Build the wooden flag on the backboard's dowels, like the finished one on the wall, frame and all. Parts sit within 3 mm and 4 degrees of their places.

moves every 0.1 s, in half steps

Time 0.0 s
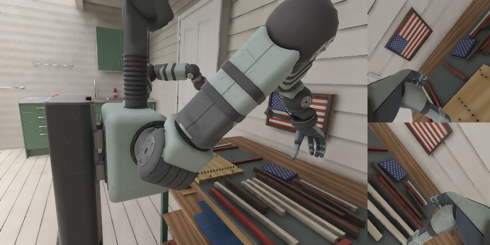C512 R596550391500600500590500543081t513490603i518589604m503590605r489590602e540480324 L544544492500600500410501457080t513510603i518411604m503411605r489410602e455490492

R498498498 L498498498
hold
Ri501500500r500491501
Rm501500500r500464495
Ri502500500m502500500r502446473
Rr502456456
Rr502479460
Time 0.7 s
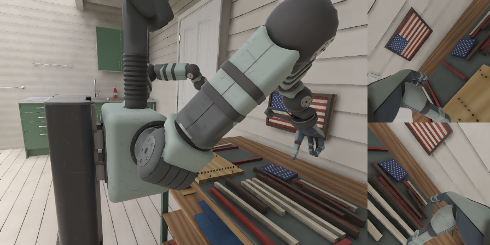C512 R596550391500600500590500543081t513490603i520589604m505590605r491537578e540480324 L544544492500600500410501457080t513510603i518411604m503411605r489410602e455490492

hold
hold
Rr500500497
R498494498 L498494498
R498480498e502484502 L498480498e504482500
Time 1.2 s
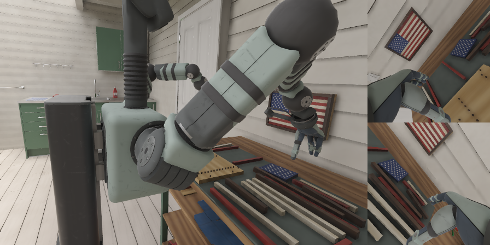C512 R596550391500600500590500543081t513489603i520589604m505590605r491533556e539480324 L544543492500600500410500457080t513510603i518411604m503411605r489410602e455490492

R498464498e504466504 L498464498e504464500
R498458498e504458504 L498458498e504458500
R498466498e504464504 L498464498e504464502
R498480498e504478504 L498478498e504478502
hold
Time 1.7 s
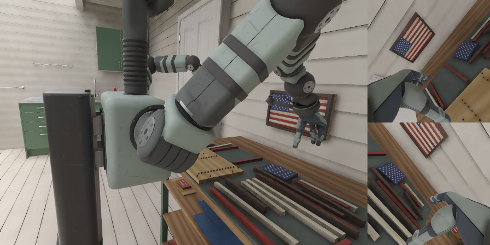C512 R596541391500600500590500543081t513489603i520589604m505590605r491533555e540470324 L543534491500600501410501457080t513510603i518411604m503411605r489410602e455481492

hold
hold
hold
hold
R496506478500516500500t500503501i500494501m500497500
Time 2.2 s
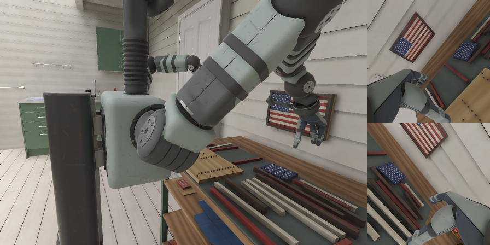C512 R596541391500600500590500543081t513489603i520589604m505590605r491533555e540470324 L544535491500600500410501457080t513510603i518411604m503411605r489410602e455481492

R496516460500530500500t500507501i500490501m500493500
R494522452500534500500t500510501i500488501m500490500
R493524450500536500500t500511500i500489500m500489500
R494524452500536500500t500511500i500490500m500489500
R496524454500536500500t500511500i500489500m500489500
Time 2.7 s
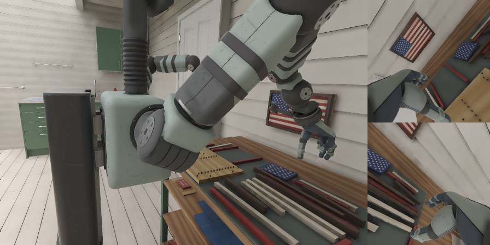C512 R595547381500600500599500515063t513501604i520574606m505578605r491533555e539470323 L544534491500600500410501457080t513510603i518411604m503411605r489410602e455481492

R496524456500536500500t500511500i500489500m500489500
R494526458498536500500t500511500i500489500m500489500
R494528458498534500500t500511500i500495500m500489500
R494530458500534500500t500510500i500495500m500495500
R496532458500536500500t500503500i500496500m500495500
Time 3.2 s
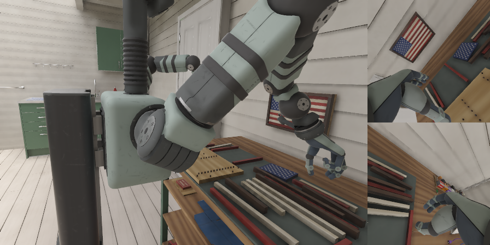C512 R594554369500600500598500481031t513517605i520560606m505561605r491533555e540470326 L544535492500600500410501457080t513510603i518411604m503411605r489410602e455481492

R496534460500536500500t500503500m500496500
R494536462500536500500t500504499i500497499m500497499
R494536464500536500500t501515496i499492498m500492497r500501498e524520518
R496538466500534500500t500501500i500499500m500499500r500501500
R496540468500534500500t500506499i500497500m500497500r500500499
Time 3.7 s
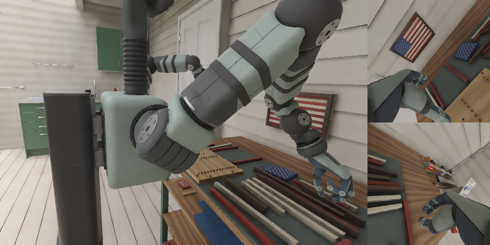C512 R593564359500600501586500449013t513528603i519553604m505554604r491534554e545474331 L544535492500600500410501457080t513510603i518411604m503411605r489410602e455481492

R496542470498536500500t499494502i501504501m500503502r500500501
R496544474498536500500m500502501
R496546478500536500500t500495501e524526534 L498500500
R496546482500536500500e520524542
R498548486500534500500e524530540
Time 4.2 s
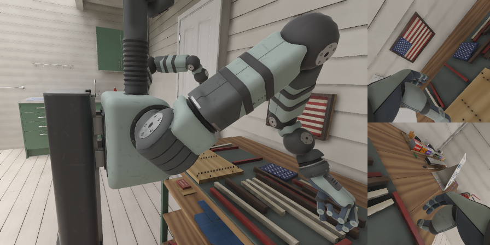C512 R593578351500600500561500421021t513523604i520556605m505556605r491534555e552481340 L544535492500600501410501457080t513510603i518411604m503411605r489410602e455481492

R498548488500532500500
R498542492500526500500
R498536494500518500500
R498526496
R498516498500502498500
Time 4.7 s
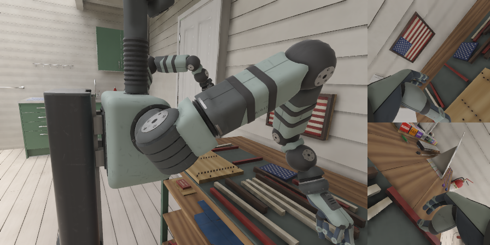C512 R593589350500600500543500410021t513522604i520556605m505556605r491534555e557489345 L544535492500600500410500457080t513510603i518411604m503411605r489410602e455481492

R498508498
hold
hold
hold
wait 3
R496496498
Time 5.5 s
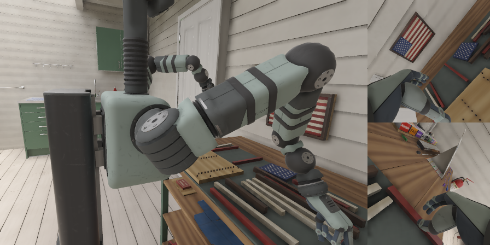C512 R593590350500600500543500410021t513522604i520556605m505556605r491534555e558490345 L544535492500600500410501457080t513510603i518411604m503411605r489410602e455481492

hold
hold
hold
R498512496
R496524492
R496530494
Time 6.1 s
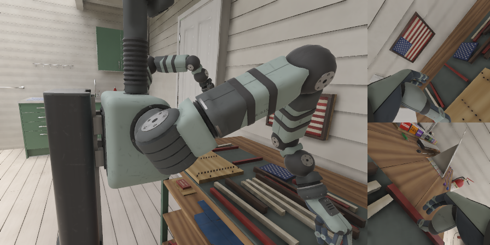C512 R592593349500600500543500410021t513522604i520556605m505556605r491534555e559492346 L543535492500600500410501457080t513510603i518411604m503411605r489410602e455481492

R498528496
R498520498
R498512500
hold
hold
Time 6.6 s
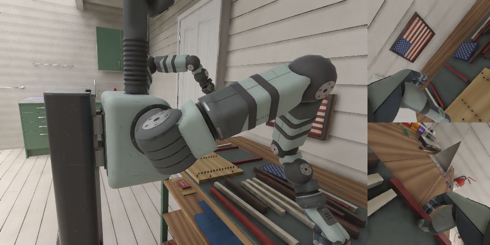C512 R592598349500600500543500410021t513522604i520556605m505556605r491534555e560495347 L544535492500600500410501457080t513510603i518411604m503411605r489410602e455481492

hold
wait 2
Rt500509500i498492500m498490500
hold
Rt500508500i498492500
Rt500509499i498493499m500493498
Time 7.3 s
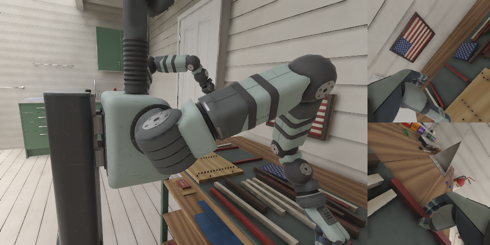C512 R592598349501600500543500410012t512526605i518551606m503551607r491534555e560495347 L544535492500600500410501457080t513510603i518411604m503411605r489410602e455481492

Rt500515497i498489498m501490496
Rt501520495i499488497m501489496
Rt502525492i499486495
Rt503529489
Rt502528489
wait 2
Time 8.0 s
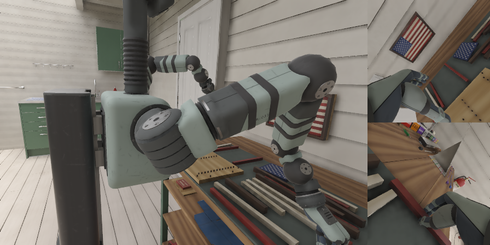C512 R592598349501600500543500410010t512527606i516550607m504550607r491534555e560495347 L544535492500600500410501457080t513510603i518411604m503411605r489410602e455481492

R498480498
R498458498
R500442498
R498434496
R498440498
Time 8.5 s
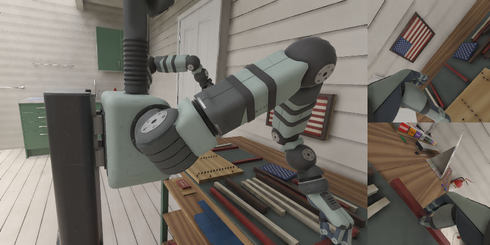C512 R592586349501600500543500410010t512528606i516550607m504550607r491534555e556487344 L544535492500600500410501457080t513510603i518411604m503411605r489410602e455481492

R500452498
R500474498
R498492498
hold
hold
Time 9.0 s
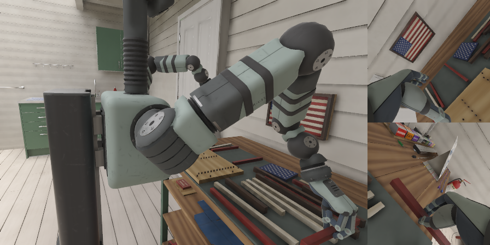C512 R592580349500600500543500410010t512528606i516550607m504550607r491534555e553483342 L544535492500600500410500457080t513510603i518411604m503411605r489410602e455481492

hold
B499500504
B497500512
R498498500 B494499522
B491499530
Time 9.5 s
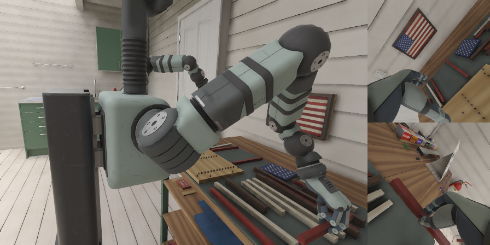C512 R592580353500600500546500411010t512528606i516550607m504550607r491534555e553483345 L539535494500600501411500454080t513510603i518411604m503411605r489410602e450481491

B489499537
B487499545
B486498552
B484498558
B482498564
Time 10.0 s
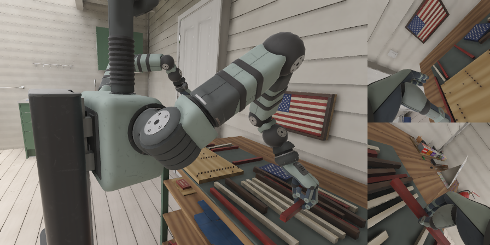C512 R588580377500600500563500423010t512528606i516550607m504550607r491534555e552483359 L506535504500600500423500437080t513510603i518411604m503411605r489410602e423481484

B481498569
B480497573
B479497576
B478497578
B478497579
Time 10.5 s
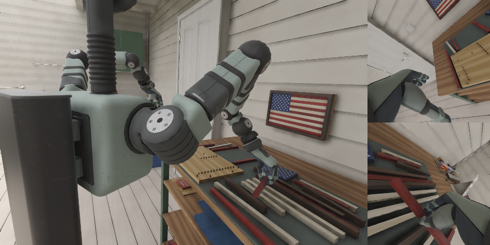C512 R573580408500600500583500444010t512528606i516550607m504550607r491534555e544483381 L458535506500600501444501417080t513510603i518411604m503411605r489410602e385481464

B478497580
B478497579
B478497578
B479497576
B480497572
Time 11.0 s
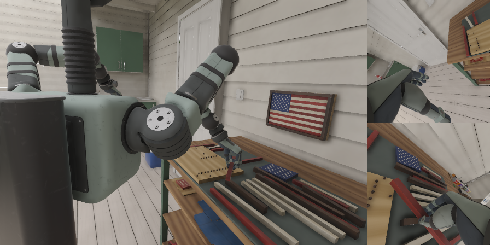C512 R549580434501600500596500471010t512528606i516550607m504550607r491534555e529483400 L410535493500600501471501404080t513510603i518411604m503411605r489410602e353481431

B481498567
B483498562
B485498557
B486498550
B488499543
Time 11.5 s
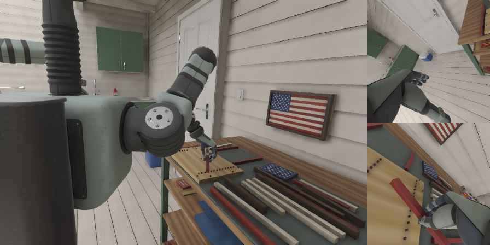C512 R527580448500600500600500493010t512528606i516550607m504550607r491534555e515483411 L379535476500600501493501400080t513510603i518411604m503411605r489410602e336481401

B490499535
B492499527
B495500519
B497500511
hold
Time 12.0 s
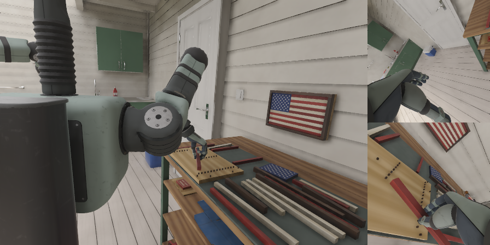C512 R519580452500600500600500501010t512528606i516550607m504550607r491534555e508483414 L369535468500600501501501400080t513510603i518411604m503411605r489410602e332481387

hold
hold
hold
hold
R516498516500486500500
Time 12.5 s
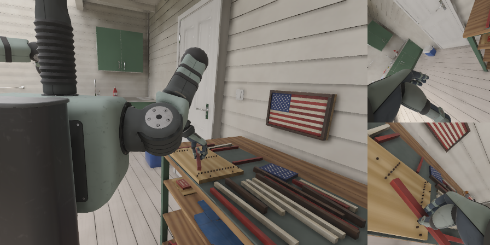C512 R519580453500600500600500503010t512528606i516550607m504550607r491534555e508483414 L369535468500600501501501400080t513510603i518411604m503411605r489410602e332481387

R532498536500474500500
R540498544500468500500
R542498546500466500500
R542500546500466500500
R540502542500466500500
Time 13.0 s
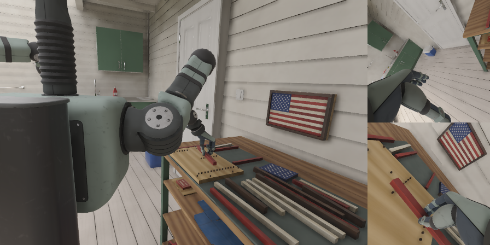C512 R530580465500600500594500533010t512528606i516550607m504550607r491534555e514484413 L369535468500600501501501400080t513510603i518411604m503411605r489410602e332481387

R532510532502472500500
R522518522502478500500
R510518510500488500500
R502514502
R500508498
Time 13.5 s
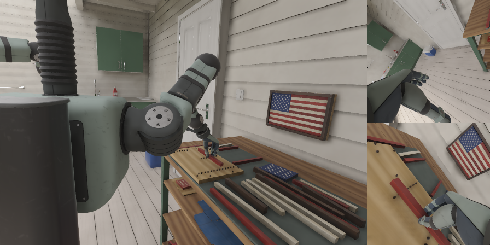C512 R534584470500600500589500546010t512528606i516550607m504550607r491534555e518487413 L369535468500600501501501400080t513510603i518411604m503411605r489410602e332481387

hold
hold
hold
hold
R496510500500500498500
R494522500500500496500
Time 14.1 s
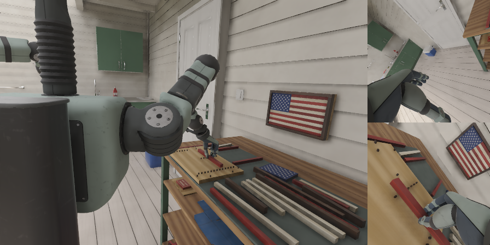C512 R534586470501600500589499546010t512528606i516550607m504550607r491534555e518488414 L369535467500600501501501400080t513510603i518411604m503411605r489410602e332481387

R496526500500500496500
R500524500
R500516498
R502506498
R500504498
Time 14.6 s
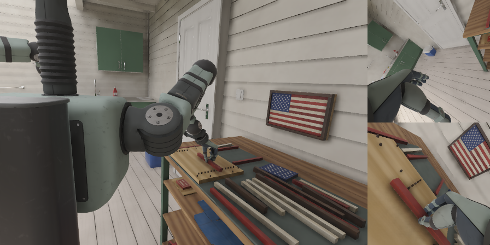C512 R534591471502600500589498545010t512528606i516550607m504550607r491534555e517491417 L369535468500600501501501400080t513510603i518411604m503411605r489410602e332481387

R500508498
R500508498
R500506498
R500504498
hold
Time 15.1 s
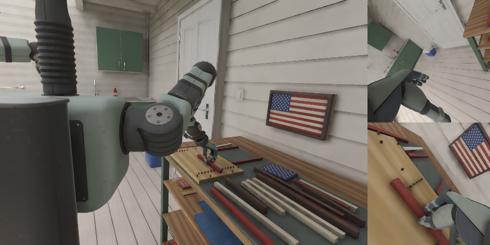C512 R534593471502600500589498545010t512528606i516550607m504550607r491534555e516493418 L369535468500600501501501400080t513510603i518411604m503411605r489410602e332481387

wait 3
Rt501487499i500506500m500506500
Rt503484498i500509500m500509500
Rt504485497m500510499
Rt501489498m500505499
Rt499502500i501500499m500500499
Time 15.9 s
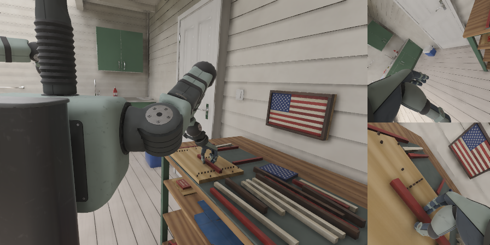C512 R534593471502600500589498546033t515513603i516559607m503559607r491534555e516493418 L369535468500600501501501400080t513510603i518411604m503411605r489410602e332481387

Rt498507501i501498499m500497499
Rt498509501i501498499
hold
hold
hold
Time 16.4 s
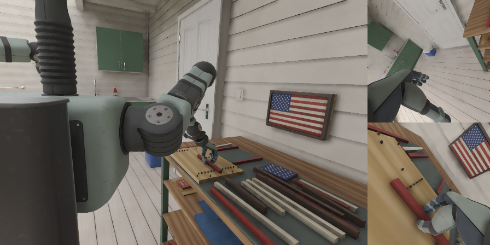C512 R534593471502600500589498546023t512521604i517556606m504556606r491534555e516493418 L369535468500600501501501400080t513510603i518411604m503411605r489410602e332481387

Rt500501500
hold
R500494496t500501500i503498500m502498500
R502472494t500503499m502498499
R510450486t501513496i501493498m501493497r500500499
R530450460t500502500i500499500m500499500r501500500
R551464433500502500500t501506499i499496499m500496499r500500499
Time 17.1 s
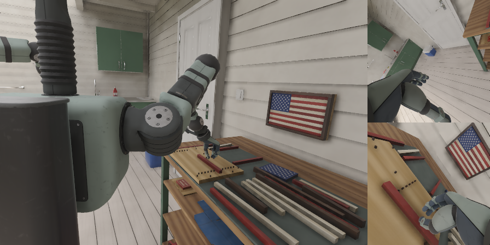C512 R537585467502600500589498546010t513529603i519552605m505552604r492534555e520486412 L369535468500600500501500400080t513510603i518411604m503411605r489410602e332481387

R561482419t500495502i501502501m500503501r500500501
R565496415t500497501e567490431
R565500415500500502500
R563500415500502502500i500501500
R561498415
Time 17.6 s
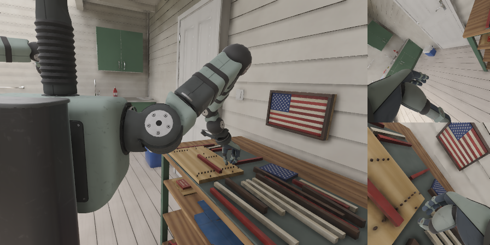C512 R555583444501600500590499544016t513525604i520554606m505554605r492534556e538483391 L369535468500600500501500400080t513510603i518411604m503411605r489410602e332481387

R561498415e533492424
R561500415e507478440
R561500415e488468456
R563498415498502502500e478466470
R563498415e476470484
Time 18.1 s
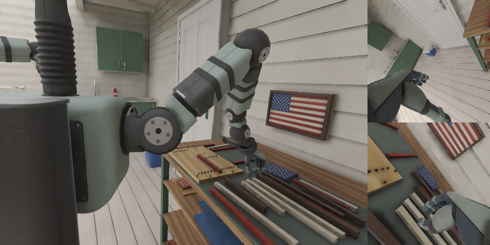C512 R572583421500600500590500544017t513525604i520554605m505554605r492534556e540476374 L369535467500600501501501400080t513510603i518411604m503411605r489410602e332481387

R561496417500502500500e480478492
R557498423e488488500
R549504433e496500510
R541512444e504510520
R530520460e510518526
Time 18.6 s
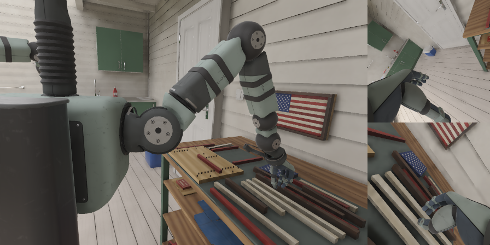C512 R586584404500600500590500543017t513525604i520554605m505554605r492534556e537474375 L369535467500600501501501400080t513510603i518411604m503411605r489410602e332481387

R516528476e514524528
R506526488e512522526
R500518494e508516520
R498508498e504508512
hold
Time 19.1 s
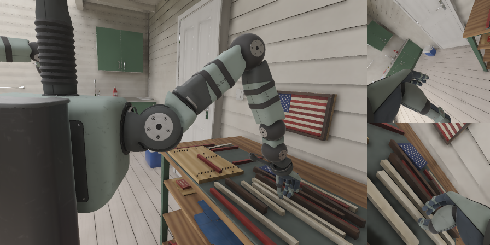C512 R590590399500600500590500543017t513525604i520554605m505554605r492534556e540479381 L369535468500600501501501400080t513510603i518411604m503411605r489410602e332481387

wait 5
R498498498
hold
hold
R518500476502502500500e504510508
R534502458504502500500e510520516
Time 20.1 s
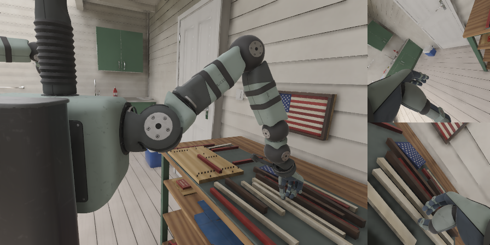C512 R592590396500600501591500542017t513525604i520554605m505554605r492534556e540480381 L369535468500600500501500400080t513510603i518411604m503411605r489410602e332481387

R526502468e508518516
R508504488e504512516
hold
hold
hold
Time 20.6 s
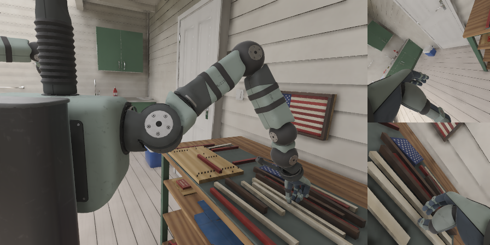C512 R595591394500600501591500542017t513525604i520554605m505554605r492534556e541483384 L369535468500600501501501400080t513510603i518411604m503411605r489410602e332481388

hold
hold
R502506498494500512500
R504512498490500520500
R502516500492500514500
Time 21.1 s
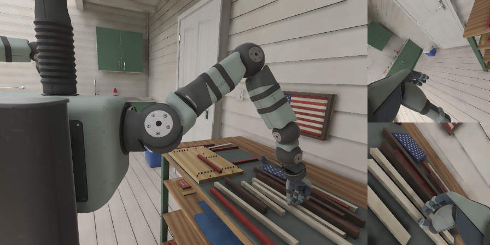C512 R595593394492600497590508542017t513525604i520554605m505554605r492534556e542484385 L369535468500600501501501400080t513510603i518411604m503411605r489410602e332481387

R498518500
R498512496
R498506496
R492500496
R484500492m500500501
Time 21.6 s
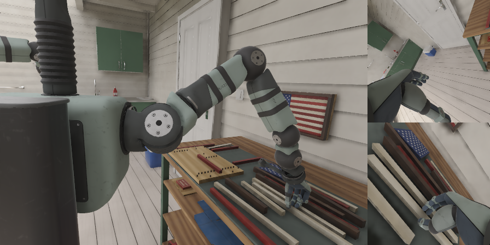C512 R594596393490599496590511542017t513525604i520554605m505554605r492534556e543486385 L369535467500600501501501400080t513510603i518411604m503411605r489410602e332481387

R480498490
R480498490
R488494494
R498488498
R502482500506500488500
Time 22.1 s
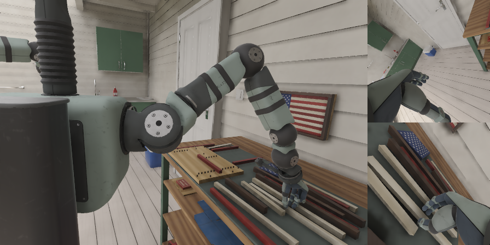C512 R591594392491600497590509542017t513525604i520554605m505554606r492534556e542484385 L369535468500600501501501400080t513510603i518411604m503411605r489410602e332481387

R502480500512500478500e492494504
R500486498508500484500e494500508
hold
R500498498
hold
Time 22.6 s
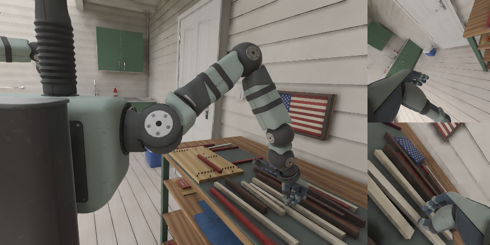C512 R592592393501600501591499542017t513525604i520554605m505554606r492534556e541483386 L369535468500600500501501400080t513510603i518411604m503411605r489410602e332481387

hold
hold
R496502498500498500500
R496508498500496500500
R498518498
R498526498
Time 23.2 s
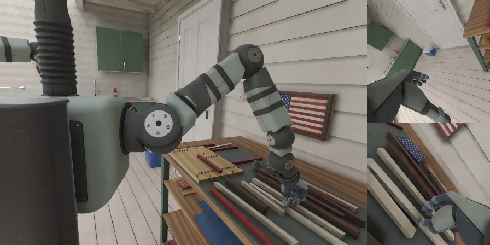C512 R592594393501600501590499544017t513525604i520554605m505554606r492534556e542485386 L369535468500600501501501400080t513510603i518411604m503411605r489410602e332481387

R498522498
R500510500
R500502498
R498500498
hold
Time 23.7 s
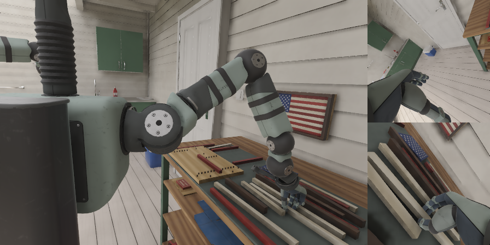C512 R592598393501600501590499544017t513525604i520554605m505554606r492534556e544487386 L369535468500600501501501400080t513510603i518411604m503411605r489410602e332481387

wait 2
Rt500507500i498493500m498493500
hold
Rt500507500
Rt500512499i498491499m500491498
Rt501518497i498489497m501488496
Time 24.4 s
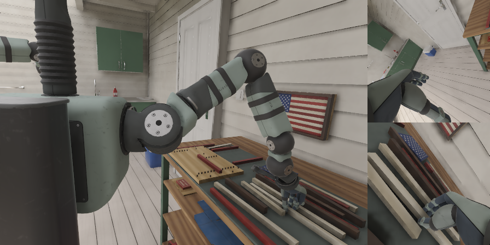C512 R592598393501600501590499544011t512526606i518550607m503550607r492534556e544487386 L369535468500600501501501400080t513510603i518411604m503411605r489410602e332481387

Rt501522494i498488497m501488495
Rt503527490
Rt502525491
Rt502523491
hold
hold
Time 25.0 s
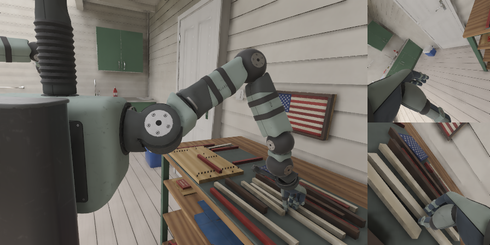C512 R592598393501600501590499544010t512527606i516550607m503549607r492534556e544487386 L369535468500600501501501400080t513510603i518411604m503411605r489410602e332481387

hold
R498478496
R498452498
R492428508502500498500
R480420520
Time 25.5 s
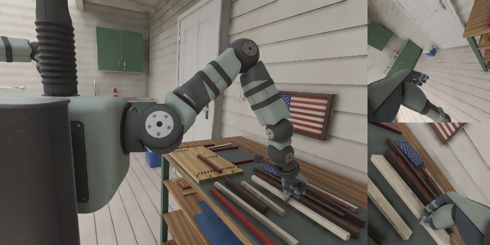C512 R591586394501600502590498544010t512527606i516550607m503549607r492534556e538481386 L370534468499600501501501400080t513510603i518411604m503411605r489410602e332481387

R462438544502500496500
R447464567504500492500
R439484579504498492500
R435496581502498494500
R435500581504500494500
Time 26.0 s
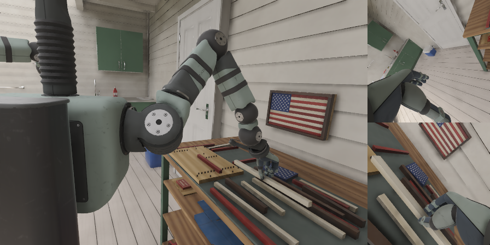C512 R575580414507600504589492544010t512527606i516550607m503549607r492534556e520473398 L369535468500600500501500400080t513510603i518411604m503411605r489410602e332481388

R437498579504500492500
R435498579504500492500
R435498579504500492500
R437500579504500494500
R437500581504498494500
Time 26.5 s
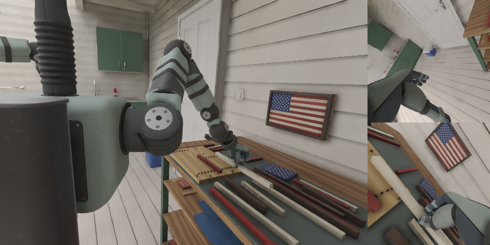C512 R557580436515599507588484544010t512527606i516550607m503549607r492534556e494478413 L369535468500600501501501400080t513510603i518411604m503411605r489410602e332481387

R437498581504498492500
R439498579504500492500
R437500579504500494500e436524511
R437500579504500494500e468512504
R439500579504500492500e494508504
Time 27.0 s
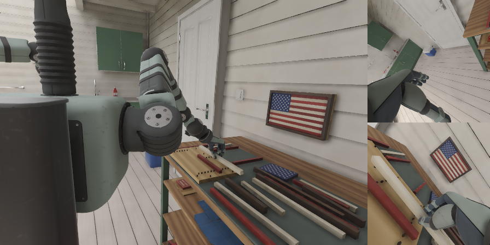C512 R541580457521597510587477544010t512527606i516550607m503549607r492534556e476483417 L369535468500600501501501400080t513510603i518411604m503411605r489410602e332481387

R441500579504500492500e496514510
R445500575504500494500e496520514
R449498569504498494500e488524514
R455500558502498494500e492528516
R460502548502500494500e494528516
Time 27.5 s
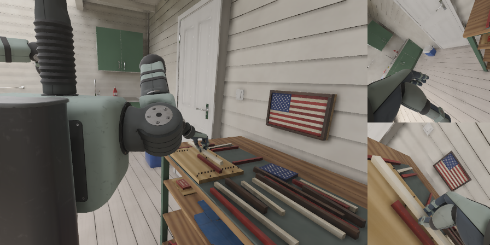C512 R525580478528595513584469544010t512527606i516550607m503549607r492534556e474488420 L369535468500600500501501400080t513510603i518411604m503411605r489410602e332481387

R472510536
R480518524502500498500
R490518512
R498514502
R502506498
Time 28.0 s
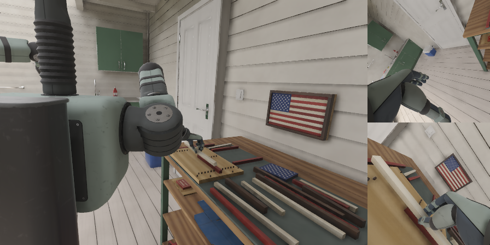C512 R521584483529595514584467543010t512527606i516550607m503549607r492534556e472495423 L369535468500600500501500400080t513510603i518411604m503411605r489410602e331481387

hold
hold
hold
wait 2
R504500498
R506500496
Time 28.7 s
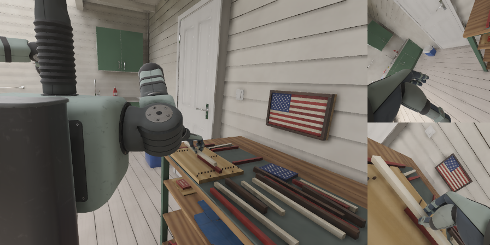C512 R521584483530595514584467543010t512527606i516550607m503549607r492534556e472495423 L369535468500600501501501400080t513510603i518411604m503411605r489410602e331481387

hold
hold
hold
R498512498506494496500e504514508
R496524498510488492500e508526514
R500528498508492494500e506530514
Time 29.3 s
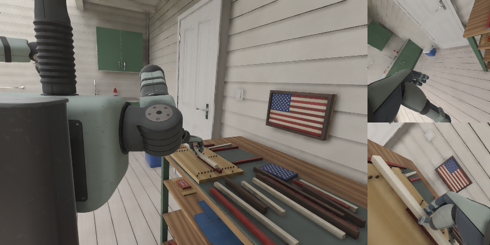C512 R521587483532593519581463546010t512527606i516550607m503549607r492534556e473497425 L369535468500600501501501400080t513510603i518411604m503411605r489410602e331481387

R504526498
R506518500
R508506502
R506502500
R502502498
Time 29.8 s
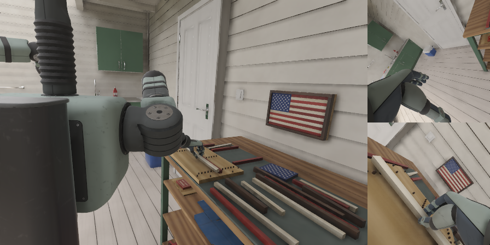C512 R522591484532592520580462546010t512527606i516550607m503549607r492534556e474501426 L369535468500600501501501400080t513510603i518411604m503411605r489410602e332481387

hold
hold
hold
hold
hold
Rt500494500i499513501m500512501
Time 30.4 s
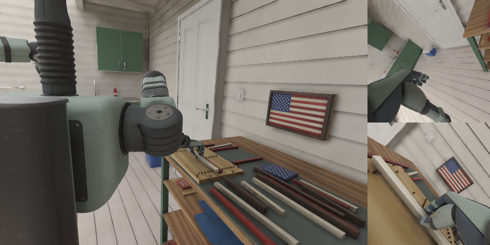C512 R522591484532592520580462546010t512527606i516550607m503549607r492534556e474501426 L369535468500600501501501400080t513510603i518411604m503411605r489410602e332481387

Rt500495499i500509501m501509499
Rt500494498i500509500m501509498
Rt500499499i501509500m500509498
Rt500504500i501508499m500511499
Rt500506500i502508499m499508500
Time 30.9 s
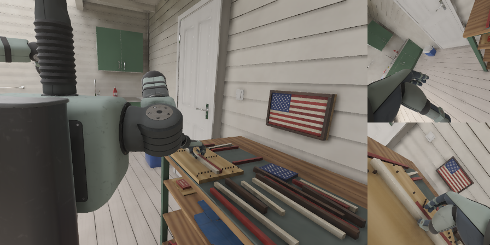C512 R522591484532592520580462546028t512525605i516565608m504566605r492534556e474501427 L369535468500600501501501400080t513510603i518411604m503411605r489410602e332481387

Ri501507498
Rt500503500i501502499
Ri500499499
hold
Rt501502500
Rt501503500
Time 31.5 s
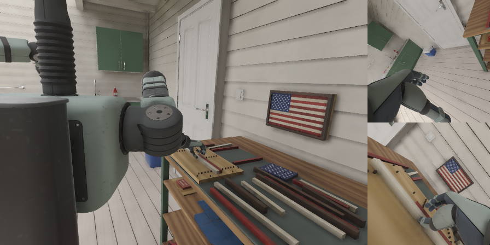C512 R522591484532592520580462546026t512529605i517567606m503568605r492534556e474501427 L369535468500600501501501400080t513510603i518411604m503411605r489410602e332481387

R502496496t500499500i503500500m502498500
R508474494i503496500m502495500
R518452490500500502500i502493500m502491500
R546458474498502504500i500490500m501490500
R576474457496502506500m500494500
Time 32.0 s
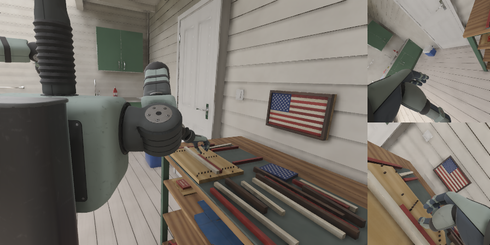C512 R529583480531593519581464546019t512528605i520559606m505558606r492534556e477494424 L369535468500600501501501400080t513510603i518411604m503411605r489410602e332481387

R590490451496502508500i500493500m500494500
R593498449496502508500t500497500
R593500447494502508500
R591498447494502508500
R591496447496502506500t500499500
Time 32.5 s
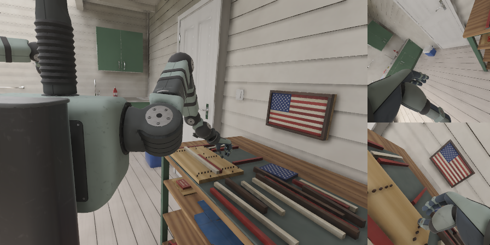C512 R554583466524596514585472546017t512525605i520554606m505554606r492534556e497486420 L369535468500600500501500400080t513510603i518411604m503411605r489410602e332481387

R591498447496502506500
R591500447496502508500
R591498449496502508500
R591498447496502506500
R591498447496502506500
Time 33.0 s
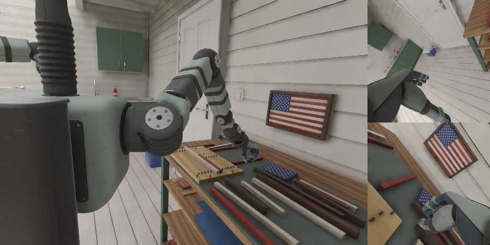C512 R580583452518598510587480545017t512525605i520554606m505554606r492534556e517484411 L369535468500600501501501400080t513510603i518411604m503411605r489410602e332481387

R591498447496502508500
R589498447496502508500
R589498447496502506500
R591496449496504506500
R591496449496504508500
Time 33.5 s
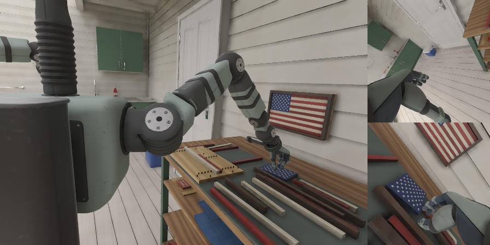C512 R605583438511599505589488543017t512525605i520554606m505554606r492534556e534487401 L369535468500600501501501400080t513510603i518411604m503411605r489410602e332481387

R589498447498502508500
R589498447498502506500
R587498449496502506500
R584498451496502506500
R578498453496502506500
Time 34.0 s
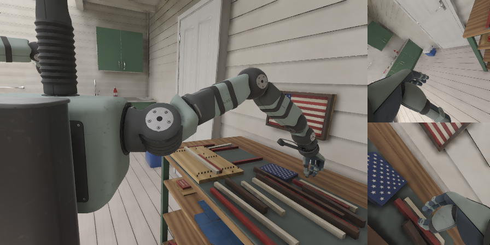C512 R630583425503600502591496542017t512525605i520554606m505554606r492534556e548498391 L369535468500600501501501400080t513510603i518411604m503411605r489410602e332481387

R568504461498502504500
R556510467498502504500
R538518478
R522526486
R508522492500500500500
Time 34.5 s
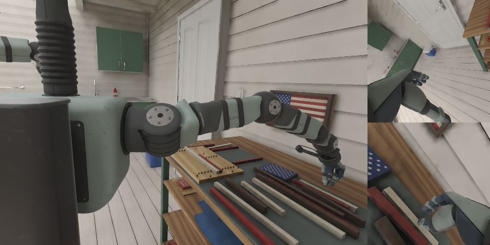C512 R642589419500600500591500541017t512525605i520554606m505554606r492534556e556514384 L369535468500600501501501400080t513510603i518411604m503411605r489410602e332481387

R500514496
R496506498
hold
hold
hold
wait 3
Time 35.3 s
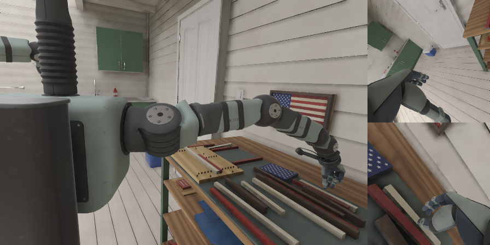C512 R642590419500600500591500541017t512525605i520554606m505554606r492534556e557517384 L369535468500600501501501400080t513510603i518411604m503411605r489410602e332481387

R494496498
hold
hold
hold
R496478500
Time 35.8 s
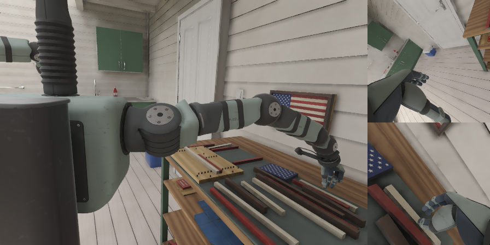C512 R641590419500600500591500541017t512525605i520554606m505554606r492534556e557516384 L369535468500600501501501400080t513510603i518411604m503411605r489410602e332481387

R494462498
R482462494
R472472486
R470482486
R474492486
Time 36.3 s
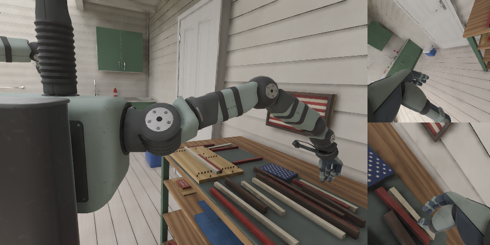C512 R636582417500600500591500541017t512525605i520554606m505554606r492534556e554504384 L369535468500600501501501400080t513510603i518411604m503411605r489410602e332481387

R484498490
hold
hold
hold
B500499500
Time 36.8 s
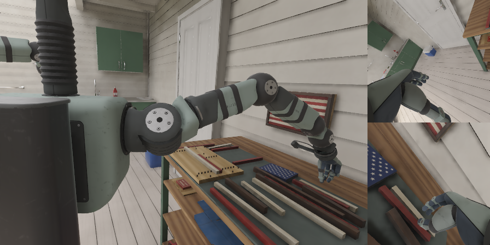C512 R635583416500600500591500541017t512525605i520554606m505554606r492534556e553502384 L369535468500600501501501400080t513510603i518411604m503411605r489410602e332481387

B504491500
B510478500
B515465500
B517459500
B517461500
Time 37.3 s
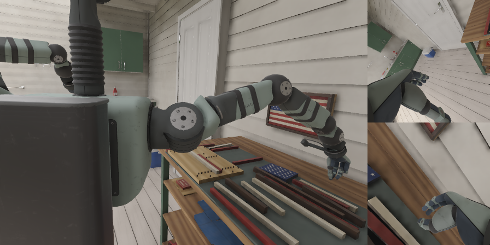C512 R651583423500600500591500541017t512525605i520554606m505554606r492534556e566503390 L386535475499600500501500400080t513510603i518411604m503411605r489410602e345481394

B513470500
B506485500
hold
hold
hold
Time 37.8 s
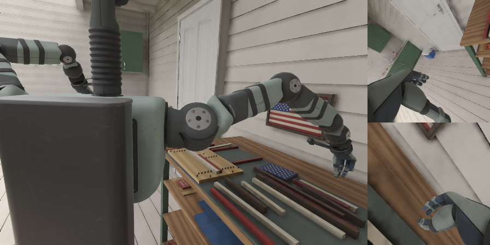C512 R655581425501600500591499541017t512525605i520554606m505554606r492534556e574501394 L389535476500600501501501400080t513510603i518411604m503411605r489410602e352482396

hold
hold
hold
hold
hold
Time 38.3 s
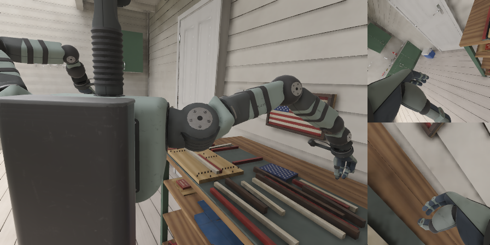C512 R657583425500600500591500541017t512525605i520554606m505554606r492534556e574502394 L391534477499600500501500400080t513510603i518411604m503411605r489410602e353481397

hold
R472498488
R450502479
R438502475
R438508473
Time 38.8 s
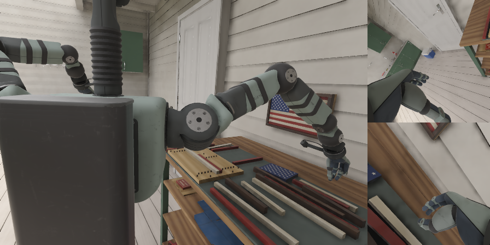C512 R646583421500600500591500541017t512525605i520554606m505554606r492534556e570494395 L391535477500600500501500400080t513510603i518411604m503411605r489410602e353481397

R454520480
R474528488
R488528494
R498520496
hold
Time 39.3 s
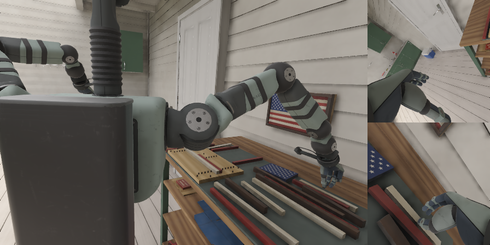C512 R641590419500600500591500541017t512525605i520554606m505554606r492534556e569493395 L391535477500600500501500400080t513510603i518411604m503411605r489410602e353481397

R498500498
hold
hold
hold
hold
hold
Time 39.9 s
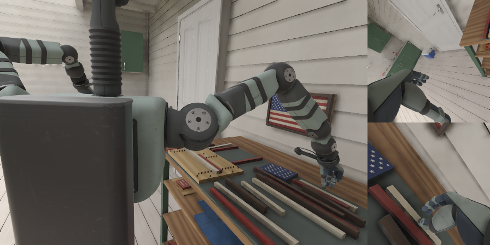C512 R641590419500600500591500541017t512525605i520554606m505554606r492534556e569494395 L391535477500600501501501400080t513510603i518411604m503411605r489410602e353481397

hold
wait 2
R508510502498500510500
R516524504494500518500
R512526500
R504520498
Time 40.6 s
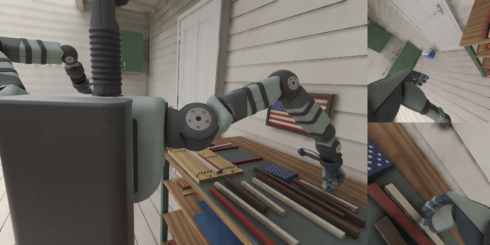C512 R643594419492600497591508541017t512525605i520554606m505554606r492534556e573499395 L391535477500600501501501400080t513510603i518411604m503411605r489410602e353481397

R498512498
hold
R504506500
R514506504t501501500
R518506504
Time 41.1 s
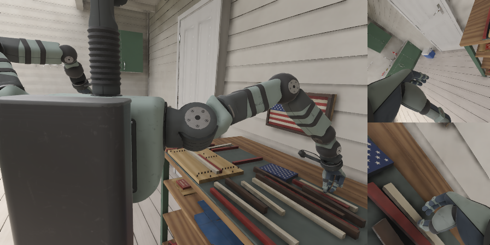C512 R644595420492600497591509541020t511521605i520554606m505554606r492534556e574502395 L390535477500600501501501400080t513510603i518411604m503411605r489410602e353481397

R520504504t502504499
R512502502t502506499
R500496498t502507498i500500499
R488484494506500490500
R480474492510500482500
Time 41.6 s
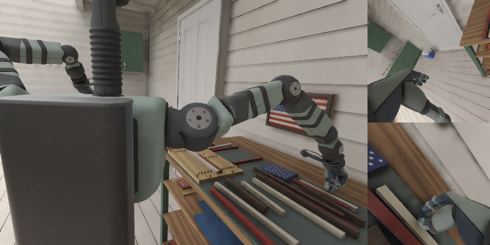C512 R646594421494600499591506541015t514527604i520554605m505554606r492534556e573501394 L391535477499600500501500400080t513510603i518411604m503411605r489410602e353481397

R482478492506502486500t499499500
Rt499498501
hold
hold
hold
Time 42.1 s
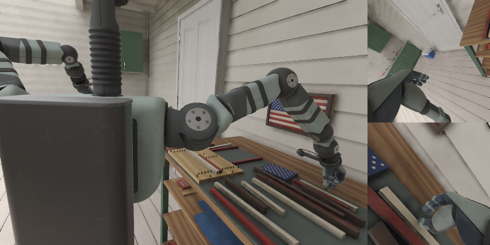C512 R644592420501600501591499541016t513525604i520554605m505554606r492534556e572497395 L391535477500600501501501400080t513510603i518411604m503411605r489410602e353481397

hold
hold
hold
hold
R492504494496498510500
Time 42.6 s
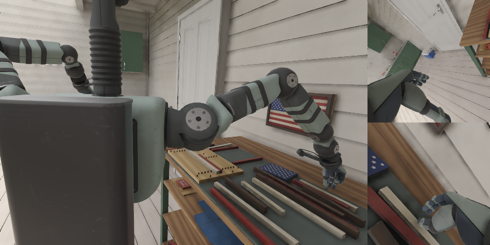C512 R644592420500600501591499541016t513525604i520554605m505554606r492534556e572497395 L391535477500600501501501400080t513510603i518411604m503411605r489410602e353481397

R488510492492498518500
R492514492494500514500
R496516496
R498512498
R498506500
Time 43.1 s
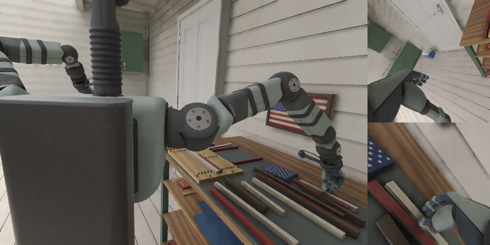C512 R643596419491600497591509541016t513525604i520554605m505554606r492534556e573500395 L391535477500600501501501400080t513510603i518411604m503411605r489410602e353481397

R504502502
R512502504
R518502506
R520502506
R512496502
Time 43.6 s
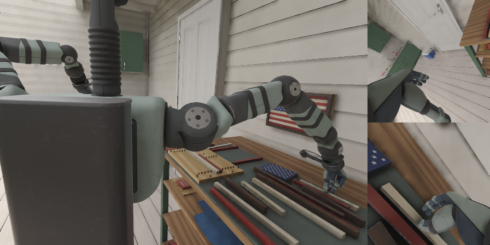C512 R646596421491600497591509541020t512522605i520554605m505554606r492534556e574503394 L390535477500600501501501400080t513510603i518411604m503411605r489410602e353481397

R500490498502500498500t501505499
R488482496506500488500
R480474492508500482500t500502500
R484480492506500486500t499500500
hold
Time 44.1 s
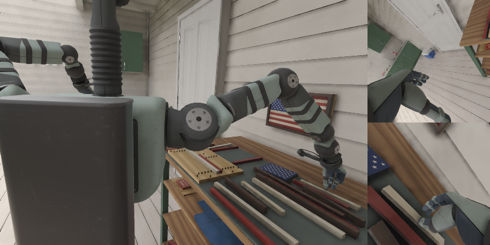C512 R644592420500600501591499541015t513526604i520554605m505554606r492534556e572497395 L391535477500600501501501400080t513510603i518411604m503411605r489410602e353481397

R500498498t500499500
hold
hold
hold
hold
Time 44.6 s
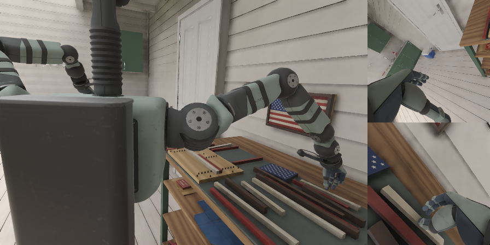C512 R644592420500600501591499541016t513525604i520554605m505554606r492534556e572497395 L391535477500600501501501400080t513510603i518411604m503411605r489410602e353481397

hold
R496502498500492500500
R494508498500486500500
R496518496500490500500
R498524496
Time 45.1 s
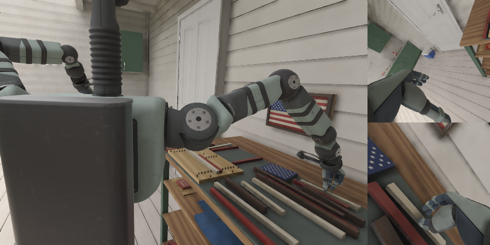C512 R644593420500600501588499547016t513525604i520554605m505554606r492534556e573499394 L391535477500600501501501400080t513510603i518411604m503411605r489410602e353481397

R498518498
R498510498
hold
hold
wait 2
R498498500
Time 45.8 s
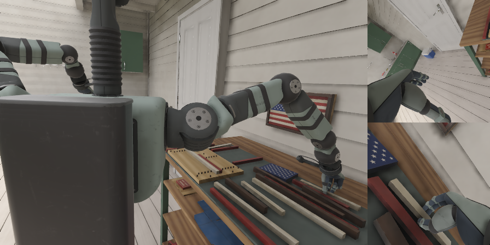C512 R644597420500600501588499547016t513525604i520554605m505554606r492534556e574501394 L391535477500600501501501400080t513510603i518411604m503411605r489410602e353481397

hold
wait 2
Rt500507500i498492500m498493500
hold
Rt500507500
Rt500512498i498492499m499491497
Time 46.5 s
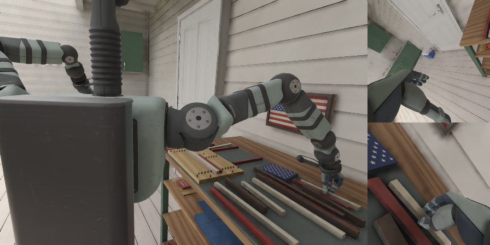C512 R644597420500600501588499547012t512526606i518550606m503551607r492534556e574501394 L391535477500600501501501400080t513510603i518411604m503411605r489410602e353481397

Rt501517496i498491498m500488495
Rt501522494i498490498m501485494
Rt503526491i499489497m502485493
Rt504530488
Rt504529488
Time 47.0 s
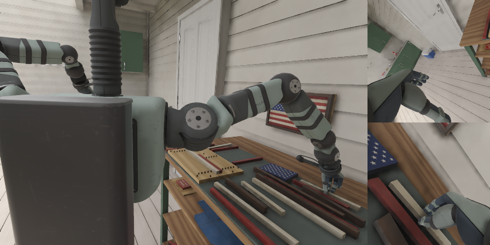C512 R644597420500600501588499548010t512527606i516550607m503549607r492534556e574501394 L391535477500600501501501400080t513510603i518411604m503411605r489410602e353481397

hold
hold
R498480496
R498458498
R500440500
R498434498
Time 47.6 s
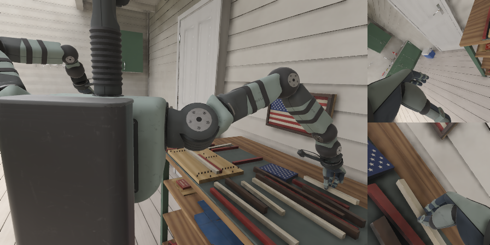C512 R644590420500600501588499547009t515529606i516552607m503549607r492534556e571496394 L391535477499600500501500400080t513510603i518411604m503411605r489410602e353481397

R496438498
R498450498
R500472498
hold
hold
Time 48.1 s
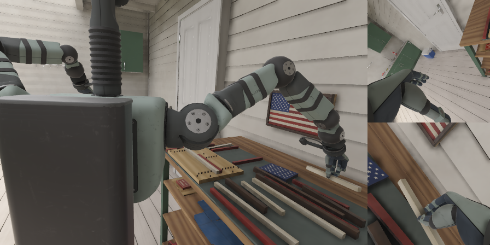C512 R644580420500600501588499547009t516529606i516552607m503548607r492534556e568490394 L391535477500600501501501400080t513510603i518411604m503411605r489410602e353481397

hold
B500501500
B496509499
B490523499
B485536498
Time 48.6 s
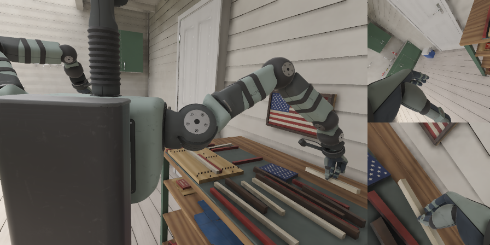C512 R641581418500600501588500547009t516529606i516552607m503548607r492534556e563490392 L388535476499600500501500400080t513510603i518411604m503411605r489410602e348481395

B483541498
B484538498
B489528499
R512512504 B495512499
hold
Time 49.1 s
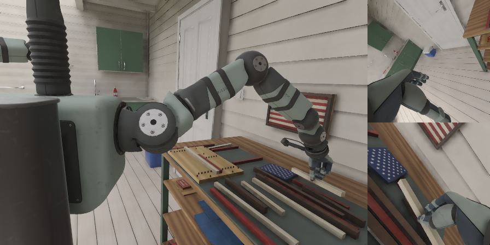C512 R621578408501600502588498547009t516529606i516552607m503548607r492534556e547490384 L368535467501600501500501400080t513510603i518411604m503411605r489410602e332481389

hold
hold
hold
hold
hold
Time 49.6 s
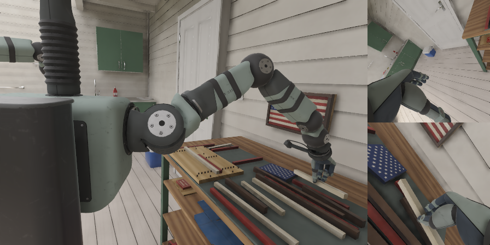C512 R623579409500600501588499547009t516529606i516552607m503548607r492534556e547490384 L371535468500600501500501400080t513510603i518411604m503411605r489410602e333481389

hold
hold
hold
R472498516498500502500
R444494539498500504500
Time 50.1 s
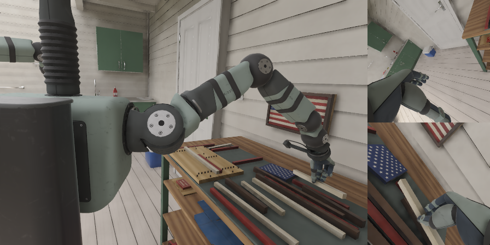C512 R622580411499600501588500547009t516529606i516552607m503548607r492534556e546489385 L372534469499600501500501400080t513510603i518411604m503411605r489410602e333481389

R427492557496500506500
R417498563496500510500
R415500565496500510500
R415498565496500510500
R415498567496500510500
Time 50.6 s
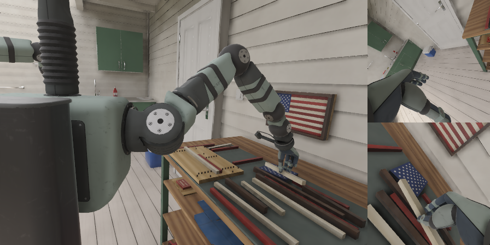C512 R602580426493600497588508547009t516529606i516552607m503548607r492534556e534482396 L371535469500600500500500400080t513510603i518411604m503411605r489410602e333481389

R413498567496502508500
R413498565494502508500
R415498565494500510500
R415498567496500510500
R415498567496500510500
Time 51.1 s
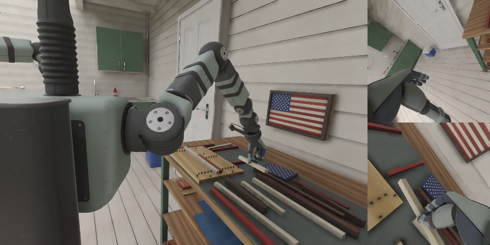C512 R575580447483598492587519545009t516529606i516552607m503548607r492534556e521480406 L371535469500600500500500400080t513510603i518411604m503411605r489410602e333481389

R415498567496500510500
R417498565496500510500
R419498563496500508500
R423498561498500508500
R433500553498500508500
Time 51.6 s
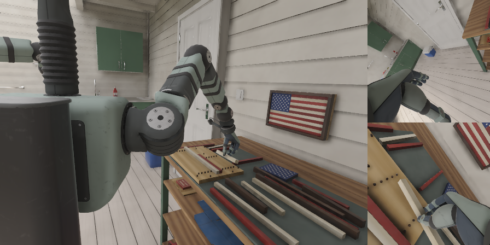C512 R551580465475596488585528544009t516529606i516552607m503548607r492534556e510481413 L371535469500600501500501400080t513510603i518411604m503411605r489410602e333481389

R442502543498500506500
R456510532498500506500
R470518522
R486520510500500502500
R496516502
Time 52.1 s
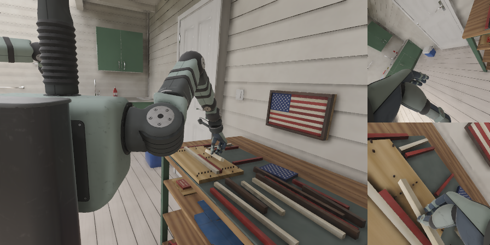C512 R540583473471595486584532543009t516529606i516552607m503548607r492534556e506485417 L371535469500600501500501400080t513510603i518411604m503411605r489410602e333481389

R500508498
hold
hold
hold
hold
R498504496508488498500
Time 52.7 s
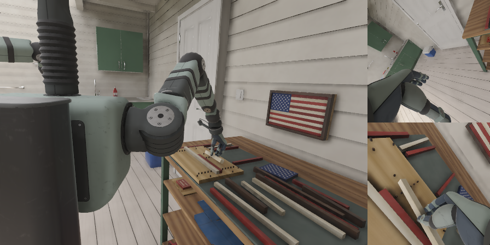C512 R540584473471595487584532543009t516529606i516552607m503548607r492534556e506486418 L371535469500600501500501400080t513510603i518411604m503411605r489410602e333481389

R496508494518476498500
R496508494522472498500
R496510494522474498500
R498518494514484498500
R500522498
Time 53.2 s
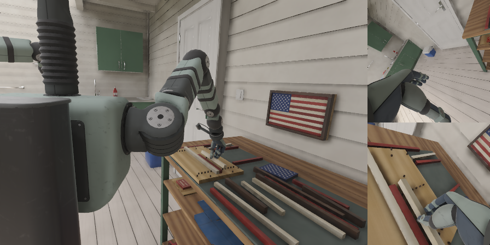C512 R540588473475597497573521565009t516529606i516552607m503548607r492534556e510484415 L371534468500600501500501400080t513510603i518411604m503411605r489410602e333481389

R496516498
R492506496
R494502494
R498502496
hold
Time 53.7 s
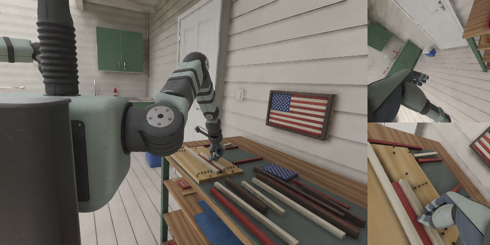C512 R539591472475597497573521565009t516529606i516552608m503548607r492534556e509486416 L371535469500600501500501400080t513510603i518411604m503411605r489410602e333481389

hold
R500500498
hold
hold
Rt496486499i504504500m501502498
Rt496479498m502505498
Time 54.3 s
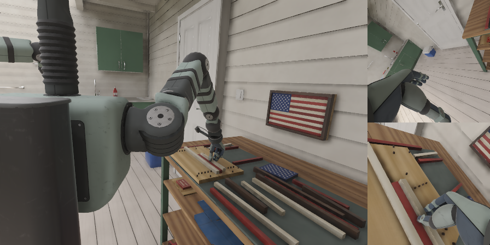C512 R539591472475597497573521565010t516528606i516552608m503548606r492534556e510486417 L371535469500600501500501400080t513510603i518411604m503411605r489410602e333481389

Rt497477498m502507498
Rt500485498m501503499
Rt500493499m499498500
Rt500501500m499496501
Rt499503501m499496501
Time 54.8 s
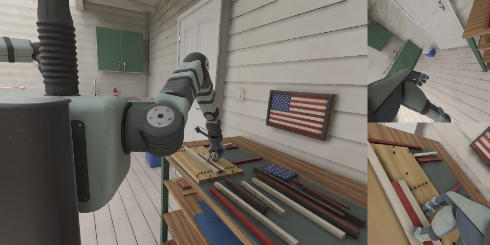C512 R539591472475597497573521565035t513506604i520556608m504551605r492534556e510486417 L371535469500600501500501400080t513510603i518411604m503411605r489410602e333481389

Rt500504501
hold
Rt500502500
hold
hold
R508472494t500506500i500498498m502505500
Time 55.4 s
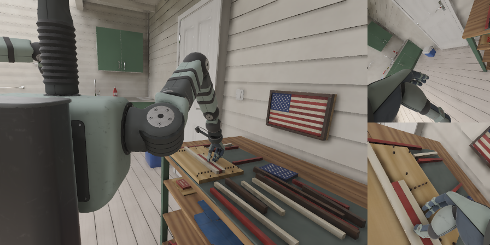C512 R539591472475597497573521565029t513511604i520556608m503549605r492534556e510486417 L371535469500600501500501400080t513510603i518411604m503411605r489410602e333481389

R520448488500500498500t500509500
R548456470500504496500t500512500
R578476451500508494500t500506500
R591490445502508494500t500506500
R595498445502506492500t500502500i500498500m500499500
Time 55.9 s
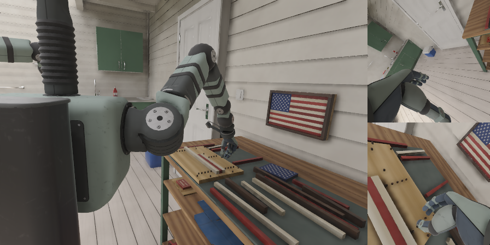C512 R554582464479598499577518562020t513521604i520554606m505554605r492534556e516480409 L371535468500600501500501400080t513510603i518411604m503411605r489410602e333481389

R595500443500506492500t501510497i500494498m500495498r500500498e538510488
R595498443500508492500t500502500i501500500m499500500r500499500
R593498443500508492500i500502500m500501500
R593498445500508492500r500500501
R593498443500508492500
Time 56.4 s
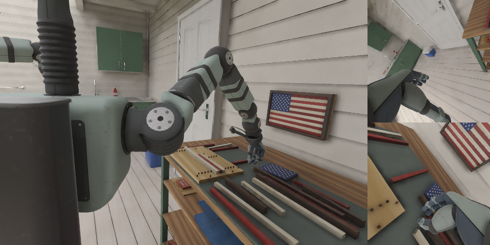C512 R582582449486599500582512556016t513525604i520553605m505553605r492533556e527483404 L371535469500600501500501400080t513510603i518411604m503411605r489410602e333481389

R593498443500508492500
R593498443500508492500
R591498443500508492500
R591498445500508492500
R591498445500508492500
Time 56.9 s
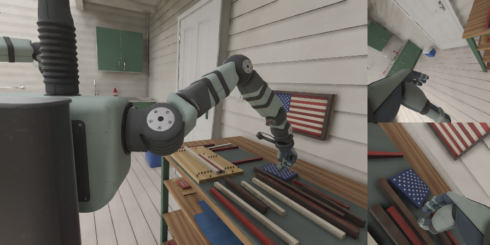C512 R608582434493600500587506550016t513525604i520554605m505553605r492534556e540490397 L371535469500600501500501400080t513510603i518411604m503411605r489410602e333481389

R589498447500508492500
R583500449500508492500
R574502453500506494500
R562508461500506494500
R544520472
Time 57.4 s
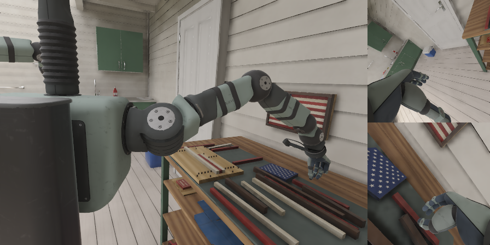C512 R629583422498600500590502544016t513525604i520554605m505553605r492534556e551501389 L371535469500600501500501400080t513510603i518411604m503411605r489410602e333481389

R526528484500502496500
R510524492
R500516496
R498506498
R498500498
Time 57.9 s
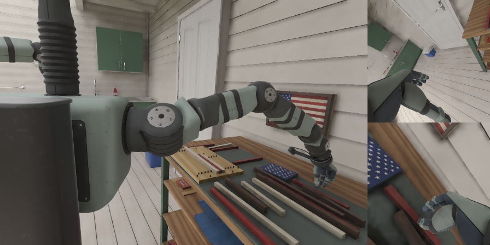C512 R635590419500600500590500543016t513525604i520554605m505553605r492534556e554508388 L371535469500600500500500400080t513510603i518411604m503411605r489410602e333481389

hold
hold
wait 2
R496498498
hold
R496496498
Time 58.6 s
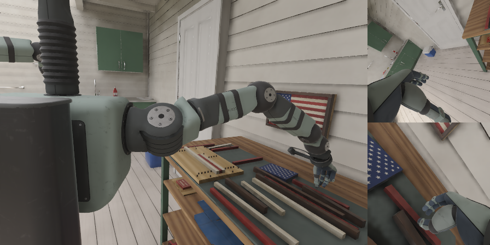C512 R635590419500600500590500543016t513525604i520554605m505553605r492534556e554508388 L371535469500600501500501400080t513510603i518411604m503411605r489410602e333481389

hold
hold
hold
R500506500
R500516502502502500500
R500522500
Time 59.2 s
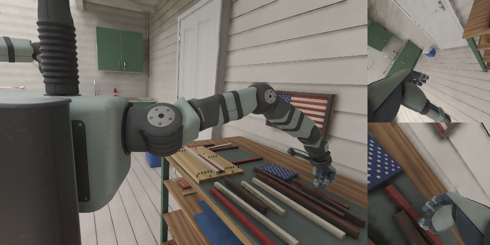C512 R635592420500600501591500542016t513525604i520554605m505553605r492534556e554509388 L371535469500600501500501400080t513510603i518411604m503411605r489410602e333481389

R500522498
R500518498
R498512498
R498508498
R500506498
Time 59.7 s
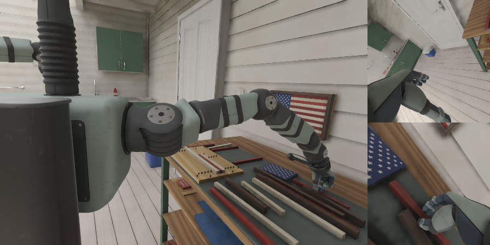C512 R635597420500600501591500542016t513525604i520554605m505553605r492534556e555513388 L371535469500600501500501400080t513510603i518411604m503411605r489410602e333481389

R500502498
Rt500501500
hold
hold
hold
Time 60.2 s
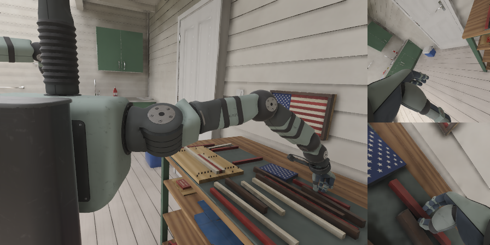C512 R635597420500600501591500542016t513525605i520554605m505553605r492534556e556514388 L371535469500600501500501400080t513510603i518411604m503411605r489410602e333481389

hold
Rt500507500i498493500m498494500
hold
Rt500508500i498493500m498493500
Rt500513498i499491499m499490499
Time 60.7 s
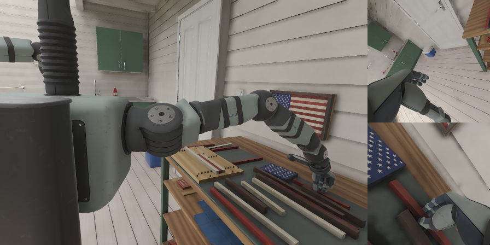C512 R635597420500600501591500542012t512526606i518551606m503551606r492534556e556514388 L371535469500600501500501400080t513510603i518411604m503411605r489410602e333481389

Rt501518496i499489498m500489498
Rt501522493i499488497m501487496
Rt502525491
Rt502524491
Rt502523491
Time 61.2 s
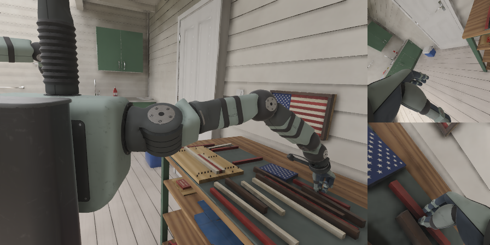C512 R635597421500600501591499542010t512527606i517550607m502550608r492534556e555514388 L371535469500600501500501400080t513510603i518411604m503411605r489410602e333481389

hold
hold
R496478496
R494454498
R486430508500500502500
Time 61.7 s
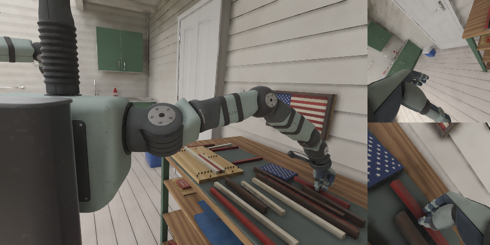C512 R635592420500600501591500542010t512527606i517550607m502549608r492534556e555510388 L371535469499600500500500400080t513510603i518411604m503411605r489410602e333481389

R470420516498500504500
R444438533498498506500
R422466547496498508500
R413486553496500508500
R411496555496500508500
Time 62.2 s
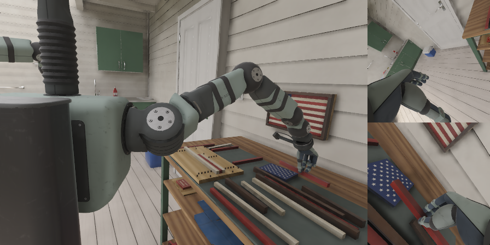C512 R619580430494600499590506543010t512527606i517550607m502549608r492534556e544493395 L371535469500600501500501400080t513510603i518411604m503411605r489410602e333481389

R409498553496498508500
R409498553496498508500
R411498553496500510500
R411498553496500510500
R409498555496498508500
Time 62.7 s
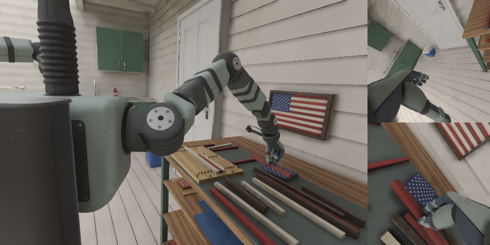C512 R596580444487599495589514543010t512527606i517550607m502549608r492534556e531486404 L371535469500600501500501400080t513510603i518411604m503411605r489410602e333481389

R411498553496498508500
R411498553496500510500
R411498555496500510500
R411498553496498508500
R411500553496498508500
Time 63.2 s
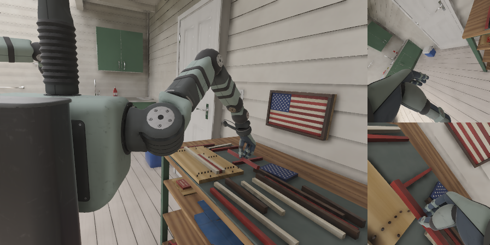C512 R571580459479597491587523543010t512527606i517550607m502549608r492534556e518484411 L371535469500600501500501400080t513510603i518411604m503411605r489410602e333481389

R417498551496498508500
R422498547498498508500
R430500541498500508500
R442502535498500506500
R456510524498500504500
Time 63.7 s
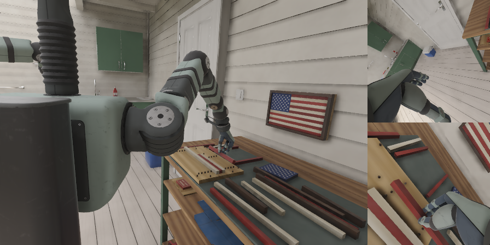C512 R548580473472595487585531543010t512527606i517550607m502549608r492534556e509485416 L371535469500600501500501400080t513510603i518411604m503411605r489410602e333481389

R470518516498500504500
R484518508
R498516500
R502508498
hold
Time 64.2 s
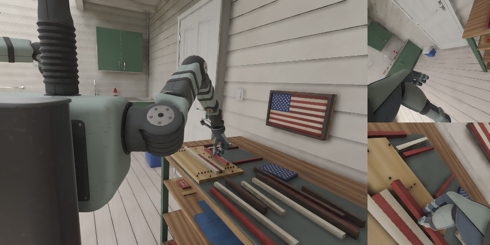C512 R544584475470594486584533543010t512527606i517550607m502549608r492534556e508488418 L371535469500600501500501400080t513510603i518411604m503411605r489410602e333481389

hold
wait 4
R502500496
hold
hold
hold
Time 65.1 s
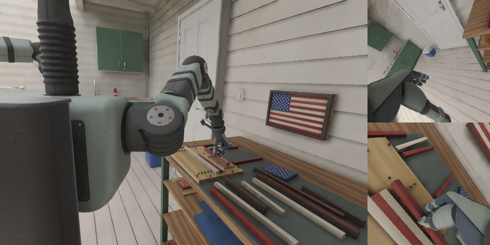C512 R544585475470594486584533543010t512527606i517550607m502549608r492534556e509488418 L371535469500600501500501400080t513510603i518411604m503411605r489410602e333481389

R496506498506496486500
R492516498510494474500e448504517
R492520498508496480500
R496522498
R498516496
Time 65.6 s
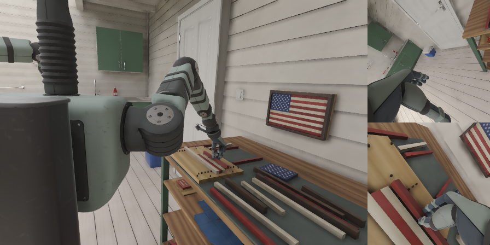C512 R543589475483598490586519547010t512527606i517550607m502549608r492534556e502490421 L370535469500600500500500400080t513510603i518411604m503411605r489410602e333481389

R496508494
R496504494
R498504496
R500502498
hold
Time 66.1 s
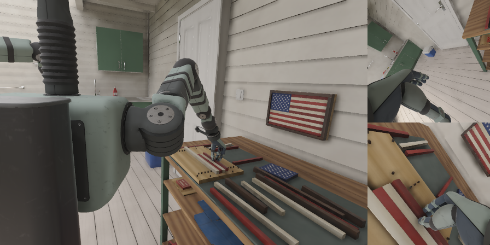C512 R542591475483598490586519547010t512527606i517550607m502550608r492534556e502490422 L371535468500600501500501400080t513510603i518411604m503411605r489410602e333481389

hold
hold
hold
Rt501486499i501508500m502503498
Rt504478499m503507499
Rt507477498m503509499
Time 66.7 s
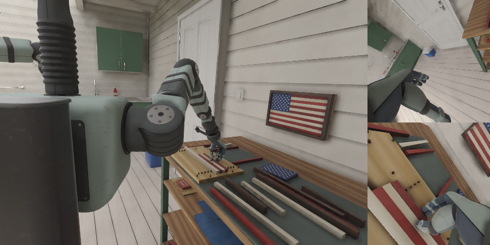C512 R542591475483598490586520547028t514514605i518556607m504553607r492534556e502491422 L371535469500600500500500400080t513510603i518411604m503411605r489410602e333481389

Rt503486498m501502498
Rt498495499m499495498
Rt495502500m498493499
Rt496504501
Rt498505500
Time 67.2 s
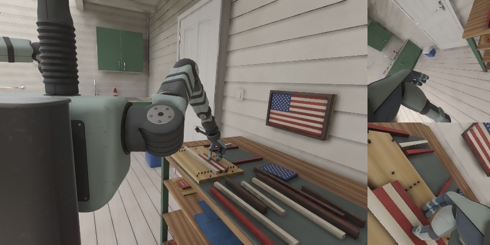C512 R542591475483598490586520547033t513508604i518558607m503550605r492534556e502491422 L371535469500600501500501400080t513510603i518411604m503411605r489410602e333481389

hold
Rt500502500
R500500498
hold
R500494496t500504500i502498498m502507500
R504472490t500508500
R510450480500502498500
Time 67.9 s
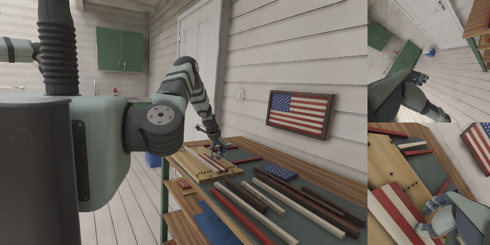C512 R543589474483598490586519547029t513514604i520556606m505554605r492534556e501489421 L371535469500600500500500400080t513510603i518411604m503411605r489410602e333481389

R523456448502504496500t500507500
R537474418504504494500t500502500
R547490404504504492500t500506499i499497499m500498499r500500499
R549498400504504492500t500503500i500501500m500501500r500500499
R549500400504504494500i500501500m500501500r501500500
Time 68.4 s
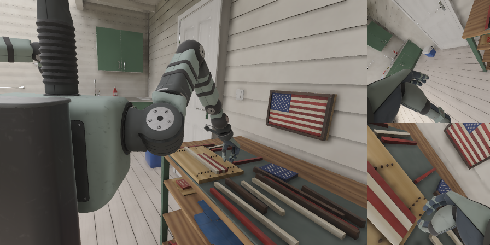C512 R555582451489599495589512544021t513522604i520555605m505556605r492534555e505478411 L371535468500600501500501400080t513510603i518411604m503411605r489410602e333481389

R549500402502504494500r500500501
R547498402502504492500
R547498400504504492500
R545498404504504492500
R545500408502504492500
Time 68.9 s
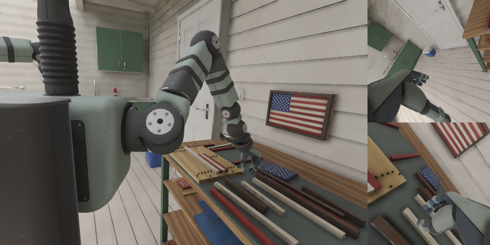C512 R568582424496600498591504541022t513522604i520556605m505557605r492534556e515473402 L371535468500600501500501400080t513510603i518411604m503411605r489410602e333481389

R539504420502504494500
R531510432502504496500
R522522452502504496500
R514530472
R506526486500500498500
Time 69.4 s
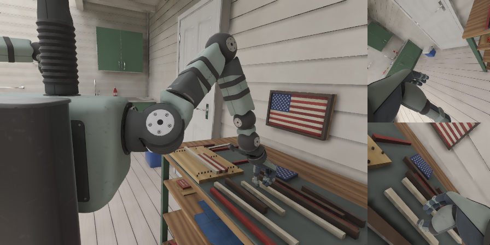C512 R575588411500600500592500538022t513522604i520556605m505557605r492534556e526475396 L371535469500600501500501400080t513510603i518411604m503411605r489410602e333481389

R502518494
R500508498
R498502498
hold
hold
hold
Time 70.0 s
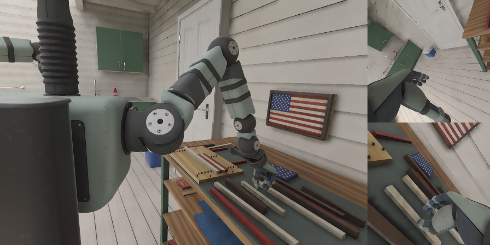C512 R575590411500600500592500538022t513522604i520556605m505557605r492534556e528477397 L371535469500600501500501400080t513510603i518411604m503411605r489410602e333481389

R500510498502500500500
R500524498
R500530498502502500500
R500528498
R500520498
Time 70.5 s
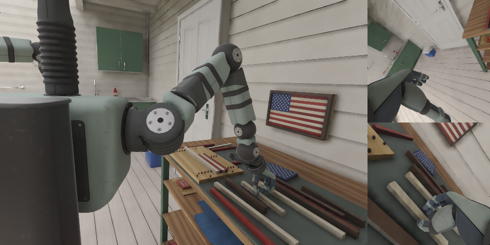C512 R575596411500600501593500537022t513522604i520556605m505557605r492534556e532482399 L371535469500600501500501400080t513510603i518411604m503411605r489410602e333481389

R500510498
R498504498
R498500498
hold
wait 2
Rt500510500i498492500m498490500
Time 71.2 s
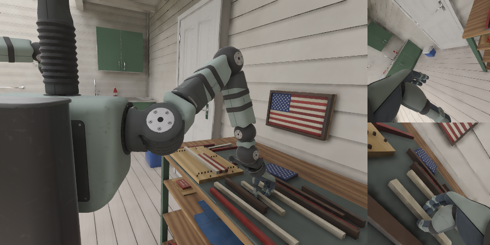C512 R575598411500600501593500537022t513522604i520556605m505557605r492534556e532484400 L371535469500600501500501400080t513510603i518411604m503411605r489410602e333481389

hold
Ri498492500
Rt500510499i499493500m500493499
Rt500515497i499491499m500490497
Rt501520495i499489498m500489497
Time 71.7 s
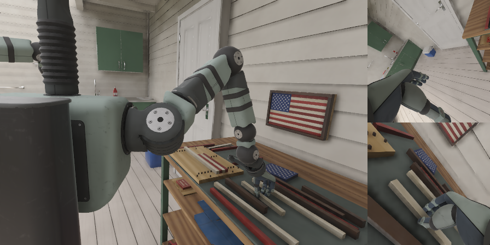C512 R575597411500600501593499537011t512526606i518550607m503550607r492534556e532483400 L371535469500600501500501400080t513510603i518411604m503411605r489410602e333481389

Rt502524492i499487496m501490496
Rt502525491
Rt502524491
hold
hold
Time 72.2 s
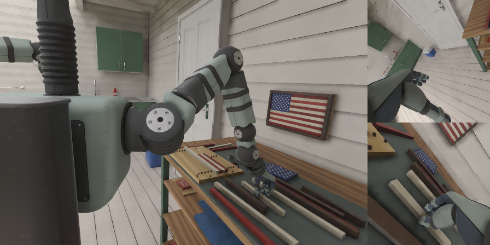C512 R575597411500600501593499537010t512527606i518550607m504550608r492534556e532483400 L371535469500600501500501400080t513510603i518411604m503411605r489410602e333481389

R500480498
R500458498
R498440498
R498434498
R498440498
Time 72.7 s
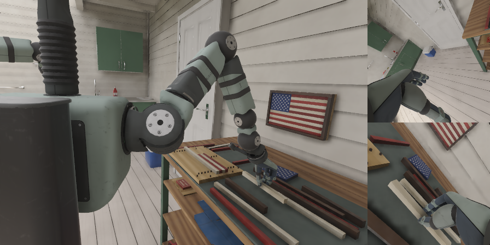C512 R575584411500600501593499537010t512528606i518550607m504550608r492534556e526474396 L371535468500600501500501400080t513510603i518411604m503411605r489410602e333481389

R500452498
R500472498
hold
hold
hold
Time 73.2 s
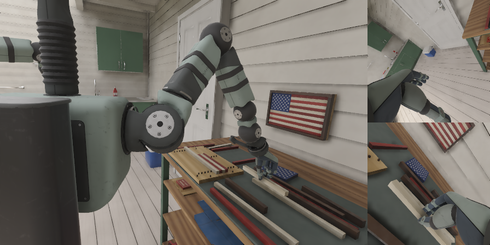C512 R575580411500600501593500537010t512528606i518550607m504550608r492534556e521470393 L371535469500600500500500400080t513510603i518411604m503411605r489410602e333481389

hold
B504501500
B512503500
B521504500
B529505500
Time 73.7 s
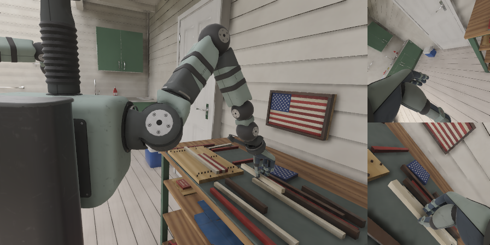C512 R574579416500600501593499537010t512528606i518550607m504550608r492534556e520470398 L370534474500600501500501400080t513510603i518411604m503411605r489410602e332481394

B535507500
B541508500
B547509500
B551510500
B554511499
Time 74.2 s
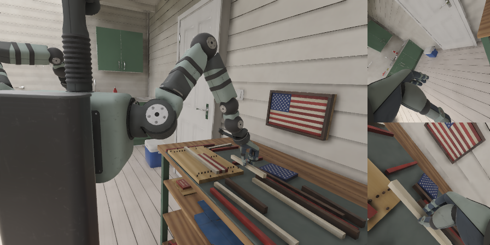C512 R569580442500600501593500537010t512528606i518550607m504550608r492534556e516470422 L365535500500600501500501400080t513510603i518411604m503411605r489410602e327481418

B555511499
B555511500
B554510500
B552510500
B549509500
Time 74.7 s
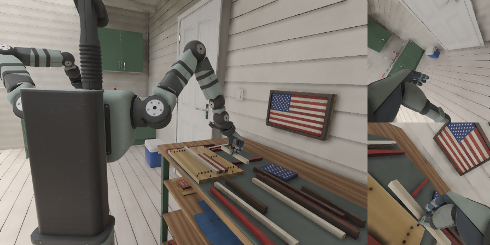C512 R564580470500600501593500537010t512528606i518550607m504550608r492534556e510470452 L359535528500600500500500400080t513510603i518411604m503411605r489410602e321481448

B544509500
B539508500
R500498496 B532506499
B524504499
B516503500
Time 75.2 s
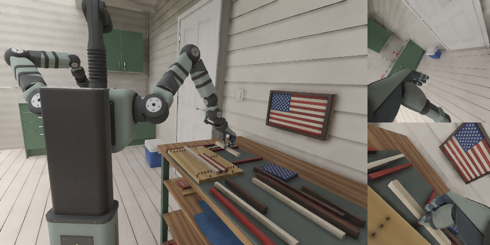C512 R560580491500600501593500537010t512528606i518550607m504550608r492534556e506470471 L355535549500600500500500400080t513510603i518411604m503411605r489410602e317481468

B508502501
hold
hold
hold
hold
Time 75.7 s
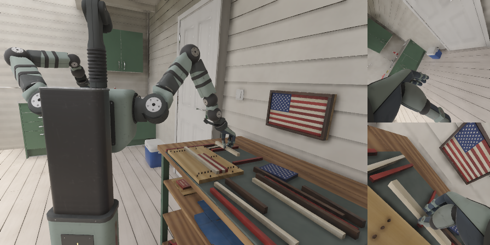C512 R559579491500600501593499537010t512528606i518550607m504550608r492534556e506470474 L355534549500600501500501400080t513510603i518411604m503411605r489410602e317481470

hold
hold
hold
hold
R488498480496498510500
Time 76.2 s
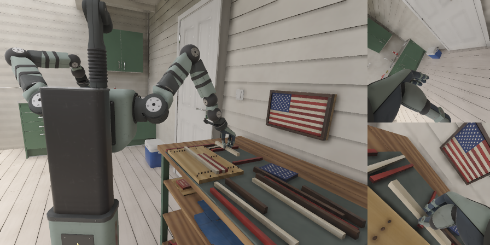C512 R559580492500600501593500537010t512528606i518550607m504550608r492534556e505470474 L355535550500600500500500400080t513510603i518411604m503411605r489410602e317481470

R474498464492494520500e496490488
R468498456490492524500e488494502
R466500454490492526500e486500510
R466504458490494524500e496500502
R472506464490494520500
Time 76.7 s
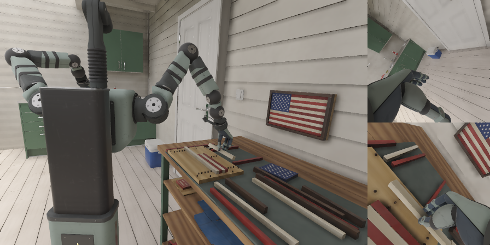C512 R550580481479597491588523542010t512528606i518550607m504550608r492534556e504468473 L355535550500600500500500400080t513510603i518411604m503411605r489410602e317481470

R480512472492494516500
R488518480494496512500
R496518490 L500500498
R498514496498500502500
R498506498
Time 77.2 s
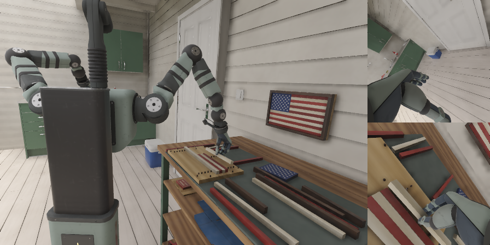C512 R547584476470594486584533543010t512528606i518550607m504550608r492534556e507470472 L355535550500600501500501400080t513510603i518411604m503411605r489410602e317481470

hold
hold
hold
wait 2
R498510500506504492500
R498524502510508486500
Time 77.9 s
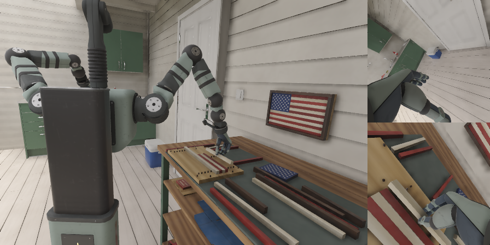C512 R547585477473595488585530543010t512528606i518550607m504550608r492534556e508471472 L355535550500600501500501400080t513510603i518411604m503411605r489410602e317481470

R498528500506506490500
R498526498
R496516496
R494506494
R494502496
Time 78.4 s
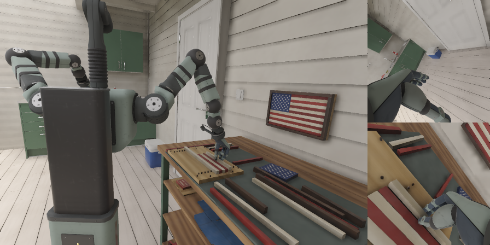C512 R547591477476597491588525541010t512528606i518550607m504550608r492534556e512474474 L355535550500600500500500400080t513510603i518411604m503411605r489410602e317481470

R496502498
hold
hold
R500500498
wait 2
Rt501485499i501507500m499499497
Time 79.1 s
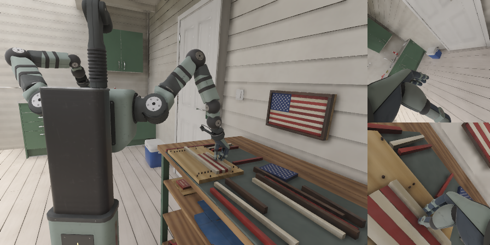C512 R546591477476597491588525541010t512528606i518550607m504550608r492534556e512475474 L355535550500600501500501400080t513510603i518411604m503411605r489410602e317481470

Rt504477498i501508500m499501497
Rt507475498
Rt504485498m500500499
Rt498495499m500499500
Rt495503500
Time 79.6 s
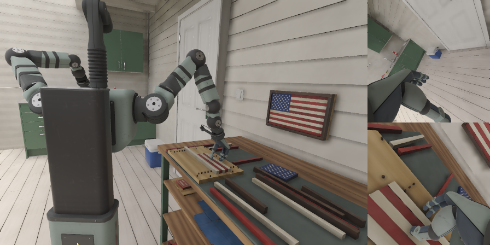C512 R546592477476597491588525541038t517504604i519558607m503550604r492534556e512475474 L355535550500600501500501400080t513510603i518411604m503411605r489410602e317481470

Rt496506501
hold
Rt500504500
Rm501499501
hold
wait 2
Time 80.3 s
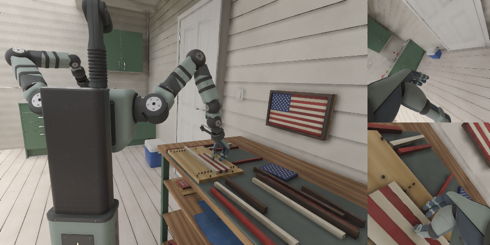C512 R546592477476597491588525541030t513511604i519558607m504549606r492534556e512475474 L355535550500600501500501400080t513510603i518411604m503411605r489410602e317481470

R500474504502496498500t500505500i501499498m502508500
R504452510502488498500t500507500
R508456524502478498500t500507500
R514472540502468496500t500506500
R518486548502464494500t500506500
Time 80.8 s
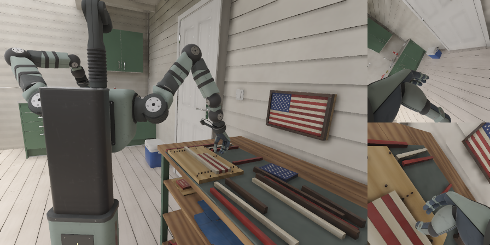C512 R548583482480597489580522555026t513518604i520557605m506557606r492534556e507470472 L355535550500600501500501400080t513510603i518411604m503411605r489410602e317481470

R521496550504462496500t500507499i500496499m500497498r500500499
R519500550504462496500t499501500i501500500m500500499
R519498550504464496500t499501500
R519498550506464496500i500502501m500502501
R519500550506462496500
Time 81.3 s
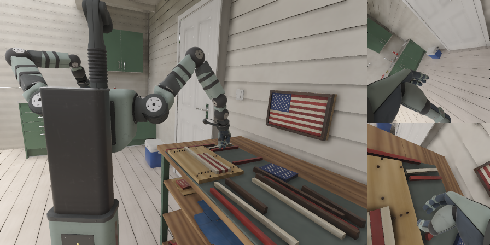C512 R554582497489599487557517581022t512522604i520557605m506556605r492534555e512473472 L355535550500600501500501400080t513510603i518411604m503411605r489410602e317481470

R519500550506462496500
R519498550506464496500
R519498550506464498500
R518500548506462498500
R518500548506462498500
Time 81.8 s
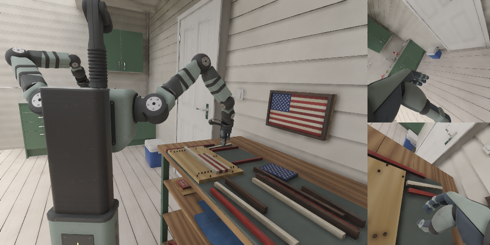C512 R559583511496599489524511596022t512522604i520557606m506557605r492534555e519480473 L355535550500600501500501400080t513510603i518411604m503411605r489410602e317481470

R519498550506464498500
R518498548506464498500
R518498548508464500500
R519498550508464500500
R519500550506462500500
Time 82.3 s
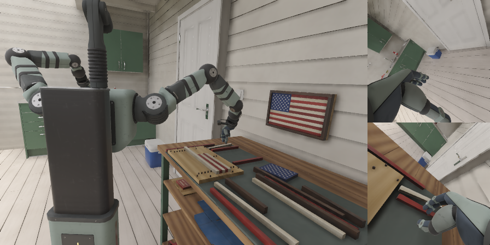C512 R565583526500600495489505599022t512522604i520557606m506557605r492534555e528491474 L355535550500600501500501400080t513510603i518411604m503411605r489410602e317481470

R518506548506462502500
R518510546506464502500
R514520536506470500500
R510528522506478500500
R506524508504488500500
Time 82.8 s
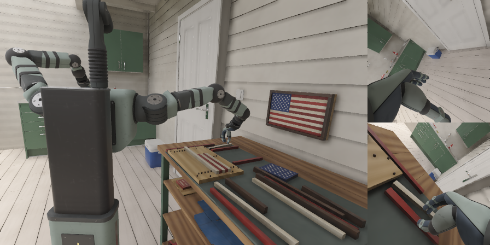C512 R569588538500600499459501591022t512522604i520557606m506557605r492534555e537513474 L355535550500600501500501400080t513510603i518411604m503411605r489410602e317481470

R502516500
R496506498
hold
hold
hold
hold
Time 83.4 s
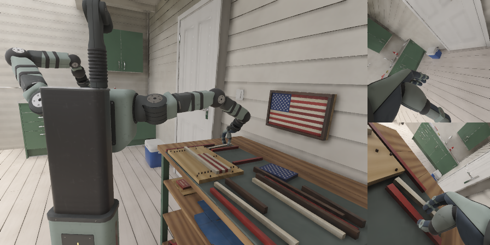C512 R570590538500600500458500591022t512522604i520557606m506557605r492534555e538516474 L355535550500600501500501400080t513510603i518411604m503411605r489410602e317481470

hold
hold
R494496498
hold
hold
hold
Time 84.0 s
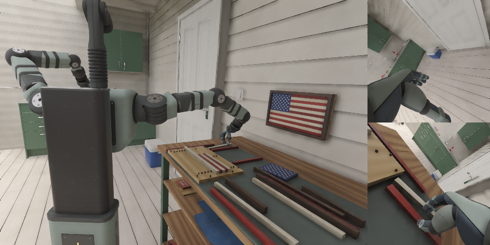C512 R569590538500600500458500591022t512522604i520557606m506557605r492534555e537515474 L355535550500600501500501400080t513510603i518411604m503411605r489410602e317481470

R494508500
R492518500502498502500
R494524500
R498524498
R498518496
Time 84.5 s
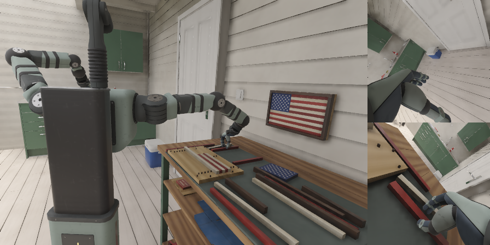C512 R569596538499600501457499590022t512522604i520557606m506557605r492534555e538520474 L355535550500600501500501400080t513510603i518411604m503411605r489410602e317481470

R498510496
hold
hold
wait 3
Rt500510500i498492500m498490500
hold
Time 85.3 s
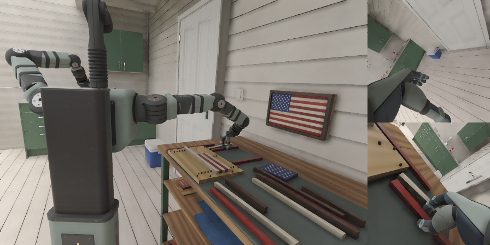C512 R569597538499600501457499590022t512522604i520557606m506557605r492534555e538521474 L355535550500600501500501400080t513510603i518411604m503411605r489410602e317481470

Ri498491499
Rt501509499i499492498m499492498
Rt502513498i499489498m500489497
Rt502518495i499489497
Rt503523493m500490496
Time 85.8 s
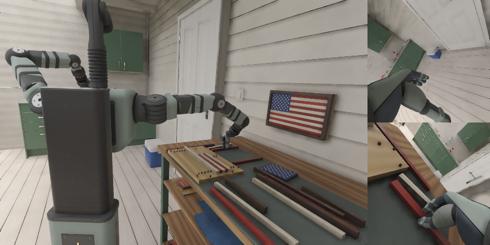C512 R568597539499600501457499590011t512526606i518549607m503549607r492534555e538521474 L355535550500600501500501400080t513510603i518411604m503411605r489410602e317481470

R498500496t504527490
Rt504528489
hold
hold
hold
R498476498
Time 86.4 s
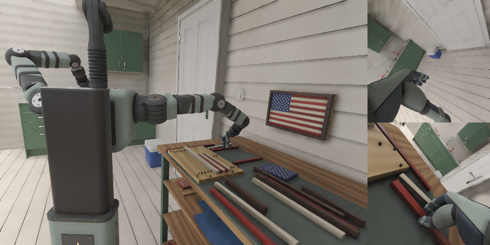C512 R569597538499600501457499590010t512528606i517551607m501550607r492534555e538521474 L355535550500600501500501400080t513510603i518411604m503411605r489410602e317481470

R496452498500502500500
R492436494498508500500
R490432484496514498500
R488444472496524498500
R486462460494532498500
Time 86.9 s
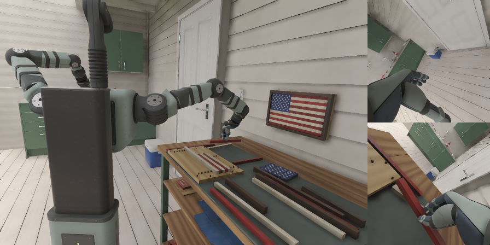C512 R568583536500600499464501593010t514529606i517553607m501550607r492534555e533503474 L355535550500600500500500400080t513510603i518411604m503411605r489410602e317481470

R486480452492536498500
R483490450492536498500
R483494448492536498500
R483496448490534500500
R483498450490534500500
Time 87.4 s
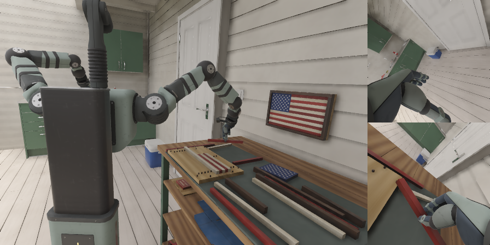C512 R564579521499600491501509600010t514529606i517553607m501550607r492534555e523485474 L355535550500600500500500400080t513510603i518411604m503411605r489410602e317481470

R483498450492536500500
R483498450492536502500
R483498448492534502500
R483498448492534502500
R483498450492534504500
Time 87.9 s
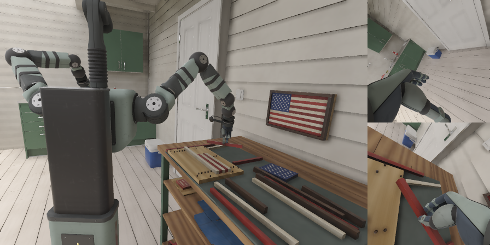C512 R559580507494599485534516592010t514529606i517553607m501550607r492534555e515477474 L355535550500600501500501400080t513510603i518411604m503411605r489410602e317481470

R483498450494534504500
R485498450492536504500
R485500450492536504500
R485498448494534504500
R485498448494534504500
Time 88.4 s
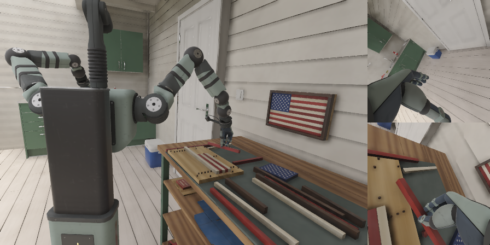C512 R555580494484597482562524574010t514529605i517553607m501550607r492534555e509472473 L355535550500600500500500400080t513510603i518411604m503411605r489410602e317481470

R485500448494536506500
R485500448494536506500
R485502450496534506500
R488510458496530506500
R492518466496526506500
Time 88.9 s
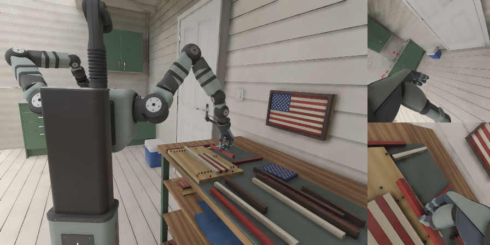C512 R551581481473595485581531549010t514529605i517553607m501550607r492534555e507470472 L355535550500600501500501400080t513510603i518411604m503411605r489410602e317481470

R496520480498516502500
R498518492
hold
hold
R498498498
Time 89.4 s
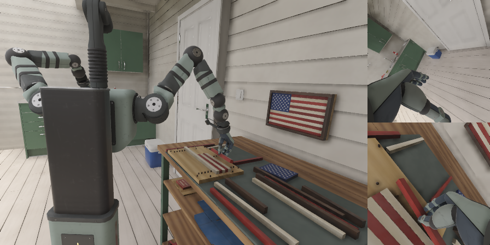C512 R551584478471595486584532543009t514529605i517553607m501550607r492534555e509472473 L355535550500600500500500400080t513510603i518411604m503411605r489410602e317481470

hold
hold
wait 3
R502500498
hold
hold
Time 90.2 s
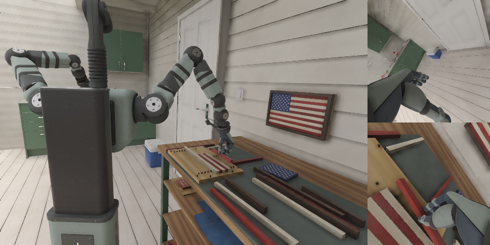C512 R551585478471595486584532543009t514529605i517553607m501550607r492534555e509472473 L355535550500600501500501400080t513510603i518411604m503411605r489410602e317481470

hold
R498504498506492496500
R496508496512484492500
R496510496516482492500e522508488
R496510496514482492500e520514498
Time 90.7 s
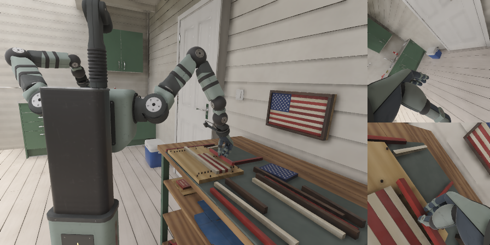C512 R551587478477597492580524555009t514529605i517553607m501550607r492534555e513473470 L355535550500600501500501400080t513510603i518411604m503411605r489410602e317481470

R498516496508488494500e520518504
R496522498
R494516498
R494506496
R494504494
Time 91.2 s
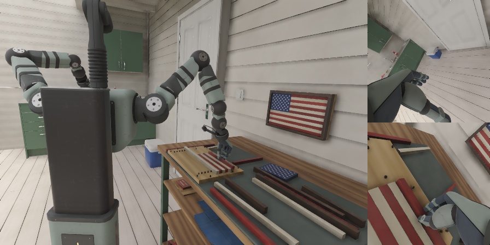C512 R550591478479598493579521558009t514529605i517553607m501550607r492534555e516476471 L355535550500600500500500400080t513510603i518411604m503411605r489410602e317481470

R496506496
R500504498
hold
hold
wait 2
R498500496504500490500
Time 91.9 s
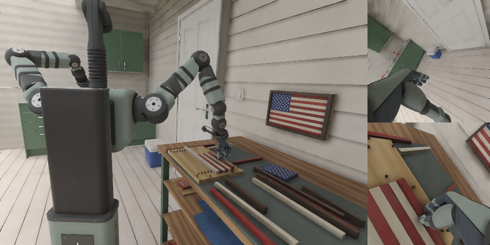C512 R549591478479598493579521558009t514529605i517553607m501550607r492534555e517477471 L355535550500600501500501400080t513510603i518411604m503411605r489410602e317481470

R496496496508500480500
R494494496510502476500t498503499
R494494496510502478500t496505497
R496496496506500486500t495508496
R498500498t495517493
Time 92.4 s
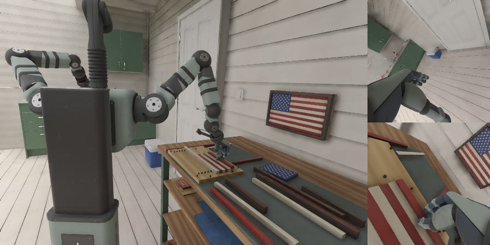C512 R549590478497600500581502559011t513524606i517549606m502546606r492534555e518476469 L355535550500600500500500400080t513510603i518411604m503411605r489410602e317481470

Rt496524491
Rt497530488
hold
hold
hold
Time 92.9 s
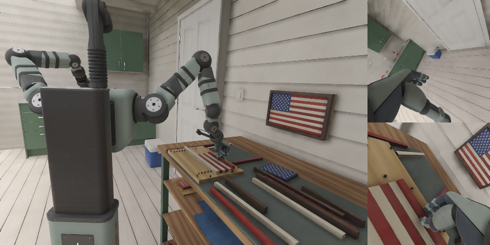C512 R549591478497600500581502558010t511529605i517552607m501550607r492534555e518477469 L355535550500600501500501400080t513510603i518411604m503411605r489410602e317481470

R498496498506500492500
R496494498510502484500e514510494
R496496496508502488500e508512508
R498500498t504504500
Rt506507500
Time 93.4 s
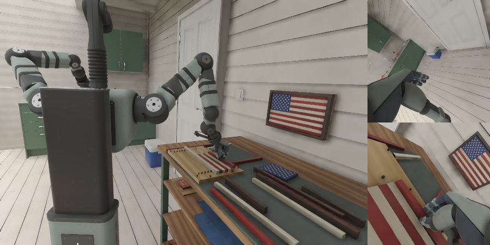C512 R549590478505600505582493557010t510529604i517553607m501551607r492534555e520479469 L355535550500600501500501400080t513510603i518411604m503411605r489410602e317481470

Rt508510499
Rt506518496
Rt504524493m501494497
Rt502530488
hold
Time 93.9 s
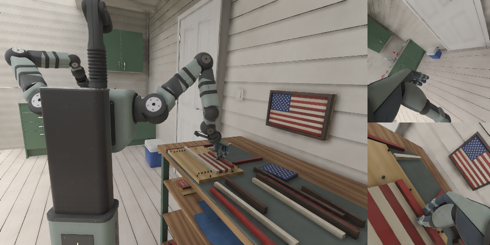C512 R549590478505600505581493558010t515526607i517550607m501547606r492534555e520478469 L355535550500600501500501400080t513510603i518411604m503411605r489410602e317481470

hold
Rt497505498
Rt494506497
R500496498t493509495
R500492498498500502500t493516493
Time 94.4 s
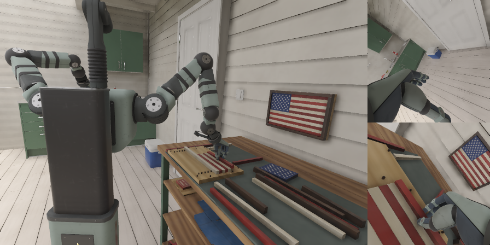C512 R549590478505600506581493558011t513525606i517549606m501547606r492534555e520478469 L355535550500600500500500400080t513510603i518411604m503411605r489410602e317481470

R504494498496498514500t496523490
R508496500492498528500t498529488
R510496500488498534500
R510498500486498534500
R512498500488498534500
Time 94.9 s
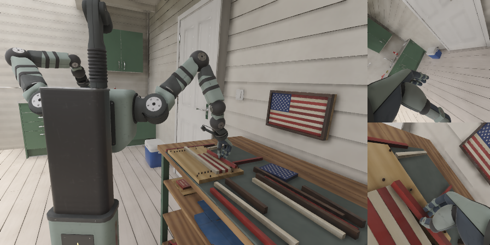C512 R550589478481598497579518558010t508530604i517552607m500552608r492534555e516476472 L355535550500600501500501400080t513510603i518411604m503411605r489410602e317481470

R510498500490498532500t506503501
R506498500494498520500t512505501
Rt516509500
Rt514519497
Rt506526493m500498499
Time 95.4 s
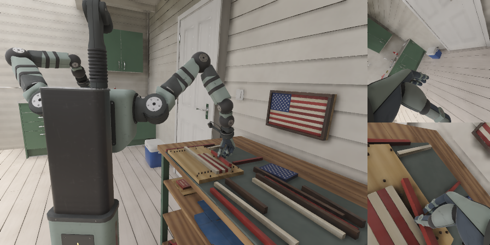C512 R552589479466593491575533558009t520524607i517548606m502543604r492534555e517477472 L355535550500600501500501400080t513510603i518411604m503411605r489410602e317481470

Rt496530489m500502501
hold
hold
R492492496502500486500t486497498
R484486494504500470500t483493496m501496498
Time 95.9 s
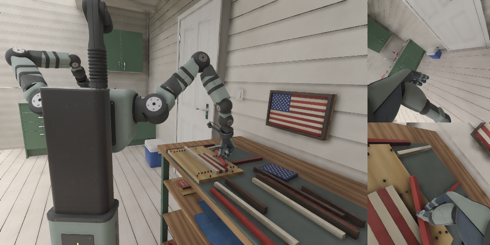C512 R551588479470595492576529558006t523533605i517555608m502548606r492534555e516477472 L355535550500600501500501400080t513510603i518411604m503411605r489410602e317481470

R472488490504500466500t482495494
R462492484504500466500t488502493i500492498m501494498e476492516
R458496480504500468500t494512494i500498499m501494497e488498512
R472500486504500480500t500512497i500502501e498502504
Re500502502
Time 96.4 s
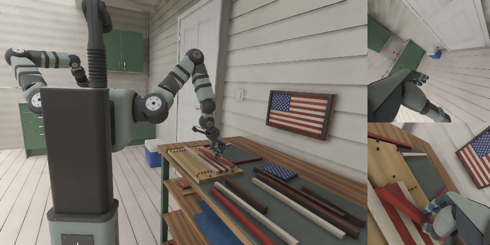C512 R543587476497600495581505559011t503523600i517544605m502548606r492534555e511474475 L355535550500600501500501400080t513510603i518411604m503411605r489410602e317481470

hold
Ri500496499
Ri500493498m501492496
Rt500508498i500492498
R500502498
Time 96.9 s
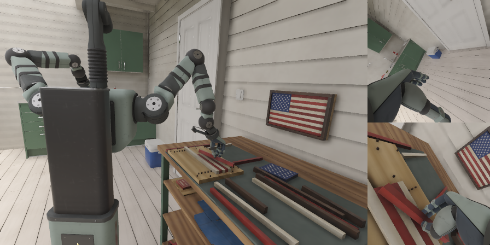C512 R543587475498600496581504559010t504524601i517545606m501549606r492534555e511474475 L355535550500600501500501400080t513510603i518411604m503411605r489410602e317481470

R500506498
R500506498t502510497i499495498
R500504498
hold
hold
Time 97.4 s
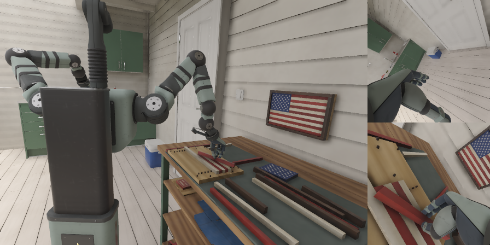C512 R544589476498600496581504559010t503524601i516544606m501548606r492534555e512476475 L355535550500600501500501400080t513510603i518411604m503411605r489410602e317481470

hold
Rt514489502i499508501m499511500
Rt516488502m500509499
Rt516489501i498508501m500509499
R498500498t505493500i500509500m500508500
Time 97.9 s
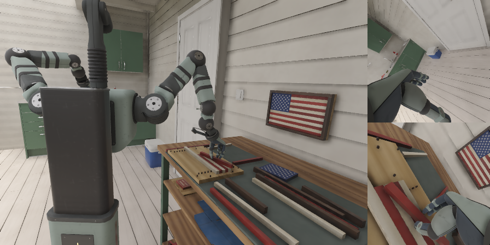C512 R544588476498600496581504559028t518514603i515551607m501557605r492534555e512476475 L355535550500600501500501400080t513510603i518411604m503411605r489410602e317481470

Rt496496501i501509500m501505501
Rt493500501i502508499
Rt494502501i502504499m502500500
hold
Rt499502501
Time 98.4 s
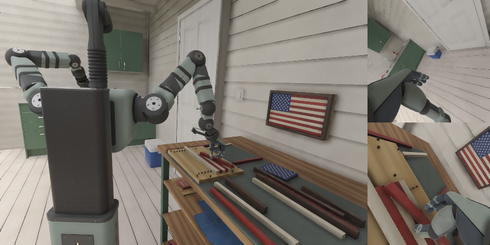C512 R543589476498600496581504559036t512512604i517560605m503561605r492534555e512476475 L355535550500600501500501400080t513510603i518411604m503411605r489410602e317481470

hold
hold
R498502492506492498500t500504500i502497500m502497500e522514494
R498504486510486496500t500506500i502496500m502496500e540540510
R502502488508490496500t500506500e524554540
R504502494t500505500i501498500e503550554
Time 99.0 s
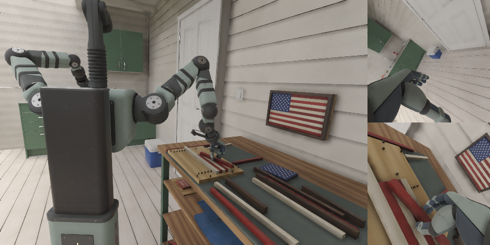C512 R543589474500600501577500564027t513518605i519557605m505558605r492534555e517483478 L355535549500600501500501400080t513510603i518411604m503411605r489410602e317481470

Ri500498499m500498499e496530536
Rt501512497i500494498m500494498r500500499
Rt500502500i500501500m500499500r500500501
R498498496i500502501m500501501r500500501
Rm500503501
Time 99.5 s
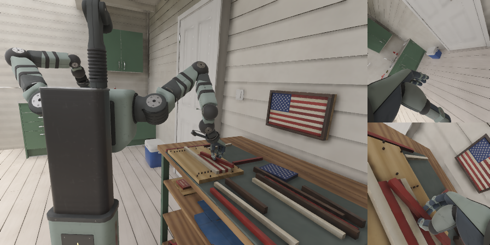C512 R543589474500600501577499564019t513524604i520556605m505555605r492534555e517486482 L355535550500600501500501400080t513510603i518411604m503411605r489410602e317481470

hold
hold
hold
R498498500e490520528
Re484538548
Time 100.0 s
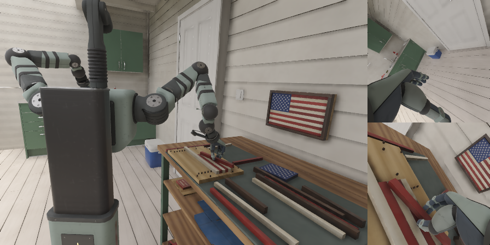C512 R543589474500600501577499564022t513522605i520557606m505557605r492534556e517488485 L355535550500600501500501400080t513510603i518411604m503411605r489410602e317481470

R498500500
hold
R500498498
hold
Rt500507500i498494500m498494500
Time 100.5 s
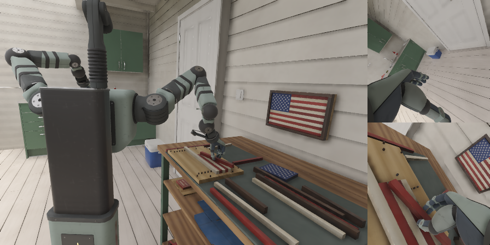C512 R543589475500600501577499564022t513522605i520557606m505557605r492534556e515491488 L355535550500600501500501400080t513510603i518411604m503411605r489410602e317481470

Rt500513499i498491500m498489499
Ri499490499m499489498
Rt501511499i499490498m500488498
Rt501518496i499487496m501487496
Rt502525493i499487496m501487496
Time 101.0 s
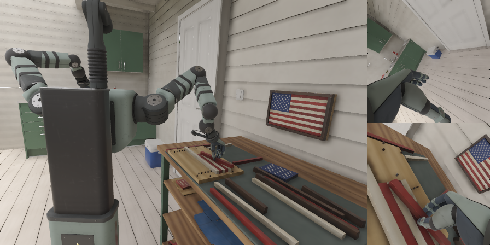C512 R543589475500600501577499564011t512526606i518549606m503549606r492534556e515491488 L355535550500600500500500400080t513510603i518411604m503411605r489410602e317481470

Rt503533488i499486495
Rt503535485
Rt503535485
hold
R500502498
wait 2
R502496498e490528528
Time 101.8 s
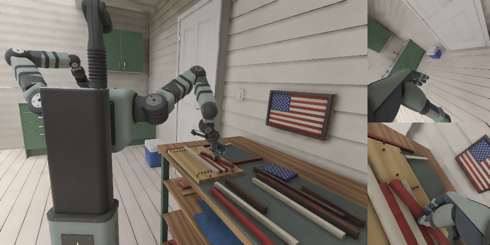C512 R543589475500600501577499564010t512528606i518550607m504550608r492534556e515491488 L355535550500600501500501400080t513510603i518411604m503411605r489410602e317481470

R504490500e480544548
R508488506496504508500e460522544
R512488506492510514500e448492533
R516486504490514518500e450482525
R518486506488516518500e456492520
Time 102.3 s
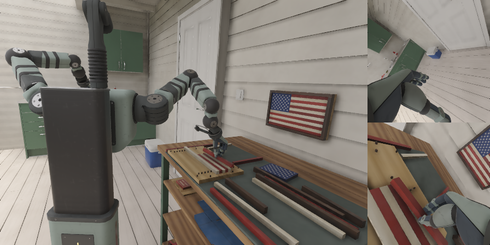C512 R546586476490599496580510559010t512529606i518551607m504551608r492534556e506495497 L355535550500600500500500400080t513510603i518411604m503411605r489410602e317481470

R520490506488516518500
R520494508488514518500
R522494508488514518500
R520496506490514516500
R512496502494508508500
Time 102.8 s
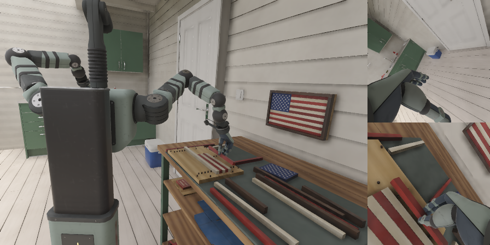C512 R551584478473595487584530545010t512529606i518551607m504551608r492534556e501496500 L355535550500600500500500400080t513510603i518411604m503411605r489410602e317481470

hold
R498498498500500500500
R498500498
hold
hold
hold
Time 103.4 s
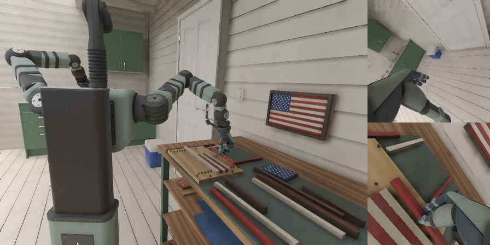C512 R551584478471595486584532544010t512529606i518551607m504551608r492534556e501496501 L355535550500600501500501400080t513510603i518411604m503411605r489410602e317481470

R496510500496500498500
R494522500490500498500
R494526500492498498500
R496524500
R496516496
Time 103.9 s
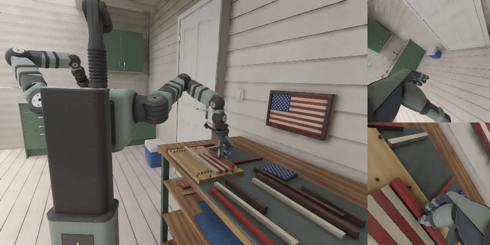C512 R550590479473594481584533543010t512529606i518551607m504551608r492534556e499500503 L355535550500600500500500400080t513510603i518411604m503411605r489410602e317481470

R494506494
R494506494
R498508498
hold
hold
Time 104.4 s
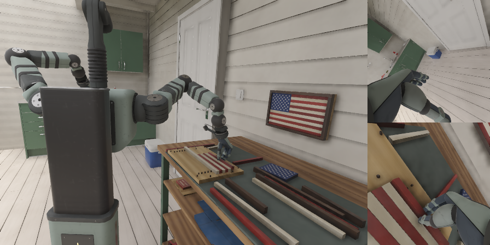C512 R550592478473594481584533543010t512529606i518551607m504551608r492534556e500502504 L355535550500600501500501400080t513510603i518411604m503411605r489410602e317481470

R498502498
hold
hold
R496498498506500488500
R494496496512500478500
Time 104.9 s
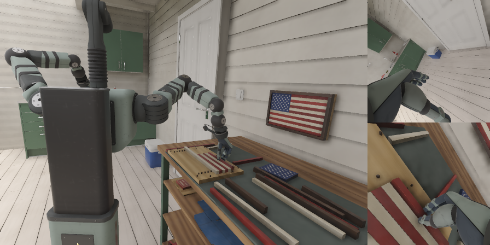C512 R550592478476596483585529543010t512529606i518551607m504551608r492534556e499501504 L355535550500600501500501400080t513510603i518411604m503411605r489410602e317481470

R494494496514502474500
R494494496514502474500e482508510
R496496498508500484500
R498500498
hold
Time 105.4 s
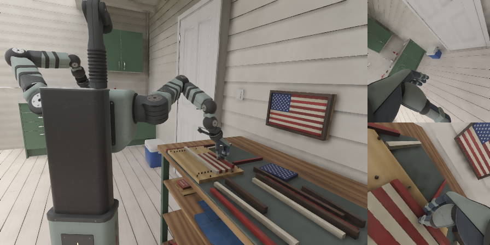C512 R549591478492599491589511544010t512529606i518551607m504551608r492534556e496502505 L355535550500600500500500400080t513510603i518411604m503411605r489410602e317481470

hold
hold
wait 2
R500498498504500492500
R500496496508500486500
R500498496508500490500
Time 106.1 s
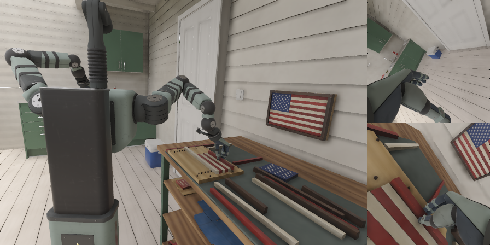C512 R549591478498600495589504545010t512529606i518551607m504551608r492534556e496502505 L355535550500600500500500400080t513510603i518411604m503411605r489410602e317481470

R500500496506500498500
R500502496
hold
hold
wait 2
R504502498494500512500
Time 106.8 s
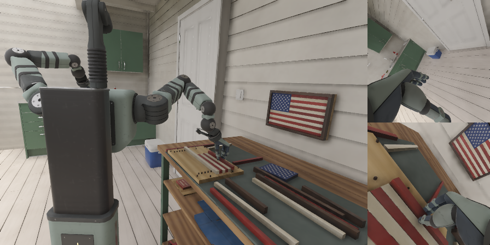C512 R549591478498600497589503545010t512529606i518551607m504551608r492534556e498502504 L355535550500600501500501400080t513510603i518411604m503411605r489410602e317481470

R506502500488500524500
R506502500486500526500
R506500500486500526500
R506498500486500526500
R504500500486500526500
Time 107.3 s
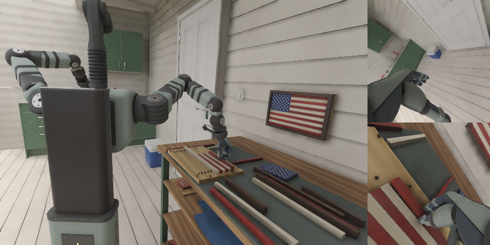C512 R550591478475595484585530543010t512529606i518551607m504551608r492534556e500501503 L355535550500600501500501400080t513510603i518411604m503411605r489410602e317481470

R504500502486500526500
R504502502488500524500
R502506500492498514500
R500510498
R498508498500500500500
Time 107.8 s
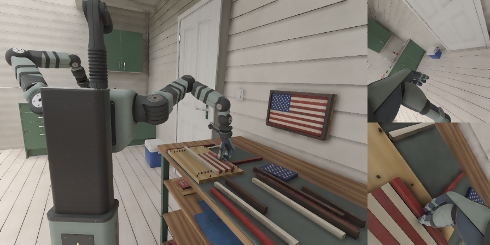C512 R550592478459588475579547540010t512529606i518551607m504551608r492534556e504502502 L355535550500600501500501400080t513510603i518411604m503411605r489410602e317481470

hold
R498502496
hold
hold
hold
hold
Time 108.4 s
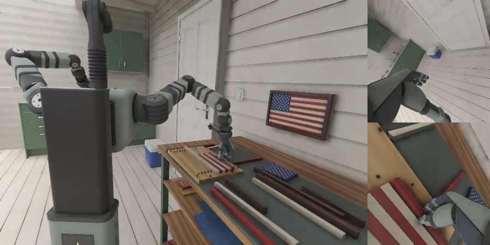C512 R550592478460588475579547540010t512529606i518551607m504551608r492534556e504502502 L355535550500600501500501400080t513510603i518411604m503411605r489410602e317481470

Rt501485500i500499499m499499497
Rt503477499
Rt506476499
Rt504480497
Rt498492498
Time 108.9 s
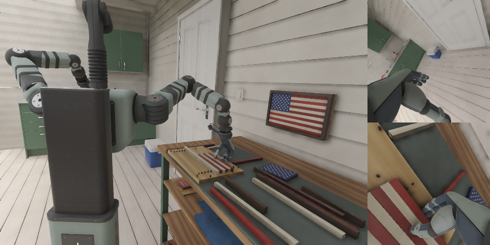C512 R550593478459588476579547540034t517504605i518550606m503550605r492534556e504502502 L355535550500600501500501400080t513510603i518411604m503411605r489410602e317481470

Rt496502499
Rt496507500
hold
Rt499504500
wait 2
Rt500501500
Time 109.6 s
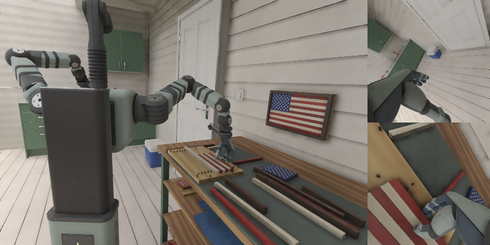C512 R550593478460588476579547540027t513510604i518550606m503550605r492534556e504502502 L355535550500600501500501400080t513510603i518411604m503411605r489410602e317481470

R500496500t500505500i502506499m502507500
R500474502500498500500t500508500e490492502
R500454506502494498500t500508500
R500454520504482496500t500507500i501503500
R502466534504470494500i501500500m500499499
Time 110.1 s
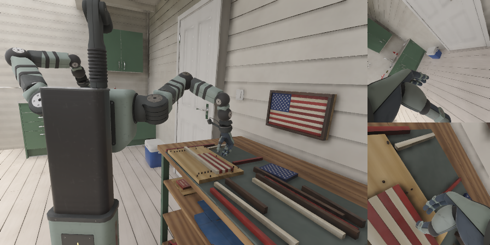C512 R551585482464589473575545548025t513519604i520556605m505557605r492534556e501498502 L355535550500600501500501400080t513510603i518411604m503411605r489410602e317481470

R504480544506466492500t501511498i500495499m500495498r500500498
R506490548508466492500t500501500i500501500m501500500r500500499
R506496548508468494500t499500500i500502501m500502501
R506498548508466494500t499497501i500503501m500503501r500500501
R507498550508466494500
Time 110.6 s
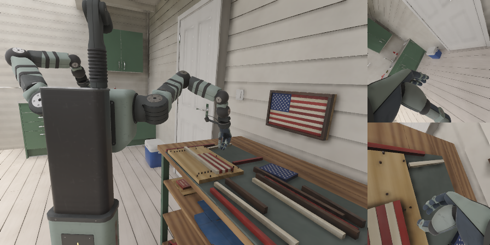C512 R553583494478593470560537571022t513522604i520557605m505556605r492534555e498497502 L355535550500600500500500400080t513510603i518411604m503411605r489410602e317481470

R506498548510466496500e500508504
R504498548510466496500
R506500546510468496500
R506500546510468496500
R506498548510466496500
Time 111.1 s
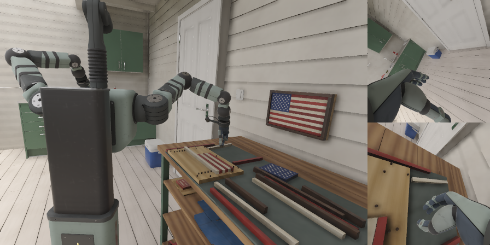C512 R555583510493596474532527591023t512522605i520557605m505557605r492534555e500498502 L355535550500600501500501400080t513510603i518411604m503411605r489410602e317481470

R506498548510466498500
R506498546510466500500
R506500546512466500500
R508500546512468500500e534498480
R508498546510468500500e540494474
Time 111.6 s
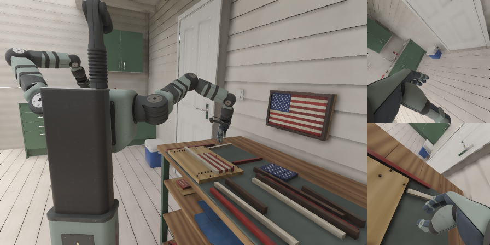C512 R558583524500599483501517599023t512522605i520557605m505557605r492534556e507499499 L355535550500600500500500400080t513510603i518411604m503411605r489410602e317481470

R506498546510466500500e542502474
R506498546510466502500e546514476
R508500546510466502500e550524473
R506500548510466502500e554532469
R506500546510468504500
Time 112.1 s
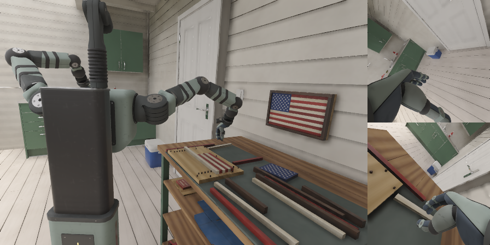C512 R560583538503600492469508595023t512522605i520557605m505557605r492534556e520503491 L355535550500600500500500400080t513510603i518411604m503411605r489410602e317481470

R504504540510470504500
R502510538508472504500e556578463
R502512532508476504500e550586461
R508514520508482502500e536578468
R508518512506486500500
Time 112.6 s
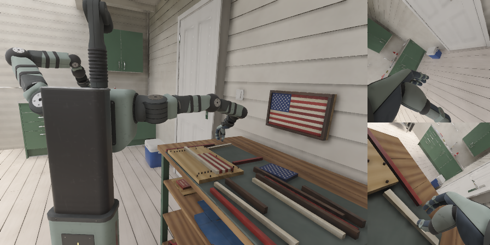C512 R562587547500600499448501585023t512522605i520557605m505557605r492534556e534523481 L355535550500600501500501400080t513510603i518411604m503411605r489410602e317481470

R500516506504492502500
R494512502
hold
hold
R496498498
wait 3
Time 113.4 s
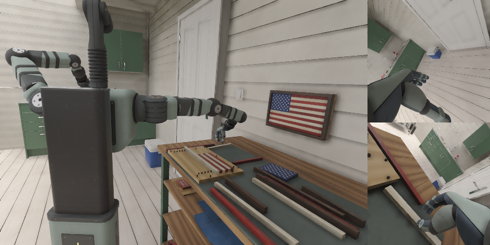C512 R562590548499600500446499584023t512522605i520557605m505557605r492534556e535528480 L355535550500600501500501400080t513510603i518411604m503411605r489410602e317481470

hold
hold
R494496498
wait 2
R496496496
hold
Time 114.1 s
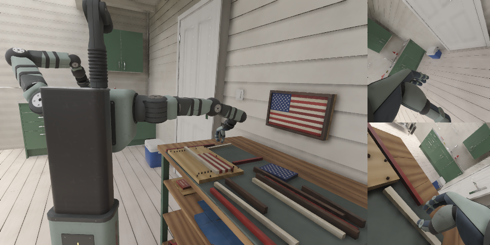C512 R561590548499600500446499584023t512522605i520557605m505557605r492534556e535527480 L355535550500600501500501400080t513510603i518411604m503411605r489410602e317481470

R496500496
R498510496
R500522494
R500528494
R498528496
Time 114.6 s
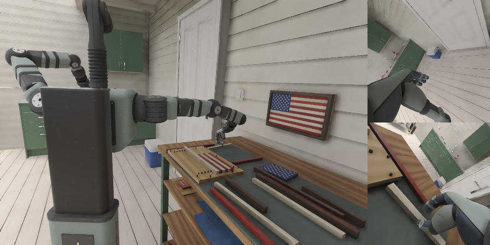C512 R562593547499600500446499584023t512522605i520557605m505557605r492534556e535530480 L355535550500600501500501400080t513510603i518411604m503411605r489410602e317481470

R496518498
R496508498
R496502498
hold
hold
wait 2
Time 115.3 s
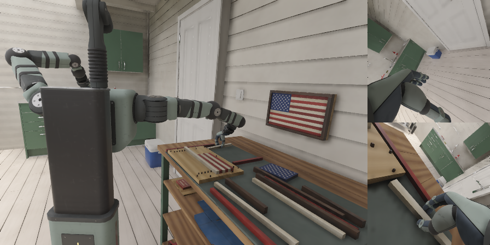C512 R562597547499600500446499584023t512522605i520557605m505557605r492534556e535532480 L355535550500600501500501400080t513510603i518411604m503411605r489410602e317481470

Rt501513499i498492500m498489499
hold
Ri498491499m499489499
Rt500515498i499489498m500488498
Rt501520495i499488497m500487496
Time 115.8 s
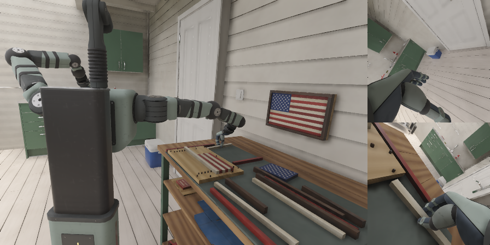C512 R561597547499600500446499584011t512526606i518550606m503549607r492534556e535532480 L355535550500600501500501400080t513510603i518411604m503411605r489410602e317481470

Rt501521495i499488497
Ri499486495
hold
Ri499487495
hold
hold
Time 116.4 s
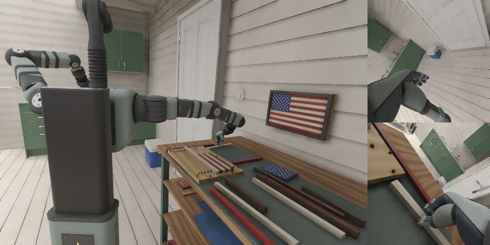C512 R561597547499600500446499584010t512525607i518548606m501548607r492534556e535531480 L355535550500600501500501400080t513510603i518411604m503411605r489410602e317481470

R500478496
R500454496
R496440494500504498500e498474506
R492436488498510498500e494470512
R486456484496510500500e488462518
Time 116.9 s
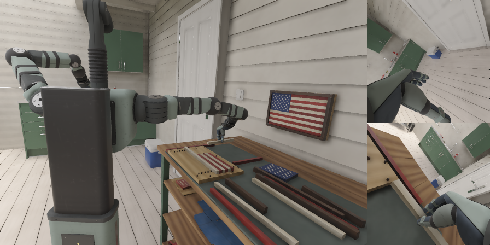C512 R562586546500600500449501586010t512525607i517548606m501547606r492534556e534525481 L356535550500600501500501400080t513510603i518411604m503411605r489410602e317481470

R486480482496512500500e474456532
R494484478498516500500e466454538
R500480478498516500500e466460532
R500482476498516498500e468464530
R498486468496522496500e456456536
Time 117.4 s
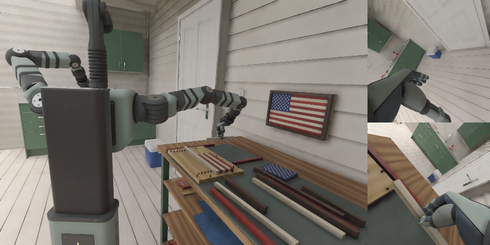C512 R560581541500600497461503592010t512525607i517548606m501547606r492534556e526513489 L355535550500600500500500400080t513510603i518411604m503411605r489410602e317481470

R496488456494530496500e446446535
R493490448492534498500e450448525
R491496446492536498500e456452516
R493498446492536498500e462454508
R493500446492534500500e468460502
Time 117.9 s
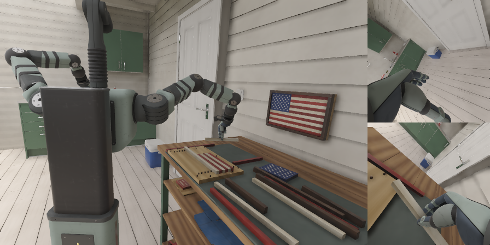C512 R559579528500600491492509599010t512525607i517548606m501547606r492534556e513499495 L355535550500600501500501400080t513510603i518411604m503411605r489410602e317481470

R493500446492534500500e472462498
R491498446492536500500e472468500
R491498448492536502500
R493498448492536502500
R495498448492534502500
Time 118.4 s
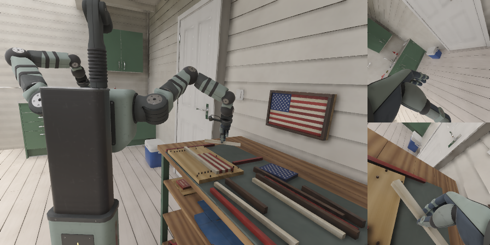C512 R558579514495599484526516595010t512525607i517548606m501547606r492534556e506491495 L355535550500600501500501400080t513510603i518411604m503411605r489410602e317481470

R495498448494534502500
R493498448494536502500
R493498448494536504500
R493498448494534504500
R495498446494534504500
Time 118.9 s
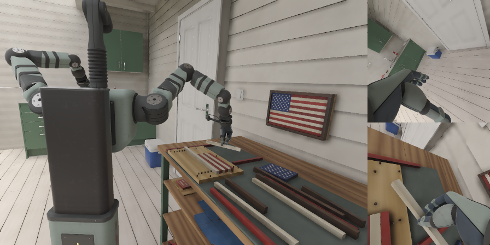C512 R556579500486597482555523580010t512525607i517548606m501547606r492534556e501488496 L355535550500600501500501400080t513510603i518411604m503411605r489410602e317481470

R495500446494536504500
R495500446494536504500
R495500448494534506500e498502502
R495500448496534506500e502504502
R496508452496532506500
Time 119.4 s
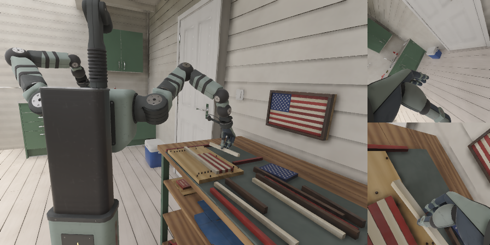C512 R555580485475596484578530556010t512525607i517548606m501547606r492534556e501487495 L355535550500600501500501400080t513510603i518411604m503411605r489410602e317481470

R496518460496528504500
R498522476498520502500
R498518490
R500510496
hold
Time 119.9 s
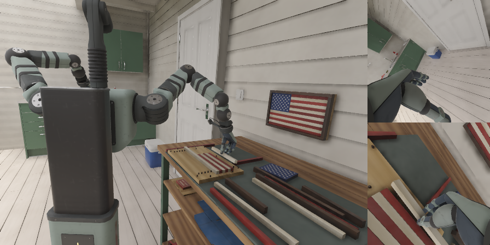C512 R554584480471595486584532543010t512525607i517548606m501547606r492534556e503490496 L355535550500600501500501400080t513510603i518411604m503411605r489410602e317481470

hold
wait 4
R500500500
R502500500
hold
hold
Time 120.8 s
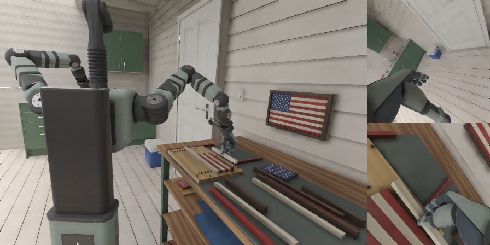C512 R555585480471595486584532543010t512525607i517548606m501547606r492534556e503490496 L355535550500600501500501400080t513510603i518411604m503411605r489410602e317481470

R500510500502496506500
R500522504502492510500
R500526502
R500524500500498502500
R496516498
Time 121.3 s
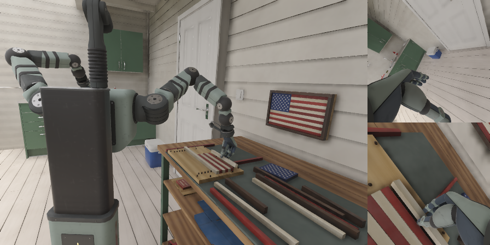C512 R555589481467593486581536547010t512525607i517548606m501547606r492534556e508493495 L355535550500600501500501400080t513510603i518411604m503411605r489410602e317481470

R492506494
R494504494
R498506498
R500506498
R500502498
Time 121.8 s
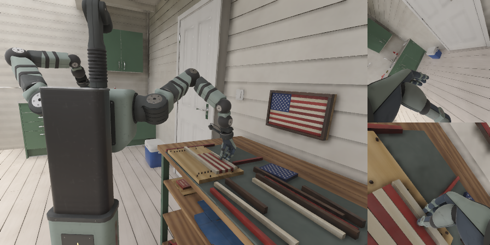C512 R554592481467593485581536547010t512525607i517548606m501547606r492534556e509494495 L355535550500600501500501400080t513510603i518411604m503411605r489410602e317481470

hold
hold
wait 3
Rt500490500i501505500m503504498
Rt503477498i502508500m503508499
Rt505477498i502508500m504509499
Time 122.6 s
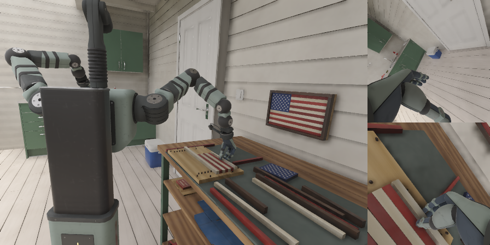C512 R554592481467593485581536547020t513518607i518551606m504550605r492534556e509494495 L355535550500600501500501400080t513510603i518411604m503411605r489410602e317481470

Rt503480497i501502500m502504500
Rt498494498i499496499m499497500
Rt496504499i499494499m498495500
Rt497509500m498495500
hold
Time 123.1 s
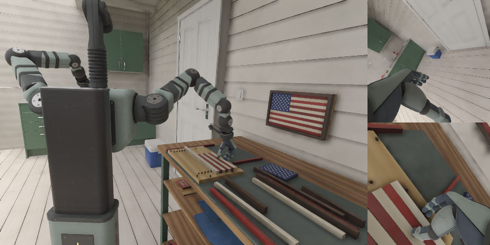C512 R554592481467593485581536547032t513506605i518550605m503550605r492534556e509494495 L355535550500600501500501400080t513510603i518411604m503411605r489410602e317481470

Rt500505500
hold
hold
hold
R502476498502504498500t500505500i502507500m502508500
R504456500502508498500t500508500
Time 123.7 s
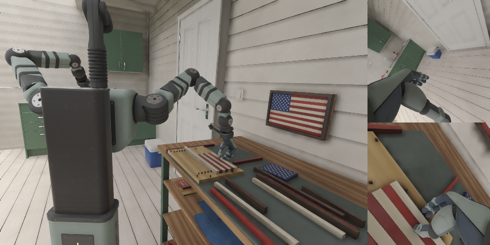C512 R554590481467594486582535546026t513511605i518550605m503550605r492534556e508493495 L355535550500600500500500400080t513510603i518411604m503411605r489410602e317481470

R510458502502520496500t500509500
R516472502502530494500t499508500
R522482504502534492500t500506499i500499500m500498500
R526488506502536492500t500502500i500501500m500500501e482508514
R528492508502536492500t500501500
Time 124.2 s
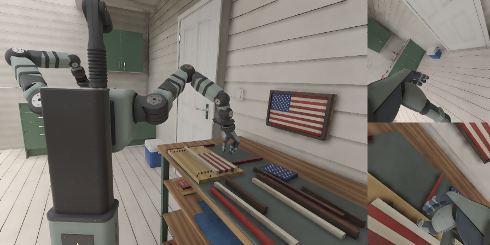C512 R559583482470595497593530523021t513522604i520555605m505555605r492534556e503490496 L355535550500600501500501400080t513510603i518411604m503411605r489410602e317481470

R528496508500536492500m500501500
R528498506500536492500
R526498506500536492500
R526498506498536492500
R528498508498536492500
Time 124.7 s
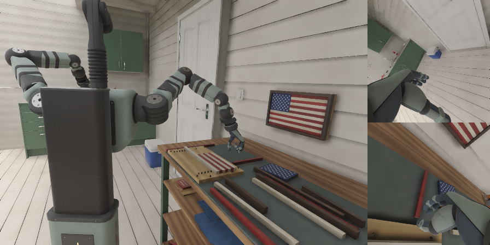C512 R567583485477597505597523493022t513522604i520557605m505556605r492534556e500493499 L355535550500600501500501400080t513510603i518411604m503411605r489410602e317481470

R528498508498536492500
R528498508496536492500
R526500508496536492500
R526500508496536492500
R526500506496534492500
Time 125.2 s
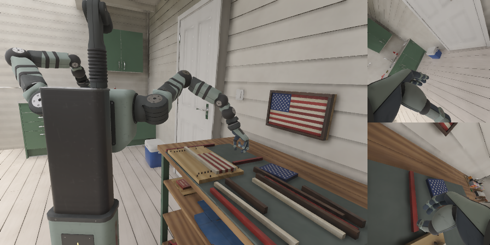C512 R576583488487599508588515456022t513522604i520557605m505556605r492534556e499496501 L355535550500600501500501400080t513510603i518411604m503411605r489410602e317481470

R528498506496534492500
R528498508496536494500
R528500508496536494500
R526502508494536494500
R526504508494536496500
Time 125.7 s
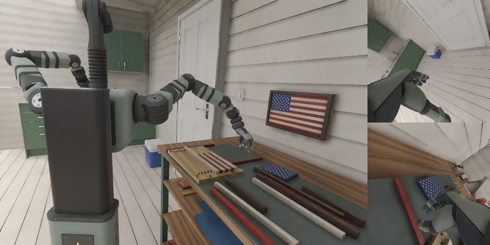C512 R584583491496600506569507428022t513522604i520557605m505556605r492534556e504501501 L355535550500600501500501400080t513510603i518411604m503411605r489410602e317481470

R526508508494536496500
R524514506492534496500
R518520506494530496500
R512524504496524498500
R506522500498512498500
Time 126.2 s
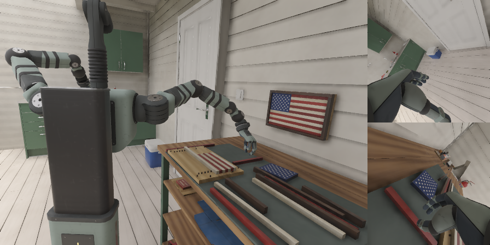C512 R590587493500600501546501411022t513522604i520557605m505556605r492534556e514508498 L355535550500600501500501400080t513510603i518411604m503411605r489410602e317481470

R500516498
R496508498500500500500
hold
hold
hold
hold
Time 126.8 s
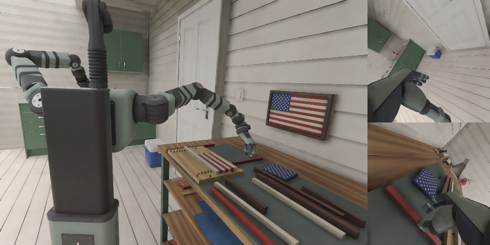C512 R590591493500600500543500410022t513522604i520557605m505556605r492534556e515510498 L355535550500600501500501400080t513510603i518411604m503411605r489410602e317481470

R498508496
R498520496
R500526496
R500528498
R498520498
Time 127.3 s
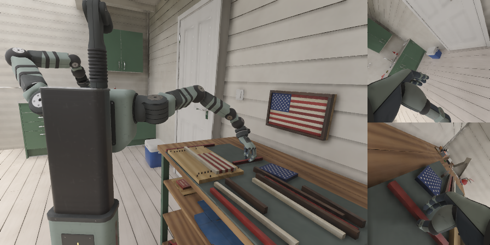C512 R590597493500600500543500410022t513522604i520557605m505556605r492534556e516514498 L355535550500600501500501400080t513510603i518411604m503411605r489410602e317481470

R498510498
hold
hold
R498498498
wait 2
Rt500513499i498492500m498489499
hold
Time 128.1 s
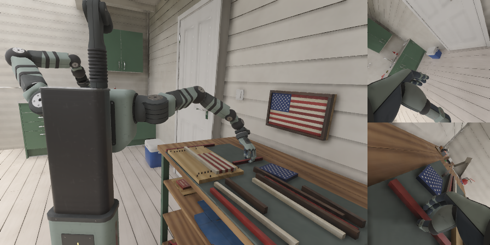C512 R590598493500600500543500410019t513524604i520556605m504555605r492534556e517515498 L355535550500600501500501400080t513510603i518411604m503411605r489410602e317481470

Ri498492500m499489499
Rt501515498i499491499m501487497
Rt501522495m501486495
Ri499490498m501487495
Rt501523493i499489497
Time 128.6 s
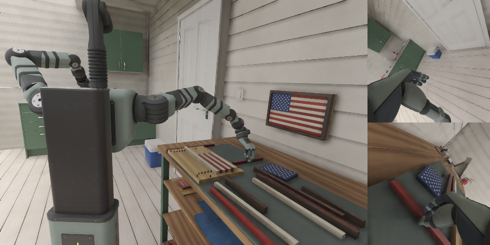C512 R590597492500600500543500410010t512527607i518550607m503549607r492534556e517515498 L355535550500600501500501400080t513510603i518411604m503411605r489410602e317481470

hold
hold
R498478498
R498452498
R494438496502494500500e478464506
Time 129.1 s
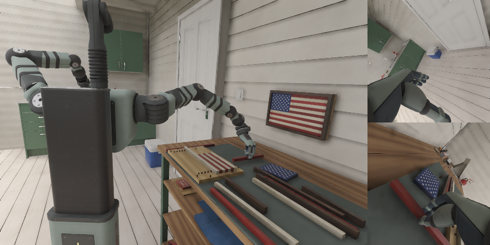C512 R590591492500600500543500410010t512527607i518550607m504549607r492534556e516511498 L355535550500600500500500400080t513510603i518411604m503411605r489410602e317481470

R488436494504484500500
R484450494504476502500
R480468492506468504500
R478480490506464504500
R476486490506464504500
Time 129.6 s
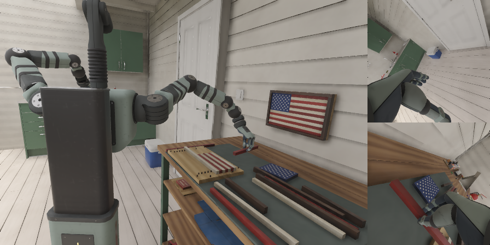C512 R585581491497600505566506425010t512527607i518550607m504549607r492534556e506501501 L355535550500600501500501400080t513510603i518411604m503411605r489410602e317481470

R476488490506464506500
R474490488504464506500
R474494488504464506500
R474496488504464506500
R474498488504464506500e486492502
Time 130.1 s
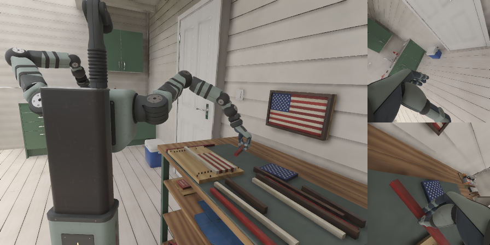C512 R579579488490599506586512450010t512527607i518550607m504549607r492534556e500496501 L355535550500600501500501400080t513510603i518411604m503411605r489410602e317481470

R472498490504464508500e490492500
R472498490504464508500
R474498490504464508500
R474498488502464508500
R472500488502464508500
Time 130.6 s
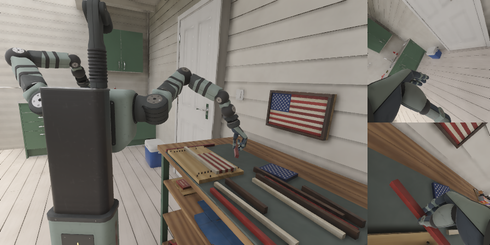C512 R571579486480598504597521487010t512527607i518550607m504549607r492534556e499493500 L355535550500600501500501400080t513510603i518411604m503411605r489410602e317481470

R472500490500464508500
R474500490500464508500
R474500490500464508500
R472500490500462508500
R472502492500462508500
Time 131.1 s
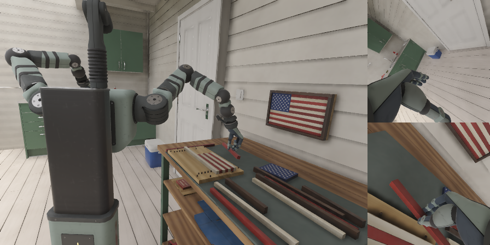C512 R563580484473596495594528521010t512527607i518550607m504549607r492534556e501489496 L355535550500600501500501400080t513510603i518411604m503411605r489410602e317481470

R474504490498464508500e510502496
R478510492498466506500
R482518494498468506500
R488520496498480504500
R496516496
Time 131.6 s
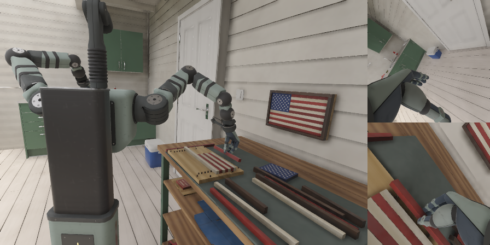C512 R558583482471595486584532544010t512527607i518550607m504549607r492534556e505491495 L355535550500600501500501400080t513510603i518411604m503411605r489410602e317481470

hold
R498500498
hold
hold
hold
R500510500500500502500
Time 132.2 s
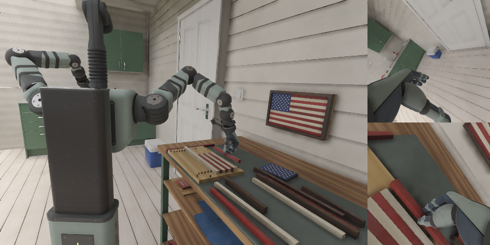C512 R558584482471595486584533543010t512527607i518550607m504549607r492534556e505491496 L355535550500600501500501400080t513510603i518411604m503411605r489410602e317481470

R500522500502500504500
R500526500
R500524498500500502500
R494516496
R492506494
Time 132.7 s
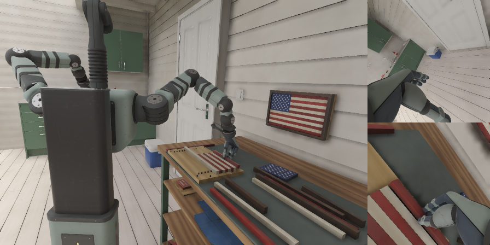C512 R558591482468594486583535544010t512527607i518550607m504549607r492534556e508494496 L355535550500600501500501400080t513510603i518411604m503411605r489410602e317481470

R494506496
R498508498
hold
R498502498
hold
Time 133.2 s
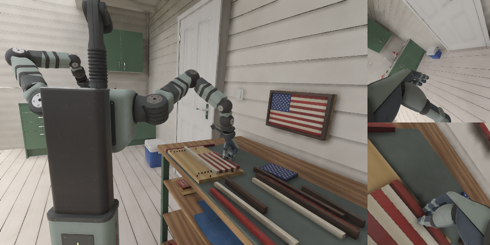C512 R557592482468594486583534544010t512527607i518550607m504549607r492534556e509495496 L355535550500600501500501400080t513510603i518411604m503411605r489410602e317481470

hold
hold
Rt501490500i500503500m499501498
Rt503477499i500508500m498503498
Rt506476498i500509500m498505498
Rt505477497i500502499m499502498
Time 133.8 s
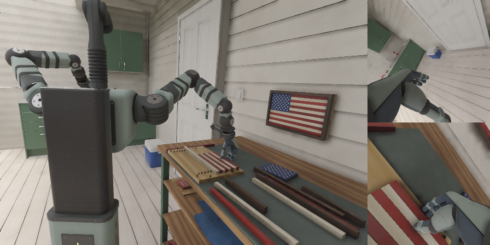C512 R557592482468594486583535544031t515510606i518556607m502552605r492534556e509495496 L355535550500600500500500400080t513510603i518411604m503411605r489410602e317481470

Rt499491498i500495499m501498500
Rt496503499i500492499
Rt495509500m501497501
Rt497509500
hold
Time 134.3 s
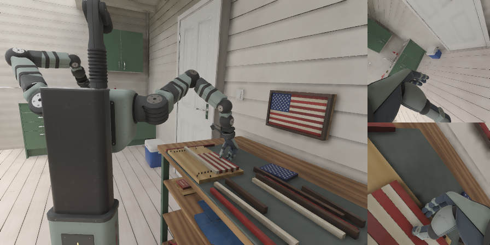C512 R557592482468594486583535544029t513508605i518549606m503549605r492534556e509495496 L355535550500600501500501400080t513510603i518411604m503411605r489410602e317481470

hold
hold
hold
R496472502500496498500t500505500i502505500m502505500
R492450508502490498500t500508500
R480454522504480496500t500509500i502504500
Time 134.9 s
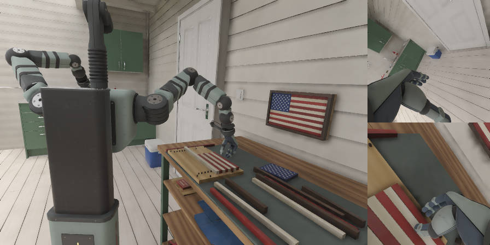C512 R557587483470594486582533547026t512514605i519552606m504552605r492534556e506492496 L355535550500600501500501400080t513510603i518411604m503411605r489410602e317481470

R468468536504470494500t500508500
R464482544504464492500t500507500
R462494548504462494500t500504499i500499499m500499499
R462498548506464494500t501510497i499495498m500495498r500500499e466502516
R464500546506464494500t500502500i500501500m501500500r500499500e470504516
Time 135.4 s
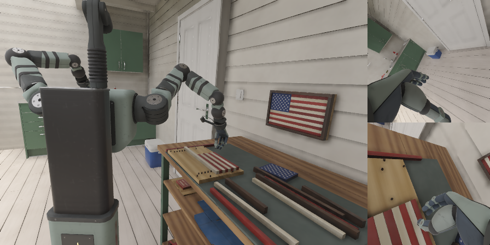C512 R547582495481597482564526572015t513525604i520552605m505552604r492534555e495489499 L355535550500600500500500400080t513510603i518411604m503411605r489410602e317481470

R462500546506464496500t500506499i500498500m500498500r500500499e474502510
R462498546508464496500t501511497i499495499m500496498r500500498e476500508
R462498546508464496500t500498501i500501501m500502501r500500501
R464498544508464496500i500503501m500503501r500500501
R464500546508464496500
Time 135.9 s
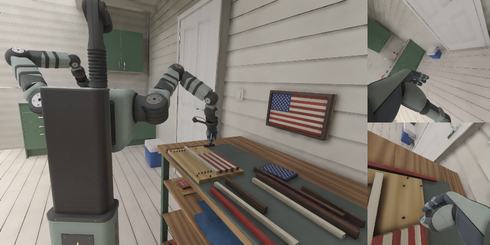C512 R537583508492598483536518591011t513528604i520552605m505552605r492533555e489488501 L355535550500600501500501400080t513510603i518411604m503411605r489410602e317481470

R464500546508464498500
R462498546508462498500
R464498544510462498500
R464498544510464500500
R464500544508464500500
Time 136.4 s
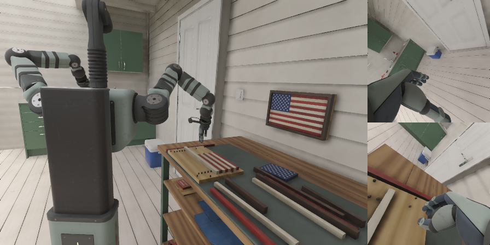C512 R527582522499599490502510599016t513525605i520553606m505553605r492534555e487489501 L355535550500600501500501400080t513510603i518411604m503411605r489410602e317481470

R464500546508464500500
R464500544508464500500
R464504544508464502500e512504500
R466510542510466502500e520506498
R476520532508470502500
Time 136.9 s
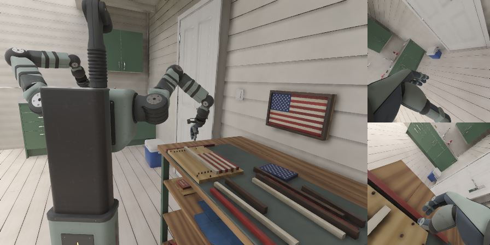C512 R517584535501600498468502595016t513525605i520553606m505553605r492534555e488490502 L355535550500600501500501400080t513510603i518411604m503411605r489410602e317481470

R484528518506478502500
R492526508504488502500
R498520502
R500510498
hold
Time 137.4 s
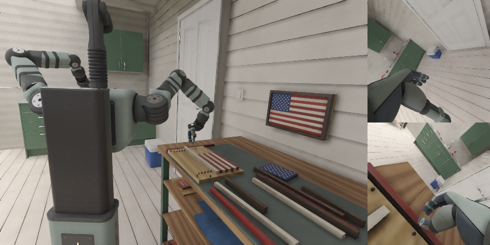C512 R515590538500600500457500590016t513525605i520553606m505553605r492534555e492495504 L355535550500600501500501400080t513510603i518411604m503411605r489410602e317481470

hold
hold
hold
R500508498
R498518500
R498522500502500502500
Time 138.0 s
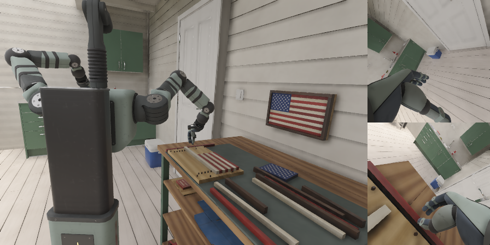C512 R515592538500600501457499590016t513525605i520553606m505553605r492534555e492496504 L355535550500600501500501400080t513510603i518411604m503411605r489410602e317481470

R500524498
R500520498
R500514498
R498510498
R498512500
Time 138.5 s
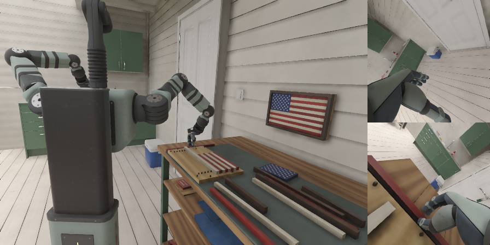C512 R515596538499600501457498590016t512525604i520553606m505553605r492534555e494500505 L355535549500600501500501400080t513510603i518411604m503411605r489410602e317481470

hold
Rt500501500
hold
hold
hold
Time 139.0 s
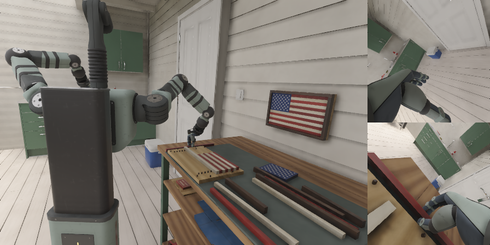C512 R515598539499600501457498590016t513525605i520553606m505553605r492534555e494501505 L355535550500600500500500400080t513510603i518411604m503411605r489410602e317481470

hold
hold
Rt500506500i498494500m498494500
Rt500510500i498490499m498490499
Rt500511499i498490498m499490498
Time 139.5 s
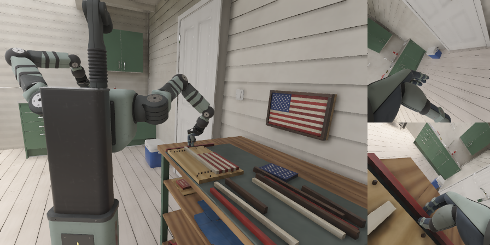C512 R515597539499600501457498590012t512526605i518551606m504551606r492534555e494500505 L355535550500600500500500400080t513510603i518411604m503411605r489410602e317481470

Rt501518496i498486496m500487496
Rt502526492i499486495m501486494
Rt504533487m501486493
Rt504536485
Rt504537483
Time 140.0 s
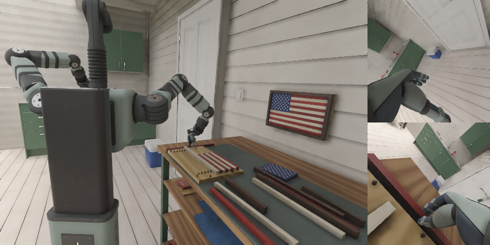C512 R515597539499600501457498590010t512527606i518549606m505549606r492534555e494500505 L355535550500600501500501400080t513510603i518411604m503411605r489410602e317481470

Rt504538482
hold
hold
R500480498
R500458498
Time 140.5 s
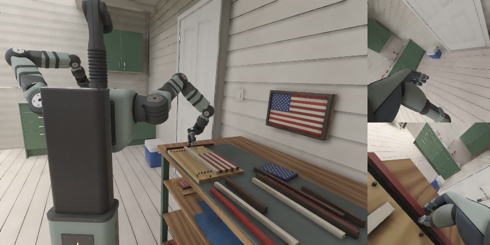C512 R515595539499600501457499590010t512529606i519551607m505551607r492534555e494499505 L355535550500600500500500400080t513510603i518411604m503411605r489410602e317481470

R500440500
R500434498
R498440498
R498452498
R502472498
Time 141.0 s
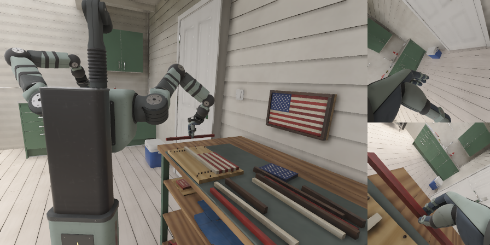C512 R515581539499600501457498590010t512529606i519551607m505551607r492534555e490489500 L355535550500600501500501400080t513510603i518411604m503411605r489410602e317481470

hold
hold
hold
B499500499
R498498498 B493501495
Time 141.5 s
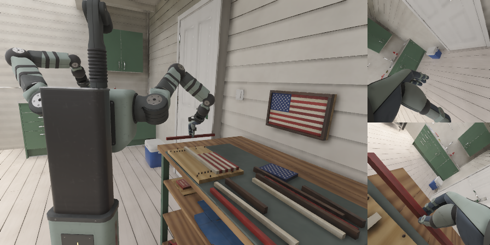C512 R515580538499600501458499591010t512529606i519551607m505551607r492534555e490488500 L355535550500600500500500400080t513510603i518411604m503411605r489410602e317481470

B481504487
B468507478
B457510470
B448512464
B443513461
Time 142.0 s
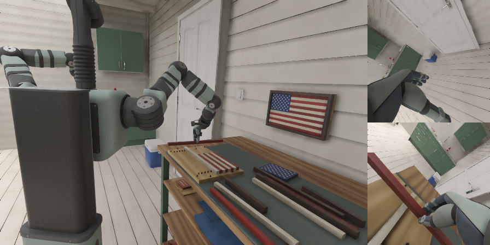C512 R522579505499600501468498595010t512529606i519551607m505551607r492534555e492488474 L364534533500600501489501401080t513510603i518411604m503411605r489410602e316481460

B441513460
B443513461
B449512463
B457510469
B467507477
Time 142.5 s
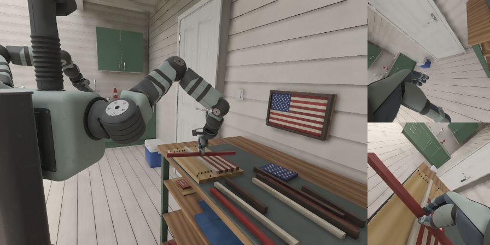C512 R524579462499600502481498598010t512529606i519551607m505551607r492534555e491488434 L372534512500600501476501403080t513510603i518411604m503411605r489410602e316481445

B479504485
B491502494
hold
hold
hold
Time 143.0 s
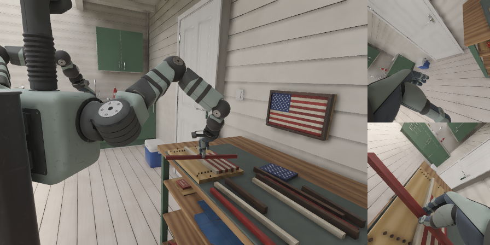C512 R525580458499600501482499598010t512529606i519551607m505551607r492534555e490488427 L373535511500600500474500403080t513510603i518411604m503411605r489410602e316481443

hold
hold
Re506494492 L498498494
R500500500e520478470
Re528468454
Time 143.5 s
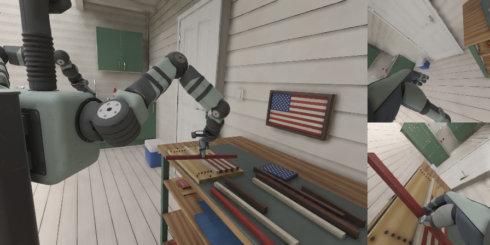C512 R524580457499600501482498598010t512529606i519551607m505551607r492534555e492485423 L373535510500600501474501403080t513510603i518411604m503411605r489410602e315481442

Re531470448
Re533474446
Re535480444
R496498502502506500500e526486456
R494496512504520500500e504490480
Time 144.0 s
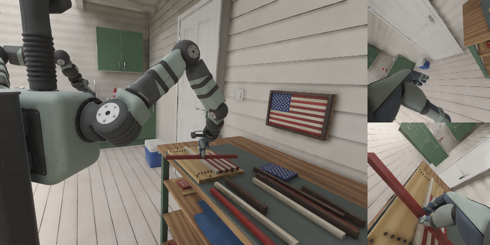C512 R524580458499600503486497599010t512529606i519551607m505551607r492534555e500479409 L373535509500600501474501403080t513510603i518411604m503411605r489410602e315481442

R492496518506530500500e488490500
R492496520508532500500e482492510
R492498518510534498500
R492498518510534498500
R492498518508532498500
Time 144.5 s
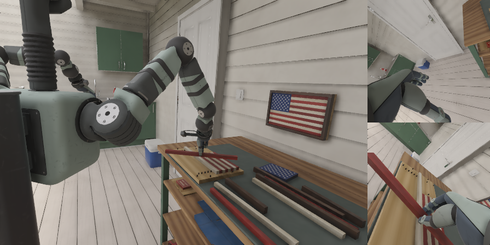C512 R522579464502599510518489598010t512529606i519551607m505551607r492534555e496476410 L373535509500600501474500403080t513510603i518411604m503411605r489410602e315481442

R490498520508532498500
R490498520508534498500
R492500520508534496500
R492500518508534496500
R490498518506534496500
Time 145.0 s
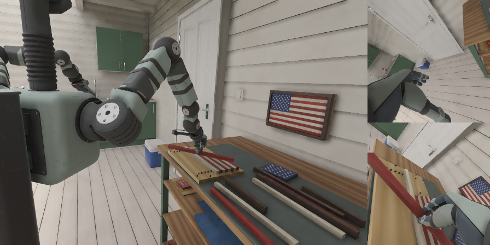C512 R520579470509598516548482586010t512529606i519551607m505551607r492534555e485475418 L373535510500600501474501403080t513510603i518411604m503411605r489410602e315481442

R490498520506534494500
R490498520506534494500
R492498520508532494500
R492502520506534494500
R494502520506534494500
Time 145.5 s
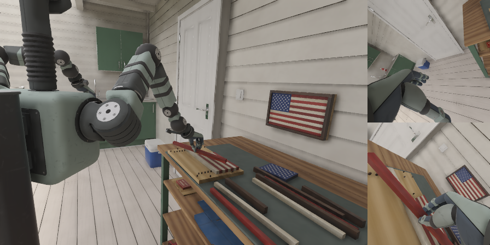C512 R518580477520597517571474566010t512529606i519551607m505551607r492534555e468479428 L373535510500600501474501403080t513510603i518411604m503411605r489410602e315481442

R494504520506534494500
R494508518506534494500e472534528
R494514514504530492500e492534524
R496516508504524494500e504532522 L502498498
R500516502e512522514
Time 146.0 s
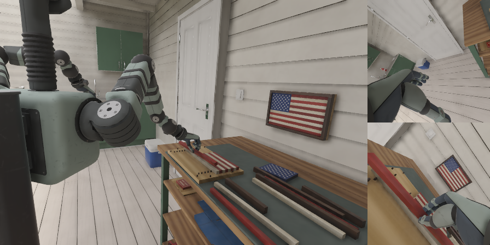C512 R517583481529595515584467544010t512529606i519551607m505551607r492534555e461487435 L373535510500600501474501403080t513510603i518411604m503411605r489410602e315481442

R502512498e514512508
hold
R500500496500500500500
hold
R500498498
hold
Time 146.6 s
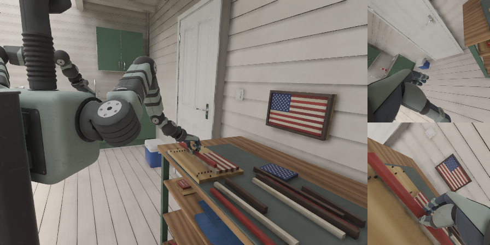C512 R517584481529595514584467544010t512529606i519551607m505551607r492534555e463488435 L373535510500600501474501403080t513510603i518411604m503411605r489410602e315481442

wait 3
R502498498
hold
hold
R502500498
hold
hold
R502510500500506500500
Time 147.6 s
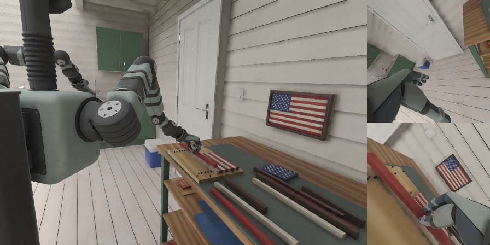C512 R517584481529595514584467544010t512529606i519551607m505551607r492534555e463488435 L373535510500600501474501403080t513510603i518411604m503411605r489410602e315481442

R502522502502512500500
R500526500
R500524498
R504516498
R508506500
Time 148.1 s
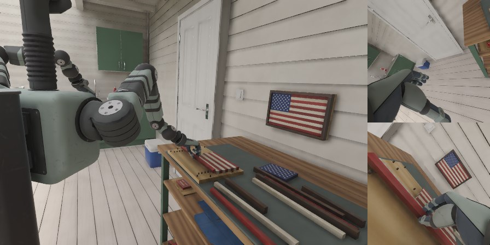C512 R518590482530594513586467539010t512529606i519551607m505551607r492534555e463494439 L373535510500600501474500403080t513510603i518411604m503411605r489410602e315481442

R506502500
hold
R500500498
hold
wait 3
Rt500494500i501512501m501512501
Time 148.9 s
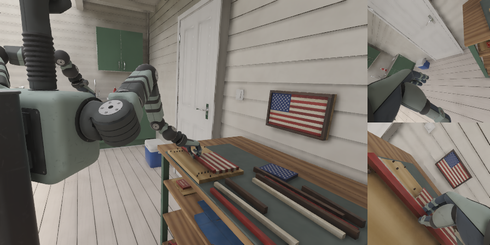C512 R518591482530594513586467539010t512529606i519551607m505551607r492534555e464495439 L373535510500600501474501403080t513510603i518411604m503411605r489410602e315481442

Rt500492499i500510500m501510499
Rt500489499i499509499m501509498
Rt500493499i499510499m500510498
Rt500503500m499508500
Rt500507500m498506500
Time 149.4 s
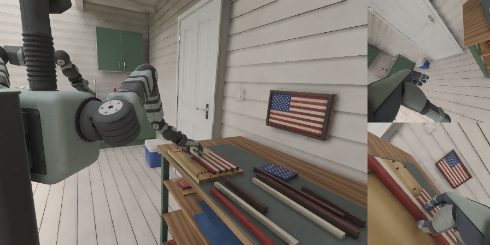C512 R518591482530594513586467539032t512521605i518565606m506566606r492534555e464495439 L373535510500600501474501403080t513510603i518411604m503411605r489410602e315481442

Rt500508500i500502499m498502500
hold
Ri499500499
Rm499500500
hold
Rt500501500
R502496496t500496500i503499500m502498500
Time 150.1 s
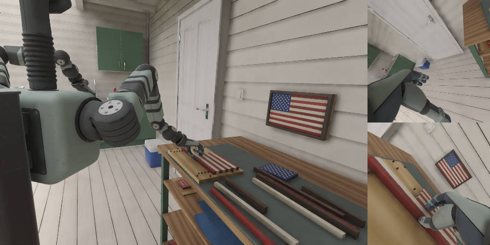C512 R518591482530594513586467539026t513529605i517567605m503568606r492534555e464495439 L373535510500600501474501403080t513510603i518411604m503411605r489410602e315481442

R506474492i503496500m502494500
R514454486500500502500i502492500m502491500
R536458462498500504500i500490500m500490500
R561476437496500508500i500495500m500494500
R573490427496500508500i500495500m500495500
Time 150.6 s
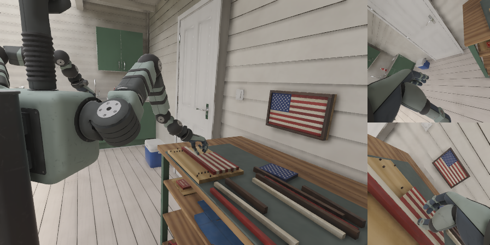C512 R524583476528595512587469539021t512525605i520559605m505558606r492534555e470485433 L372535510500600501474501403080t513510603i518411604m503411605r489410602e315481442

R575498427498500508500t500502499i500499500m500499499
R575500427498500508500t500499500i500497500m500498500
R575500425496500508500t500499500m500499500
R573498423496500508500i500498500
R573498423496500508500
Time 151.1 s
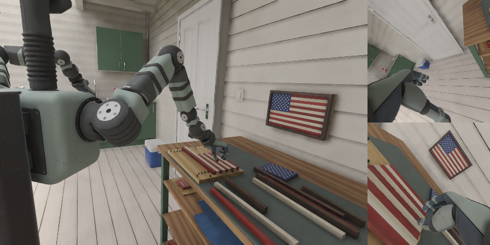C512 R545583456521597509589478540017t512525605i520555605m505555605r492534555e490480420 L373535510500600501474500403080t513510603i518411604m503411605r489410602e315481442

R573498425496498508500
R573498425496498508500
R573500425496500508500
R573498427496500508500
R573498427496500508500
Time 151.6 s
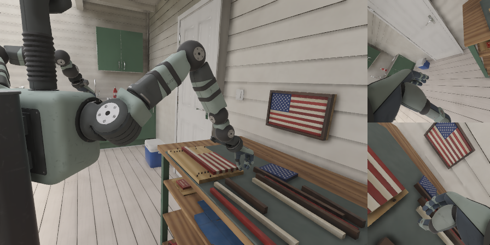C512 R567583434512599505590487542017t512525605i520554605m505554605r492534555e506480403 L373535510500600501474501403080t513510603i518411604m503411605r489410602e315481442

R571498425498500508500
R571498425498498506500
R571498427496498506500
R567498431496500508500
R563500435496500506500
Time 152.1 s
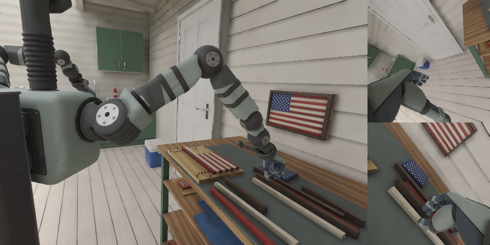C512 R587583415504600502590495543017t512525605i520554605m505554605r492534555e517486390 L373535509500600501474501403080t513510603i518411604m503411605r489410602e315481443

R553506443498500504500
R544512454498500504500
R530520468498500504500
R516528480
R504524492
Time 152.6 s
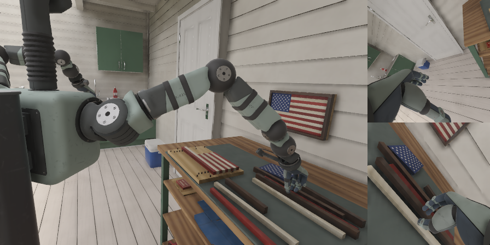C512 R599588404500600500590500543017t512525605i520554605m505554605r492534555e524495384 L373535509500600501474501403080t513510603i518411604m503411605r489410602e315481443

R498516498500500500500
hold
R498500498
hold
hold
hold
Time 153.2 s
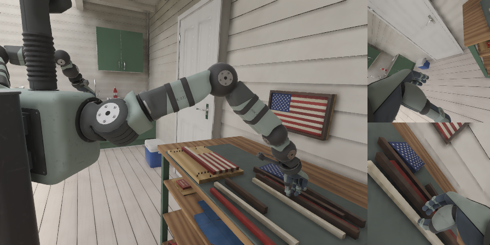C512 R599591404500600500590500543017t512525605i520554605m505554605r492534555e525497384 L373535510500600501474501403080t513510603i518411604m503411605r489410602e315481443

hold
R496496500
R494496500
R494496500
hold
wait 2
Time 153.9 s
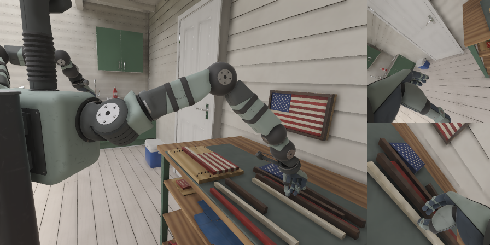C512 R598590404500600500590500543017t512525605i520554605m505554605r492534555e524496384 L373535510500600501474501403080t513510603i518411604m503411605r489410602e315481443

R494510498506500490500
R490522496510502480500
R492524496508502486500
R496518498
R498512498500500498500
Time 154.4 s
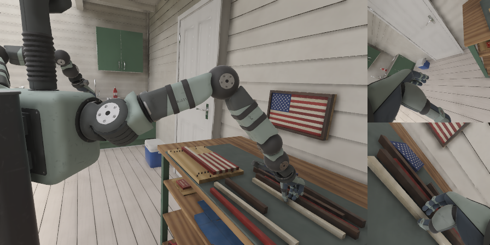C512 R598596404509599505590490542017t512525605i520554605m505554605r492534555e526499382 L373535509500600501474501403080t513510603i518411604m503411605r489410602e315481443

R496506498
R490502496
R484500492
R480496490
R480496490
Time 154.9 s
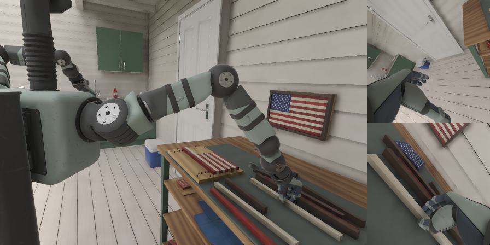C512 R594596402509599505590489542017t512525605i520554605m505554605r492534555e525498383 L373535510500600501474500403080t513510603i518411604m503411605r489410602e315481443

R488492494
R498488498500500502500
R506480504496500510500
R512474506492500516500
R508480504494500512500
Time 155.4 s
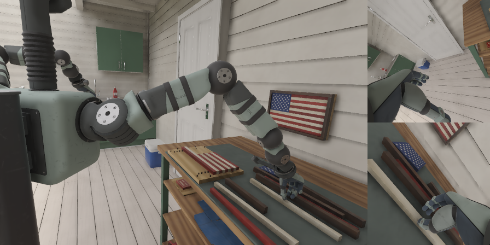C512 R595592403502600501591498542017t512525605i520554605m505554605r492534555e524496384 L373535510500600501474501403080t513510603i518411604m503411605r489410602e315481443

hold
hold
hold
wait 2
R494502496
R492506494500502500500
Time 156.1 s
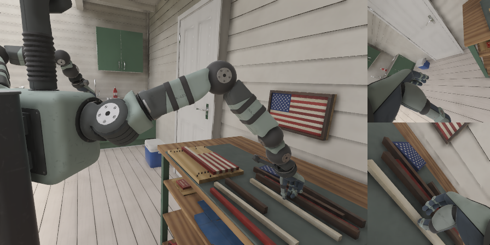C512 R595592403501600501591499542017t512525605i520554605m505554605r492534555e524495384 L373535510500600501474501403080t513510603i518411604m503411605r489410602e315481443

R494516496
R498524498
R500520498
R498510498
hold
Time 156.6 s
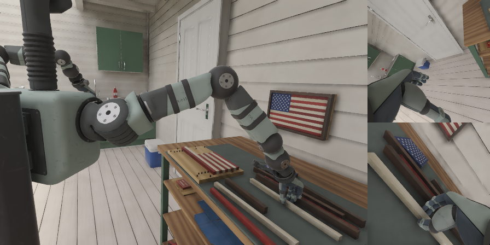C512 R595597402501600501591499541018t512524605i520554605m505554605r492534555e525499384 L373535510500600501474501403080t513510603i518411604m503411605r489410602e315481443

hold
hold
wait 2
Rt501510499i498491499m498489498
hold
Rt501511499i498491499
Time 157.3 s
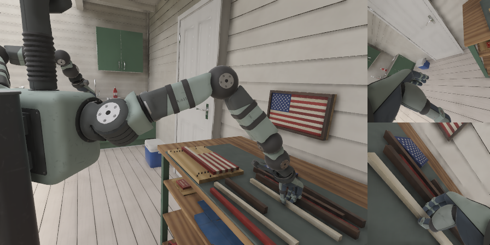C512 R595597402501600501591499541012t512526605i519550606m503550606r492534555e525499384 L373535510500600501474501403080t513510603i518411604m503411605r489410602e315481443

Rt501518497i498491499m500487496
R498500498t502525493i498491498m501487495
Rt503532488i499488497
Rt504535485i499488496m502487494
Rt504535485
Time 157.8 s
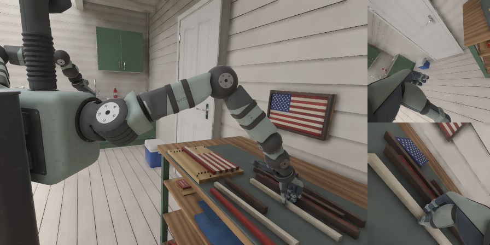C512 R595597402501600501591499542010t512527606i517550607m503550607r492534555e525499384 L373535510500600501474501403080t513510603i518411604m503411605r489410602e315481443

hold
hold
R498478498
R496450500
R486426512502500498500
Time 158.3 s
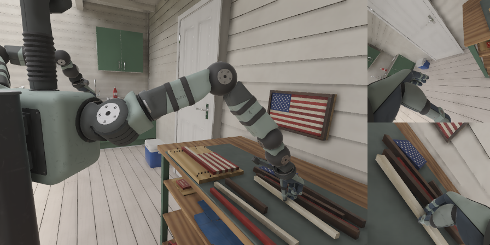C512 R595592402501600501591499541009t513529606i516552607m503550607r492534555e524495384 L374535510500600501474500403080t513510603i518411604m503411605r489410602e315481443

R470418526502500496500
R448438547502500494500
R429468565502498494500
R423488575504498492500e458464538
R421496575504498492500
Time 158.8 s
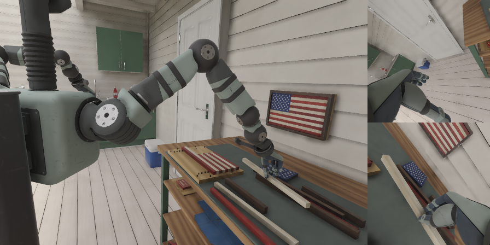C512 R580579416506600504590493542009t514530606i516553607m503550607r492534555e512480392 L373535510500600501474501403080t513510603i518411604m503411605r489410602e315481443

R421498573504498492500
R419498575504498492500
R419498575504498492500
R419498575502500492500
R419500575502500494500
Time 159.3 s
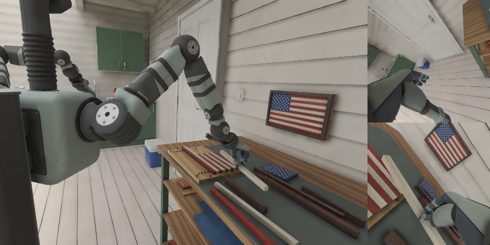C512 R558579437514599507589484543009t514530606i516553607m503550607r492534555e498475407 L373535510500600501474501403080t513510603i518411604m503411605r489410602e315481442

R421500575504498494500
R421498573504498492500
R421498573504498492500
R421498573504498492500
R423498573504500492500
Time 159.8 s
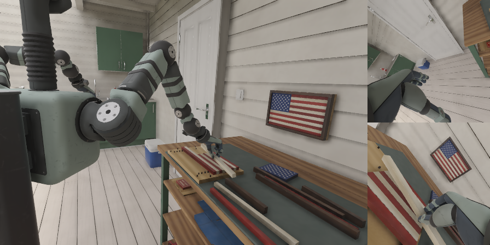C512 R536579458522597510587476544009t514530606i516553607m503550607r492534555e478477423 L373535510500600501474501403080t513510603i518411604m503411605r489410602e315481442

R425498571504500492500
R429500567504498492500
R439500559504498494500
R448502549504500496500e464520518
R460510536502500496500e488522516
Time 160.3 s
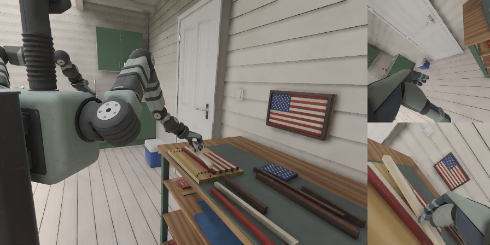C512 R519579475528595513585470544009t514530606i516553607m503550607r492534555e461483432 L373535510500600501474501403080t513510603i518411604m503411605r489410602e315481442

R474518524e496526518
R488520512
R498516502
hold
R502500498
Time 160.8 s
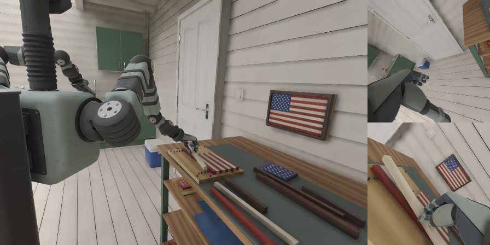C512 R514584480529595513584468544009t514530606i516553607m503550607r492534555e460488435 L373535510500600501474501403080t513510603i518411604m503411605r489410602e315481442

hold
hold
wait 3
R504500496
hold
R502500496
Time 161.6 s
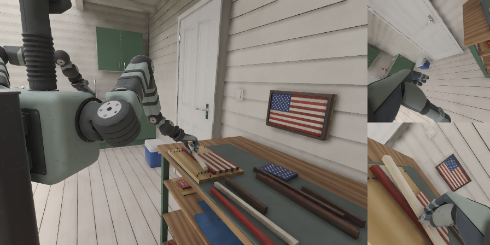C512 R514584480529595514584468544009t514530606i516553607m503550607r492534555e461488435 L373535510500600501474501403080t513510603i518411604m503411605r489410602e315481442

hold
hold
R500504496500492494500
R498510494500482490500e510514508
R496514492500480490500e522514506
R498514494500482492500e516516508
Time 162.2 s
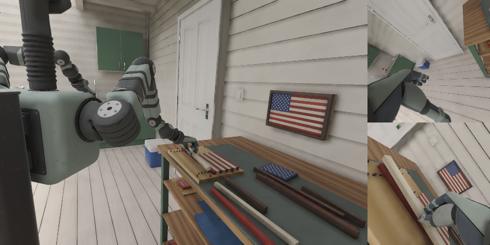C512 R514586479533593517577463552009t514530606i516553607m503550607r492534555e462490436 L373535510500600501474500403080t513510603i518411604m503411605r489410602e315481442

R498520496500488496500
R500522498
R504516500
R508506500
R506502500
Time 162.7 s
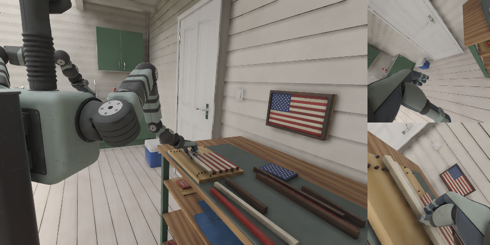C512 R514590479534592518574462556009t514530606i516553607m503550607r492534555e464494438 L373535510500600501474500403080t513510603i518411604m503411605r489410602e315481442

R502504498
hold
hold
hold
hold
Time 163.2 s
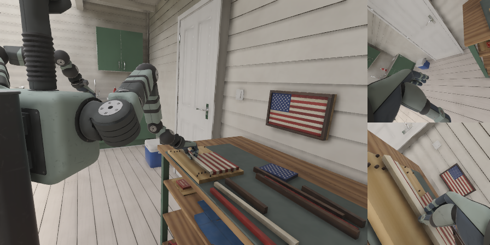C512 R514591479534592518574462556009t514530606i516553607m503550607r492534555e464494439 L373535510500600501474501403080t513510603i518411604m503411605r489410602e315481442

hold
Rt498495500i499513501m500512501
Rt496493499i500509500m500509499
Rt495491498i500509500m501509499
Rt497495498i501508499m501509497
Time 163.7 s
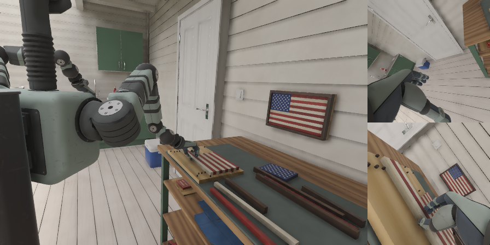C512 R514591479534592518574462556022t511525605i515561608m503559607r492534555e464494439 L373535510500600501474501403080t513510603i518411604m503411605r489410602e315481442

Rt501502500i501508499m500510499
Rt502505500i502506498m499507499
Rt502505500i501502498m499503500
Rt501504500i501499499
hold
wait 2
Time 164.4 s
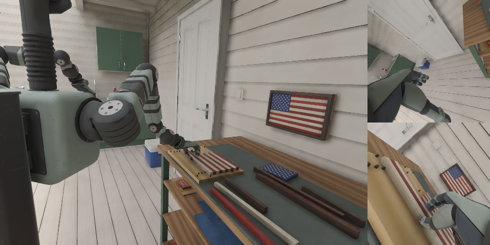C512 R514591479534592518574462556025t512530605i517567606m503568605r492534555e464494439 L373535510500600501474501403080t513510603i518411604m503411605r489410602e315481442

hold
R506472492t500488500i502493500m502493500
R516448482500502502500t500485500i502497500m502496500
R538456454498504504500t500483500i502502500m502501500
R561478429496506506500t500486500i501508500m501507500
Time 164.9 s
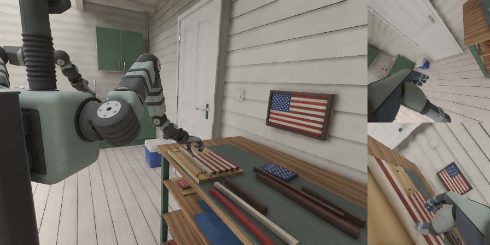C512 R520583473532593516575464555038t512515605i520566606m505565606r492534555e467486434 L372535510500600501474501403080t513510603i518411604m503411605r489410602e315481442

R573492419496506508500t500487500i500510500m500510500
R577498417498506508500t500488500i500511500m500511500
R575500417498508506500t500488500i500511500m500512500
R573498415496508506500t501488499i500511499m500512499
R573498417496508508500t501489499i500511499m500511500
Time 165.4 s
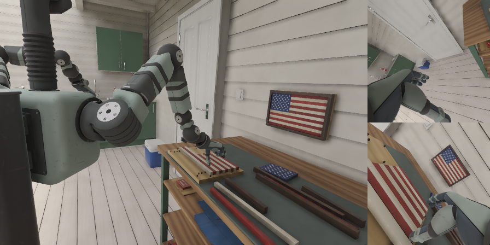C512 R539583453527595512581470551071t512498605i520581606m505581606r492534555e487479421 L373535510500600501474500403080t513510603i518411604m503411605r489410602e315481442

R573498415496506508500t500492498i500508498m500509499
R573498415498506506500t500495499i500505499m500505500
R573498417498508506500
R573498417496508508500
R573498417496506508500
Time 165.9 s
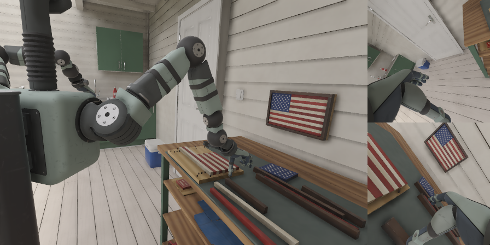C512 R562583428520598507587479545081t513490603i520590604m505590605r492534555e504477402 L373535510500600501474501403080t513510603i518411604m503411605r489410602e315481442

R573498417498506506500
R573498417498506506500
R571498417498508506500
R571498417498508506500
R571498419498506508500
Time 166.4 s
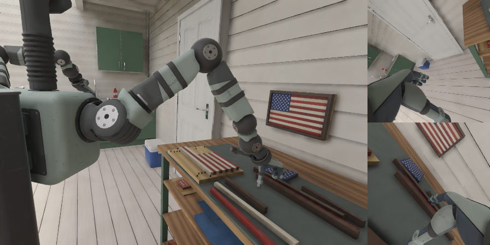C512 R582583405514599504591486540081t513489603i520590604m505590605r492534555e514481387 L373535510500600501474501403080t513510603i518411604m503411605r489410602e315481442

R571498417498506508500
R571498417498508506500e530538480
R571498417498508506500e530542480
R571498419498508506500
R571498419498508506500
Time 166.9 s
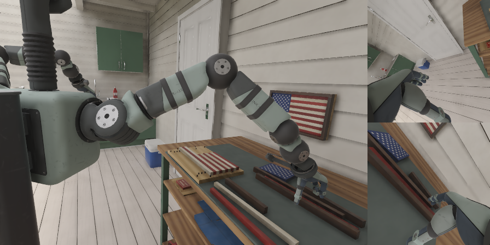C512 R603583383506600502594493534081t513489603i520590604m505590605r492534555e523492378 L373535510500600501474500403080t513510603i518411604m503411605r489410602e315481443

R569498421498506506500
R563498425500506506500
R557500435500506504500
R549504445498506504500
R534516462
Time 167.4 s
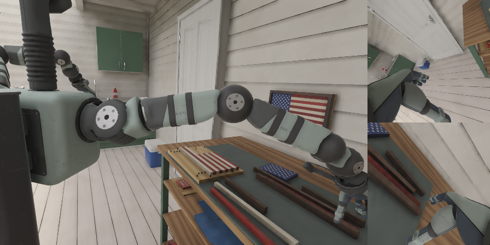C512 R619585365500600500596500529081t513489603i520590604m505590605r492534555e530511364 L373535509500600501474501403080t513510603i518411604m503411605r489410602e315481443

R520524474500502500500
R508522486
R502516494
R498506498
hold
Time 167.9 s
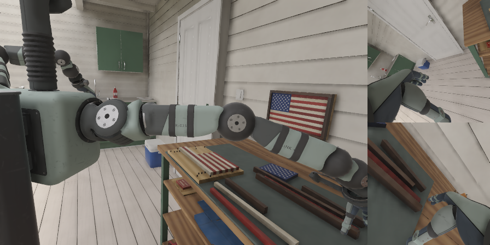C512 R621590363500600500596500528081t513489603i520590604m505590605r492534555e531521360 L373535510500600501474501403080t513510603i518411604m503411605r489410602e315481443

hold
hold
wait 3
R494496500
hold
R496496500
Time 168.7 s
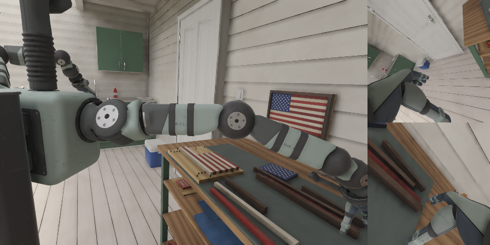C512 R621590363500600500596500528081t513489603i520590604m505590605r492534555e531520360 L373535510500600501474501403080t513510603i518411604m503411605r489410602e315481443

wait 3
Ri499500500m500497500
Ri497500500m499480498
Ri495500500m499457484
Ri494499500m500453463
Rm500470463
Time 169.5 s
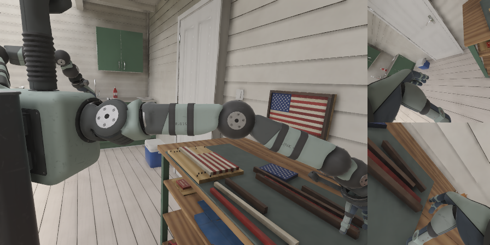C512 R621590363500600500596500528067t513489603i515589604m504548590r492534555e531520360 L373535510500600501474501403080t513510603i518411604m503411605r489410602e315481443

Rm500488476
Ri499500500m501497492
Rm501499495
R496498500
R496512500500502500500
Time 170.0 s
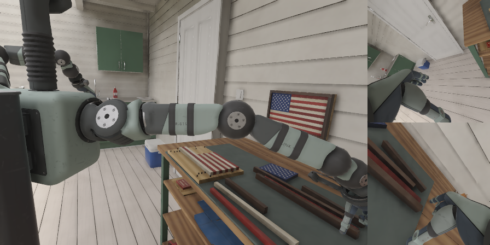C512 R621590363500600500596500528061t513489603i513589604m506537563r492534555e531519360 L373535510500600501474501403080t513510603i518411604m503411605r489410602e315481443

R496530500502502500500
R496536500
R496530502
R494516506
R490504512
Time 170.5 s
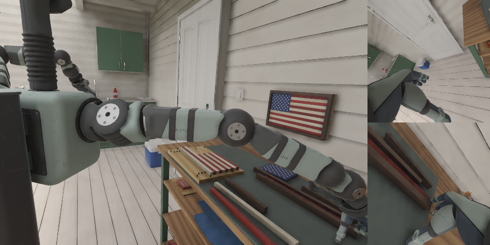C512 R620598364500600501596500527061t513489603i513589604m506537563r492534555e531524360 L373535509500600501474501403080t513510603i518411604m503411605r489410602e315481443

R486496522
R482496530
R476496542
R473496554
R469496564
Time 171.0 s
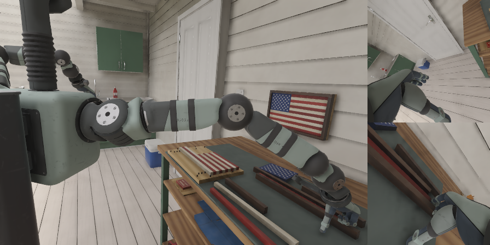C512 R615598375500600501596499527061t513489603i512589604m506537563r492534555e531515367 L373535510500600501474501403080t513510603i518411604m503411605r489410602e315481443

R465496568
R463496570
R465496572
R465498572
R465498572
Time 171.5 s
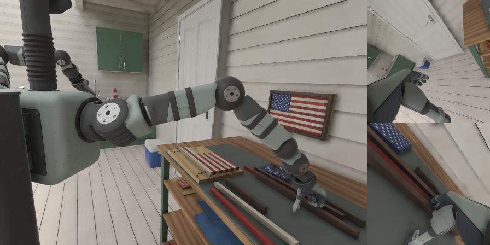C512 R606598395500600501596500527061t513489603i512589604m506537563r492534555e528505379 L373535510500600501474501403080t513510603i518411604m503411605r489410602e315481443

R465496572
R465496572
R465496570
R467496568
R469496562
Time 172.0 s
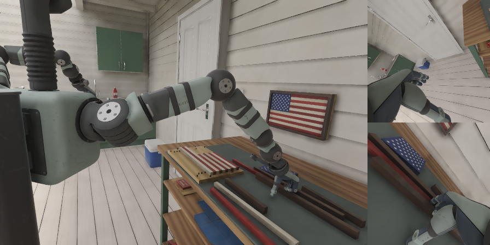C512 R597597415500600501596500527061t513489603i512589604m506537563r492534555e525500390 L373535510500600501474501403080t513510603i518411604m503411605r489410602e315481442

R471498556
R476498546
R482496534
R488496522
R492496512
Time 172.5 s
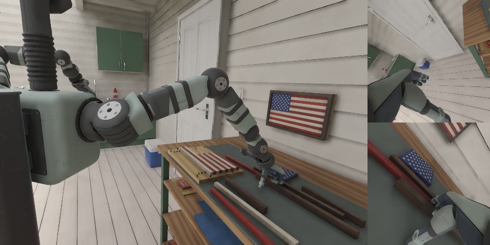C512 R591597426500600501596500528061t513489603i512589604m506537563r492534555e522499397 L373535510500600501474501403080t513510603i518411604m503411605r489410602e315481442

R498488500
R500474494
R500450492
R498432494
R498446496
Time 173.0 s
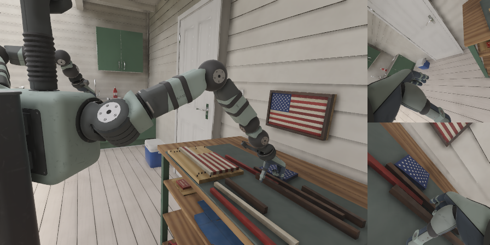C512 R591587426500600501596500528061t513489603i513589604m506537563r492534555e519492395 L373535510500600501474501403080t513510603i518411604m503411605r489410602e315481442

hold
R498496498
hold
hold
Ri501500500m499500502
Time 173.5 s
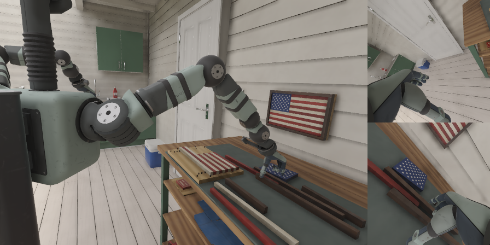C512 R591585426500600501596500528061t513489603i513589604m506537563r492534555e519491394 L373535510500600501474500403080t513510603i518411604m503411605r489410602e315481442

Ri503500500m499502515
Ri505501500m498516532
Ri506502500m500543539
Rm501546528
Rm502534510
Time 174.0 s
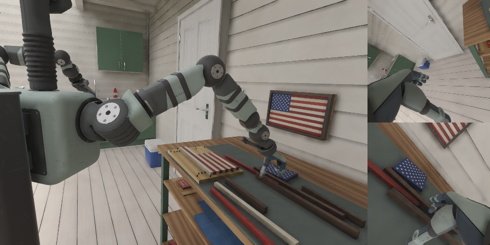C512 R591585426500600501596500528078t513489603i519589604m504571605r492534555e519491394 L373535510500600501474501403080t513510603i518411604m503411605r489410602e315481442

Rm501519500
hold
R498498500t500501500i500499500m500499500
R496488512t500504501i500496501m500492500
R492478528500498500500t500507501i500493501m500488500
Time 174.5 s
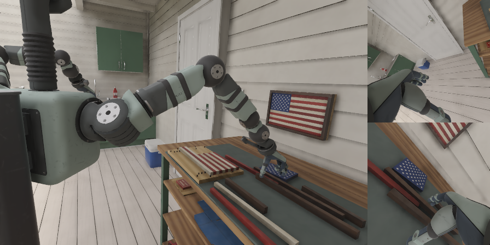C512 R591584427500600501596500528081t513491604i519587605m505585605r492534555e518491395 L373535509500600501474501403080t513510603i518411604m503411605r489410602e315481442

R487480556500494500500t500510501i500491501m500488500
R481490584500490500500t500511500i500489500m500489500
R481496596500488500500t500511500i500489500m500489500
R481498598500488498500t500511500i500489500m500489500
R479498594500490498500t500511500i500490500m500489500
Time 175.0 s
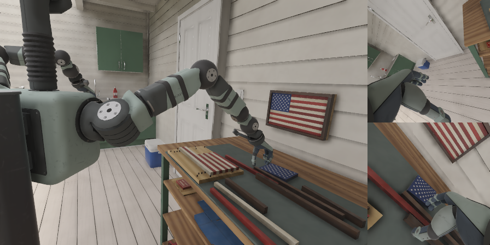C512 R587582449500600501593500536050t513506604i519571606m505567605r492534555e515494406 L373535510500600501474500403080t513510603i518411604m503411605r489410602e315481442

R479498590500490500500t500512500i500489500m500490500
R483504578500490500500t500511500i500489500m500495500
R487514564500492500500t500509500i500495500m500496500
R490524542500494500500t500503500i500495500
R494530522i500499500m500499500
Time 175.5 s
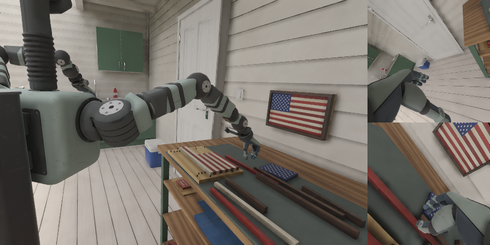C512 R582585469500600500590500543025t513520605i519559606m505557605r492534555e512503417 L373535510500600501474501403080t513510603i518411604m503411605r489410602e315481442

R496526508t500505499i500495499m500496499r500500499
R498516500t499500500i500499500m501500500r500501500
R498508498t500502500i500498500m500499500r500500501
Ri500501500m500502500r500500501
hold
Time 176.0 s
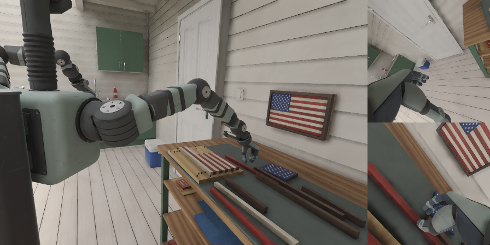C512 R582590471500600500590500544021t513522604i519556605m506556605r492534556e512507419 L373535510500600501474501403080t513510603i518411604m503411605r489410602e315481442

Rm500501500
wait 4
R500498496
hold
hold
hold
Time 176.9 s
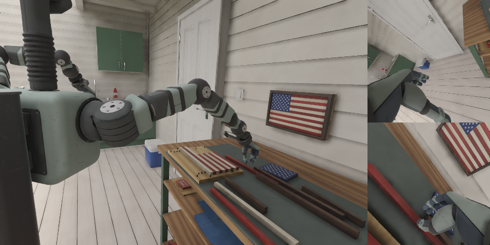C512 R583590471500600500590500544022t513522604i519557605m505557605r492534556e512507418 L373535510500600501474501403080t513510603i518411604m503411605r489410602e315481442

R496508498502498500500
R496520498
R498528498
R498526500
R498518500
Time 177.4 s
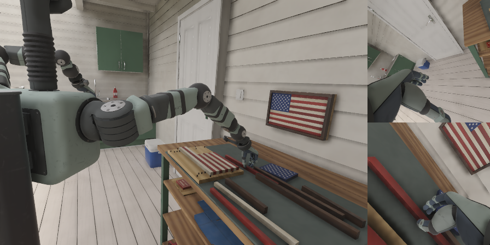C512 R582596471500600501590500544022t513522604i519557605m505557605r492534556e513511419 L373535510500600501474501403080t513510603i518411604m503411605r489410602e315481442

R498510498
hold
hold
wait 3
Rt500512499i498492500m498489499
hold
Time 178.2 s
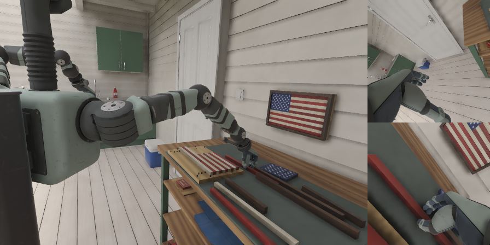C512 R582597471500600501590500544018t513524604i519556605m505555605r492534556e513512419 L373535510500600501474501403080t513510603i518411604m503411605r489410602e315481442

Rt500512499i499492500m499489499
Rt501517498i499490499m500488498
Rt502523495m500487497
Rt502528491i499489497m500487495
R498502498t503533487i500487496
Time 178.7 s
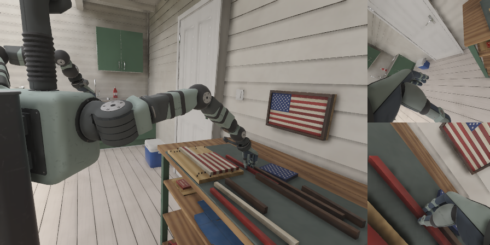C512 R582597471500600501590500545010t512528607i518551607m502550608r492534556e513512419 L373535510500600501474501403080t513510603i518411604m503411605r489410602e315481442

Rt502529489
Rt502527490
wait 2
R498480498
R496454498
R482428500502500496500
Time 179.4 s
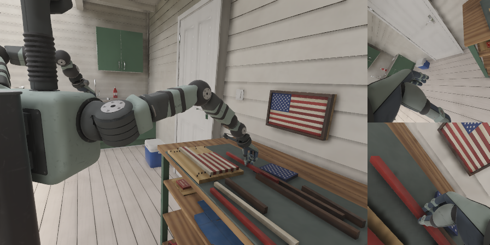C512 R582591471500600501590500544010t512528607i519551607m501550608r492534556e513508419 L373535510500600501474500403080t513510603i518411604m503411605r489410602e315481442

R464420500502500494500
R432438507504500492500
R406466509504500490500
R394486511504500488500
R392496513506500488500
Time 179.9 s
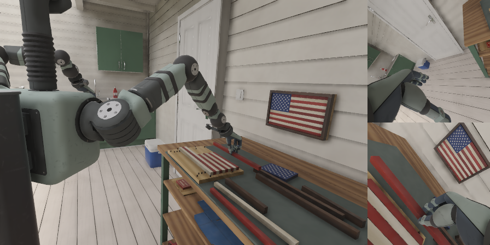C512 R560579473510599505589489544010t512528607i519551607m501550608r492534556e501488419 L373535510500600501474500403080t513510603i518411604m503411605r489410602e315481442

R392500513506498488500
R392500511504498488500
R392498509504500488500
R392498511506500488500
R396500511506500490500
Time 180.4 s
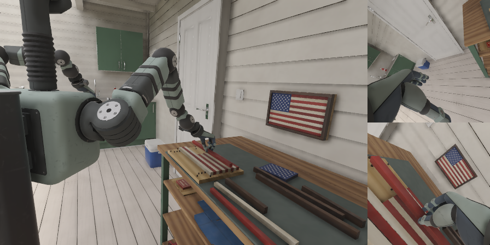C512 R530579477522597511586476544010t512528607i519551607m501550608r492534556e482482426 L373535510500600501474501403080t513510603i518411604m503411605r489410602e315481442

R404502509504500490500
R418502507502500492500
R430504507504500492500
R446510505504500494500
R464518502502500496500
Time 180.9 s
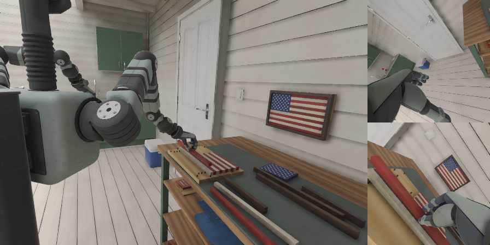C512 R512581479529595514584468543010t512528607i519551607m501550608r492534556e464484432 L373535510500600501474501403080t513510603i518411604m503411605r489410602e315481442

R482520500
R494516498
R502508498
hold
hold
hold
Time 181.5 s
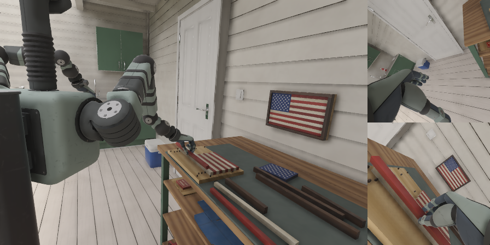C512 R509584479529595514584468543010t512528607i519551607m501550608r492534556e462487435 L373535510500600501474501403080t513510603i518411604m503411605r489410602e315481442

hold
hold
hold
R504500496
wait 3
R498510498
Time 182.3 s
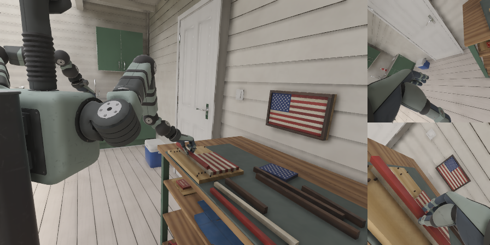C512 R510584479529595514584468543010t512528607i519551607m501550608r492534556e463487435 L373535510500600501474501403080t513510603i518411604m503411605r489410602e315481442

R498520498
R498524498
R502522498
R506516500
R508506502
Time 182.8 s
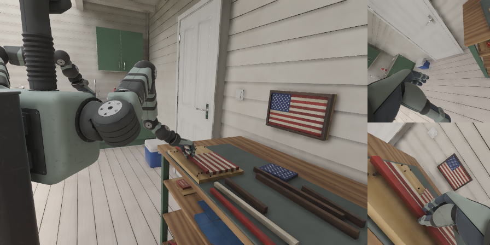C512 R510590480529595514584468543010t512528607i519551607m501550608r492534556e463492438 L373535510500600501474500403080t513510603i518411604m503411605r489410602e315481442

R506504498
R502504496
hold
R500502498
hold
hold
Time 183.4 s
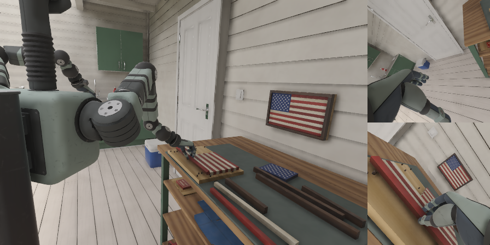C512 R510591480530595514584467543010t512528607i519551607m501550608r492534556e463493438 L373535510500600501474501403080t513510603i518411604m503411605r489410602e315481442

hold
Rt501494500i501512501m499512501
Rt502493499i499509500m501509499
Rt502491499i498509500m502509499
Rt501497499i498509499m502509498
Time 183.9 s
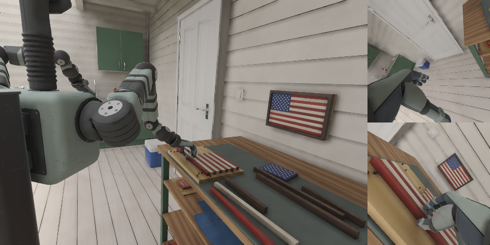C512 R510591480529595514584468543026t513521606i518560607m503559607r492534556e463493438 L373535510500600501474500403080t513510603i518411604m503411605r489410602e315481442

R502498498t500504499i500509499m501510499
Rt499507499m500507499
Rt499507500i500503499
Rt499504500
hold
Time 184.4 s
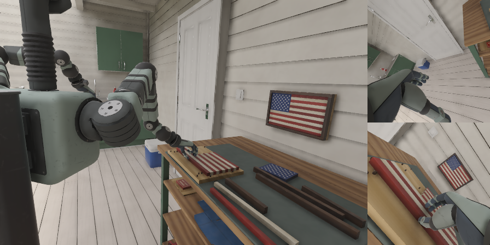C512 R510591480529595514584468543026t512529605i518567606m503567605r492534556e463493438 L373535510500600501474501403080t513510603i518411604m503411605r489410602e315481442

Rt500501499
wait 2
R504474492t500495500i502499500m502498500
R510452482500500502500i502496499m502495500
R524458454498500504500i502492499m502492500
R539476426496498508500i501490500m501490500
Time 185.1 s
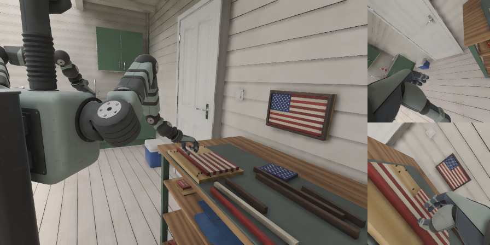C512 R513584475528595513584469544026t512525605i520563605m505563605r492534556e465486433 L373535510500600501474500403080t513510603i518411604m503411605r489410602e315481442

R549488414498498510500i500493500m500495500
R551496411496500508500i500496500m500494500
R551500409496500508500t500502499m500498499
R549500410496498510500t501510497i499495499m500495498r500500498e583476437
R549498410496498510500t500499500i500498500m500499500r500500499e585476423
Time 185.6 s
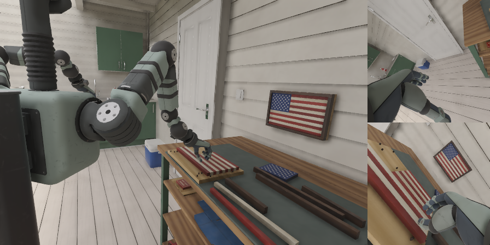C512 R526583451520598510586478546015t513527604i520556605m505555605r492534556e484476419 L373535510500600500474500403080t513510603i518411604m503411605r489410602e315481442

R549498408494500508500t501505499i499497499m500497499e581480413
R549498408494500508500t500495502i500501501m500501501r500500501e577486399
R549500410496500508500i500500501e569490389
R549500410496498508500e547492402
R547500410494498508500e519492432
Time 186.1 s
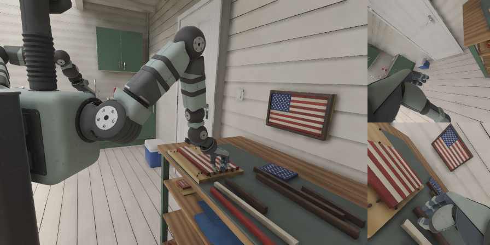C512 R540583426511599506587487547016t513525605i520554606m505554605r492534556e504472392 L373535509500600501474501403080t513510603i518411604m503411605r489410602e315481442

R547500410494498508500t500499500e504494464
R547498412494498508500e502498486
R545496416496498508500e504504502
R543498422496500508500e510512516
R537504432496500506500e518522522
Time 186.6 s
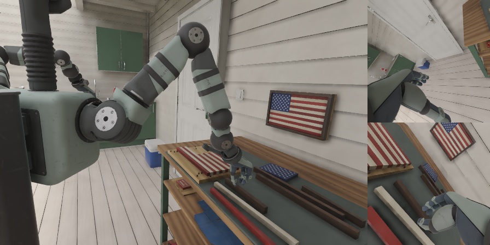C512 R553583403503600502587496548017t513525605i520554606m505554605r492534556e505472388 L373535510500600501474500403080t513510603i518411604m503411605r489410602e315481443

R529512442498500504500e526530520
R520522460498500504500e528530508
R512528478e526526496
R504524490e520520496
R498516496
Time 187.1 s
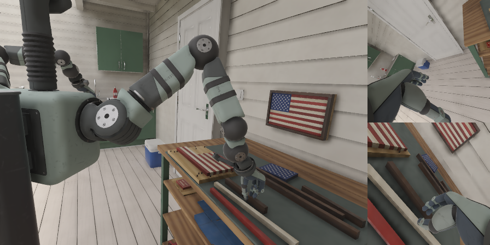C512 R558589394500600500587500549017t513525605i520554606m505554605r492534556e512479389 L373535510500600501474500403080t513510603i518411604m503411605r489410602e315481443

R496508498
hold
hold
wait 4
R496498500
hold
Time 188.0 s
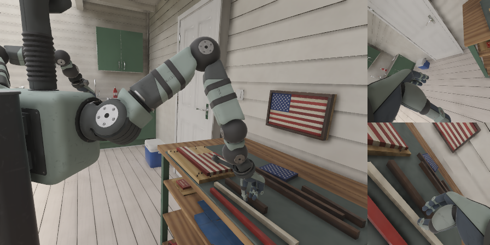C512 R558590394500600500587500549017t513525605i520554606m505554605r492534556e513480389 L373535510500600501474501403080t513510603i518411604m503411605r489410602e315481443

hold
hold
R498510496
R496522496502500500500
R496524498
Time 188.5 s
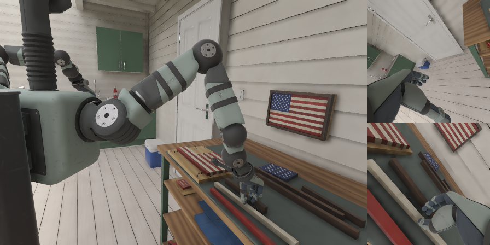C512 R557593394500600501587500549017t513525605i520554606m505554605r492534556e515482388 L373535510500600501474501403080t513510603i518411604m503411605r489410602e315481443

R498522498
R492514494
R486504492
R488504494
R496510498i500500499
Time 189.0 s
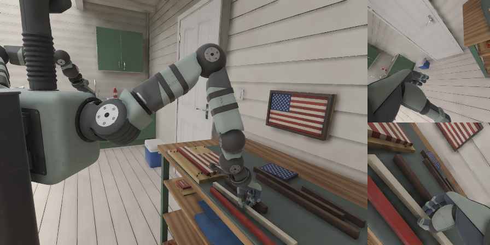C512 R556597393500600501587499549017t513525605i520554606m505554605r492534556e517485387 L373535510500600501474501403080t513510603i518411604m503411605r489410602e315481443

R502508500
hold
hold
hold
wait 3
Rt500510499i498492500m498489499
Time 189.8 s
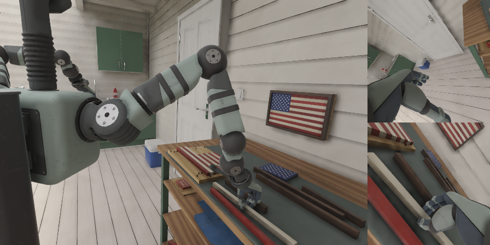C512 R556598393500600501587499549017t513524605i520554605m505554605r492534556e518486387 L373535510500600501474501403080t513510603i518411604m503411605r489410602e315481443

hold
Rt500512499i498491499
Rt501518496i499490498m501486495
Rt502526492i499489497m501485493
Rt503533488i499488497
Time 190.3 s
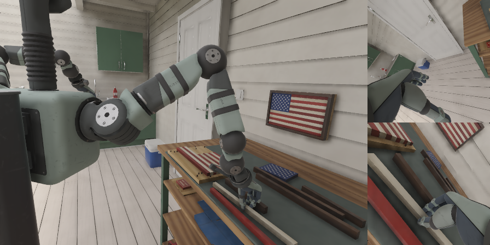C512 R556597393500600501587499549010t512526606i518549606m502549607r492534556e518485387 L373535510500600501474501403080t513510603i518411604m503411605r489410602e315481443

Rt504537484i499488496
Rt505538483
hold
hold
R500478498
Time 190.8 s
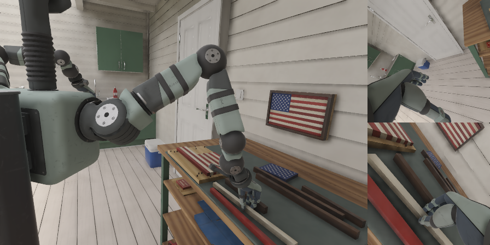C512 R556597393500600501587500549009t512529606i518551607m500550607r492534556e518485387 L373535510500600501474501403080t513510603i518411604m503411605r489410602e315481443

R500452500
R492430512502500498500
R480418526502500496500
R465438552504502494500
R451468577504502492500
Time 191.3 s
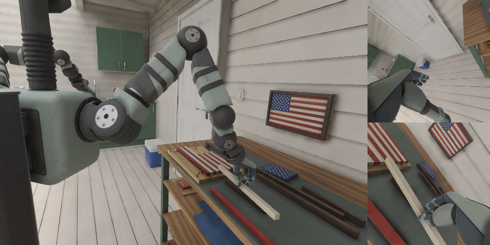C512 R551580402504600503588495548009t515531606i518554608m500550607r492534556e504473393 L373535509500600501474501403080t513510603i518411604m503411605r489410602e315481443

R447488589504500490500
R447496593504500490500
R445498591504502492500
R443498589506502492500
R443498589506500492500
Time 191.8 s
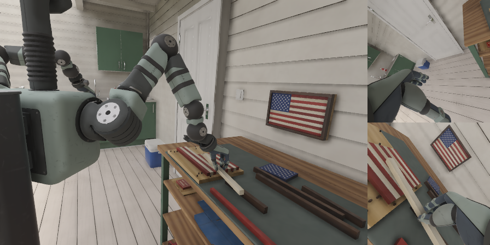C512 R537579425512599506587487547009t515531606i518554608m500550607r492534556e483473417 L373535510500600501474500403080t513510603i518411604m503411605r489410602e315481443

R443498591506500492500
R445500591506502490500e385534557
R445502591504502490500e412522527
R447500589504502492500e438510511
R449498589506502492500e460508506
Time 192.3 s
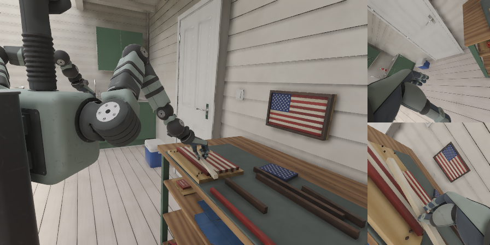C512 R522580450521597509586477546009t516531606i518554608m500550607r492534556e456480429 L373535510500600501474500403080t513510603i518411604m503411605r489410602e315481442

R449498585506502492500e482506504
R453498580504500492500e498508506
R459500570504500492500e508512510
R465504558504500494500e514516514
R474510542504500496500e516522518
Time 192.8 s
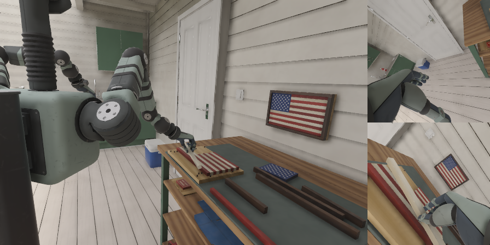C512 R508580473528595514584469544009t516531606i518554608m500550607r492534556e455482431 L373535510500600501474501403080t513510603i518411604m503411605r489410602e315481442

R484518528502500496500e518526520
R492520512e518524516
R498516502e516518512
R502508498e510508506
Re506506504
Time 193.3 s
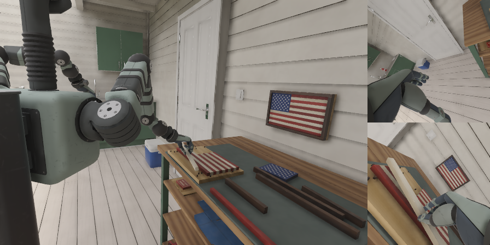C512 R507584476529595514584468544009t516531606i518554608m500550607r492534556e459486434 L373535510500600501474501403080t513510603i518411604m503411605r489410602e315481442

hold
hold
hold
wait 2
R504498496
hold
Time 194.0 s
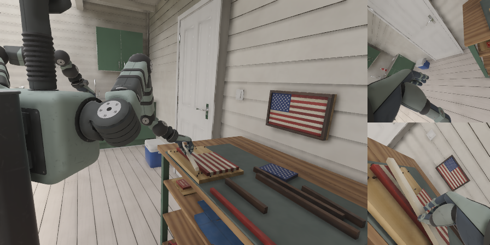C512 R507584476529595514584468544009t516531606i518554608m500550607r492534556e459486434 L373535510500600501474501403080t513510603i518411604m503411605r489410602e315481442

hold
hold
R498506496500488496500
R498512494502476494500
R498514494502472494500
R498512494502474494500
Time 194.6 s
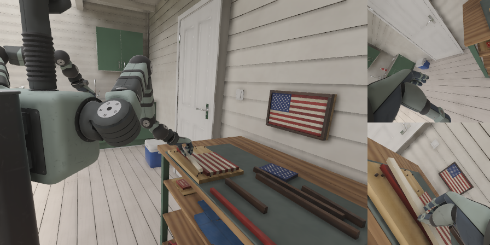C512 R507586476530593519575464555008t516531606i518554608m500550607r492534556e459488435 L373535510500600501474501403080t513510603i518411604m503411605r489410602e315481442

R500518494500484496500e520516508
R502524496e534522510
R506518500
R508506502
R506502500
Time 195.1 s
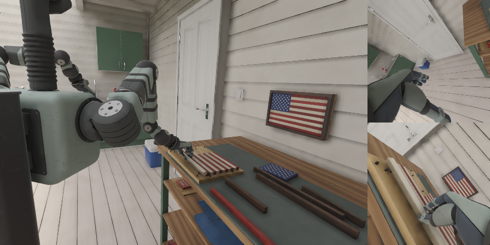C512 R507591476531593521571463561009t516531606i518554608m500550607r492534556e464492437 L373535510500600501474500403080t513510603i518411604m503411605r489410602e315481442

hold
R500500496
hold
hold
hold
hold
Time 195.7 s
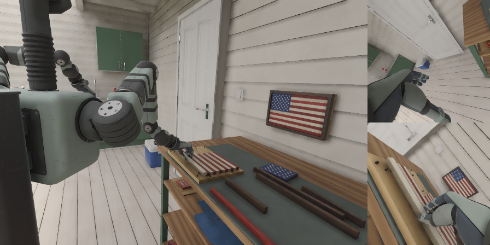C512 R507591476531593521571463560008t516531606i518554608m500550607r492534556e464492437 L373535510500600501474501403080t513510603i518411604m503411605r489410602e315481442

Rt496495500i500512501m498511501
Rt494493499i499509500m502509499
Rt492491498i499509500m504509499
R502500498t495493498i500508499m503509498
Rt501501499m501511499
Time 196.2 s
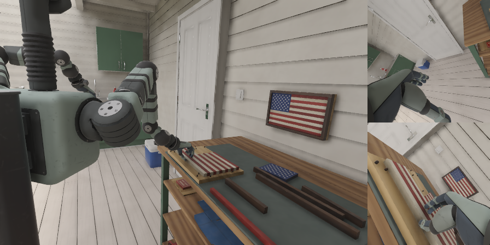C512 R507591476531593521571463560026t509524604i517565608m503560606r492534556e464492437 L373535510500600501474501403080t513510603i518411604m503411605r489410602e315481442

Rt503505500i501505498m500508499
Rt504506501i500502499m500504500
Ri500500498
Rt501502500i500499499m501500500
hold
hold
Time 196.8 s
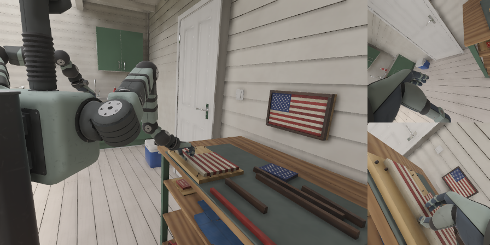C512 R507591476531593521571463560026t513530605i518568605m503568605r492534556e464492437 L373535510500600501474501403080t513510603i518411604m503411605r489410602e315481442

R504472492t500493500i502498500m502497500
R512450482500500502500i502494500m502493500
R532458452496504506500i502491500m502490500
R551478425494506508500t500497500i501495500m501495500
R559490413494508510500i500495500m500495500
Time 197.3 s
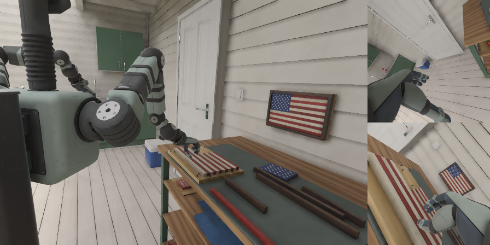C512 R515583464527595517574468559025t512523605i520560605m506559605r492534556e471482429 L373535510500600501474501403080t513510603i518411604m503411605r489410602e315481442

R561496409494508510500t500502499i500499499m500499499
R559498409496508510500t501508498i499496499m500497499r500500498
R557500407496508508500t501500500i500499500m499500500r500499500
R555500405494508508500t500504499i500497500m500497500r500500499
R551498403494508510500t500495501i500499501m500500501r500500501
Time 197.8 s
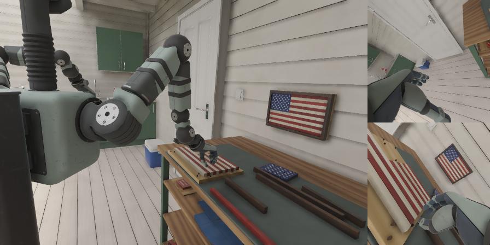C512 R531583439520597511581478554018t513526604i520557605m505556605r492534555e494474410 L373535510500600501474500403080t513510603i518411604m503411605r489410602e315481442

R547498404494506510500
R545500402494506510500e549490392
R541500400494506510500e519490424
R537498400494508508500e500490458
R531498398494508508500e496492478
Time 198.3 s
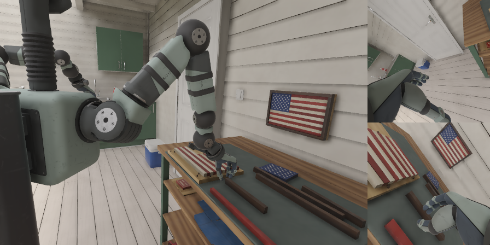C512 R543583412510599505586488549022t513522605i520556606m505557605r492534555e505471385 L373535509500600501474501403080t513510603i518411604m503411605r489410602e315481442

R527498398494508510500e500498490
R523498400496506510500e504504502
R519498404496506508500e510512512
R517504414496506506500e520520516
R511512428498506506500e528530516
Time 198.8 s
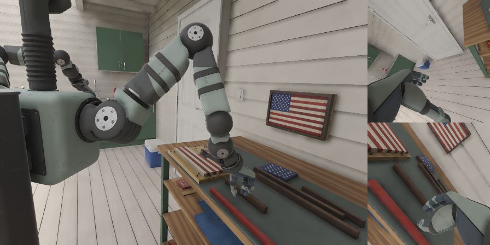C512 R549584386502600501589497545022t513522605i520556606m505557605r492534555e507473385 L373535510500600501474501403080t513510603i518411604m503411605r489410602e315481443

R507522450498504506500e532536516
R504528470498504504500e532538514
R502526484e526530508
R500518494
R498508498
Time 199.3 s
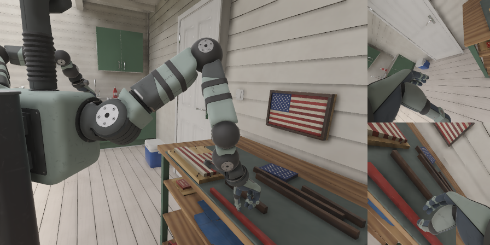C512 R550590381500600500591500542022t513522605i520556606m505557605r492534555e514481387 L373535510500600501474501403080t513510603i518411604m503411605r489410602e315481443

hold
hold
hold
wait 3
R496498500
hold
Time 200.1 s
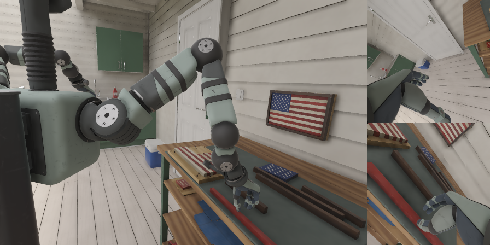C512 R549590381500600500591500542022t513522605i520556606m505557605r492534555e514481387 L373535510500600501474501403080t513510603i518411604m503411605r489410602e315481443

hold
hold
R498512498502500498500
R498524498504500498500
R500528498
R500528498
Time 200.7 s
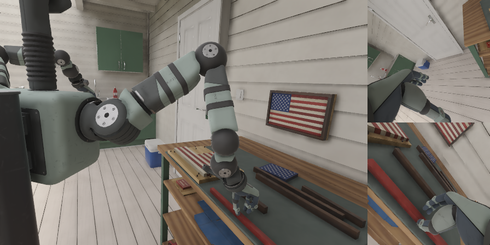C512 R549594381501600502591499542022t513522605i520556606m505557605r492534555e518485384 L373535510500600501474501403080t513510603i518411604m503411605r489410602e315481443

R498520498
R498510498
R498504498
hold
hold
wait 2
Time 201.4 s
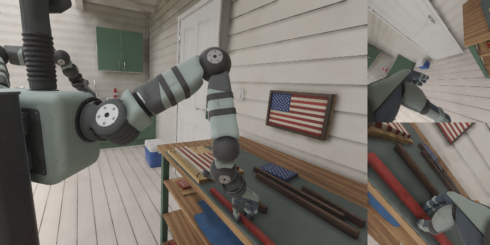C512 R549598381501600502591499542022t513522605i520556606m505557605r492534555e520487383 L373535510500600501474501403080t513510603i518411604m503411605r489410602e315481443

Rt500512500i498491500m498489499
hold
Rt500511499i498489498m499489498
Rt501514497i499487496m500488496
Rt501522493i499486495m500486495
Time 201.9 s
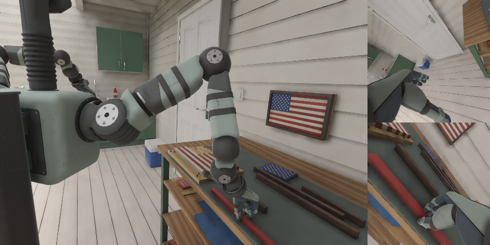C512 R549598381501600502591499542011t512526606i518550606m503550606r492534555e519487383 L373535510500600501474501403080t513510603i518411604m503411605r489410602e315481443

Rt502528489
R496500498t503533486m501488495
Rt504537484
Rt504537483
hold
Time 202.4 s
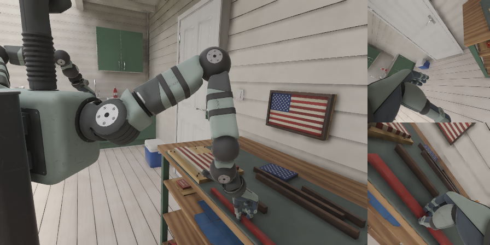C512 R549598381501600501590499543010t512528606i518550606m501550607r492534555e519487383 L373535510500600501474501403080t513510603i518411604m503411605r489410602e315481443

hold
hold
Re498496492
Re496490474
Re496488462
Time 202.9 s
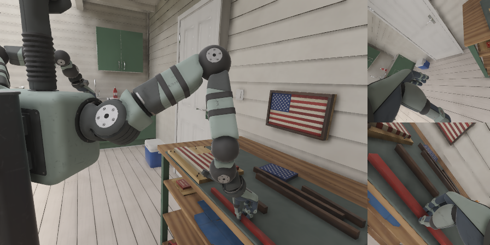C512 R549598381501600501590499543010t511529606i518551607m501551607r492534555e519486381 L373535510500600500474500403080t513510603i518411604m503411605r489410602e315481443

Re496488458
Re496490458
R500496500e492488466
R500474498e482476502
R500448502e470464542
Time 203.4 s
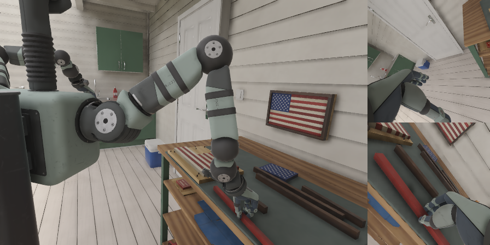C512 R550595381501600502591499542009t512530606i518552607m501551608r492534556e516482373 L373535509500600501474501403080t513510603i518411604m503411605r489410602e315481443

R500426518500500498500e455456580
R502422538502500496500e447464609
R507442570502498494500e449484613
R511470596504498492500e451496598
R509488604504500492500
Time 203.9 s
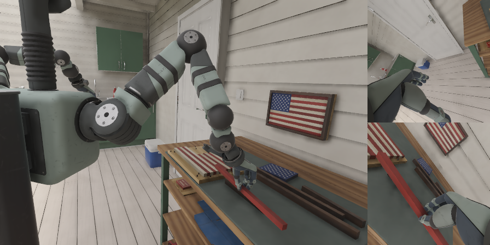C512 R551580396505600503590494543009t513530606i517553607m501551608r492534556e503475399 L373535510500600501474500403080t513510603i518411604m503411605r489410602e315481443

R501496604504500492500e451504575
R489498604504498492500
R477498602506498492500
R461498598506500490500
R451498594504500490500
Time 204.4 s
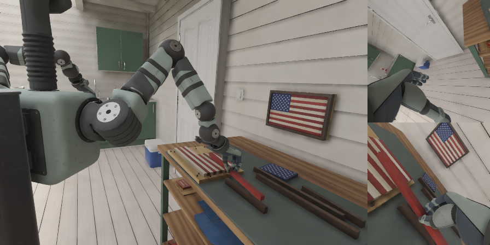C512 R547580425513599507589485543009t513530606i517553607m501551608r492534556e485477420 L373535510500600501474501403080t513510603i518411604m503411605r489410602e315481442

R443498591504498492500
R437498589504500492500
R433500583504500492500e402516531
R431500581504500492500e432500507
R431498577504500494500e446496499
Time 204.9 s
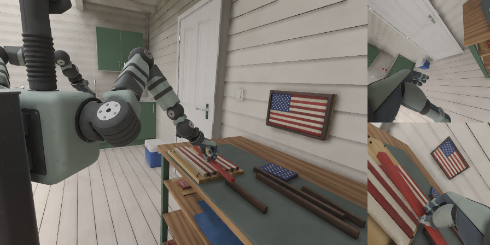C512 R529580450521597509587477544009t513530606i517553607m501551608r492534556e459482431 L373535510500600501474500403080t513510603i518411604m503411605r489410602e315481442

R427498575504498492500e456500498
R427498571504498492500e470500498
R431498565504500494500e484502500
R439500555504500494500e496506504
R448504545504500494500e502514510
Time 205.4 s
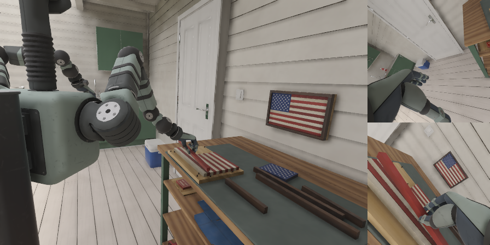C512 R510579469527595513585470544009t513530606i517553607m501551608r492534556e452482430 L373535510500600501474501403080t513510603i518411604m503411605r489410602e315481442

R462512532e506518514
R474518522502498498500e512522518
R488520510e516520516
R498516500e516516512
R500508496500500500500e510510506
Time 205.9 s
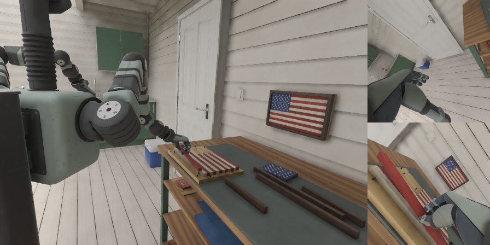C512 R503584474529595514584467544009t513530606i517553607m501551608r492534556e454486434 L373535510500600501474500403080t513510603i518411604m503411605r489410602e315481442

hold
hold
R502498498
hold
hold
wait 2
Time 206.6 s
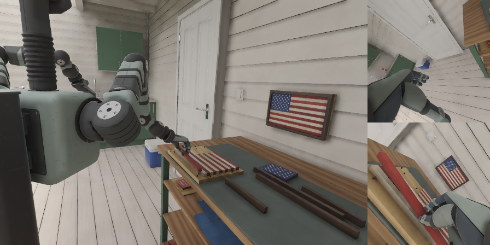C512 R503584475529595514584467544009t513530606i517553607m501551608r492534556e455486434 L373535510500600501474501403080t513510603i518411604m503411605r489410602e315481442

hold
R502498496
R504500496
hold
hold
R500500498500500498500
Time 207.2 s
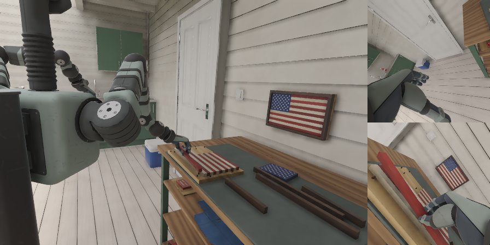C512 R504584474530594514584467544009t513530606i517553607m501551608r492534556e455486434 L373535510500600501474501403080t513510603i518411604m503411605r489410602e315481442

R496512498498496492500e498522514
R490526498496490486500e500540524
R492530498496492488500e512540524
R500526498e526532518
R506516500e530520510
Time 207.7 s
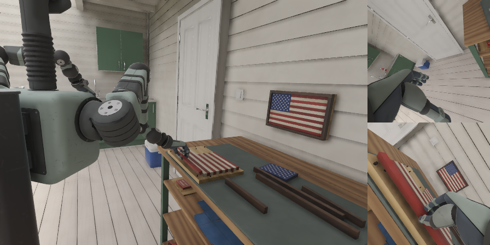C512 R502591475536592513579462548009t513530606i517553607m501551608r492534556e457494439 L373535510500600501474500403080t513510603i518411604m503411605r489410602e315481442

R510506500e524510504
Re514504500
hold
R500498498
hold
hold
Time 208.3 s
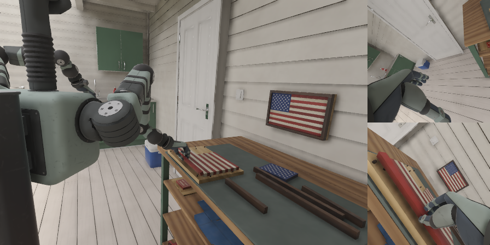C512 R503591475536592513579462548009t513530606i517553607m501551608r492534556e460495439 L373535510500600501474501403080t513510603i518411604m503411605r489410602e315481442

Rt500496500i500501500m500501500
Rt499493499i500512500m499511500
Rt499491499i499511500m500510499
Rt499493499i499512500m500510499
Rt500501500i500508499m501510499
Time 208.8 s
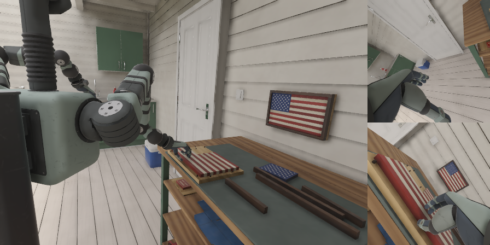C512 R503591475536592513579462548028t512522605i517564607m501561607r492534556e460495439 L373535510500600501474501403080t513510603i518411604m503411605r489410602e315481442

Rt501506500i501504499m501507499
Rt501507500i501501499m502504499
hold
Ri500500499
hold
Rt500501500
hold
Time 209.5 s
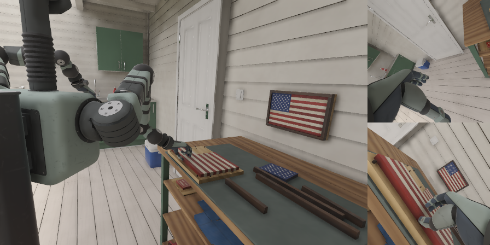C512 R503591475536592513579462548026t513529605i518568605m503568606r492534556e460495439 L373535510500600501474501403080t513510603i518411604m503411605r489410602e315481442

R502496498t500493500i502499500m502498499
R508474494500500502500i502495500m502494499
R520452488i502492500m502491500
R550458473498502506500i501490500m501495500
R580476459498502508500i500495500m500495500
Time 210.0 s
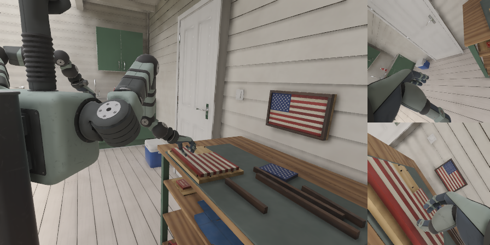C512 R511583471534593512580465548025t513522605i520559605m505560605r492534556e466487434 L372535510500600501474501403080t513510603i518411604m503411605r489410602e315481442

R596492453498502510500t500501500i500501500m500499500
R600498453496502510500t500506498i500499499m500496499r500500499
R598498451496502510500t500499500i500498500m500499500r501500500
R598498451496502510500t500502499i500498500m500498500r500500499
R596498451498502508500t501507498i499496500m500497499r500500499
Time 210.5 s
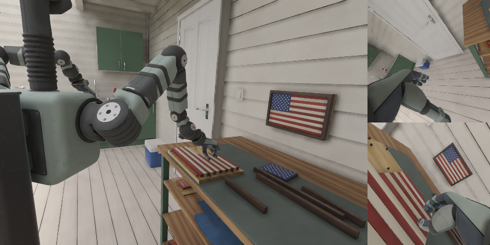C512 R538583459525597509584474547020t513524604i520557605m505557605r492534555e491481420 L373535510500600501474500403080t513510603i518411604m503411605r489410602e315481442

R598498451498502508500t500498500i500499500m500499500r499500500
R598498451496502510500r500500501
R596498453496502510500
R596498453496502508500
R596498451496502508500
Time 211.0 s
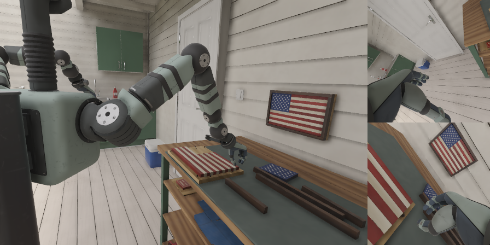C512 R565583446516599505587484546021t513522604i520556605m505556605r492534556e508482403 L373535510500600501474501403080t513510603i518411604m503411605r489410602e315481442

R596498451498504510500
R596498453498504510500
R596498453496502508500
R594498453496502508500
R590498455498502508500
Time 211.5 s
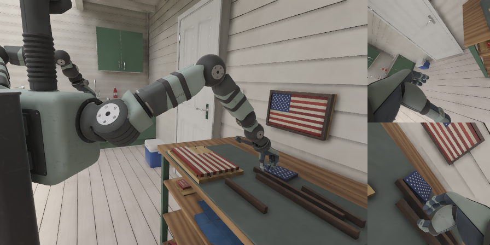C512 R592583434507600502589493544021t513522604i520556605m505556605r492534556e519490394 L373535510500600501474501403080t513510603i518411604m503411605r489410602e315481442

R586498457498502508500
R576498461498502506500
R562502467500502506500
R544512476500502504500
R528520484500502502500
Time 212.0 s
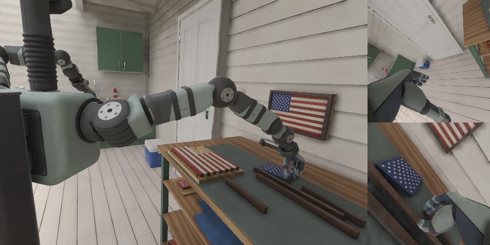C512 R609585425500600500590500543021t513522604i520556605m505556605r492534556e526505390 L373535509500600501474501403080t513510603i518411604m503411605r489410602e315481442

R514520492
R502516496
hold
hold
hold
hold
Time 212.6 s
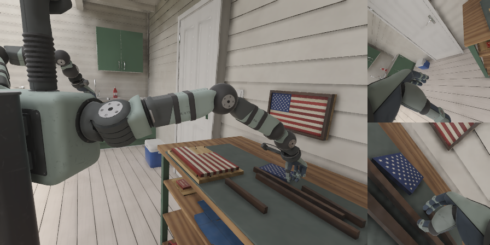C512 R611588425500600500590500543021t513522604i520556605m505556605r492534556e528510390 L373535510500600501474501403080t513510603i518411604m503411605r489410602e315481442

R498498500
hold
hold
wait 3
R494496500
R492496500
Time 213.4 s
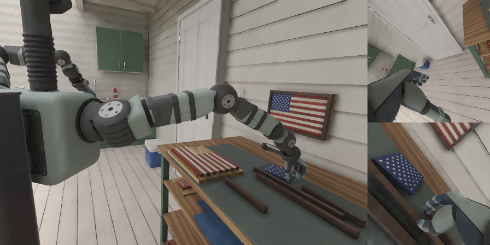C512 R610589425500600501590500543021t513522604i520556605m505556605r492534556e528510390 L373535510500600501474501403080t513510603i518411604m503411605r489410602e315481442

hold
hold
hold
R496508500
R496520500
R498526500
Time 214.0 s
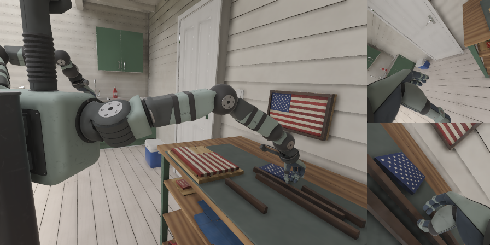C512 R610591425500600500590500543021t513522604i520556605m505556605r492534556e528511390 L373535510500600501474501403080t513510603i518411604m503411605r489410602e315481442

R498526498
R498520498
R496510498
hold
R496498498500500498500
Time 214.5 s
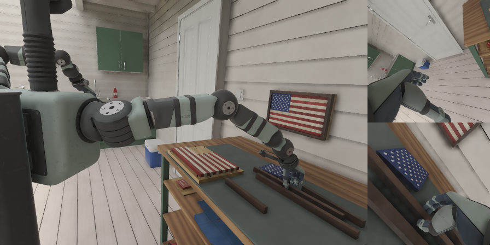C512 R610596426500600501590500543021t513522604i520556605m505556605r492534556e529515391 L373535510500600501474501403080t513510603i518411604m503411605r489410602e315481442

hold
hold
hold
Rt500511500i498492500m498490500
hold
Rt500509500i498492500
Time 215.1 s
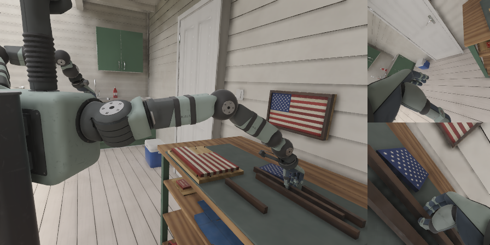C512 R610596426501600501590499543012t512527605i518552606m504551606r492534556e528515391 L373535510500600501474501403080t513510603i518411604m503411605r489410602e315481442

Rt500512499i499492499m500491499
R498498498t501518497i499492499m500488497
Rt502524494i500492499m500487496
Rt503529490i500491498
Rt502527490i500489497
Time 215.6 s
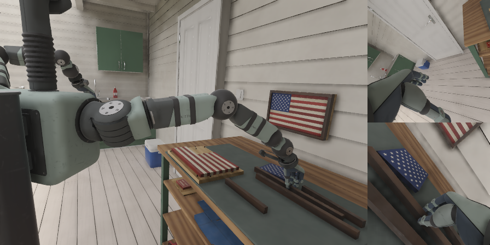C512 R610595426501600501590499543010t512528607i518551607m501550608r492534556e528515391 L373535510500600501474501403080t513510603i518411604m503411605r489410602e315481442

Rt501524492
hold
hold
R498478496
R496454498
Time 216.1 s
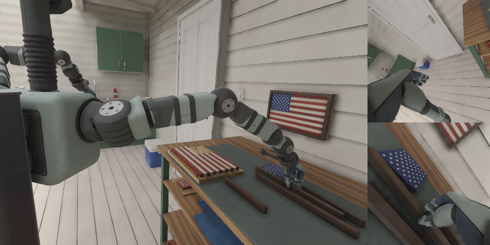C512 R610593425501600500590499543010t511528607i519551607m501550608r492534556e528513391 L373535510500600501474500403080t513510603i518411604m503411605r489410602e315481442

R482430508
R462418516
R436434527502500498500
R414462535502498496500
R404482539502498496500
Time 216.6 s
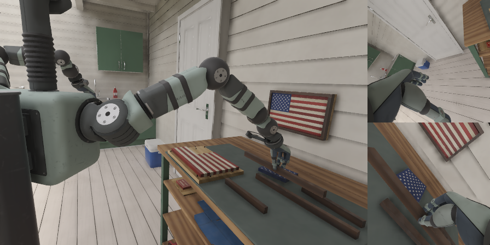C512 R595577432503600502590496543010t511528607i519551607m501550608r492534556e521493391 L373535510500600501474501403080t513510603i518411604m503411605r489410602e315481442

R402494541502500496500e464448516
R402498543500500496500e466458518
R400498541500498496500e462464526
R400498541502498498500
R400498543502500498500
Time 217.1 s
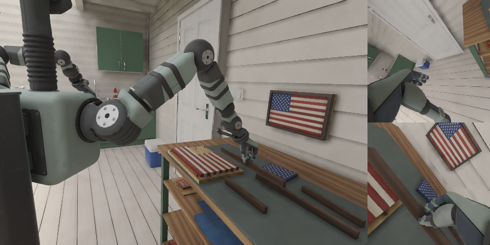C512 R568577444507600503590493544010t511528607i519551607m501550608r492534556e510480396 L373535510500600501474500403080t513510603i518411604m503411605r489410602e315481442

R402498543502500496500
R402498541
R402500541502498498500
R402500541502498496500
R402498541
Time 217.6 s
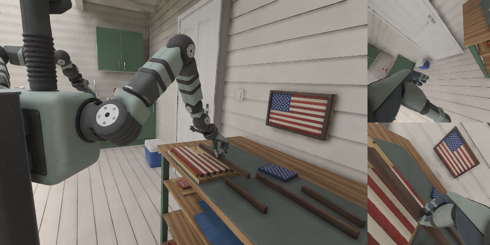C512 R544578454510599505589489544010t511528607i519551607m501550608r492534556e496475408 L373535510500600501474501403080t513510603i518411604m503411605r489410602e315481442

R402498541502500498500
R402498541502500496500
R404498541502498496500
R408498539
R414500535502500498500
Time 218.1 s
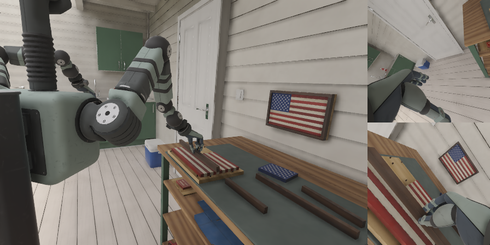C512 R514577467513599506588485545010t511528607i519551607m501550608r492534556e477474420 L373535510500600501474500403080t513510603i518411604m503411605r489410602e315481442

R426500531
R438500527500500498500
R452506518500500498500
R466512514502498498500
R482514506
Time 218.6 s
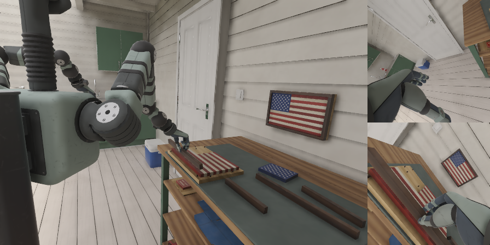C512 R500579473516598507587483545010t511528607i519551607m501550608r492534556e464477426 L373535510500600501474501403080t513510603i518411604m503411605r489410602e315481442

R496514500
R500508498
hold
hold
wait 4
R504500498
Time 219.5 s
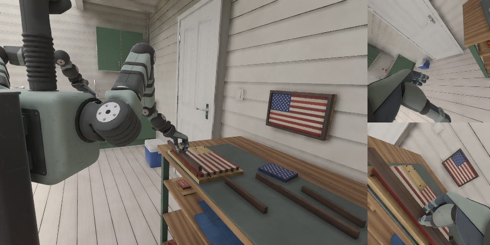C512 R500581473516598507587483545010t511528607i519551607m501550608r492534556e463478428 L373535510500600501474501403080t513510603i518411604m503411605r489410602e315481442

R506500496
hold
hold
R498508498502500498500
R494518496504500496500
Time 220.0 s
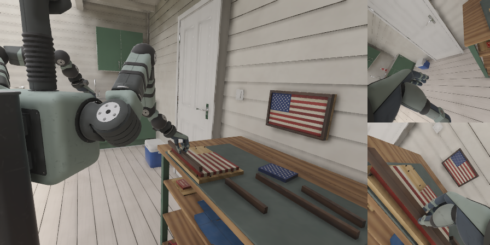C512 R500582473516598508587482545010t511528607i519551607m501550608r492534556e463479429 L373535510500600501474501403080t513510603i518411604m503411605r489410602e315481442

R496528496502500496500
R500534498
R506524500
R510508502
R506506500
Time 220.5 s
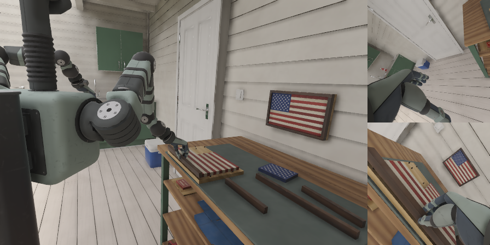C512 R501589474518598509587480545010t511528607i519551607m501550608r492534556e463485433 L373535510500600500474500403080t513510603i518411604m503411605r489410602e315481442

R502508496
R500508496
R502508498500500500500
hold
hold
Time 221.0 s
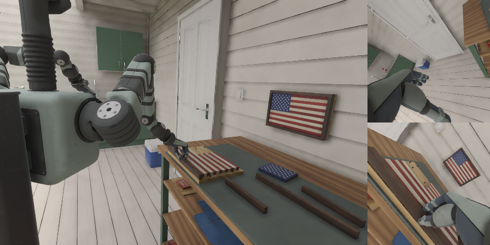C512 R501590474518598509587480545010t511527607i519550607m501549608r492534556e463486434 L373535510500600501474500403080t513510603i518411604m503411605r489410602e315481442

R502500496
hold
hold
Rt502487499i500505500m500507500
Rt504489497i499509500m501509499
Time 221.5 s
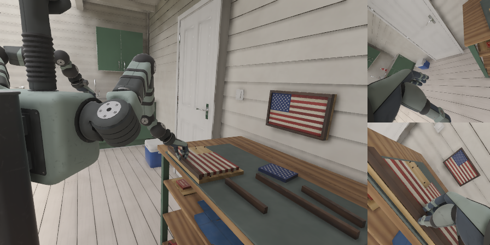C512 R501590474518598509587480545012t512526607i519551607m501550608r492534556e463486434 L373535510500600501474501403080t513510603i518411604m503411605r489410602e315481442

Rt506491496i498509500m502509499
Rt501491498i499505500m501505499
Rt498499500i500499499m501500499
Rt497503501
Rt498506501i500498499
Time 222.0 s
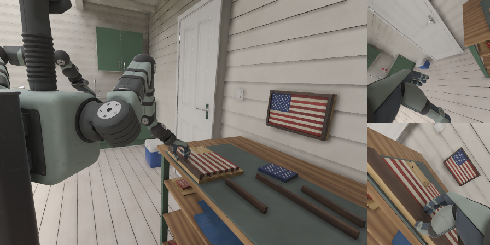C512 R501590473518598509587480545028t514517604i518557606m503557606r492534556e463487434 L373535510500600501474501403080t513510603i518411604m503411605r489410602e315481442

Ri500500499m500499499
Rt499503500
hold
hold
R500474498
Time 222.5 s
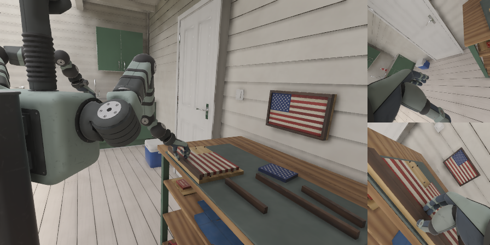C512 R501590473518598509587480545022t513521605i518556605m503556605r492534556e463487434 L373535510500600501474501403080t513510603i518411604m503411605r489410602e315481442

R500448498
R500440496
R502448496
R502470498
R502490498
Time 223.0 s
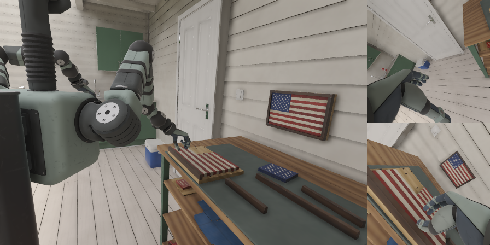C512 R501578473518598509587480545022t513521605i518557605m503556605r492534556e462477426 L373535509500600501474501403080t513510603i518411604m503411605r489410602e315481442

hold
hold
hold
B503498494
B507495484
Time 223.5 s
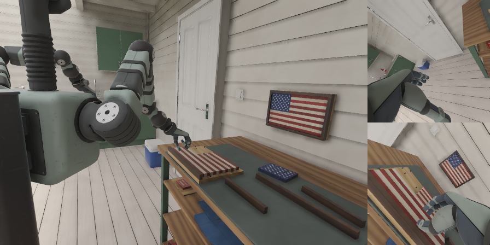C512 R502577472519598509587479544022t513521605i518557605m503556605r492534556e463477426 L375535510500600501473501404080t513510603i518411604m503411605r489410602e316481443

R504502500 B512491472
B516487462
B519484452
B522481443
B525478437
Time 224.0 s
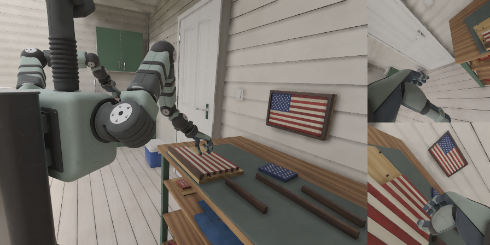C512 R527578463519598506593480530022t513521605i518557605m503556605r492534556e481477423 L407535520500600500458500409080t513510603i518411604m503411605r489410602e339481463

B528476432
B529475427
B529474424
B530474423
B530474424
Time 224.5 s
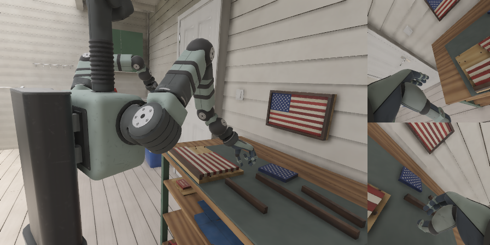C512 R570578431520598499598480500022t513521605i518557605m503556605r492534556e512477409 L474535522500600500432500426080t513510603i518411604m503411605r489410602e386481487

B528475428
B526477432
B524479438
B522482446
B518485455
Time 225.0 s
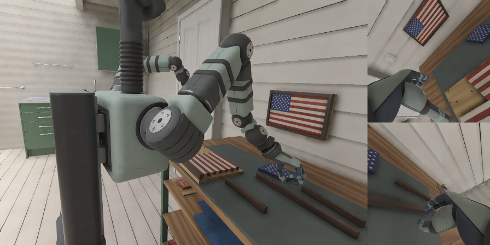C512 R596578398519598495595480477022t513521605i518557605m503556605r492534556e534477389 L524535509500600501417500445080t513510603i518411604m503411605r489410602e432481497

B514488465
B510492475
B506496486
hold
hold
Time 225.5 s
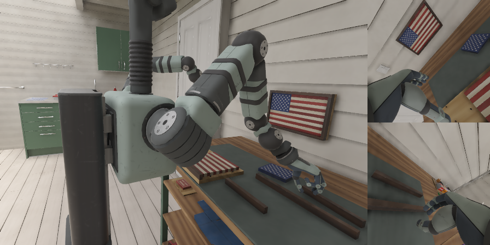C512 R601578388519598494593480471022t513521605i518557605m503556605r492534556e540477382 L536535504500600501413500450080t513510603i518411604m503411605r489410602e448481497

hold
hold
hold
hold
hold
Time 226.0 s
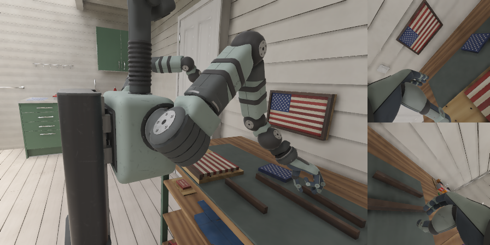C512 R601578388519598493593480471022t513521605i518557605m503556605r492534556e540477382 L536535504500600500413500450080t513510603i518411604m503411605r489410602e448481497

hold
hold
hold
hold
Li499500500m500510501r500506501
Li497500500m500537490r500528499
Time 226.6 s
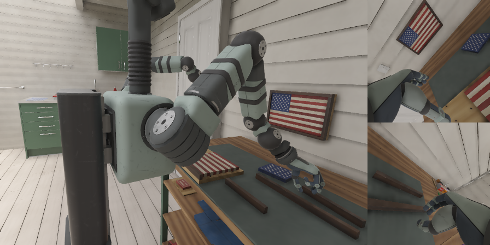C512 R601578388519598493593480471022t513521605i518557605m503556605r492534556e540477382 L536535504500600500413501450080t513510603i517411604m503416606r489414603e448481497

Li496500500m501550470r501552479
Li496500500m502538462r502548457
Lm502518470r500528459
Lm501504486r500505475
Lm500502494r501499491
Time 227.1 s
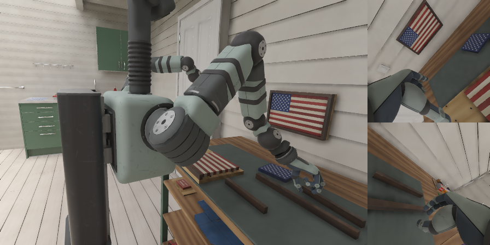C512 R601578388519598493593480471022t513521605i518557605m503556605r492534556e540477382 L536535504500600500413501450060t513510603i513412604m505463566r491466559e448481497

Lm500500496r501500495
Ri500501500 Lm500500497
Rt500494501i499509501m501495497
Rt500483502i498520502m501484482
Rt500473500i496527499m502482468
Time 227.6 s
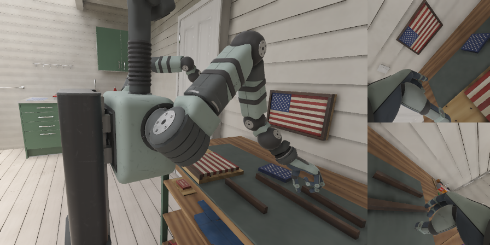C512 R601578388519598493593480471029t512516606i517566607m503549600r492534556e540477382 L536535504500600500413501450060t513511603i513412604m505463563r492467555e448481497

Rt500474498i495523497m502488466
Rm502495478
Rm500498490
Ri500502499m500499495
Rm500500496
Rt500499500
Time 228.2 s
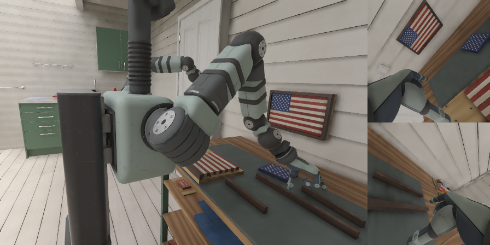C512 R601578388519598493593480471060t512490603i513589604m505536563r492534556e540477382 L536535504500600500413501450060t513511603i513412604m505463563r492467555e448481497

hold
R502500504502496500500 L506502496
R514500526506486500500 L530514490496500498500
R524500546510478502500 L556528483494498496500
R533500558512472504500 L574538481492496494500
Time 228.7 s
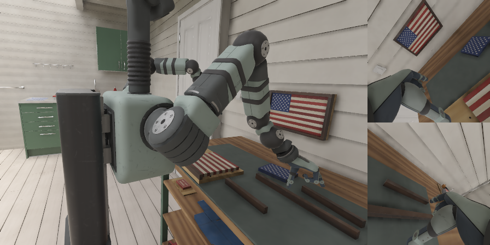C512 R604578394519598499596481479061t512489603i513589603m505536563r492534556e542477381 L542538503502600498414500450060t513511603i513412604m505463563r492467555e454482497

R537500562512468504500 L582542479492498494500
R537498564512468504500 L582544477492498492500
R535498566514468506500 L580546475490496492500
R533498566512468506500 L578548475490496492500
R535498566512468506500 L578550475492498492500
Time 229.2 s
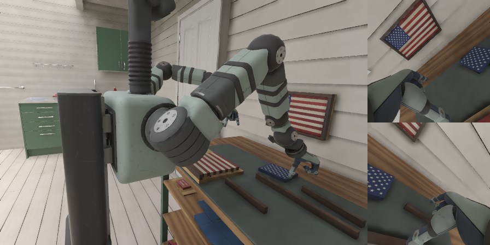C512 R614578416511598516599488510061t513489603i513589603m505536563r492534556e549480375 L568553496509599488415501447060t513511603i513412604m505463563r492467555e474487495

R535500566512468508500 L576554475492498492500
R535500564512468508500 L574556473490498492500
R535500566512468508500 L572558473490498492500
R535506566510468510500 L568560473492496492500
R535516566510468510500 L562562471492496492500
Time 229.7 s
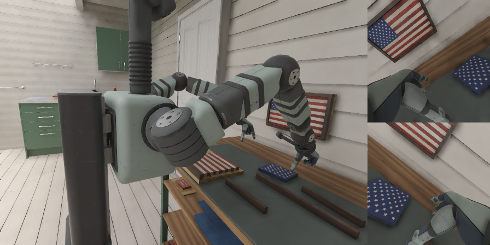C512 R623579433496596526593494536061t513489603i513589603m505536563r492534556e558492373 L587568490515597481417502445060t513511603i513412604m505463563r492467555e492499490

R531526558510470510500 L558564471492498492500
R522538546508472508500 L550564471492498492500
R516542530506476506500 L542560472494498494500
R506540516504488504500 L532552476494498494500
R500534504502496502500 L522544478
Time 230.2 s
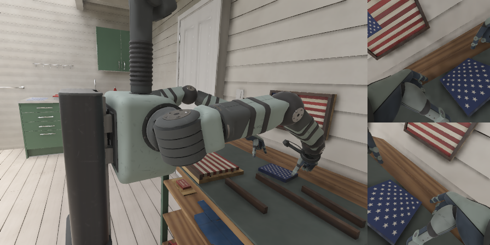C512 R629589445483594529583498556061t513489603i513589603m505536563r492534556e566514376 L601585483521594474418502443060t513511603i513412604m505463563r492467555e504514483

R496522502 L514536482
R496512500 L508528486
R496506500 L504520492
L502510496
L498506496
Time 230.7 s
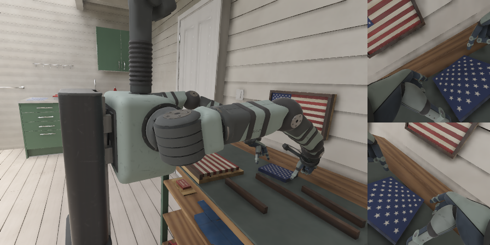C512 R629593445482594530582498557061t513489603i513589603m505536563r492534556e566518376 L605592479521594474418503443060t513511603i513412604m505463563r492467555e508520479

L498502498
hold
hold
L496498500
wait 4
R494496498 L494496498
hold
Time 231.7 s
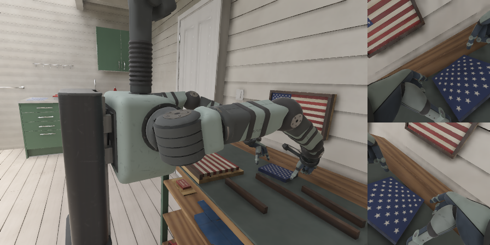C512 R629593445482594530582498557061t513489603i513589603m505536563r492534556e566517376 L605593479521594474418503443060t513511603i513412604m505463563r492467555e508520479

hold
hold
hold
hold
hold
hold
hold
L496498500
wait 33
R494508500500500498500 L498508500500498498500
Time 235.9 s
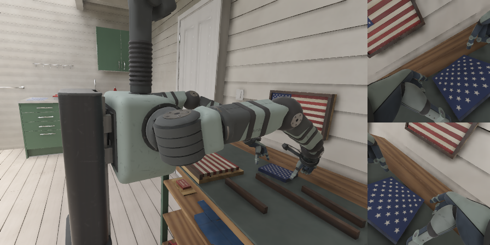C512 R629593445482594530582498557061t513489603i513589603m505536563r492534556e566517376 L605593479521594474418503443060t513511603i513412604m505463563r492467555e508520479

R492516504 L498520502
R492522504 L498524498
R494522504 L500522496
R494514502 L500516496
R494506502 L498508496
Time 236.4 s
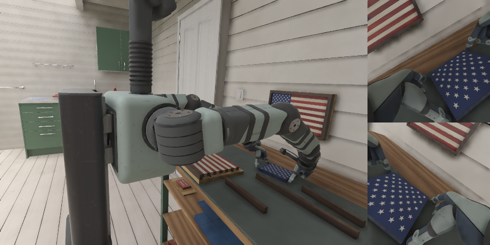C512 R628598446483594530582497557061t513489603i513589603m505536563r492534556e566521378 L605598479522594474418503442060t513511603i513412604m505463563r492467555e509524478

R496502500
hold
L498498498
hold
hold
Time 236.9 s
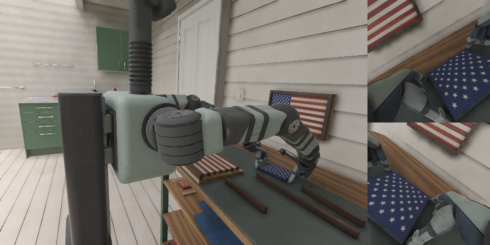C512 R628599447483594530582497557061t513489603i513589603m505536563r492534556e566522378 L605599479522594474418503442060t513511603i513412604m505463563r492467555e509525477

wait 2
L496498500
R494498500t500503501i500490502 L498498498t500497501i500503501
R494498502502498498500t500507501 L500498496t500493501i500505501
R492496504t500510501 L502500492t500490501i500505501
R492498504t500502501i500496501m500500499 L502500492t500494500i500504500
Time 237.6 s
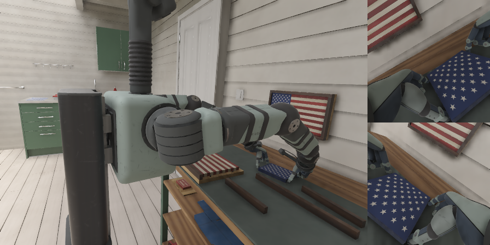C512 R627598447483594530582496558050t513495604i513579605m505536563r492534556e566521378 L606599478522594474418503442050t512505604i513420606m505463563r492467555e510525476

R494500506t500501501i500497500r500500499 L500500494t500494500i500500499
R494500506t500500501 L502500496i500499499
Rm500500499 L502500496500500500500i500498499
Rr500500499 Li500497499
R494498502 L498498496
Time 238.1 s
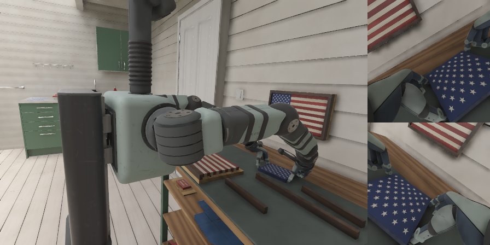C512 R627598448483594530582496557050t511495605i512577605m505536561r492534554e566521378 L607599477522594474418503442047t511503604i512422607m505463563r492467555e510526475

R494494502 L498496496t502495501i501494499m500500499
R494486502 L498488496r500499499e500504500
R494476502 L498476496e500496500
R494466502 L498464496m500500499e500488500
R494456502 L498454496
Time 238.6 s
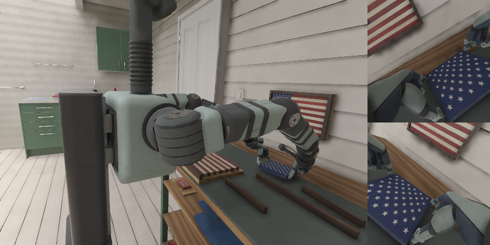C512 R627593448484594530582496557049t511495605i511578605m505536561r492534554e565517378 L607594477522594474418503442046t510499604i512417606m505463561r492466554e510523477

R492454500 L496452496
R494452500 L498450496
R496458502 L500458496
R494470502 L498472496
R494484502 L498484496
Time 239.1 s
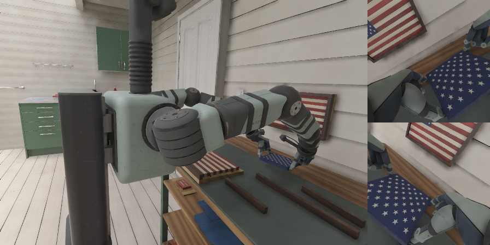C512 R627584448484594530582496557049t511495605i511578605m505536561r492534554e564510377 L606584477522594474418503442046t510499604i512417606m505463561r492466554e508517477

R494492502
hold
hold
hold
B498504500
B493512500
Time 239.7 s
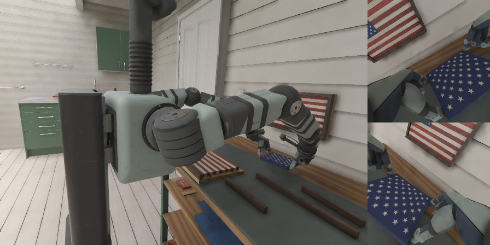C512 R626584448483594530582496557049t511495605i511578605m505536561r492534554e564509377 L606584477521594474418503442046t510499604i512417606m505463561r492466554e508516478

B488521500
B484529500
B480536500
B476543500
L498496498 B473548500
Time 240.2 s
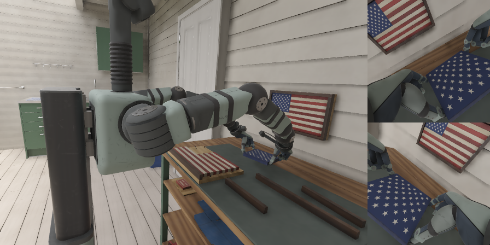C512 R607583460484594530582496557049t511495605i511578605m505536561r492534554e547509387 L586584489522594474418503442046t510499604i512417606m505463561r492466554e491516488

B471552500
B470555500
B469557500
B468558500
B468558500
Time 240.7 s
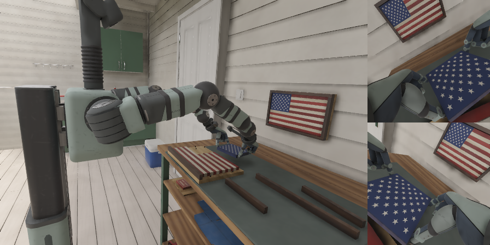C512 R576583478484594530582496557049t511496605i511578605m505536561r492534554e517509405 L556584508522594474418503442046t510499604i512417606m505463561r492466554e461516506

B468557500
B470553500
B473549500
B476544500
B479537500
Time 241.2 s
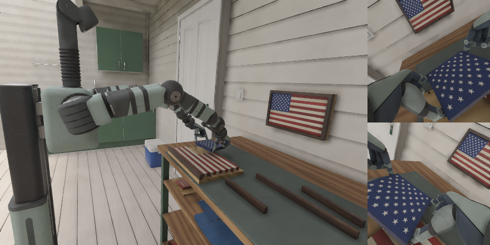C512 R548583495484594530582496557049t511496605i511578605m505536561r492534554e488509423 L528584524522594474418503442046t510499604i512417606m505463561r492466554e433516523

B483530500
B487523500
B492515500
B496507500
hold
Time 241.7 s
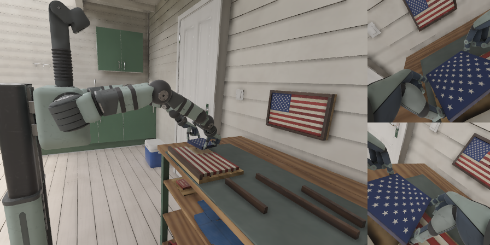C512 R539583500484594530582496557049t511496605i511578605m505536561r492534554e477510429 L519584530522594474418503442046t510499604i512417606m505463561r492466554e422516529

hold
hold
hold
hold
hold
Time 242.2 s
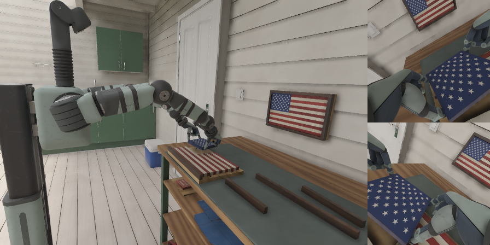C512 R540583500484594530582496557049t511496605i511578605m505536561r492534554e477509429 L520584529522594474418503442046t510499604i512417606m505463561r492466554e422516529

R494496502
hold
hold
R482498506502510502500 L498498506500510500500
R470500508502520500500 L498500516500522500500
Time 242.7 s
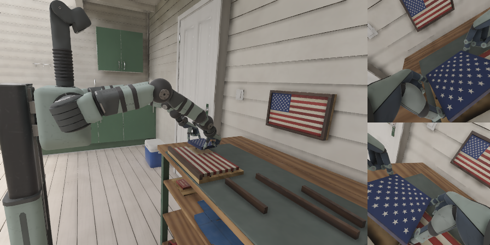C512 R539584500485594532585496552049t511495605i511578605m505536561r492534554e477508429 L520584531520594473415503447046t510499604i512417606m505463561r492466554e421516530

R468506506500522500500 L498506516498524498500
R474510504500518500500 L500512510498518498500
R486510504500510500500 L502512502500510500500
R494510502 L502510496
hold
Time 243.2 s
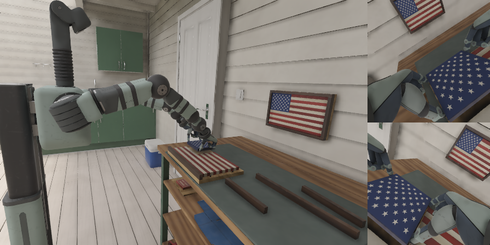C512 R535587500488594532591497542049t511495605i511578605m505536561r492534554e475504432 L520587533517594471410502456046t510499604i512417606m505463561r492466554e422521530

hold
hold
L496496496
hold
hold
R494504498500498502500 L496502490
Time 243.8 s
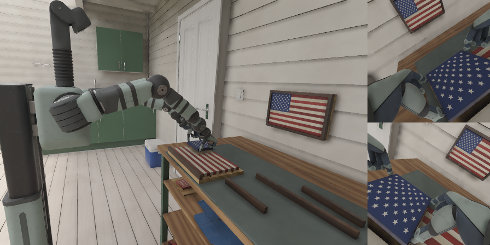C512 R535587500489594532591497542049t511495605i511578605m505536561r492534554e475504432 L520587533517594471410503456046t510499604i512417606m505463561r492466554e422521530

R492510494500496502500 L492508486500498502500
R492510496502496502500 L494510488
R494506498 L496506492
R492502496 L496502490
R490500494 L494500486498500500500
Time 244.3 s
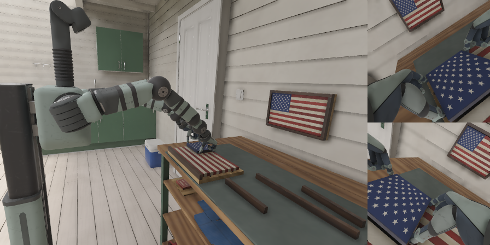C512 R535590499487594532590498543049t511496605i511578605m505536561r492534554e476506431 L519590531516594471410501456046t510499604i512417606m505463561r492466554e422521530

R490496498494498498500 L494504488494500496500
R492496502490498494500 L496510494488500494500
R494496508488500494500 L496516498486500494500
R494496510488500494500 L496518500488500494500
L498510498492500496500
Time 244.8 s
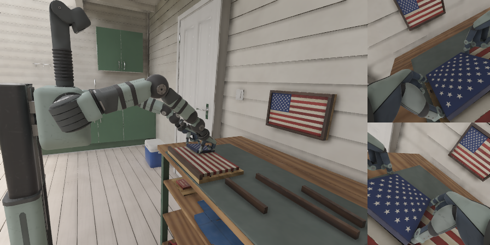C512 R534590498491597524590498543049t510496605i511578605m505536561r492534554e473504434 L519593531519591463411501455046t510499604i512416605m505463561r492466554e420525533

R494496502498498498500
hold
hold
R496498498 L496498500t502500500
R498498494t502499500i501503501 L494498504t502503501i501499500
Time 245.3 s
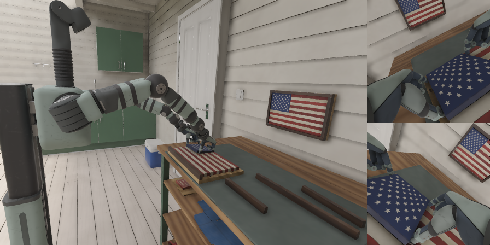C512 R534590498491597523590498544049t511496605i511577605m505536561r492534554e473504435 L519594531520590462411501455046t511499604i512416605m505463561r492466554e420525534

R500494492t502496499i501508500m500500501r500500501 L492496506t502508500i501496499m500500501
R502492490t501494498i500511498 L492494506t501511498i500495498r500500501
R502488492 L492490506
R500486494t500497499r500500501 L494488504
L496490502
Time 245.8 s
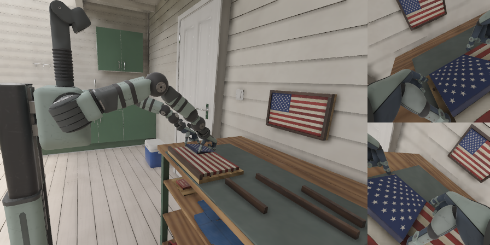C512 R535588497491597523590498544059t512490603i512586605m505536562r492534555e473502433 L518592533520590462411501455058t513509603i513415605m505463562r492466555e419524535

Lt500501500
hold
R498498498
hold
hold
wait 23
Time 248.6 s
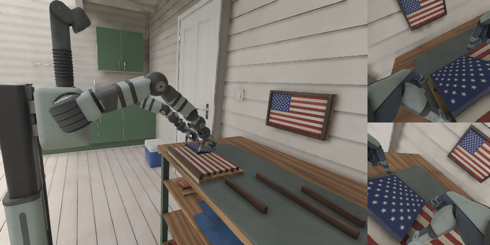C512 R535587496491597523590498544059t513490603i512586605m505536562r492534556e473502433 L518592533520590462411501455060t512511603i513413605m505463562r492466555e419524535

hold
hold
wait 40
R484496496502500496500
R468496498504500492500
R462500514504500490500
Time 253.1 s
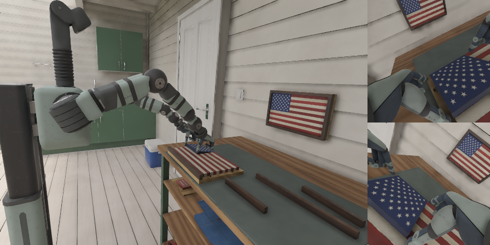C512 R531587497495597525590493544059t513490603i512586605m505536562r492534556e472499433 L518592533520590462411501455060t512511603i513413604m505463562r492466555e419524535

R466508530504500492500
R478510528
R492510516500500498500
R502504506
R502500502
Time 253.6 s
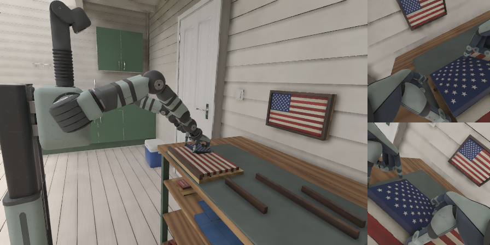C512 R528589502498597526589490544059t513490603i512586605m505536562r492534556e470500437 L518592533520590462411501455060t512511603i513413604m505463562r492466555e419524535

R502498500
R502498500
R502498500
R502498500
R502498500
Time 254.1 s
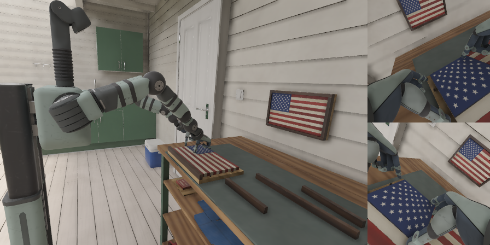C512 R529589503498597526589490544059t513489603i512586605m505536562r492534556e470501437 L518592533520590462411501455060t512511603i513413604m505463562r492466555e419524535

R502498500
R502498500
hold
R498492498
R494486496
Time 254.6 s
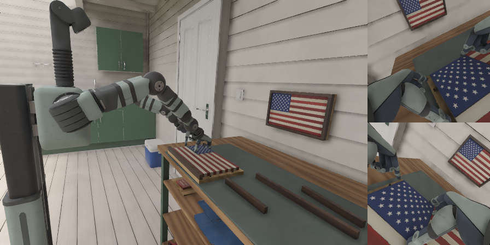C512 R530588503498597526589490544059t513489603i512586605m505536562r492534556e470502437 L518592533520590462411501455060t512511603i513413604m505463562r492466555e419524535

R494488496
hold
hold
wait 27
Ri501503499m500500502
Ri503503499m499503515
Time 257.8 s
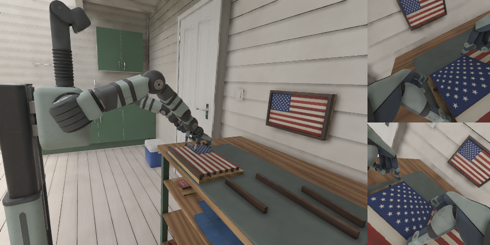C512 R529588503498597526589490544059t513489603i512586605m505536562r492534556e470500437 L518592533520590462411501455060t512511603i513413604m505463562r492466555e419524535

Ri506503500m499514533
Ri506503499m499541539
Rm501550527
Ri502501500m501534511
Rm501520501
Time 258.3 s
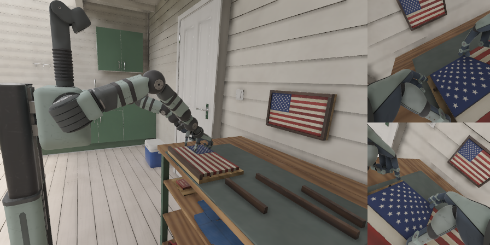C512 R529588503498597526589490544081t513490603i519590604m505582606r492534556e470500437 L518592533520590462411501455060t512511603i513413604m505463562r492466555e419524535

hold
hold
hold
hold
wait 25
R502480486t500507501i500498501m500498500 L494466498
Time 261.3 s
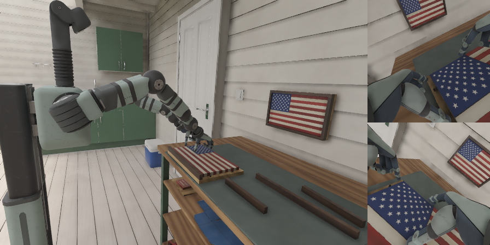C512 R529587502498597526589490544081t513490603i520589604m505590605r492534556e470500437 L518591533520590461411501455060t512511603i513413604m505463562r492466555e419524535

R508464468498500500500t500510501i500494501m500494500 L488432500
R515470438496502500500t500513501i500491501m500491500 L478408500504504502500
R525488412492502500500t500512500i500490500m500489500 L466402502508508504500
R531498402492500500500t500512500i500490500m500489500 L456404504510510504500
R531500400492500500500t500511500i500490500m500489500 L446412507512512506500e458438518
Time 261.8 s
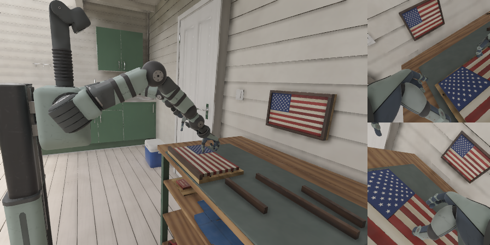C512 R536583482498598521590492544055t513508604i520575605m505576605r492534556e472493427 L510567534516593466408501461060t513511603i513413604m505463562r492466555e411506540

R531498400492502498500t500511500i500490500m500489500 L434418509512512506500
R531496400492502498500i500489500m500489500 L426424511512512506500
R529498400490500500500i500489500m500489500 L418430513512510506500
R529498402490500500500t500503500i500489500m500490500 L414436511510510504500
R531498402492502500500t500503500i500495500m500495500 L412442513510512504500
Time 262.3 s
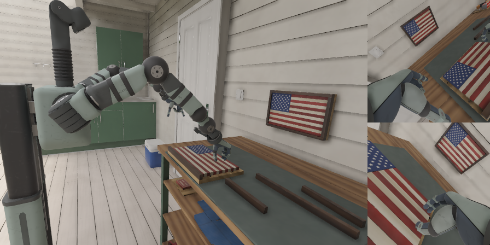C512 R545583457499599513590495544031t513517604i520560606m505561606r492534556e475491414 L491549537509596475405501470060t513511603i513413604m505463562r492466555e393490546

R531498400492502498500t500503500i500496500m500496500 L408448515512512504500
R531498402492500498500t500503500 L406454513512512504500
R531498402490500500500i500497499m500498499 L404456513512510504500
R529498406490502500500t501513497i500493498m500493497r500500498 L404460515512510504500
R525500412492502500500t500502500i500501500m501500500r499500500 L402462515512512504500e422496511
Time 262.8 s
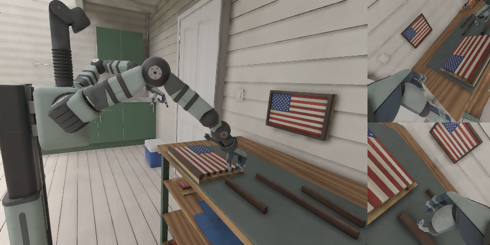C512 R555582427499600504590499543015t513525603i520553604m505554604r492534555e478493402 L462535541504599487402501481060t513511603i513413604m505463562r492466555e369482549

R523502422494500500500i500502501m500501501r500500501 L402466515512512504500
R519506434494500498500r500500501 L404470515512510504500
R514516452 L412474513510508504500e434514507
R508522472498500500500m500501500 L424478511510508502500e448526513
R504522486 L438482511508508502500e462530514
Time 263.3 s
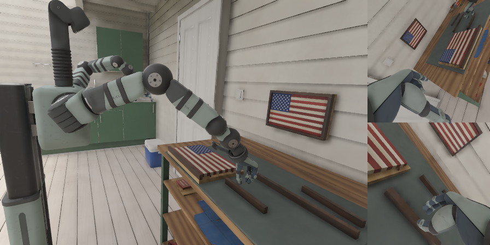C512 R560587413500600500590500543021t513522604i520556606m505556605r492534556e480498395 L438528545501600497401501490060t513511603i513413604m505463562r492466555e348486552

R500518496 L448486509506506502500e472526510
L458490506504504502500e480518506
L470492502504504502500
L484494500
hold
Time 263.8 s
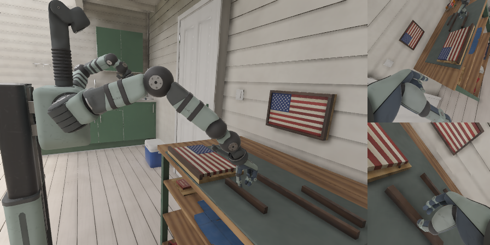C512 R560588413500600500590500543022t513522604i520556606m505557605r492534556e481500395 L430526547500600500400500493060t513511603i513413604m505463562r492466555e342491554

hold
hold
R498500500
hold
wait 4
R500498500
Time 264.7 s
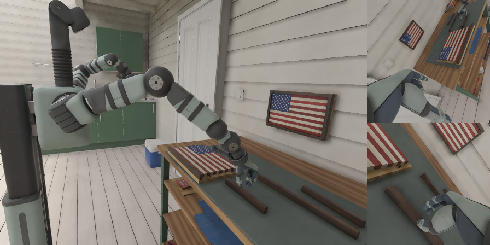C512 R560589413500600500590500543022t513522604i520556606m505557605r492534556e481500395 L430526547500600500400500493060t513511603i513413604m505463562r492466555e342491554

hold
hold
hold
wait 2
R500510496500500498500
R502522494
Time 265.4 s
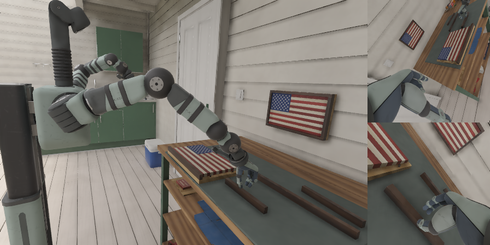C512 R560589413500600500590500543022t513522604i520556606m505557605r492534556e481501395 L430526547500600500400500493060t513511603i513413604m505463562r492466555e342491554

R502528496
R502526498
R498520500
R496510500
R498502500
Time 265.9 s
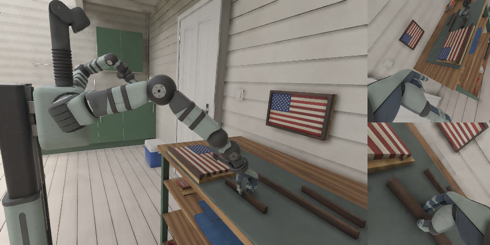C512 R561596413500600500590499543022t513522604i520556606m505557605r492534556e483506395 L430526547500600500400500493060t513511603i513413604m505463562r492466555e342491554

hold
hold
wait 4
Rt500511500i498492500m498490500
hold
Ri499492500m499491500
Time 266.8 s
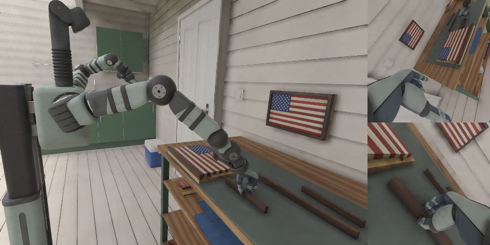C512 R561596413500600500590499543013t512527605i518552606m504552606r492534556e483506395 L430526547500600500400500493060t513511603i513413604m505463562r492466555e342491554

Rt500510498i499491498m500490498
Rt501516496i499490498m500488497
Rt502522493i499489497m500487496
Rt502529490i499488497 L498500498
Rt503534486
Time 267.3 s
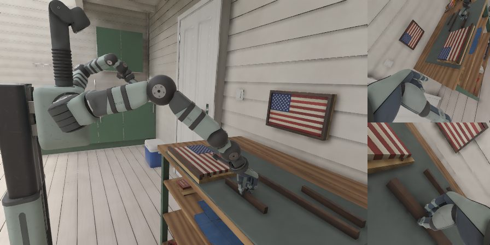C512 R561596413501600500590499543010t512526606i518549607m502549608r492534556e483506395 L430526547500600500400500493060t513511603i513413604m505463562r492466555e342491554

Rt503535485
hold
R498502498
hold
hold
R498498498
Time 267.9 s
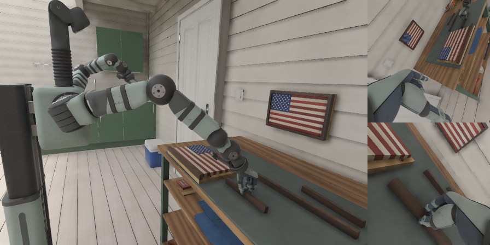C512 R561596413501600500590499543010t511529606i517551608m502551609r492534556e483506395 L430526547500600500400500493060t513511603i513413604m505463562r492466555e342491554

R498482498
R500460498
R498440500
R496430500
R498436500
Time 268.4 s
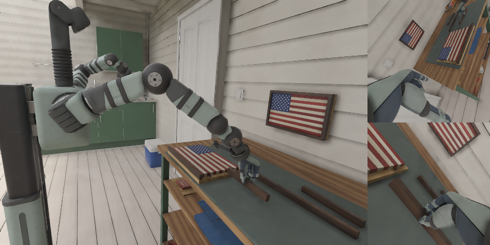C512 R561582413501600500590499543010t511529606i517552608m501551609r492534556e480498395 L430526546500600500400500493060t513511603i513413604m505463562r492466555e342491554

R498452500
R498472500
hold
hold
hold
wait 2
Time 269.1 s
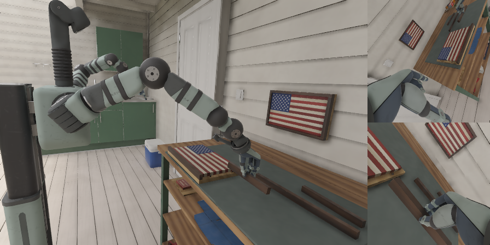C512 R561578413500600500590499543010t511529606i517552608m501551609r492534556e478494394 L430526546500600500400500493060t513511603i513413604m505463562r492466555e342491554

hold
B499496506
B498490516
B497484528
B497477538
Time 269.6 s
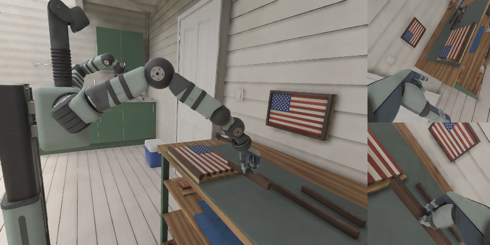C512 R563578419501600500588499547010t511529606i517552608m501551609r492534556e481494396 L426527546500600500401500489060t513511603i513413604m505463562r492466555e338491549

B496471548
B495466556
B495462563
B495458569
B495456574
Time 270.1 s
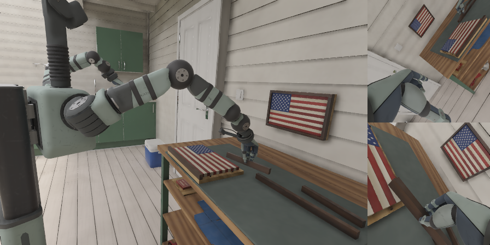C512 R571578447501600500574499568010t511529606i517552608m501551609r492534556e496494404 L407526536500600500407500464060t513511603i513413604m505463562r492466555e322491521

B494455576
B494454577
B495454576
B495456573
B495459568
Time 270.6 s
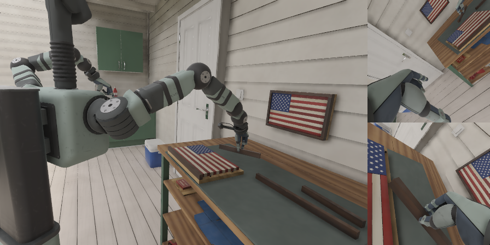C512 R571578482500600500551500586010t511529606i517552608m501551609r492534556e512494419 L389526520500600500421500439060t513511603i513413604m505463562r492466555e312491481

B495463562
B496468555
B496473546
B496478536
R498496498502500500500 B497484526
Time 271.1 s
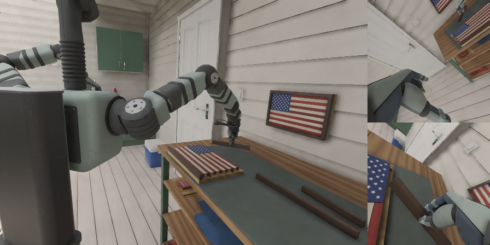C512 R566578504500600501535499594010t511529606i517552608m501551609r492534556e520494432 L380526508500600500433500425060t513511603i513413604m505463562r492466555e311491453

R498496498 B499491515
hold
hold
hold
hold
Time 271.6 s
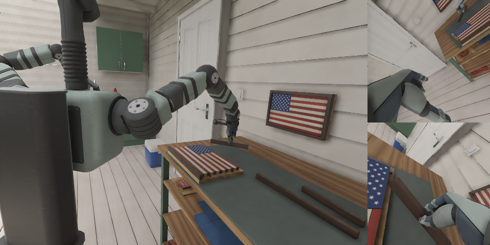C512 R565578506500600501533499594010t511529606i517552608m501551609r492534556e521494434 L379527507500600500435500424060t513511603i513413604m505463562r492466555e312491449

hold
hold
hold
hold
hold
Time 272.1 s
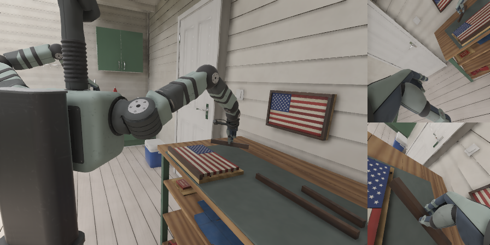C512 R566578506500600501533499594010t511529606i517552608m501551609r492534556e521494434 L379526507500600500435500424060t513511603i513413604m505463562r492466555e312491449

hold
hold
R494498500500498500500
R472498510498488500500
R444498521496478502500
R424496529494472502500
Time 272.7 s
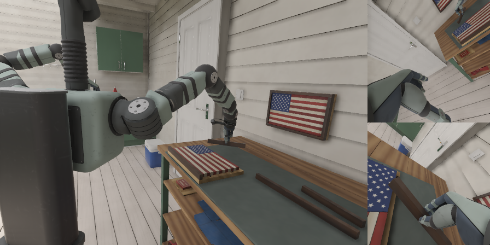C512 R560578508499600500525500597010t511529606i517552608m501551609r492534556e519493435 L379526507500600500435500424060t513511603i513413604m505463562r492466555e312491449

R414496533492466502500
R410498535492464500500
R410498537492464500500
R410500535492464500500
R412498535492464500500
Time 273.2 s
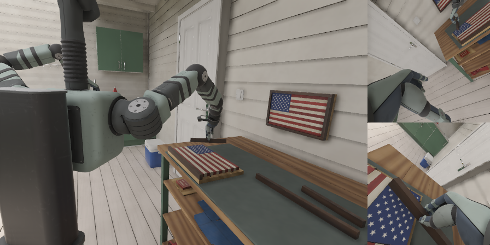C512 R538578517500600492495508600010t511529606i517552608m501551609r492534556e511493443 L379526507500600500435500424060t513511603i513413604m505463562r492466555e312491449

R412498535492466500500
R414498533492466500500
R422498529494470498500
R434500525496474498500
R448506521496478500500
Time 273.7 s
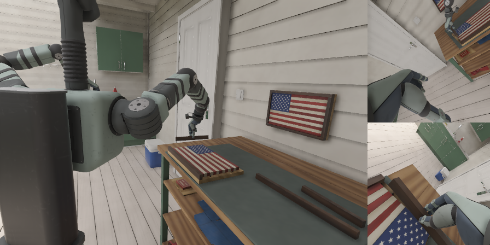C512 R513578527506599486462515591010t511529606i517552608m501551609r492534556e502497450 L379526507500600500435500424060t513511603i513413604m505463562r492466555e312491449

R464512512496484500500
R480514506498490500500
R494512500
R498508496
hold
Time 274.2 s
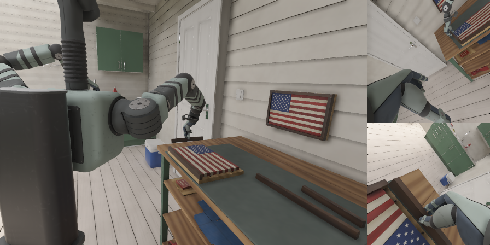C512 R508581529507598484455517588010t511529606i517552608m501551609r492534556e500501453 L379526507500600500435500424060t513511603i513413604m505463562r492466555e312491449

hold
hold
R502498498
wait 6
R502498496
hold
hold
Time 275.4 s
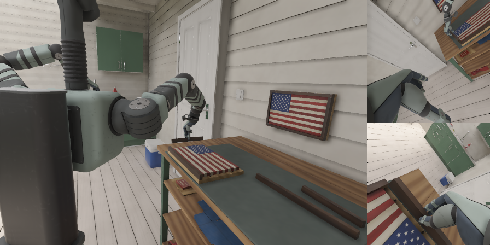C512 R508581529507598484455517588010t511529606i517552608m501551609r492534556e500501453 L379526507500600500435500424060t513511603i513413604m505463562r492466555e312491449

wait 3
R500500496502500500500
R498504492510500502500
R496508490518500506500
R496512488520500508500
R498514488518500506500
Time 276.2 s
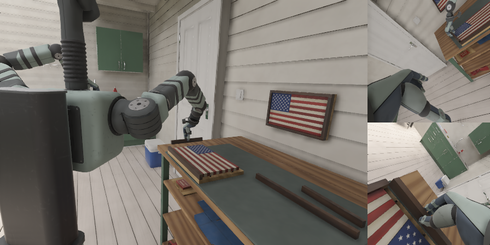C512 R507583528504600495455506589010t511529606i517552608m501551609r492534556e502499451 L379526507500600500435500424060t513511603i513413604m505463562r492466555e311491449

R498524492512500504500
R500532496
R498526492
R498510490
R500504490
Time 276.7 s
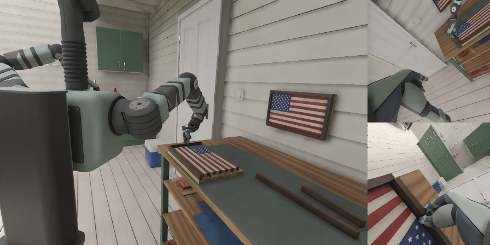C512 R507589526502600500455501589010t511529606i517552608m501551609r492534556e503500451 L379526507500600500435500424060t513511603i513413604m505463562r492466555e312491449

R500504496
hold
hold
hold
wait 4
Rt501497500i500491497m501493497
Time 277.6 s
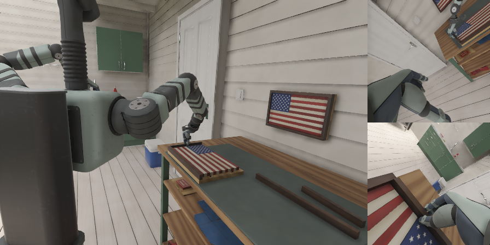C512 R507590526502600500455501589010t511530606i517552608m501551609r492534556e503501451 L379526507500600500435500424060t513511603i513413604m505463562r492466555e312491449

Rt502484499i500508501m500503500
Rt504484498m500505500
Rt505487496i500509500m500508500
Rt503493497i500509500m500502500
Rt498500500i501509500m501500499
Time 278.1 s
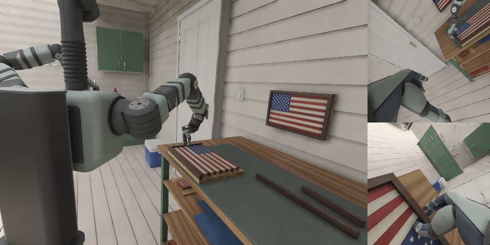C512 R507590526502600500454501589032t516513603i517560608m502556608r492534556e503501452 L379526507500600500435500424060t513511603i513413604m505463562r492466555e312491449

Rt497506502i500502499m501499498
Rt497508502i500499499m501501498
Rt499507501i500497499m501501498
Ri500495498m501501499
Rt500504500i500495498
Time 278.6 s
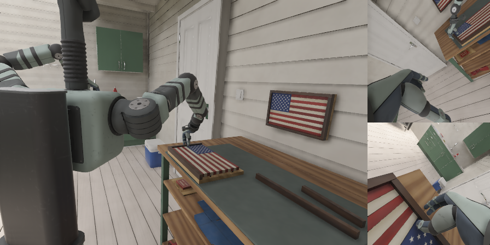C512 R507590526502600500455501589026t513520605i518562607m503556606r492534556e503501451 L379526507500600500435500424060t513511603i513413604m505463562r492466555e312491449

Rt500502500i500496499
hold
Ri500499500
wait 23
R506474490500504500500i502500500m502501500
R516452480500508500500
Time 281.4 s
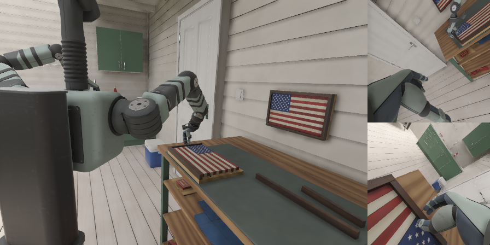C512 R508586525502600500456501590022t513522605i519557606m505557606r492534556e503499451 L379526507500600500435500424060t513511603i513413604m505463562r492466555e312491449

R540460458500516500500
R561480433500524500500
R573492423500528500500
R577498421500530502500
R575500421500530502500
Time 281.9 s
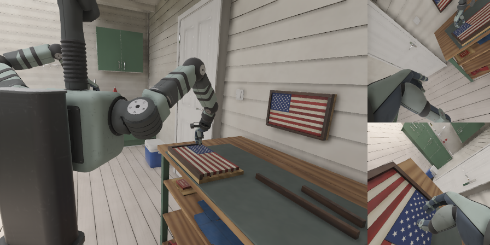C512 R526583507501600500480500598022t513522605i520557606m506557606r492534556e509488440 L379526507500600500435500424060t513511603i513413604m505463562r492466555e312491449

R575500423500530500500
R573498423500530500500
R573498421500528500500
R573500421500528500500
R575500423500530500500
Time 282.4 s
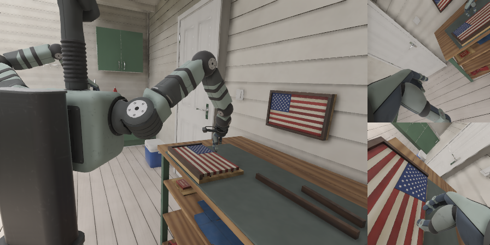C512 R547583486501600500508500600022t513522605i520557606m506557606r492534556e517483428 L379526507500600500435500424060t513511603i513413604m505463562r492466555e312491449

R575498423498530500500
R573498423498530500500
R573498423500530500500
R573498423500528498500
R573500421500528498500
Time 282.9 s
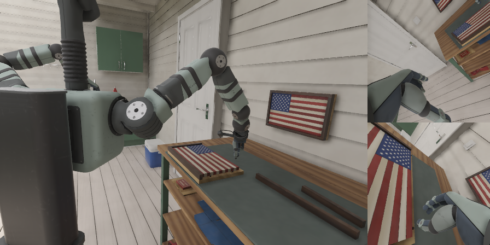C512 R568583466501600500535500594022t513522605i520557606m506557606r492534556e524482416 L379526507500600500435500424060t513511603i513413604m505463562r492466555e312491449

R573500423500530500500
R573498423500530500500
R573498423500528500500
R571498423500528500500
R571498423500530500500
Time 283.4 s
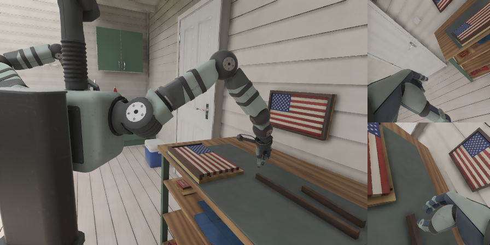C512 R589583445500600500560500580022t513522605i520557606m506557606r492534556e530485406 L379526507500600500435500424060t513511603i513413604m505463562r492466555e312491449

R573498423500530498500
R573498423500530498500
R571498423500530500500
R571498423500528500500
R571498423500528500500
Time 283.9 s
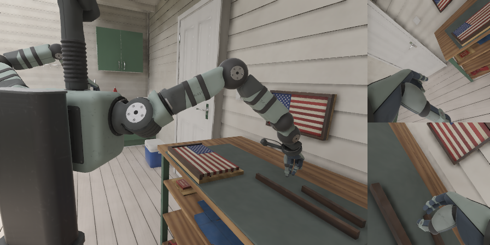C512 R610583424500600500580500560022t513522605i520557606m506557606r492534556e536492397 L379526507500600500435500424060t513511603i513413604m505463562r492466555e312491449

R571498423500530498500
R567498427500528498500
R561500433500526500500
R555500441500522500500
R547504450500520498500
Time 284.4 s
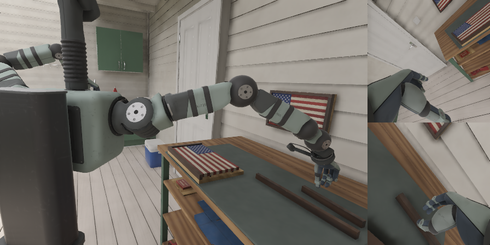C512 R628583406500600500592500538022t513522605i520557606m506557606r492534556e541504390 L379526507500600500435500424060t513511603i513413604m505463562r492466555e312491449

R534514462500516498500
R520522476500510498500
R508520488500506498500
R500516494
hold
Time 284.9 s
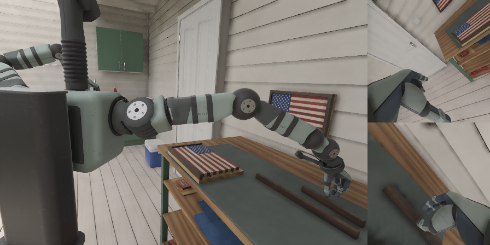C512 R633589401500600500595500531022t513522605i520557606m506557606r492534556e544513387 L379526507500600500435500424060t513511603i513413604m505463562r492466555e312491449

hold
R498498500
hold
hold
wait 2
R496496500
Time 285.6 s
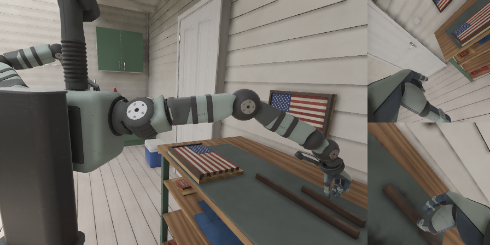C512 R633589401500600500595499531022t513522605i520557606m506557606r492534556e544513387 L379526507500600500435500424060t513511603i513413604m505463562r492466555e312491449

R494496502
hold
hold
R496498498
hold
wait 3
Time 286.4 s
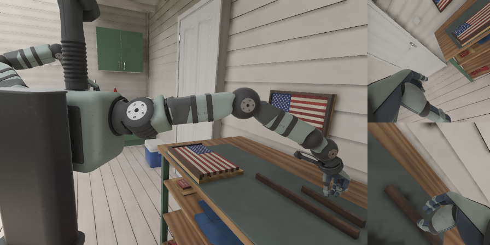C512 R632589402501600500595499531022t513522605i520557606m506557606r492534556e543513388 L379526507500600500435500424060t513511603i513413604m505463562r492466555e312491449

R500508498500500502500
R504520498502498502500
R502528496
R500526496
R498518498
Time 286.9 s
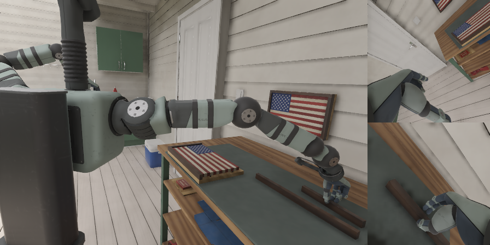C512 R633595402499600501595500532022t513522605i520557606m506557606r492534556e544519387 L379526507500600500435500424060t513511603i513413604m505463562r492466555e312491449

R496510498
hold
hold
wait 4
Rt500503500i499499500m498499500
Rt500511500i498492500m498489500
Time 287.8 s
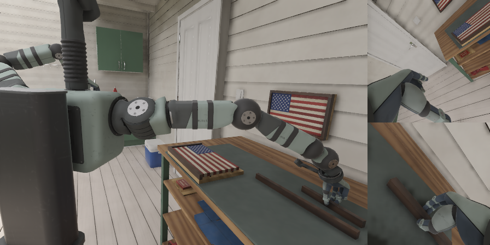C512 R633596402499600501595500532021t513523605i519556606m505557606r492534556e545520387 L379526507500600500435500424060t513511603i513413604m505463562r492466555e312491449

hold
Ri499491499
Rt500512498i499491499m500489497
Rt500518495i500491499m500487495
Rt500523491i500491498
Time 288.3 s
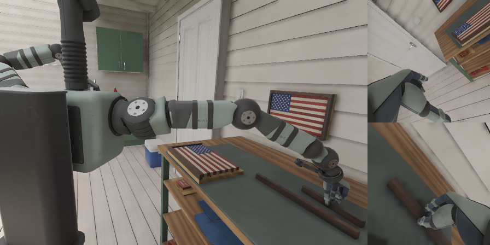C512 R633596402500600501595500532011t512526606i518549607m502549607r492534556e544520387 L379526507500600500435500424060t513511603i513413604m505463562r492466555e312491449

Rt500524491i499487496m501488495
Rt500525490
Rt500528488
hold
hold
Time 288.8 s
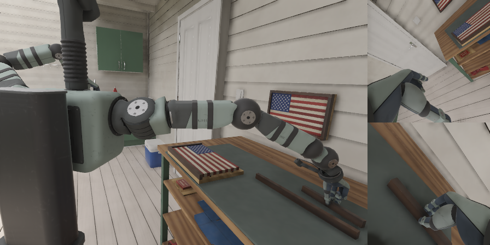C512 R633596402500600501595500532010t511528606i518550607m502550608r492534556e544520387 L379526507500600500435500424060t513511603i513413604m505463562r492466555e312491449

hold
R498476500
R496450502500502500500
R484428510500508500500
R468420516500518502500
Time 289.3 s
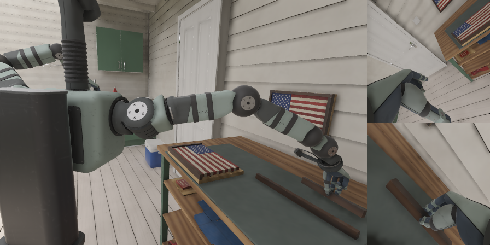C512 R631585403499600501596501528010t510528605i518550607m502551608r492534556e543511388 L379526507499600500435500424060t513511603i513413604m505463562r492466555e312491449

R448434525500528504500
R430462533498534504500e462410538
R422482537498536504500e462426540
R418494539500536506500
R418500539500538506500
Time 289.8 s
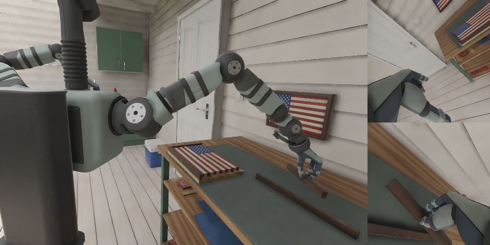C512 R611577412495600502600505495010t510528605i518550607m502551608r492534556e533488399 L379526507500600500435500424060t513511603i513413604m505463562r492466555e312490449

R418500539500538504500
R418498539500536504500
R418498541500536506500
R420498541502538506500
R420498539502538506500
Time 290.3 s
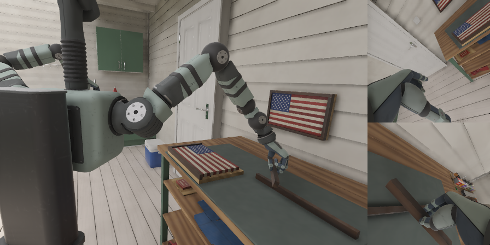C512 R589577424492600505591509460010t510528605i518550607m502551608r492534556e524479410 L379526507500600500435500424060t513511603i513413604m505463562r492466555e312491449

R420498539502536504500
R420498539502536504500
R418500539502538504500
R418500539504538504500
R420498539504538504500
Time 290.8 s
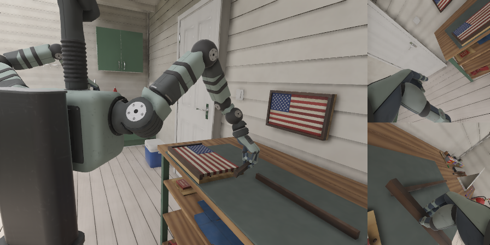C512 R569577434492599509574513433010t510528605i518550607m502551608r492534556e516476419 L379526507500600500435500424060t513511603i513413604m505463562r492466555e312491449

R422498537504536504500
R428500533504534504500
R436500529502530504500
R448506525502526502500
R460512518502520502500
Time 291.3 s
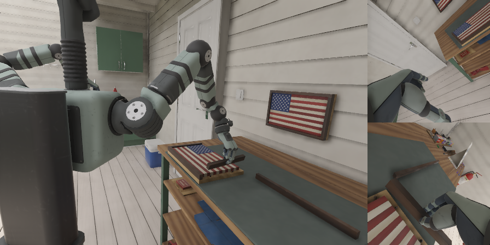C512 R549578444493599515548516414010t510528605i518550607m502551608r492534556e512475424 L379526507500600500435500424060t513511603i513413604m505463562r492466555e312491449

R478516510502510502500
R494514502
R500508498
hold
hold
hold
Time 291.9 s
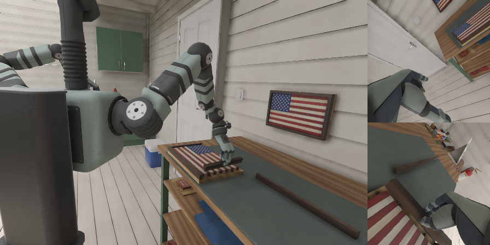C512 R547581445492599515546517413010t510528605i518550607m502551608r492534556e513477425 L379526507500600500435500424060t513511603i513413604m505463562r492466555e312491449

hold
hold
hold
R502500496
hold
hold
R500500498
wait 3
R500498498500502500500
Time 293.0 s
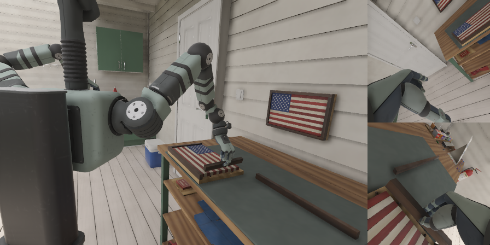C512 R547581444492599515546517413010t510528605i518550607m502551608r492534556e513477425 L379526507500600500435500424060t513511603i513413604m505463562r492466555e312491449

R500502498498504498500
R498512500488508494500
R496524500482512492500
R498534500488508494500
R498534500
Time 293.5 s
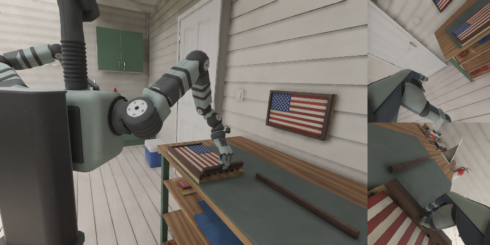C512 R547586445498600507540507409010t510528605i518550607m502551608r492534556e512483434 L379526507500600500435500424060t513511603i513413604m505463562r492466555e312491449

R496518500
R494506500
R494506500
R498508498
R500506498
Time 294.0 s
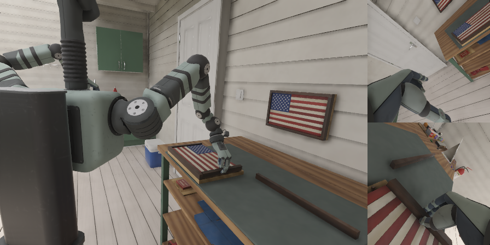C512 R546590445498600507540507409010t510528605i518550607m502551608r492534556e512485435 L379526507500600500435500424060t513511603i513413604m505463562r492466555e312491449

hold
R500500498
Rt504508498
Rt506512497
Rt508517495
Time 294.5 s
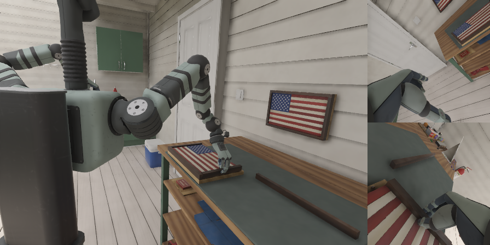C512 R546590445498600507540507409011t512525606i517548607m503548607r492534556e513485435 L379526507500600500435500424060t513511603i513413604m505463562r492466555e312491449

Rt508525492
Rt508532488
Rt508537484
hold
hold
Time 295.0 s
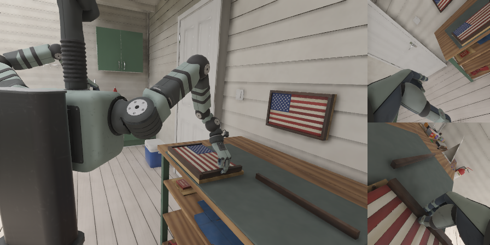C512 R546590445498600507540507409010t513529606i518551607m502551608r492534556e512485435 L379526507500600500435500424060t513511603i513413604m505463562r492466555e312491449

hold
hold
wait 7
Rt500488499i500501500m500502500
Rt500485497i500509500m501508498
Rt502488496m501509498
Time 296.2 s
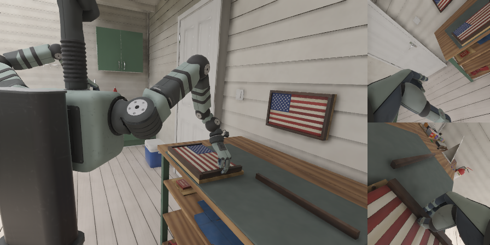C512 R546590445498600507540507409017t513523605i518553608m503553608r492534556e513485435 L379526507500600500435500424060t513511603i513413604m505463562r492466555e312491449

Rt501491497i500509500m501507498
Rt499499500i500500499m500500499
Rt499503502
Rt499506502i500497498
hold
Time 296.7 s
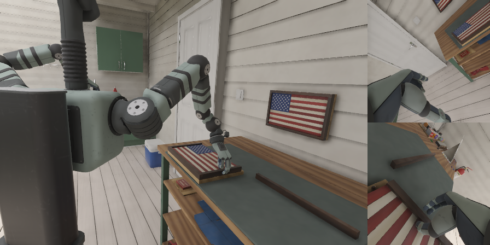C512 R546591445498600507540507409026t513518604i518557606m503557606r492534556e513486435 L379526507500600500435500424060t513511603i513413604m505463562r492466555e312491449

hold
hold
hold
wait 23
R504474496500496500500t500499500i501500500m502500499
R512454490500488500500t500501500i502499500m502499499
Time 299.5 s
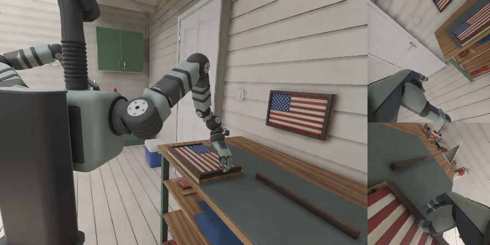C512 R547587445497600507542507410023t513521604i518557605m504557605r492534556e512484434 L379526507500600500435500424060t513511603i513413604m505463562r492466555e312491449

R528460480500478500500t500506499i502497499m502496499r500500499
R542478472498468500500t500501500i501499500m501500500r500500499
R548490468498462498500i500501500r501500500
R552498467498462498500r500500501
R552500467500462498500i500501500
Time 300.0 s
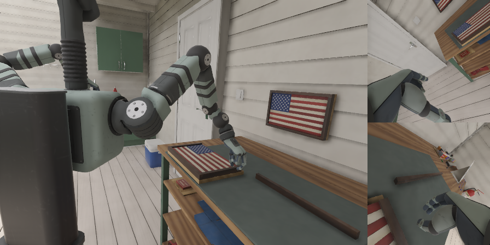C512 R559583437497600504569505428021t513523604i520556605m505557605r492534556e512479428 L379526507500600500435500424060t513511603i513413604m505463562r492466555e312491449

R550500465500462498500
R550498465498462498500
R548498466498464498500
R550498467500464498500
R550500467500462500500
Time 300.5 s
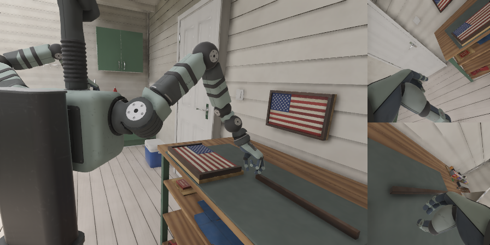C512 R573583429497600502590504457022t513522604i520556605m505557605r492534556e517477420 L379526507500600500435500424060t513511603i513413604m505463562r492466555e312491449

R550500465500462498500
R550498465500462498500
R548498466500462498500
R548498468500462498500
R548500468500462498500e518510474
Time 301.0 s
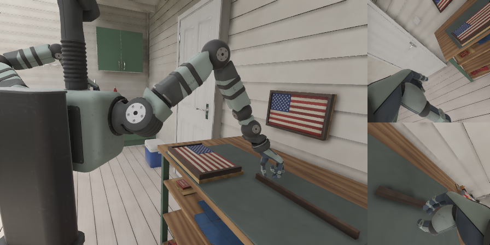C512 R587583420498600501600502492022t513522604i520556605m505557605r492534556e524478407 L379526507500600500435500424060t513511603i513413604m505463562r492466555e312491449

R550500465500462498500e516514482
R550498467500462498500e518518486
R548498468500462498500e524522480
R548500468500462498500e528528476
R546504468500464498500e530536480
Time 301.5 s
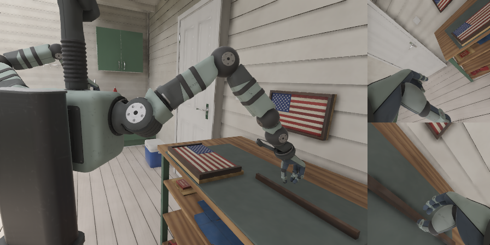C512 R602583411499600500596501528022t513522604i520556605m505557605r492534556e530483401 L379526507500600500435500424060t513511603i513413604m505463562r492466555e312491449

R536514472500468498500e530540480
R526524482502474498500e528540476
R514524490502486500500
R502518496
hold
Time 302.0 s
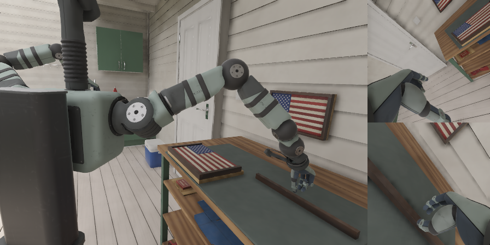C512 R607589408500600500590500543022t513522604i520556605m505557605r492534556e536492397 L379526507500600500435500424060t513511603i513413604m505463562r492466555e312491449

hold
R498498500
hold
hold
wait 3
R496496498
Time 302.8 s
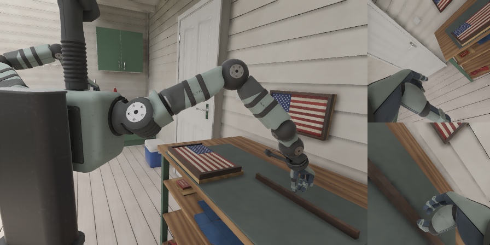C512 R607589408500600500591500542022t513522604i520556605m505557605r492534556e536493397 L379526507500600500435500424060t513511603i513413604m505463562r492466555e312491449

hold
hold
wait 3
R498508498
R498520496502498500500
R498526496
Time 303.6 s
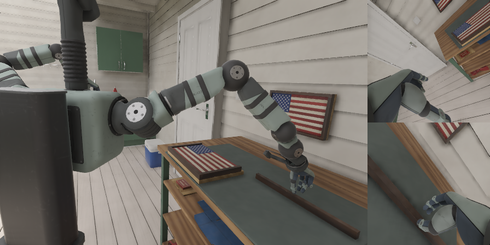C512 R607590408500600500590500543022t513522604i520556605m505557605r492534556e537494396 L379526507500600500435500424060t513511603i513413604m505463562r492466555e312491449

R498528498
R498520498
R498510498
hold
hold
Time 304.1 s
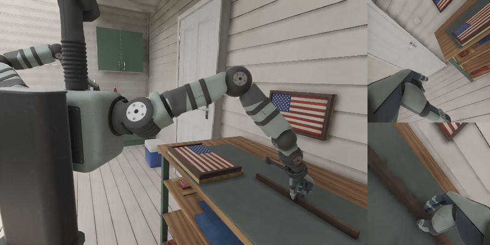C512 R607596407500600501590500543022t513522604i520556605m505557605r492534556e539497395 L379526507500600500435500424060t513511603i513413604m505463562r492466555e312491449

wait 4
Rt500502500i499499500m498499500
Rt500511500i498492500m498490500
Rt500510500
Rt500509500i499492500m499491500
Rt500513498i499492499m500490498
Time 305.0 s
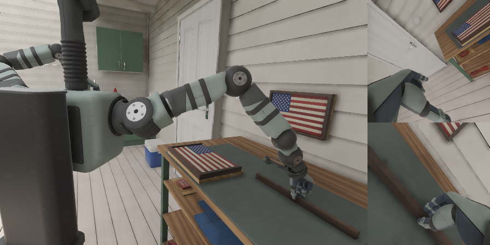C512 R607596407500600501590500543012t512526606i518551606m503551606r492534556e538497395 L379526507500600500435500424060t513511603i513413604m505463562r492466555e312491449

Rt500519496i500492499m500488497
Rt501525493i500492499m501487496
Rt502530489i500490498
Rt501529489i499489497
Rt500527490
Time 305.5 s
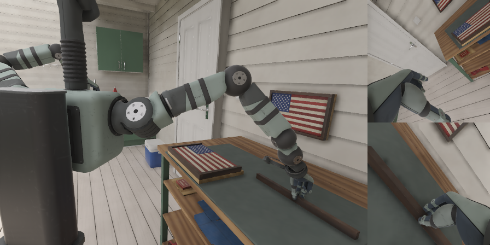C512 R607595407500600501590500543010t512528606i519551608m503550608r492534556e538497395 L379526507500600500435500424060t513511603i513413604m505463562r492466555e312491449

hold
hold
hold
R498480498
R496456502500500502500
R492432514
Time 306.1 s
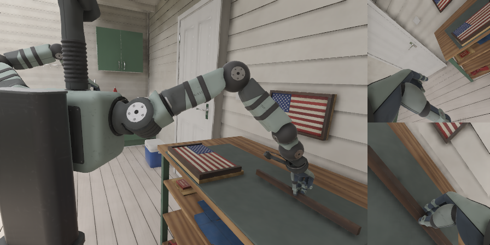C512 R606589408499600501590501543010t511528606i518551608m503551609r492534556e537494396 L379526507500600500435500424060t513511603i513413604m505463562r492466555e312491449

R482420528500500502500
R467434552
R455460574498500504500
R451482586496498504500
R449494591498498504500
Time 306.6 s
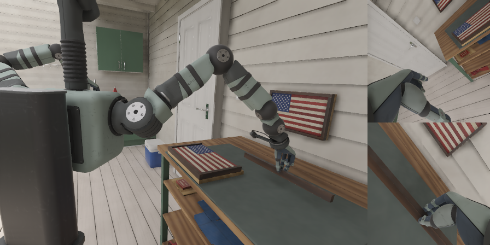C512 R596577426496600499590504544010t511528606i518551608m503551609r492534556e527481407 L379526507500600500435500424060t513511603i513413604m505463562r492466555e312491449

R449500591498500504500
R449498589498500504500
R449498587498498506500
R447498589
R449498589498500504500
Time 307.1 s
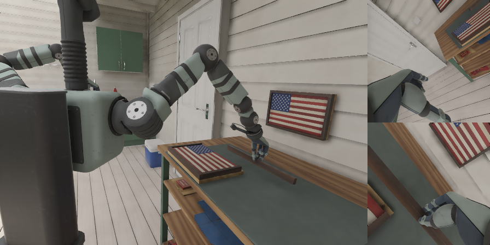C512 R581578451492600497589508544010t511528606i518551608m503551609r492534556e517479422 L379526507500600500435500424060t513511603i513413604m505463562r492466555e312491449

R449498589498500504500
R449498589498498504500
R449498589498498504500
R449498589500498504500
R451498586500500504500
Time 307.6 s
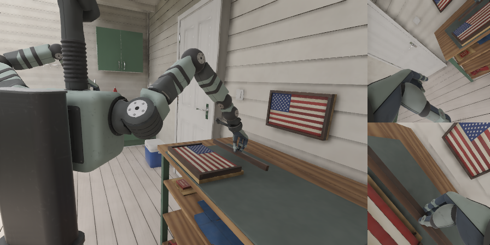C512 R567578476488599495588513545010t511528606i518551608m503551609r492534556e508480434 L379526507500600500435500424060t513511603i513413604m505463562r492466555e312491449

R453498584498500504500
R457498576498498504500
R463498566
R469498556500500502500
R474504542498500502500
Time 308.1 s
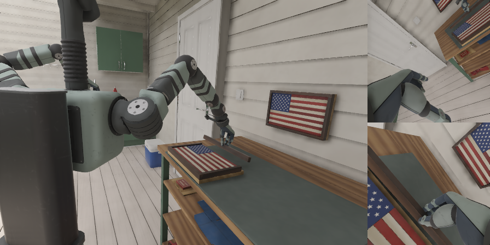C512 R556578496485599493588516545010t511528606i518551608m503551609r492534556e501485443 L379526507500600500435500424060t513511603i513413604m505463562r492466555e312491449

R480512530
R490514514500500502500
R498512502
R500508498
hold
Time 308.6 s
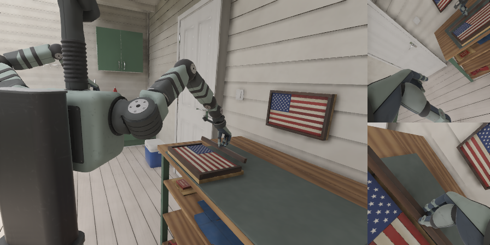C512 R554581499484598492588517545010t511528606i518551608m503551609r492534556e500488446 L379526507500600500435500424060t513511603i513413604m505463562r492466555e312491449

hold
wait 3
R502498496
R504498496
hold
hold
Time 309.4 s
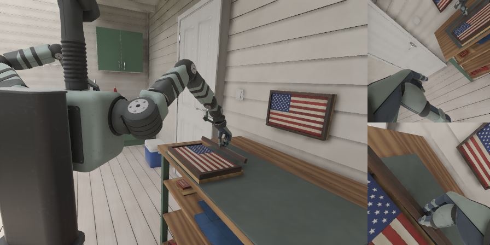C512 R554581499484599493588517545010t511528606i518551608m503551609r492534556e501488446 L379526507500600500435500424060t513511603i513413604m505463562r492466555e312491449

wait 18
R498500498
R496508496502504494500
R494516494502506490500
R496528496500504494500
R498534498500502498500
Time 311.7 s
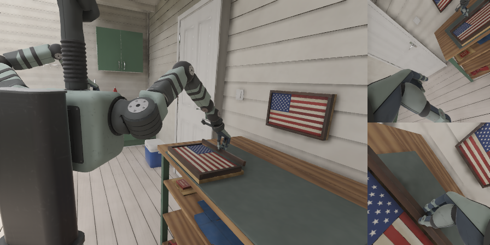C512 R553586499489599493590513542010t511528606i518551608m503551609r492534556e499490448 L379526507500600500435500424060t513511603i513413604m505463562r492466555e312491449

R498524496
R496510494
R496506494
R498506496
R498506498
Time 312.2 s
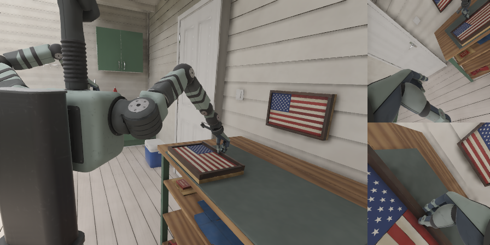C512 R553589498489599494590513542010t511528606i518551608m503551609r492534556e499492449 L379526507500600500435500424060t513511603i513413604m505463562r492466555e312491449

R500506498
hold
hold
hold
hold
hold
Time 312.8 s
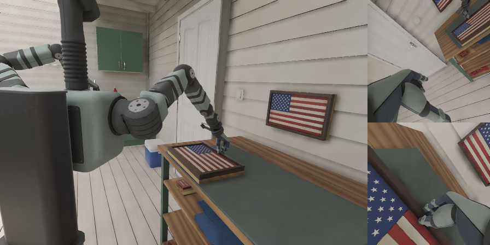C512 R553590498489599494590513542010t511528606i518551608m503551609r492534556e499493450 L379526507500600500435500424060t513511603i513413604m505463562r492466555e312491449

R498498498
hold
Rt501496500i500499500m500496498
Rt503485499i500503500m500506499
Rt506490497i499509501m501509499
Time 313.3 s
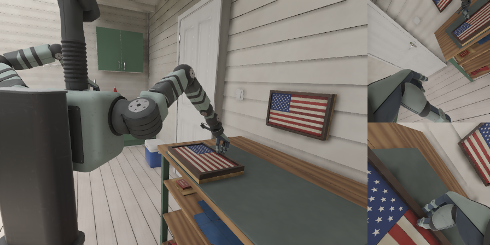C512 R553590498489599494590513542015t512524606i518551608m503551608r492534556e499493450 L379526507500600500435500424060t513511603i513413604m505463562r492466555e312491449

Rt506492495m501509499
Rt500498498i500509501m500503498
Rt497502500i501509500m500499498
Rt496504502i501509500
Ri500509499
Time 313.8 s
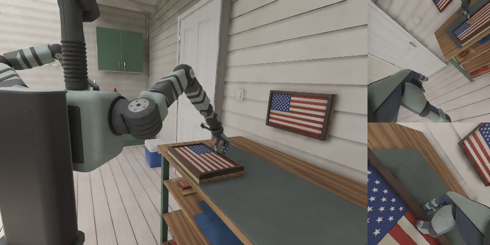C512 R553590498489599494590513542028t514519604i518562609m503557606r492534556e499493450 L379526507500600500435500424060t513511603i513413604m505463562r492466555e312491449

Rt499503501i500509500
Rt499502500
hold
Ri500502500
hold
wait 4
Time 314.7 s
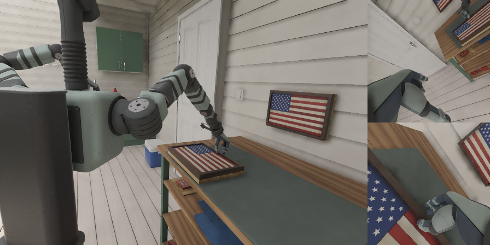C512 R553590498489599494590513542029t513522605i518570609m504557606r492534556e499493450 L379526507500600500435500424060t513511603i513413604m505463562r492466555e312491449

R498472496t500490500i501497499m502509500
R494442494t500487500i502501497m502512499
R484422488502500498500t500485500i502506497m501514500
R474414480504500494500t500487500i501509498m500513500
R464412472504500492500t500488500i500510499m500512500
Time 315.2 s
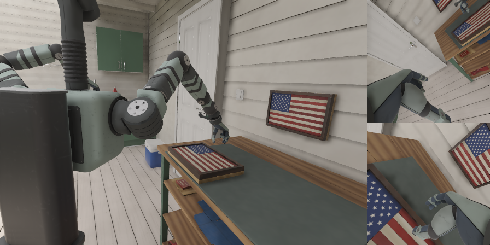C512 R549572495492600496590509543057t512505605i520575606m505574606r492534556e494481444 L379526507500600500435500424060t513511603i513413604m505463562r492466555e312491449

R458416468504500494500t500488500i500510500m500512500
R452426466504500494500t500488499i500511499m500511499
R452436466502500494500t500490498i500508499m500510500
R456448466502500494500i500505499
R460458470502500496500i500503499
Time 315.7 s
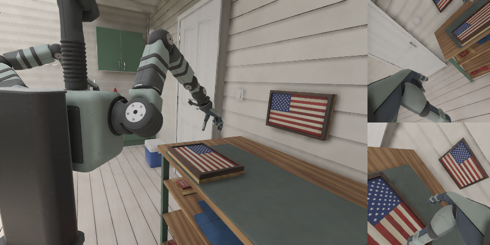C512 R536555486498600499590502543081t512491603i520589605m505589606r492534556e478466432 L379526507500600500435500424060t513511603i513413604m505463562r492466555e312491449

R466468474502500498500
R474476478502500498500
R482482484
R490488490
R496494494500500500500
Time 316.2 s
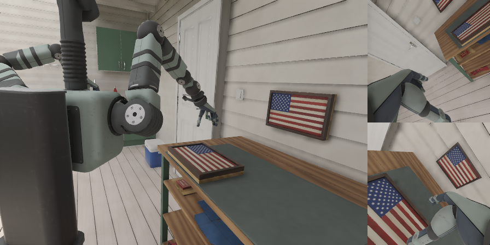C512 R530549482500600500591500543081t512490603i520587605m505589606r492534556e471462425 L379526507500600500435500424060t513511603i513413604m505463562r492466555e312491449

hold
hold
hold
hold
hold
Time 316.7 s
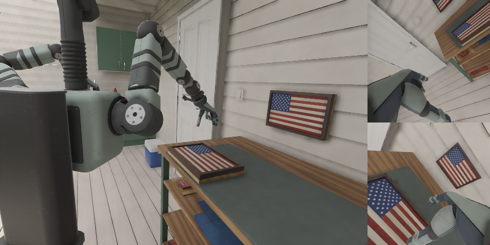C512 R530549482500600500590500543081t512490603i520587605m505589606r492534556e470461425 L379526507500600500435500424060t513511603i513413604m505463562r492466555e312491449

hold
hold
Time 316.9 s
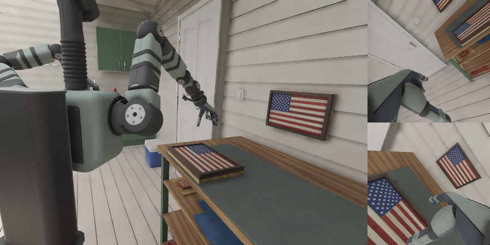C512 R530549482500600500590500543081t512490603i520587605m505589606r492534556e470461425 L379526507500600500435500424060t513511603i513413604m505463562r492466555e312491449

hold
hold
R500500496
hold
hold
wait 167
done
